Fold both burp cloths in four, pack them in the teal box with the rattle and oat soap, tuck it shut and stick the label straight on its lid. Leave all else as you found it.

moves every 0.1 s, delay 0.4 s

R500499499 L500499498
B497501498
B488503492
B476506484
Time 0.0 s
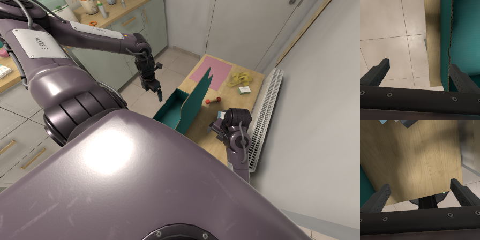C563 R551644295500600500574500433110e550621210 L463644364500600500574500433110e413535326 E542562

B464509476
R497498495 B454511470
L496497496 B447513466
B442515462
B440516460
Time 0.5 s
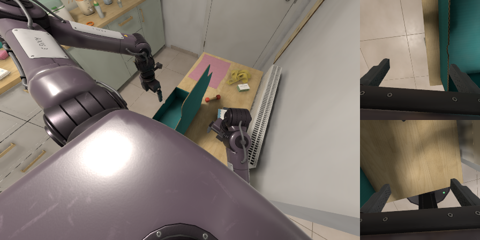C563 R549644295500600500574500433110e548621209 L462644363500600499575500433110e412534324 E542562

B440516459
B442515461
B447514464
B453512469
B462509474
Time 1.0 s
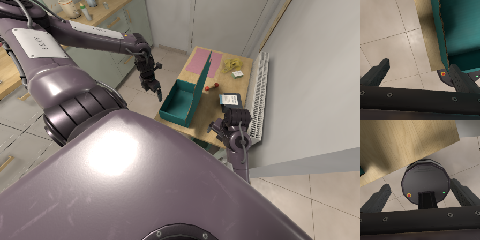C563 R550644295500600500574500433110e550621211 L463644364500600500574500433110e413535326 E542562

B472506481
B484504489
hold
B499503498
B498506496
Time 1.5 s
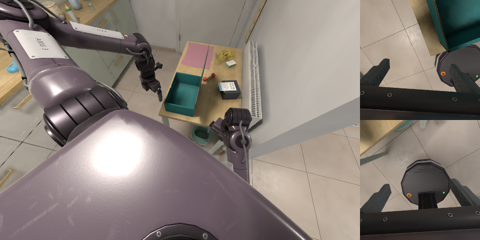C562 R551644296500600500574500433110e551621212 L463644365500600500574500433110e414536327 E542562

B495511492
B493516489
B491520487
B489524485
L500499499 B488527482
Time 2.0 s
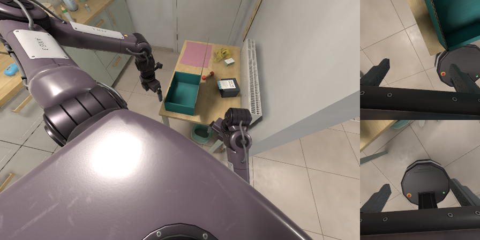C563 R550644295500600500574500433110e549621210 L462644364499600499575500433110e412535325 E542562

B488531479
B486535476
B484538474
B483541473
B482544471
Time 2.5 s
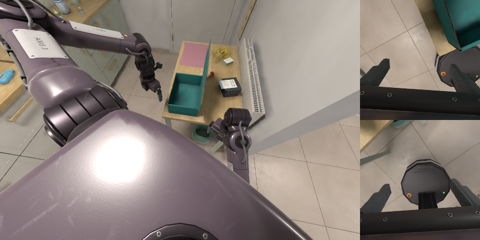C563 R550644296500600500574500433110e550621211 L463644365500600500574500433110e413535326 E542562

B481547468
B481549466
B480552465
B479554464
B478555463
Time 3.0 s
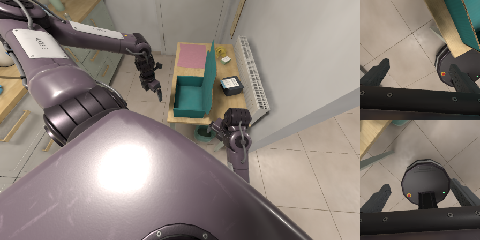C563 R550644296500600500574500433110e550621211 L463644365500600500574500433110e413535326 E542562

B477557463
B477558461
B477559460
B477559460
B476560460
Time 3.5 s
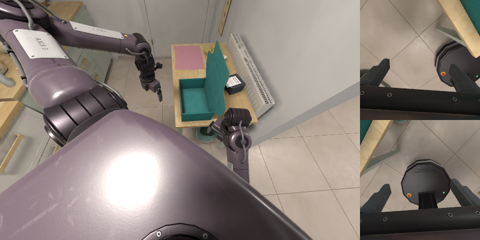C563 R550644296500600500574500433110e550621211 L463644364500600499574500433110e413535326 E542562

B476560460
B476560460
B477559461
B477558462
B478556463
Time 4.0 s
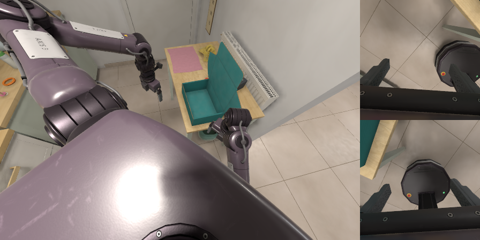C563 R551644295500600500574500433110e550621211 L463644364500600499574500433110e413535326 E542562

B479554463
B479553464
B479551466
B481548468
B482546469
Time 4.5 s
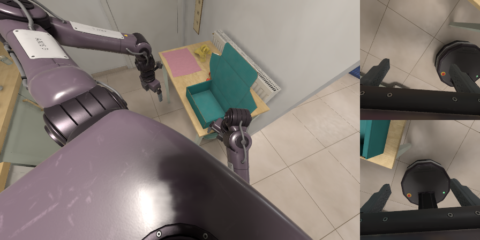C563 R551644295500600500574500433110e550621211 L463644364500600499574500433110e414536326 E542562

B483543471
B483540473
B485537475
B486533477
B488529480
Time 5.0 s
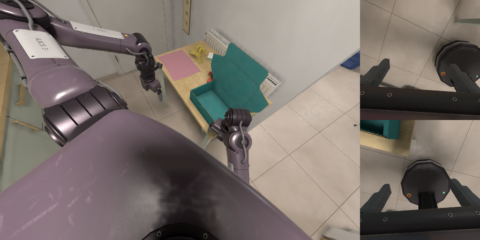C563 R551644295500600500574500433110e550621210 L463644364500600499574500433110e414536326 E542562

B489526483
B491522486
B493518488
B494514490
B496509493
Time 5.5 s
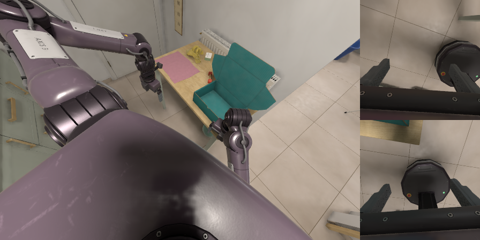C563 R551644295500600500574500433110e550621210 L463644364500600500574500433110e414535326 E542562

B498505497
hold
hold
hold
hold
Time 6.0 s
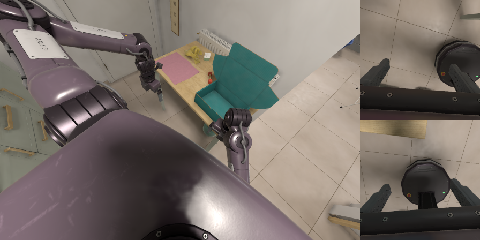C563 R551644295500600500574500433110e551621210 L463644364500600499574500433110e414535325 E542562

hold
E495500
E474499
E443497
E411495
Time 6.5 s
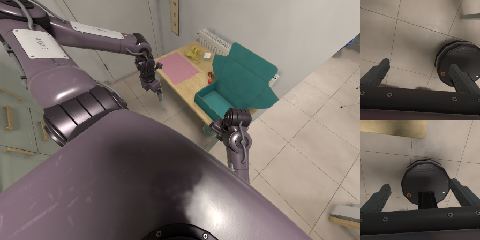C563 R551644295500600500574500433110e550621210 L463644364500600499574500433110e413535326 E542562

E389494
E383494
E395495
E424496
hold
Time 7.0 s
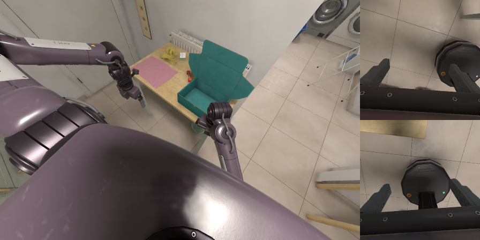C562 R527645307500600500592500461110e554622227 L422644344500600499592500461110e387536292 E523561

hold
hold
hold
hold
hold
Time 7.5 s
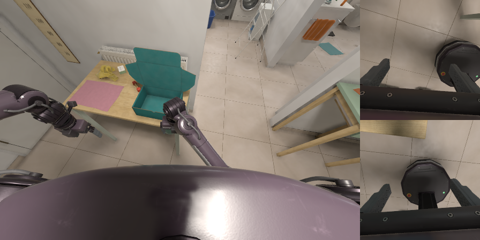C560 R496645311500600500600500499110e552622247 L385645305500600499600500499110e373536243 E500560

hold
R503500501508494498460 L508503501506501497460
R505501504517488496460 L515506503512503495460
R506500505520486496460 L517506502514503494460
R505500505519486496500 L517506502514503494500
R503500506519485495500 L516507503514503493500
R502499506519485495460 L515507504514503493460
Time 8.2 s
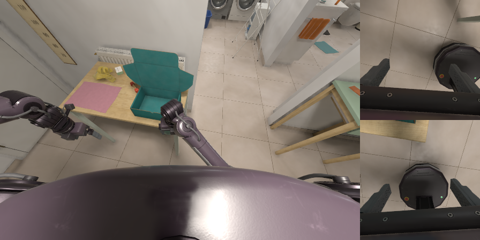C560 R497645312503599513600496508110e559622248 L387646305504600508600496497110e374531240 E500560

R503499505518486496463 L516507504514504494466
R503499504517486497500 L517506504513504495500
R502499503516485497500 L518506505511505496500
R501499503514485496500 L519507506509507497500
R500500503512485496500 L520508507507508498500
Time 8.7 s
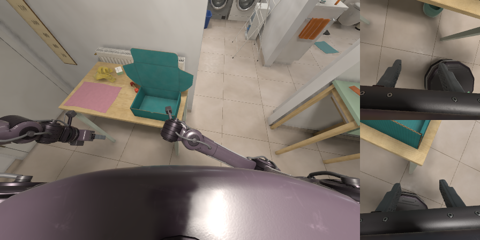C560 R498645315503587549593479531056e581615262 L396651307518593533598485489053e375527237 E500560

R500500502510485497500 L520509507506509499500
R500500502509485497500 L521509509505510501500
R499500502507484496500 L522509509503511503500
R499501502505484496500 L523510510501512504500
R499502501504484496500 L523510511500514505500
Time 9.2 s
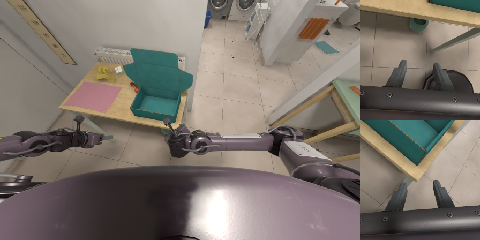C560 R498645317491572569579463549048e592593285 L406655311528585544595483473048e373534238 E500560

R499501502502484496500 L524511513499515507500
R499502502500485496500 L524512514497516508500
R500503501499485495500 L525511513496516509500
R500502500498485495500e504482503 L525509512496515510500
R502501500498485494500 L525506511496514510500
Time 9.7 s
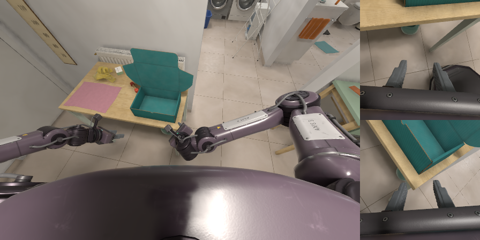C560 R497646319475566571558452566048e590570299 L418662317531587538586491450048e372552239 E500560

R503500501497486493500 L524504509496513509500
R504499501496487493500 L524501506496511508500
R506499500496488493500 L523498504496508507500
R509498500496489492500 L523495503497507507500
R510497500495489491500 L523493501498506507500
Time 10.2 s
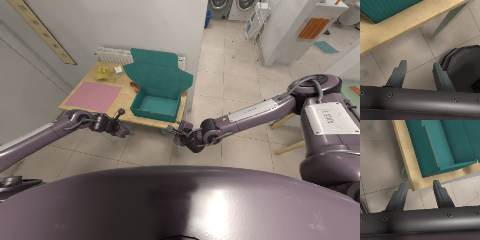C560 R497647320464572559532450581048e593561300 L431667324524594523569500428048e378577248 E500560

R512496500495490490500 L522490499498504506500
R514495500495491489500 L522487497498502505500
R516495500494492488500e493481505 L522484495499500505500e511501522
R517494500493492487500 L522482493499499504500e508493525
R519493500493493487500 L521480492499498504500e508489527
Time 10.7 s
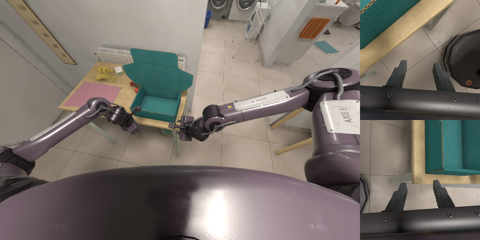C560 R501646320465583544505455589048e595555299 L444664326514598516559504419048e386586259 E500560

R520492500494493487500 L521479491500497503500e509487527
R520492501494493486500 L522478491500496503500e509480530
R520492500493494486500 L522478490499496503500e511470535
R519492500493494487500 L522478490499497503500e513463537
R519493500494493488500 L519480491500497503500e515463533
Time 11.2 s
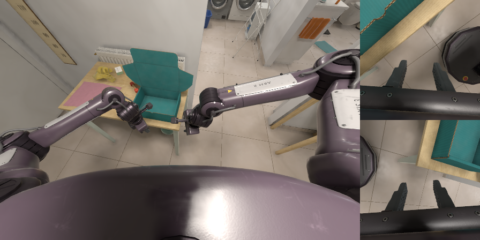C560 R511643321481594529482467593048e592545301 L455654323506599515560508421048e391582272 E500560

R512495499497496492500 L511487494500498503500e510478520
Le506493508
R500499499
R499499500500500500500
hold
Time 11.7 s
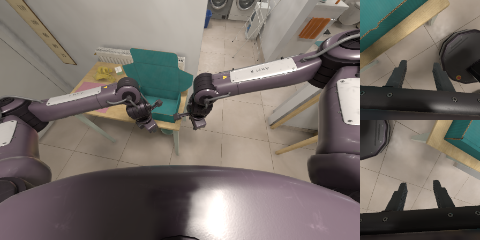C560 R520639321500598517466483593048e586538303 L465644318500599515564511424048e396566288 E500560

hold
L501499499
R501499498 L501498498
R502499498 L502498498
hold
hold
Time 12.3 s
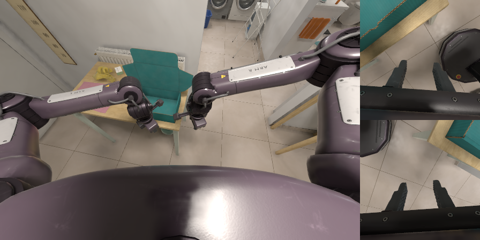C560 R520639321500598517466484593048e586538303 L465644318500599514564511424048e397566288 E500560

hold
B501501501
R500499498 B505505503
B510510505
B514515508
B519521512
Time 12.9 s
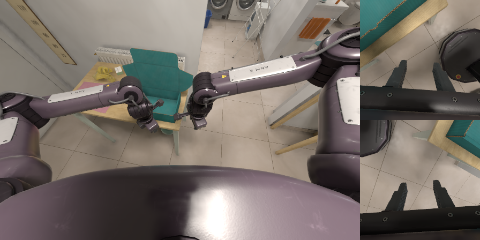C560 R520639321500598517466484593048e586538303 L465644318500599514564511424048e397566289 E500560

B524526515
B528530517
B532534519
B535538521
B538541523
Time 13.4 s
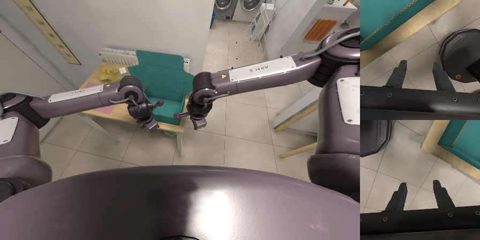C560 R520639321500598517466484593048e583538306 L465644319499599514564511424048e394566290 E500560

B540544525
B543547526
B545549528
B546551529
B547552529
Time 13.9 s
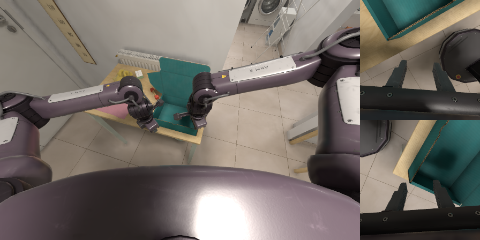C560 R520639321500598517466484593048e582538306 L465644318499599514564511424048e393566290 E500560

B547552528
B547552529
B546551529
B545550528
B543548526
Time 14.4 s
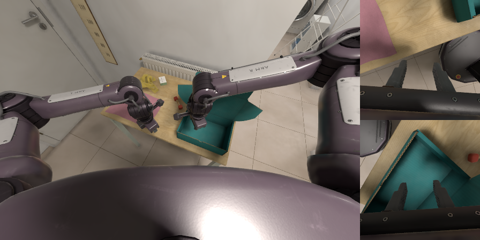C560 R520639321500598517466484593048e582538306 L465644318500599514564511424048e393566290 E500560

B541545525
B539542524
L501499498500500500500 B536539522
B533535520
B529531518
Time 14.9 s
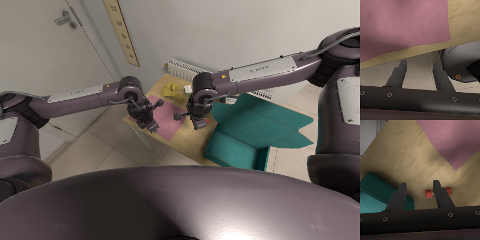C561 R521639320500599517466484593048e583538306 L466644318500599514564511424048e394566289 E500560

B525527515
B520522512
B516517510
B511512507
B506507504
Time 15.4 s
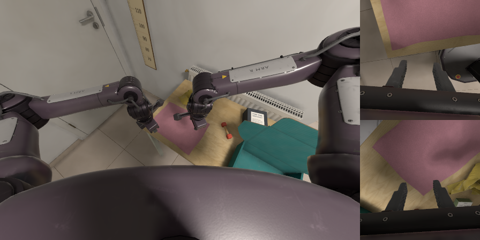C561 R521639320500599517466484593048e585538304 L466644317500599514564511424048e396566288 E500560

hold
hold
hold
hold
hold
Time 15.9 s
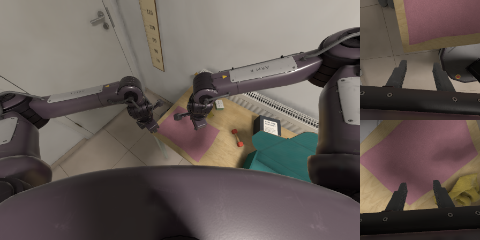C561 R521639320500599517466484593048e587538302 L466644317500599514564511424048e398566288 E500560

hold
hold
hold
R506508513498492499500 L517505495498497500500e514499513
R511516528495485499500 L533512491496494500500e530495526
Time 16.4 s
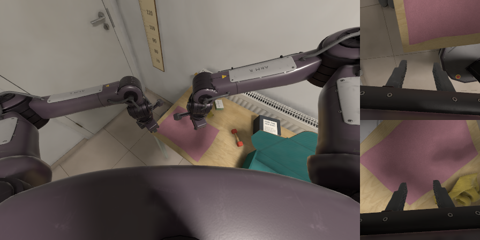C560 R520639321500598517466484593048e586538303 L465644318500599514564511424048e397566288 E500560

R514520534494482499500 L540514490496493500500e537494528
R514520533495482499500 L540513491496493499500e537493524
R512519532495482499500 L538513489495494499500e538491522
R511518531495482498500 L536513488496494499500e540492519
R511518531495482498500 L537513489496493499500e541494516
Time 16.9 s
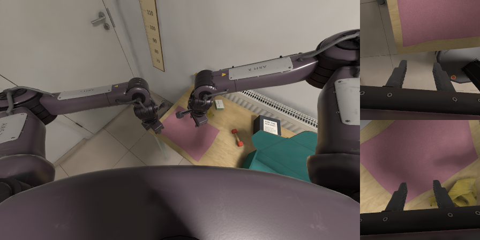C560 R523644329499599512452489587048e587540304 L475647316499599510569508428048e408564297 E500560

R511517529496483499500 L534512490496494499500e539495512
R506510518498490500500 L521507494497497500500e524495507
R502502505 L507502497499499500500
hold
hold
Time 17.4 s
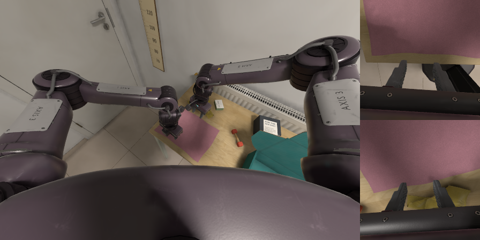C560 R530655347500600501425499566048e577545306 L495655310500600502577501437048e429560307 E500560

hold
hold
L499500501
R499499499 L498500500
L498500499
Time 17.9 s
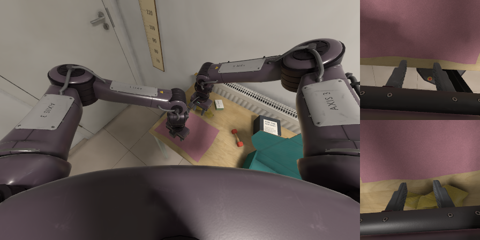C560 R531656350500600500422499562048e576545307 L499656309500600500579500438048e432560307 E500560

hold
hold
hold
R501516499 L500516500
R501533499 L499532500
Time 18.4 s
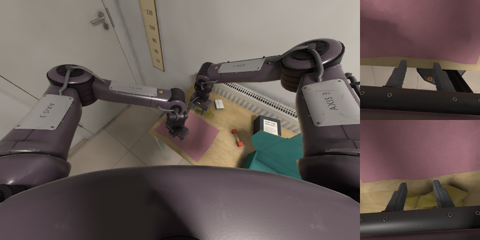C561 R531656350500600500422499562048e576545307 L498657310500600500579500438048e431560307 E500560

R501538499 L499537499500501500500
R500534499500501500500 L499534500
R500528498e491527499 L500529499
R500522499 L500522498
R500513499 L500513498
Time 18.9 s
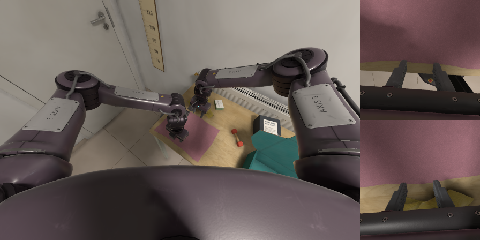C561 R531668351500600500422500562048e573553307 L498668310500600500578500438048e433566306 E500560

R500505498 L499506499
R500504498
hold
hold
R500502498 L499503499
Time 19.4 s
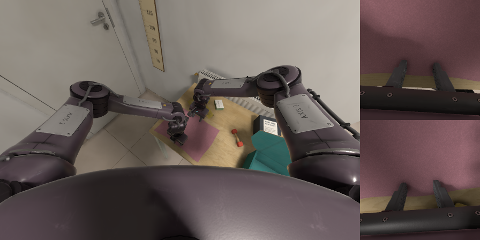C560 R531678351500600501422499563047e570561307 L498678310500600500578500437048e435572305 E500560

R500502498500500500490 L499503499500500500490
R500502498500500500490 L499502499500500500490
R500502498500500500490 L499502499500500500490
hold
L499502499500500500490
R501502498499500500490 L499502499500500500490
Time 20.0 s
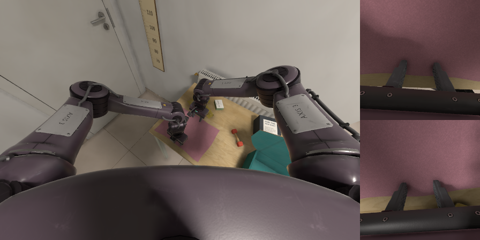C560 R531678351500600501422500563048e570561307 L498678310500600500578500437048e435571305 E500560

R501502498499500500490 L499502499500500500490
R500502498500500500490 L499502499500500500490
L499503499500500500490
L499502499500500500490
R501502498500500500490 L499502499500500500490
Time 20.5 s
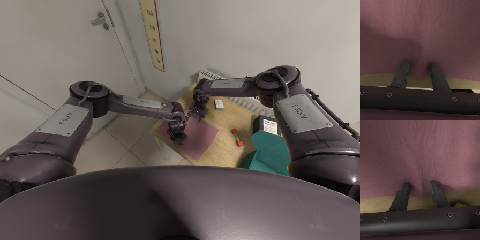C560 R531678351500600500422500563038e570561307 L498678310500600500578500437028e435571305 E500560

R501502498500500500490
R501502499499500500491
R501502499499500500491
R501502498500500500491 L499503499500500500491
L499503499500500500491
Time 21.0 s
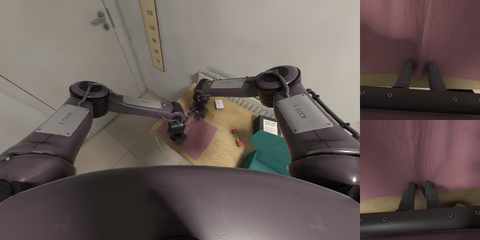C560 R531678351500600501422500563018e570561307 L498678310500600500578500437027e435571305 E500560

R500502498500500500495 L499502499500500500491
Le503498501
L499503499500500500492
R501502498 L499503499500500500495
L499502499500500500495
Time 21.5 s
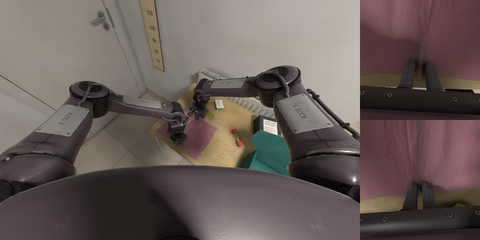C560 R531678351500600501422500563003e570561307 L498678310500600500578500437016e434571305 E500560

R501502498499500500490 L499502499500500500495
hold
hold
R501502498500500500500
hold
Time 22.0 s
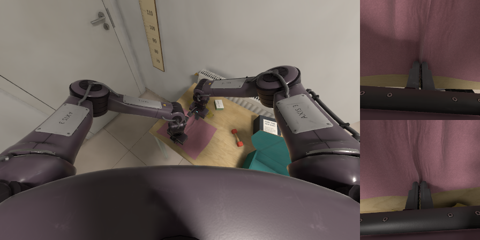C560 R531678351500600500422500563002e570561307 L498678310500600500578500437003e435571306 E500560

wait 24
R501499498 L499500499
R501488498 L499489499
R500475499 L499476499
R497468501 L497468501501500501500
R495467503501501501500 L494467504
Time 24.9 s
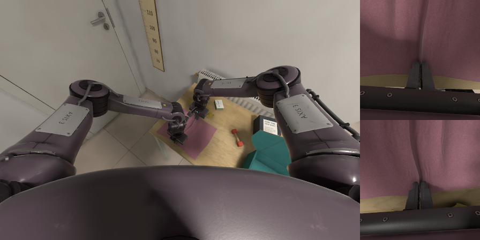C560 R531678351500600500422500563002e570561307 L498678310500600500578500437003e435571305 E500560

R491467508501502502500 L488468511501502502500
R486468514502503502500 L482469517502503503500e489476502
R483469518503503502500 L478469522502503503500e488474501
R481470519503503503500 L477470523503503503500e486476499
R480471520503504504500 L476472524504503504500e492469500
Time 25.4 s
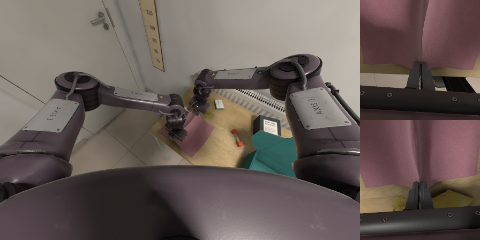C560 R529662353498600501423498564002e574552307 L495662313499600501577502436003e430562306 E500560

R480474521504504505500 L474474525504504505500e495470499
R479477522506504506500 L473477528505504506500e492477497
R477481523507504506500 L472482528506504506500e494484497
R479485522506503506500 L474485526506504506500
R481487519505503506500 L477487524505503505500
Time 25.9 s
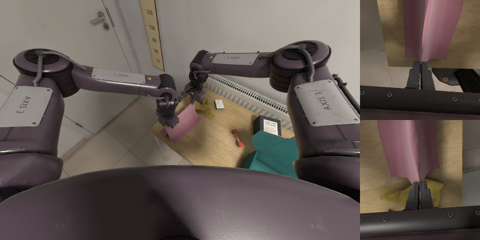C561 R519646364492599507428489568002e570546308 L483646326492599508572511432003e424546306 E500560

R487491513504502504500 L484491516504502504500
R493494507503501502500 L491494509503501503500
R497497502 L496497503
R500499500501501501500 L499499500
hold
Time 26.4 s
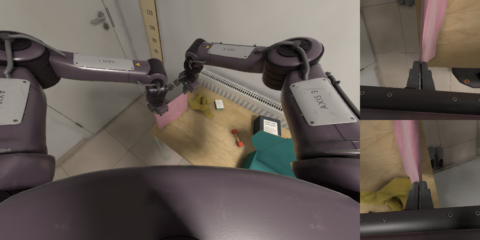C561 R508638376483597518434476571002e565545308 L470638340484597518566524429003e420539304 E500560

hold
hold
R501499498
L501499498
L501499497
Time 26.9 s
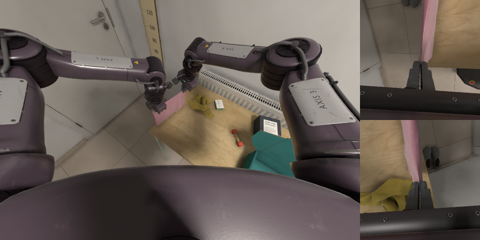C561 R507638377482596519435474571002e565545308 L469638341482597519566526429003e420539304 E500560

hold
hold
hold
hold
hold
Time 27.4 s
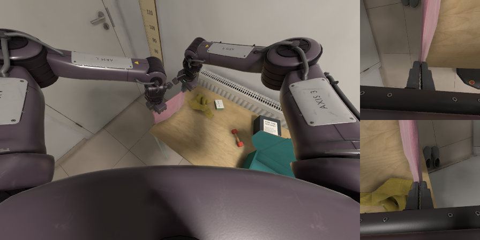C561 R507638377482596519435474571002e565545308 L469638341483597519566526429003e420539304 E500560

hold
hold
hold
R511504487 L511504487e513495504
R521508476 L522508476e523495507
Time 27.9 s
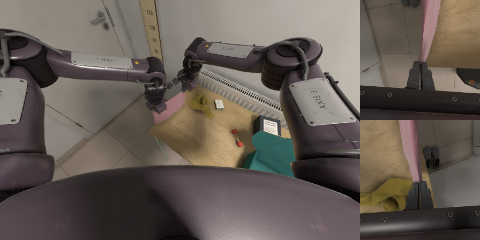C561 R507638377482597519435474571002e565545308 L469638341483597519566526429003e420539304 E500560

R527509472 L527508472e522502507
R527509472 L527509472e522509507
R525511473 L525511473e520510506
R523513474499500499500e522501492 L523513474e522513506
R521516475 L521516475499500499500e521514505
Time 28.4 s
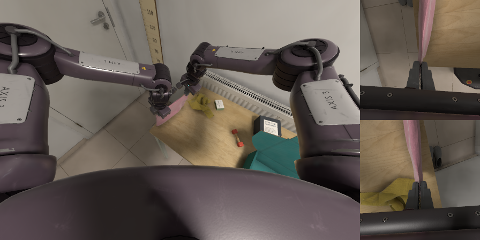C561 R514641369482596520435474571002e577545306 L476641333482597519566526429003e426538306 E500560

R520518476499500499500 L520519476
R521521476 L520521476499500499500
R521521476499500499500 L521521476498500498500
R521521476498500499500 L521521477
R521521477498500498500 L520521477499500499500
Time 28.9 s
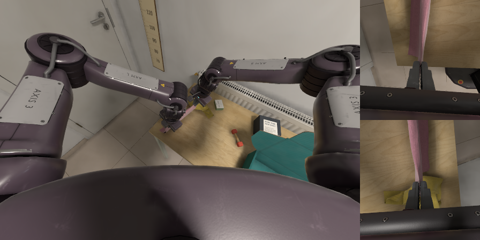C560 R527649355483597518434475571002e591546301 L489649319483597518566525429003e438545309 E500560

R520521477 L520521476499500498500
R520520477499500499500 L520520476499501498500
R520521476499500499500 L520521476498500499500
R520521477499500499500 L520521477498500499500e522516495
R520521477499500498500e513515488 L520521477499500498500e520519493
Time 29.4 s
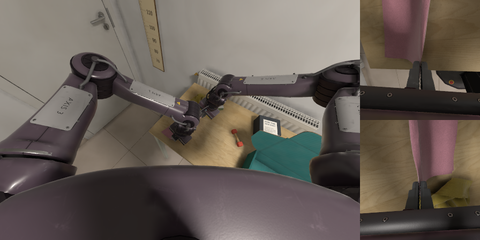C560 R539661342486598516434479572002e600551296 L500662307486598516567521429003e449556309 E500560

R519519478499500498523 L519519478499500498522e516522492
R513511484 L512511485e510515494
R506503492 L505503492
R502499496 L502500495
R503499494 L503499494
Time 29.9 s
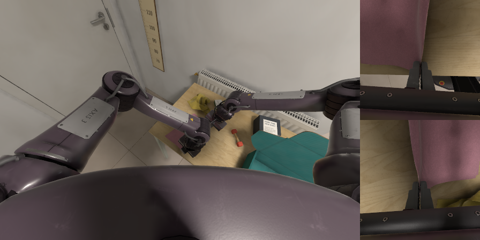C560 R550673330488598513433482572002e607557290 L512673294488598513567518428003e461567305 E500560

R508496489 L509496489
R514490484 L514490484
R513476485499501500500 L512476486500501500500
R507465489498503499525 L505465494499503499526
R499468493494510496500 L493469511495510495500
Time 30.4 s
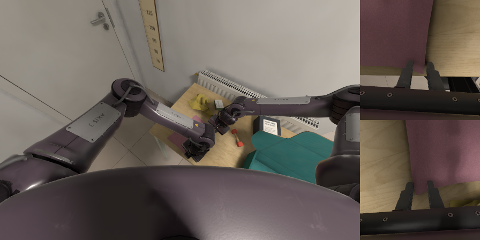C560 R554674326488598513433482572025e611557286 L516674290488598513567517428025e465569304 E500560

R493479495490517494500 L482480526491518493500
R489488495490523495500 L478488535491524493500e451479510
R490493492492527497500 L481493536493527494500e462481505
R491496487495529499500 L487496535497528496500e476484502
R490498485498530501500 L490498534500530498500e486486501
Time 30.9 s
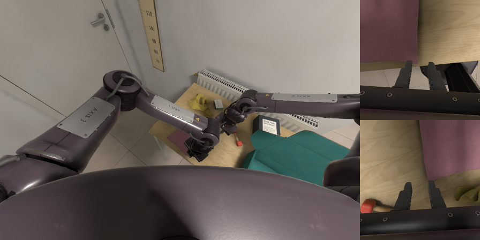C560 R556660321494600506444492583044e613551284 L515660293495600507556508417043e454562309 E500560

R487499486500530502500e498505502 L492499533501531499500e494487500
R483500488500530502500 L494499533500531499500e501488501
R478499491500530502500 L496499533500531498500e504488501
R476500493500531501500 L498500530500530498500e508490501
R475500494501531501500 L501500527500531498500
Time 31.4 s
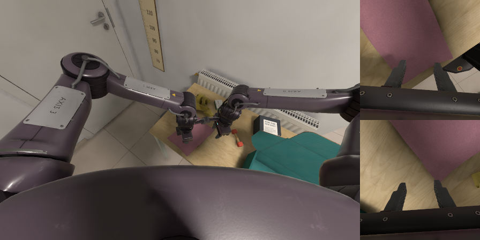C560 R551658315496600500496500600050e612553286 L509658312504600500504500400051e442552309 E500560

R475499496501530502500 L503499525500531499500
R474499499501531502500 L504499522499530499500
R475499500501529502500 L504499519499528499500
R483499500501517501500 L502499511500518499500
R493499500500506500500
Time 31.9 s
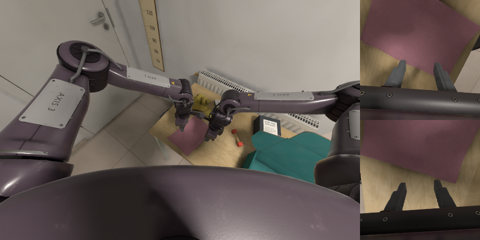C560 R539658311494600504552500585050e607558290 L509658329506600496448500415051e447547309 E500560

L499499499
hold
hold
hold
hold
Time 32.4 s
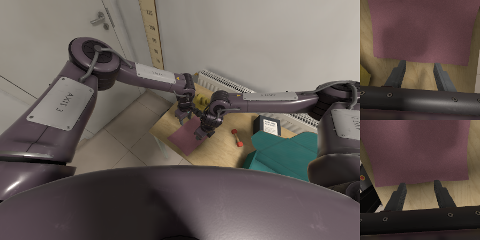C560 R531658312494600506574500567050e602561293 L510658335506600494426500432051e452546309 E500560

L498500499
hold
L498499498
hold
hold
R500515499500498500510 L498514498500498500509
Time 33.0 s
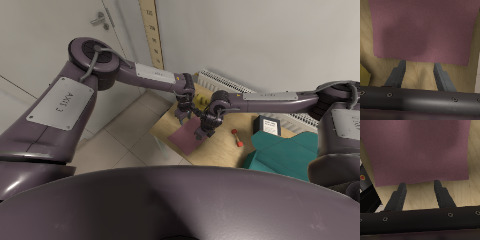C560 R532658312494600506574500568050e602561293 L510658335506600494427500432051e452546309 E500560

R500529500500496500500e493512502 L498529496500496500500
R499533501500495500500e492513503 L498534496500496500500e504531498
R499530502501496500500e492513502 L497530498500496500500
R499526500 L497526498
R500520498 L498520498
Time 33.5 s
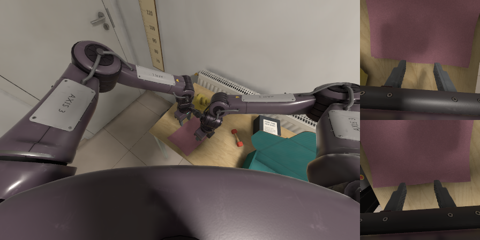C560 R532665312494600506572500570050e601563294 L510665334506600494429500430051e453550309 E500560

R500511498 L499511498501500499500e500515498
R499504499 L500503498e497512499
L499502498
R499502499 L499503499
R499502500500500500490 L499503499500500500490
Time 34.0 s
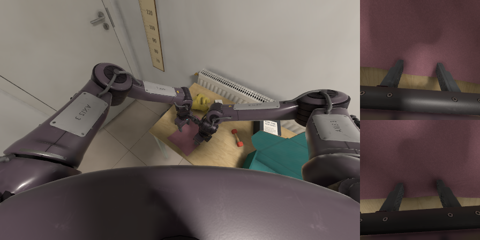C560 R532677312494600506569500572060e598569294 L509677334506600494431500427060e454561308 E500560

R499502500500500500490 L499503499500500500490
R499502499500500500490 L499503499500500500490
hold
hold
R500502499500500500490 L498503499500500499490
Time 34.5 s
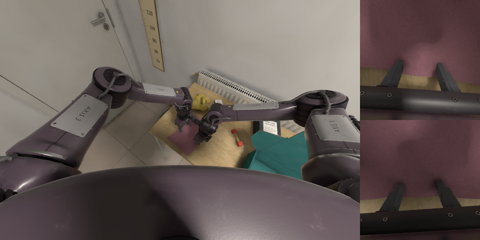C560 R532677313493600506569500573060e598569294 L509677334506600494431500427060e454563308 E500560

R500502499500500500490 L498503499500500499490
R500502499500500500490 L499503499500500500490
L499503499500500500490
R500502499500500500490 L498503499500500500490
R500502499500500500490
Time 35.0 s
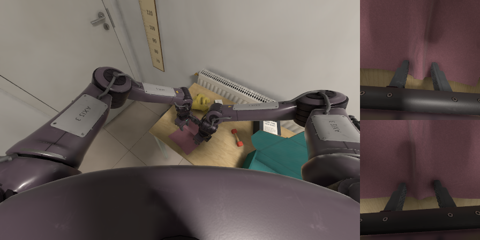C560 R532677313493600506569500573050e598569294 L509677334506600494431500427040e453563308 E500560

R500502499500500499490 L499503499500500500490
L499503499500500500490
R500502499500500500490 L499503498500500499490
R501502500500501500490
R500502499500501500490
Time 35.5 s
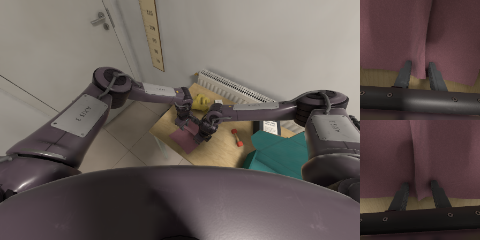C560 R531677313494600506568500573034e598569294 L509677334506600494431500427030e454563308 E500560

R500502499500500500490
R500502499500500500490
R501502499500500500491 L499503499500500500490
R501502499500500500494 L499503499500500500490
R500502499500500500495 L498503498500500500493
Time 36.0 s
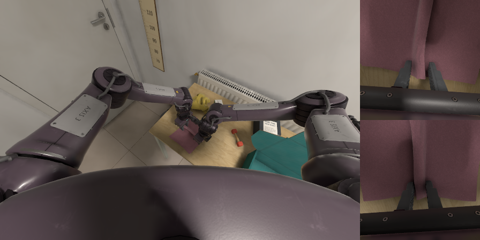C560 R531677313493600506569500573018e598569294 L509677334506600494432500427021e453563308 E500560

L498503499500500500493
L498503498500500500495
L498503498500500500495
L498503498499500500495
hold
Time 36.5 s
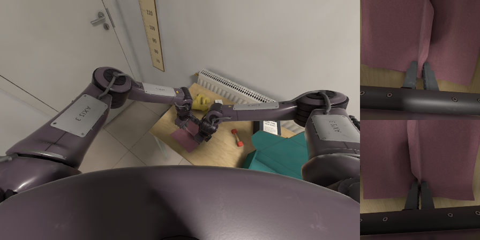C560 R531677313493600506569500573004e598569294 L509677334506600495432500427011e453563308 E500560

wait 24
R500500498 L498501498
R500491498 L498492498
R500480499 L498481498
R499474499 L498474499
R499475498 L498474499
R499485498 L499484499
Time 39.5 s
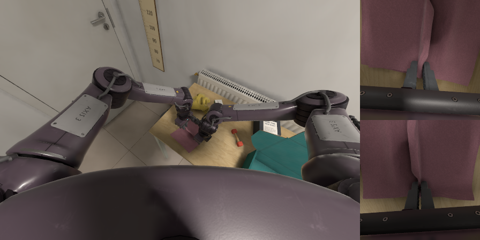C560 R532677313493600506569500573004e599569294 L509677334506600494431500427010e453562308 E500560

R500495499
hold
hold
hold
R498483498500499499500e500490503 L497483497501499500500
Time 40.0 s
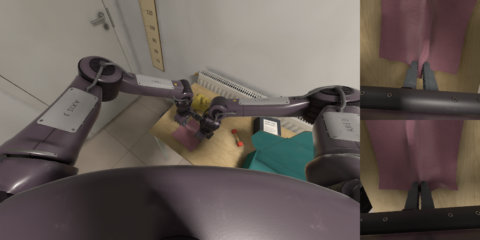C560 R532667312493600506569500573004e601565293 L509667333506600494432500427010e450556309 E500560

R496467497501497499500e501481504 L494467495501497500500
R492463496502493500500 L486462490501493500500
R488466495502488499500 L480465484502488499500
R486467496503484499500 L476466481503484499500e462480495
R485468496504481499500e493484506 L474467479504482499500
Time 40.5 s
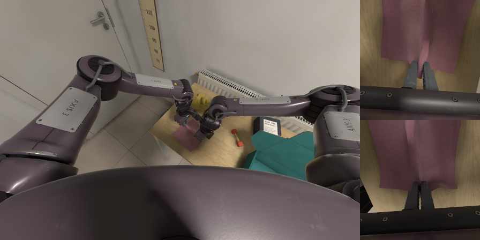C561 R531662312493600506568500574004e601560293 L509662333506600495432500426010e446551309 E500560

R486469497506480498500e490481507 L476467478506480499500
R486469498509479498500e489478508 L478468479508479498500e466488489
R488472499511479497500e486472508 L480472478510479497500
R488472501512480496500e485469507 L482473480512480496500
R488473502514481495500e483466506 L484475481514480496500
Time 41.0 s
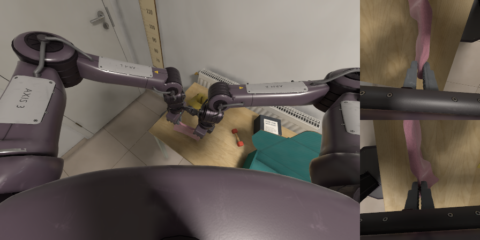C561 R525643311492599511545494589004e599551297 L498643324509600503455507411010e425539306 E500560

R490476502514482495500e483469504 L487479482513482496500
R495486500508489497500 L493488489508489497500
L498496496
R501500500
L500500500500500501500
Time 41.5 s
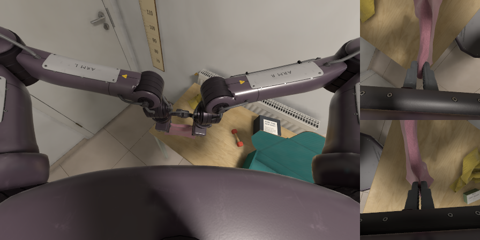C560 R519627312492595530506470595004e591534300 L488627313510595529493530405010e414534301 E500560

hold
hold
hold
hold
hold
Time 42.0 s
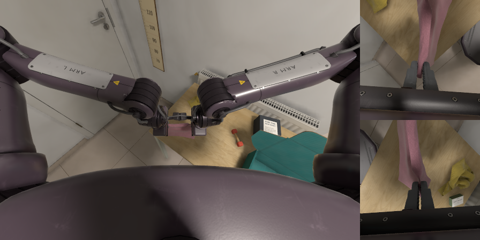C560 R517625312491594534500466594004e590533300 L486625312509594534500534406010e414533300 E500560

B498498497
L500500499 B493493489
R501499498501500500500 B485485478
B476478466
B468472455
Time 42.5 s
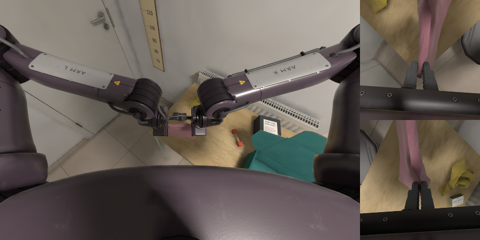C560 R518625312491594534500466594004e591533300 L487625312509594534500534406010e414533301 E500560

B462466446
B458462439
B455460435
B452458431
B451458430
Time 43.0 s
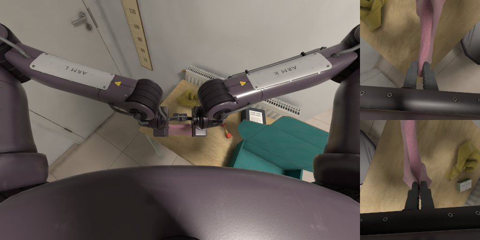C561 R518625311491594534500466594004e595533295 L487626311509594534500534406010e420533300 E500560

B452458431
B454460434
B458463440
B463467447
B470473456
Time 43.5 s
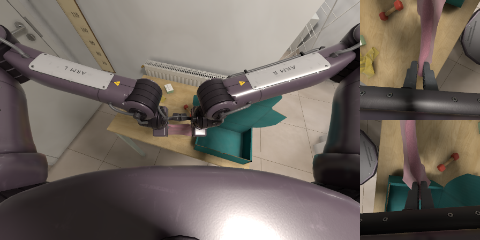C561 R517625311491594534500466594004e594533295 L486626311509594534500534406010e418533300 E500560

B476479465
B484485476
B493492488
hold
hold
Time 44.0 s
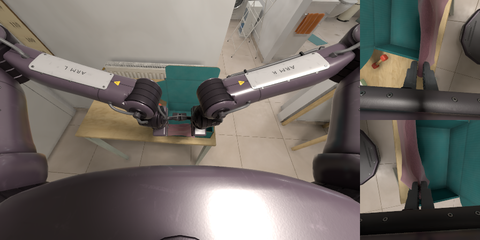C560 R517625312491593535500465594004e590533299 L486625312509594534500534406010e414533301 E500560

hold
R501499497
hold
hold
hold
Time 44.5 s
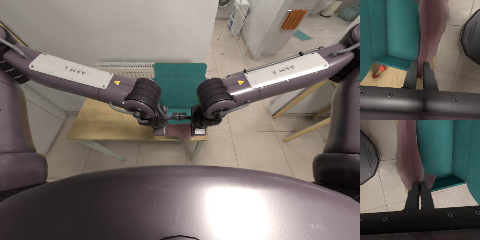C561 R517626312491594534500466594004e590533300 L486626312509594534500534406010e414533300 E500560

hold
hold
hold
hold
hold
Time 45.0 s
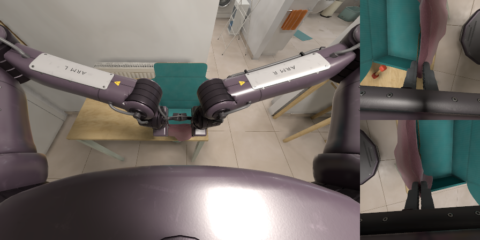C560 R517625312491593535500465594004e590533301 L487625312509594534500534406010e414533301 E500560

R501515503 L501515503
R502531508 L502531509
R502535514 L502535514
R501531518500501500500 L501531518
R501526522e499514502 L501526522e501513501
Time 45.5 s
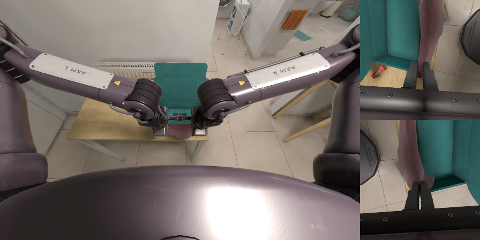C560 R517626312491593535500465594004e590535301 L487626312509594534500534406010e414535302 E500560

R500522525500500500500e498511502 L501522526
R500519528e498510501 L500519528500501500500
R501519530499500500500e496510503 L500519530499501500500
R501518531498500500500e494509504 L500518531499500500500
R500518530e492510504 L500518530498500500500
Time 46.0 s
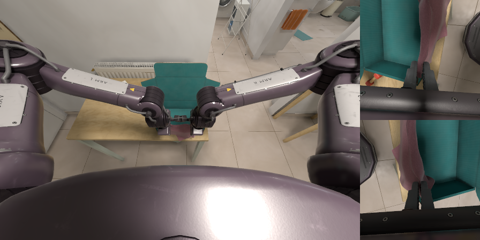C560 R518643322492594534501466594004e590544302 L488643322509594534500534406010e416544303 E500560

R500519527499500501500e492512503 L500519527
R501521524e490512503 L500521524
R501522522e488515503 L500522522
R500522520e488516503 L500522520
R500522519503500500500e487516503 L500522519502500499500
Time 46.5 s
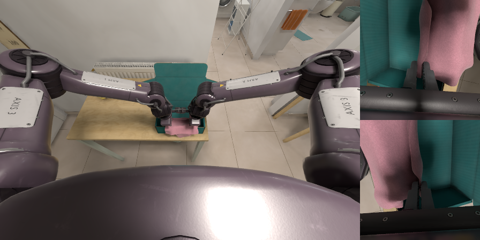C560 R518654339492595532501468595004e586550304 L488654339509595531499531405010e420550304 E500560

R500520519505500500500 L500520520505500499500
R500517519507500500500 L500517520507500500500
R501515518508501500518 L500515517508500500512
R501509511505501500500 L500509511506500500500
R500502504503500500500 L500502504
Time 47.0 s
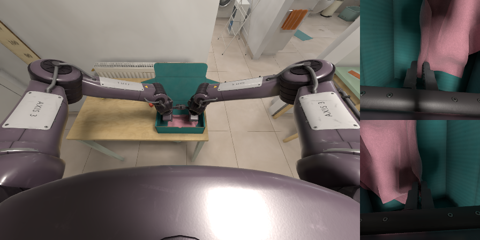C561 R518667351491594533500467594004e580557305 L488667351509594533499533406010e425558306 E500560

L500498501502499500500
R500499499502500500500
R500499500 L500499500502500500500
R500498501502500500500 L500498501
R500490503503500500500 L500491502502500500500
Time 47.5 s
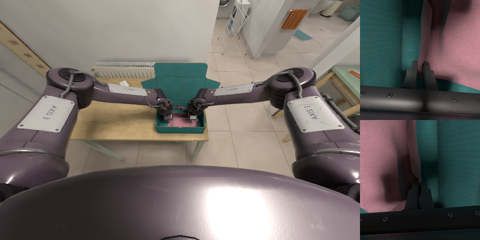C561 R518673358492590542501458591011e578561305 L488673358509591541499542409018e427561306 E500560

R501481503503500500500 L500481502503500500500
R502471496e508482500 L499471496e492483500
R503464487499500500500e511477499 L497464487500500500500e486476499
R503460482498500500500e514476497 L496460482498500500500e485476497
R503460479498500500500e515478495 L495460480497500500500e484478495
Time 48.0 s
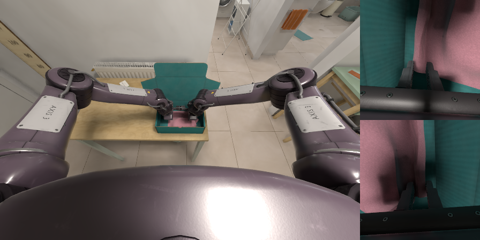C561 R519670359492589545501454589022e580559305 L488670359509589545499545411022e426559305 E500560

R504462477497500500500e514479494 L495462477497500500500e484479495
R505467473496500500500 L495467472497500500500e487481495
R504473467496500500500 L496473467496500500500
R505478461495500499500 L495478462495500500500
R505482458495500499500 L494482458495500500500
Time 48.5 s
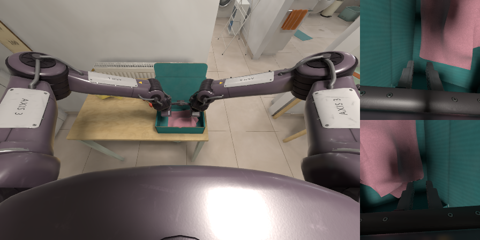C560 R520650351491589544501456590022e589546302 L486650352509590543499544410022e417546303 E500560

R504485459495500500500e508490494 L495486459495500501500e492491495
R502491475 L497492474e498493498
R501498491
L500500500499500500500
R500500500
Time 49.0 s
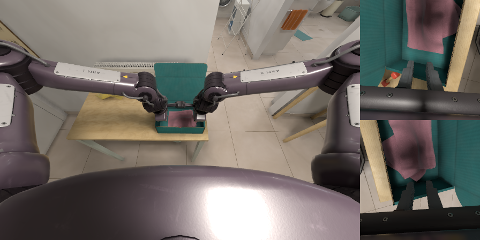C560 R523637332492593536501464593022e596539298 L483637332510593536499536407022e410540299 E500560

hold
hold
hold
L501499499
R500499499 L502499499
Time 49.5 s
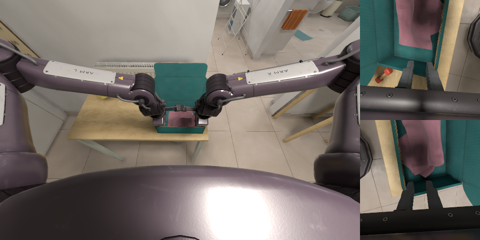C561 R523636328492594534501466594022e596538298 L482636328509594534499534406022e409539299 E500560

hold
hold
hold
R491503500497511501520 L488496498502503500500
R483507503494522502500 L477494498503506500500
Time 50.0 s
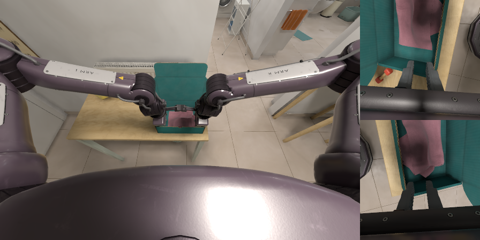C560 R523635328492593535501465594022e596538298 L483635328509594534499534406022e410539300 E500560

R478509504493525502500 L471493498503508500500
R478509503493525502500 L472493498503508501500
R480508503494525503500 L474493498504508501500
R482508503494525503500e471510509 L475493498504508501500e472499471
R482508503494525503500 L475492498503508501500
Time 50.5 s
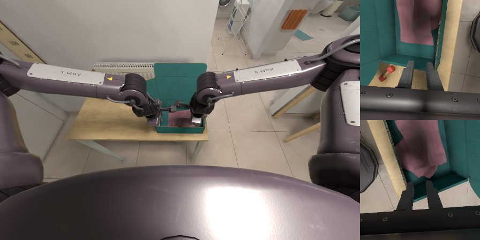C560 R517638329498596529526473593022e586542303 L475633328512592536491537408022e400538293 E500560

R481508503494525502500e470507506 L476492498503508501500
R480508503493525502500e471504505 L475493498503508501500
R480508503493525503500e473507504 L474493498503508500500
R481509503494525503500 L475493498504508500500
R481508503494525503500e476510501 L477493497504508501500e483516461
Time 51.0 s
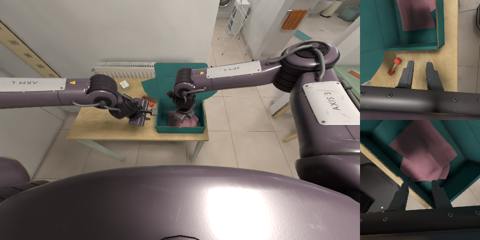C560 R506643331504599516568485572042e570547308 L461629327516590540477543413022e384538276 E500560

R482509503494524503500e475505500 L477493498503507501500
R483511503495522502500 L478494498503507501500
R486515502496518502500 L482494499503506501500
R489521501496513502500 L487495498502504501500
R495527501498508501500 L493497499
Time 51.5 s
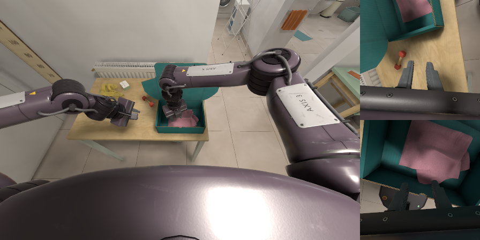C560 R495649334503600501594496533042e557551309 L447626326522588543464548420022e374545254 E500560

R499532500500503501500 L498499500500501500500
R501535500
R501534499
R501528498 L501499498
R501522498
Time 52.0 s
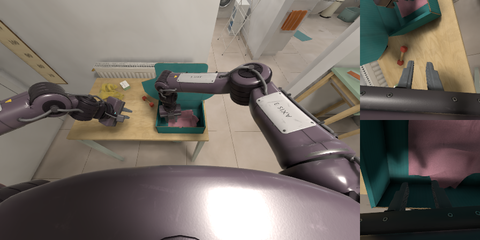C560 R490662335501600495599500511042e549562307 L440625327524587544458550424022e372548244 E500560

R501513499
R501505499
R501502500
R501503499
hold
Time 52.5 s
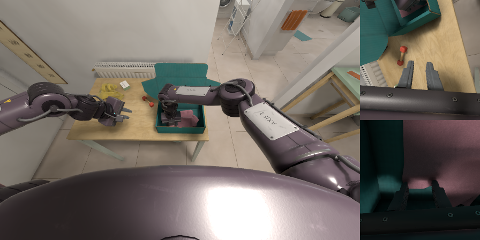C560 R490676335501600495599500512042e545570304 L440625326525587544458550424022e372548244 E500560

hold
hold
hold
L502499500
L502499501
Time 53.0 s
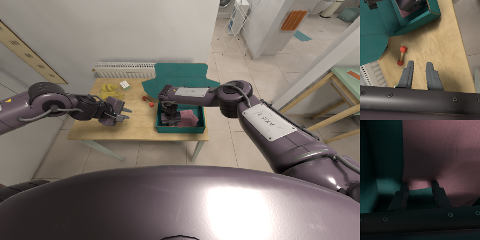C560 R490677335501600495599499512042e544571305 L440625327525587544458550424022e372548245 E500560

hold
hold
hold
R501502499500500501490
R501502499500500501490
R501502499499500501490
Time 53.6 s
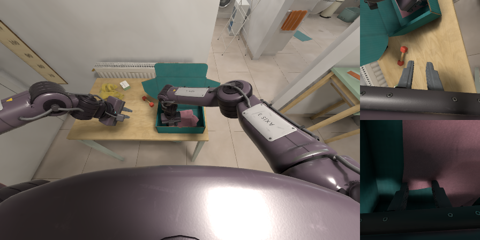C560 R490677335501600495599499511042e544570305 L440625327525587544458550424022e372548245 E500560

R501502499499500501490
R500502498500500501490
R500502498500500501490
R500502498500500501490
R500502498500500501490
R499502498499500501494
R499502498499500501494
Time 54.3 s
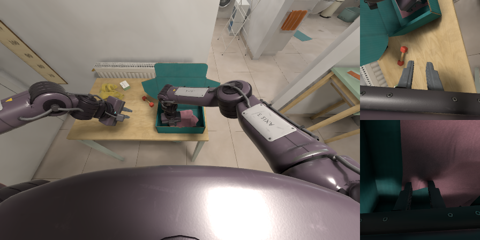C560 R490677335502600495599499511022e544571304 L440625327525587544458550424022e372548245 E500560

R500502497500500501494
hold
hold
hold
hold
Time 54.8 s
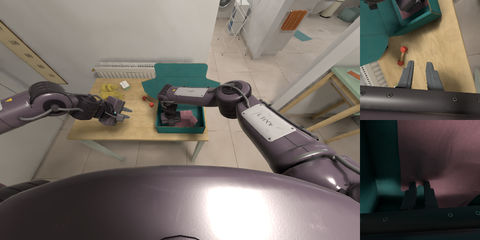C560 R490677336502600495599499511013e544571304 L440625327525587544458550424022e372548245 E500560

hold
R501501498499500501495
hold
hold
hold
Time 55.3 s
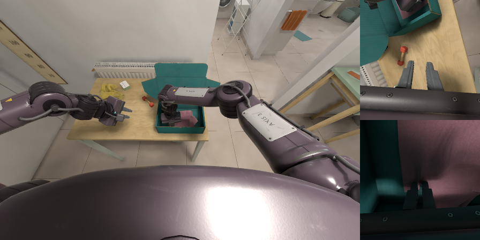C560 R490677335501600495599499511004e544571304 L440625327525587544458550424022e372548245 E500560

hold
hold
R501497498
R501488498
R502480499
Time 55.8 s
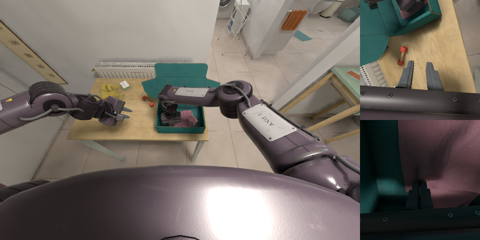C560 R490677335501600495599500511002e544571304 L440625327525587544458550424022e372548245 E500560

R502476499
R501477498
R501478498
R501483499
R501491500
hold
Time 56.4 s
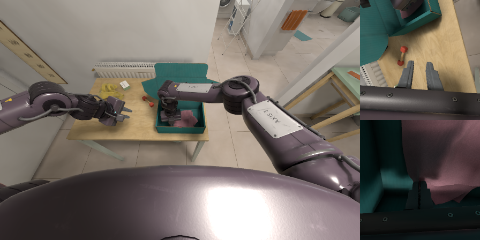C560 R490668335501600495599500511002e548566306 L440625327525587544458550424022e372548245 E500560

hold
R501500498
hold
hold
R502500499
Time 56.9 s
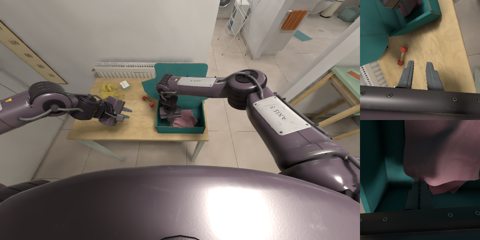C560 R490663335501600495599500511002e549563307 L440625327525587544458550424022e372548245 E500560

hold
R502500499
hold
hold
hold
R501480500e501487503
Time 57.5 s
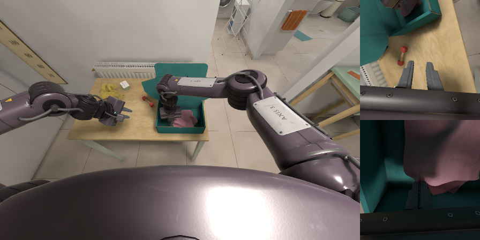C560 R490663335501600495599500511002e550564307 L440625327525587544458550424022e372548245 E500560

R501461503501499500500
R502453504e504469504 L501498498500499499500
R502453503502498499500e501464502 L502498497499498497538
R502451503505496498500e499458500 L503497495497497493500
R503450503507493498500e499452497 L503495494496496490500
R504448502509491497500e500452494 L503492493494494486500
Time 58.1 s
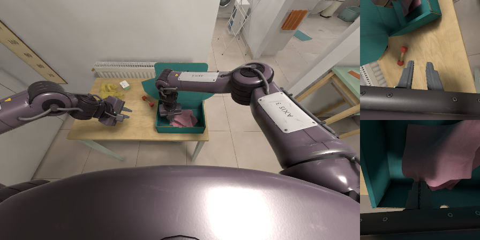C560 R490652336501600495599500512002e552554308 L440624327525587544458550424022e372548244 E500560

R505447502512489496500e500455491 L504491492493492483500
R506446503513488495500e499453486 L505491491492491481500
R506446503513488495500e499454483 L505491491492492481500
R504445502513488495500e498453478 L505490492492492481500
R504445502513488495500e500457476 L505490491492492480500
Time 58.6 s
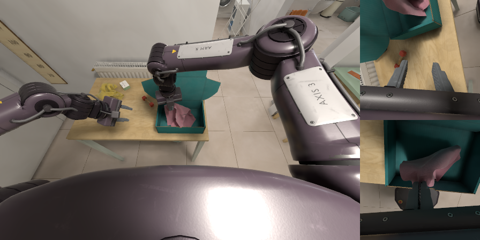C560 R491624338505599509597493523002e554528306 L442622324538584539475550417059e372550237 E500560

R505445502513488495500e501459473 L504490491492491480500
R504444502513488496500e502460470 L504490491491491481500
R504445502513488496500e505467471 L505490492492492481500
R504445503513488495500e508474474 L505490492492492481500
R504447503513489495500e509479476 L504490493492492482500
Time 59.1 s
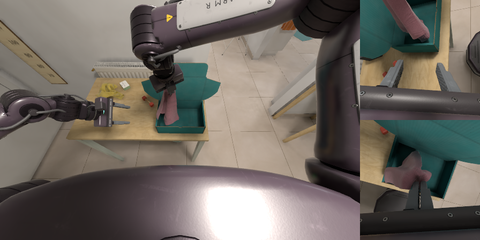C560 R494594340509593535588476541002e555503294 L444617320561571535507539408060e372554226 E500560

R504451502512489496500e510482477 L503490494493493483500
R503457501510490497500e509486481 L502491494494494485500
R502463501509492497500e507489484 L502492495495494488500
R502471500507494498500 L502494496496495490500e502501493
R502478500505495498500 L502496496497497492500e501496495
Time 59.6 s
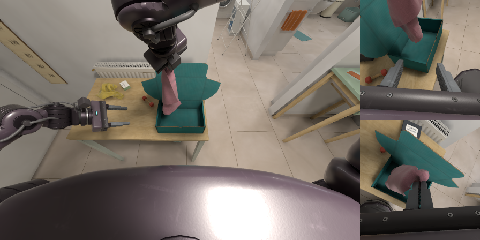C560 R495564342506581559574457551002e561488279 L446612317578552536532517407060e374558217 E500560

R502485500504497499500 L502497497498498495500
R501491500503498499500 L502498498499499497500
R501495499 L501498499
hold
hold
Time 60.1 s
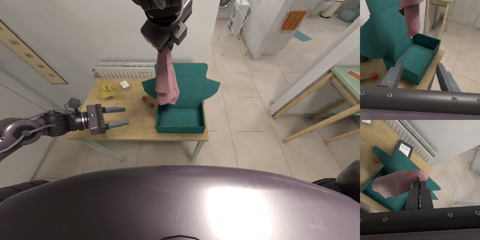C560 R496547343501572570565447554002e565484272 L446609315583538540543501410060e375558213 E500560

hold
hold
hold
R502499499 L502499498
hold
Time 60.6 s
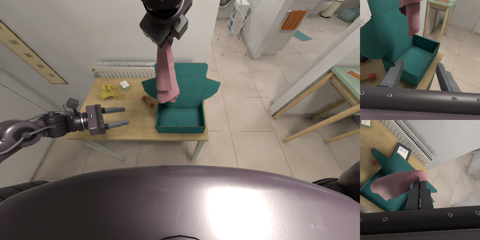C560 R496546343500571571564445554002e565483271 L446608315584537540543500410060e375558213 E500560

hold
hold
hold
hold
hold
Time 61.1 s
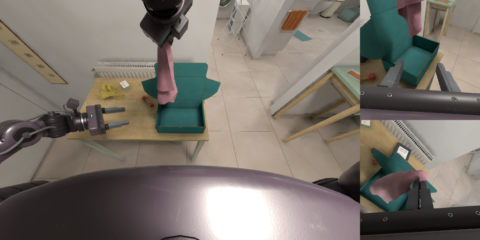C560 R496546344500571571564445554002e565483271 L446608314584537540543500410060e375558213 E500560

B500503500
B501509500
B502516499
R498500499 B502523499
B503529499
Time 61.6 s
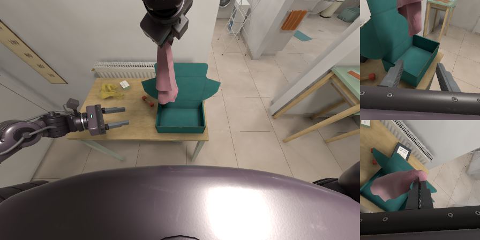C560 R496545344500571571564445554002e565483271 L446608314584537540543500410060e375558213 E500560

B504534499
B504540499
B504544499
B505548499
B506551499
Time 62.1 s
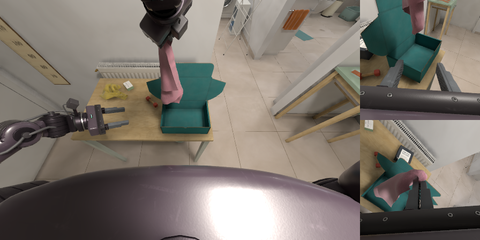C560 R496546344500571571564446554002e562483272 L446608314584537540543500410060e373558213 E500560

B506554499
B506556498
B506556498
B506556499
B506556499
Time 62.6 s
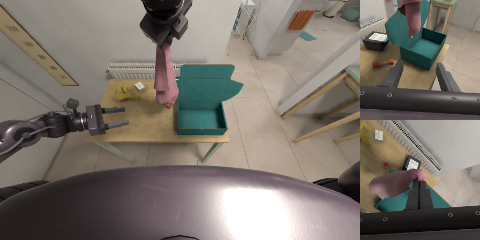C560 R496546344500571571564445554002e561483272 L446608314584537540543500410060e372558213 E500560

B505554498
B505552498
B505549499
B505545499
B504540499
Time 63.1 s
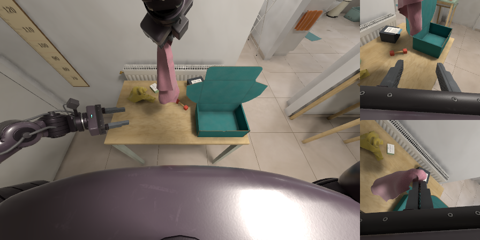C560 R496546344501571571564445554002e562483272 L446608314584537540543500410060e373558213 E500560

B504535499
B503530499
B503524499
B502517500
B501510500
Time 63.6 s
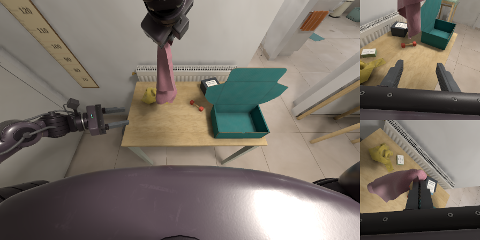C560 R496546343501571571564445554002e565483272 L447608314584537540543500410060e375558213 E500560

hold
hold
hold
hold
R498500499500500500500
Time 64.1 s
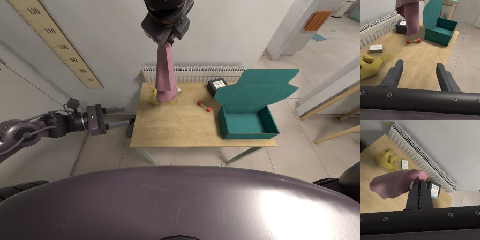C560 R497546343501571571564445554002e567483271 L447608314584537540543500410060e377558212 E500560

hold
hold
hold
hold
hold
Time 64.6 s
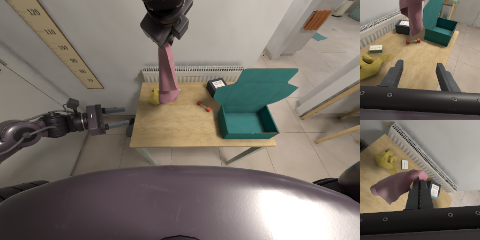C560 R496546344500571571564446554002e565483272 L446608314584537540543500410060e375558213 E500560

hold
hold
hold
hold
L501499499
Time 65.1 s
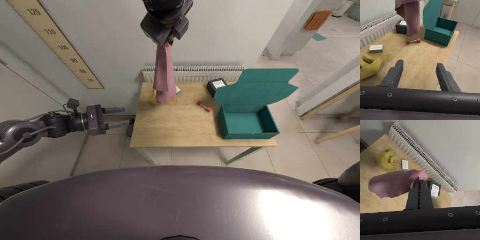C560 R496546344500571571564446554002e565483272 L446608314584537540543500410060e375558213 E500560

hold
hold
hold
hold
hold
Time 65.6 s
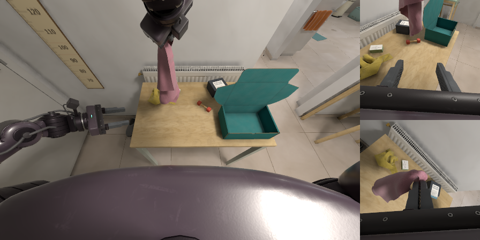C560 R496546344500571571564446554002e565483272 L446608314584537540543500410060e375558213 E500560

hold
hold
hold
hold
hold
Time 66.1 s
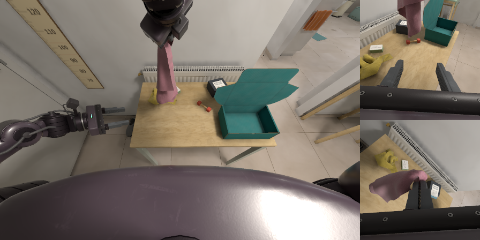C560 R496546344500571571564446554002e565483272 L446608314584537540543500410060e376558213 E500560

hold
hold
hold
hold
hold
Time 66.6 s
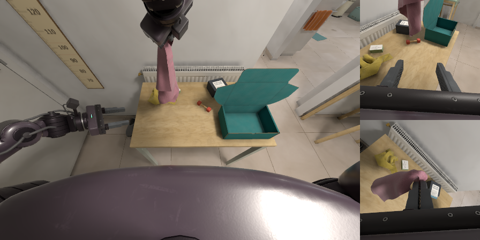C560 R496546344500571571564446554002e565483272 L446608314584537540543500410060e375558213 E500560

hold
hold
hold
hold
hold
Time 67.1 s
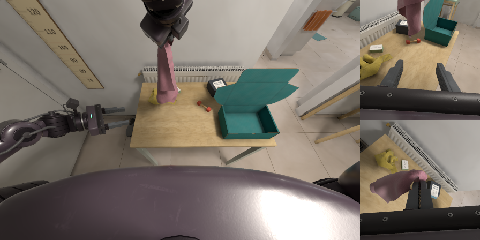C560 R496546344500571571564446554002e565483272 L446608314584537540543500410060e375558213 E500560

hold
hold
hold
hold
hold
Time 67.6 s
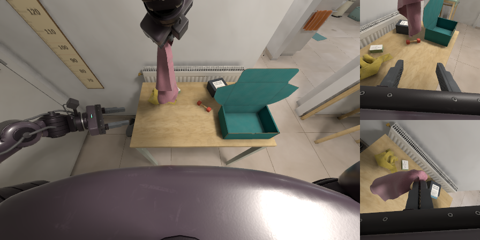C560 R496546344500571571564446554002e565483272 L446608314584537540543500410060e375558213 E500560

hold
hold
hold
hold
hold
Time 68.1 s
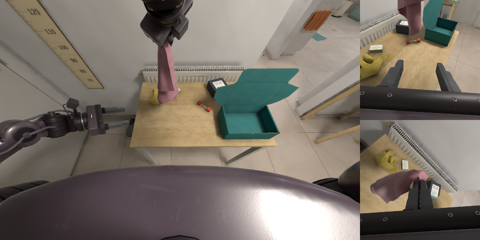C560 R496546344500571571564446554002e565483272 L446608314584537540543500410060e375558213 E500560

hold
hold
hold
hold
hold
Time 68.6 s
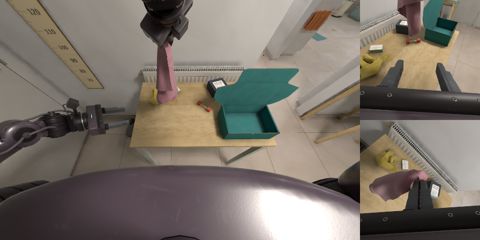C560 R496546344500571571564446554002e565483272 L446608314584537540543500410060e375558213 E500560

hold
hold
hold
hold
hold
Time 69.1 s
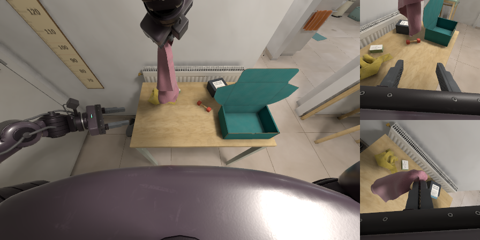C560 R496546344500571571564446554002e565483272 L446608314584537540543500410060e375558213 E500560

hold
hold
hold
hold
hold
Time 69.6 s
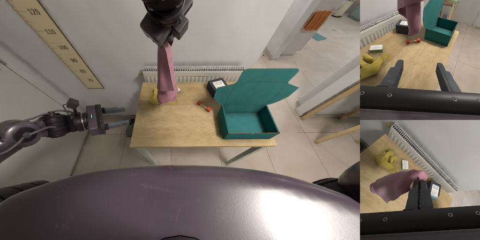C560 R496546344500571571564446554002e565483272 L446608314584537540543500410060e375558213 E500560

hold
hold
hold
hold
hold
hold
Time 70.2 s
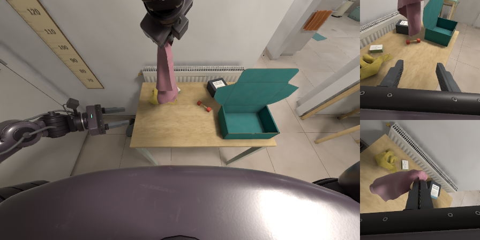C560 R496546344500571571564446554002e565483272 L446608314584537540543500410060e375558213 E500560

hold
R503503511498509506500 L513496512501492500480
R506507522497518512500 L525492525502484500500e496496511
R508509527496520514500 L528490531502481499500e492487522
R508509528497520514500 L528490531502480499500e491485532
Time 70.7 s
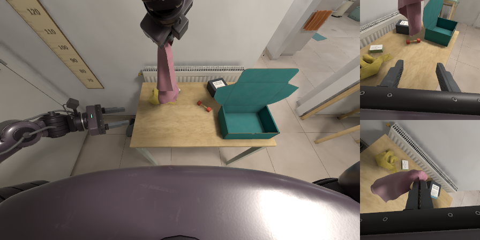C560 R496546344500571571564446554002e565483272 L446608314584537540543500410060e375558213 E500560

R507508527497521514500 L529489530502480499500e492487544
R507507525497521514500 L529489530502480499500e495489557
R507507524497521514500 L529490531503480498500e501493568
R507507525498521513500 L530490533504480498500e509500577
R507508526498522513500 L532492534504480498500e520505581
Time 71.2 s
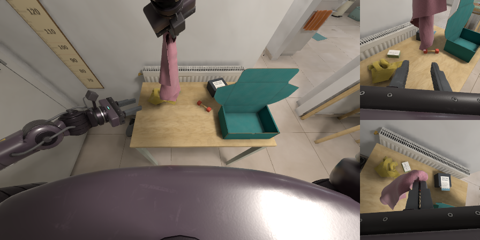C560 R499550358507576564591468527002e560489280 L460604330566535567571502429040e372553227 E500560

R506508526498522512500 L533492535504481498500
R507507524498521511500 L532493534504482497500
R506506521499519510500 L530493531504483497500
R505505518499517509500 L526494526503485498500
R505504515499514508500 L522494521503487498500e540508540
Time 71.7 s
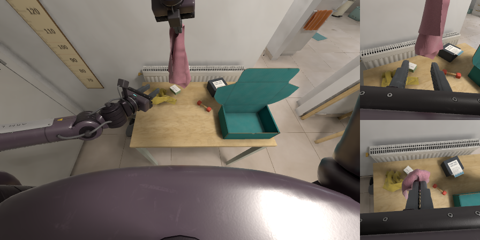C560 R502555373513582556599493487002e552497288 L476599350538528588591503459040e379553267 E500560

R504503511500511506500 L518495516503490499500e535503530
R503502508500509504500 L515496513502492499500e528502521
R502502505500506503500 L510498508501494499500e519503512
R502501502500504502500 L505499504501497500500e510505506
R502500500 L503499500e504505502
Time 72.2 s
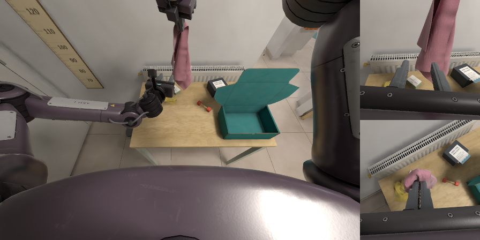C561 R504558383515586549591508458002e542505293 L489597364515522596599501484040e400558293 E500560

Le500504499
L501500498
hold
hold
hold
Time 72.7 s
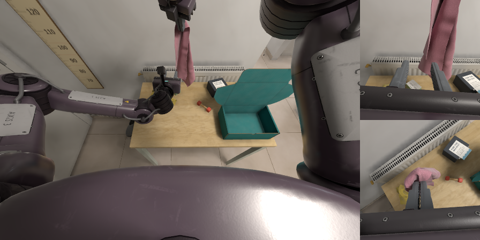C560 R504559386516587548587510452002e538508294 L492596367510521597600500490040e406558297 E500560

hold
hold
hold
hold
hold
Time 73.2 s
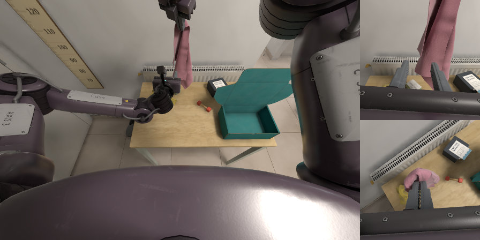C560 R504559386516587548587510452002e538508294 L492596367510521597599500490040e406558297 E500560

hold
hold
hold
hold
hold
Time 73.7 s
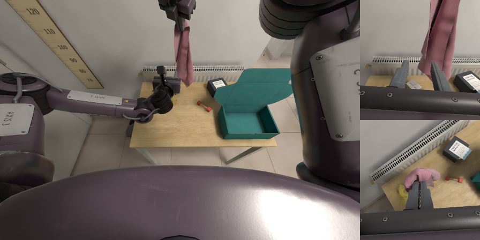C560 R504559386516587548587510452002e538508294 L492596367510521597599500490040e406558297 E500560

hold
hold
hold
hold
hold
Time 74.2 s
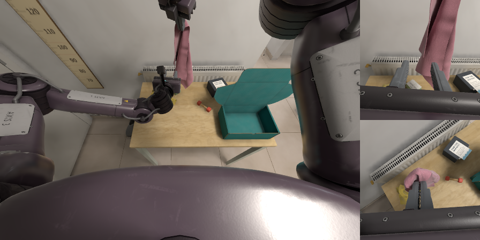C560 R504559386516587548587510452002e538508294 L492596367510521597599500490040e406558297 E500560

hold
hold
hold
hold
hold
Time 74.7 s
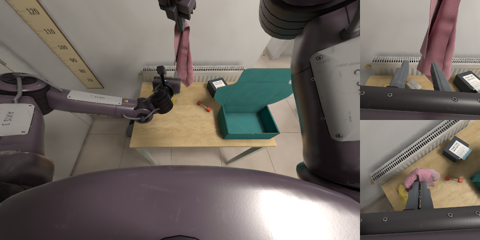C560 R504559386516587548587510452002e538508294 L492596367510521597599500490040e406558297 E500560

hold
hold
hold
hold
hold
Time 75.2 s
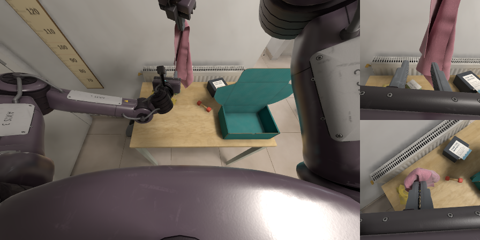C560 R504559386516587548587510452002e538508294 L492596367510521597599500490040e406558297 E500560

hold
hold
hold
hold
hold
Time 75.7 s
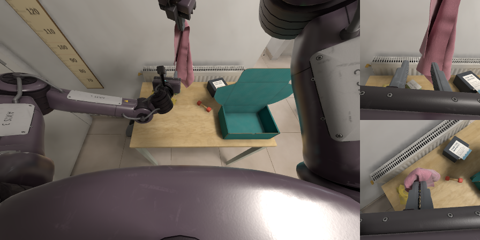C560 R504559386516587548587510452002e538508294 L492596367510521597599500490040e406558297 E500560

hold
hold
hold
hold
hold
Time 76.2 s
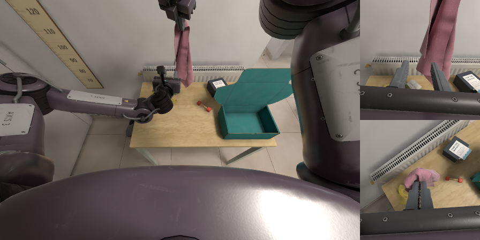C560 R504559386516587548587510452002e538508294 L492596367510521597599500490040e406558297 E500560

L504498502500497500492
L506497506500495500500
L508497508500494500500
L507499510500495500500
L505500515500497500500
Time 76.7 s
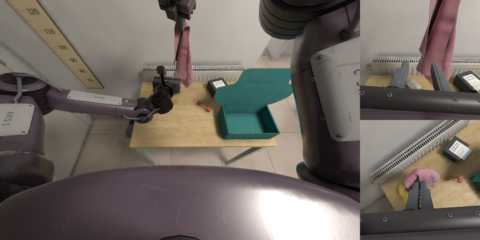C560 R504559386516586548587510452002e538508294 L492596368508521597600500492040e407558298 E500560

L502502519500498500500
L501503522
L501504523
L501505523
L501505522
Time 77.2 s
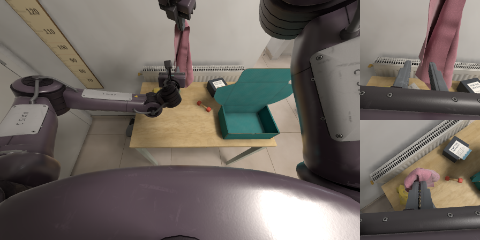C561 R504559386516587548587510452002e538508294 L494596376500521598600500500032e412564299 E500560

L501502513e504505500
L501500503
hold
L500499498500500500468
hold
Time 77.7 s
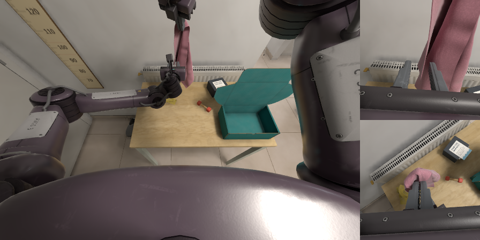C561 R504559386516587548587510452002e538508294 L494599388500521598600500500032e415571298 E500560

L501499498
hold
hold
hold
hold
hold
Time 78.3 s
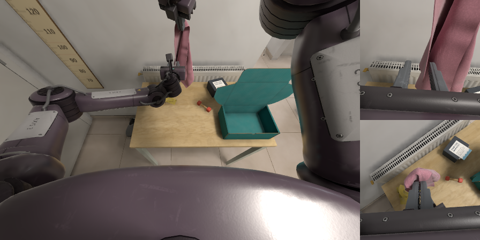C561 R504559386516587548587510452002e538508294 L494599388500521598600500500032e415570298 E500560

hold
hold
hold
hold
hold
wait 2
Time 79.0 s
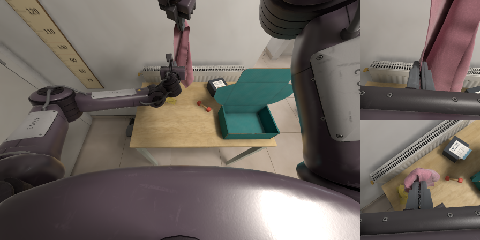C561 R504559386516587548587510452002e538508294 L494599388500521598600500500002e415570299 E500560

R505502500500490495500 L493501503497501509500
R507504504500480490500 L485503507494503518500
R508505505500477488500 L482504508492503521500
R508506505500477488500e512495500 L482504507492503522500
R508507505501477488500 L481501507492503522500
R507508504501477488500 L482500507491504521500
R507510504500477487500 L482498507491504520500
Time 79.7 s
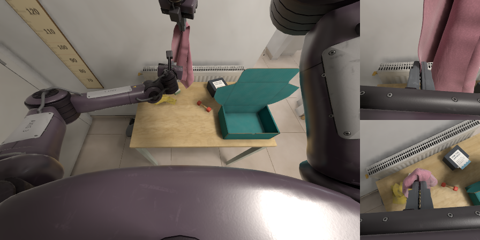C561 R506560388514585551597499475002e543507294 L489600391498528596598521496002e411572296 E500560

R507511506501477486500e511505505 L482497507491505520500
R507514506501477486500 L482494508491506520500
R507516505501478486500 L483493507490506520500
R507517505502478486500 L483491507490506520500
R506517505502478486500 L483490507490507520500e510491510
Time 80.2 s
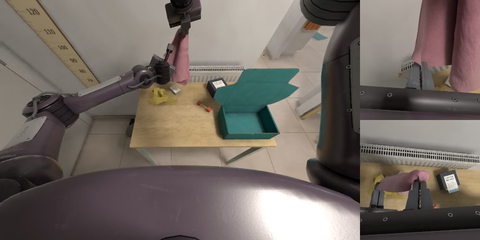C560 R509566392511581558595474519002e551505294 L478600396492542591581556482002e409574294 E500560

R505518505502478486500e506509506 L484489506490507519500
R504518505502478485500e508514510 L485489506489508518500
R503518506502479484500e507515510 L486489506489508518500
R503519506502479484500e505515510 L487489506489509518500
R502518506502480485500e506516509 L488489505489509517500
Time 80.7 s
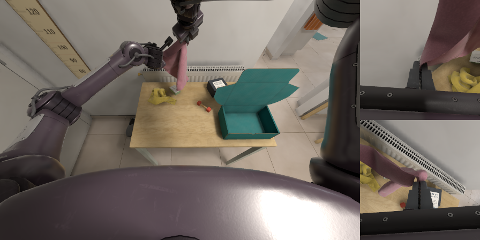C561 R512576395507577564568450553002e556506296 L468595400485553583552576461002e413572297 E500560

R501516505503482486500e506518509 L489489504490508515500
R500513504503484488500e505516508 L491490503491507513500
R501512503502486489500e504515507 L492492503493506512500
R501509502501489492500e504514507 L494493502494505509500
R500507501501492494500e503513506 L495495501495504507500
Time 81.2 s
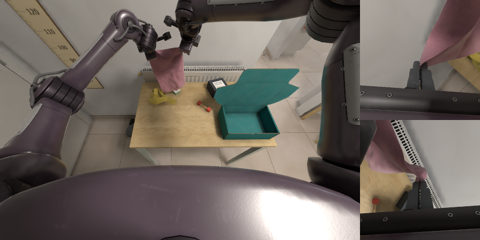C561 R513586399503573569526433570002e561513300 L460590404479564574519577439002e419563302 E500560

R501504501501495496500e500509504 L497496500497503505500
R501502500501496497500e498505502 L499498499
L499498498499500501500
L500498498
R501499498
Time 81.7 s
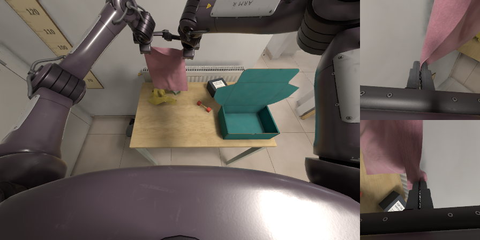C561 R512592401500571571503429571002e564519302 L457588406475568569500571430002e423557305 E500560

hold
hold
hold
R500499498 L499500497
hold
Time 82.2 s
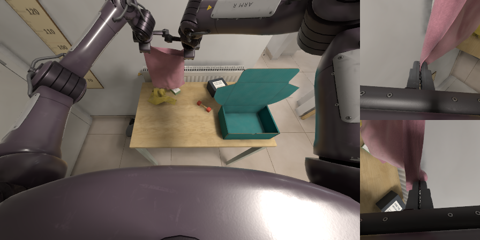C561 R512592401500571571500429571002e564518302 L457587406474568568500571429002e424557305 E500560

hold
hold
hold
hold
hold
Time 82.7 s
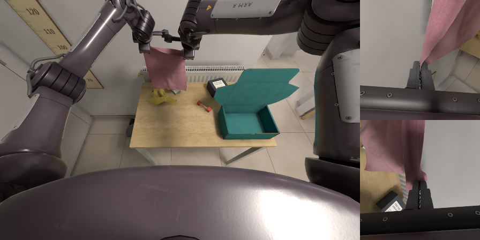C561 R512592401500571571500429571002e564518302 L456587406474569568500571429002e423557305 E500560

hold
hold
hold
hold
hold
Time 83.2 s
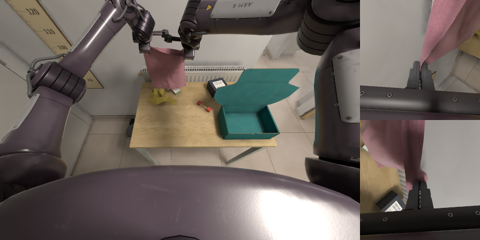C561 R512592401500571571500429571002e564518302 L456587406474569568500571429002e423557305 E500560

hold
hold
hold
hold
hold
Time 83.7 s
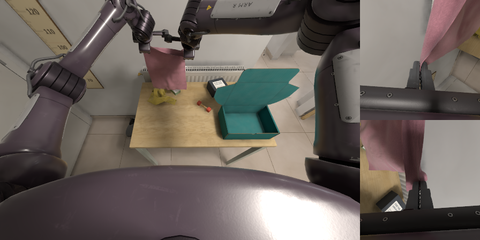C561 R512592401500571571500429571002e564518302 L456587406474568568500571429002e423557305 E500560

hold
hold
hold
hold
hold
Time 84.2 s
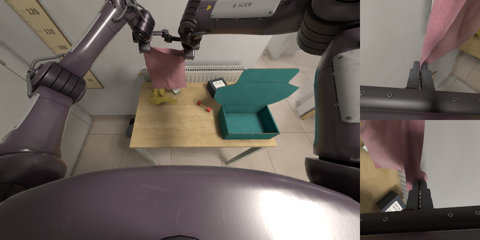C561 R512592401500571571500429571002e564518302 L456587406474568568500571429002e423557305 E500560

hold
R500510493 L500509493
R500520487 L500519486
R501522479 L500522478
R501519472 L500520471
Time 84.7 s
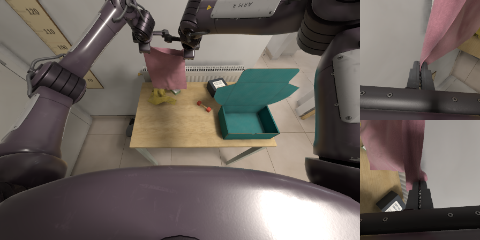C561 R512592401500571571500429571002e564518302 L456587406474568568500571429002e423557305 E500560

R501518466 L501518466
R501517463e506501500 L501517464
R501515467e503501500 L501514468500500500500e488507492
R501514472e502503501 L501513471e485484497
R501515472498500500500e502504501 L501515471e485468500
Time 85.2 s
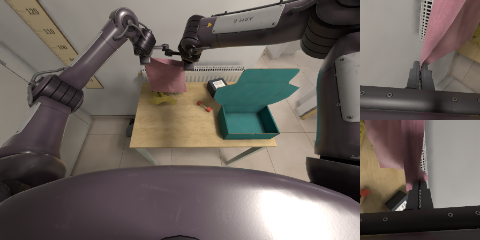C561 R512603389500570571500429570002e569520302 L456599394474568568500571429002e416566300 E500560

R501518469497500500500e501505502 L500518469497500501500e488467501
R500520467496500500500 L500521466494500500500e494472500
R500523467494500499500 L500523465493500500500e495477501
R500525467492500500500 L499525465492500500500e498483500
R500525467491500500500 L499526466491500500500e501487500
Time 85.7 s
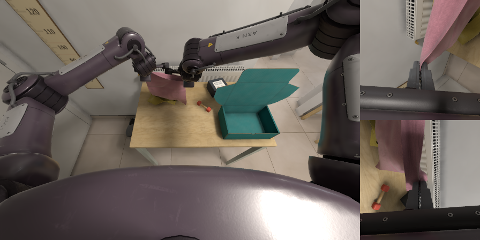C561 R512612372500572569501431572002e571521302 L456608377474569568499570429002e408558298 E500560

R501525468491500500500 L501526467491500501500e505489503
R501525468491500500500 L501525466491500501500e505491504
R501524469492500500500 L501524466491500500500e505490504
R501525467491500500500 L501526466490500500500e507490504
R501525467491500500500 L501525466490500500500e508490504
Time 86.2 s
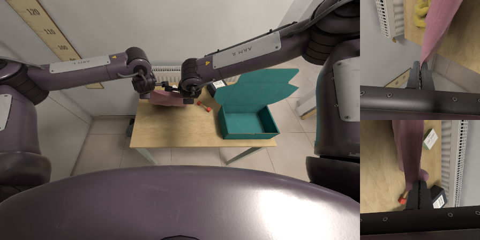C560 R512626355500581558501442581002e571525304 L456622359474578557500559419002e407548298 E500560

R501524468491500500500 L500525466491500500500e508492504
R500524468491499500500 L500525466491500500500e510493505
R500524468491499500500 L501525466491500500500e508499504
R501525468491500500500 L501525466491500500500e505507503
R500525468491500500500 L500526465491500500500e503514503
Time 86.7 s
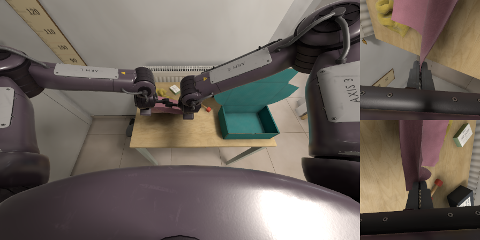C560 R512641337500590544501456590002e570532306 L456637340474587543500544410002e410543300 E500560

R500524468492500500500 L500525466491500500500e502516503
R500524468491500500500 L500525466491500500500e502516502
R500524468491500500500 L500525466491500500500e502517501
R501524467491500500500 L501525466491500500500e502518501
R501523468492500500528 L501524467492500500528e503517501
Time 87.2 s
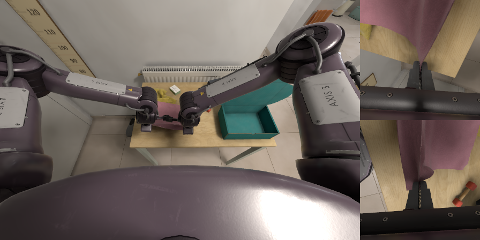C560 R512655320500596529500471596002e569541308 L456651322474592528500529404002e413547302 E500560

R500522470492500501500 L500522468492500500500e504516500
R500518475494500501500 L500518473493500500500e503513500
R501510484496500500500 L500511483496500500500
R500504490 L500505490
R500502494e503505500 L501502494499500500500
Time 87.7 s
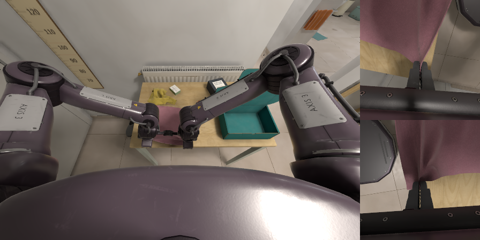C560 R512668303500599512500488599002e567551309 L456665304474596513500513401009e415556302 E500560

R501501495e504509498 L501500495
R501501496e506510498 L501500496
R501493495e508503499 L500493495
R501473495e507486500 L501473495
R500460501500500500518 L501461500500500498518e491470498
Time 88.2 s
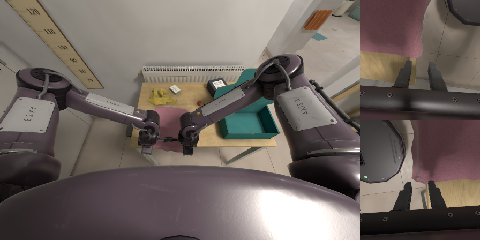C560 R512671298500600509500491600030e567555308 L456669298474596508500508400030e415558302 E500560

R500464514499500500500 L501465514499500496500
R500473529498500500500 L502475529498500494500
R499480541497500500500 L503483540497500493500
R499486547497500500500 L504490546497501492500
R499493548497500500500 L504496547497501491500
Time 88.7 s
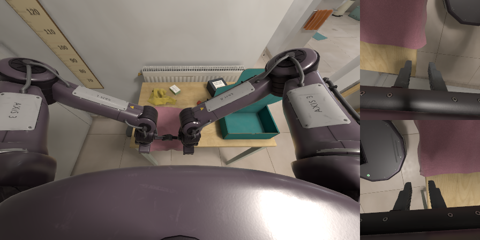C560 R512658299500600508500492600030e572548308 L456656300477597508500508400030e411549301 E500560

R499497548497500500500e490497502 L503500547497500491500e499498499
R499501547497500500500e483499503 L504504547498500491500
R499502540498500500500e485503503 L504504540499501492500
R501501520 L502502520
R501500504 L501500504500500499500
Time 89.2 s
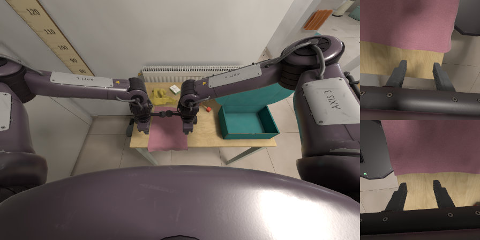C560 R511652324500600502500498600048e573543307 L458651324493600502500502400048e405545297 E500560

L501499498
hold
hold
hold
R501501500 L501500500
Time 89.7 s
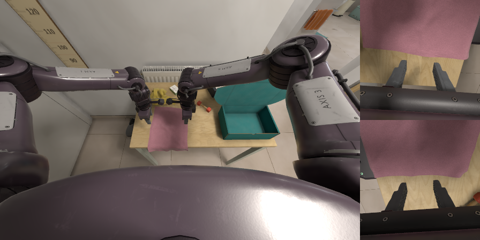C561 R511653335500600500500500600048e569544308 L458653335500600500499500400048e406546298 E500560

hold
hold
R501499499
hold
R501500499 L501501499
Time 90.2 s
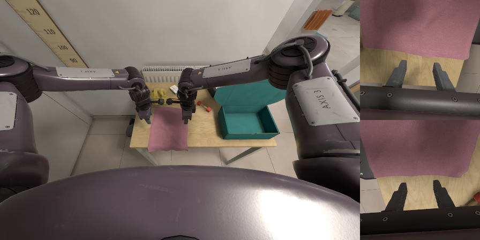C561 R511653335500600500500500600048e569544308 L458653336500600500499500400048e407546298 E500560

R500514494500502500500 L501514498500501500500
R498532489500504500500 L501532495500503500500
R497541487500504500500 L501540494500505500500
R498540487500504500500 L501540495500505500500
R499535490500503500500 L501535496
R500528495e491518498 L501528497501501500500
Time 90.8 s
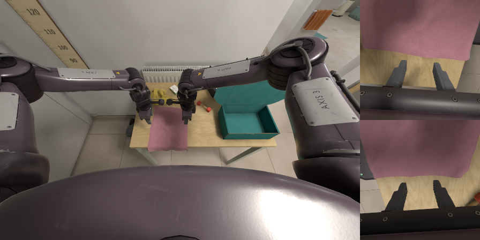C560 R511658334500600500502500600048e567549309 L459658335500600500498500400048e408550299 E500560

R500517498501501501500e493510499 L501517498e509509504
R500506498 L501506498
R501502499 L501502499
hold
R501503499500500500490 L500502499500500500490
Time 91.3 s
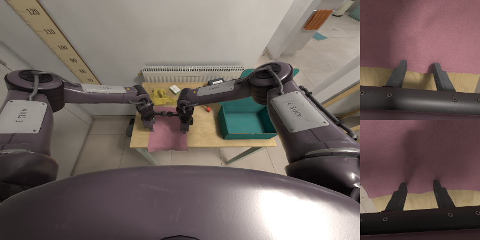C561 R509677329500600500508500600048e563560308 L459677333500600500492500400048e413559300 E500560

R501503499500500500490 L500502499500500500490
R501503499500500500490 L500502499500500500490
hold
L500502499500500500490
R501503499500500500490 L500502499500500500490
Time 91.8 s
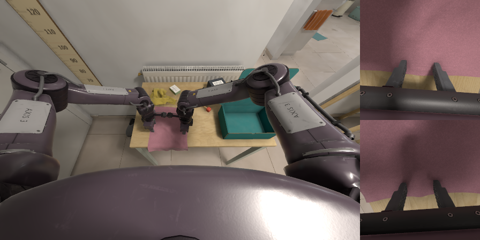C560 R509677330500600500508500600048e563560308 L459677334500600500492500400048e413559301 E500560

R501503499500500500490 L500502499500500500490
R501503499500500500490 L500502499500500500490
R502503499500500500490 L500502499500500500490
R502503498500500500490 L500502499500500500490
R502503498500500500490 L500502499500500500490
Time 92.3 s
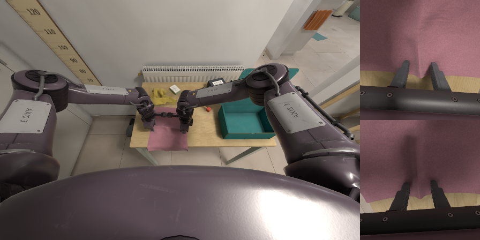C560 R509677330500600500508500600038e563560308 L459677334500600500492500400032e413559302 E500560

R501503499500500500490
R501503499500500500490
R501503499500500500491 L500502498500500500491
R501503499500500500491 L500502498500500500491
R501503499500500500491 L500502499500500500495
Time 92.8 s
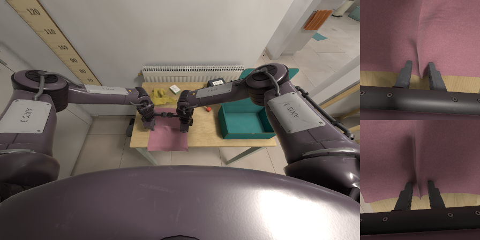C560 R509677330500600500508500600019e563560308 L459677334500600500492500400025e413559301 E500560

R502503498500500500495 L500502499500500500495
R502503498500500500495 L500502499500500500495
R501503499500500500495
hold
hold
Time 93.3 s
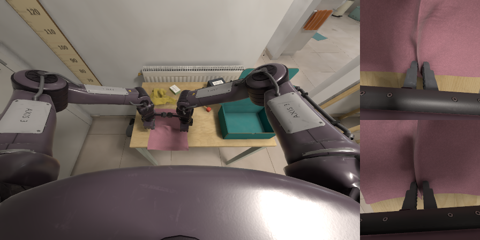C560 R509677330500600500508500600010e563560308 L459677334500600500492500400010e413559301 E500560

L500502498
hold
hold
hold
hold
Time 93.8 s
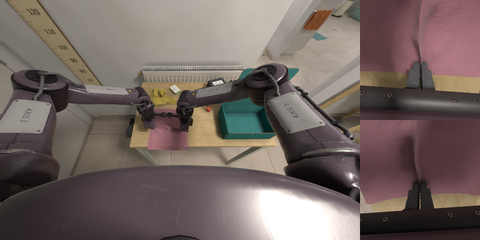C560 R509677330500600500508500600003e563560308 L459677334500600500492500400003e413559301 E500560

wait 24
R502502499
R502492499 L500492498
R502478499 L500478498
R500469503501499500500 L500469502501499500500
R500468506501498500500 L500468504501498500500
R499470515501497500500 L499469509501497501500
R499471525502495500500e494481502 L499471517502495501500
R498472532503494500500e491480502 L499472522503494500500
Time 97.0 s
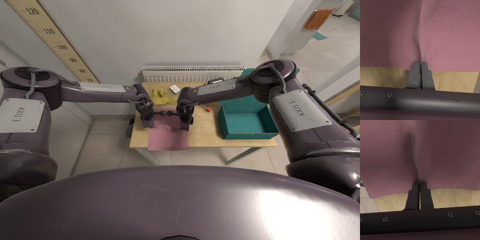C561 R509669330500600501508499600003e565555308 L459669334500600501492501400003e410554299 E500560

R498473535504494500500 L498473523504494500500
R497474536504493500500 L497474524504493500500
R497476536504493501500 L498476524504493500500
R498478538506493501500 L498477526505493501500e508490504
R497481539506493501500 L498480527506493501500e510492505
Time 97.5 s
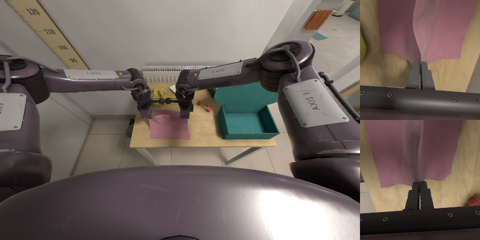C561 R508654345500600505499495600003e564545308 L458654344500600505501505400003e409547299 E500560

R497483541507493501500 L498483528507493501500e510495505
R496485541508493501500 L498485529508492501500e510497505
R496487538507493501500 L498487527507493501500
R497489534507494501500 L499490523506494502500
R498492524505496501500 L500492517505496501500
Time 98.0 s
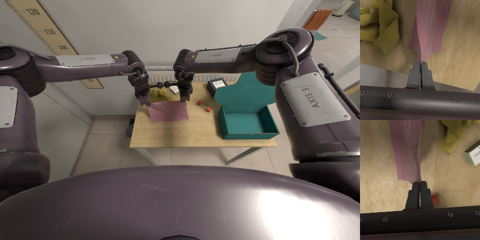C561 R506643367497599515485485598003e557541308 L456642359497599515515515402003e411542300 E500560

R499495514503497501500 L501495509504497501500
R500497506 L500497504
R501498500
R502499498501500500500
L501499498
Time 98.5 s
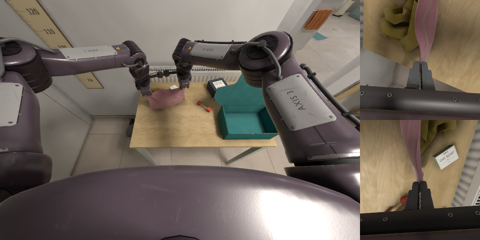C561 R504638383493597524476475594003e550543308 L455638371493597525524525406003e415541302 E500560

hold
hold
hold
hold
R502499497 L501498498
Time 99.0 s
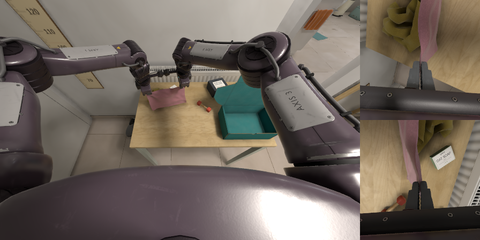C561 R504637384493597525475474593003e550543308 L455637371493597525524526407003e415541302 E500560

hold
hold
R501499497
hold
hold
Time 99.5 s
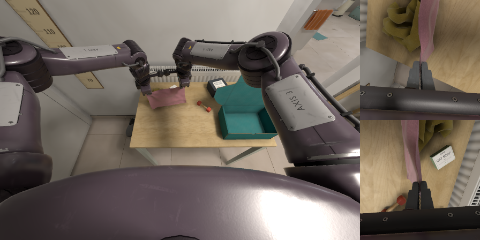C561 R505637384493597525475474593003e550543308 L455637371493597525524526407003e415541302 E500560

hold
hold
hold
hold
R505504484 L504504483
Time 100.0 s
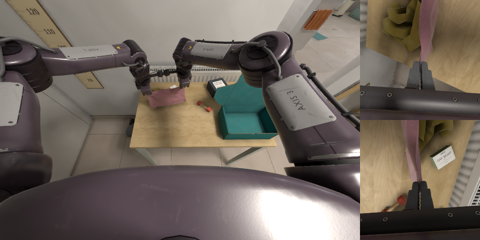C561 R504637384493597525475474593003e550542308 L455637371493597525525526407003e415541302 E500560

R509508469 L508508468
R512508463 L510508463
R511508463 L511508464e494503497
R510511464 L510511465e496503498
R509514466499500500500 L509514467499500499500e497506499
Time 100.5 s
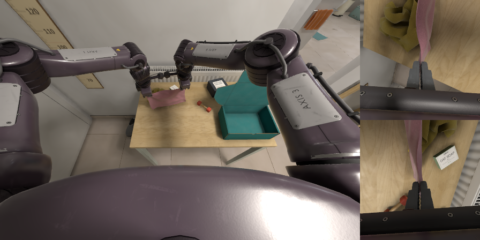C561 R506639377494597525475474593003e557541308 L457639364493597525525526407003e412542300 E500560

R509517468 L508517468e498510500
R509519468498500500500 L508519468498500500500e501511501
R509520469498500500500 L509520469498500500500e503512502
R509520469498500499500e509513499 L509520470498500499500e501511502
R509521469498500499500e509514499 L508521469
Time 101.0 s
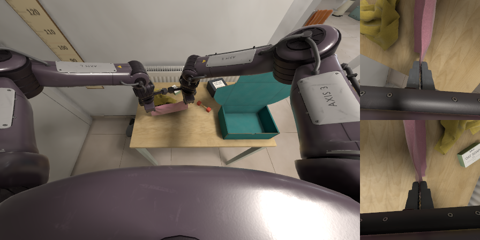C560 R511647359493597525475474593003e570540307 L462646346494597525525525406003e408544299 E500560

R508522469498500500500 L508521469498500500500
R508521470498500500500 L508521469
R508521469498500499500 L509521469498500499500
R508521470498500499500 L509521470
R508521470e510522496 L508521470499500499500
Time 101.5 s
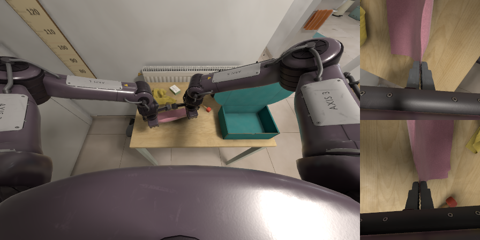C560 R515659342494598521476478594003e576546307 L466659329494598521525522406003e409551300 E500560

R508521470499500500500 L508521469498500499500
R508520471498500500522 L507519471498500500522e509514502
R505511480 L505511480
R504503489 L503503489
R502500493 L502500494
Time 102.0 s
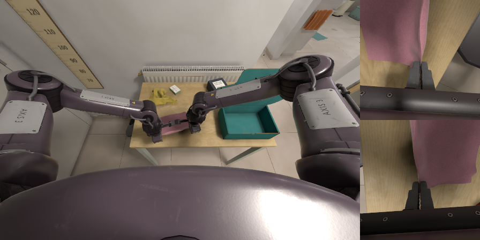C560 R520670326495598518475481595003e581555305 L471670313496598518525518405003e412560300 E500560

R501499493 L502499493
R503496486 L503496486
R506491479 L505491479
R505477481 L505477482499501500500
R502465487498503500526 L504465493498503500526e495480503
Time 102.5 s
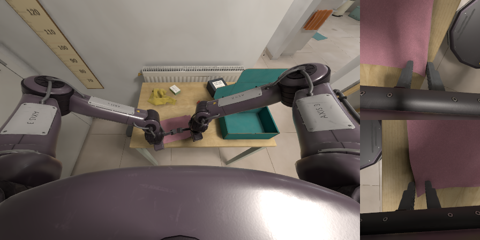C560 R522674319495598517475483595025e583557304 L472674306495598517525518405025e414563301 E500560

R499468494493510499500 L500469512494510499500e490474499
R494479498489518499500 L498479528489518498500
R490488499489523500500e492498504 L498488538489523498500
R488493496491526501500 L501493540492526498500
R487496495495529502500 L505495538495529498500
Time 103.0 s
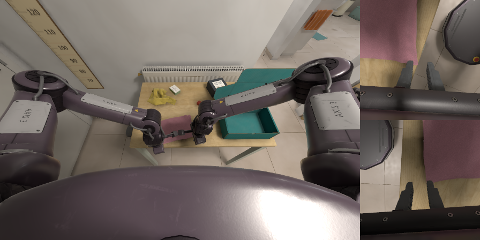C560 R523661311496599513482487597025e587551304 L474661302497599513518513402029e411557301 E500560

R486499493499530502500 L508497535498530499500e519491510
R484499494501530501500 L510499532500530499500e523491511
R481499497501530501500 L511499531500531498500
R478500501501531502500 L512499529499531498500
R478500503501531502500 L513500526499531499500
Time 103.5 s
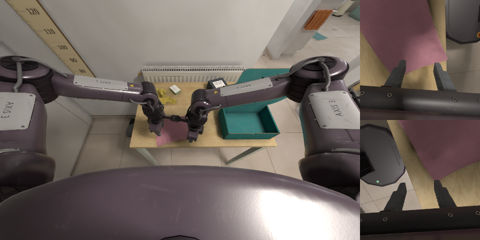C560 R516657309497600501533500594051e584554304 L476657323503600498468499405051e415549302 E500560

R478499506502530501500e480508504 L515499524500530499500
R478499508502530501500e477507504 L515499520500530499500
R477499511502531501500e477509503 L515499517499531499500
R479500511501528501500e478508502 L513499515499529500500
R487499506501517501500e487504501 L508499509500517500500
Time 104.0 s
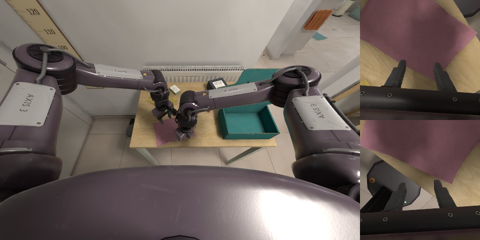C561 R505658310496600505580500561051e575560306 L483658339504600494420499439051e429547307 E500560

R497499501e496502500
R500499499 L501499498500501500500
R500499499500500500500
hold
L499500499
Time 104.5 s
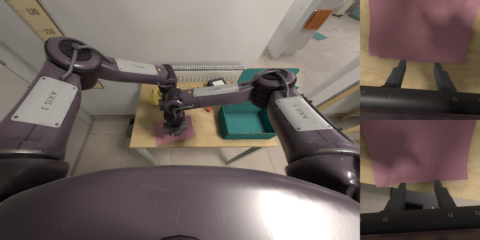C561 R496657315498600509597500525051e566563307 L488657346502600492403500474051e441545309 E500560

hold
L499500499
R499499500 L499500498
L499500498
hold
hold
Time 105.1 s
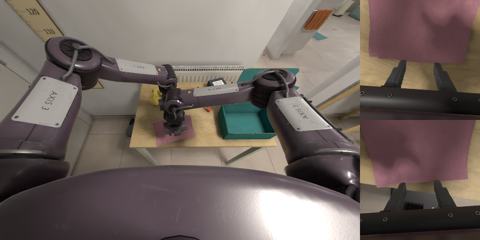C561 R496657315498600508597500525051e566563307 L488657346502600492403500475051e441545309 E500560

R500515501500501500509 L502514498500500500509e505517500
R500530502 L503529497500501500500e508530500
R501534503500501500500 L502534497500502500500e510532499
R501530503 L502530498e511526498
R500525501501501500500 L502525498e509522496
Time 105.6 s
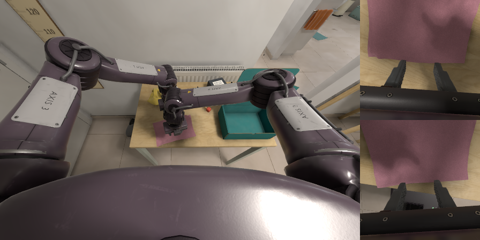C560 R496660316498600508597500525051e566565307 L488660346502600492403500475051e441548309 E500560

R500520499 L501520498e507521496
R500511499 L500511498e506515498
R500504499 L500504498
hold
R501502499 L500503499
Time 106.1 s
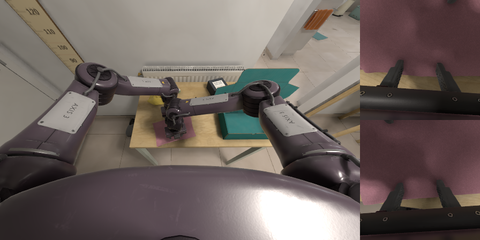C561 R496676317498600509597500523060e562572305 L489676345502600491403500477060e445562308 E500560

R501502499499500500490 L500503499500500500490
R501502499499500500490 L500503498500500500490
R501502499500500500490 L500503498500500500490
hold
R501502499500500500490
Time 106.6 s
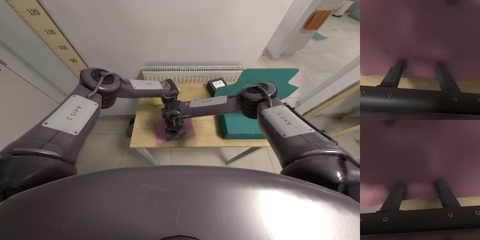C560 R496677318498600509597500523060e562573305 L489677345502600492403500477060e445563308 E500560

R501502499500500500490 L500503498499500500490
R501502499500500500490 L500503498499500500490
R501502499500500500490 L500503498500501500490
R501502499500500500490 L500503498500501500490
R501502499500500500490
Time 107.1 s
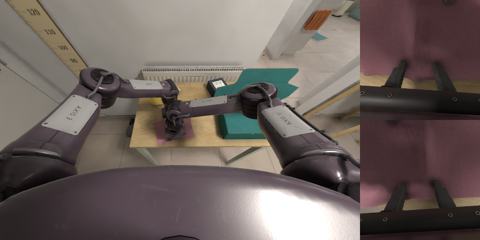C560 R496677318498600509597500523050e562573305 L489677345502600492403500476050e445563308 E500560

R501502499500500500490 L499503498499500500490
R501502499500500500490 L499503498499500500490
R501502498500500500490 L499503498500500500490
R501502498500501500490 L499503498500500500490
R500502499500501500494 L499503498500500500490
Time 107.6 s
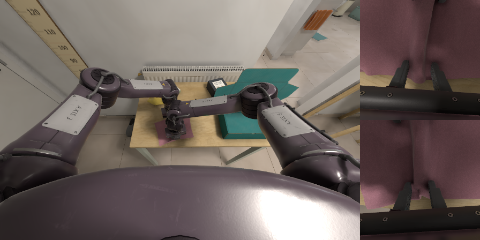C560 R496677318498600509597500524021e562573305 L489677345502600492403500477031e445563308 E500560

R500502499499500500494 L500503498500500500490
L499503498499500500494
R501502498500500500500 L499503498499500500494
L498503498500500500495
R501502498500500500490 L497503498500500500495
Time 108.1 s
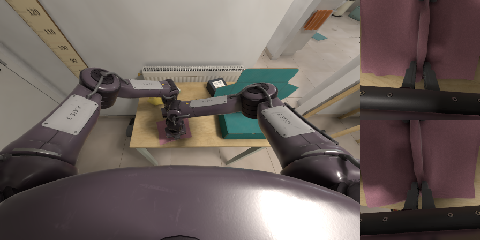C560 R496677318498600509597500523005e562573305 L489677345502600492403500477013e445563308 E500560

hold
hold
L497503499500499501500
L497503499500499501490
hold
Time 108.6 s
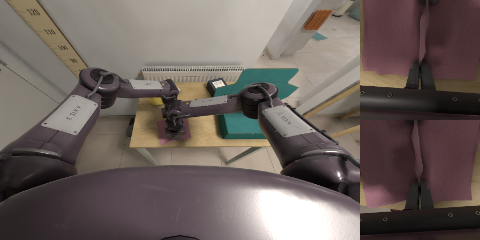C560 R496677318497600509597500523003e562573305 L490677345503600492403501478004e445563308 E500560

hold
R500501497 L497501499
R500492497 L497492499
R500481497 L498481499
R500475498 L499474499
R501475498 L499474499
R501484498 L500483499
hold
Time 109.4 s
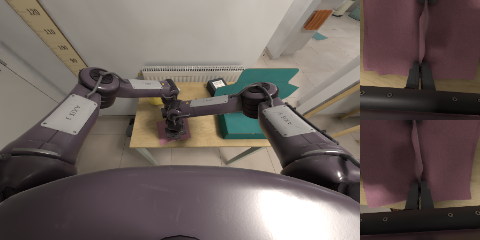C561 R496674317497600509597500523003e564571305 L489675345502600492403500477004e443561308 E500560

hold
hold
hold
R501483497500498500500 L500482497500498500500
R504467495500495500500e507480504 L499466495500495500500
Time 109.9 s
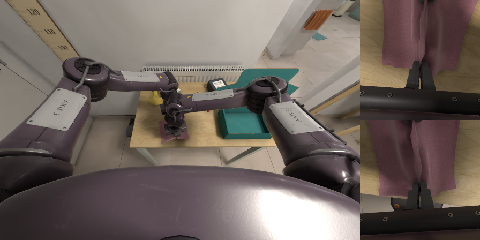C560 R496666317497600509597500523003e565568306 L489667345502600492403500477004e441556309 E500560

R511464491501488499500 L499463488501488500500
R517469487501481499500 L499467480501481500500
R519472488501477499500 L498469477502477500500e474487495
R519475490502475499500 L498471477503475499500e474488493
R518477492504475499500e519476496 L497474478503474499500
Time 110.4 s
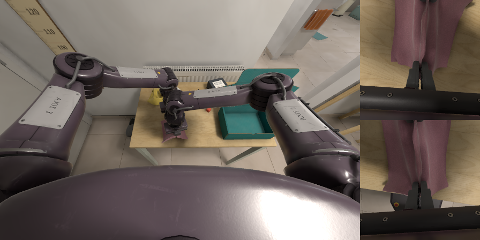C561 R497657316497600509596500529003e569561307 L489658343503600492404500471004e435550308 E500560

R517479495505475498500e515469497 L497476478504474499500
R515480497505475497500e512471496 L497478478506475498500
R513481498506476497500e515478494 L498479478506475497500
R511482499507476497500 L499480479507475497500
R511482500508476496500 L500482479508476497500
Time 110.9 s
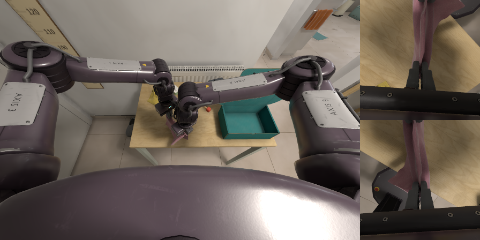C560 R507643311494599513573496568003e581548305 L488642332506600499427504432004e420545305 E500560

R510482501509477495500 L501483479508476495500e493494496
R509483501510477494500 L501484480509476494500e500485498
R507483502510477494500 L502486479510477494500e507481501
R506484502510479494500 L502488480510479494500e514481503
R504489501506488496500 L501493488506487496500e511485502
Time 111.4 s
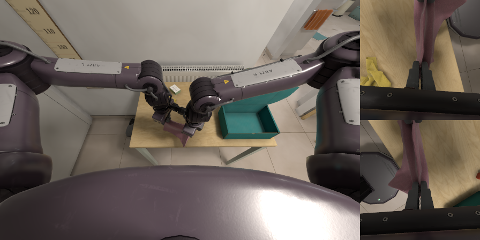C560 R514632311492597523534481592003e588537302 L487631320509598517466519408004e411542301 E500560

R502496500502496498500 Le503494500
hold
L499500500
hold
hold
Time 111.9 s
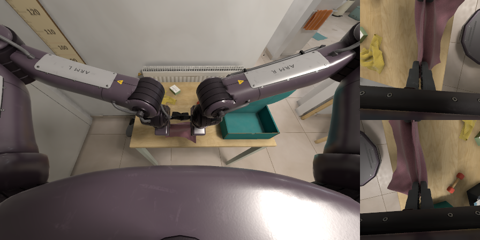C560 R517625313491594534500466594003e589532301 L488625312509593535500535406004e415534302 E500560

hold
hold
hold
hold
L499499499
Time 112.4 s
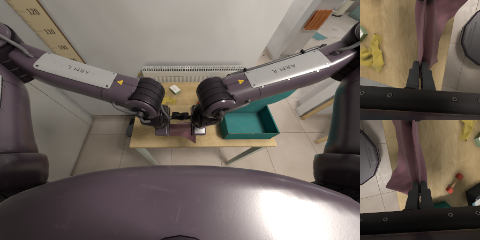C560 R517625312491594534500466594003e589532300 L488625312509594534500534406004e415534301 E500560

hold
hold
hold
hold
B500496500
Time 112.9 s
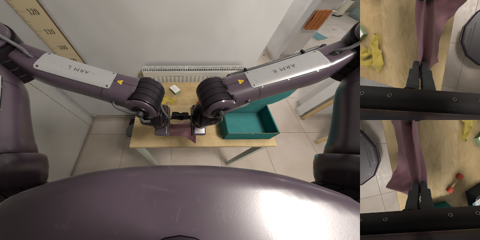C560 R517625312491594534500466594003e589532300 L488625312509594534500534406004e415534301 E500560

B499489500
B498480500
B497471501
B497463501
B496457500
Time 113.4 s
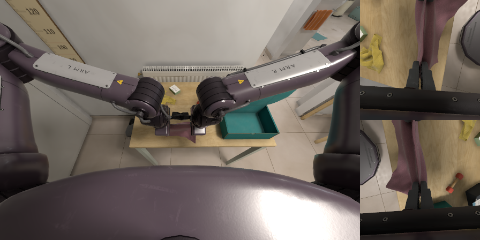C560 R517625312491594534500466594003e591532300 L489625312510594534500534406004e417534301 E500560

B495452500
B495447501
B495443501
B494439501
B494437501
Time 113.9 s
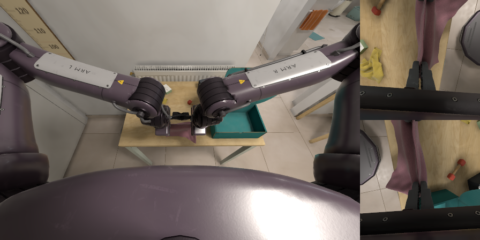C560 R517625312491594534500466594003e590532300 L489625312509594534500534406004e416533301 E500560

B494436501
B494438500
B494440500
B495442501
B495446501
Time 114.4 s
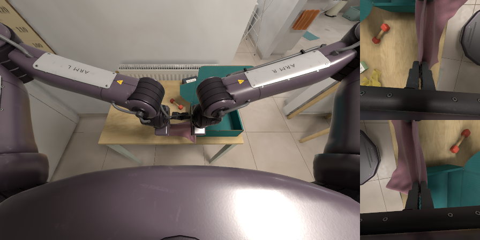C560 R517625312491594534500466594003e589532300 L488625312509594534500534406004e415534301 E500560

B496451501
B496457500
B497464500
B497471500
B498479501
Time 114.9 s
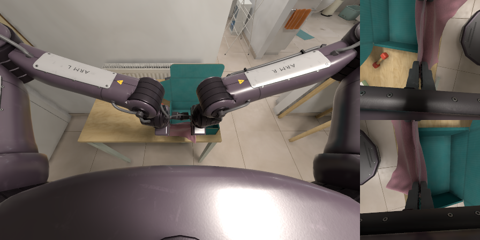C560 R516625313491594534500466594003e589532300 L488625312509594534500534406004e415534302 E500560

B499487501
hold
hold
hold
hold
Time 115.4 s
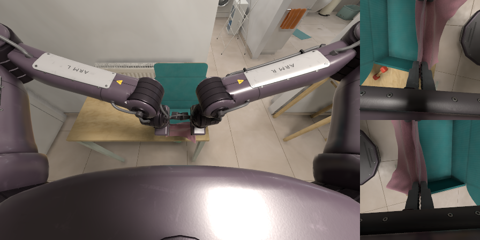C560 R516625313491594534500466594003e588532301 L488625312509594534500534406004e414534301 E500560

hold
hold
hold
hold
hold
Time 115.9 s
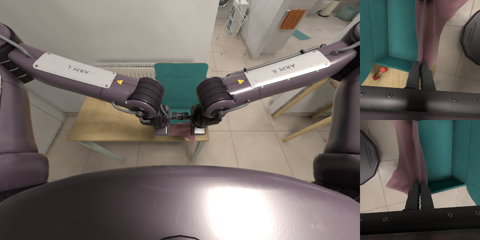C560 R517625312491594534500466594003e590532300 L488625312509594534500534406004e416534301 E500560

hold
L500499499
hold
R500503499 L500503499
R500517502 L500517502
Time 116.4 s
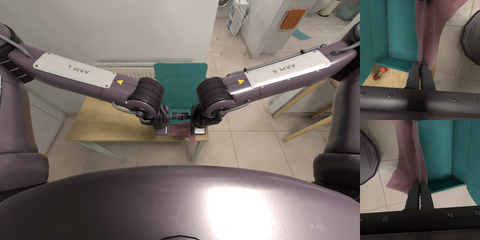C560 R517625312491594534500466594003e590532300 L488625312509594534500534406004e415534301 E500560

R501531506 L500530507
R501534512 L500534512
R501530517500501500500 L500531517
R501525521e498513502 L500525522e502512503
R501521525 L500521526500500500500
R500519529 L500519529
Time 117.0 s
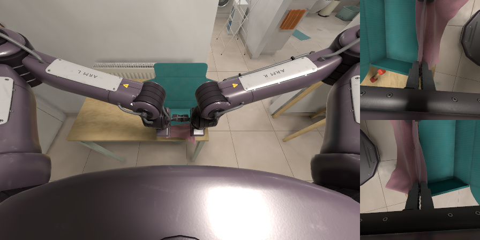C560 R517634315491594534500466594003e589539302 L489634315509594534500534406004e416541303 E500560

R500519531499500500500 L500519530499500500500
R500518531 L499519531
R500518530499499500500 L499518530499500500500
R500519527499499500500e490509505 L500519527499500500500
R501521524499500500500e487510505 L500521525e511510504
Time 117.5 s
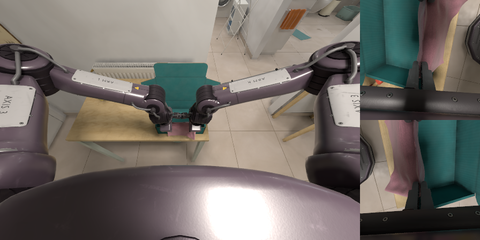C560 R517648329492594533501467594003e587546303 L489648329509594533499533406004e418547304 E500560

R501522522 L500522522
R500522521501500500500 L500522521
R500521520503500500500 L500522520502499500500
R500520519505500500500 L499520520505499500500
R500518519507500500500 L499518520507500500500
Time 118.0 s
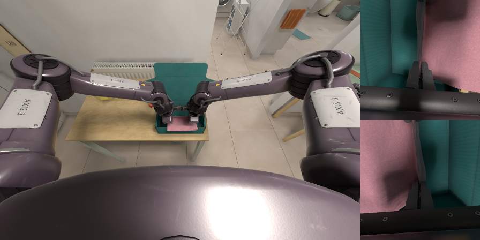C561 R517659344491595531500469595003e582552305 L489659344509595531499531405004e423553305 E500560

R500514517508500500519 L499515518508500500518
R500508510506500500500 L500508510506500500500
R501502504 L500501504
R501499501502500500500 L499499501502500500500
R500499500502500500500 L499499500502500500500
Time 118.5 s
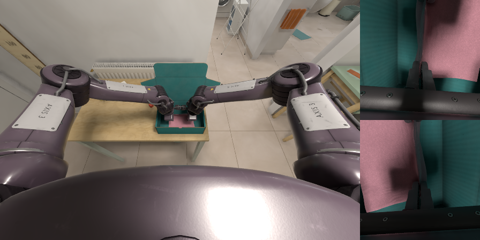C561 R517671355491592538501462592003e577560305 L489671355509592538499538407004e428561306 E500560

R499499500502500500500 L500500500502500500500
R499497501502500500500 L501497501502500499500
R500489503502500500500e498493502 L500490503503500500500e500494501
R501480503503500500500 L499480502503500500500e497489501
R502470494 L498470495e492482500
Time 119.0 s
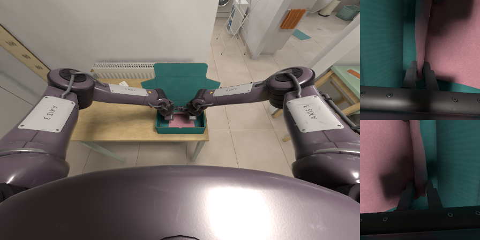C560 R517672358491590543501457590022e577561305 L489672358509590542499543410022e428562306 E500560

R503463486500500500500 L497463487
R503460482498500500500 L496460482498499500500
R504460480497500500500 L496460479497499500500
R504463477497500500500e512477496 L496463476497500500500
R504467472496500500500 L496467472496500501500
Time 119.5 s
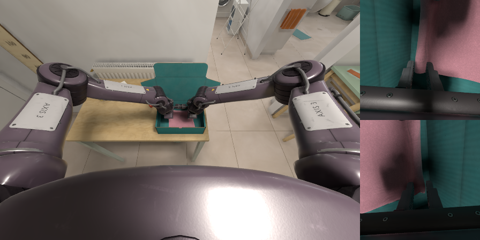C561 R518662357491588546501454589022e582552304 L488662357509589546499546411022e423553305 E500560

R504473466496500499500 L495473466496500501500e490484495
R505479461495500499500 L495479461495500500500e488486493
R505483457495500500500 L495482458495500500500e490489494
R504485460495500500500 L495485460495500500500e493490495
R503491477 L497492476e496495497
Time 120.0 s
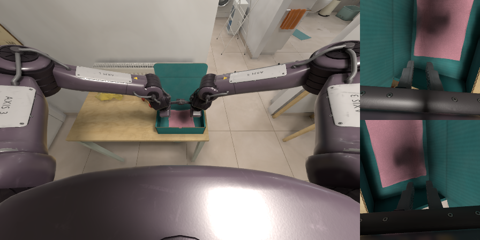C560 R520642344491591541500459591022e590541301 L486642344509591541500541409022e414543302 E500560

R501498493 Le500501500
hold
hold
hold
hold
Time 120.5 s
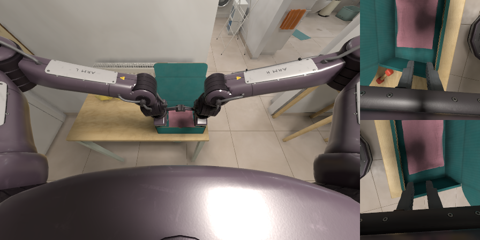C560 R522635328492593535500465594022e594537300 L484635328509593535500535406022e410539301 E500560

R499499497 L501498497
L501498498
R500499499
R500499499
hold
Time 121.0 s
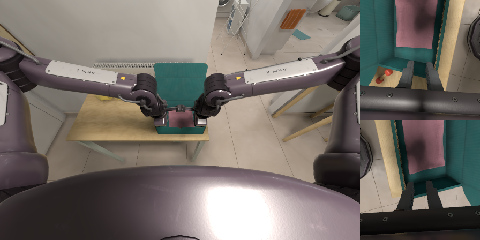C560 R522635327492594534500466594022e594537299 L484635327509594534500534406022e411539300 E500560

hold
B501503500
B503509500
B505517500
B508526500
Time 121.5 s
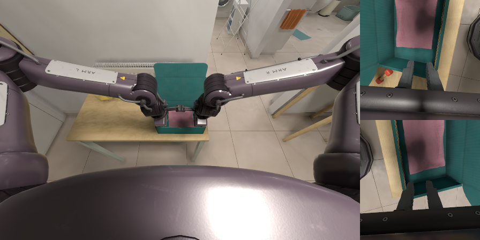C560 R522635327492594534500466594022e594537299 L484635327509594534500534406022e411539300 E500560

B510534500
B513542499
B515548499
L500499499 B516553499
B517556500
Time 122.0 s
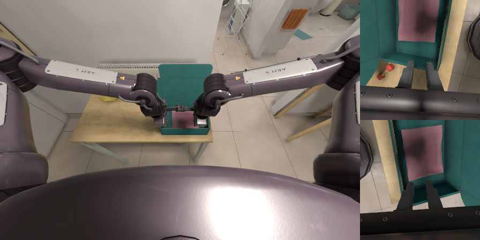C560 R521635327491594534500466594022e592537300 L483635328509594534500534406022e409539300 E500560

B518560500
B519562499
B519563499
B519563500
B519561500
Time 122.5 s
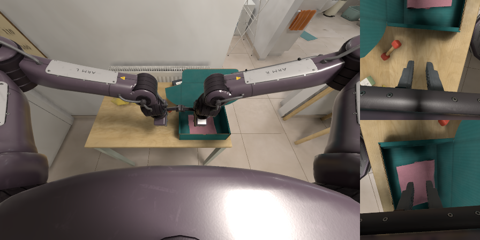C560 R522635327491594534500466594022e594537299 L484635327509594534500534406022e410539300 E500560

B519558499
B517555499
B515550499
B513544500
B511537500
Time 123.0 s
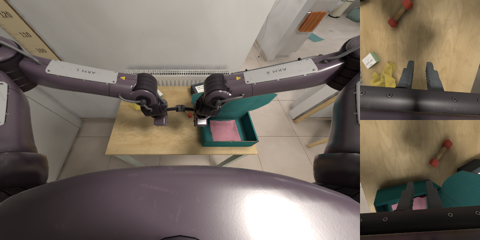C560 R522635327492594534500466594022e595537299 L484635327509594534500534406022e412539300 E500560

B509530500
B507522500
B504514500
hold
hold
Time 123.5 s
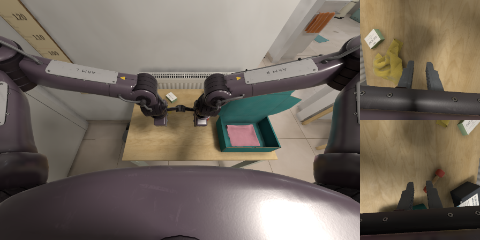C560 R522635327492594534500466594022e595537299 L485635327509594534500534406022e412539300 E500560

hold
hold
hold
hold
R511494500503494500500 L499507512498490497524
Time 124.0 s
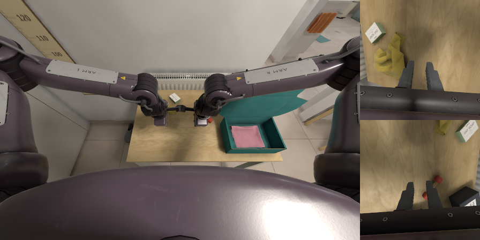C560 R522635327492594534500466594022e594537299 L484635327509594534500534406022e411539300 E500560

R524489501507488501500 L500515524496480493500
R530487501508486501500 L503518528495476492500
R529487500508486501500 L503518528496476493500
R527487501508486501500 L501518528496477493500
R526487501507486501500 L499517528496477492500e509514505
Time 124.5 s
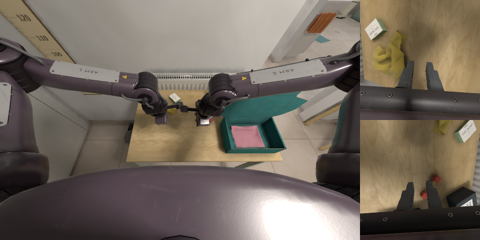C560 R527632327488592538492461592022e603536294 L484638333509594532516531406022e412542301 E500560

R525487501507486501500 L499517528496476492500
R526487501508486501500 L499517528496476492500
R527487500508486501500 L500518528496477492500
R527487500508485501500 L500518528496477492500
R527488500508486501500 L500518528496477492500
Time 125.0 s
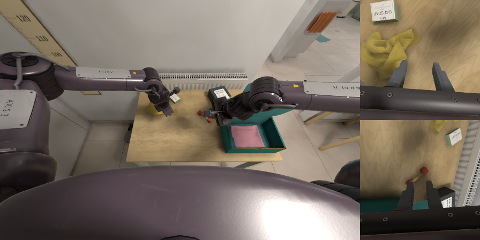C560 R542625329475585546470448580022e624540268 L484648349508596528560518422046e416551303 E500560

R525488501507487501500 L500516526496478493500
R514492500505492500500 L500509515498486496500
L499502505
L498499500
hold
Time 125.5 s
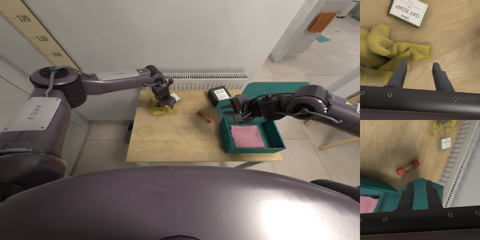C560 R557619329460577549452437561022e633549240 L485659365511597524589501455046e424561305 E500560

hold
hold
R501500499 L500499500
R500500500
hold
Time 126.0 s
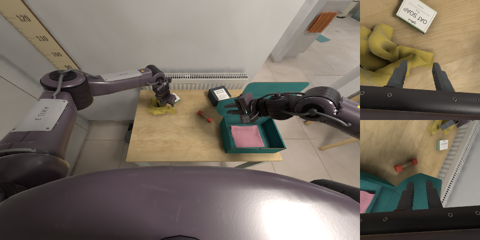C560 R558618329459576550451436559022e633550238 L484659367511597524591500459046e425562305 E500560

R499499499
hold
hold
L501513497500500500493e508505501
L502527495e512512500
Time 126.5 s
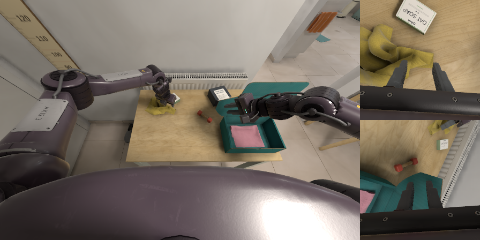C560 R558618330459577550451436559022e633550238 L485659367511597524591500459046e426562305 E500560

L502529496
L501523498
L499520498
L499519498
L498512499
L499504499
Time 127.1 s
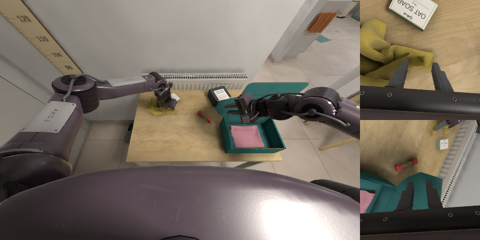C560 R558619330459577550451436559022e633550238 L486670366510597524591500459039e430568305 E500560

L499503499
L499504499
L499504498499500499500
L499504498499500499490
L499504498499500499490
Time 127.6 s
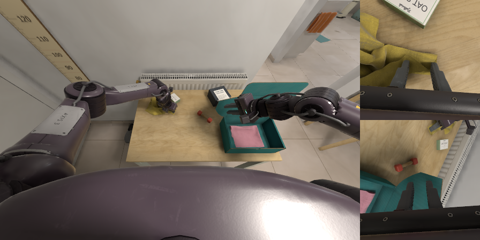C560 R558619330459576550451436559022e633550238 L485677367510596524591501459039e432572305 E500560

L499504498500500499490
hold
hold
L500504497499500499490
L500504497499500499490
L501504497499501499490
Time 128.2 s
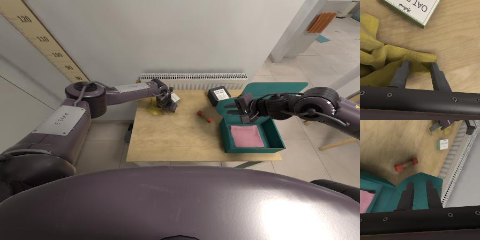C560 R558619330459576550451436559022e633550239 L485677367510596525591501459031e432572305 E500560

L501504497499501499490
L501504497499500499495
L500504497499500499495
hold
hold
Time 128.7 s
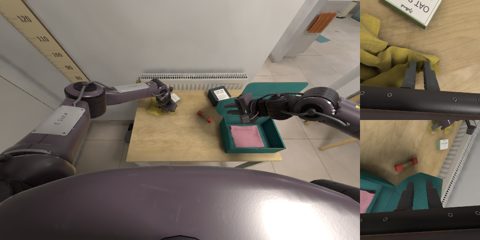C560 R558619330459576550451436559022e633550238 L485677367510596525591501459010e432572305 E500560

hold
L500504496499500499490
hold
L500499497
L500489497
L500481497
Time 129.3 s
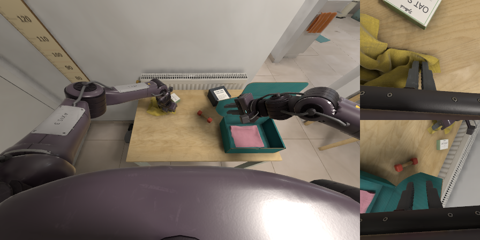C560 R558619330459576550451436559022e633550238 L485676367510596525591501459004e431571305 E500560

L499476499e495486503
L499480498
L499490498
L499497499
hold
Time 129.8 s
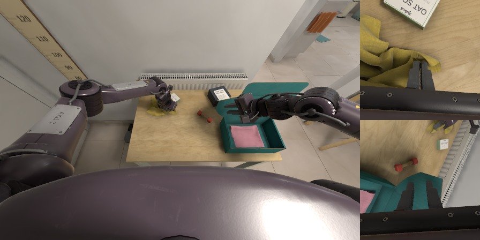C560 R558619330459577550451436559022e633550238 L485671366511597524591500459002e428567305 E500560

hold
hold
hold
hold
hold
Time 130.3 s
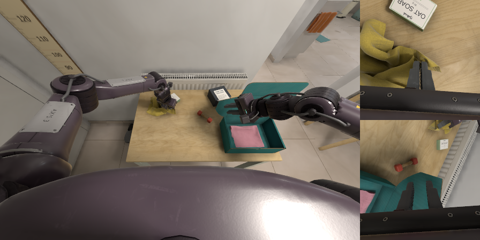C560 R558619330459577550451436559022e633550238 L485667366511597524591500459002e428566305 E500560

L498483499
R498499499499500501538 L498466498
R496498497497501504500 L499457496502502501500
R493497496494503507500 L498456494504503503500e490475501
R491496495491506511500 L498453491506504504500
R489495495489507514500 L498451490507505504500
R487495494488507515500 L497450489508505505500
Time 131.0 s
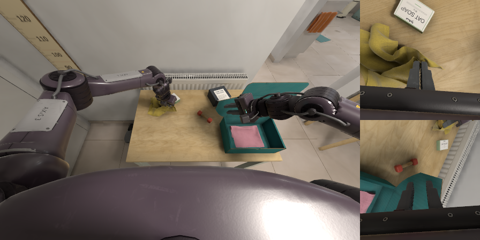C560 R557619329457576548453436560022e633550238 L485655365511596525591501458002e423560305 E500560

R486495494488507515500 L497450489508505505500e493472497
R487494494488507515500 L498450489508505505500
R488494494488507515500 L499449489508505505500
R488494495489507515500 L498449489508505505500e497469494
R487494495488508515500 L497449489508506505500e501456491
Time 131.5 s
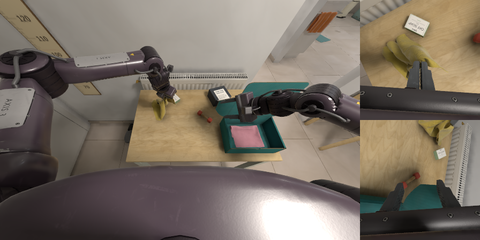C560 R552616327443573539478441578060e633549239 L484627361506592538586515451002e416544303 E500560

R487493495488508515500 L498449489509506505500e503448486
R487493495488507516500 L498449488509505505500e504451483
R488493495488507516500 L498449488508505505500e505456480
R488493495489507515500 L498450489508505505500e504458476
R488494495489507514500 L498452490508505505500e504461474
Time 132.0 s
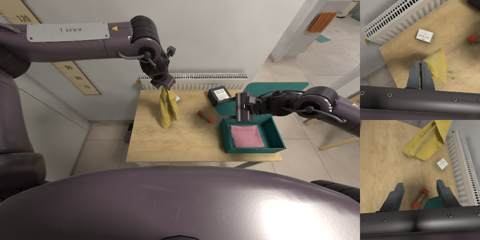C560 R545613325429562532506459591060e633549239 L484599355502585552578531446002e414523298 E500560

R489494496490506513500 L498455490507505505500e504464472
R490494497491506512500 L498461491506504504500e502474477
R492496497492505510500 L499467492505503503500e499484483
R493496497494504508500 L499473494504503502500e500486484
R495497498496503506500 L499479495504503502500e502486484
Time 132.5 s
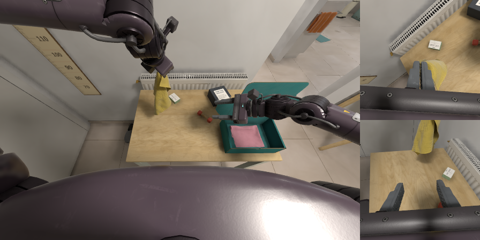C560 R539610323417547531526484595060e633550239 L483572350500576565569546445002e415500284 E500560

R496498498497502504500 L499486496e502490489
R498498498498501502500 L498491497502500501500
R498499499
L499499499
hold
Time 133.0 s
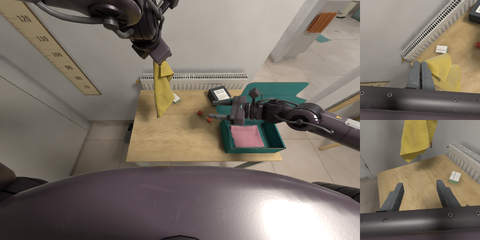C560 R536608322413538532534499594060e633551239 L483559347501571570564553445002e415492275 E500560

hold
L499499498500501500500
hold
L498499499500500500500
R499498498
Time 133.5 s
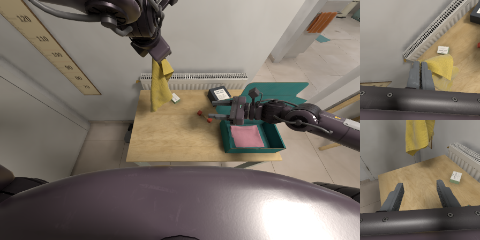C560 R536608322413538532535500594060e633550239 L483558347500571571564554446002e416492274 E500560

L499500499
R499499499
hold
hold
hold
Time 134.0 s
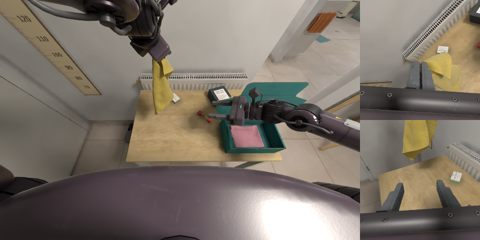C560 R536608322413538532535500594060e633551238 L483558347500571571564554446002e415492274 E500560

hold
hold
hold
hold
hold
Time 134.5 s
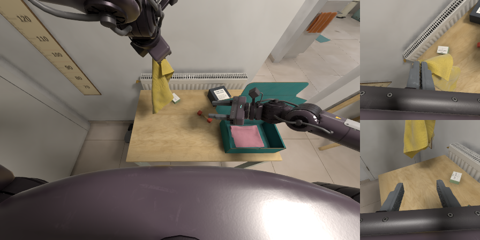C560 R536608322413538532535500594060e633550239 L483558347500571571564554446002e415492274 E500560

hold
hold
hold
hold
hold
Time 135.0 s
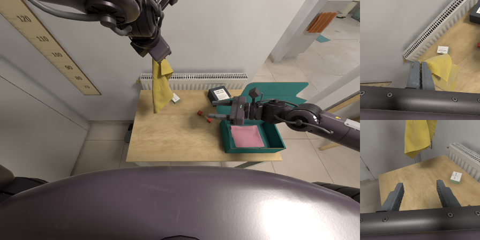C560 R536608322413538532535500594060e633550239 L483558347500571571564554446002e415492274 E500560

hold
hold
hold
hold
hold
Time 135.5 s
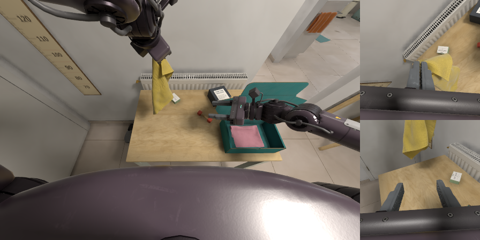C560 R536608322413538532535500594060e633550239 L483558347500571571564554446002e415492274 E500560

hold
hold
hold
hold
hold
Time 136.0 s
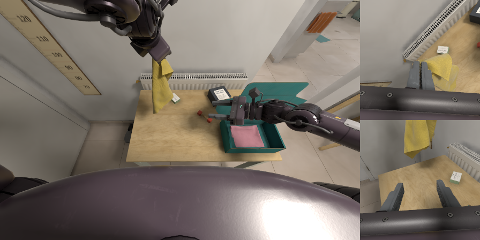C560 R536608322413538532535500594060e633550239 L483558347500571571564554446002e415492274 E500560

hold
hold
hold
hold
hold
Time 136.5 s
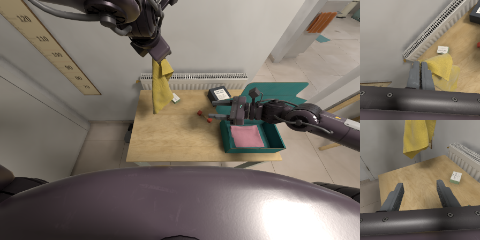C560 R536608322413538532535500594060e633550239 L483558347500571571564554446002e415492274 E500560

hold
hold
hold
hold
hold
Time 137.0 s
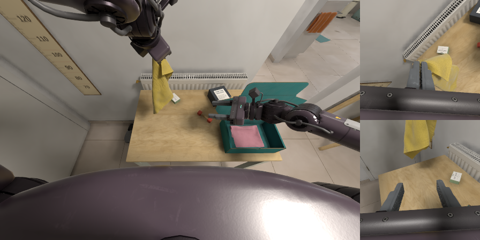C560 R536608322413538532535500594060e633550239 L483558347500571571564554446002e415492274 E500560

hold
hold
hold
hold
hold
hold
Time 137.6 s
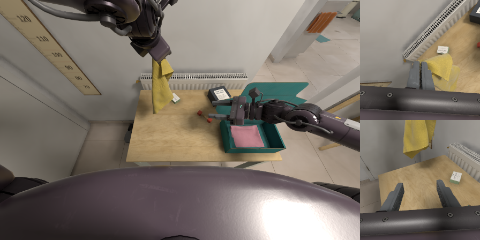C560 R536608322413538532535500594060e633550239 L483558347500571571564554446002e415492274 E500560

hold
R480504500503505504490 L498494502500496496500
R461509501506510509500e497506529 L497488506500492492500e501501501
R455510501507512510500 L496486508500491491500
R452510501507513511500 L496487508500491491500
R453509502506512510500 L496487507500492491500
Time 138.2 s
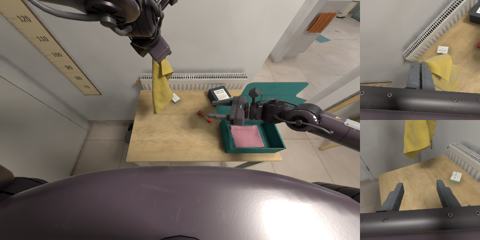C560 R535608323413537533536499593060e633550241 L483558347500571571565554446002e415492274 E500560

R456509503506511509500 L497487506501492492500
R457509504506511509500 L497488506501492492500
R457509505506510508500e460546542 L498489505500493492500
R458508505505509507500e457545533 L497490505500493493500
R461508505505508507500e457543523 L497491504500494494500
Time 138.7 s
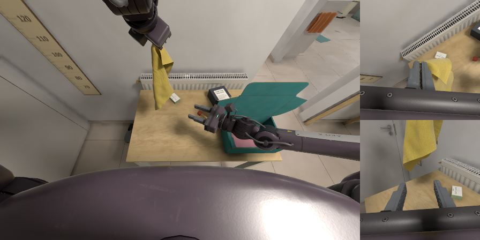C560 R511614324417516554554497584050e625563265 L482551352501571570581541458002e415492274 E500560

R467507504504507506500e460538514 L498492503500495495500
R472505503503506505500e465531508 L499492502500495495500
R478504503503505504500e471524505 L500493502501496496500
R483503502502504503500e477517503 L500495501501498497500
R489502501501503502500 L500497501500498498500
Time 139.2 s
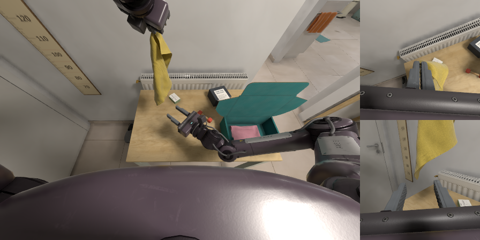C560 R489619327426499568568498574050e603586281 L481546355501571570591529469002e415493274 E500560

R494501500 L500498500
R497501499501500501500 L500499499
hold
R501499499500500500500
hold
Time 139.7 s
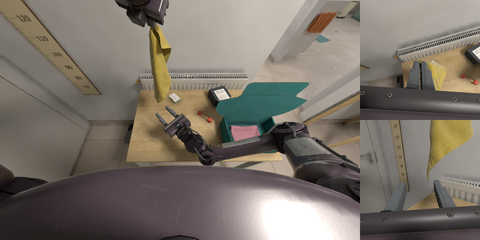C560 R479621329432492573573500568050e593595282 L481543357501571571594524475002e416493275 E500560

R500499499
hold
hold
L501499498
hold
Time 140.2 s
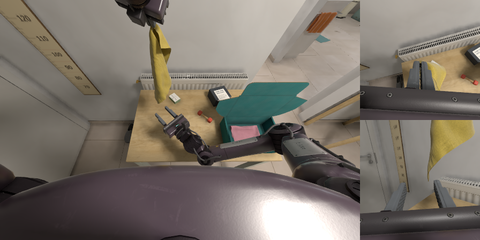C560 R479621329432491573573500568050e592595282 L481543357501571571594524475002e415493274 E500560

hold
hold
hold
hold
hold
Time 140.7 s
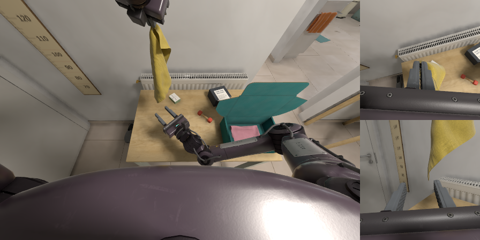C560 R479621329432491573573500568050e592595282 L481543357501571571594524475002e415492274 E500560

hold
hold
hold
hold
hold
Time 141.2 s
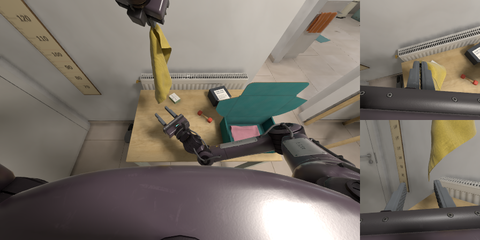C560 R479621329432491573573500568050e592595282 L481543357501571571594524475002e415492274 E500560

hold
hold
hold
hold
hold
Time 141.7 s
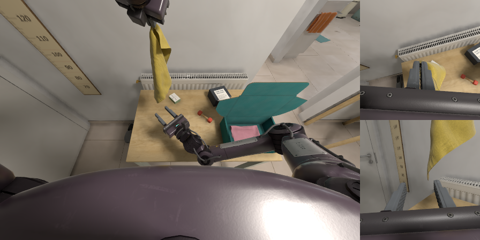C560 R479621329432491573573500568050e592595282 L481543357501571571594524475002e415492274 E500560

hold
hold
hold
hold
hold
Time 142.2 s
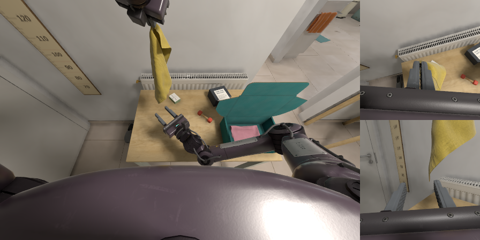C560 R479621329432491573573500568050e592595282 L481543357501571571594524475002e415492274 E500560

hold
hold
hold
R501499503500502500500
R502499506500504500500
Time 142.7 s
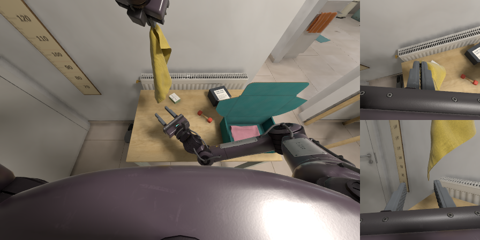C560 R479621329432491573573500568050e592595282 L481543357501571571594524475002e415492274 E500560

R501498508500505500500
R500498509500504500500
R495498512500502500500
R489497515500501500500
R486497518500501500500
R485497519e485498510
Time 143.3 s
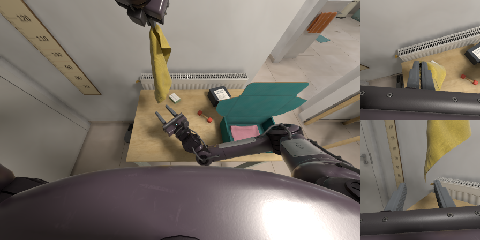C560 R479621333437491577577500564050e590597282 L481543357501571571594524475002e415492275 E500560

R484497519e484497511
R485497517e486498509
R492498510
hold
hold
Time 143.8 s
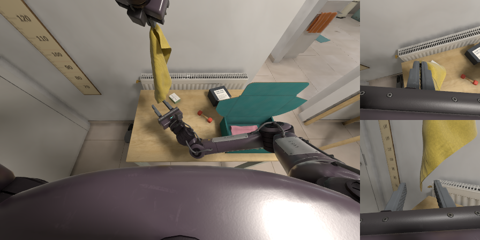C560 R473620343438491578578500562050e583596286 L481543357501571571594524475002e416492274 E500560

R501499498500500500460
R500499499500500500460
R500499499500500500460
hold
hold
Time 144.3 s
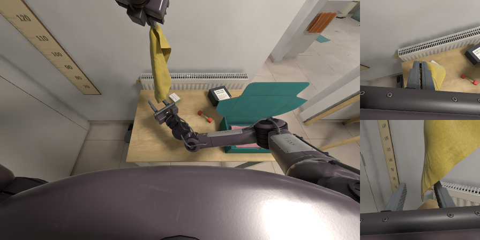C560 R469619347438492578578500562050e581596287 L481543357501571571594524475002e415492274 E500560

R500499499500500500460
R500499499500500500473
hold
hold
hold
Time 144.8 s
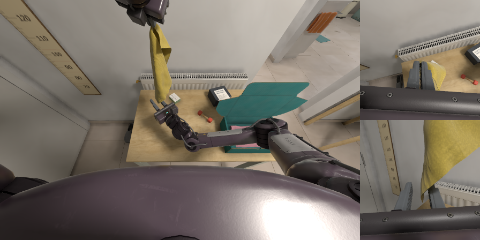C560 R469619347438492578578500562013e581596287 L481543357501571571594524475002e416492274 E500560

hold
R501499498
hold
hold
hold
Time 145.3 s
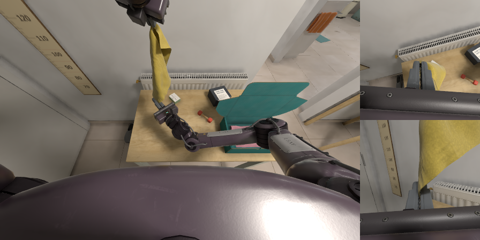C560 R469619347438492578578500562002e581596288 L481543357501571571594524475002e416492274 E500560

hold
hold
R501500500
hold
hold
hold
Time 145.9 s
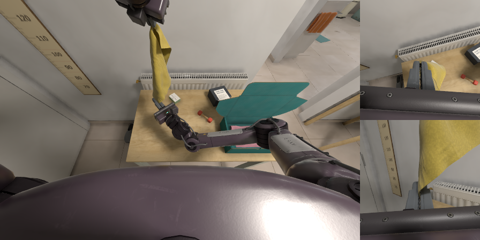C560 R469619346438492578578500562002e581596287 L481543357501571571594524475002e416492274 E500560

hold
hold
hold
hold
hold
hold
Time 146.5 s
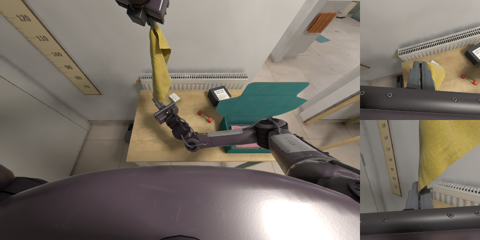C560 R470619347438492578578500562002e581596287 L481543357501571571594524475002e416492274 E500560

hold
R508488500505500491500 L496507498504511506500
R516477501510501482500 L491514497507522512500e470513492
R518473502511501478500 L488516497508526513500e464517490
R517473502511501478500 L488515496508526513500e464522490
R518472502511501479500 L488517496508526514500e465526489
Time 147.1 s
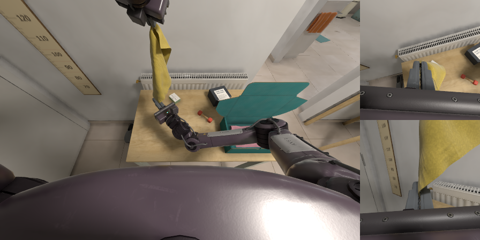C560 R471617347438493578578494562002e583594288 L480544357503569572591529469002e413493274 E500560

R518473502511501479500 L489517496508526514500e467528487
R519473503511501478500 L490516495508527514500e468529486
R519473502511501479500 L490516495508527514500
R518473502511501479500 L490517495508526514500
R519472503511502478500 L489518494508526514500
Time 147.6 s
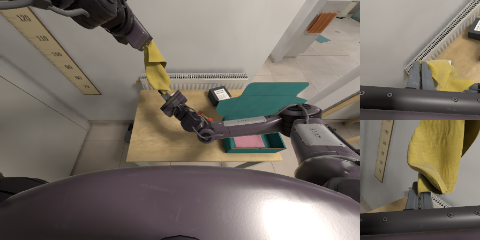C560 R481602349438502579568451555002e597578292 L474554355523561576556555438002e393506267 E500560

R519472503511502479500e517469495 L489517494508526514500e482532488
R519473502511501479500e516469493 L489517494508526514500
R518474503511500479500e515472492 L489518494508525513500
R516474503511500478500e513474492 L489518492506522511500
R512475502512500478500e508476494 L488519490503518507500e493520493
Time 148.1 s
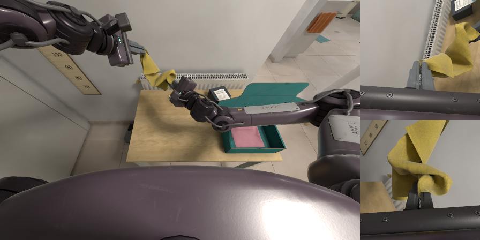C560 R491588351443511582541417539002e607561290 L468564353544559567505574432002e379523258 E500560

R508475502512499477500 L487519489501514503540
R502476502512498476500 L485520488497508499540
R498479502512497476500 L485520486494503495540
R494480502513495475500 L486520484490499490540
R491480502513495474500e488477508 L485520482487494487536
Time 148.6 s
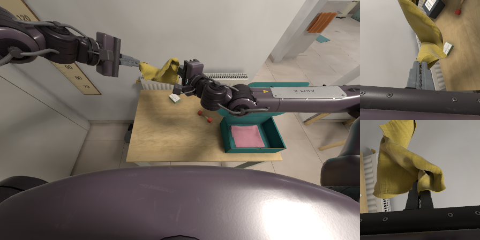C560 R498573353448515584501402518002e613547286 L461575349559561553469577445002e374535252 E500560

R487481502513494474500e483475511 L484521481485490485500
R485482502514494474500e481474510 L484521480483488483500
R485483502514494474500e480474509 L484521480483488482500
R485483501513494473500 L484521481483487482500e500515473
R485482501513494473500 L484520481482487482500
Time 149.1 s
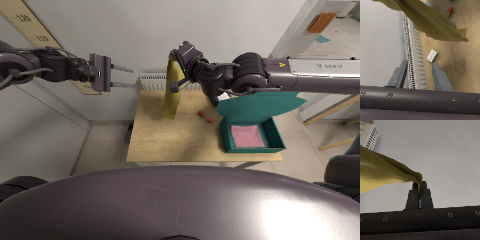C560 R494563354449519584454412492002e608535289 L452586341568558545488569428059e371547241 E500560

R486482502513494474500 L484520481482488482500
R487483502513494475500 L485518483484488483500
R488484501512494477500 L486518484485489484500
R490486501510495480500e481479499 L488515486487490486500
R491488501509496483500e483481498 L490512487489492489500e503500487
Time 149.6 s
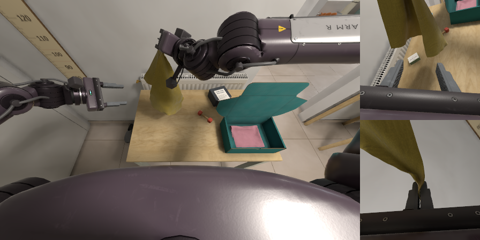C560 R486553356450523584420451466002e597520293 L443598331576547544528538412060e372557225 E500560

R493490500507497486500 L492510490491493491500
R496492500505498490500 L494508492493495493500
R497494500504498493500 L497505495495497495500
R499497499503498496500 L499502496497498497500
L500500498
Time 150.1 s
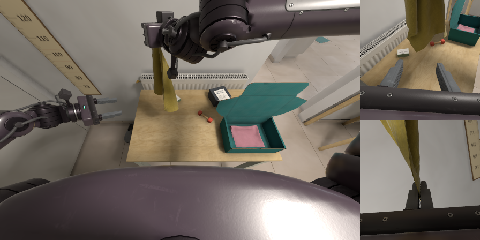C560 R479546358452526584412490453002e588510292 L436607324579539548549507413060e375560214 E500560

hold
R501499498500500500500
hold
hold
R501499499
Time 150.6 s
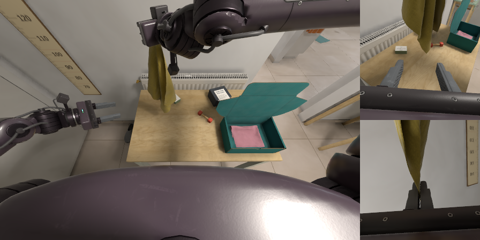C560 R478545358452526584413498450002e586508292 L435608322579537549553499415060e376560213 E500560

R502499499
L502499499
hold
hold
hold
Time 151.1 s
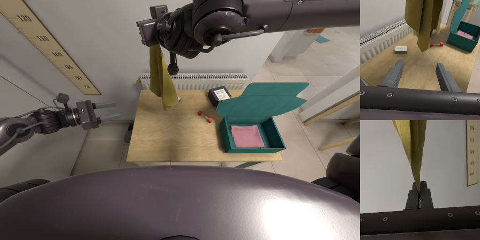C560 R478545358452526584413498451002e586508292 L435608322579537549553500415060e376560213 E500560

hold
hold
hold
hold
hold
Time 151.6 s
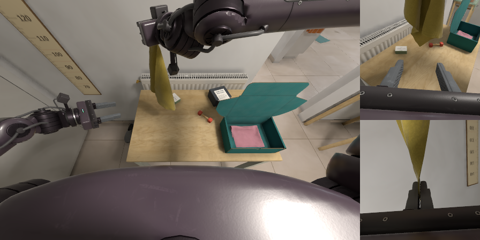C560 R478545358452526584413498451002e586508292 L435608322579537549553500415060e376560213 E500560

hold
hold
hold
hold
hold
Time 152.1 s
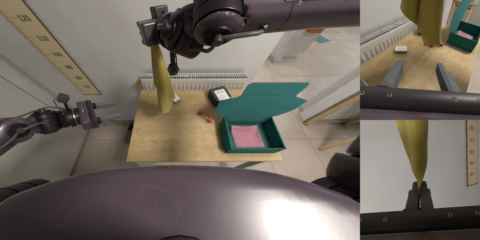C560 R478545358452526584413498451002e586508292 L435608322579537549553500415060e376560213 E500560

hold
hold
hold
hold
hold
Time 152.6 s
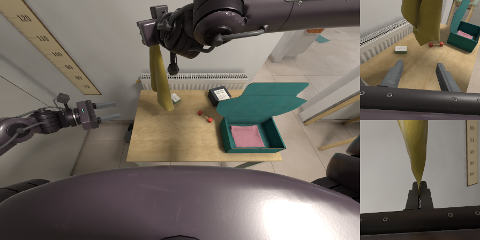C560 R478545358452526584413498451002e586508292 L435608322579537549553500415060e376560213 E500560

hold
hold
hold
hold
hold
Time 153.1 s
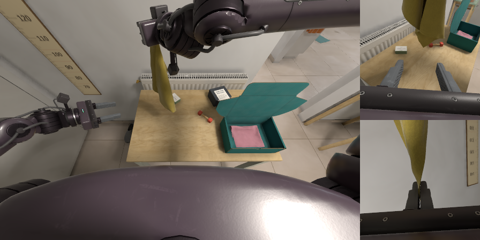C560 R478545358452526584413498451002e586508292 L435608322579537549553500415060e376560213 E500560

hold
hold
hold
hold
hold
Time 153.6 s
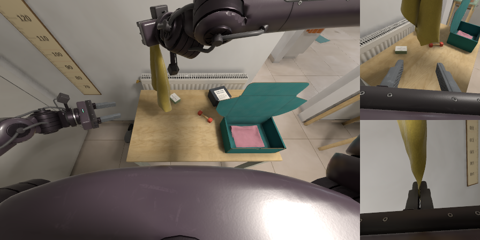C560 R478545358452526584413498451002e586508292 L435608322579537549553500415060e376560213 E500560

hold
hold
hold
hold
hold
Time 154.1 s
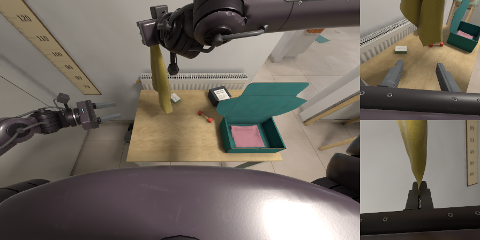C560 R478545358452526584413498451002e586508292 L435608322579537549553500415060e376560213 E500560

hold
hold
hold
hold
hold
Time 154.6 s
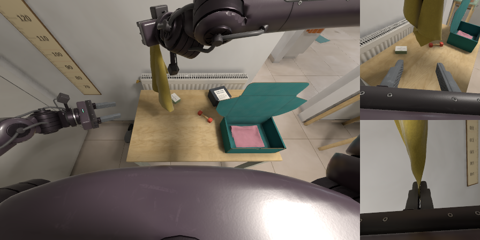C560 R478545358452526584413498451002e586508292 L435608322579537549553500415060e376560213 E500560

hold
hold
hold
hold
hold
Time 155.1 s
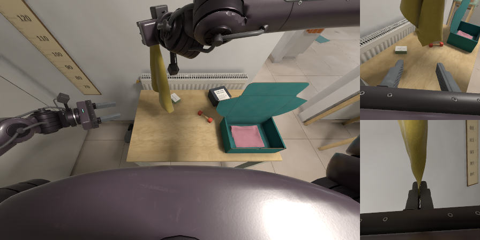C560 R478545358452526584413498451002e586508292 L435608322579537549553500415060e376560213 E500560

hold
hold
hold
hold
hold
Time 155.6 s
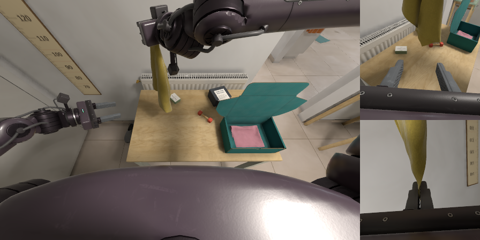C560 R478545358452526584413498451002e586508292 L435608322579537549553500415060e376560213 E500560

hold
hold
hold
hold
hold
hold
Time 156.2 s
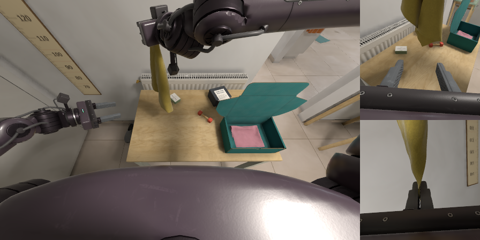C560 R478545358452526584413498451002e586508292 L435608322579537549553500415060e376560213 E500560

hold
hold
hold
hold
hold
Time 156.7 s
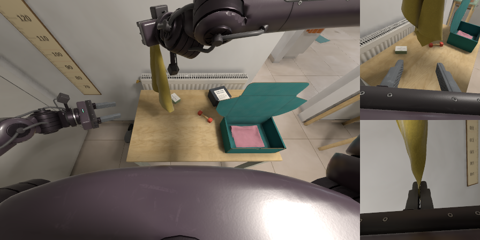C560 R478545358452526584413498451002e586508292 L435608322579537549553500415060e376560213 E500560

hold
hold
hold
hold
hold
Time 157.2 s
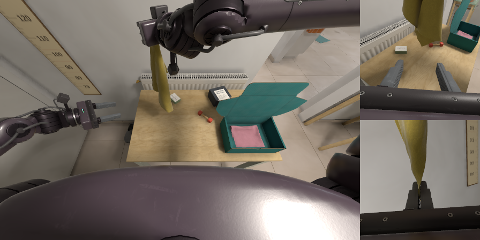C560 R478545358452526584413498451002e586508292 L435608322579537549553500415060e376560213 E500560

hold
hold
R504498498496507505500
R507498497491513511500 L502499499
R507498497490515513500 L502499499
R507499497490516513500
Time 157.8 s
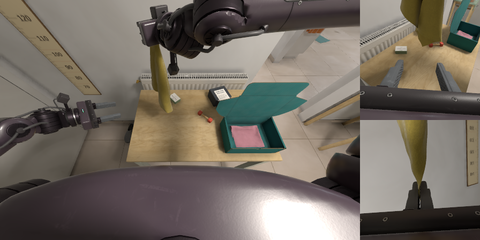C560 R478545358452526584413498451002e586508292 L435608322579537549553500415060e376560213 E500560

R508499497489516513500e477495504 L503499499
R508499497489516513500e478493501
R508499496489516513500e478487496 L503498498
R507500495490516513500e478480490
R507500495490515513500e480478486 L502499498
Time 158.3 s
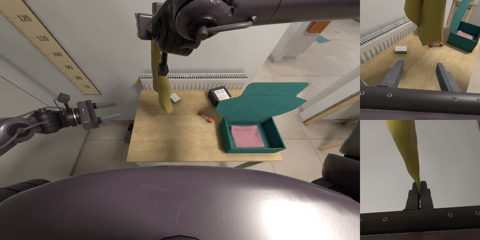C560 R481545357467532589407473475002e577507294 L435608323579537549553500415060e376560213 E500560

R507500495489515513500e482480485 L502500499
R507500496489516513500e483483486 L503499499
R507500496489516513500e484484486
R507500495489515513500e486485485 L502499499
R507500495490515513500e488487485 L502499499
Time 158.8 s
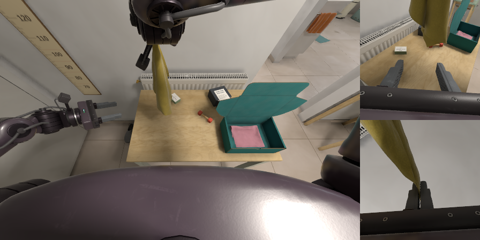C560 R485545356484544588415449510002e567497289 L436608322579537549553500415060e376560213 E500560

R506500495490515513500e489489486 L503499499
R505500495491514512500e490490487
R505499495492511510500e492491489
R504500496493509508500e493494491
R504500497494508507500e494496494 L502499498
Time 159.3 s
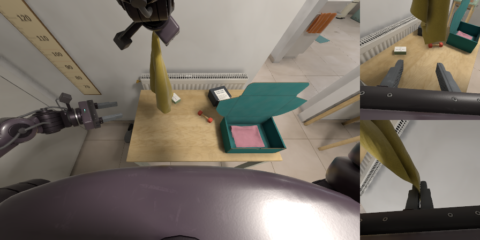C560 R488545354496559581437436544002e560489280 L437608323579537549553500415060e376560213 E500560

R503499497496507506500e496498497
R503499497497504504500 L502499499
R502500498498502502500
hold
hold
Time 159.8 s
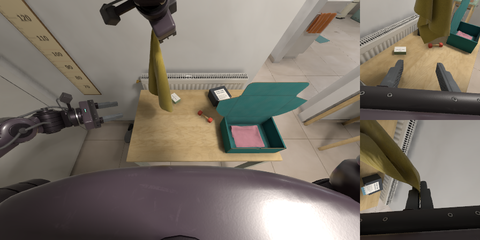C560 R489546352500569572459434563002e557485275 L437608322579537549553500415060e376560213 E500560

hold
R502499498
R502499498
hold
hold
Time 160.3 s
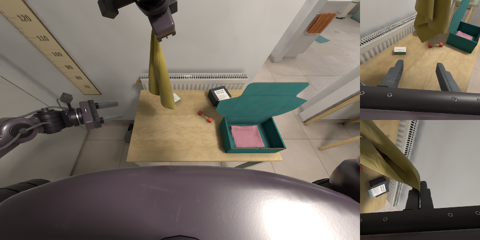C560 R489546352501571571463435566002e557486276 L437608323579537549553500415060e376560213 E500560

hold
hold
hold
hold
hold
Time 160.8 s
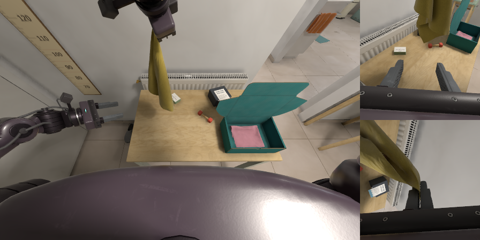C560 R490546352501571571462435566002e558486276 L437608323579537549553500415060e376560213 E500560

hold
hold
hold
hold
hold
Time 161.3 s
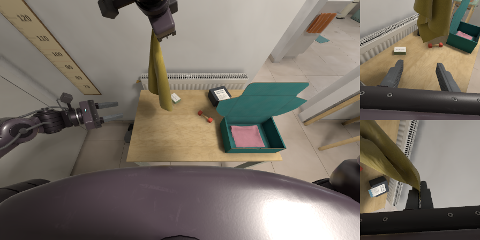C560 R490546352501571571462435566002e558486276 L437608323579537549553500415060e376560213 E500560

hold
hold
hold
hold
hold
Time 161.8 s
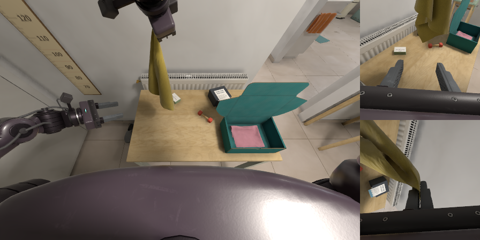C560 R490546352501571571462435566002e558486276 L437608323579537549553500415060e376560213 E500560

R503503504499508507500 L506499503501499500500
R504506509498516513500 L511499508501497499500e496493510
R504508511497518514500e491506508 L513499510501497498500e495488513
R504508511498518514500e489502502 L513499510501497498500e495488514
R504507510498518515500e491504504 L512498509501497499500e496490514
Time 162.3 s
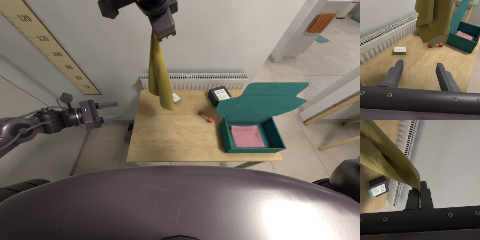C560 R490546353501571570469434568002e558486277 L438608323579537549553500415060e376560214 E500560

R504506509498518515500 L513498508502496499500e496491515
R505506509498518515500 L513498508502496499500e496491516
R505507510498518515500 L513498509501497499500e497493517
R504508511497518514500e492506507 L513499509501497498500e497495518
R504508511497518514500e491505505 L512499510501497498500e498494519
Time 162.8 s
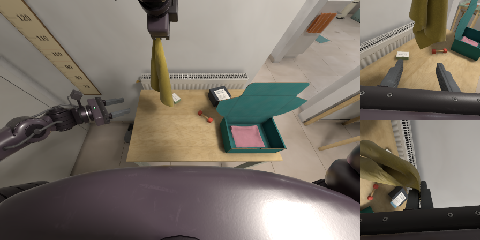C560 R491551360505575566512434574002e554489280 L445608329576534555558500419060e373554221 E500560

R503507510498518514500 L512500508501497499500
R503507509498518515500 L512498508502496499500
R504507509498518515500 L513498509502496499500
R505506510498518514500 L513499509501497499500
R504506510498517514500 L512499508501497499500
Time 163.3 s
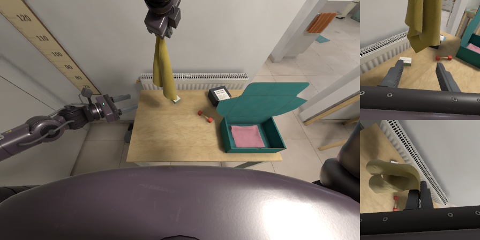C560 R493555366505580560554447565002e552493284 L451608335574531560563500422060e372551230 E500560

R502506509498516513500 L510499507501497499500
R502505507498514511500 L510498506501498499500
R502504506499511509500 L508498505501498499500
R503503504499509508500 L506499504501498499500
R503502503499507506500 L506499503
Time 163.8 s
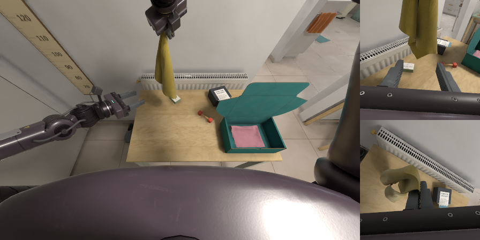C560 R494559372503583555584468543002e553499290 L457607340571527565568500427060e372551238 E500560

R502501502500505504500 L505499501500499500500
R501501500500503502500 L503499500
R501500499500502501500
hold
hold
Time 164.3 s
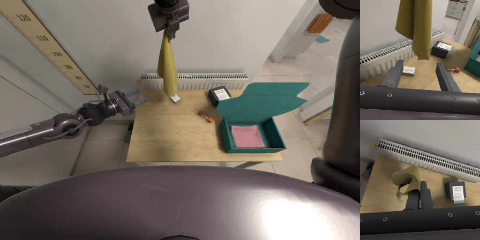C560 R494561375501585553594481529002e553502293 L460607343569526568570500429060e372551243 E500560

R502499498
hold
hold
hold
hold
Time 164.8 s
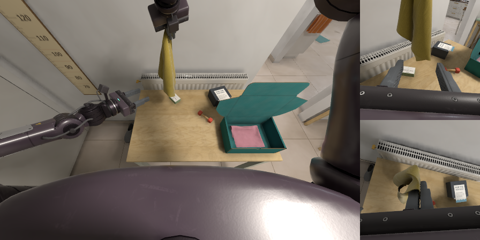C560 R495562375501585553594481528002e553503293 L461607343569526568570500429060e372551243 E500560

hold
hold
hold
hold
hold
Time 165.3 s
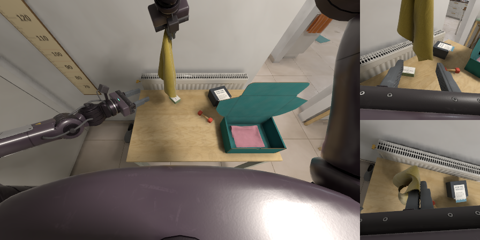C560 R495562375501585553594481528002e553502293 L461607343569526568570500429060e372551243 E500560

hold
hold
hold
hold
hold
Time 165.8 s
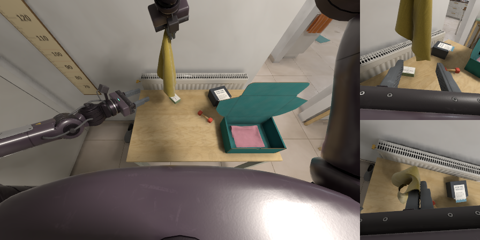C560 R495561375501585553594481528002e553502293 L461607343569526568570500429060e372551243 E500560

hold
hold
hold
hold
hold
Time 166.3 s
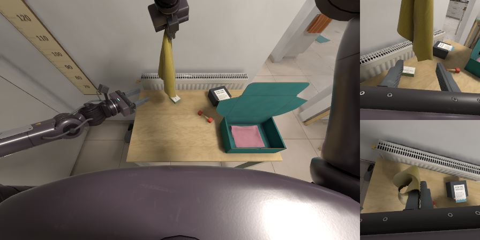C560 R495562375501585553594481528002e553502293 L461607343569526568570500429060e372551243 E500560

hold
hold
hold
hold
hold
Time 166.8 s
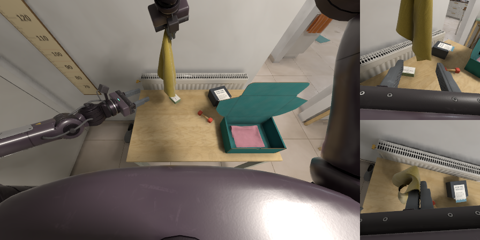C560 R495562375501585553594481528002e553502293 L461607343569526568570500429060e372551243 E500560

hold
hold
hold
hold
hold
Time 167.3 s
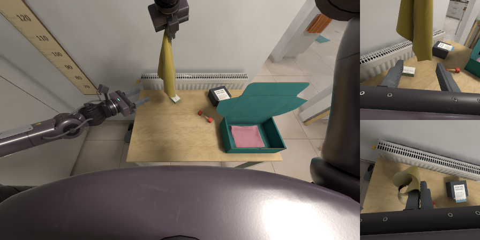C560 R495562375501585553594481528002e553502293 L461607343569526568570500429060e372551243 E500560

hold
hold
hold
hold
hold
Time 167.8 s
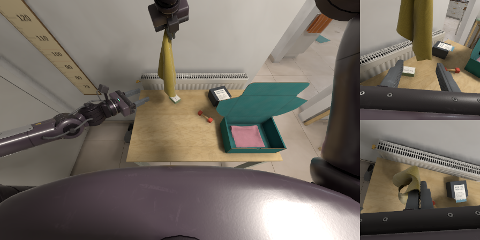C560 R495562375501585553594481528002e553502293 L461607343569526568570500429060e372551243 E500560

hold
hold
R501500496498484492500e497496497 L498501496500501500500
R500500494496469484500e496493494 L495503494499502501500
R500500492495465482500e494494494 L494503493499503501500
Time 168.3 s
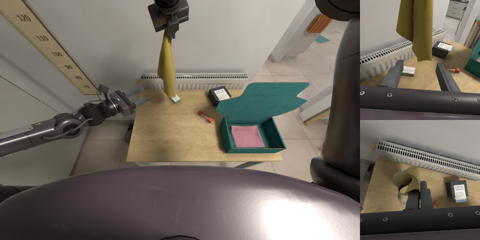C560 R495562375501585553594481528002e553502293 L461607343569526568570500429060e372551243 E500560

R500501492495464482500e491495495 L494502493500503501500
R500501493496464482500 L494503493499503502500
R501500493496464482500 L494503493499503502500
R501501493496463482500 L493503493499503501500
R500500493496462483500 L494502493499503501500
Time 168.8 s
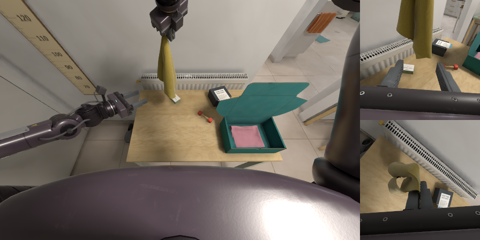C560 R494562373498589546561464571002e552499290 L458609340571527565567500426060e372551240 E500560

R500500493496462484500e488495492 L494502493499503502500
R501500493496463485500e488494491 L494503493499503502500
R501501492496462486500e490499497 L494503493499503501500
R501501493496462486500e492504502 L494503493499503501500
R501501494496462487500e491504502 L495503494499503501500
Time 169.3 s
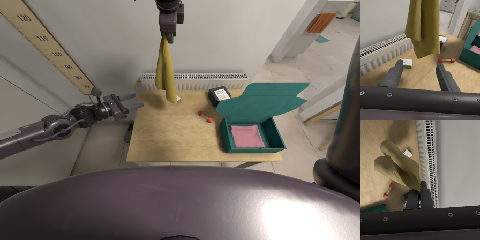C560 R494563370498593538487462592002e547495286 L454611337574531560563500422060e372551236 E500560

R501501493496461487500e491503501 L495502494500502501500
R501500493497461487500e492504501 L495502494500502501500
R501500493498461487500e493505501 L495502493499503501500
R501500493499461488500e494502500 L495502494499503502500
R501500493499461489500e495501499 L496502495
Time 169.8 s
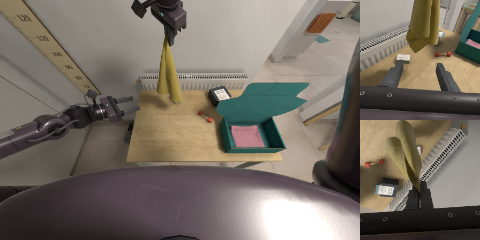C560 R493564367499596529421481558002e544495285 L450613334576533556559500419060e372551233 E500560

R501500494499460489500e496500499 L497502495499502501500
R501501494500460489500e497500499 L497502495499502501500
R501500494500461489500e499500500 L496501496
R501500494500461490500e498498498 L497501495500501501500
R501500494500460490500e499498497 L499501496500502501500
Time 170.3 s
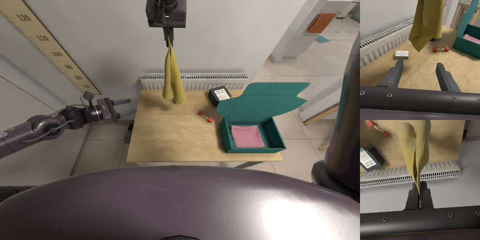C560 R493564364500597526401503488002e543495284 L447615331578536551555500416060e372551231 E500560

R501500494500460490500e498499498 L499500497
R500500494500462490500e498500500
R501500494500464490500e497499499 L500500498
R501500495500467491500e497500499
R501500495500469492500e497500499
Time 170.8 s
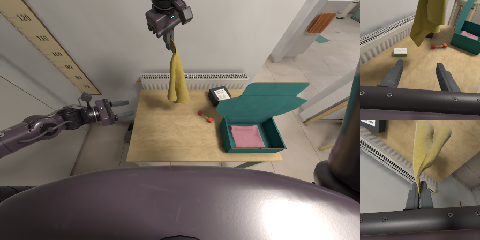C560 R493564362500597526439520424002e544493282 L445615330579537549553500415060e372551229 E500560

R501500495500473493500e498501501
R501499496500476494500e498501501
R501500496500479495500e497500499
R501500497500483495500e497501500
R501499497500487496500
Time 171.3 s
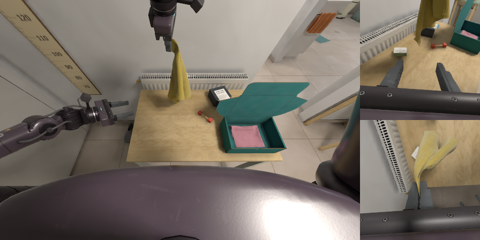C560 R492565360500597526498526403002e545492281 L445616330579537549553500415060e372551229 E500560

R501499497500490497500 L501499499
R502499498500493498500
R501499498500495499500
hold
hold
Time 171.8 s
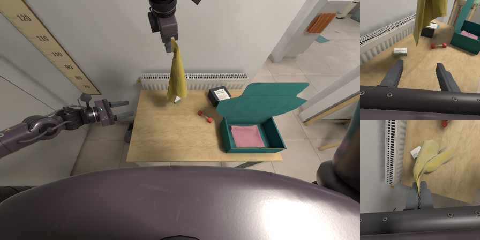C560 R492565359501597526529524408002e544491280 L445616330579537549553500415060e372551229 E500560

hold
hold
hold
R502500498
hold
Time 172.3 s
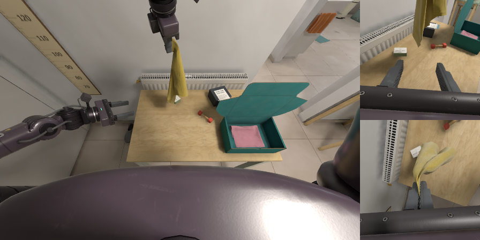C560 R492565358500597526534524409002e544491280 L445616330579537549553500415060e372551229 E500560

hold
hold
hold
hold
hold
hold
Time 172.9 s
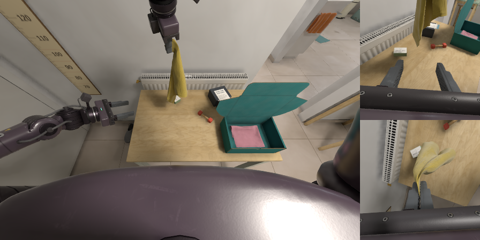C560 R492565358500597526533524409002e544491280 L445616330579537549553500415060e372551229 E500560

hold
hold
hold
hold
hold
hold
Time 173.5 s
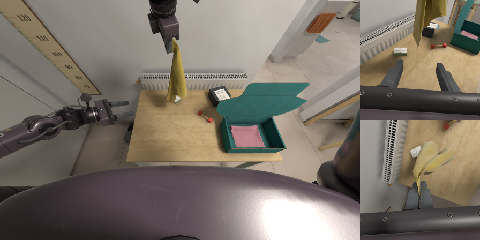C560 R492565358500597526533524409002e544491280 L445616330579537549553500415060e372551229 E500560

hold
R502494500501516505500 L504500500500500499490
R502488501502532509500 L506501501501499498500
R502485502502537511500 L507501501502498498500
R501486502502537511500 L507501502503498497500
R501486501502537511500 L508502502503498497500
R501486501502537511500 L509502502503498497500
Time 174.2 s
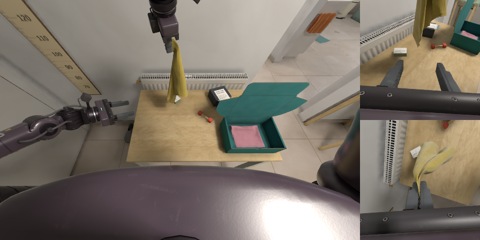C560 R492563359500596527516526405002e545491281 L446616330579536549553500415060e372551231 E500560

R502486502503538512500 L510502502503497496500
R502486502502538512500 L511502503504497496500
R502486502502537512500e493501499 L511503504504497496500
R501486501502537513500e492498496 L512502504504496495500
R501486501502537513500e493498495 L513503503504496495500e502508519
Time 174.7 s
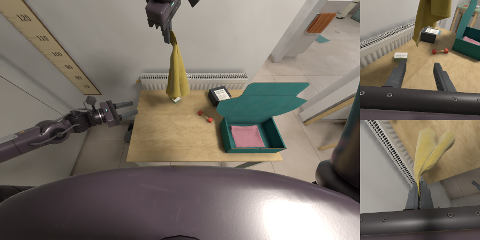C560 R492556361500595530445525421002e546493283 L450617332579529554556501417050e372551236 E500560

R501486501502537513500e492501496 L513503503505496495500
R501486501503537514500e492500497 L514504503505496494500
R502487502502536514500e493500497 L514503505505496494500
R502488502502536514500e492499497 L515504505505496494500
R502489501502536514500e493500497 L515504504505495494500
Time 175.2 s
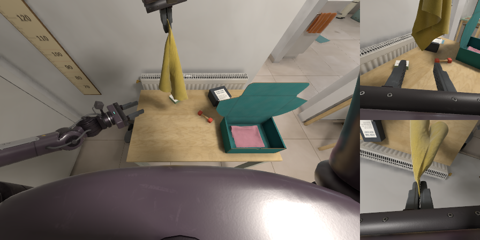C560 R492549362500594534403508479002e543492281 L456619334577518561562502421050e373555245 E500560

R502490500502535514500e494501498 L515504504505495494500
R502493499502534514500e496502500 L515504504506496495500
R501496499502531513500e498502501 L514504504505496495500
R501497499502527512500e498502501 L513503504504496495500
R501498499501524511500 L512502504504496495500
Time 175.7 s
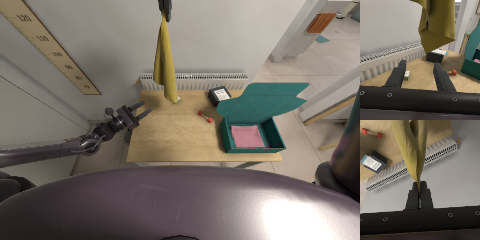C560 R492542364500593538413481546002e541491279 L463622337573503568568501427050e377564258 E500560

R502498499501522510500e498501500 L510502503504497496500
R502499499501519508500 L509502502503498497500
R502499498501516507500 L508502501503498497500
R501499498501512506500e499501501 L506501501503498497500
R502499499501509504500 L505501500502498498500
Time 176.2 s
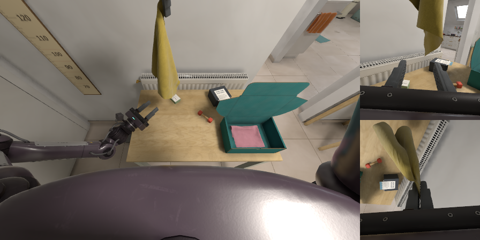C560 R492540364500591541455464581002e542490279 L470624340567490573574500432050e384574266 E500560

R502499498500507503500 L504500500
R501500498500504502500
hold
hold
R502499498 L502499499
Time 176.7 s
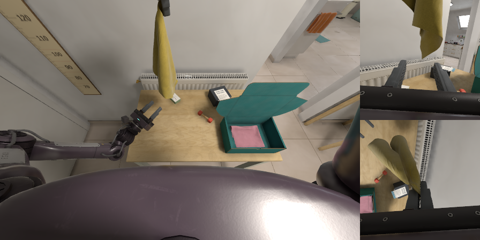C560 R492540364501591542480459589002e542490279 L473625341564483575576500435050e387580269 E500560

Le503500505
hold
hold
hold
hold
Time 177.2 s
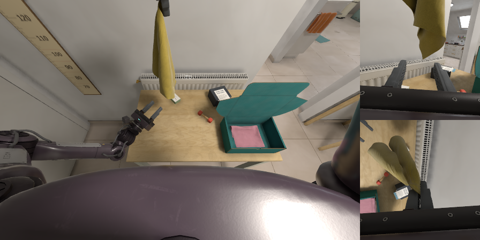C560 R492540364501591542483459589002e542490279 L474625341564483575576500435050e388580269 E500560

hold
hold
hold
hold
hold
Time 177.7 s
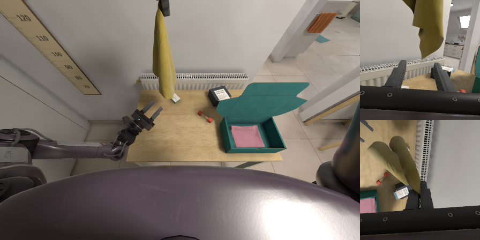C560 R492540364501591542483459589002e542490279 L474625341564483575576500435050e388579270 E500560

hold
L511501503501494499500
L521503508502488498500
R503500499500501501500 L526504509503486498500e526536501
L526504509503486499500e527538494
L525504508502486499500e531536495
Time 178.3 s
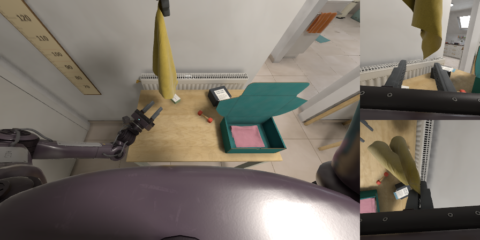C560 R492540364501591542483459589002e542490279 L475626342561482577578500438050e390582271 E500560

R500499497 L522503507502487499500e532532495
L513502504501492499500e521520495
hold
hold
hold
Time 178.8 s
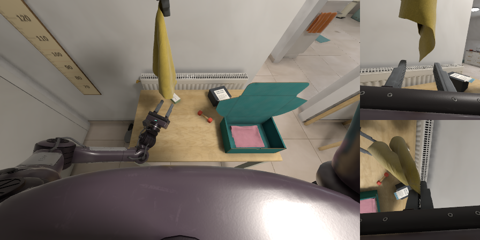C560 R492540364500591542484459590002e542490279 L488628348539476589592500460050e405601269 E500560

hold
L502499499
hold
hold
hold
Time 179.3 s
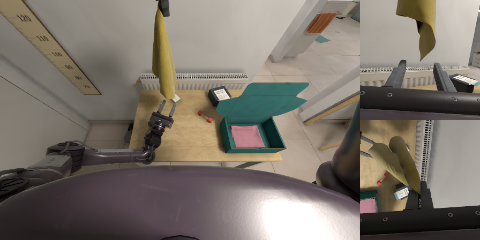C560 R492540364500591542483459590002e542491279 L489629348537476590592499462050e407603268 E500560

hold
hold
hold
hold
hold
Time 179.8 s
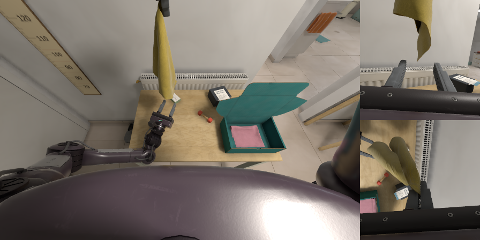C560 R492540364500591542483459590002e542491279 L489629348537476590592499462050e407603268 E500560

hold
hold
hold
hold
hold
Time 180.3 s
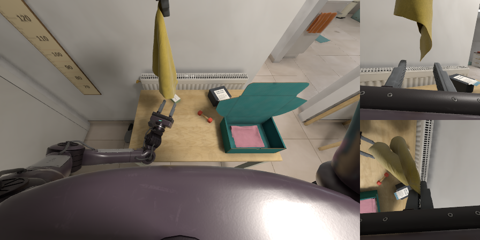C560 R492540364500591542483459590002e542491279 L489629348537476590592499462050e407603268 E500560

hold
hold
hold
hold
hold
hold
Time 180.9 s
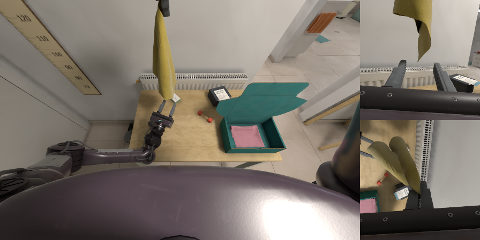C560 R492540364500591542483459590002e542491279 L489629348537476590592499462050e407603268 E500560

L502499501
L503498503
L503497505
L504497506
L506496510
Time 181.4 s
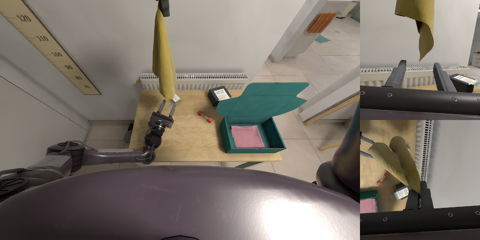C560 R492540364500591542483459590002e542491279 L489629348537476590592499462050e407603269 E500560

L508495515
L509494519
L510493521
L510493521
L509493519
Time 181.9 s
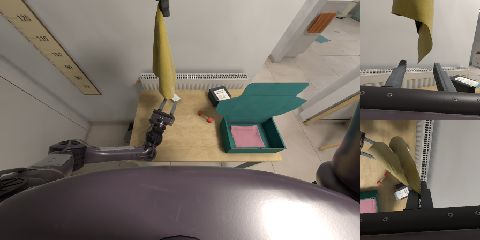C560 R492540364500591542483459590002e542491279 L491627353537476590592499462050e409603271 E500560

L506496511
hold
hold
L501499498500500500460
L501499499500500500460
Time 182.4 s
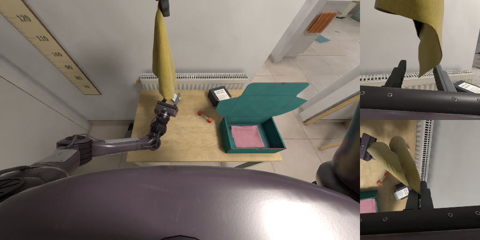C560 R492540364500591542483459590002e542490279 L496624364537476590592499462050e414603275 E500560

L501499499500500500460
hold
hold
L501499499501500501460
hold
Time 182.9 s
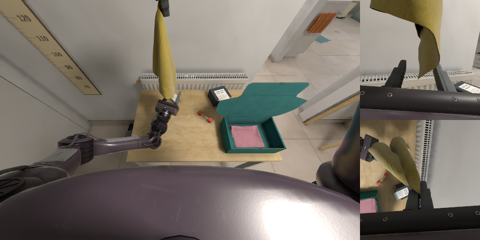C560 R492540364500591542483459590002e542490279 L496624365537476590592499462050e414602275 E500560

L501499499500500500500
hold
hold
hold
hold
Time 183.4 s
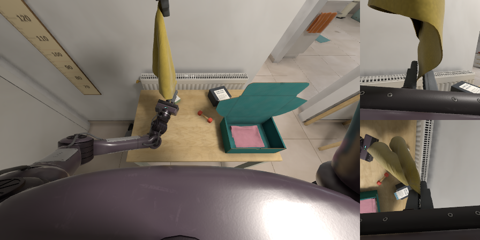C560 R492540364500591542483459590002e542490279 L496624365537476590592500462009e414602275 E500560

hold
hold
hold
hold
hold
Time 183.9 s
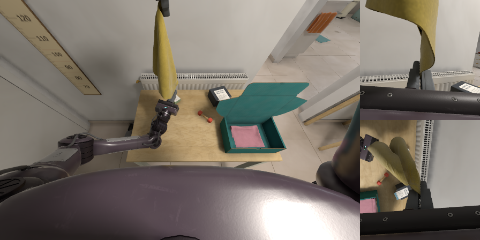C560 R492540364500591542483459590002e542490279 L496624365537476590592500462002e414602275 E500560

hold
hold
hold
hold
hold
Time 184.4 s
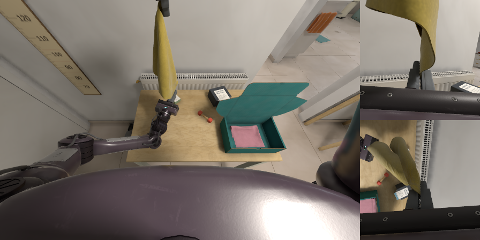C560 R492540364500591542483459590002e542490279 L496624365537476590592500462002e414602275 E500560

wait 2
R508509489500501500500e514496499 L487500491495499510500e476484501
R515519480499502501500 L471501483490498521500e453468496
R517521475499502501500 L465501479488498524500e449462489
R517522475499502501500 L466500479488498524500
R517525477499502501500 L466500480488499524500
R518528478498502501500 L465500481488500524500
R517531478498503501500 L465498481488502524500
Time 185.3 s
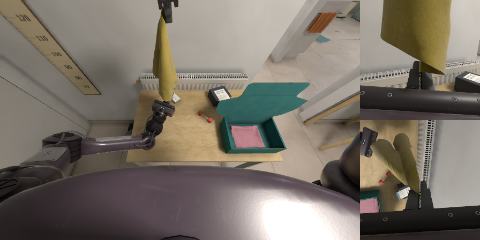C560 R496545359500591541485459590002e553488278 L487625360538493592592515463002e398591272 E500560

R517534477498503501500 L465497480487503524500
R517537477499502501500e523509505 L465496479487504523500
R517540477499502501500e520510506 L465495478486506522500
R516541477498502501500e518512508 L466495477486507522500
R515542478498502501500e515514510 L467495478486507521500
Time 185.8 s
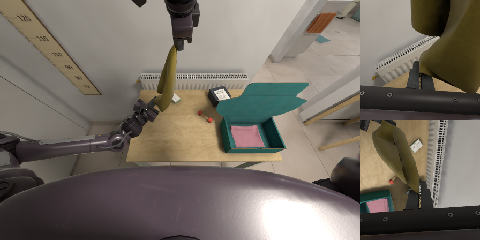C560 R504561347501592539490461591002e570491281 L467625350533531589578545456002e379569259 E500560

R514543479499503501500e511514511 L469497479486508520500
R511543480499503501500e507514512 L471498479485509519500
R509543480499502501500e503515513 L473499479485509517500
R507542481499502501500e500516514 L475500479485510516500
R506540482499502501500e497516514 L478500480485510515500
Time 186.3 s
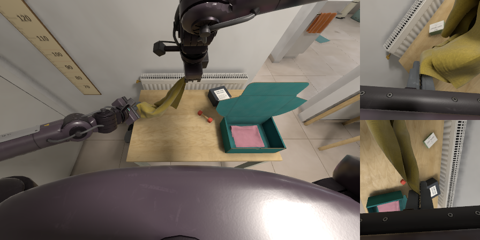C560 R513584335501593537494463593002e579497286 L448622338522564574549558435002e372552243 E500560

R505537483499501501500e496516514 L481500482486509513500
R505532485499501501500e495515513 L484500484488508511500
R505527487499502501500e495512510 L487499487490507509500
R503521489e495512509 L490499489492506508500
R503516491e496510507 L493499491494505506500
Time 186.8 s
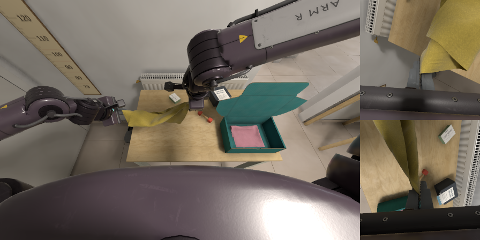C560 R516608325501593536498464593002e579505293 L433621327510586550518548414002e372550243 E500560

R502511494 L496500494496503504500
R502506497 L498500496497502502500
R501502498 L500499497
hold
L501499499
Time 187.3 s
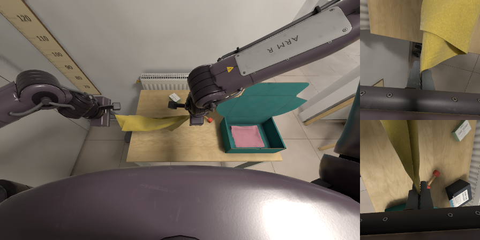C560 R518621319500594534500466594002e577511297 L426622321501593536501536407002e372550246 E500560

hold
hold
hold
hold
R501500500
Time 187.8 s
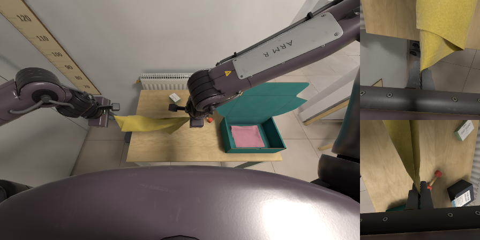C560 R518622319500594535500465594002e576511297 L426622320501594534500534406002e372550246 E500560

hold
hold
hold
hold
hold
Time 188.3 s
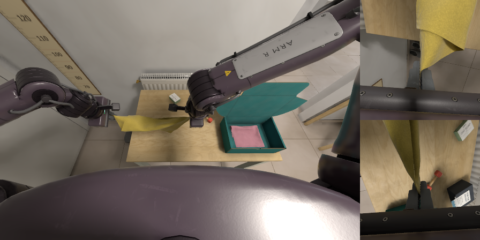C560 R518622319500594535500465594002e576511297 L426622320501594534500534406002e372550246 E500560

hold
hold
hold
hold
hold
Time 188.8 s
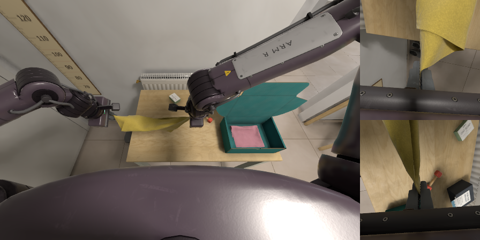C560 R518622319500594535500465594002e576511297 L426622320501594534500534406002e372550246 E500560

R501500517 L501500517
R501501535 L501501535
R502502543 L502502543
R502502543e497506504 L502501543500500501500
R501501541e495507505 L501500541
R501500540e499516508 L501500540e513501531
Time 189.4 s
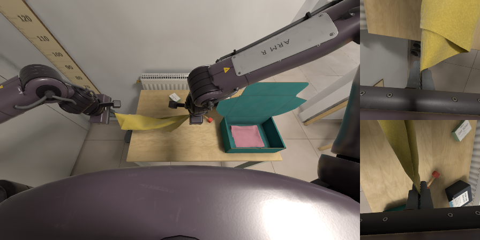C560 R518622328500594534500466594002e577513299 L426622328501594534500534406002e374551254 E500560

R502500539e497519509 L501500540
R502501540500501500500e491514508 L502500540
R501501541e486511508 L502501540
R501502539e485512508 L501502539
R501504528e487511506 L500504528
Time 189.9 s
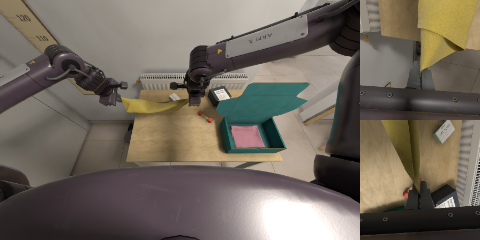C560 R518623351501594534500466594002e576519301 L426623352500594534500534406002e381553270 E500560

R501508513 L501507513
R501511495 L501511495
R501515481 L501514481
R501517475e509515503 L501517475
R501518475e511517503 L501518476
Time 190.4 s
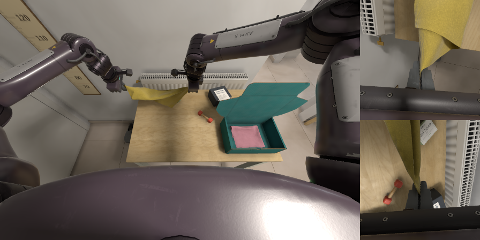C561 R518626368501594534501466594002e570524303 L426626368500594534499534406002e388554281 E500560

R501519476e505514503 L501519476
R501519476e502510502 L501519475
R501519474499500500500e501510502 L501519474499501500500
R500519473498500501500e506516502 L501518473498501500500
R501520472498500501500e508520502 L501518472498500500500
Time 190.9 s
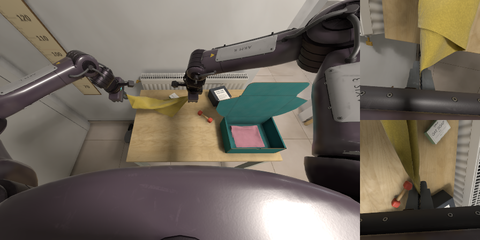C560 R518636357501594534501466594002e574530305 L426636358500594534500534406002e383557275 E500560

R502521472498500500500e504518502 L501520472498500500500
R501520472498500500500 L501521472498500500500
R501521472498500500500 L500521472498500500500
R501522473498500500500 L500521473498500500500
R500522474498500500500 L501521474498500500500
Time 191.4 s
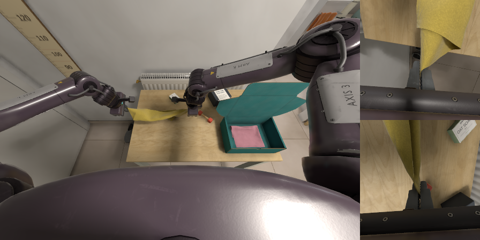C560 R518647343500595532501468595002e577538306 L426647343500595532499532405002e379559267 E500560

R500522474498500500500 L501522473498500500500
R501522474498500500500 L501522474498500500500
R501520476 L500519477498500500500
R501516480499500500500 L500516479
R501511486e503515499 L501511485
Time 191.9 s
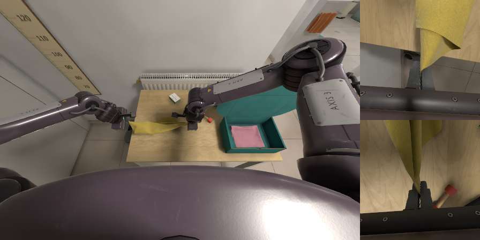C560 R518660328500596528500472596002e576546307 L426660329500596528499528404002e377561261 E500560

R501507491499500501500e506514497 L501507491499501500500
R501503496
L501500498
hold
hold
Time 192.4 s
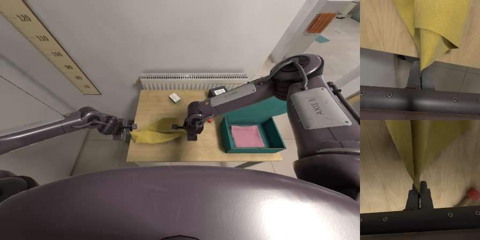C560 R518668319500597526500474597002e577555307 L426668320501597526499526403002e377563258 E500560

hold
hold
hold
hold
hold
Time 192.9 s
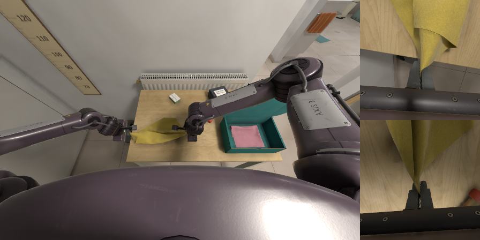C560 R518668319500597526500474597002e577555307 L426668319501597526499526403002e376563258 E500560

hold
R502497488496501500500 L502497488497500500500
R504495477493501500500 L503495477493500500500
R504494473492500500500 L503493474491500501500
R503494473491500500500 L504493474491500501500
R503494474491500500500 L504494474491500500500
R504495474491500500500 L503494474491500500500
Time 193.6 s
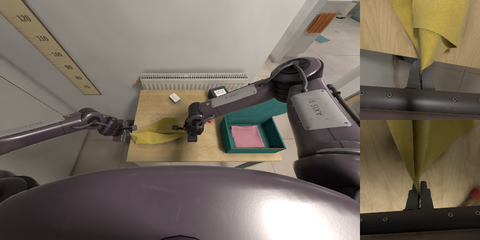C560 R518668315500598522501478598002e579555306 L426668316501597522499522403002e376562256 E500560

R503495476492500500500e502499499 L503495477492500500500
R503495479493500500500e500496500 L503495480493500500500
R502496486495500500500e501498500 L502496486495500500500e500497503
R501498491497500500500 L501498491
L501499496499500501500
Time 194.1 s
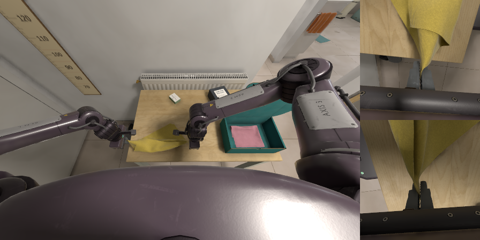C560 R520665301500600506501494600002e581554306 L428664302500600506499506400002e376561256 E500560

hold
L501499499
R501499499
hold
hold
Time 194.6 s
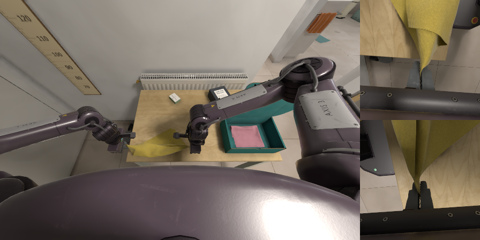C560 R520664296500600500501500600002e582554306 L428663297500600500499500400002e376561257 E500560

hold
hold
hold
hold
hold
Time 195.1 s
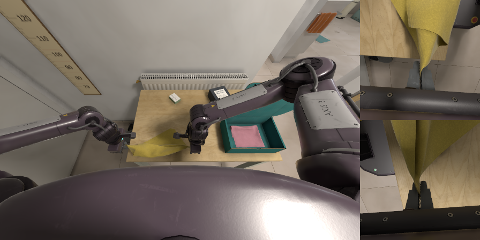C560 R520663296500600500501500600002e582554306 L428663297500600500499500400002e376561257 E500560

R501501491 L501500491
R501502483 L501502483
R501502480 L501502480
R501502481 L500501481500500500540
R501502488 L500501488500500500540
L501500496500500500540
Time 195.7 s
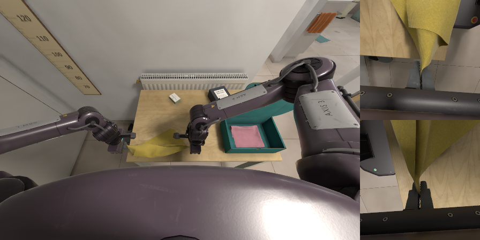C560 R520664294500600500501500600002e581555305 L428664294500600500499500400002e375560255 E500560

L501499500500500500540
R500499499 L501499500500500500540
L501499499500500500540
L501499499500500500530
hold
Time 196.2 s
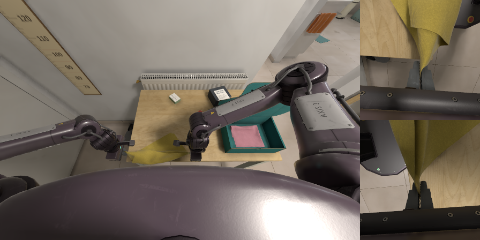C560 R520665288500600500501500600002e581557306 L428665289500600500499500400002e374559252 E500560

hold
hold
L500496500
L497479502
L495463505
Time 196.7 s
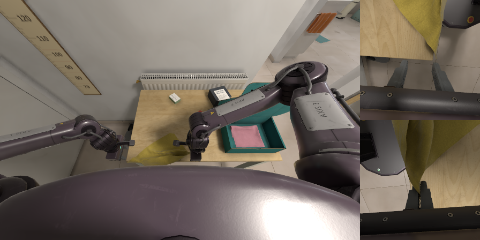C560 R520665288500600500501500600002e581557306 L428664289500600500499500400045e374559252 E500560

L500463507500501499500
L511472510
L525485514499502498500
L537497518499503497500
L542503519499503497500
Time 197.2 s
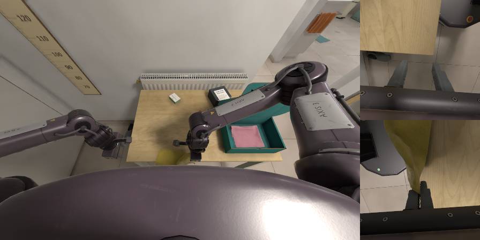C560 R520665288500600500501500600002e581557306 L427654291500600501499501400045e373555249 E500560

L545504519500503497500e521514544
L546504518500503496500
L545504518500503496500e526509539
L545505518500503496500e529504539
R501500499 L545505519500503497500
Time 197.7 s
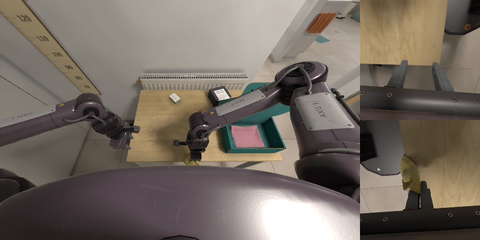C560 R520665288500600500501500600002e581557305 L444650300505600499494499400045e380562268 E500560

L546505519500503497500
L546505519500503496500
L545504518500503496500
L541504517501503496500
L526502510
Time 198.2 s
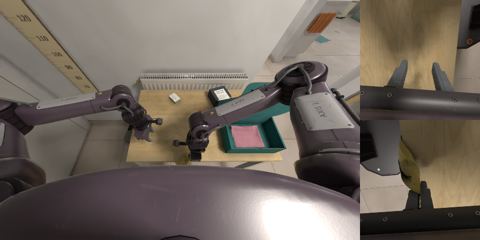C560 R520665288500600500501500600002e581557305 L468652311512599498488499401045e396566288 E500560

hold
L500499499500500500500
hold
hold
hold
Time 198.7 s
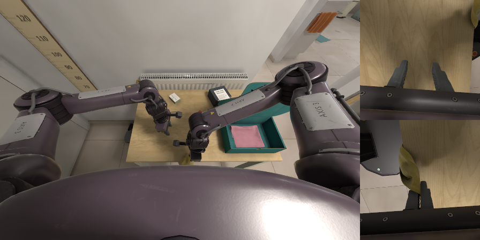C560 R520665288500600500501500600002e580557305 L487655319517598497484500401045e408570296 E500560

hold
hold
L499500499
hold
hold
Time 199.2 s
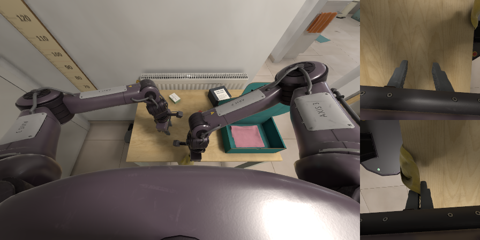C560 R520665288500600500501500600002e580557305 L487655319517598497484500401045e409570296 E500560

hold
hold
hold
hold
hold
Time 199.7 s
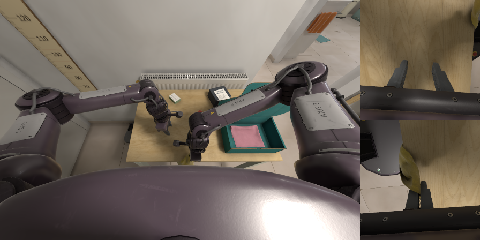C560 R520665288500600500501500600002e580557305 L487655319517598497484500401045e409570296 E500560

hold
hold
hold
hold
hold
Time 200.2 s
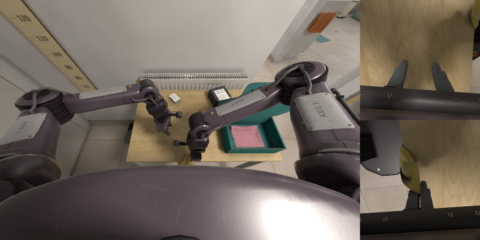C560 R520665288500600500501500600002e580557305 L487655319517598497484500401045e409570296 E500560

hold
hold
hold
hold
hold
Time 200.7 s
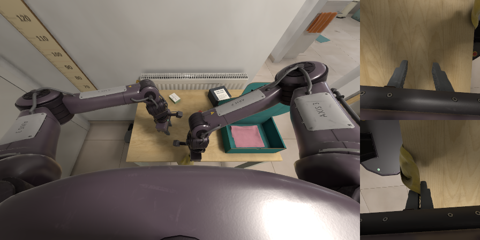C560 R520665288500600500501500600002e580557305 L487655319517598497484500401045e409570296 E500560

hold
hold
hold
hold
hold
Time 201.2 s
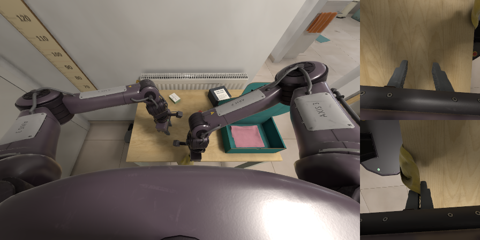C560 R520665288500600500501500600002e580557305 L487655319517598497484500401045e409570296 E500560

hold
hold
hold
hold
hold
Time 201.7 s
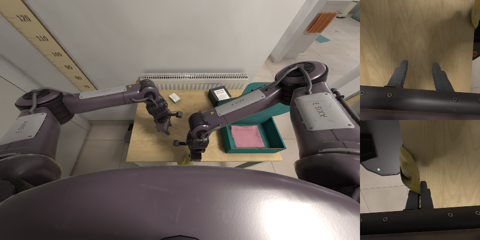C560 R520665288500600500501500600002e580557305 L487655319517598497484500401045e409570296 E500560

hold
R499480505502500500500 L488490498502497495515
R498461511504499500500e502471501 L476481498503493491500
R496454512504499500500 L471477497504492489500
R496455511504499499500 L471477496504492489500
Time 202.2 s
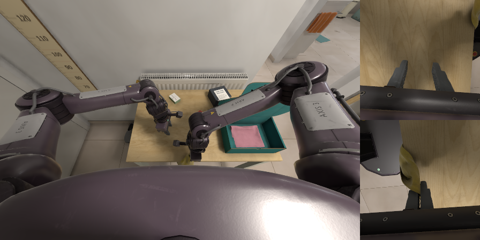C560 R520665288500600500501500600002e580557305 L487655319517598497484500401045e409570296 E500560

R498456512504500499500 L472477498504492489500e462484459
R499456513504500500500e504468495 L473477499504492489500
R499456513504499500500e501459492 L474477498504492489500
R498456512504499500500e501460490 L474478498503492489500
R497456512504499500500e501461487 L474478498503492490500
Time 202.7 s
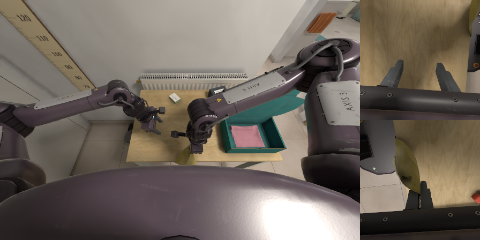C560 R519641295501600508500492600002e583541305 L473643318536593508499509400060e386564276 E500560

R497457514504499500500e501461484 L475478499504492490500
R497460516503499500500e501467484 L478480498503493489500
R495462517503500500500e498468483 L481482499503493489500
R494463520503500500500e496472484 L484484500503493490500
R493465521503499500500e496480488 L487486499502494490500
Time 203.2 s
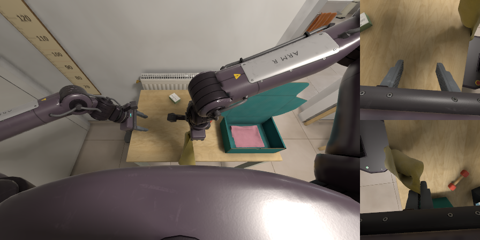C560 R517617303500599516498484599002e584518299 L458631318551583521517514402060e373554250 E500560

R492467523503499500500 L490487500502495490500
R490469525502499500500e490483491 L492489500502495490500
R489471526501499500500e485480489 L495491500501495490500
R489471527502499500500e484484492 L496491500501495490500
R489472528502499500500e483490496 L498492500501495491500
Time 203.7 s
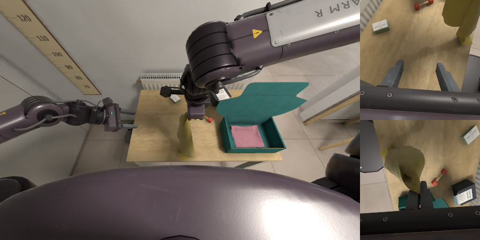C560 R513597314500598521496479598002e582505291 L449623318564570532531514406060e371547233 E500560

R489473528502499500500 L499492501501495491500
R489473529502499500500 L499493501501496490500
R488473528 L498493500502496490500
R488475526501499500500e473488493 L498493500502496491500
R489476525502499500500e472487490 L498492500501496492500
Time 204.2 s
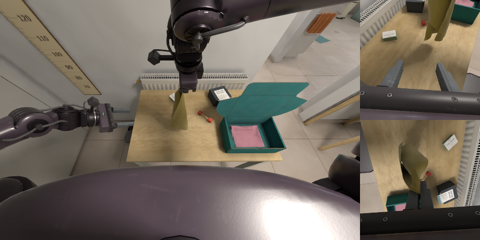C560 R506581330500597523495477597002e574497287 L446618319572557539543508410060e372544227 E500560

R491478521502499500500 L499493499501497493500
R493482517 L500495499501497494500
R496486515501499500500 L500496500501497495500
R497489511 L500496500501498496500
R498492507501500500500 L501497500500499497500
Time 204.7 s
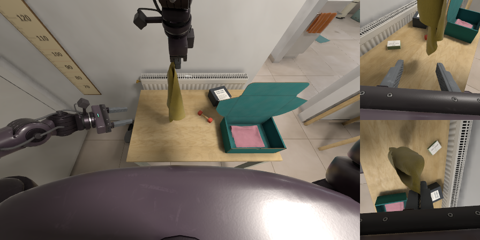C560 R500568345500597525493475597002e562492284 L445615320578543546550503413060e373543224 E500560

R499495503 L501498499
hold
hold
hold
hold
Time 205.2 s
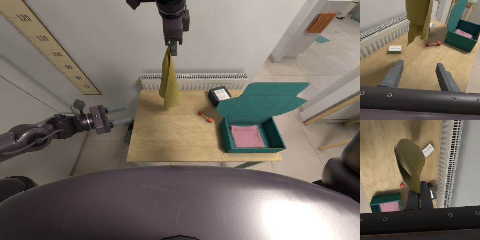C560 R497562351500597525492475596002e556492284 L445613320579538549553500415060e373543223 E500560

hold
hold
L502499499
R502500498
hold
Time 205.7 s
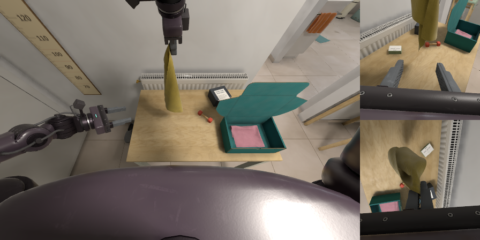C560 R497562351500597526492475596002e556492284 L445613320579538549553500415060e373543223 E500560

hold
hold
hold
hold
hold
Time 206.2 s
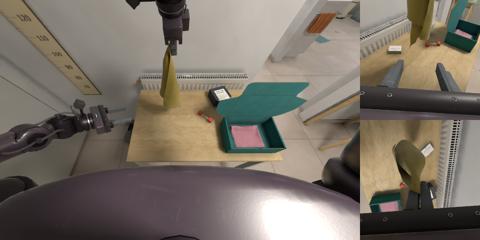C560 R497563351500597526492475596002e556492284 L445613320579538549553500415060e373543223 E500560

hold
hold
hold
hold
hold
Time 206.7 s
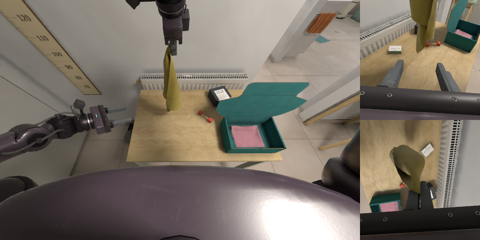C560 R497563351500597526492475596002e556492284 L445613320579538549553500415060e373543223 E500560

hold
hold
hold
hold
hold
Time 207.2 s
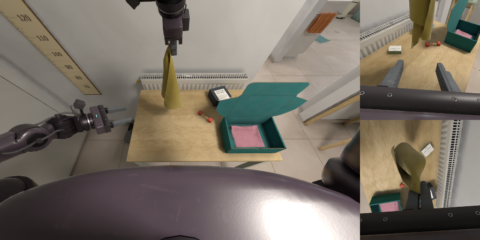C560 R497563351500597526492475596002e556492284 L445613320579538549553500415060e373543223 E500560

hold
hold
hold
hold
hold
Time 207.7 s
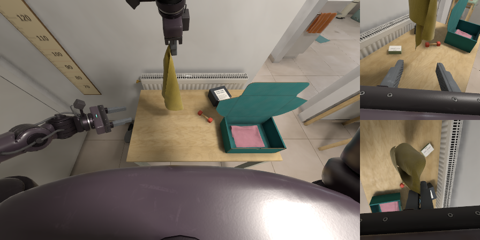C560 R497563351500597526492475596002e556492284 L445613320579538549553500415060e373543223 E500560

hold
hold
hold
hold
hold
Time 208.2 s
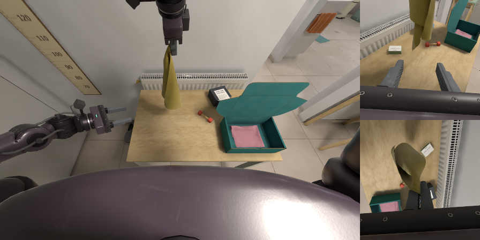C560 R497563351500597526492475596002e556492284 L445613320579538549553500415060e373543223 E500560

hold
hold
hold
hold
hold
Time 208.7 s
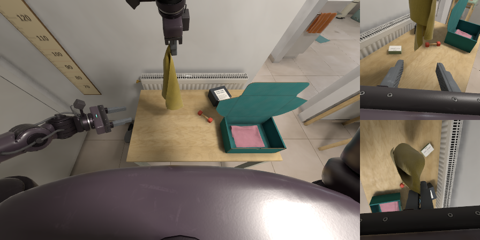C560 R497563351500597526492475596002e556492284 L445613320579538549553500415060e373543223 E500560

hold
hold
hold
hold
hold
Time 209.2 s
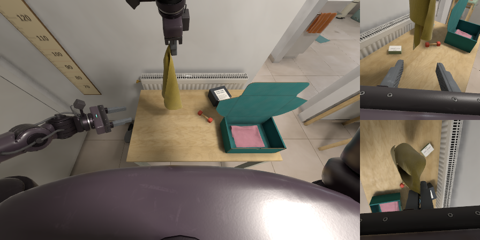C560 R497563351500597526492475596002e556492284 L445613320579538549553500415060e373543223 E500560

hold
hold
hold
hold
hold
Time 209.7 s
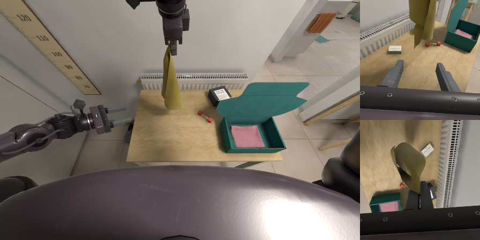C560 R497563351500597526492475596002e556492284 L445613320579538549553500415060e373543223 E500560

hold
hold
hold
hold
hold
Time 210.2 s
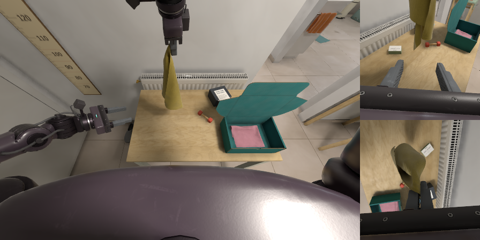C560 R497563351500597526492475596002e556492284 L445613320579538549553500415060e373543223 E500560

hold
hold
hold
hold
hold
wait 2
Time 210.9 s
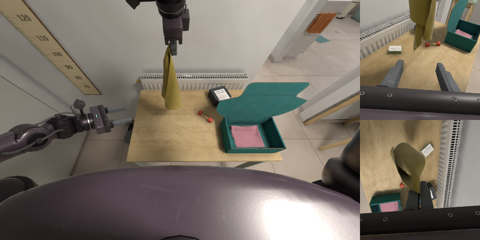C560 R497563351500597526492475596002e556492284 L445613320579538549553500415060e373543223 E500560

hold
hold
hold
hold
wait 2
R500498499501491500500 L508502500502503496478
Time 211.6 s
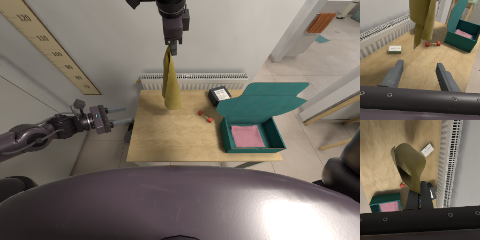C560 R497563351500597526492475596002e556492284 L445613320579538549553500415060e373543223 E500560

R500498498501483500500 L515504502503505493500
R500498499500480500500 L518505503503506492500
R500498499500480500500 L518504503504506492500
R500497498500480500500 L518505502504506492500
R500497497500480500500e505497497 L519505502503506492500
R500497498500480500500 L521505503503506492500
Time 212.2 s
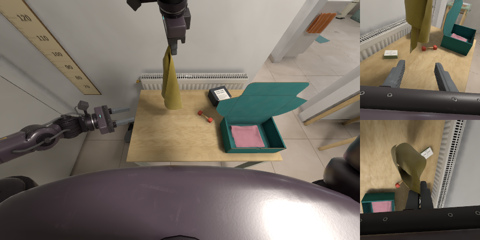C560 R497562351495597526472474593002e559491283 L450615321585529544547498412040e372546230 E500560

R500498498500480500500 L523505505503506492500
R501498498500480501500 L525506505503506492500
R501498498500480501500 L525506506504506492500
R501498498500481500500 L525506506503505492500
R500498497500482500500 L525505505503505493500
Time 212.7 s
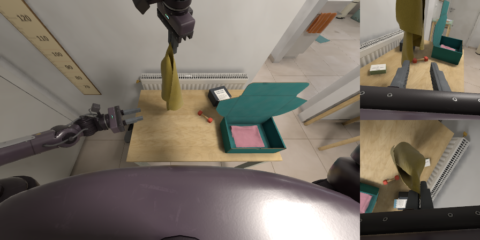C560 R496561351486597522439474575002e563490282 L460618324593513535536498407038e372555244 E500560

R500497497500485500500 L521505504503504494500
R501497498500487500500 L518504504502503495500e511516520
R501498498500490500500 L515503503502503496500
R501499498500492500500 L512501502502503497500
R501499498500494500500 L508501501501501498500
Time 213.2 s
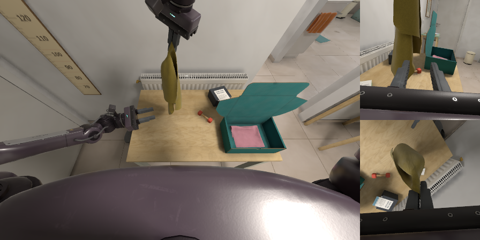C560 R495561350479597515417474550002e565490281 L473622327597497526526499403038e378568257 E500560

L505500500
R501499498500499500500
L501499499500501500500
hold
hold
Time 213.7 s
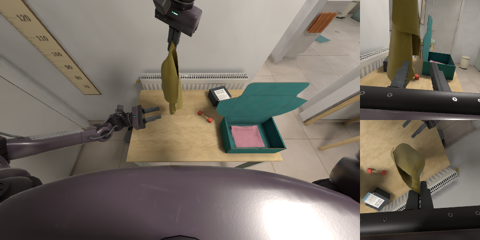C560 R495560350478597512411475539002e565490281 L479623328597491522522500402038e381572263 E500560

hold
hold
hold
hold
hold
hold
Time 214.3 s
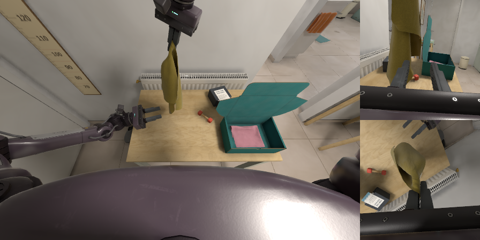C560 R495560350478597512411475538002e565490281 L479623328597491521521500402038e381572263 E500560

hold
hold
hold
hold
hold
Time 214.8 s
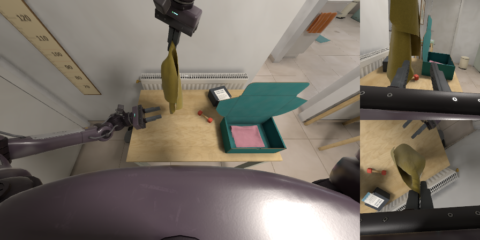C560 R495560350478597512411475538002e565490281 L479623328597491521521500402038e381572263 E500560

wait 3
L510498497500493501496
L519497496500487502500
L522496495500486502500
L522496497499488502500
L522497502499492501500
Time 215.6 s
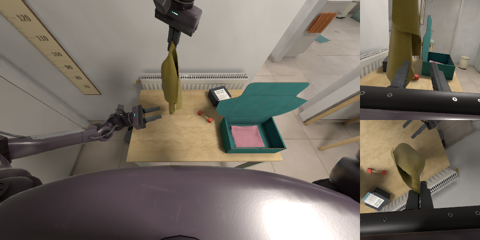C560 R495560350478597512411475538002e565490281 L480623328596492525525500403038e381572262 E500560

L523498507500496500500
L524498509
L525498510e513508518
L525497510
L523497510
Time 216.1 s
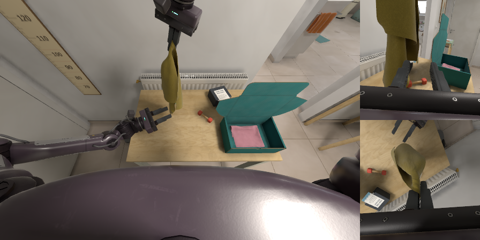C560 R495560350478597512411475538002e565490281 L492622329590494543543500410034e383576264 E500560

L514499505
hold
hold
L500499498500500501466
hold
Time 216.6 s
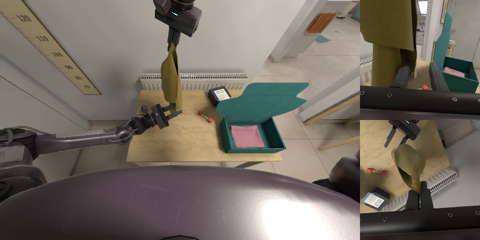C560 R495560350478597512411475538002e564490281 L503621334590494543543500410034e389580271 E500560

hold
hold
hold
hold
hold
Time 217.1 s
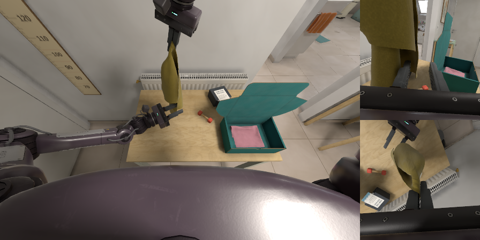C560 R495560350478597512411475538002e565490281 L503621334590495543543500410028e388580271 E500560

hold
hold
hold
hold
hold
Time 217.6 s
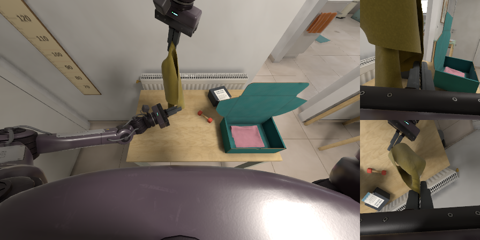C560 R495560350478597512411475538002e564490281 L503621334590495543543500410002e388580271 E500560

hold
hold
hold
hold
hold
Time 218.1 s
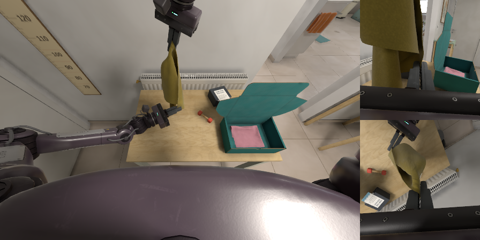C560 R495560350478597512411475538002e565490281 L503621334590495543543500410002e388580271 E500560

hold
hold
hold
hold
hold
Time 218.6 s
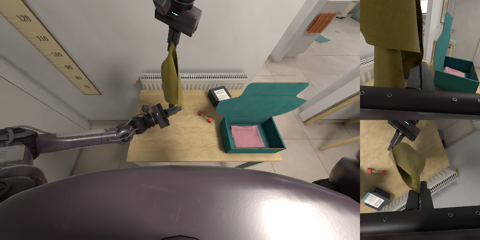C560 R495560350478597512411475538002e564490281 L503621334590495543543500410002e388580271 E500560

hold
hold
hold
hold
hold
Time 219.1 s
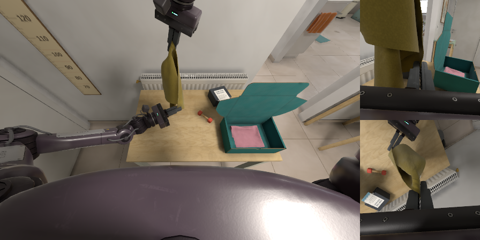C560 R495560350478597512411475538002e564490281 L503621334590495543543500410002e388580271 E500560

hold
hold
hold
hold
R503500500501501500500 L499500501500499502500
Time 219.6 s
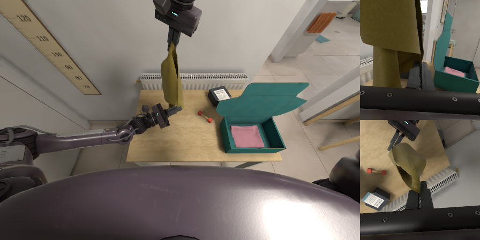C560 R495560350478597512411475538002e564490281 L503621334590495543543500410002e388580271 E500560

R510506510502509498500 L485505511502497511500
R518511521503518495500 L470509521503494520500
R521515525504521494500 L463509525503493525500
R521517524505522495500e487507507 L462508526503494526500
R522519522505522496500 L463504526503495525500
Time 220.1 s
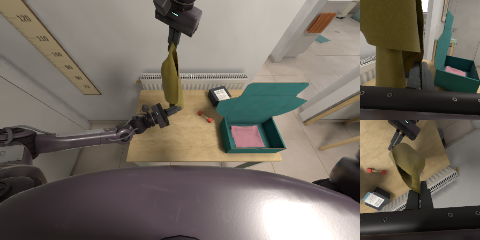C560 R497561352480597515413475543002e564490282 L500622337589501545545504411002e387577270 E500560

R523522520505521496500 L465499526503495525500
R522526518506520496500e495517518 L465494526502496525500e496476502
R521529517507520497500e497520520 L465491527501497524500
R520532516507519497500e496522519 L466488528500498524500
R518534515507519497500e495526520 L467487528499499524500
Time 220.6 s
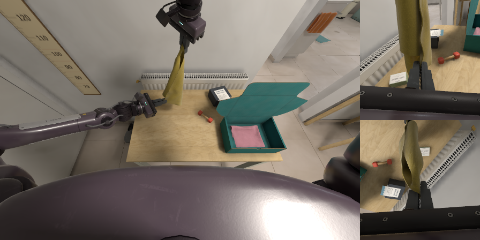C560 R508572365497596527436478573002e559494286 L480625351575537555546531417002e380563266 E500560

R515534515508519498500 L468485528498500525500
R514534516509519498500 L471485528498500525500
R511533515510519499500 L474486527497501524500
R507531514510518499500 L478486525496502523500
R506527512509515499500 L482487521497501521500
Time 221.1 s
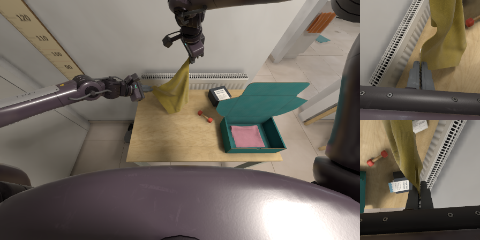C560 R518590375515591538465469588002e558506296 L460619367549566557529549418002e381552271 E500560

R504522510508513500500 L485489518497501518500
R503517507507510500500e488525509 L488490514497501514500
R503514505505508499500e489524507 L491492510498501511500
R503509503503506500500 L494495506499501507500
R502505501502503500500 L497497503500500504500
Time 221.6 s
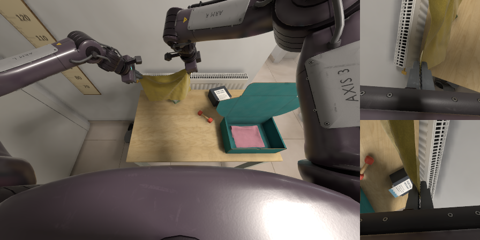C561 R521606383530584545493455589002e549519302 L448612381519583552507552415002e391543284 E500560

L499498500500500502500
hold
hold
hold
hold
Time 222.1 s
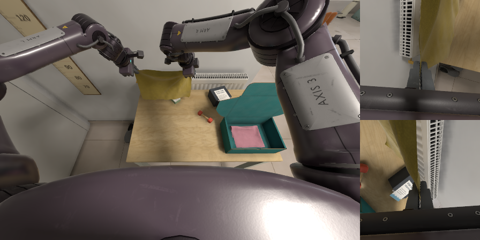C561 R522612385535581547500450587002e546526304 L444610385509586550500550413002e396540289 E500560

hold
hold
hold
hold
hold
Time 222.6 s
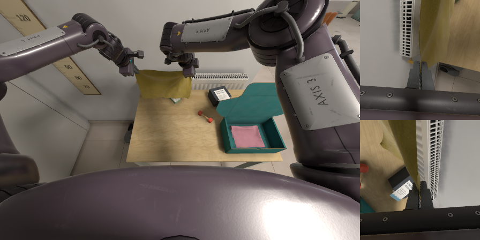C561 R522612385535581547500450587002e546525304 L444610385510586550500550413002e396540289 E500560

hold
hold
hold
hold
hold
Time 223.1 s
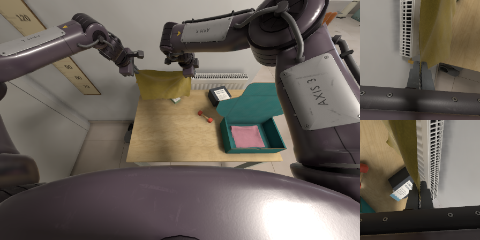C561 R522612385535581547500450587002e546525304 L444610385510586550500550413002e396540289 E500560

hold
hold
hold
hold
hold
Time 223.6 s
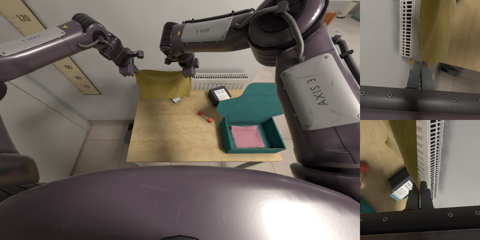C561 R522612385535581547500450587002e546525304 L444610385510586550500550413002e396540289 E500560

hold
hold
hold
hold
hold
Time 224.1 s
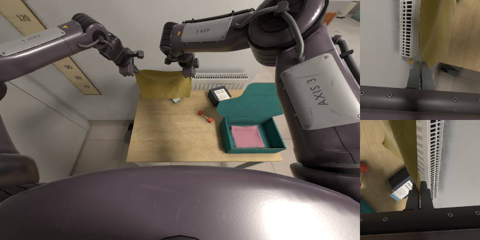C561 R522612385535581547500450587002e546525304 L444610385510586550500550413002e396540289 E500560

hold
hold
hold
hold
hold
R502509493 L501509494
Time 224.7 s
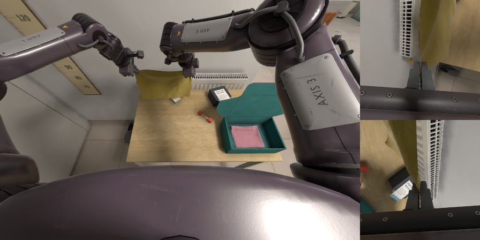C561 R522612385535581547500450587002e546525304 L444610385510586550500550413002e396540289 E500560

R502520487 L501519488
R501522480 L501522479e492507493
R501519473 L501519472
R501517467 L501517467
R501517464500501500500 L501517464
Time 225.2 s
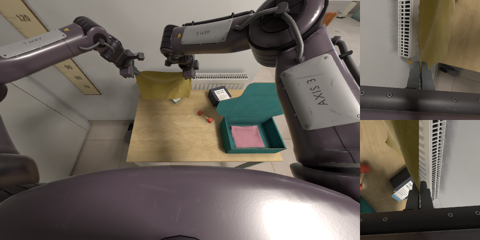C561 R522616383535581547500450587002e547527305 L444614383509586550500550413002e395542288 E500560

R501517464e503503501 L501517464
R501518465e501503501 L501518465
R501519465498500500500e501506502 L501519466498500500500
R501520465496500501500e501507502 L501519466497500500500
R501521465495501501500e500509502 L501521465495501501500
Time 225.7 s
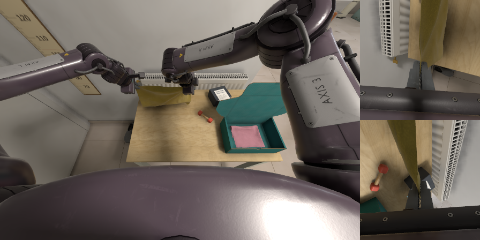C560 R522626366535581547500450586002e552528306 L444625365509586550500550414002e386546280 E500560

R501522465494501500500 L501521466494501501500
R501523465493500500500 L500522466493500500500
R501523465492500500500 L500523466492500500500
R501522466492500500500 L501523466492500500500e501503499
R501523466492500500500 L501522467492500500500
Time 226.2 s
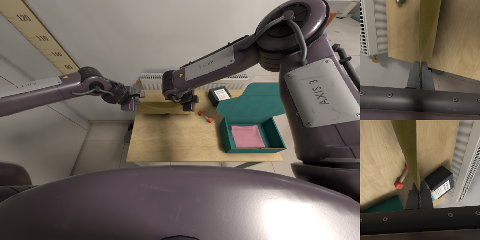C560 R522638347535584541501456590002e552531307 L444636347509589544499544410002e382549273 E500560

R501523466492500500500 L500522467492500500500
R501523465492500500500 L500523465491500500500
R501523465492501501500e497515501 L501522466492500500500
R501523466492500501500 L501522466492501501500
R500522466492500500500 L501522466492501501500
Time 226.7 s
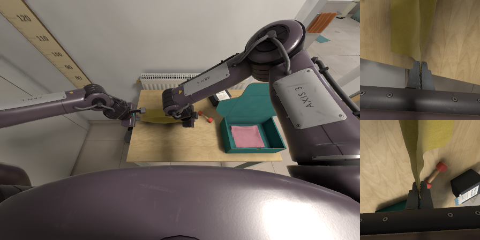C560 R522651328535589528500470595002e552540308 L444650328509595530500530405002e381552270 E500560

R500522466492500500528 L501521467492500500528
R501520468493500500500 L501520469493500500500e502504503
R501517472494500500500 L500518472494500500500e503504503
R501512481496500500500 L501511481496500500500
R501506489 L501505489
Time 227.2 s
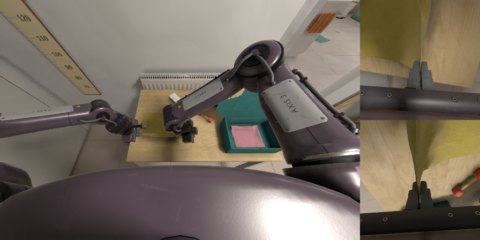C560 R522664310535593514501485599002e550549309 L444662310509598515499515401002e380556269 E500560

R501502494499500501500 L501502494499500500500
R501501495 L500501495
R500500496500500500500 L501500496
R500497495 L501496495
R500479495 L501478493500499500500
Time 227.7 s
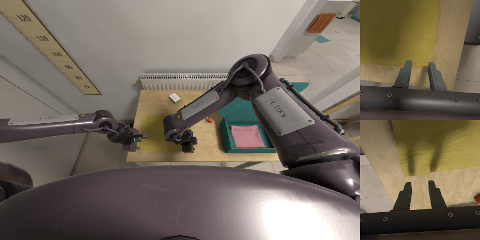C560 R522670301534594508501491600030e549554308 L444668301509599509499509400030e381558270 E500560

R499460497499498501518 L502460493500498500518
R495458509497493504500e515466501 L506459495499493501500
R491465523495487507500 L511466498497487501500
R487471535493484508500 L514473503496483502500
R484476542493482509500 L515478505496481502500
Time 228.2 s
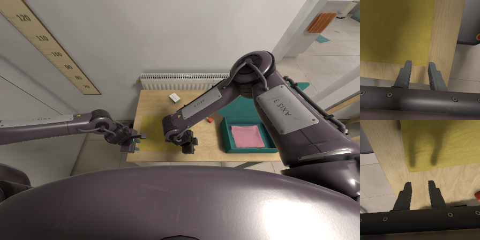C560 R521661299534594508499492600030e552549309 L444659298509599509501508400030e378555265 E500560

R483481545494480511500 L516483506496480502500
R483485545494478511500e511487497 L516487504496479502500e518494527
R482489546495478511500e504491498 L517491504496479502500e519495527
R483492543496479511500 L516495504497480502500e520495525
R490495527497487508500 L510498502498487502500e513496517
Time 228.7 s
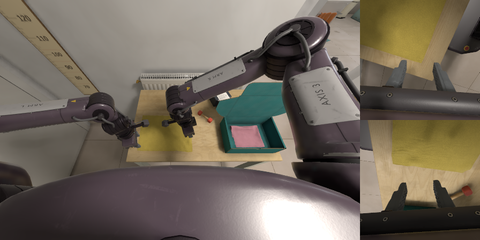C560 R513646318516599504469501595048e562535308 L451645300504600504532503405048e383552275 E500560

Le506497507
hold
R501499497501500500500
R501500498
hold
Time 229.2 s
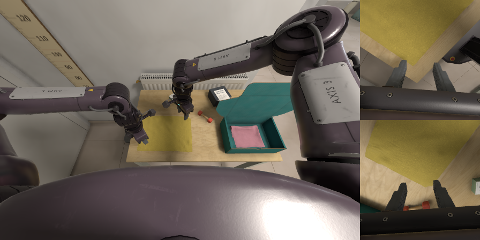C561 R506643336500600499443501582048e563533307 L457643302500600500557500418048e390549284 E500560

hold
R501500499
R501500499
hold
hold
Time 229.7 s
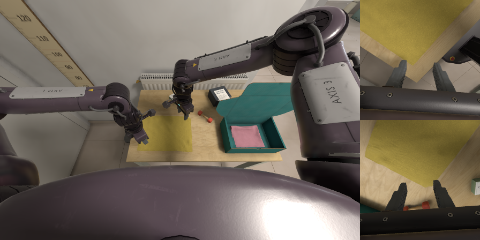C560 R506643336500600500443500582048e563533307 L457643302500600500557500418048e390549285 E500560

hold
B500497507
B500493518
B499488531
B499485543
B500481553
B500478561
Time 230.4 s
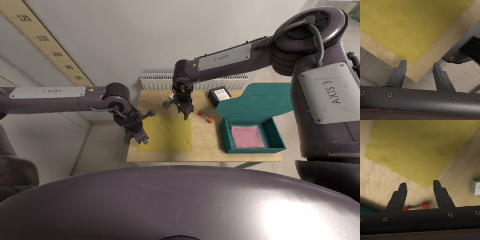C560 R506643336500600500443500582048e563533308 L457643302500600500556500417048e391549283 E500560

B500475568
B500474572
B500473574
B500474573
B500475571
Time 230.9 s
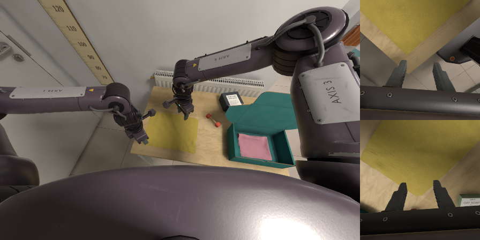C560 R506643336500600500443500582048e562533309 L457643302500600500556500417048e390549281 E500560

B500476566
B500479559
B500482550
B500486539
B500490528
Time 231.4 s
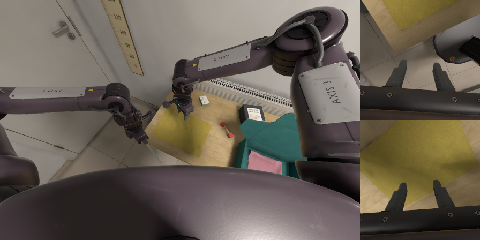C560 R506643336500600500443500582048e562533309 L457643302500600500556500417048e390549282 E500560

B500495516
hold
hold
hold
hold
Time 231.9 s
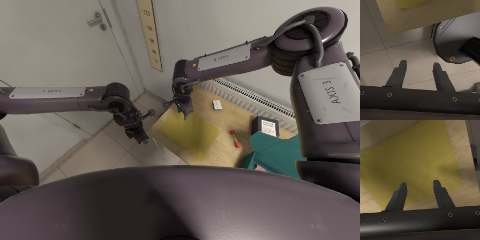C560 R506643336500600500443500582048e562533308 L456643302500600500556500417048e390549284 E500560

hold
R513504504500497500500 L520504502500496500500
R524509510500493500500 L538509505500493500500
R528511512500492501500 L546510506500492500500e545499536
R528510512500492501500e516511500 L546510507500492500500e545498532
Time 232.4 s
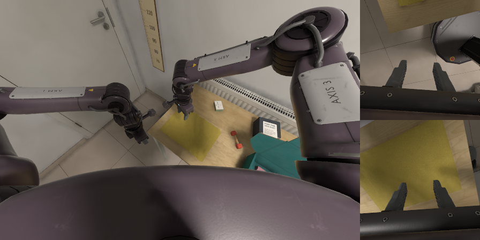C560 R506643336500600500443500582048e563533307 L457643302500600500556500417048e391549284 E500560

R528509511500492500500e516514500 L544510506500492500500e543507524
R526510511501492500500e516515500 L543510505500492500500e543512521
R525510511501491500500e515515499 L542510505501492500500e543512517
R526510511500492500500e512515499 L543510506501492500500
R527510511500492500500e512512498 L543510506500492500500
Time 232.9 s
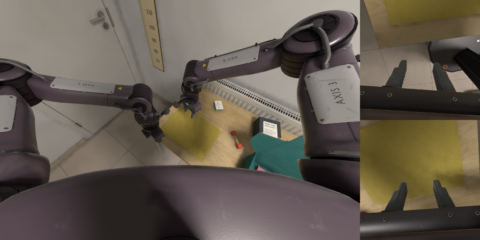C561 R518648342499600500433500574048e571537307 L477648305500600499567500426048e412551301 E500560

R525510510501492500500e510510498 L540509505500492499500
R515505506e505508499 L524505503
L507500501
R498499498500500499500
hold
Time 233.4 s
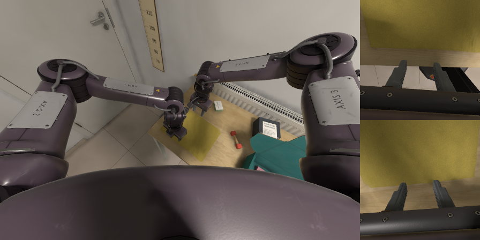C560 R533654348499600500422500563048e580543305 L500654309499600499578500437048e435557308 E500560

hold
hold
R500499499
R499498499 L498500499
R498498499
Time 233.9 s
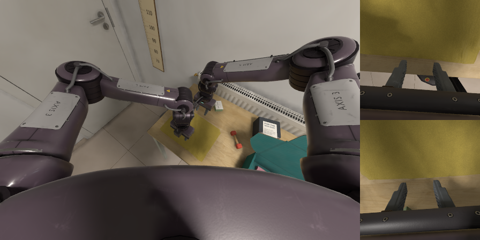C560 R535655350500600500421500561048e580544306 L505655310500600500579500439048e437558308 E500560

hold
hold
L500499499
R500509499 L500508499
R500525498 L500525499
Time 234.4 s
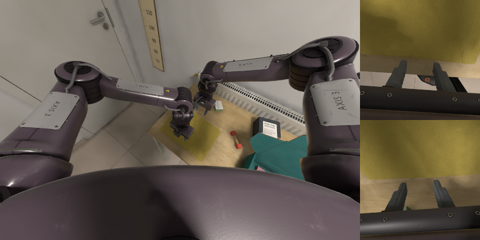C560 R535655350500600500421500561048e580543306 L504655310500600500579500439048e436558308 E500560

R500536498 L499536499500499500500
R499536499 L499537499
R499532499e490530501 L499533499
R500527498 L500527498
R499518498 L500517499
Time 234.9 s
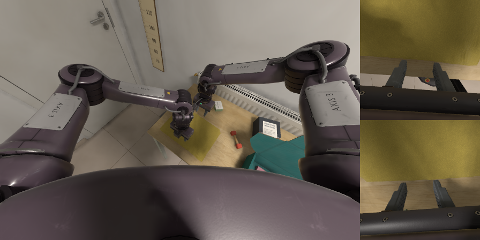C560 R535662349500600500421500561048e577550307 L504663310500600500579500439048e438564307 E500560

R500508499 L499508499
R500502499 L500502499
L500502499
R500502499
R500502499500500500490 L500502499500500500490
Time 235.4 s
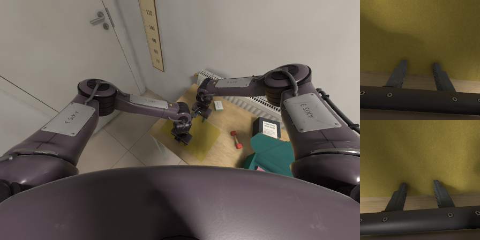C561 R535677349500600500421500561048e574560306 L504677309500600500580500439048e440571306 E500560

R500501499500500500490 L500502499500500500490
R500501499500500500490 L500502499500500500490
hold
hold
R500501498499500500490 L499502499500500500490
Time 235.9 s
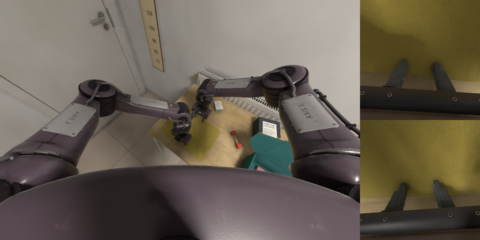C560 R535677350500600500421500561048e574560307 L504678310500600500580500439048e441571306 E500560

R500502498499500500490 L499502499500500500490
R500502498500500500490 L499502499500500500490
R500501498500500500490 L499502499500500500490
R500501498500500500490 L499502499500500500491
L499502499500500500491
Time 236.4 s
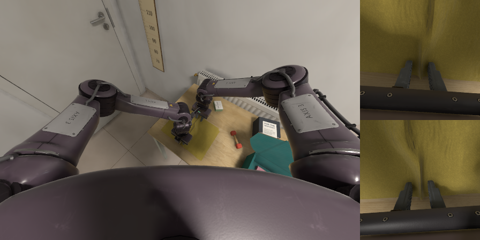C560 R535677350500600500421500561028e573560307 L504677310500600500579500439029e441571306 E500560

R500502498500500500491 L499502499500500500491
R500502498499500500491
R500501498499500500491 L499502498500500500495
L499502498500500500495
R500502498500500500495 L499502499500500500495
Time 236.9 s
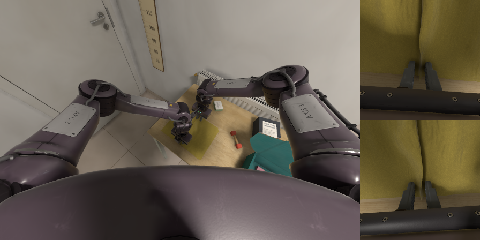C560 R535677350500600501421500561018e574560307 L504677310500600500579500439010e441571306 E500560

R500502498500500500495
R500501498500500500495
R500501498500500500495
hold
hold
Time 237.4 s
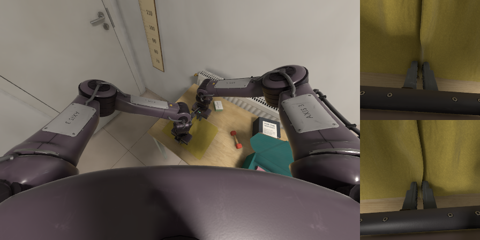C560 R535677350500600500421500561009e574560307 L504677310500600500579500439003e440571306 E500560

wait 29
R500500499 L499500499
R500489499 L499490499e499493502
R500477499 L499478499e497485504
R498470500500500501500 L497470500
R496469501 L494470503501501501500
R491470507501502501500 L489471509501502502500
R487472511502503502500 L484472514501502502500
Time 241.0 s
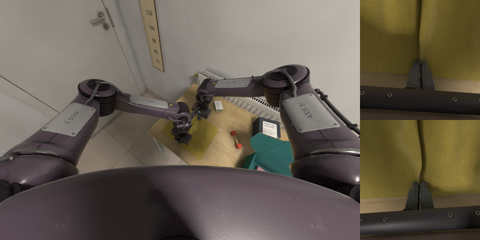C561 R535674349500600500421500561003e576557306 L504675309500600500579500439003e440568306 E500560

R483472515502503502500 L479472519502503502500
R482473516502503502500 L477473521503504503500
R480473517502504503500 L475474521503504503500e486479499
R480475517503504504500 L475475522503503503500e489473500
R480477519504504504500 L474478523503503504500e492469498
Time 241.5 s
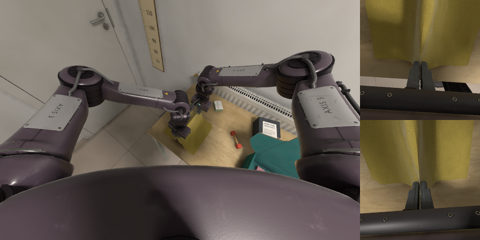C560 R530658354497600502423496563003e576549307 L498659315498600502578503437003e432558308 E500560

R480480520504504504500e483496503 L474480524504504505500e492474497
R478483520505504505500 L473482526505504505500
R477484522506504505500 L471485527505504506500
R479488519505504505500 L473488524505504506500
R481489516505503505500 L478489521505503505500
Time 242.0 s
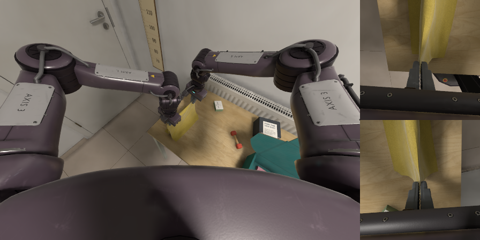C561 R520644365491599508428488568003e571544308 L485644328492599508573512432003e426542306 E500560

R488493511504502503500 L485493514504502503500
R493495506502501502500 L491496508502502502500
L496497503
R500499499
hold
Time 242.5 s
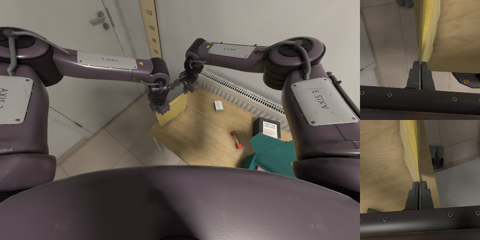C561 R508638375484597518434476571003e565545308 L471638341483597518566524429003e422538304 E500560

hold
hold
hold
R501499498
L501499498
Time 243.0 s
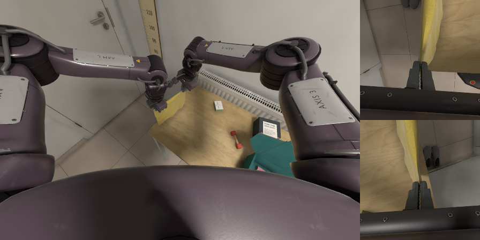C561 R507637377483597519435474571003e565545308 L469637343483597519565526428003e421538304 E500560

hold
hold
hold
hold
hold
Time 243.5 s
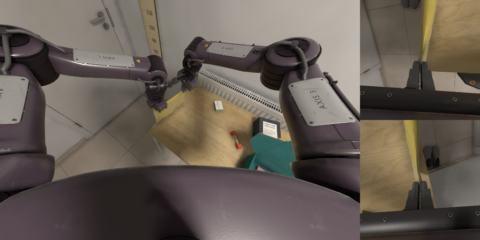C561 R507637377483597519435474571003e565545308 L470637343483597519565526428003e421538304 E500560

hold
hold
hold
R511503487 L511504487
R521508475 L521508476
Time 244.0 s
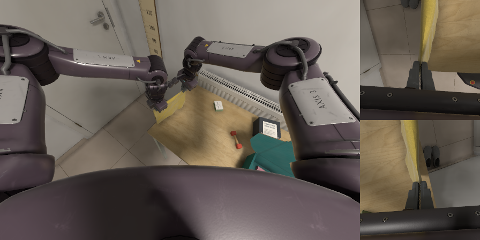C561 R507637377483597519435474571003e565545308 L470637343483597519565526428003e421538304 E500560

R526509471 L526509472e522504507
R526509471 L526509471e526496506
R525511473 L524511472e527500506
R523514474 L522514474e522507505
R521517475499500499500e522504492 L521517475499500499500
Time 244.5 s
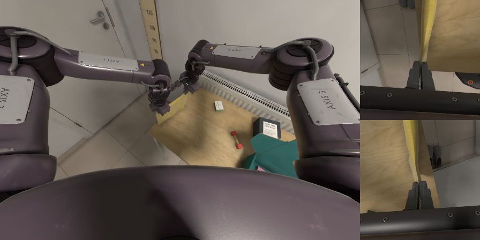C561 R513640370483597519435474571003e577545306 L476640336483597519565526428003e427539306 E500560

R521519475e518505492 L521519475
R520519476499500499500e517506493 L521519476499500498500
R521521476498500499500 L520521476498500498500
R520521477498500499500 L520521476
R520522476499500498500 L520521476499500499500
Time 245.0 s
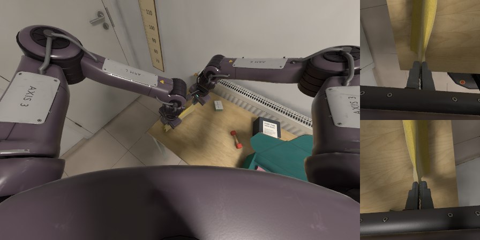C560 R526647356483597519435475571003e591547301 L488648322483597518565525428003e440543309 E500560

R520520476499500498500 L520521477499500498500
R520520476 L520521477499500498500
R520521477499500499500 L520521476498500499500
R520521476498500499500 L520521476499500499500
R519520476498500499500e512513489 L519521476499501498500e517524493
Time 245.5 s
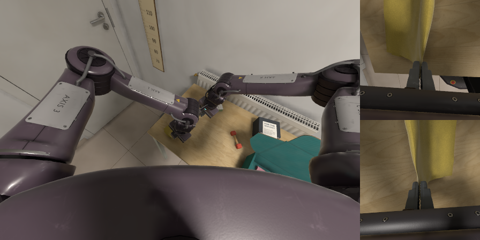C560 R537660343485598516434478572003e600552296 L500660309485598516566522428003e451554309 E500560

R518519478499500498522e512514488 L518519478499500498522
R512512485 L512511484499500499500
R506503492 L506503492
R503499495 L503500495
R504498495 L503498494
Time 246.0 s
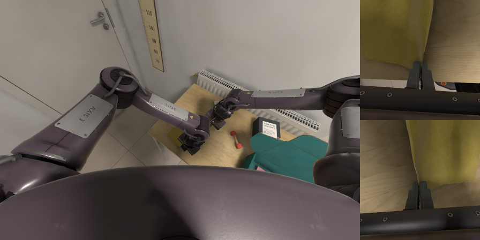C560 R548672331488598513434482573003e608557289 L511672297487598513566518427003e461565306 E500560

R508496489 L509496489
R513491483 L513491484
R513477485499501500500 L511477487500501500500
R507465490498503499526 L505465494499503498525
R499468494494511496500 L493468510495510495500
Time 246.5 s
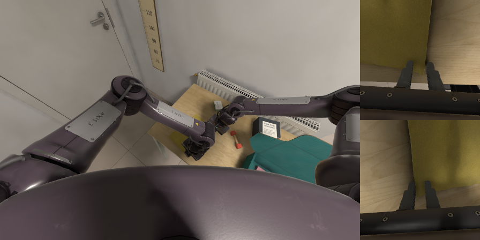C560 R553673326488598513434482573025e612557286 L515674292488598513566517427025e466567304 E500560

R493479495490518494500 L482479525491518493500
R490487495490523495500e484495519 L479488534491523493500e451478510
R490492493492526497500 L481493536493526495500
R491496489495529499500 L486496535497529497500
R490499486498530501500 L491498533500531498500
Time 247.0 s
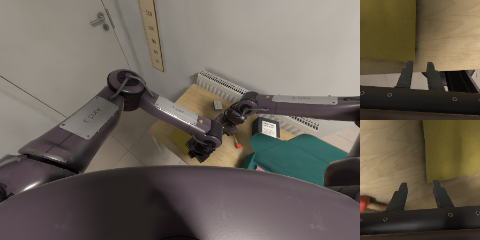C560 R556660321493599508442489581051e613552285 L516660292494599509558511419027e454559309 E500560

R487499486500530502500 L493499532500531498500
R483499489500531502500 L494500533500530498500e500486500
R479500492500531502500 L495500532500530499500e507489500
R477500493500530501500 L497499530500531499500e508491501
R476499494501530501500 L500500527500531498500e512491500
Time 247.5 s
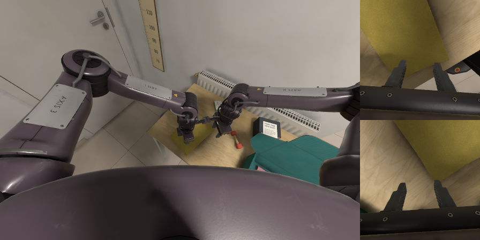C560 R551657315496600500491500600051e612553286 L510658311503600500509500400050e443550309 E500560

R475499496501531502500 L503499525500531498500
R474499499501531502500e483507513 L504499522500531499500
R475499501501528501500 L504498519499528499500
R484499501501517501500 L502499511499517499500e509505500
R494500499500506501500 Le500506501
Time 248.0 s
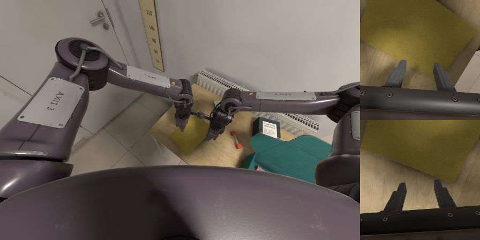C560 R540657311494600504548500588051e607558289 L509658328506600496452500412050e449544309 E500560

R499499499500501500500 L499500499
L499499499501500500500
hold
hold
hold
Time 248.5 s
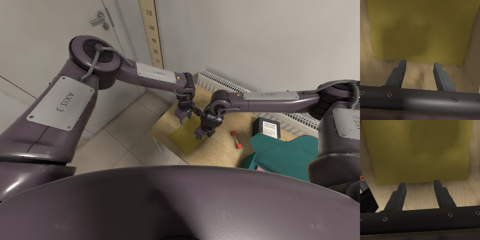C561 R531657312494600506574500567051e603560293 L510658335506600493426499433050e453544309 E500560

R498500499 L498499499
R497499500 L497499499
R498499500
hold
hold
R499515500500500500509 L501515497500500500510
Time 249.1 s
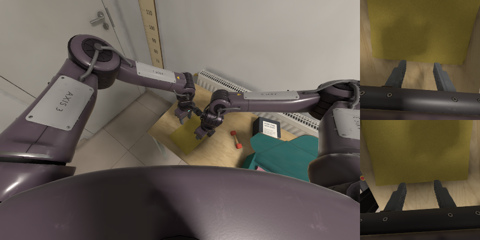C560 R531657312494600506574500567051e602560293 L510657336506600494426500433050e452544309 E500560

R498529502500499500500 L502530496500499500500e507531500
R499533503 L502534497
R498530503500499500500 L501530498500499500500
R499526501 L501525498e507528496
R499520499 L500519498
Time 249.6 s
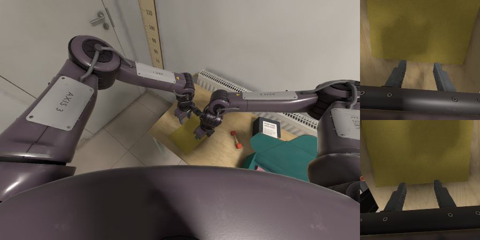C560 R531662313494600506574500567051e601563294 L510662335505600493426500433050e454550309 E500560

R499511498 L498511498
R499504499 L499504499
L499502499
R500501499 L499503499
hold
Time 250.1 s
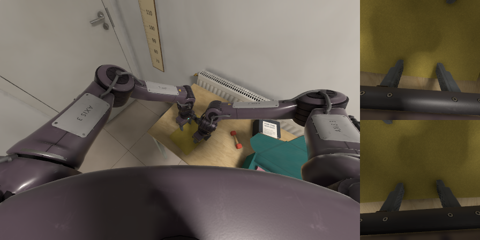C560 R530677314494600506573501568060e597570294 L511677334505600493427499432060e456562307 E500560

hold
R499501499500500500490 L499503499500500500490
R499501499500500500490 L499503499500500500490
R500501499500500500490 L499503499500500500490
L499503498500500500490
R499501499500500500490 L499503498500500500490
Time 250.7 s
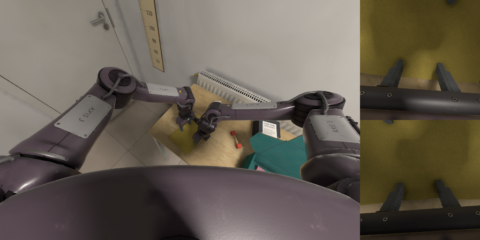C560 R531677314494600506573500568060e597570295 L511677335505600494427500432060e457562308 E500560

R499501499500500500490 L499503498499500499490
R500501499500500500490 L499503498499500499490
hold
L499503498500500500490
R499501499500500500490 L499503498500500500490
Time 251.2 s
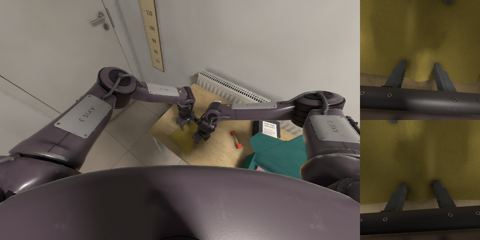C560 R531677314494600506573500568050e597570294 L511677335506600494427500432050e457562308 E500560

R499501499500500500490 L499503498500500500490
R500501499500500500490
R500501499500500500490
R500501499500500500490 L498503498500500500490
L498503498499500500490
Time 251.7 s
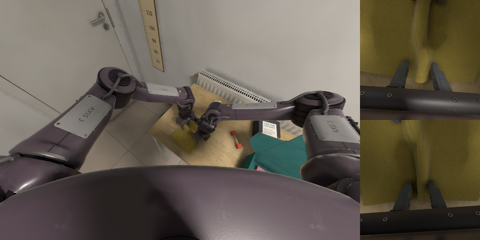C560 R531677314494600507573500568030e597570294 L511677335506600494427500432040e457562308 E500560

R500501499500500500490 L499503498499500500490
R500501499500500500490
R499501499500500500493
R499501499500500499494 L498503497500500500490
R500502499500500499495 L498503497500500500490
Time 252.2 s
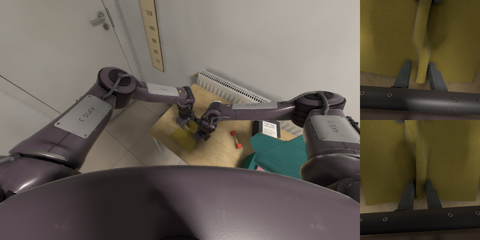C560 R531677314493600507573500568013e598570294 L511677335505600494427500432030e457562308 E500560

R500501499500500500495 L498503498500500500494
R500501499500500500495 L499503498499500500494
L499503498499500500494
L498503498500500500494
R500502498 L498503498500500500495
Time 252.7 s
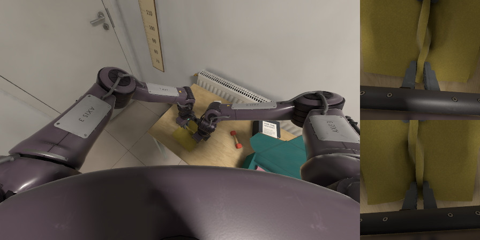C560 R531677314494600507573500568010e598570294 L511677335506600494427500432013e457562308 E500560

L498503498500500500495
hold
R500502498499500500490
L499503499
hold
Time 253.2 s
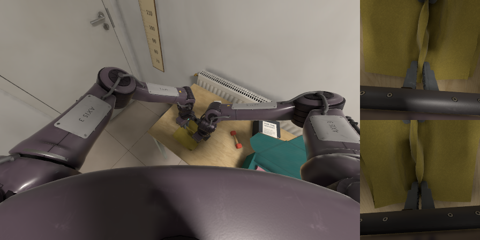C560 R530677315494600507573500568005e598570294 L511677335505600494427500432009e457562308 E500560

hold
hold
R501500498 L499501499
R501491498e501493502 L499492499
R500481498e502488503 L499481499
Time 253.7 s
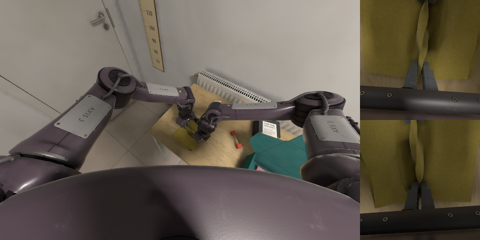C560 R530677315493600507573500568004e598570294 L511677335505600494427500432009e457562308 E500560

R500475498 L498474499
R500475497 L498475499
R500484498 L498484499
hold
hold
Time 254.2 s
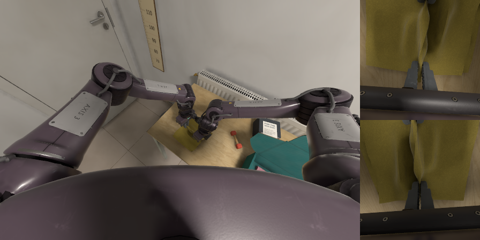C561 R531670314493600506573500568003e599566294 L511670334505600494427500432008e454557308 E500560

R499500499
hold
hold
R499509498 L499510500
R499518499 L499520500
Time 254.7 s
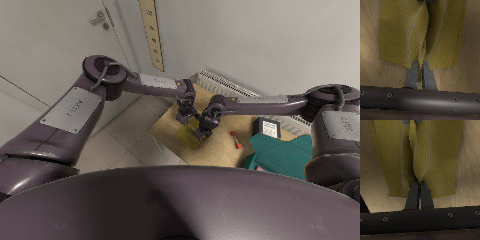C560 R531666314493600506573500568003e600564294 L511666334506600494427500432008e453555309 E500560

R500522499 L498524500
R500520499 L498522500500500500540
R500513498 L499513499500500500540
L498504499501500500540
L498502499501500500540
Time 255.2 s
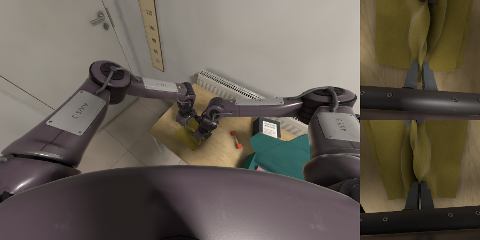C560 R531672314494600506573500568003e599568294 L511674334505600493427499432008e455560308 E500560

L498501499500500500532
hold
L499501500
hold
L499500499
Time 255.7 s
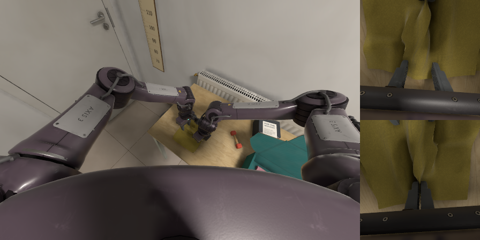C560 R531675314494600507573500568003e598569294 L511677335506600494427500432057e456562308 E500560

R499497499 L499496498
R499495499 L499493497
R499498499 L500497495
R499502499 L500504495
R499503499 L500505496
L499503498
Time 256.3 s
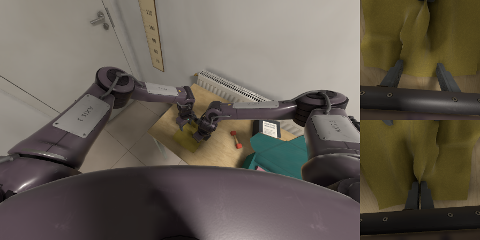C560 R531675314494600506573500568003e598569294 L511676334506600494427500432060e455561308 E500560

L499503498
L499504498
L499504498499500500490
L499504498499500500490
L499504498499500500490
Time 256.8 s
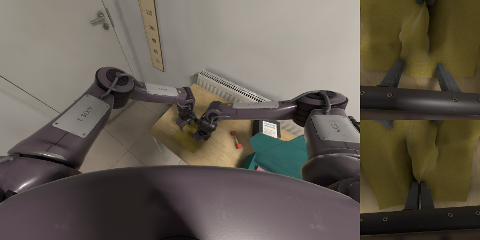C560 R531676314494600506573500568003e598570294 L512677333506600494427500432060e455562308 E500560

hold
L498504498499500501490
L498504497499500501490
L498504497499500500490
hold
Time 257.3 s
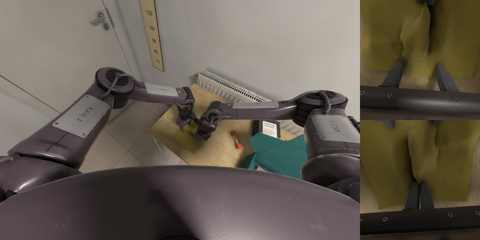C560 R531676314494600506573500568003e598570294 L512677334506600494427501432050e455563308 E500560

L498504497499500501490
L497504497499500501490
L497504497499500501490
L497504497499500501490
L497504497499500500490
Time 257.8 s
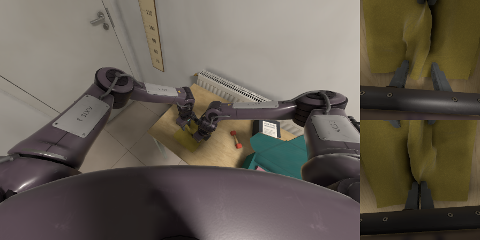C560 R531676314494600506573500568003e598570294 L512677334507600494427501431035e455563308 E500560

L497504496499500500490e503500499
L497504496499500501492
L498504497499500501494
hold
hold
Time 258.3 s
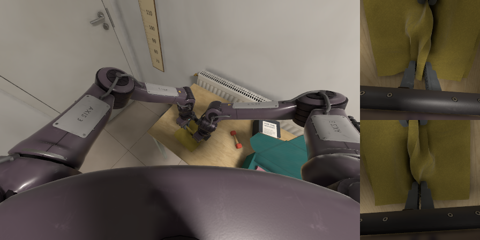C560 R531676314494600506573500568003e598570294 L512677334507600494427501431013e455562308 E500560

hold
hold
L499504499500500500490
hold
hold
hold
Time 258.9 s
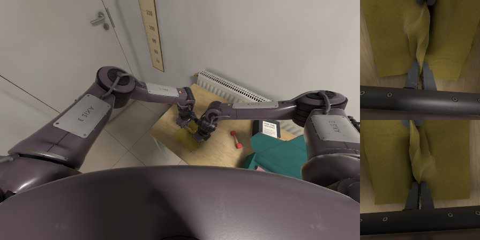C560 R531676314494600506573500568003e598570294 L512677334506600494427500431006e456562308 E500560

R500495500 L498499498
R500488500 L498489498
R499482499e502490502 L499480499
R498480498e501488503 L500475499
R499484497 L499480498
hold
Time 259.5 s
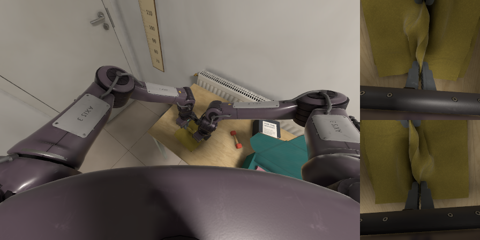C560 R531673314494600506573500568003e599568294 L511675333506600494427500431005e455560308 E500560

L499498499
R500500500
hold
hold
hold
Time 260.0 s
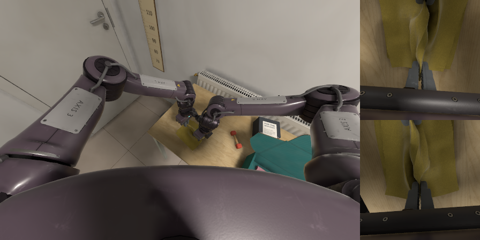C560 R531667314494600506573500568003e600565294 L511667333506600494427500431005e453556309 E500560

R498482499501498500500 L498482498500498500500
R497466498501495500500 L495466496500495500500
R492462496501490499500 L488461491501491500500
R488464494501486499500 L481463484502487499500
R485465495503483499500e493481508 L476465482503483499500e461480498
R484467495505481499500e491479508 L474466480504480499500e460480494
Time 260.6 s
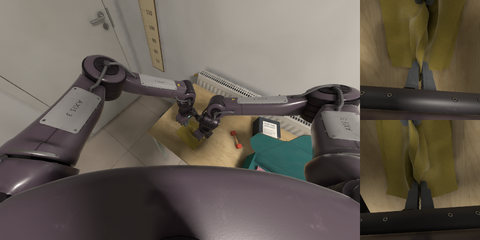C561 R530662314493600507571500570003e601561293 L511662333506600494429500430005e449551309 E500560

R484468496507479498500e490477509 L476467479506479499500
R486469497508478498500e488472508 L478468478508478498500
R487471498510478497500e487473507 L480470479510478497500
R488472500513479496500e485471506 L482473480512479496500
R488473501514480495500e481469506 L484476481514479495500
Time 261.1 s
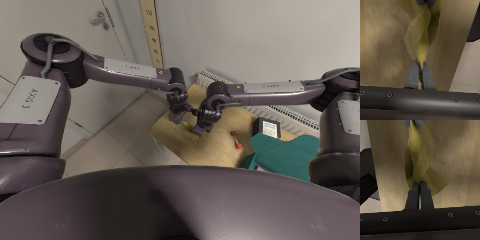C560 R524643312492599511547494588003e598550297 L500642324508600503453506412005e428540307 E500560

R489476500514481495500e483474504 L487479483514481495500
R494486500509488497500 L492487490508488497500
hold
R500499500
hold
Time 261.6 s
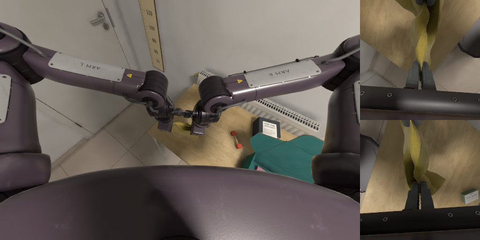C560 R517627312492595530508471595003e590534301 L490627314510595529492530405005e416533302 E500560

L500499498501500500500
hold
L500499498
R500499497
hold
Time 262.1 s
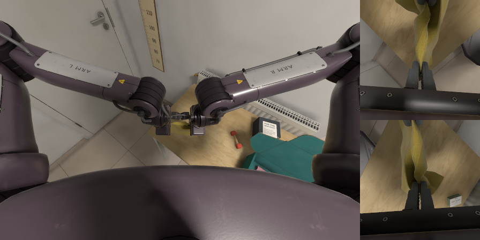C560 R516625312491594534501466594003e589533301 L489625312509594534499534406005e416533301 E500560

R500500499
hold
hold
hold
hold
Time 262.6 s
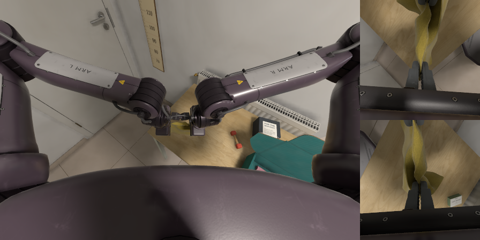C560 R516625312491594534501466594003e589533301 L489625312509594534499534406005e416533302 E500560

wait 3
B500500499
B496496494
B488490483
B479483471
B471477460
B464471450
B459466442
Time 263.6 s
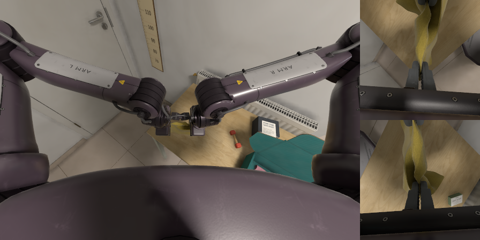C561 R517625311492594534501466594003e591533299 L489626312510594534499534406005e418533300 E500560

B454463435
B451462431
B449461429
B449461429
B451462431
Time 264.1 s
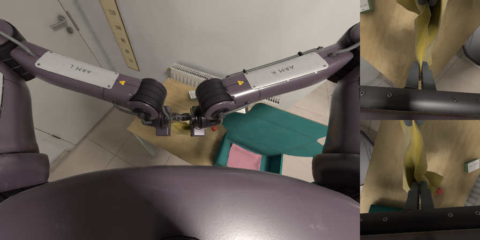C561 R516625311491594534501466594003e589533300 L489625312509594534499534406005e417533301 E500560

B454464435
B458467441
B464471449
B471477459
B479483469
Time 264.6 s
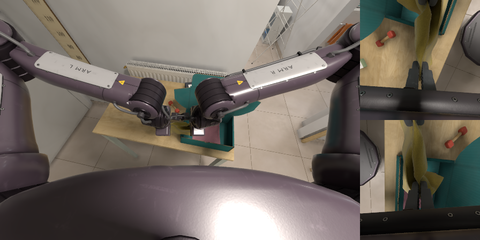C560 R516625312491594534500466594003e588533301 L489625312509593534500535406005e416533302 E500560

B487489481
B495495493
hold
hold
hold
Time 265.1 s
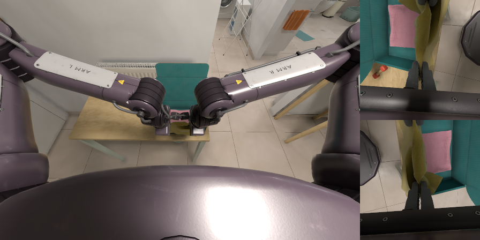C560 R515625313491593534500466594003e587534302 L488625313509593535500535406005e415533303 E500560

hold
hold
hold
hold
hold
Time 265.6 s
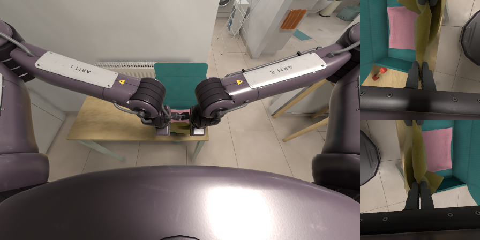C561 R516625312491594534500466594003e589533301 L489625312509594534500534406005e417533301 E500560

hold
hold
hold
hold
R500515503 L500514503
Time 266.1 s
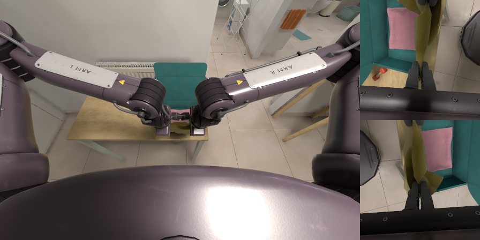C560 R516625312491594534500466594003e589533301 L489625312509594534500534406005e417533302 E500560

R499530509 L500529508
R499533514 L500533513
R500530517500501500500 L499530516
R501526519 L499525519
R500521523e498510502 L500521523e501510501
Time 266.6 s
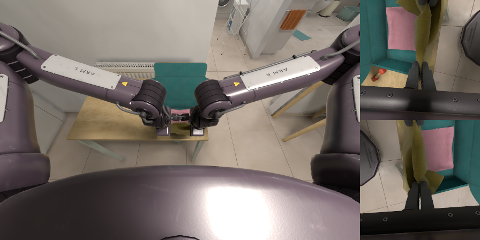C560 R516632314491594534500466594003e588538303 L489632315509594534500534406005e417537303 E500560

R500518526500500500500e497508502 L500519526500500500500
R501518528e497509502 L501517528499501500500
R501517529499500500500e496510502 L501517529498501500500
R500517529498500500500e493509504 L500517529
R500517528e492509504 L500516528499500500500
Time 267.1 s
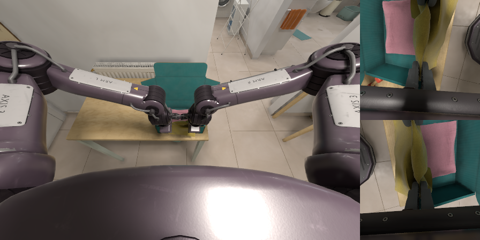C560 R516646326492594533501466594003e587546303 L489646327509594534500534406005e417545304 E500560

R500516527e491509504 L500516527
R500516525 L500517525
R500517523 L500517523
R500517522502500500500 L500516522503500500500
R501517520504500500500 L500516520505500500500
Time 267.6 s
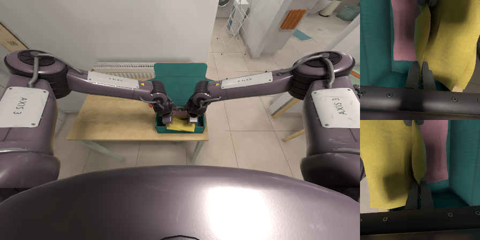C560 R516656343492595531501469595003e583551304 L489656343509595531499531405005e422550305 E500560

R500516519507501501500 L501516519507500500500
R500514517508500501519 L500514517507500500517
R501508511506500500500 L500508511505500500500
R500501504 L500502504503500500500
R500499500502500500500 L500499501502500500500
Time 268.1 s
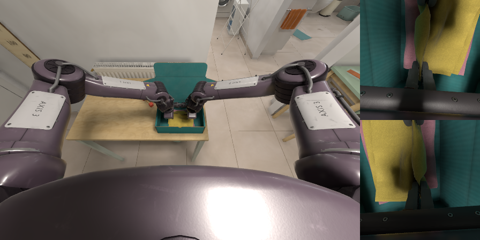C561 R516666355492593537501463593003e579557305 L489666355509593537499537407005e427557306 E500560

R500499500502500500500 L500499500502500500500
R500499500502500500500 L500499500502500500500
R500497501 L500497500502500500500
R500489502502500500500 L499489502503500500500e499492501
R500479502503500500500e503487501 L499479502503500500500
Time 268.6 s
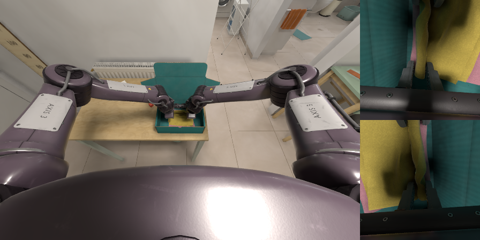C560 R516668359492590542501457590022e578559305 L489668359509590542499542409022e428559306 E500560

R502467492e510478500 L497467492501500500500
R505459481499500500500 L496459480499500500500
R505458473497500500500 L494458473497500500500
R505460469496500500500 L495460470496500500500e484476493
R505467464495500500500 L495467464495500500500e485480493
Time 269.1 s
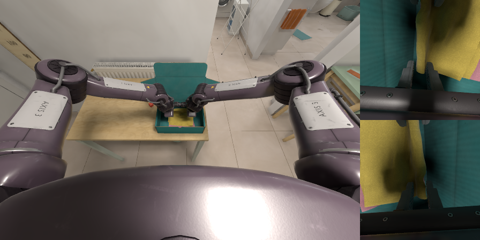C561 R517660358492589546501454589022e581553305 L489660358509589546499546411022e424553305 E500560

R505474459495500500500 L494474459495500500500e486485493
R506479454494500500500 L494479454494500500500e486488492
R505482454494501499500 L494482454494500501500e491489494
R503490471 L496490471e496493497
R501497490 L499497490
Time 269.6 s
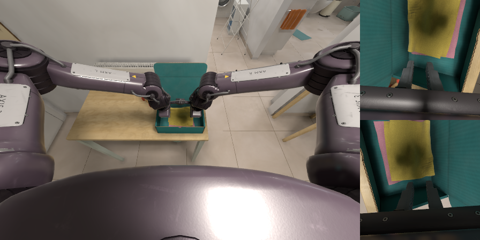C560 R519640341491591539500461592022e591542301 L486640341509591539499540408022e414542302 E500560

R500500499499500500500 L500501499499500500500
hold
R501498496499499500516 L497498497499500500540
R504489480496498497500 L482489489496501503540
R507480464493497494500 L466480483493503506540
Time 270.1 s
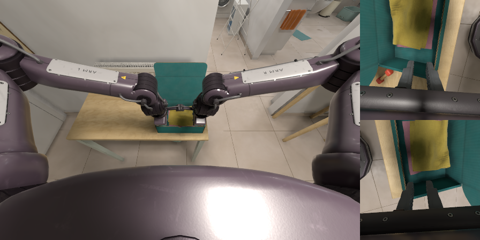C560 R521635329492593535501465594022e594539300 L484635329509593535499535406022e411538300 E500560

R508477457492496493500e496480498 L458476480492504507540
R508478461492496493500e492471497 L459478481492504506540
R505487476e493478498 L475487489494502504540
R502496492498499498500e497493500 L492496496
Re499498500
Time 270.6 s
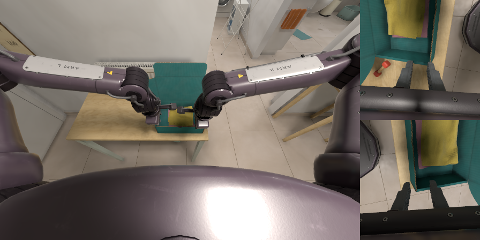C560 R524628316497597526495474596038e593533299 L471628323503597526493526404040e402533293 E500560

hold
hold
R500499497
hold
hold
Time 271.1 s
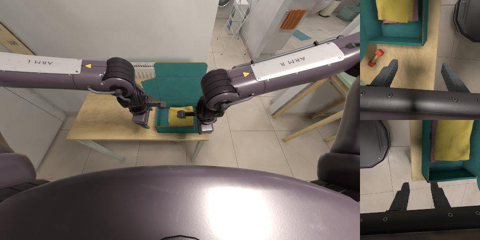C560 R525625310500598521491479597038e591527298 L465625320500598520491520402080e398531290 E500560

hold
hold
hold
R501500499 L501499499
L502499499
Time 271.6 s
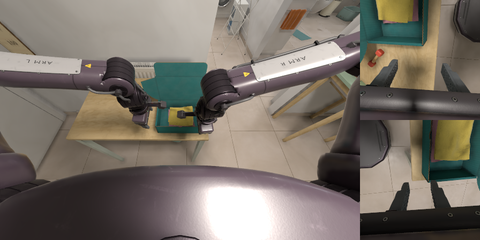C560 R525625310500598521491479597038e591527298 L465625320500598520491520403080e398531290 E500560

L502499499
hold
hold
hold
B502503500
B507510500
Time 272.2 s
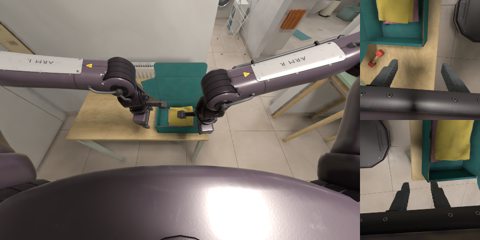C560 R525625310500598521491479597038e592527298 L466625320500598520491520403080e399531290 E500560

B512518499
B517525499
B522531499
B526537499
B530543499
R500499499 B533547498
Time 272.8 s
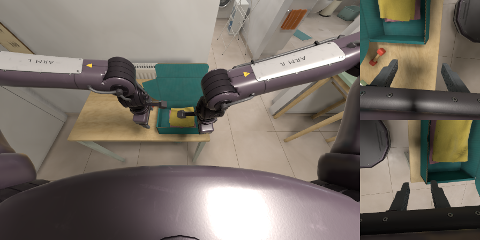C560 R525625311500598521491479597038e588527300 L465625321500598521491521403080e396531292 E500560

B535550498
B537553498
B538555499
B539556499
B538556498
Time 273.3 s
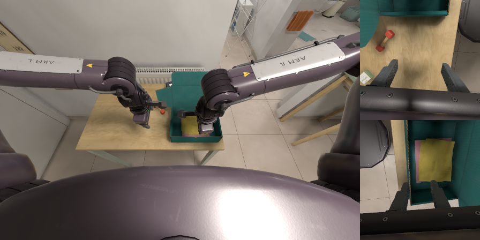C560 R525625311500598521491479597038e588527300 L465625321500598520491520403080e396531293 E500560

B537554498
B536552498
B534549499
B531544498
B527539499
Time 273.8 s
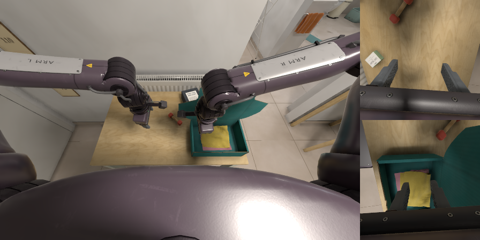C560 R525625310500598521491479597038e589527300 L466625320500598520491520403080e396531292 E500560

B524534499
B519528499
B515521499
B510514499
B504506500
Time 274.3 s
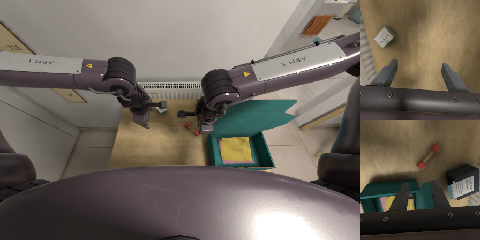C561 R526625310501598521491479597038e591527298 L466625320501598520491520402080e398531291 E500560

hold
hold
hold
hold
hold
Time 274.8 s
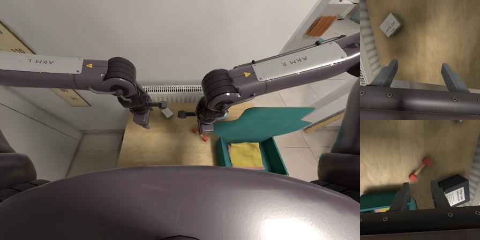C561 R526625310501598521491479597038e593527297 L466625320501598520491520402080e400531289 E500560

hold
hold
hold
hold
R496503501498490498500 L503503505499504501500
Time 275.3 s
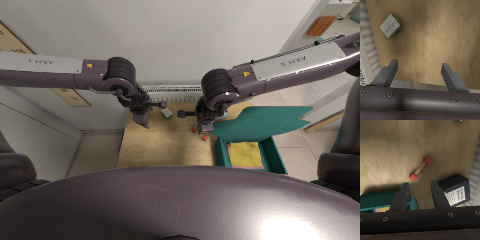C560 R525625311500598521491479597038e592527298 L466625320500598520491520402080e399531290 E500560

R492506505496479496500 L504506512498507501500
R491508506495475496500 L505507516498508501500
R491507506494475496500 L505507515498508501500
R491507505495476496500 L505507514498508501500
R491507504495476497500e484500506 L505506513498508501500
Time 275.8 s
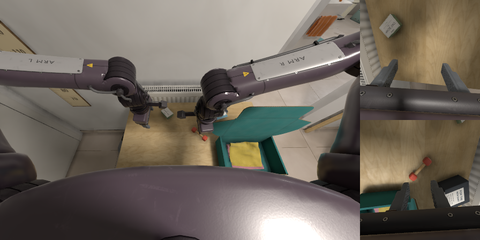C560 R524626311500598519480481596038e590528300 L466626322500598519487519403080e400532292 E500560

R491507504495476496500e483498506 L505506513498509501500
R492506505495476496500e482499506 L505507514498509501500
R493507505495475497500e482500505 L505507514499508502500
R494507505495475497500 L505507514499508502500
R496508504495476497500 L506508514498508501500
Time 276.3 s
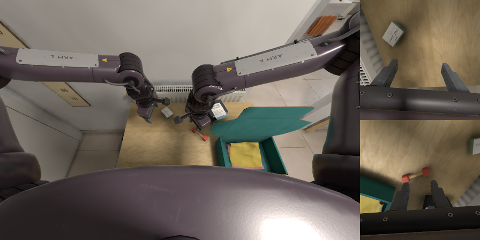C560 R519630315501600509437494578038e582528302 L469630331501599515471514405080e406533296 E500560

R497508504495476497500 L506508514498508501500
R499509504495475497500 L505509513498508501500
R500509503494476498500 L505509513498508501500
R503510502494476498500 L506510513498508501500
R505511502494476499500 L507510513499509501500
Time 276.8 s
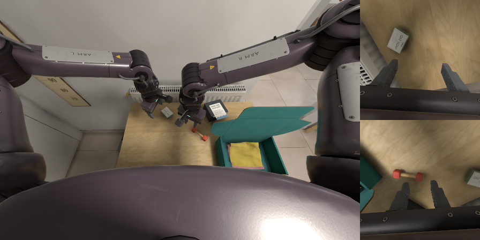C560 R515635318506600500409505541038e573528305 L472635339501599511456510411080e413535300 E500560

R508511502494476499500 L507511513499508500500
R510512502494476500500e489500501 L507512513498508500500e521506508
R513513501493476500500e494505502 L507513513498508501500
R516513501493476500500e502513503 L507514513498508501500
R518515500492476501500e506519504 L508515512498508500500
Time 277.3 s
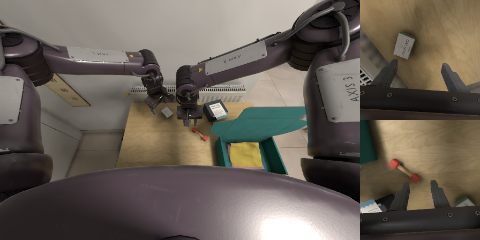C560 R517641320511599492401511494038e566529306 L475641347500600507442506419080e421538304 E500560

R519515499492476501500e507523504 L508514512499509500500
R519515499492476501500e504520503 L507514512499509501500
R517514500493478501500e501515502 L506514512498507501500
R510508500496486500500e498510501 L503508506499504500500
L501501501
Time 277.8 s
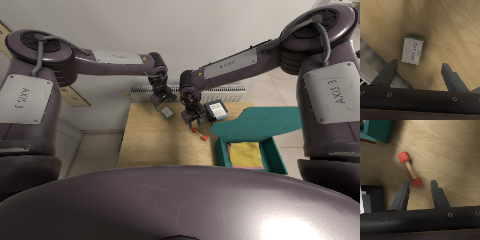C561 R525649321516597485414506449038e568536307 L479649355500600502430502429080e433543308 E500560

R500498498500499500500
L499498498500500500500
hold
L500500499
R500503499 L500503499
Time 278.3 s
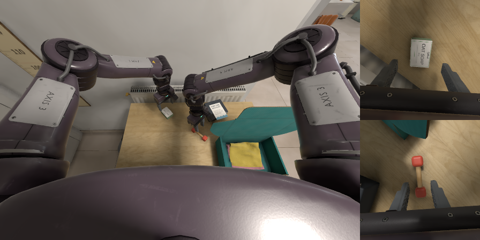C561 R530653321520596481431500428038e568539307 L481653359500600500424500436080e439546308 E500560

R502515499 L499515499
R505527498500499500500e500526502 L498528500
R506529498500498500500e501529501 L498530501e509528498
R506526497 L499526500e508527498
R505521496 L499522498e510520498
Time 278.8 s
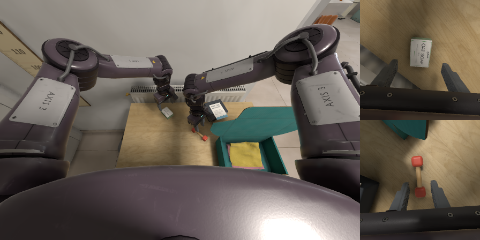C561 R530655321520596481431500428038e568541308 L481655359500600500423500436080e440548309 E500560

R504518495e500517499 L500519498
R504518495e503522498 L500518499
R504517495 L500517499
R502510497 L500510499
hold
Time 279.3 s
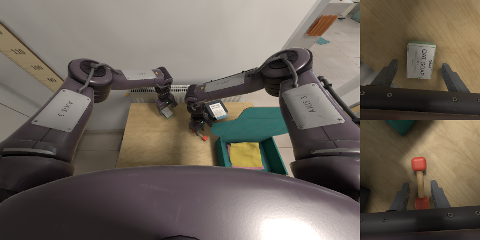C561 R533670320520596481432500426038e568554308 L480670360500600500424500436080e444560308 E500560

hold
R499498498500500500497 L499498498500500500497
R500499499
hold
hold
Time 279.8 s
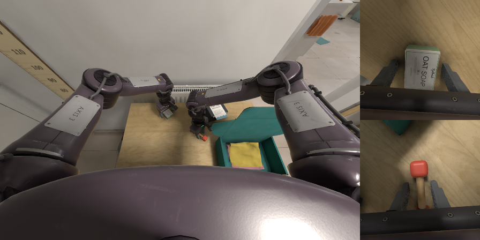C561 R534676319520596481432500426038e569558307 L480676360500600500423500436080e446563307 E500560

R500499499500500500497 L500499498500500500497
R500499498500500500497
L499499498501500500497
R500499499500500500497
L499499499500499500497
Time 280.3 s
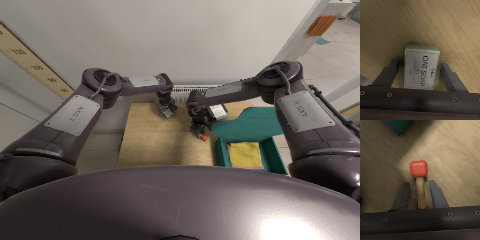C561 R535675319520596481432500426034e569558307 L480676360500600500423500436074e446563308 E500560

R500499499500500500497 L500499499
L500499498500500500497
R500499499501500500497 L500499498
L500499499500500500497
R500499499500500500497
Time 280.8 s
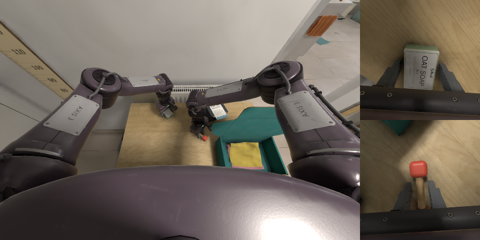C561 R535675319520596481432500426026e569558307 L480676360500600500424500435068e446563308 E500560

L499499498500500500497
R500500499500500500497
L500498499500500500497
R500499499500500500497
R500499499 L500499498500500500497
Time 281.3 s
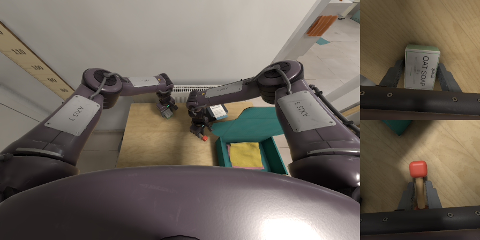C561 R535675319520596481432500426020e569558307 L480676360500600500424500435059e446563308 E500560

R500499499500500500497
L499499498500500500497
R500499499500500500497
L499499498501500500497
R500499499500500500497
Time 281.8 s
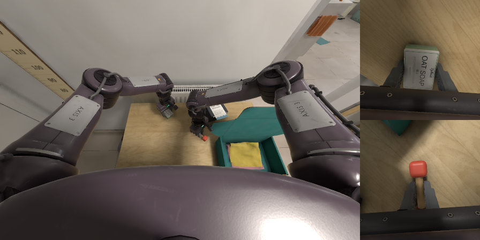C561 R534675319520596481432500426013e569558307 L480676360500600500424500435053e446563308 E500560

L499498499500500500497
R499494500 L500493499
R497488501 L500488498500500500497
R497485501 L500485498
R498486501 L499485498
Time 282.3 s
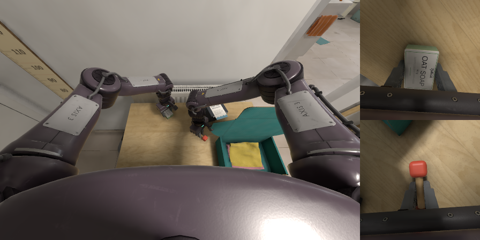C561 R535675319520596481432500426013e569558307 L480676360500600500424500435051e445563308 E500560

R499492500 L499490499
R499497500
hold
L500499498
R499497499 L500496498
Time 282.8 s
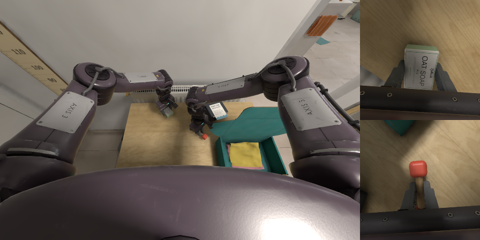C561 R533670320520596481432500426013e570554308 L480670360500600500424500435051e443559308 E500560

R495485501501503500500 L499483497500499500500
R491472503503506500500 L498471495501498500500
R487470501504512499500 L495470491501496500500
R483475498506519499500 L494474487502494499500
R481478498507522499500 L494477486502492499500
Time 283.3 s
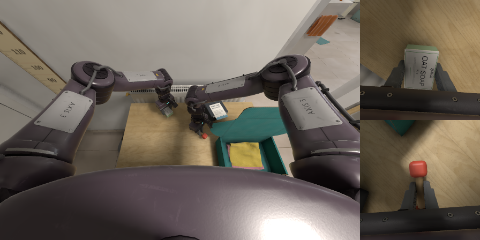C561 R533668320520596481432500427013e570553307 L480669360500600500424500435051e441557308 E500560

R481479498508523499500e497489501 L494478486502492500500
R482479498508524500500e495484500 L494479486502492500500
R484480497508524500500e497486500 L494480485502492499500
R486481497507524500500e498487500 L494481485502492499500
R489482496506524500500e499488499 L494482485502492500500e483496494
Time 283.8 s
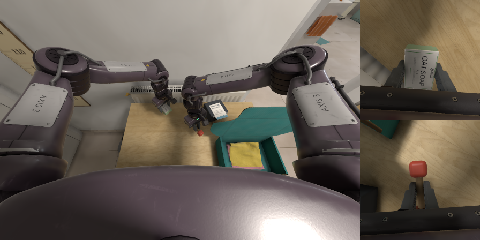C561 R524654321516598486413507452013e572547308 L477654354500600503431503427051e429548307 E500560

R492483496506525501500e504492498 L495482485502491500500e486497495
R495485495506525502500e506490497 L495484484501492499500
R498485496506524502500e507487497 L496485486502492499500
R501487494506524502500e509492497 L496487485502492499500
R502487494506524503500 L496487484502492499500
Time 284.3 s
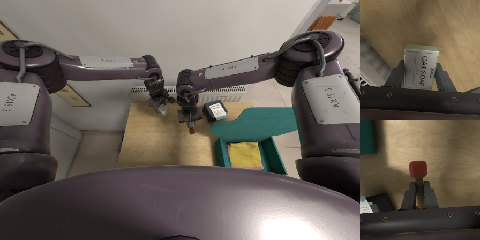C560 R516644320511599493401511497013e572540307 L474644347500600508444507418051e418543303 E500560

R504488494505524503500 L495488484502492499500
R505489495505525503500 L496488485502492499500
R507490494505525503500e512494495 L496489484502492499500
R508490493505524504500e512487493 L496489484502492499500
R509490493505524504500e514491493 L496489484502492499500
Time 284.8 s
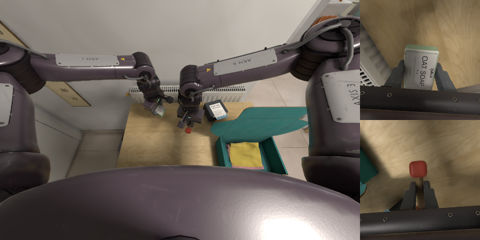C560 R516636317505600501410504544013e579536305 L471637339501599512458511410051e409540299 E500560

R509490493505524504500 L496490484502492499500
R510490494505524504500 L496490485502492499500
R510490494505524504500 L497490484502492499500
R510490494505525504500 L497490484502492499500e494491494
R510490494505525504500e509493494 L496490484502492499500e496485493
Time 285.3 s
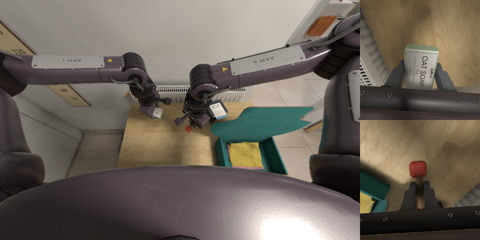C560 R520631314501600509440493580013e587532301 L469631331501599516473516405051e403539295 E500560

R509491494505522504500e504485494 L496491485502492499500e496489494
R506494495503513502500e501488496 L497494490e498496497
R502498497500505500500e500495499
hold
R500500500500500500500
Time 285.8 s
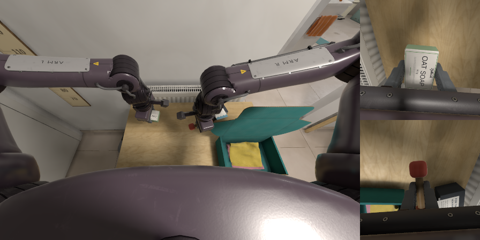C560 R525626312499598519484481597013e593528298 L466626323500598521488520403051e399534291 E500560

hold
R499499498
R488495496
R478492494
R480492484e476485506
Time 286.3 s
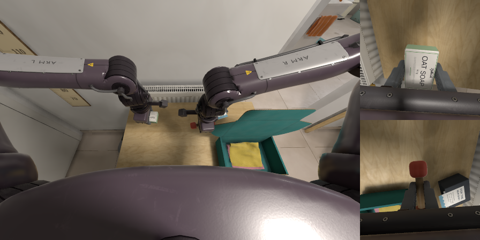C560 R526625311500598521492479598013e593527297 L466625322500598521491521403051e399533291 E500560

R488494471e480483502
R496495462e486489501
R501497460e488494501
R502498475
R501499491
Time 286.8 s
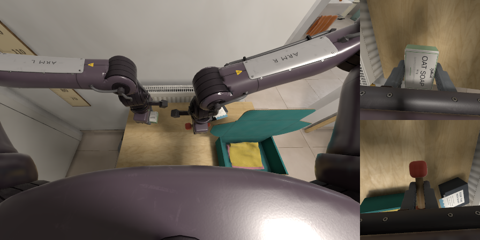C560 R519622306500598521492479597013e583522300 L466625321500598521490521403051e399534291 E500560

hold
hold
hold
B497496500
B492490501
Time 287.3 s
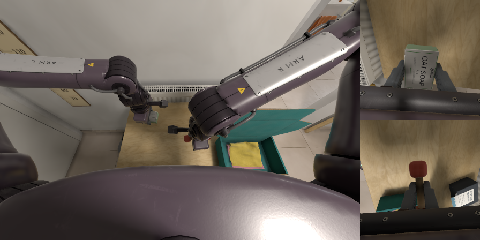C560 R518621294500598521492479597013e579520301 L466625322500598521490521403051e399534291 E500560

B487482501
B482475501
B476468501
B472462502
B468457502
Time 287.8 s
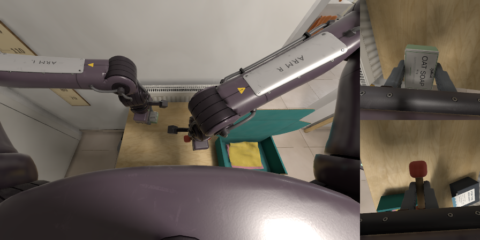C561 R519621293500598520492480598013e582520298 L466625321500598521491520403051e402533289 E500560

B466453502
B463450502
B461448503
B460447503
B460446502
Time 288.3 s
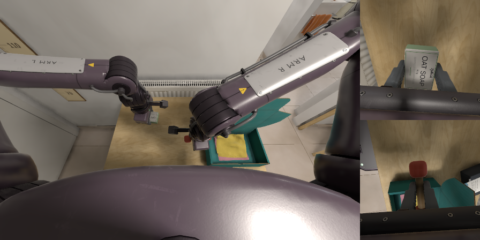C561 R518621293500598521492479598013e583520298 L466625321500598521490521403051e402533289 E500560

B460446502
B462448502
B464450502
B466454502
B469458502
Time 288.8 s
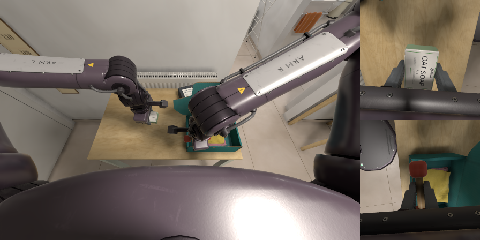C560 R518621294500598521492479597013e582520298 L466625322500598521490521403051e402533289 E500560

B473463502
B477469502
B482476501
B487483501
B493490500
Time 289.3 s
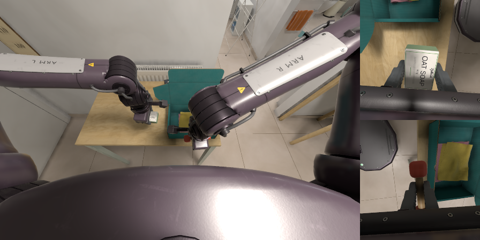C560 R518621294500598521492479597013e581520300 L466625322500598521490521403051e400534290 E500560

L498500500
hold
hold
hold
hold
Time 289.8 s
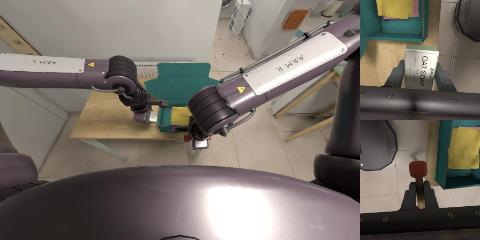C560 R518621294500598521492479597013e579520301 L466625322500598521490521403051e398534292 E500560

hold
hold
hold
hold
hold
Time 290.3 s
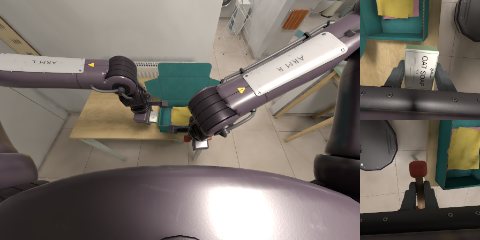C560 R518621294500598521492479598013e580520300 L466625321500598521490521403051e399533291 E500560

R503505519499501503500 L508503509499499499500
R506510540497501505500 L516507520497498498500
R510513550496501506500 L520508525497498498500
R510512550497502507500e526514492 L521508525497499497500
R508511548497502507500e517512494 L519508523497499497500
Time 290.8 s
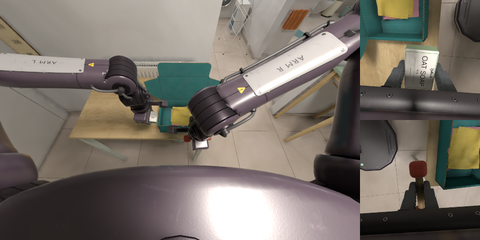C560 R518621295500598520492480598013e583521300 L467625322500598521491520403051e401534292 E500560

R506511546497501506500e511513498 L517507521497498497500
R506511546498501506500e505514501 L516507522497498497500
R506511546498502506500e501513503 L517508522497498497500
R504515542497502505500e494515507 L517512520497499498500
R502519535497501504500e488516510 L516517517497499498500
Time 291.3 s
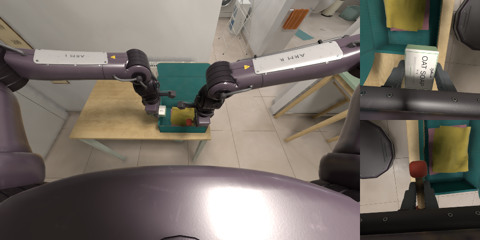C561 R522628322488598513497486599013e595530296 L476630336504599514495514401051e410537299 E500560

R498525525497501503500e486517511 L514524512497499499500
R494530515497501503500e482521512 L513530506497499499500
R490536506497500501500e481523512 L512534502497500499500
R489539501497500500500e477525512 L511538500497500500500
R489538499497500500500 L510538499497500500500
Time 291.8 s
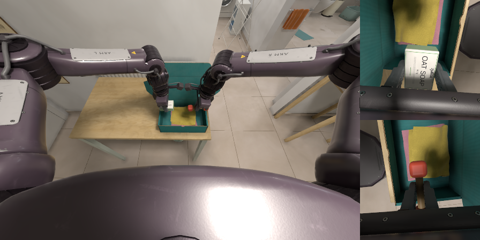C561 R524638345479598508501492600013e592538300 L485638347508599507498508400051e423543305 E500560

R490536499498500500500 L509536498498500500500
R494531498499500500500 L505531498499500500500
R497524498 L503524499
R499520498500500500500 L501520499
R500517499500500500518 L500517498500500500518
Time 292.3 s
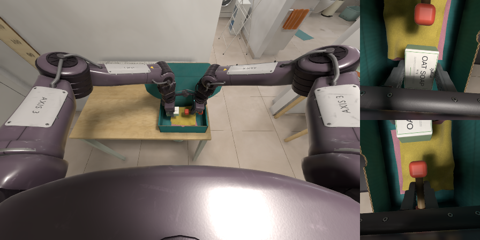C561 R519659348478597501501499600013e581551305 L492659349508600501498501400051e435556308 E500560

R500510499 L499509499
hold
L499499499
hold
hold
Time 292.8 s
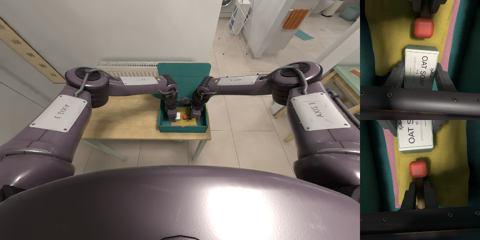C561 R518671348478597500501500600013e577558305 L493672348508600500498500400051e439563307 E500560

R500496499 L499496499
R502481499 L498481499e497488502
R503465499e509477500 L497465499e491478502
R504457498e510472499 L496457498e488475501
R504457498 L496457497
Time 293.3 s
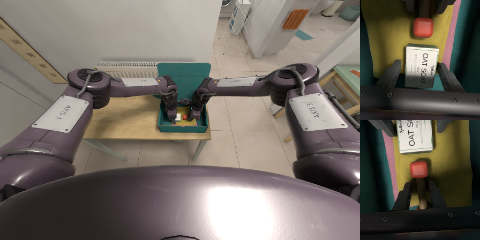C561 R518672348478597500501500600031e578558305 L493672349508600500498500400069e438563307 E500560

R504457499 L495458498
R504457499502501499504 L493459499501500500507
R505455500505501496500 L491459498504500501500
R505452499507501495500e506470493 L488460497506499502500
R506450499509501494500e504469492 L486460496507499502500
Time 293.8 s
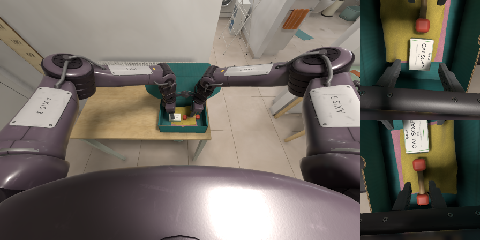C560 R520652348478597501501499600031e585544304 L492652348509600500499500400069e431550308 E500560

R507450499511501492500e502470491 L484461496508500503500
R507450500511501492500e500471491 L483462497508500503500e485476490
R507449501510501492500e498471490 L483462498508500503500e487471489
R507450503508501493500e496473491 L481462500506500503500e490469487
R506451506506501494500e494476491 L480462502e493469486
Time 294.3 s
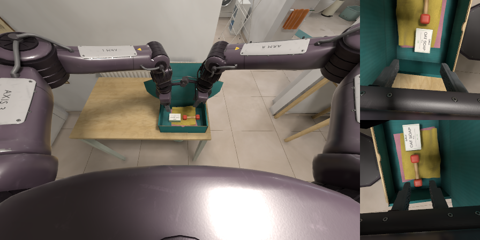C561 R523626348486598514502486599035e590528298 L486630348506599510499510401076e420537304 E500560

R506453510501501496500e491479493 L478464506498499502500e496472487
R505454513497500498500e485476493 L476465510495500502500e501474489
R505456518494500499500e478475494 L475466514492500501500e507476491
R504461520491500501500e472479497 L475469516491500500500e514479495
R502474524490499506500e473489503 L481478519492500500500e520484500
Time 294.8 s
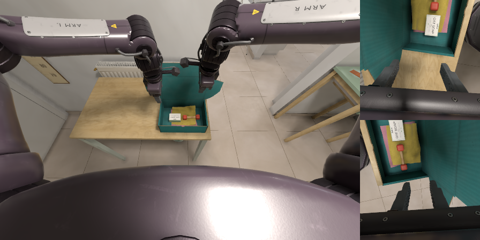C560 R527598351499596529501471596035e589513293 L475609349501598520499520402076e414520296 E500560

R501488528489499511500e477504511 L488488521495500500500e524493507
R500503531488499516500e477519520 L495497524498500501500
R499511530488499518500 L500503524
R499508518493499512500 L501504514
R499502504
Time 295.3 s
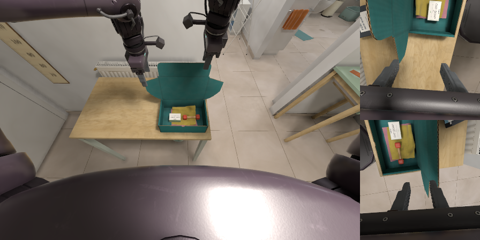C560 R529579363494599514501486599035e577505293 L463593358501600506499506400076e421510294 E500560

R499498496
L499497495
R500500497
R498509498
R496518497501500500500
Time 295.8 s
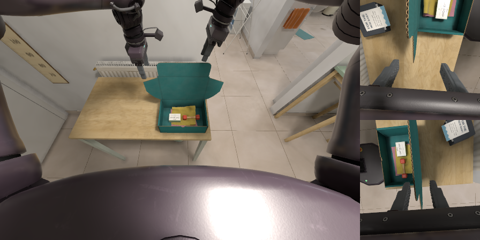C561 R528582373474597500501500600035e571512297 L462594365500600505499505400076e425511295 E500560

R495520496502500500500
R496519494502500500500 L500499498500499500500
R495518493502499500500
R495518494502499500465 L500499498
R497511496
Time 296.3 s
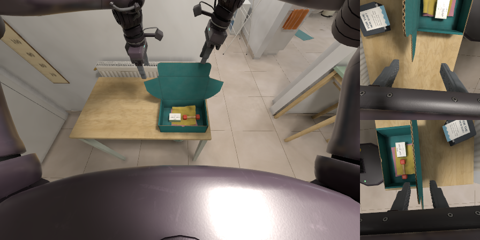C561 R527587372474597501501499600035e574514298 L462594366500600505499505400076e426512296 E500560

hold
hold
R500499498
hold
hold
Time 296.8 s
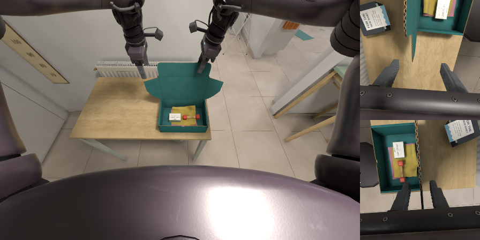C561 R525595371474597504500496600035e578518299 L462594366500600505499505400076e426512297 E500560

hold
R500499498502500500500
R501501494510500500500
R501502490518500500500
R501503489522500500500
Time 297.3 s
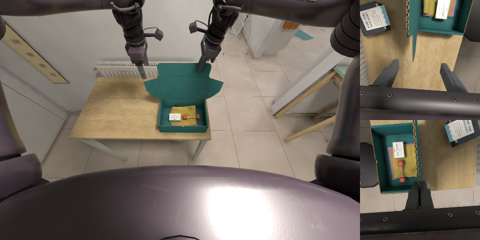C561 R525595371474597504500496600002e578518299 L462594366500600505499505400076e426512296 E500560

R501504490522500500500
R500505491522500500500e526504486
R499506492523500500500
R499507492523500500500
R500507492522500500500
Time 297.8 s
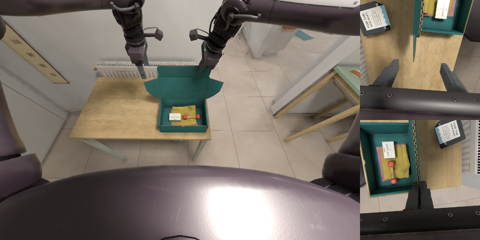C560 R525596367475592529501470595002e595519292 L462594366500600505499505400076e426512297 E500560

R499508492522499500500
R499508493522499500500e510514497 L501499499
R499509494522499500500e511520498 L505500499
R499509494521499500500e513528498 L510500498
R500508495518500500500e511530499 L514501498
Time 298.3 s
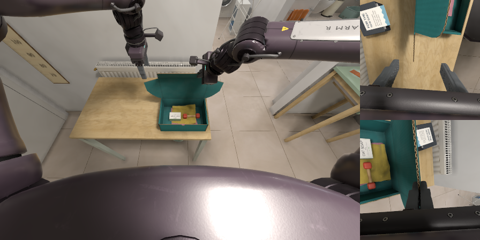C560 R525598363475572565501433574002e607524286 L462594366500600505499505400076e426512297 E500560

R500506496514500500500e505526501 L516502499
R500506497513500500500e496517507 L516502499
R500506498513500500500e489514513 L515503499
R500506499513501500500e483517520 L515504499
R499506499513500500500e477520522 L515505499
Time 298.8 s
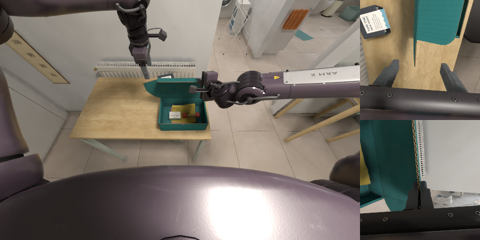C560 R524602360474542587500410544002e613536284 L467595366500600505499505400076e430513298 E500560

R499506498514500500500e474527523 L516505499
R499507498516500500500e474542521 L520507499
R498508498519500500500e480554510 L522509498
R497508499520500500500e494566492 L519511499
R498508499520500500500e505569476 L516513499
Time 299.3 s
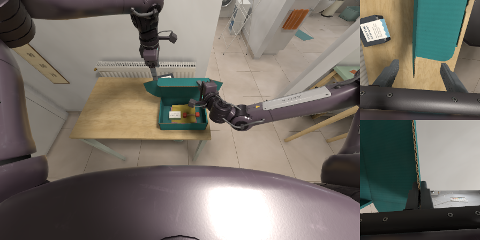C560 R524605359474519595500402520002e604546294 L476597366500600505499505400076e436514301 E500560

R500507499520500500500e503565469 L510517499
R500507500521500500533e495558469 L503520499
R500506500516500499500e492539479 L500516499
Re495516491
L499500499
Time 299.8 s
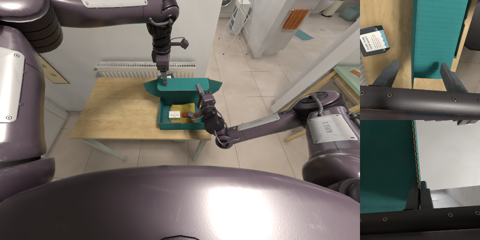C560 R524609358474485596500401485002e600580287 L487604366500600505499505400076e443519303 E500560

hold
L499501498
R499499499
R501500494499500500500 L499503499
R503500486497500500500e509503489 L499506499
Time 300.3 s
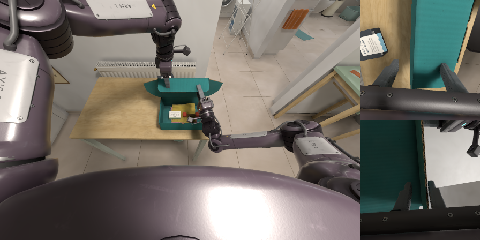C560 R525611359474469592500405468035e599590282 L487609367500600505500505400076e443521304 E500560

R504501482496500500500e513505483 L499507499
R504501481495500500500e513505482 L499507499
R503501481495500500500e513504483 L499508499
R504501482496500500500e512503483 L499509499
R504501482496500500500e511502482 L499508500
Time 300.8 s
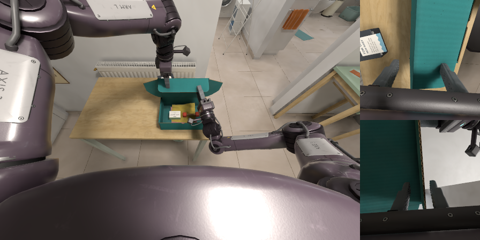C560 R526611355475472593500404471035e603591277 L487610367500600505500505400076e443522305 E500560

R504500482496500500500e511502482 L499508500501500500460
R502500487497500500500e507502488 L499506499501500500460
R500500494 L499504499500500500460
hold
L499502500501500499460
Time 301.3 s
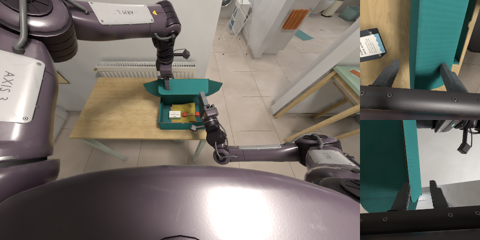C560 R528612345475480595500402480035e609592267 L487613367500600505500505400076e443524305 E500560

L499501500501500499460
L499501499501500500490
L499500498500500500467
hold
L499500497
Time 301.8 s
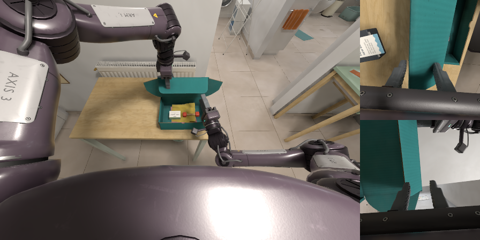C560 R529612343475482595500402482035e610592266 L487614367500600505500505400038e443524306 E500560

hold
hold
hold
hold
hold
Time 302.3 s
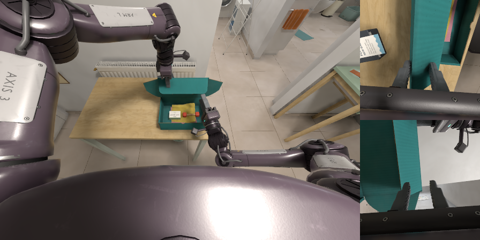C560 R528612343475482595500402481035e610592266 L487614367500600505500505400029e443524306 E500560

L499501496499501500500
hold
hold
hold
hold
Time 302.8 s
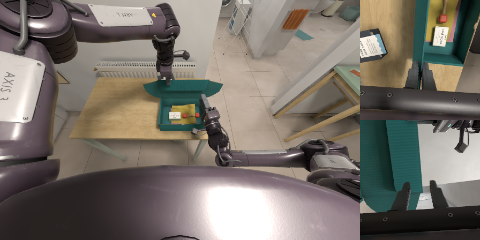C560 R528612343475482595500402481035e610592266 L487614368500600506500506400006e442524305 E500560

hold
R498499499
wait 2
L498501497499500500540
L498501497499500500540
L498501497499500500540
L498501497499500500540
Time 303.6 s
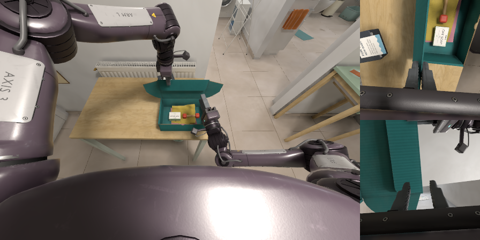C560 R528612343475482595500402481035e610592266 L487614368500600507500507400006e442524305 E500560

L498501497498500500540
L498501498499500500540
L499501499500500500540
L499500499500500500528
hold
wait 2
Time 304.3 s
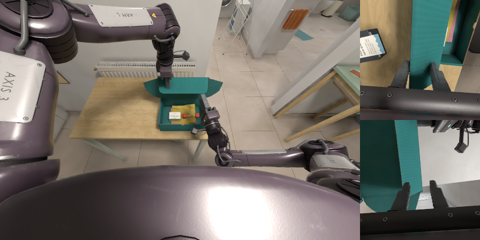C560 R528612343475482595500402481035e610592266 L487614367500600506500506400046e442524305 E500560

hold
hold
R506496500500497493500e514488493 L499496498
R515492501499493483500e531469484 L499492498
R520489501499491477500 L500489498
R522489501499490476500 L500488498
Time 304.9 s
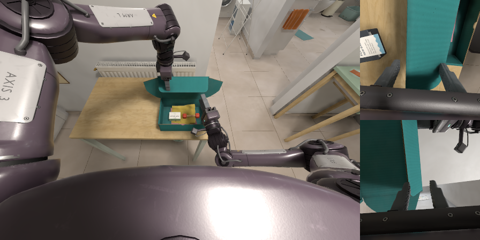C560 R528612343475482595500402481035e610592266 L487615367500600505500505400072e443524305 E500560

R522490501498490477500 L499488498
R521491501498490477500 L498489498
R521491501499490477500 L498489498
R522491502499490476500 L498489498
R522491501498490476500 L499489498
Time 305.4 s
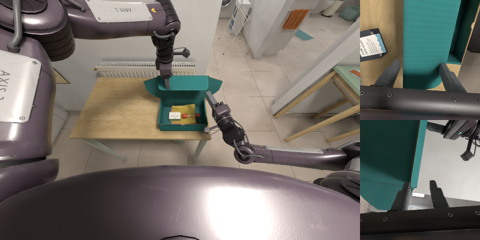C560 R538608344458496590468407481035e627570255 L487610367500600505500505400072e442521304 E500560

R523491501498490477500 L499489498
R522492501499490477500 L498489498500501500500
R522492501499490477500 L497489499500502500500
R519494502499489479500 L495491499501505500500
R516496503499488480500 L493492499502510499463
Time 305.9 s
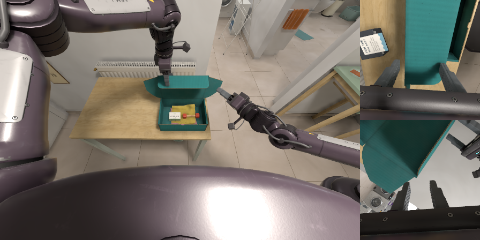C560 R551603346445521581435429474035e633551238 L487604367500600505500505400072e442519303 E500560

R512497505500486482500 L491493501502514499500
R508498506501485484500 L488495501503518499500
R506500506501484486500 L487496501503521499500e486492494
R503501507501483486500 L486497501504524498500e486492494
R501502508501482487500 L484498501504526498500
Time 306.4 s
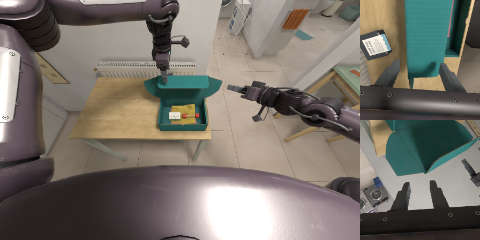C560 R562600348442544569419459458035e633548234 L485599367502600507488507401072e439515302 E500560

R500503507501482488500 L483498502504528498500
R499503508501482489500 L483498502505529498500e480502496
R499503508501481489500 L482498501505529498500e479506497
R500503508501481489500e489499538 L482499501505530498500e480508498
R501504508502481489500 L483498501505530498500e484506497
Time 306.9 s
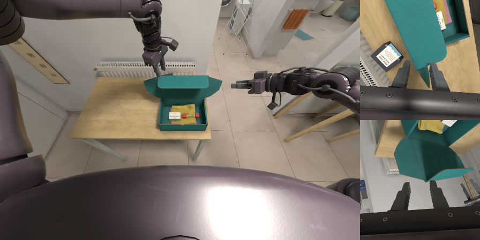C560 R565600352436559550429481432035e632551246 L478597368509599512447514417035e428511298 E500560

R501503508502481489500 L483498501505530498500e487506498
R501503507501482489500 L483498501505530498500e488508499
R500503508501483489500 L484500501505530498500e490510500
R500504508501484490500 L484501500506530499500e491509500
R500503508501486491500 L484502500507530499500e492508500
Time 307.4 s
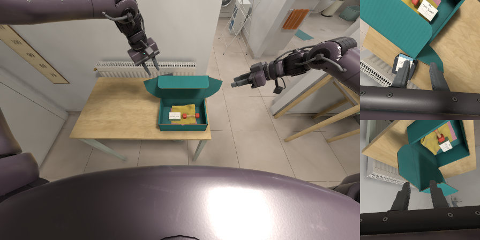C560 R566603357436571528456495410035e626550265 L469597370520597513411523461035e417514294 E500560

R500503507501487492500e479484527 L485503500508530498500e493506499
R500504506501489494500e479483523 L486504499509529498500e493508500
R500503507501492495500e480487520 L488505499510529498500e494508501
R499503506501494496500e481491518 L489507499510530498500e494511502
R498503506501495497500e483493516 L489509499511530498500e495511502
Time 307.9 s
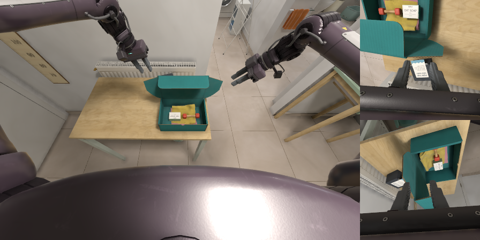C561 R566605362444582511485502401035e616544281 L461598371529595510406527518035e410518292 E500560

R498504506501497498500e485495514 L490511499512530498500e493514501
R498504506e486496511 L491511499513530497500
R497504505500500499500 L492512498513530497500e495513502
R497503505 L492512498513530497500e497513503
R497504504 L492512498514530497500e499510503
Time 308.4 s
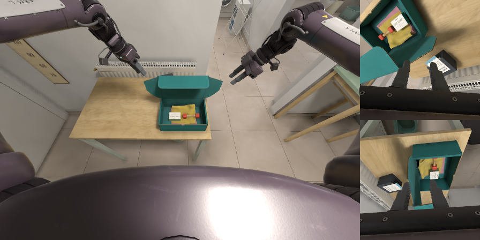C561 R566607366449586504499504400035e609539288 L454602371538592509433521571035e404523291 E500560

R498504504e488499509 L492513498513529497500e501510504
R498502503e490497508 L495508498509520498500e504508505
L498503498504509499500
L500499498501502500500
hold
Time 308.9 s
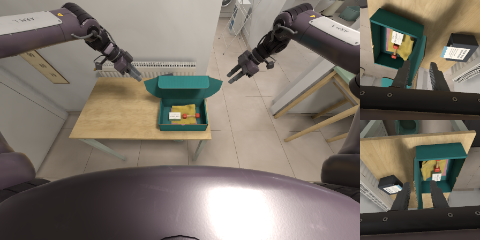C561 R565610370450587504499504400035e605538291 L450609371548587506484501599035e401528291 E500560

hold
hold
R493510500 L506510501
R487521502501500500500 L512521502501500500500
R485525503 L514525503502500500500
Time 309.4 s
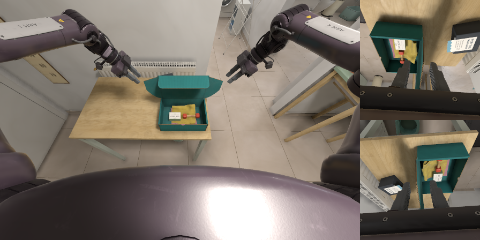C561 R565610371450587504499504400035e605537292 L449610371550586505498496600035e401529291 E500560

R486524503501500500500 L514523503
R486523502502499500500 L514522502501499500500
R487521502502499500497 L513521502501499500497
R492512500 L507513501
R497504499 L502503499501500500500
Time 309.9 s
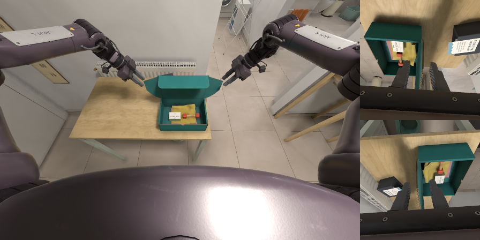C561 R560619373450587505499505400035e602543294 L454619372550586506497494600035e403534294 E500560

hold
hold
R500498498500501500497 L500499499500500500497
hold
R500500498500500500497 L500500499500500500497
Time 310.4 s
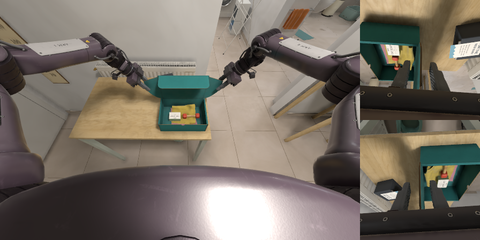C561 R555627374450587506500507400032e601546295 L458627373550586508497493600035e405538296 E500560

R500500498
R500499498500500500497 L500499498500500500497
hold
R500499498501500500497 L500499498500500500497
hold
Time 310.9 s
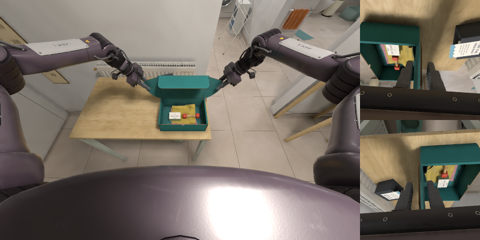C561 R555627374450587506500507400026e601546295 L458627374550586508497493600026e405538296 E500560

R500499498500500500497 L500499499500500500497
hold
R500499498500500500497 L499499498500500500497
hold
R499499498500500500497 L500499498501500500497
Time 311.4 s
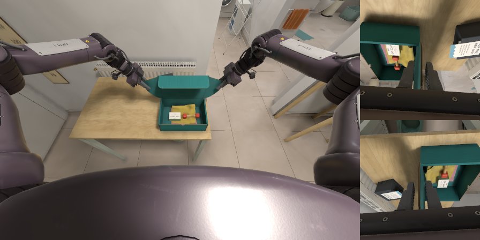C561 R555627374450586507500507400017e601546295 L458627374550586507497493600017e405538296 E500560

hold
R500500498500500500497 L500499499500500500497
hold
R500499499500500500497 L500500499500500500497
hold
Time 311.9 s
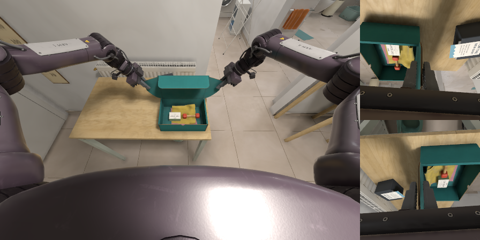C561 R555626374450586506500507400011e601546295 L458627373550586508497493600011e405538296 E500560

hold
R499499497500501500500 L500499497500498500500
R499500493500509501500 L501500493500491499500
R498500488500518501507 L502500489500483499507
R497500485500522502500 L503500486500479498500
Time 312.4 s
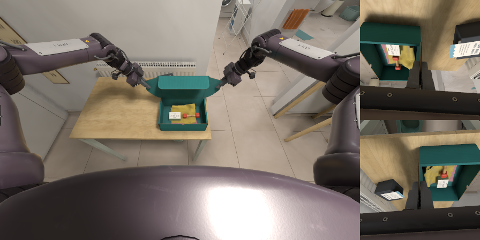C561 R555627374450587506500507400002e601546295 L458627374550586508497493600003e405538296 E500560

R496500486500522502500 L504500486500478498500
R495500488500522502500 L505500488500478498500
R494500489500522502500 L505500489500479498500
R493500489500522502500 L506500489500479498500
R492500489500521502500 L508500490500479498500
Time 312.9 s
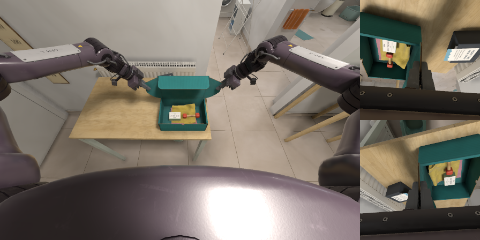C560 R555627370452586520473507404002e614550284 L459627370547586521471493595003e395540288 E500560

R492500490500521502500 L509500490500479498500
R491500490500522502500 L509500490500479498500
R490500491500522502500 L510500491500479498500
R489500492500521502500 L510500492500479498500e508501509
R489500493500521502500 L511500493500479498500e512500513
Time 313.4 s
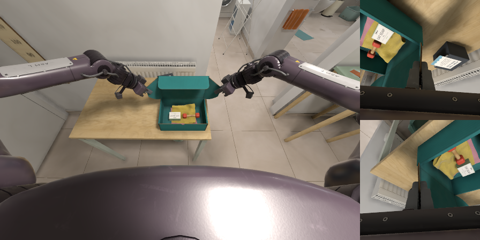C560 R552627364462584538436506424003e620554276 L462627364537584539434495575003e389543283 E500560

R488500494500521502500 L512500494500479498500e515502515
R488500495501521502500 L512500495501479498500e518503518
R487500495501521502500 L512500495501479498500e522500519
R487500495502521502500 L512501495502480498500e524503520
R487502494503520502500 L512502494504480498500e526506519
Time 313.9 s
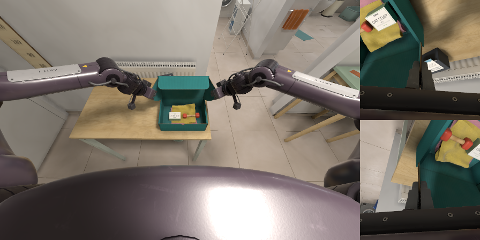C560 R547628360479583551409503458003e618556278 L467628360521583551409497542003e393544288 E500560

R488504492507518502500 L511504492507482497500
R490507489510514502500 L510507489510486497500
R493511488514508502500e498510500 L506511487514492498500
R496513486517503501523e506501494 L503513485517497499500
R497512486516500500500e504487499 L502512486516500500500
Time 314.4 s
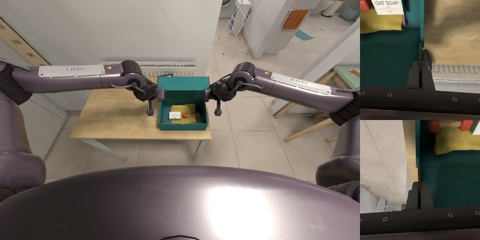C561 R540629358499580560400500498003e609560288 L473629358501580560400500502003e405547297 E500560

R498511488513498499500e495475509 L502511488513502500500
R499511490511497499500e486470517 L501511490511502501500
R500508494508497499500e480473518 L500508493509502501500
R502505497506498499500 L499505496506502501500
R501503498505499499500 L499503497504501501500
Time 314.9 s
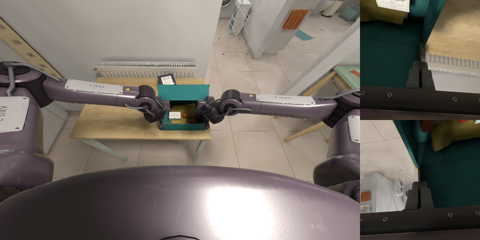C560 R538635352505561579400496509003e609557289 L475635352496561579400503492003e409552300 E500560

R500502497503499499500 L500503497503500501500
R500502498503499499500e491499507 L500502497503500500500
R499503498e494504503 L500502497503501500500
R497504497502499501500e504520498 L500502498503501500500
R500501495502500500500e514534490 L500502498
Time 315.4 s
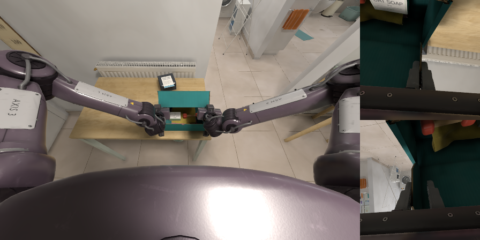C560 R538638349503550587400497506026e599546297 L475638349497550587400503495003e415548303 E500560

R505494485498500499500e525526480 L500501498502500500500
R502487475493500500500
R499487476491500500500
R499491483493500500500 L500499499500500500500
R500494487494500500500e521520470
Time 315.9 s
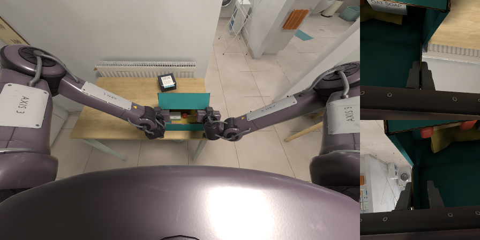C560 R538639347503548588400497505026e603555293 L475639348498546589400503496003e420546305 E500560

R498494488494499500500e518524469
R499494488494499500500e514529467
R500494490494500501500e509532468
R504494495495500501500e504532470
R509495498495500500500e500531473
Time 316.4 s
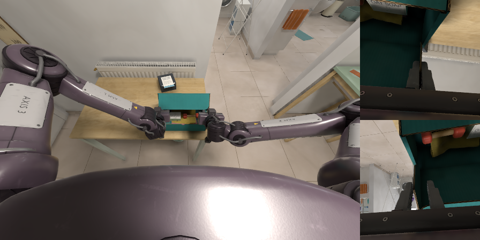C560 R538634338503560580400498505026e618565276 L475640349498546589400503496003e420546305 E500560

R507496497495499499500e495531479
R508496497495500499500
R509495498495501500500
R509495498495501500500e483529494
R510496498496500499500e485518501
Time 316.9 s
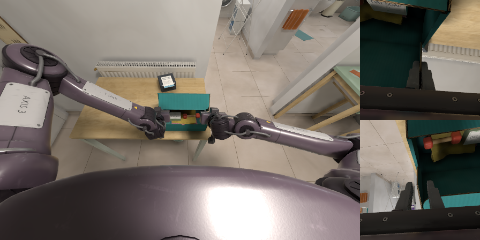C560 R540631334502568573400498505026e620582261 L475640349498546589400503496003e420546305 E500560

R510496499496501500500e489509508
R508496500495501500500e492501516
R503494501496499500500e504477527
R504495500496500500500e516453532
R514497499495503500500e517450523
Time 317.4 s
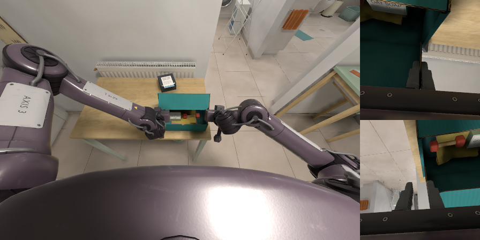C560 R545629333502575567400498505026e613594258 L475639349498546589400503496003e420546305 E500560

R516497499495503500500e511468510
R511496498495502501540e504484504 L499500499
R504493499495503502540e501478512
R502490501494507503540e501465521
R502489502494509504540e498463520
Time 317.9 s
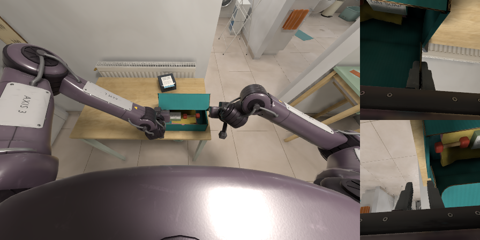C560 R551628333503580560400498508026e619576269 L475640349498546589400503496003e420546305 E500560

R502489502494509504540e498469515
R500488502494511505540e495470515
R496484503493516507535e491463520
R492479504492521509500e485459521 Le497503499
R489476505491524510500e482459519
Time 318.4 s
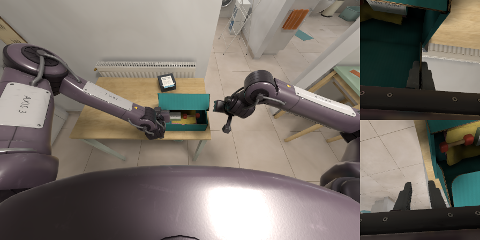C560 R553624334505586551402494519044e619560276 L475640349498545589400503496003e420546305 E500560

R487475506490527511500e480463517
R483478507490528511500e479469516
R478481507490527510500e476471516
R471487508491526509500e468473519
R464493509491525507500e460478522
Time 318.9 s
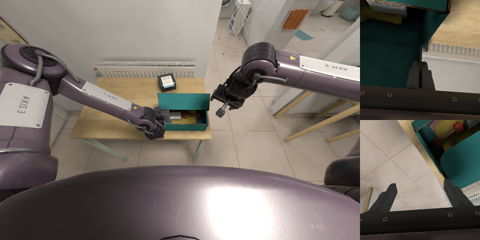C560 R550614336506594535418485555086e612539286 L475639349498546589400503496003e419546305 E500560

R456499510491523505500e451479523
R451505511492522503500e443481522
R449507511493522502500e439485519
R449507511493522503500e439490514
R459510509494518503500e450501511
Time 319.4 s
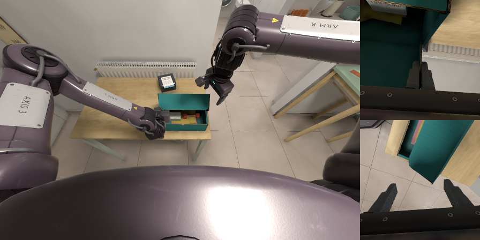C560 R535607342502599514458488590086e592524296 L475640348498545589400503496003e419547305 E500560

R471514506496512502500e466512509
R484520502498507501500e480517508
R494523500499503501500e490517507
R499525499e495516506
R500526498
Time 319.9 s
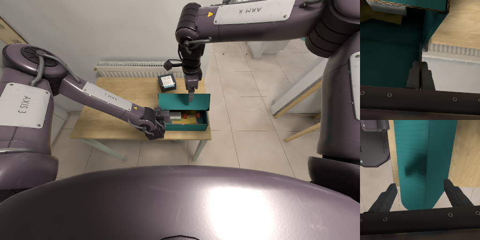C560 R510612348501600500496500600086e565522304 L475640348498545589400503496003e420547304 E500560

R501518498
hold
hold
hold
hold
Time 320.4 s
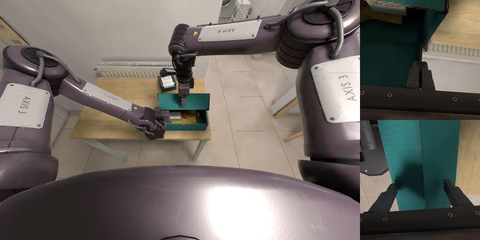C560 R507625348500600498500502600086e562529306 L475640348497545589400503496003e420547304 E500560

hold
R502499499
hold
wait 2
L501499499500500500523
hold
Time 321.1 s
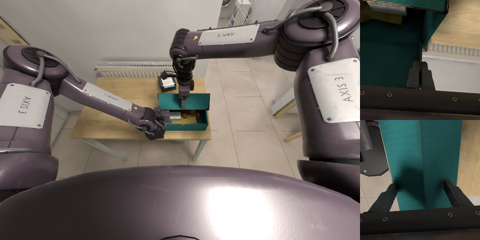C560 R507626348500600498500502600086e563529306 L475640348497545589400503496003e420547305 E500560

hold
hold
hold
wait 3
L501498495498500500500
L502493485491500500500
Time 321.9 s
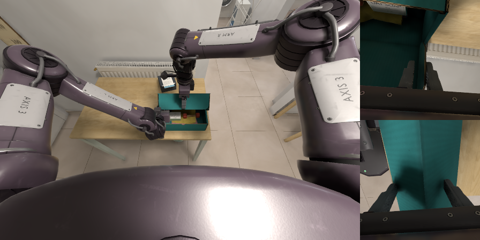C560 R507626348500600498500502600086e563529306 L475640348498545589400503496026e420547304 E500560

L503488476485500500500e455533476
L501487477484500500500e465542475
R500500498500500500497 L499488481484500500500e483536483
R501500499 L497488485483500500500
R502501500501500500500 L491488487483500501500e495496497
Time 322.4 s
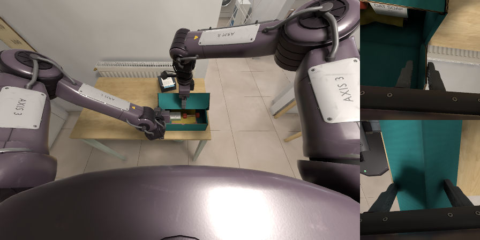C561 R507626348500600498500502600086e562529306 L475638344498554584400503495026e408555298 E500560

R502502501502500500500 L479487491483500501500e483473494
R501503501503500500500 L468487497483500500500e471468483
R501504499504500500497 L467490500485500497500e467481473
R500505498505500500500 L473493501488500494500
R501506496506500500497 L482496502493501491500
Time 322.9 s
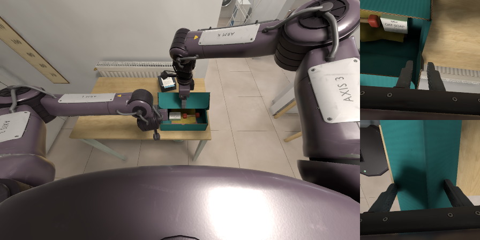C560 R507626349500600499500501600085e563529306 L472632335498578563400501495026e399559292 E500560

R501507494506500500500 L490498504497501488500
R501508493507500500497 L494501505498501487500
R501508492507500500500 L496501506499501486500
R501508492507500500497 L497501505499500485500
R501509493506500500500 L496501505499500485500
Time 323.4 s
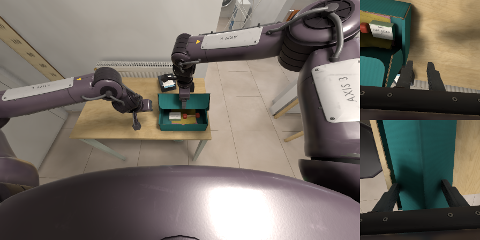C560 R507628349500600509500491600078e566530306 L457628336508589544401511495026e384554275 E500560

R501509493506500500497 L496501505499501485500
R501509494507500500500 L496501505499501485500
R502509494507500500497 L497501504498501485500
R502509494507500500500 L496501504498501485500
R502509494506499500500 L496501505498501486500
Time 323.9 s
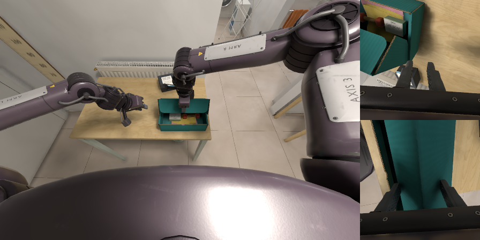C560 R507632346500597523500477597070e569531306 L455629339532585542407538495026e376555261 E500560

R501509494506499500500e496502501 L496501504497502486500
R501510494507500500500 L496500504497502486500
R501510495507500500500 L496500504497502486500
R501510496506500500500 L496500504496502486500
R501510496506500500500 L495500504496502486500
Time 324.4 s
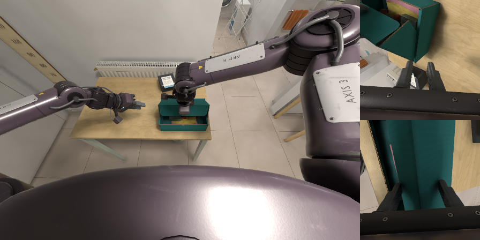C560 R508637343500593536500464593067e569532307 L452630343556574537422562495026e375555256 E500560

R501510496507500500500 L495500504496502486500
R501510497507500500500 L496500504496502486500
R501510497507500500500 L496500504496503486500
R501509497506500500500 L495499504496503487500
R501506497504500500500 L497499502497502491500
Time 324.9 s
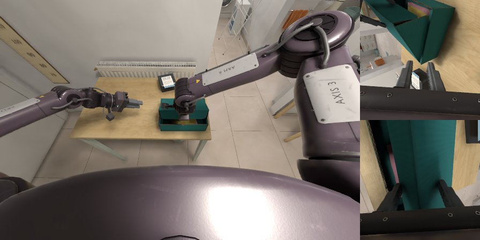C560 R507642341500587548500452587067e566536308 L449630345576558530441580493026e375558257 E500560

hold
hold
R501500499
hold
hold
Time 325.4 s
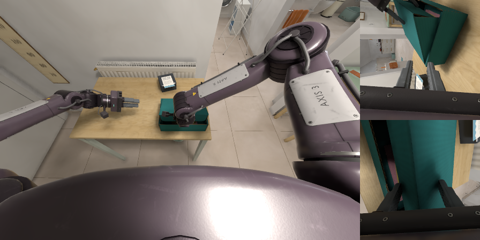C560 R508646340500582558500442582067e563539308 L446631347588542523460591489026e377562260 E500560

hold
L502499500
hold
hold
hold
R501502495497500500514
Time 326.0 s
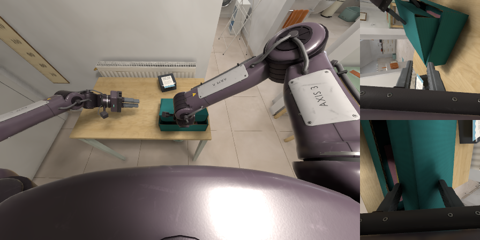C560 R508646340500582558500442582067e563539308 L447631347588542523459591489026e377562260 E500560

R502504490494500500523
R502504489491500500500
R501503490491500500500e504497499
R501503492493500500500
R501504493494500500500
R501506494495500500500
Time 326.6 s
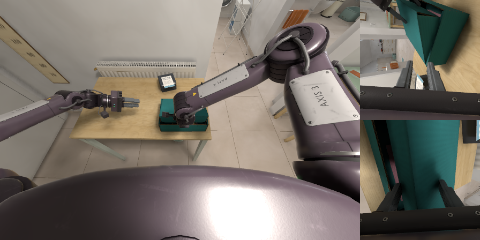C560 R508647337500585553500447585067e565539308 L447631347588542523459591489026e377562260 E500560

R501508495495500500500
R501508495494500500500
R501508496494500500500
R501508496493500500500
R501508497493500500500
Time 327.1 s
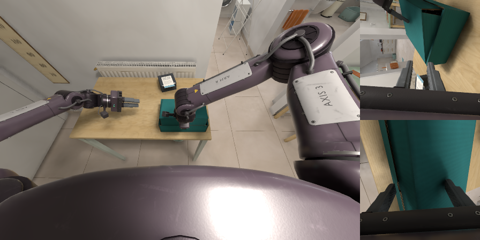C560 R508650334500591542500458591090e566540308 L447630347588542523459591489026e377561260 E500560

R501508497494500500500
R501507498495500500500
R501505499496500500500
R501504499497500500500
R501502499497500500500
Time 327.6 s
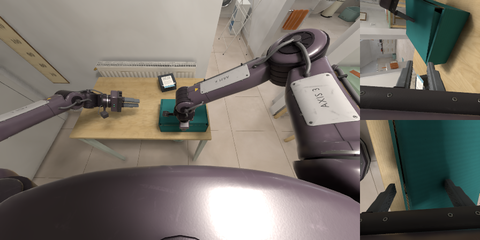C560 R508654332500595531500469595090e566542309 L447630347588542523459591489026e377562261 E500560

R501499499
R501489499498500500500
R501477499497500500500e504484498
R501466499496500500500e505478497 Le501498504
R501459498494500500500e507477496
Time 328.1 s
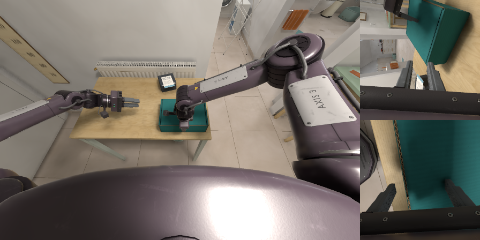C560 R508656332500597525500475597090e567544309 L447630347588542523459591489026e377562261 E500560

R501457499491500500500e507477495
R501460499490500500500
R500475499494500500500
R500491499
hold
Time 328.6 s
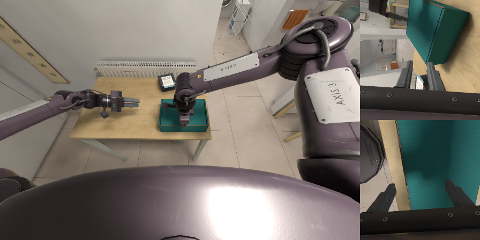C560 R508641332500599516500484599090e570532306 L447631347588542523459591489026e377561261 E500560

hold
hold
hold
R501501499
hold
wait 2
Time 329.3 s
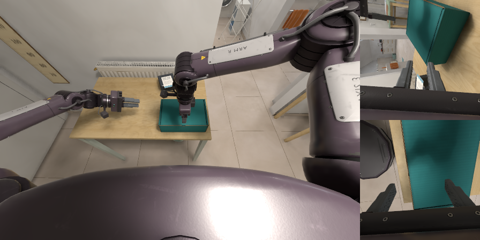C560 R508632332500600509500491600090e571529306 L447631347588542523459591489026e377561261 E500560

B502502498
B507509493
B514519486
B521529479
B527537474
B532543469
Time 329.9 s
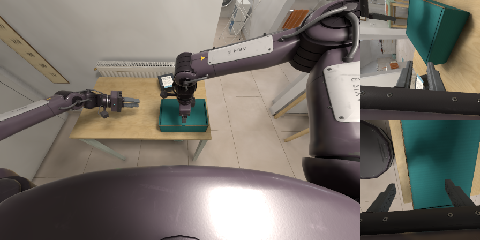C560 R507632332500600509500491600090e570530307 L446630348588542523459591489026e376561262 E500560

B536547465
B538549463
B538550463
B537548465
B534544467
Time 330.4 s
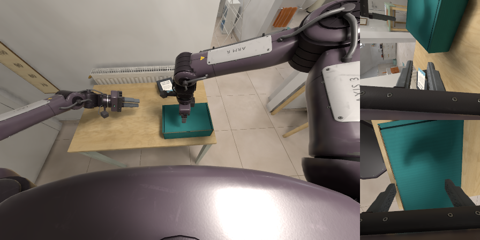C560 R507632332500600509500491600090e569530307 L446631348588542523459591489026e375561265 E500560

B530539471
B524533476
B518524482
B511514489
hold
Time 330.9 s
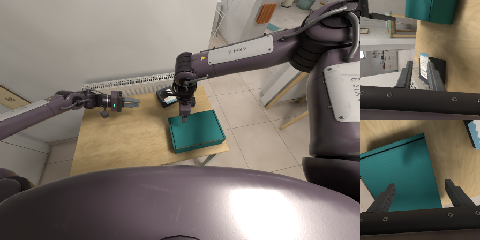C561 R508632332500600509500491600090e571529306 L447631347588542523460591489026e377561263 E500560

hold
hold
hold
hold
hold
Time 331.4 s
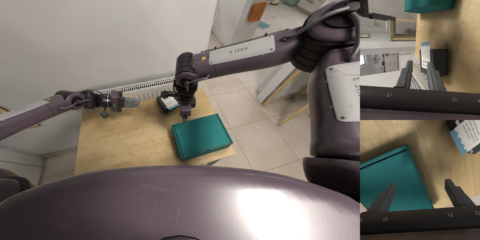C561 R508632331500600509500491600090e573529304 L448631347588542523459591489026e378560259 E500560

R501500499
hold
hold
hold
R520499495501496500460 L515512502502496497500
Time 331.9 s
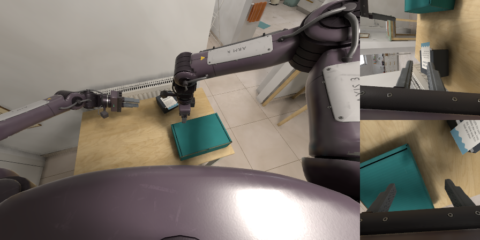C561 R508632332500600509500491600090e571530305 L447631347588542523459591489026e378561261 E500560

R538499492501492500460 L529526505503491493500
R547500491501491501460 L537530505503489492500
R547499491502491501500e540494483 L537528506504489492500
R545499490502491500460e537495481 L535529505504489492500
R543499490502491500460 L533530505504489492500
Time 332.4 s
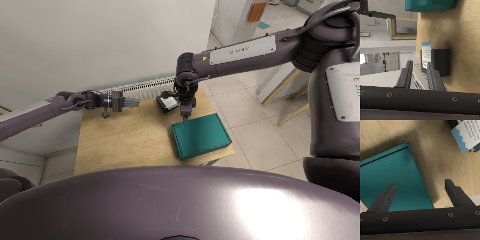C560 R514632331500600510495490599090e580529303 L451635348588539527463592489026e379565262 E500560

R543499490501491500460e544509474 L532530505503489492500
R541499491501492500460 L531528505503490493500
R527500494501496500460 L520517502502493496500
R509500498500499500460 L507505500501497499500
hold
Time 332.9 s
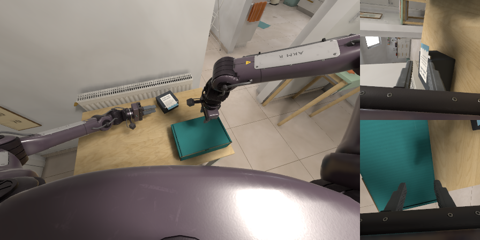C560 R538632326497599513478487597050e603528291 L469651352585523547480597490026e388584265 E500560

hold
hold
hold
hold
L508500503
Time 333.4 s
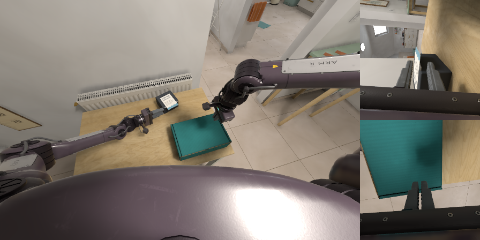C560 R547632324496599513473486595000e609529286 L476657353582518554485598490026e392591265 E500560

L514501507
L516502509
L515502509
L515501509
L515501508
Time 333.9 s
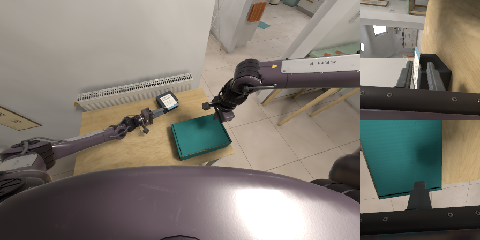C560 R546632324496599513473486595000e609529287 L478658355582518554485598491026e394592267 E500560

L515501508
L514501508
L509500505
hold
hold
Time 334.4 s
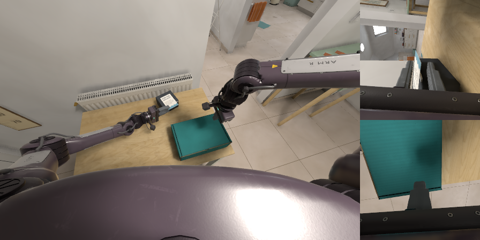C560 R546632324496599513473486595000e609529286 L486659360583518554485598490026e400595271 E500560

L500499498500500500497
hold
hold
hold
L500499499500500500497
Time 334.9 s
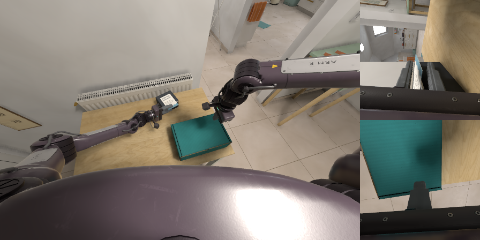C560 R546632324496599513473486595000e609529286 L489659362582518554485598491026e402596273 E500560

L500499499500500500497
hold
L499499499500500500497
hold
L500499499501500500497
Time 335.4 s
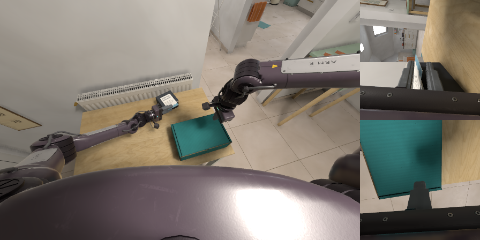C560 R546632324496599513473486595000e609529286 L489659362582518554485598490020e402596273 E500560

hold
L500500499500500500497
L500499499
L500499499500500500497
L500499499
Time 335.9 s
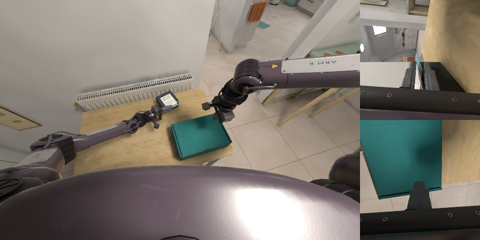C560 R546632324496599513473486595000e609529286 L489659362582517554485598491014e402596273 E500560

L500500499500500500497
hold
hold
L500501499
L501495497
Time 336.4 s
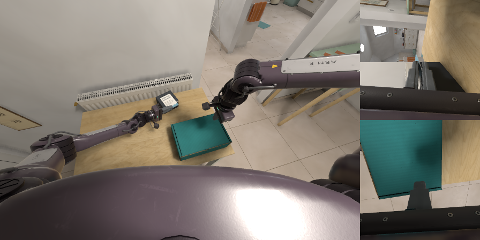C560 R546632324496599513473486595000e609529287 L489659362583517554486599491001e402596273 E500560

L503488494
R500499498 L504483491500501500500
L504480491501503499500
L506476490501505497500
L507474490501507496500
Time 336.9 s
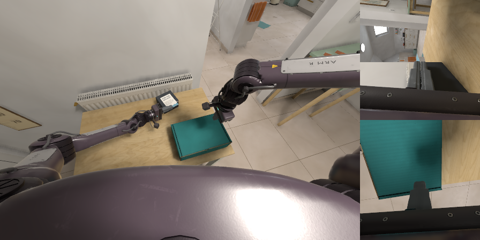C561 R546632324496599513473486595000e609529286 L490657361583517554486599491000e401595272 E500560

L508475487502508496500
L509479482502508496500e495491502
L511486475502506497500
L513492470501505498500
L514498466501504498500
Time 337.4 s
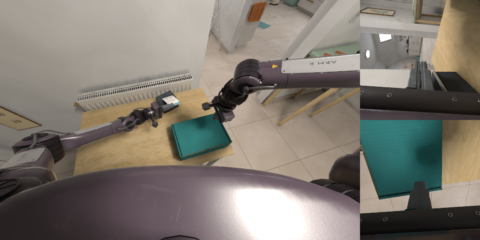C560 R546632324496599513473486595000e609529286 L493644356588512546490599494000e396590271 E500560

L514499466501503498500
L515501464501503498500
L515501464501503498500
L515501464
L515500465501502499500
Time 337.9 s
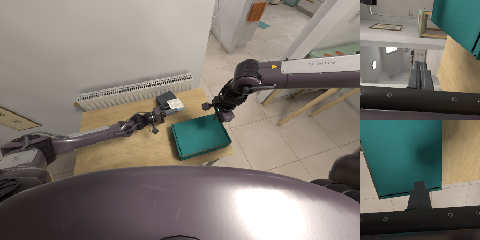C560 R546632324496599513473486595000e609530286 L500641340592507538494600497000e392589268 E500560

L515501464501503498500
L515501465501503498500
L515501464501503498500e502504498
L515500464500503498500
L515500465500503499500
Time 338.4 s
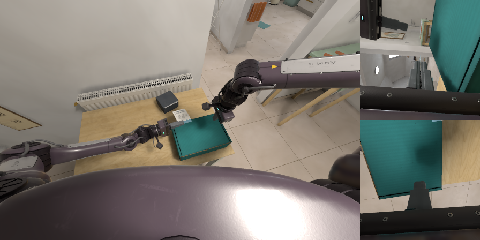C560 R546632324496599513473486595000e609530287 L508641320594503533497600499000e391591263 E500560

L514501466501503499500
L508500479
L502500493
hold
hold
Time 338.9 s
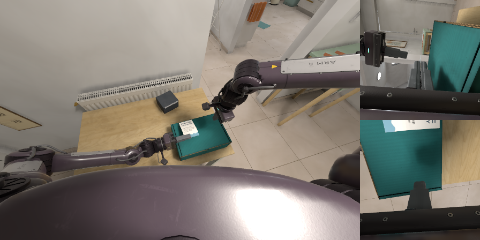C560 R546632324496599513473486595000e609530287 L517642301596501528499600500000e392594261 E500560

hold
hold
hold
L499500499
hold
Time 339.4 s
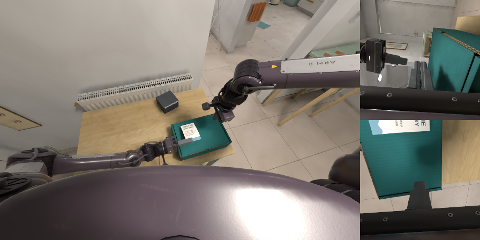C560 R546632324496599513473486595000e609530287 L517642300596500528500600500000e393595261 E500560

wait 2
R479504497498500499500 L500501498
R458508495495500499500 L500503498
R449511494494500498500 L498504500
R450511494495500498500 L498504500
R454511493495500499500e454508523 L500504499
R461513494495500499500 L501505498500501500500
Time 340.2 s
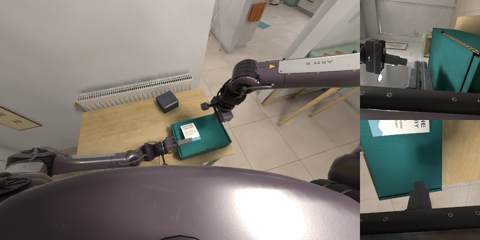C560 R540633324496599511473489595000e600530294 L517643300596500528499600500000e392595261 E500560

R475519495 L501505498
R488523497499500500500 L501506499
R497524499 L501506499
R500523499 L501504500
R501520499
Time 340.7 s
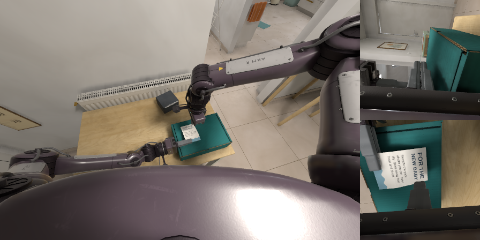C560 R516640321500600501472499596000e578536306 L517645299596500527500600500000e394596260 E500560

R501516499 L501500499500500500512
R501509499
hold
hold
L500499499
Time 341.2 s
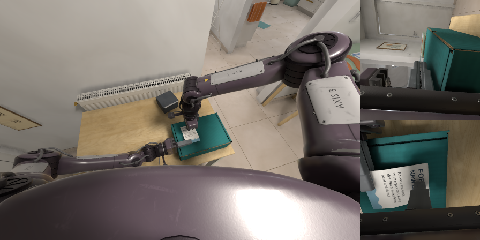C560 R514653321500600500473500596000e575543307 L517648300596500527500600500000e395597260 E500560

L500499493
L500499487
L500498484
L498497483
R501501500 L490495483
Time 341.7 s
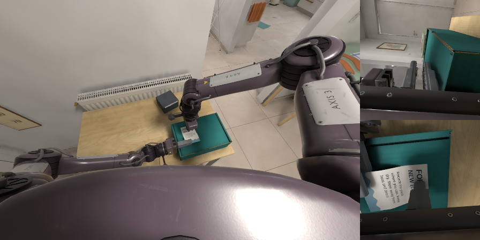C560 R514654321500600500472500596000e574544308 L517647299596500527500600500013e394597260 E500560

R501499500 L481493484
R501496500 L472490485
R501494500e498494500 L467487484
R501493499 L466487484
R501493496 L468488485
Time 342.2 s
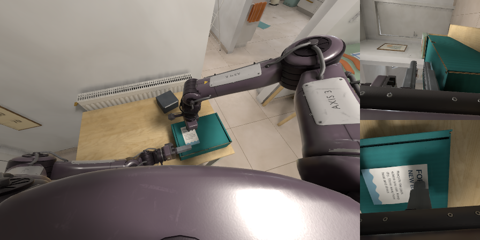C560 R514654321500600500472500596000e574544308 L514646291596500527500600500013e390593256 E500560

R505496485 L481492491
R508500476
R507507482 L502500499
R503512494
R500509499
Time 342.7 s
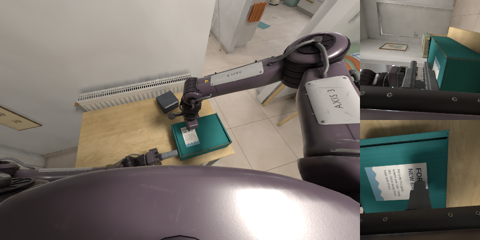C560 R514652320500600500473500596000e576542307 L496640283596501527499600500013e380580248 E500560

R500502499
R500496499
R501490496
R504491485
R508497475
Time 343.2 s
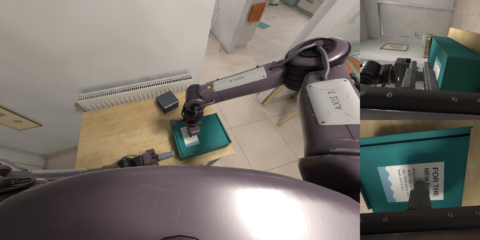C560 R516655314500600500473500596000e577544307 L496640283596500527500600500013e380581249 E500560

R507506481e504503499
R503512493e498505501 L501499499
R500509499
R500502500
R500495500
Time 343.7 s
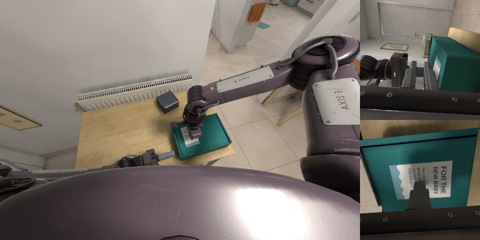C560 R518652307500600500473500596000e580543306 L496640283596500527500600500013e380581248 E500560

R501490498
R505491486
R508498476
R506506481
R503512492
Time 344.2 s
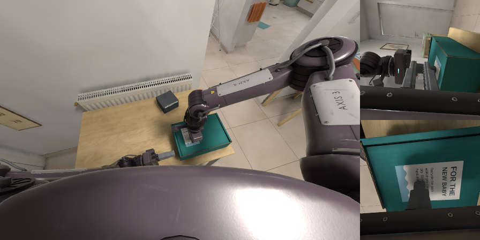C560 R518653307500600500473500596000e580542306 L496640283596500527500600500013e380580248 E500560

R501509499
hold
R500495500
R500489500e501492499
R501491499e501492499
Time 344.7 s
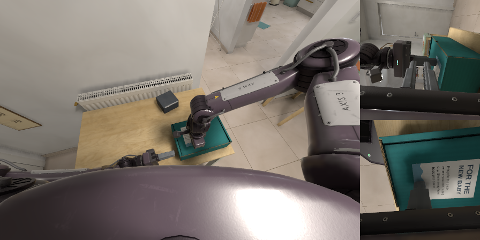C560 R520655300500600500473500596000e582545306 L496639283596500527500600500013e379580249 E500560

R501496499
hold
hold
hold
R501500499
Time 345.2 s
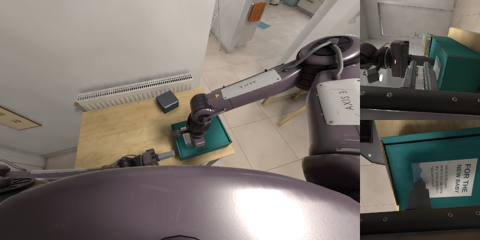C560 R520651300500600500473500596000e582542305 L496639283596500527500600500013e379580248 E500560

L501500499
hold
L502500499
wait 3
R503479500 L500499499
R506460503501500500540 L499497498500500500538
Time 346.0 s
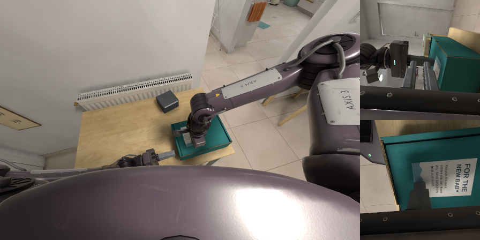C560 R520651300500600500473500596000e582542305 L496639283596500527500600500013e380580248 E500560

R516461511502500501540 L497491497
R528471519503500501540e533478481 L495487497
R536477525504500501540e536482477 L494484498
R539481527504500501540e537488474 L493482497
R540482528504500501540e536493472 L492481497
R540481528504500501540e533495471 L492481496
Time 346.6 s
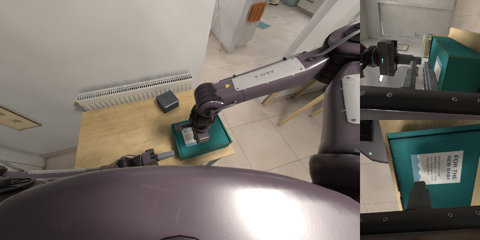C560 R525637304499600502473498596012e593532299 L495637282596500527500600500014e378577247 E500560

R539481528505500501528e529496471 L492481496
R540481528505500501500e525498472 L492482497
R540481528505500501500 L492482497
R537483525504500501500 L492483497
R522490515 L495489498
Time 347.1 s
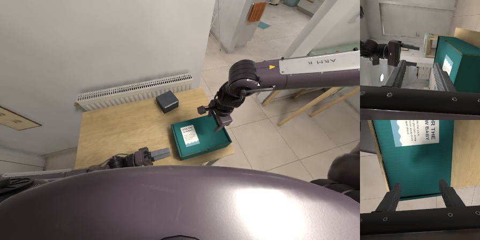C560 R546627319497599510473490596084e612528283 L490627281596500527500600500051e374567243 E500560

R507496505501500500500
hold
hold
hold
hold
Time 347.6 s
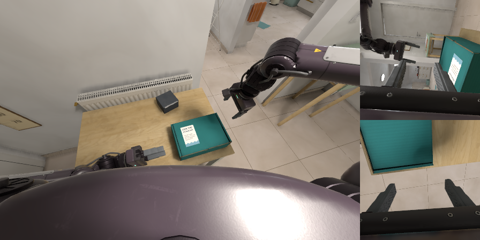C560 R563619332494599516473483595090e619529274 L486620280596501527500600500051e371560240 E500560

R500499499 L500500498
R499499499
hold
hold
L500499499
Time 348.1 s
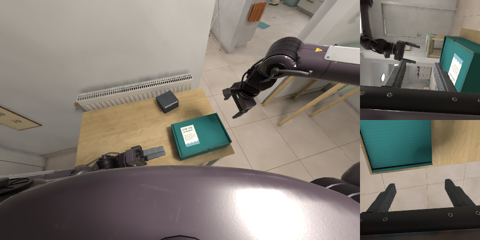C560 R563619332495598517473483595090e619528274 L486620280596500527500600500051e372560240 E500560

hold
hold
hold
hold
hold
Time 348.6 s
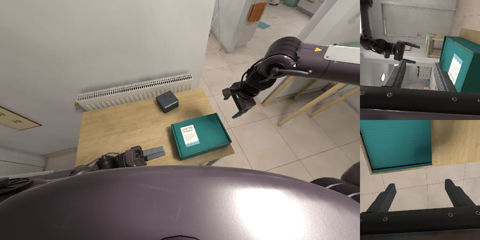C560 R563619332495598517473483595090e619528274 L486620280596500527500600500051e372560240 E500560

hold
hold
hold
hold
hold
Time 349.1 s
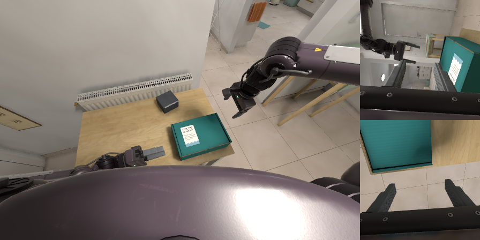C560 R563619332495598517473483595090e619528274 L486620280596500527500600500051e372560240 E500560

done
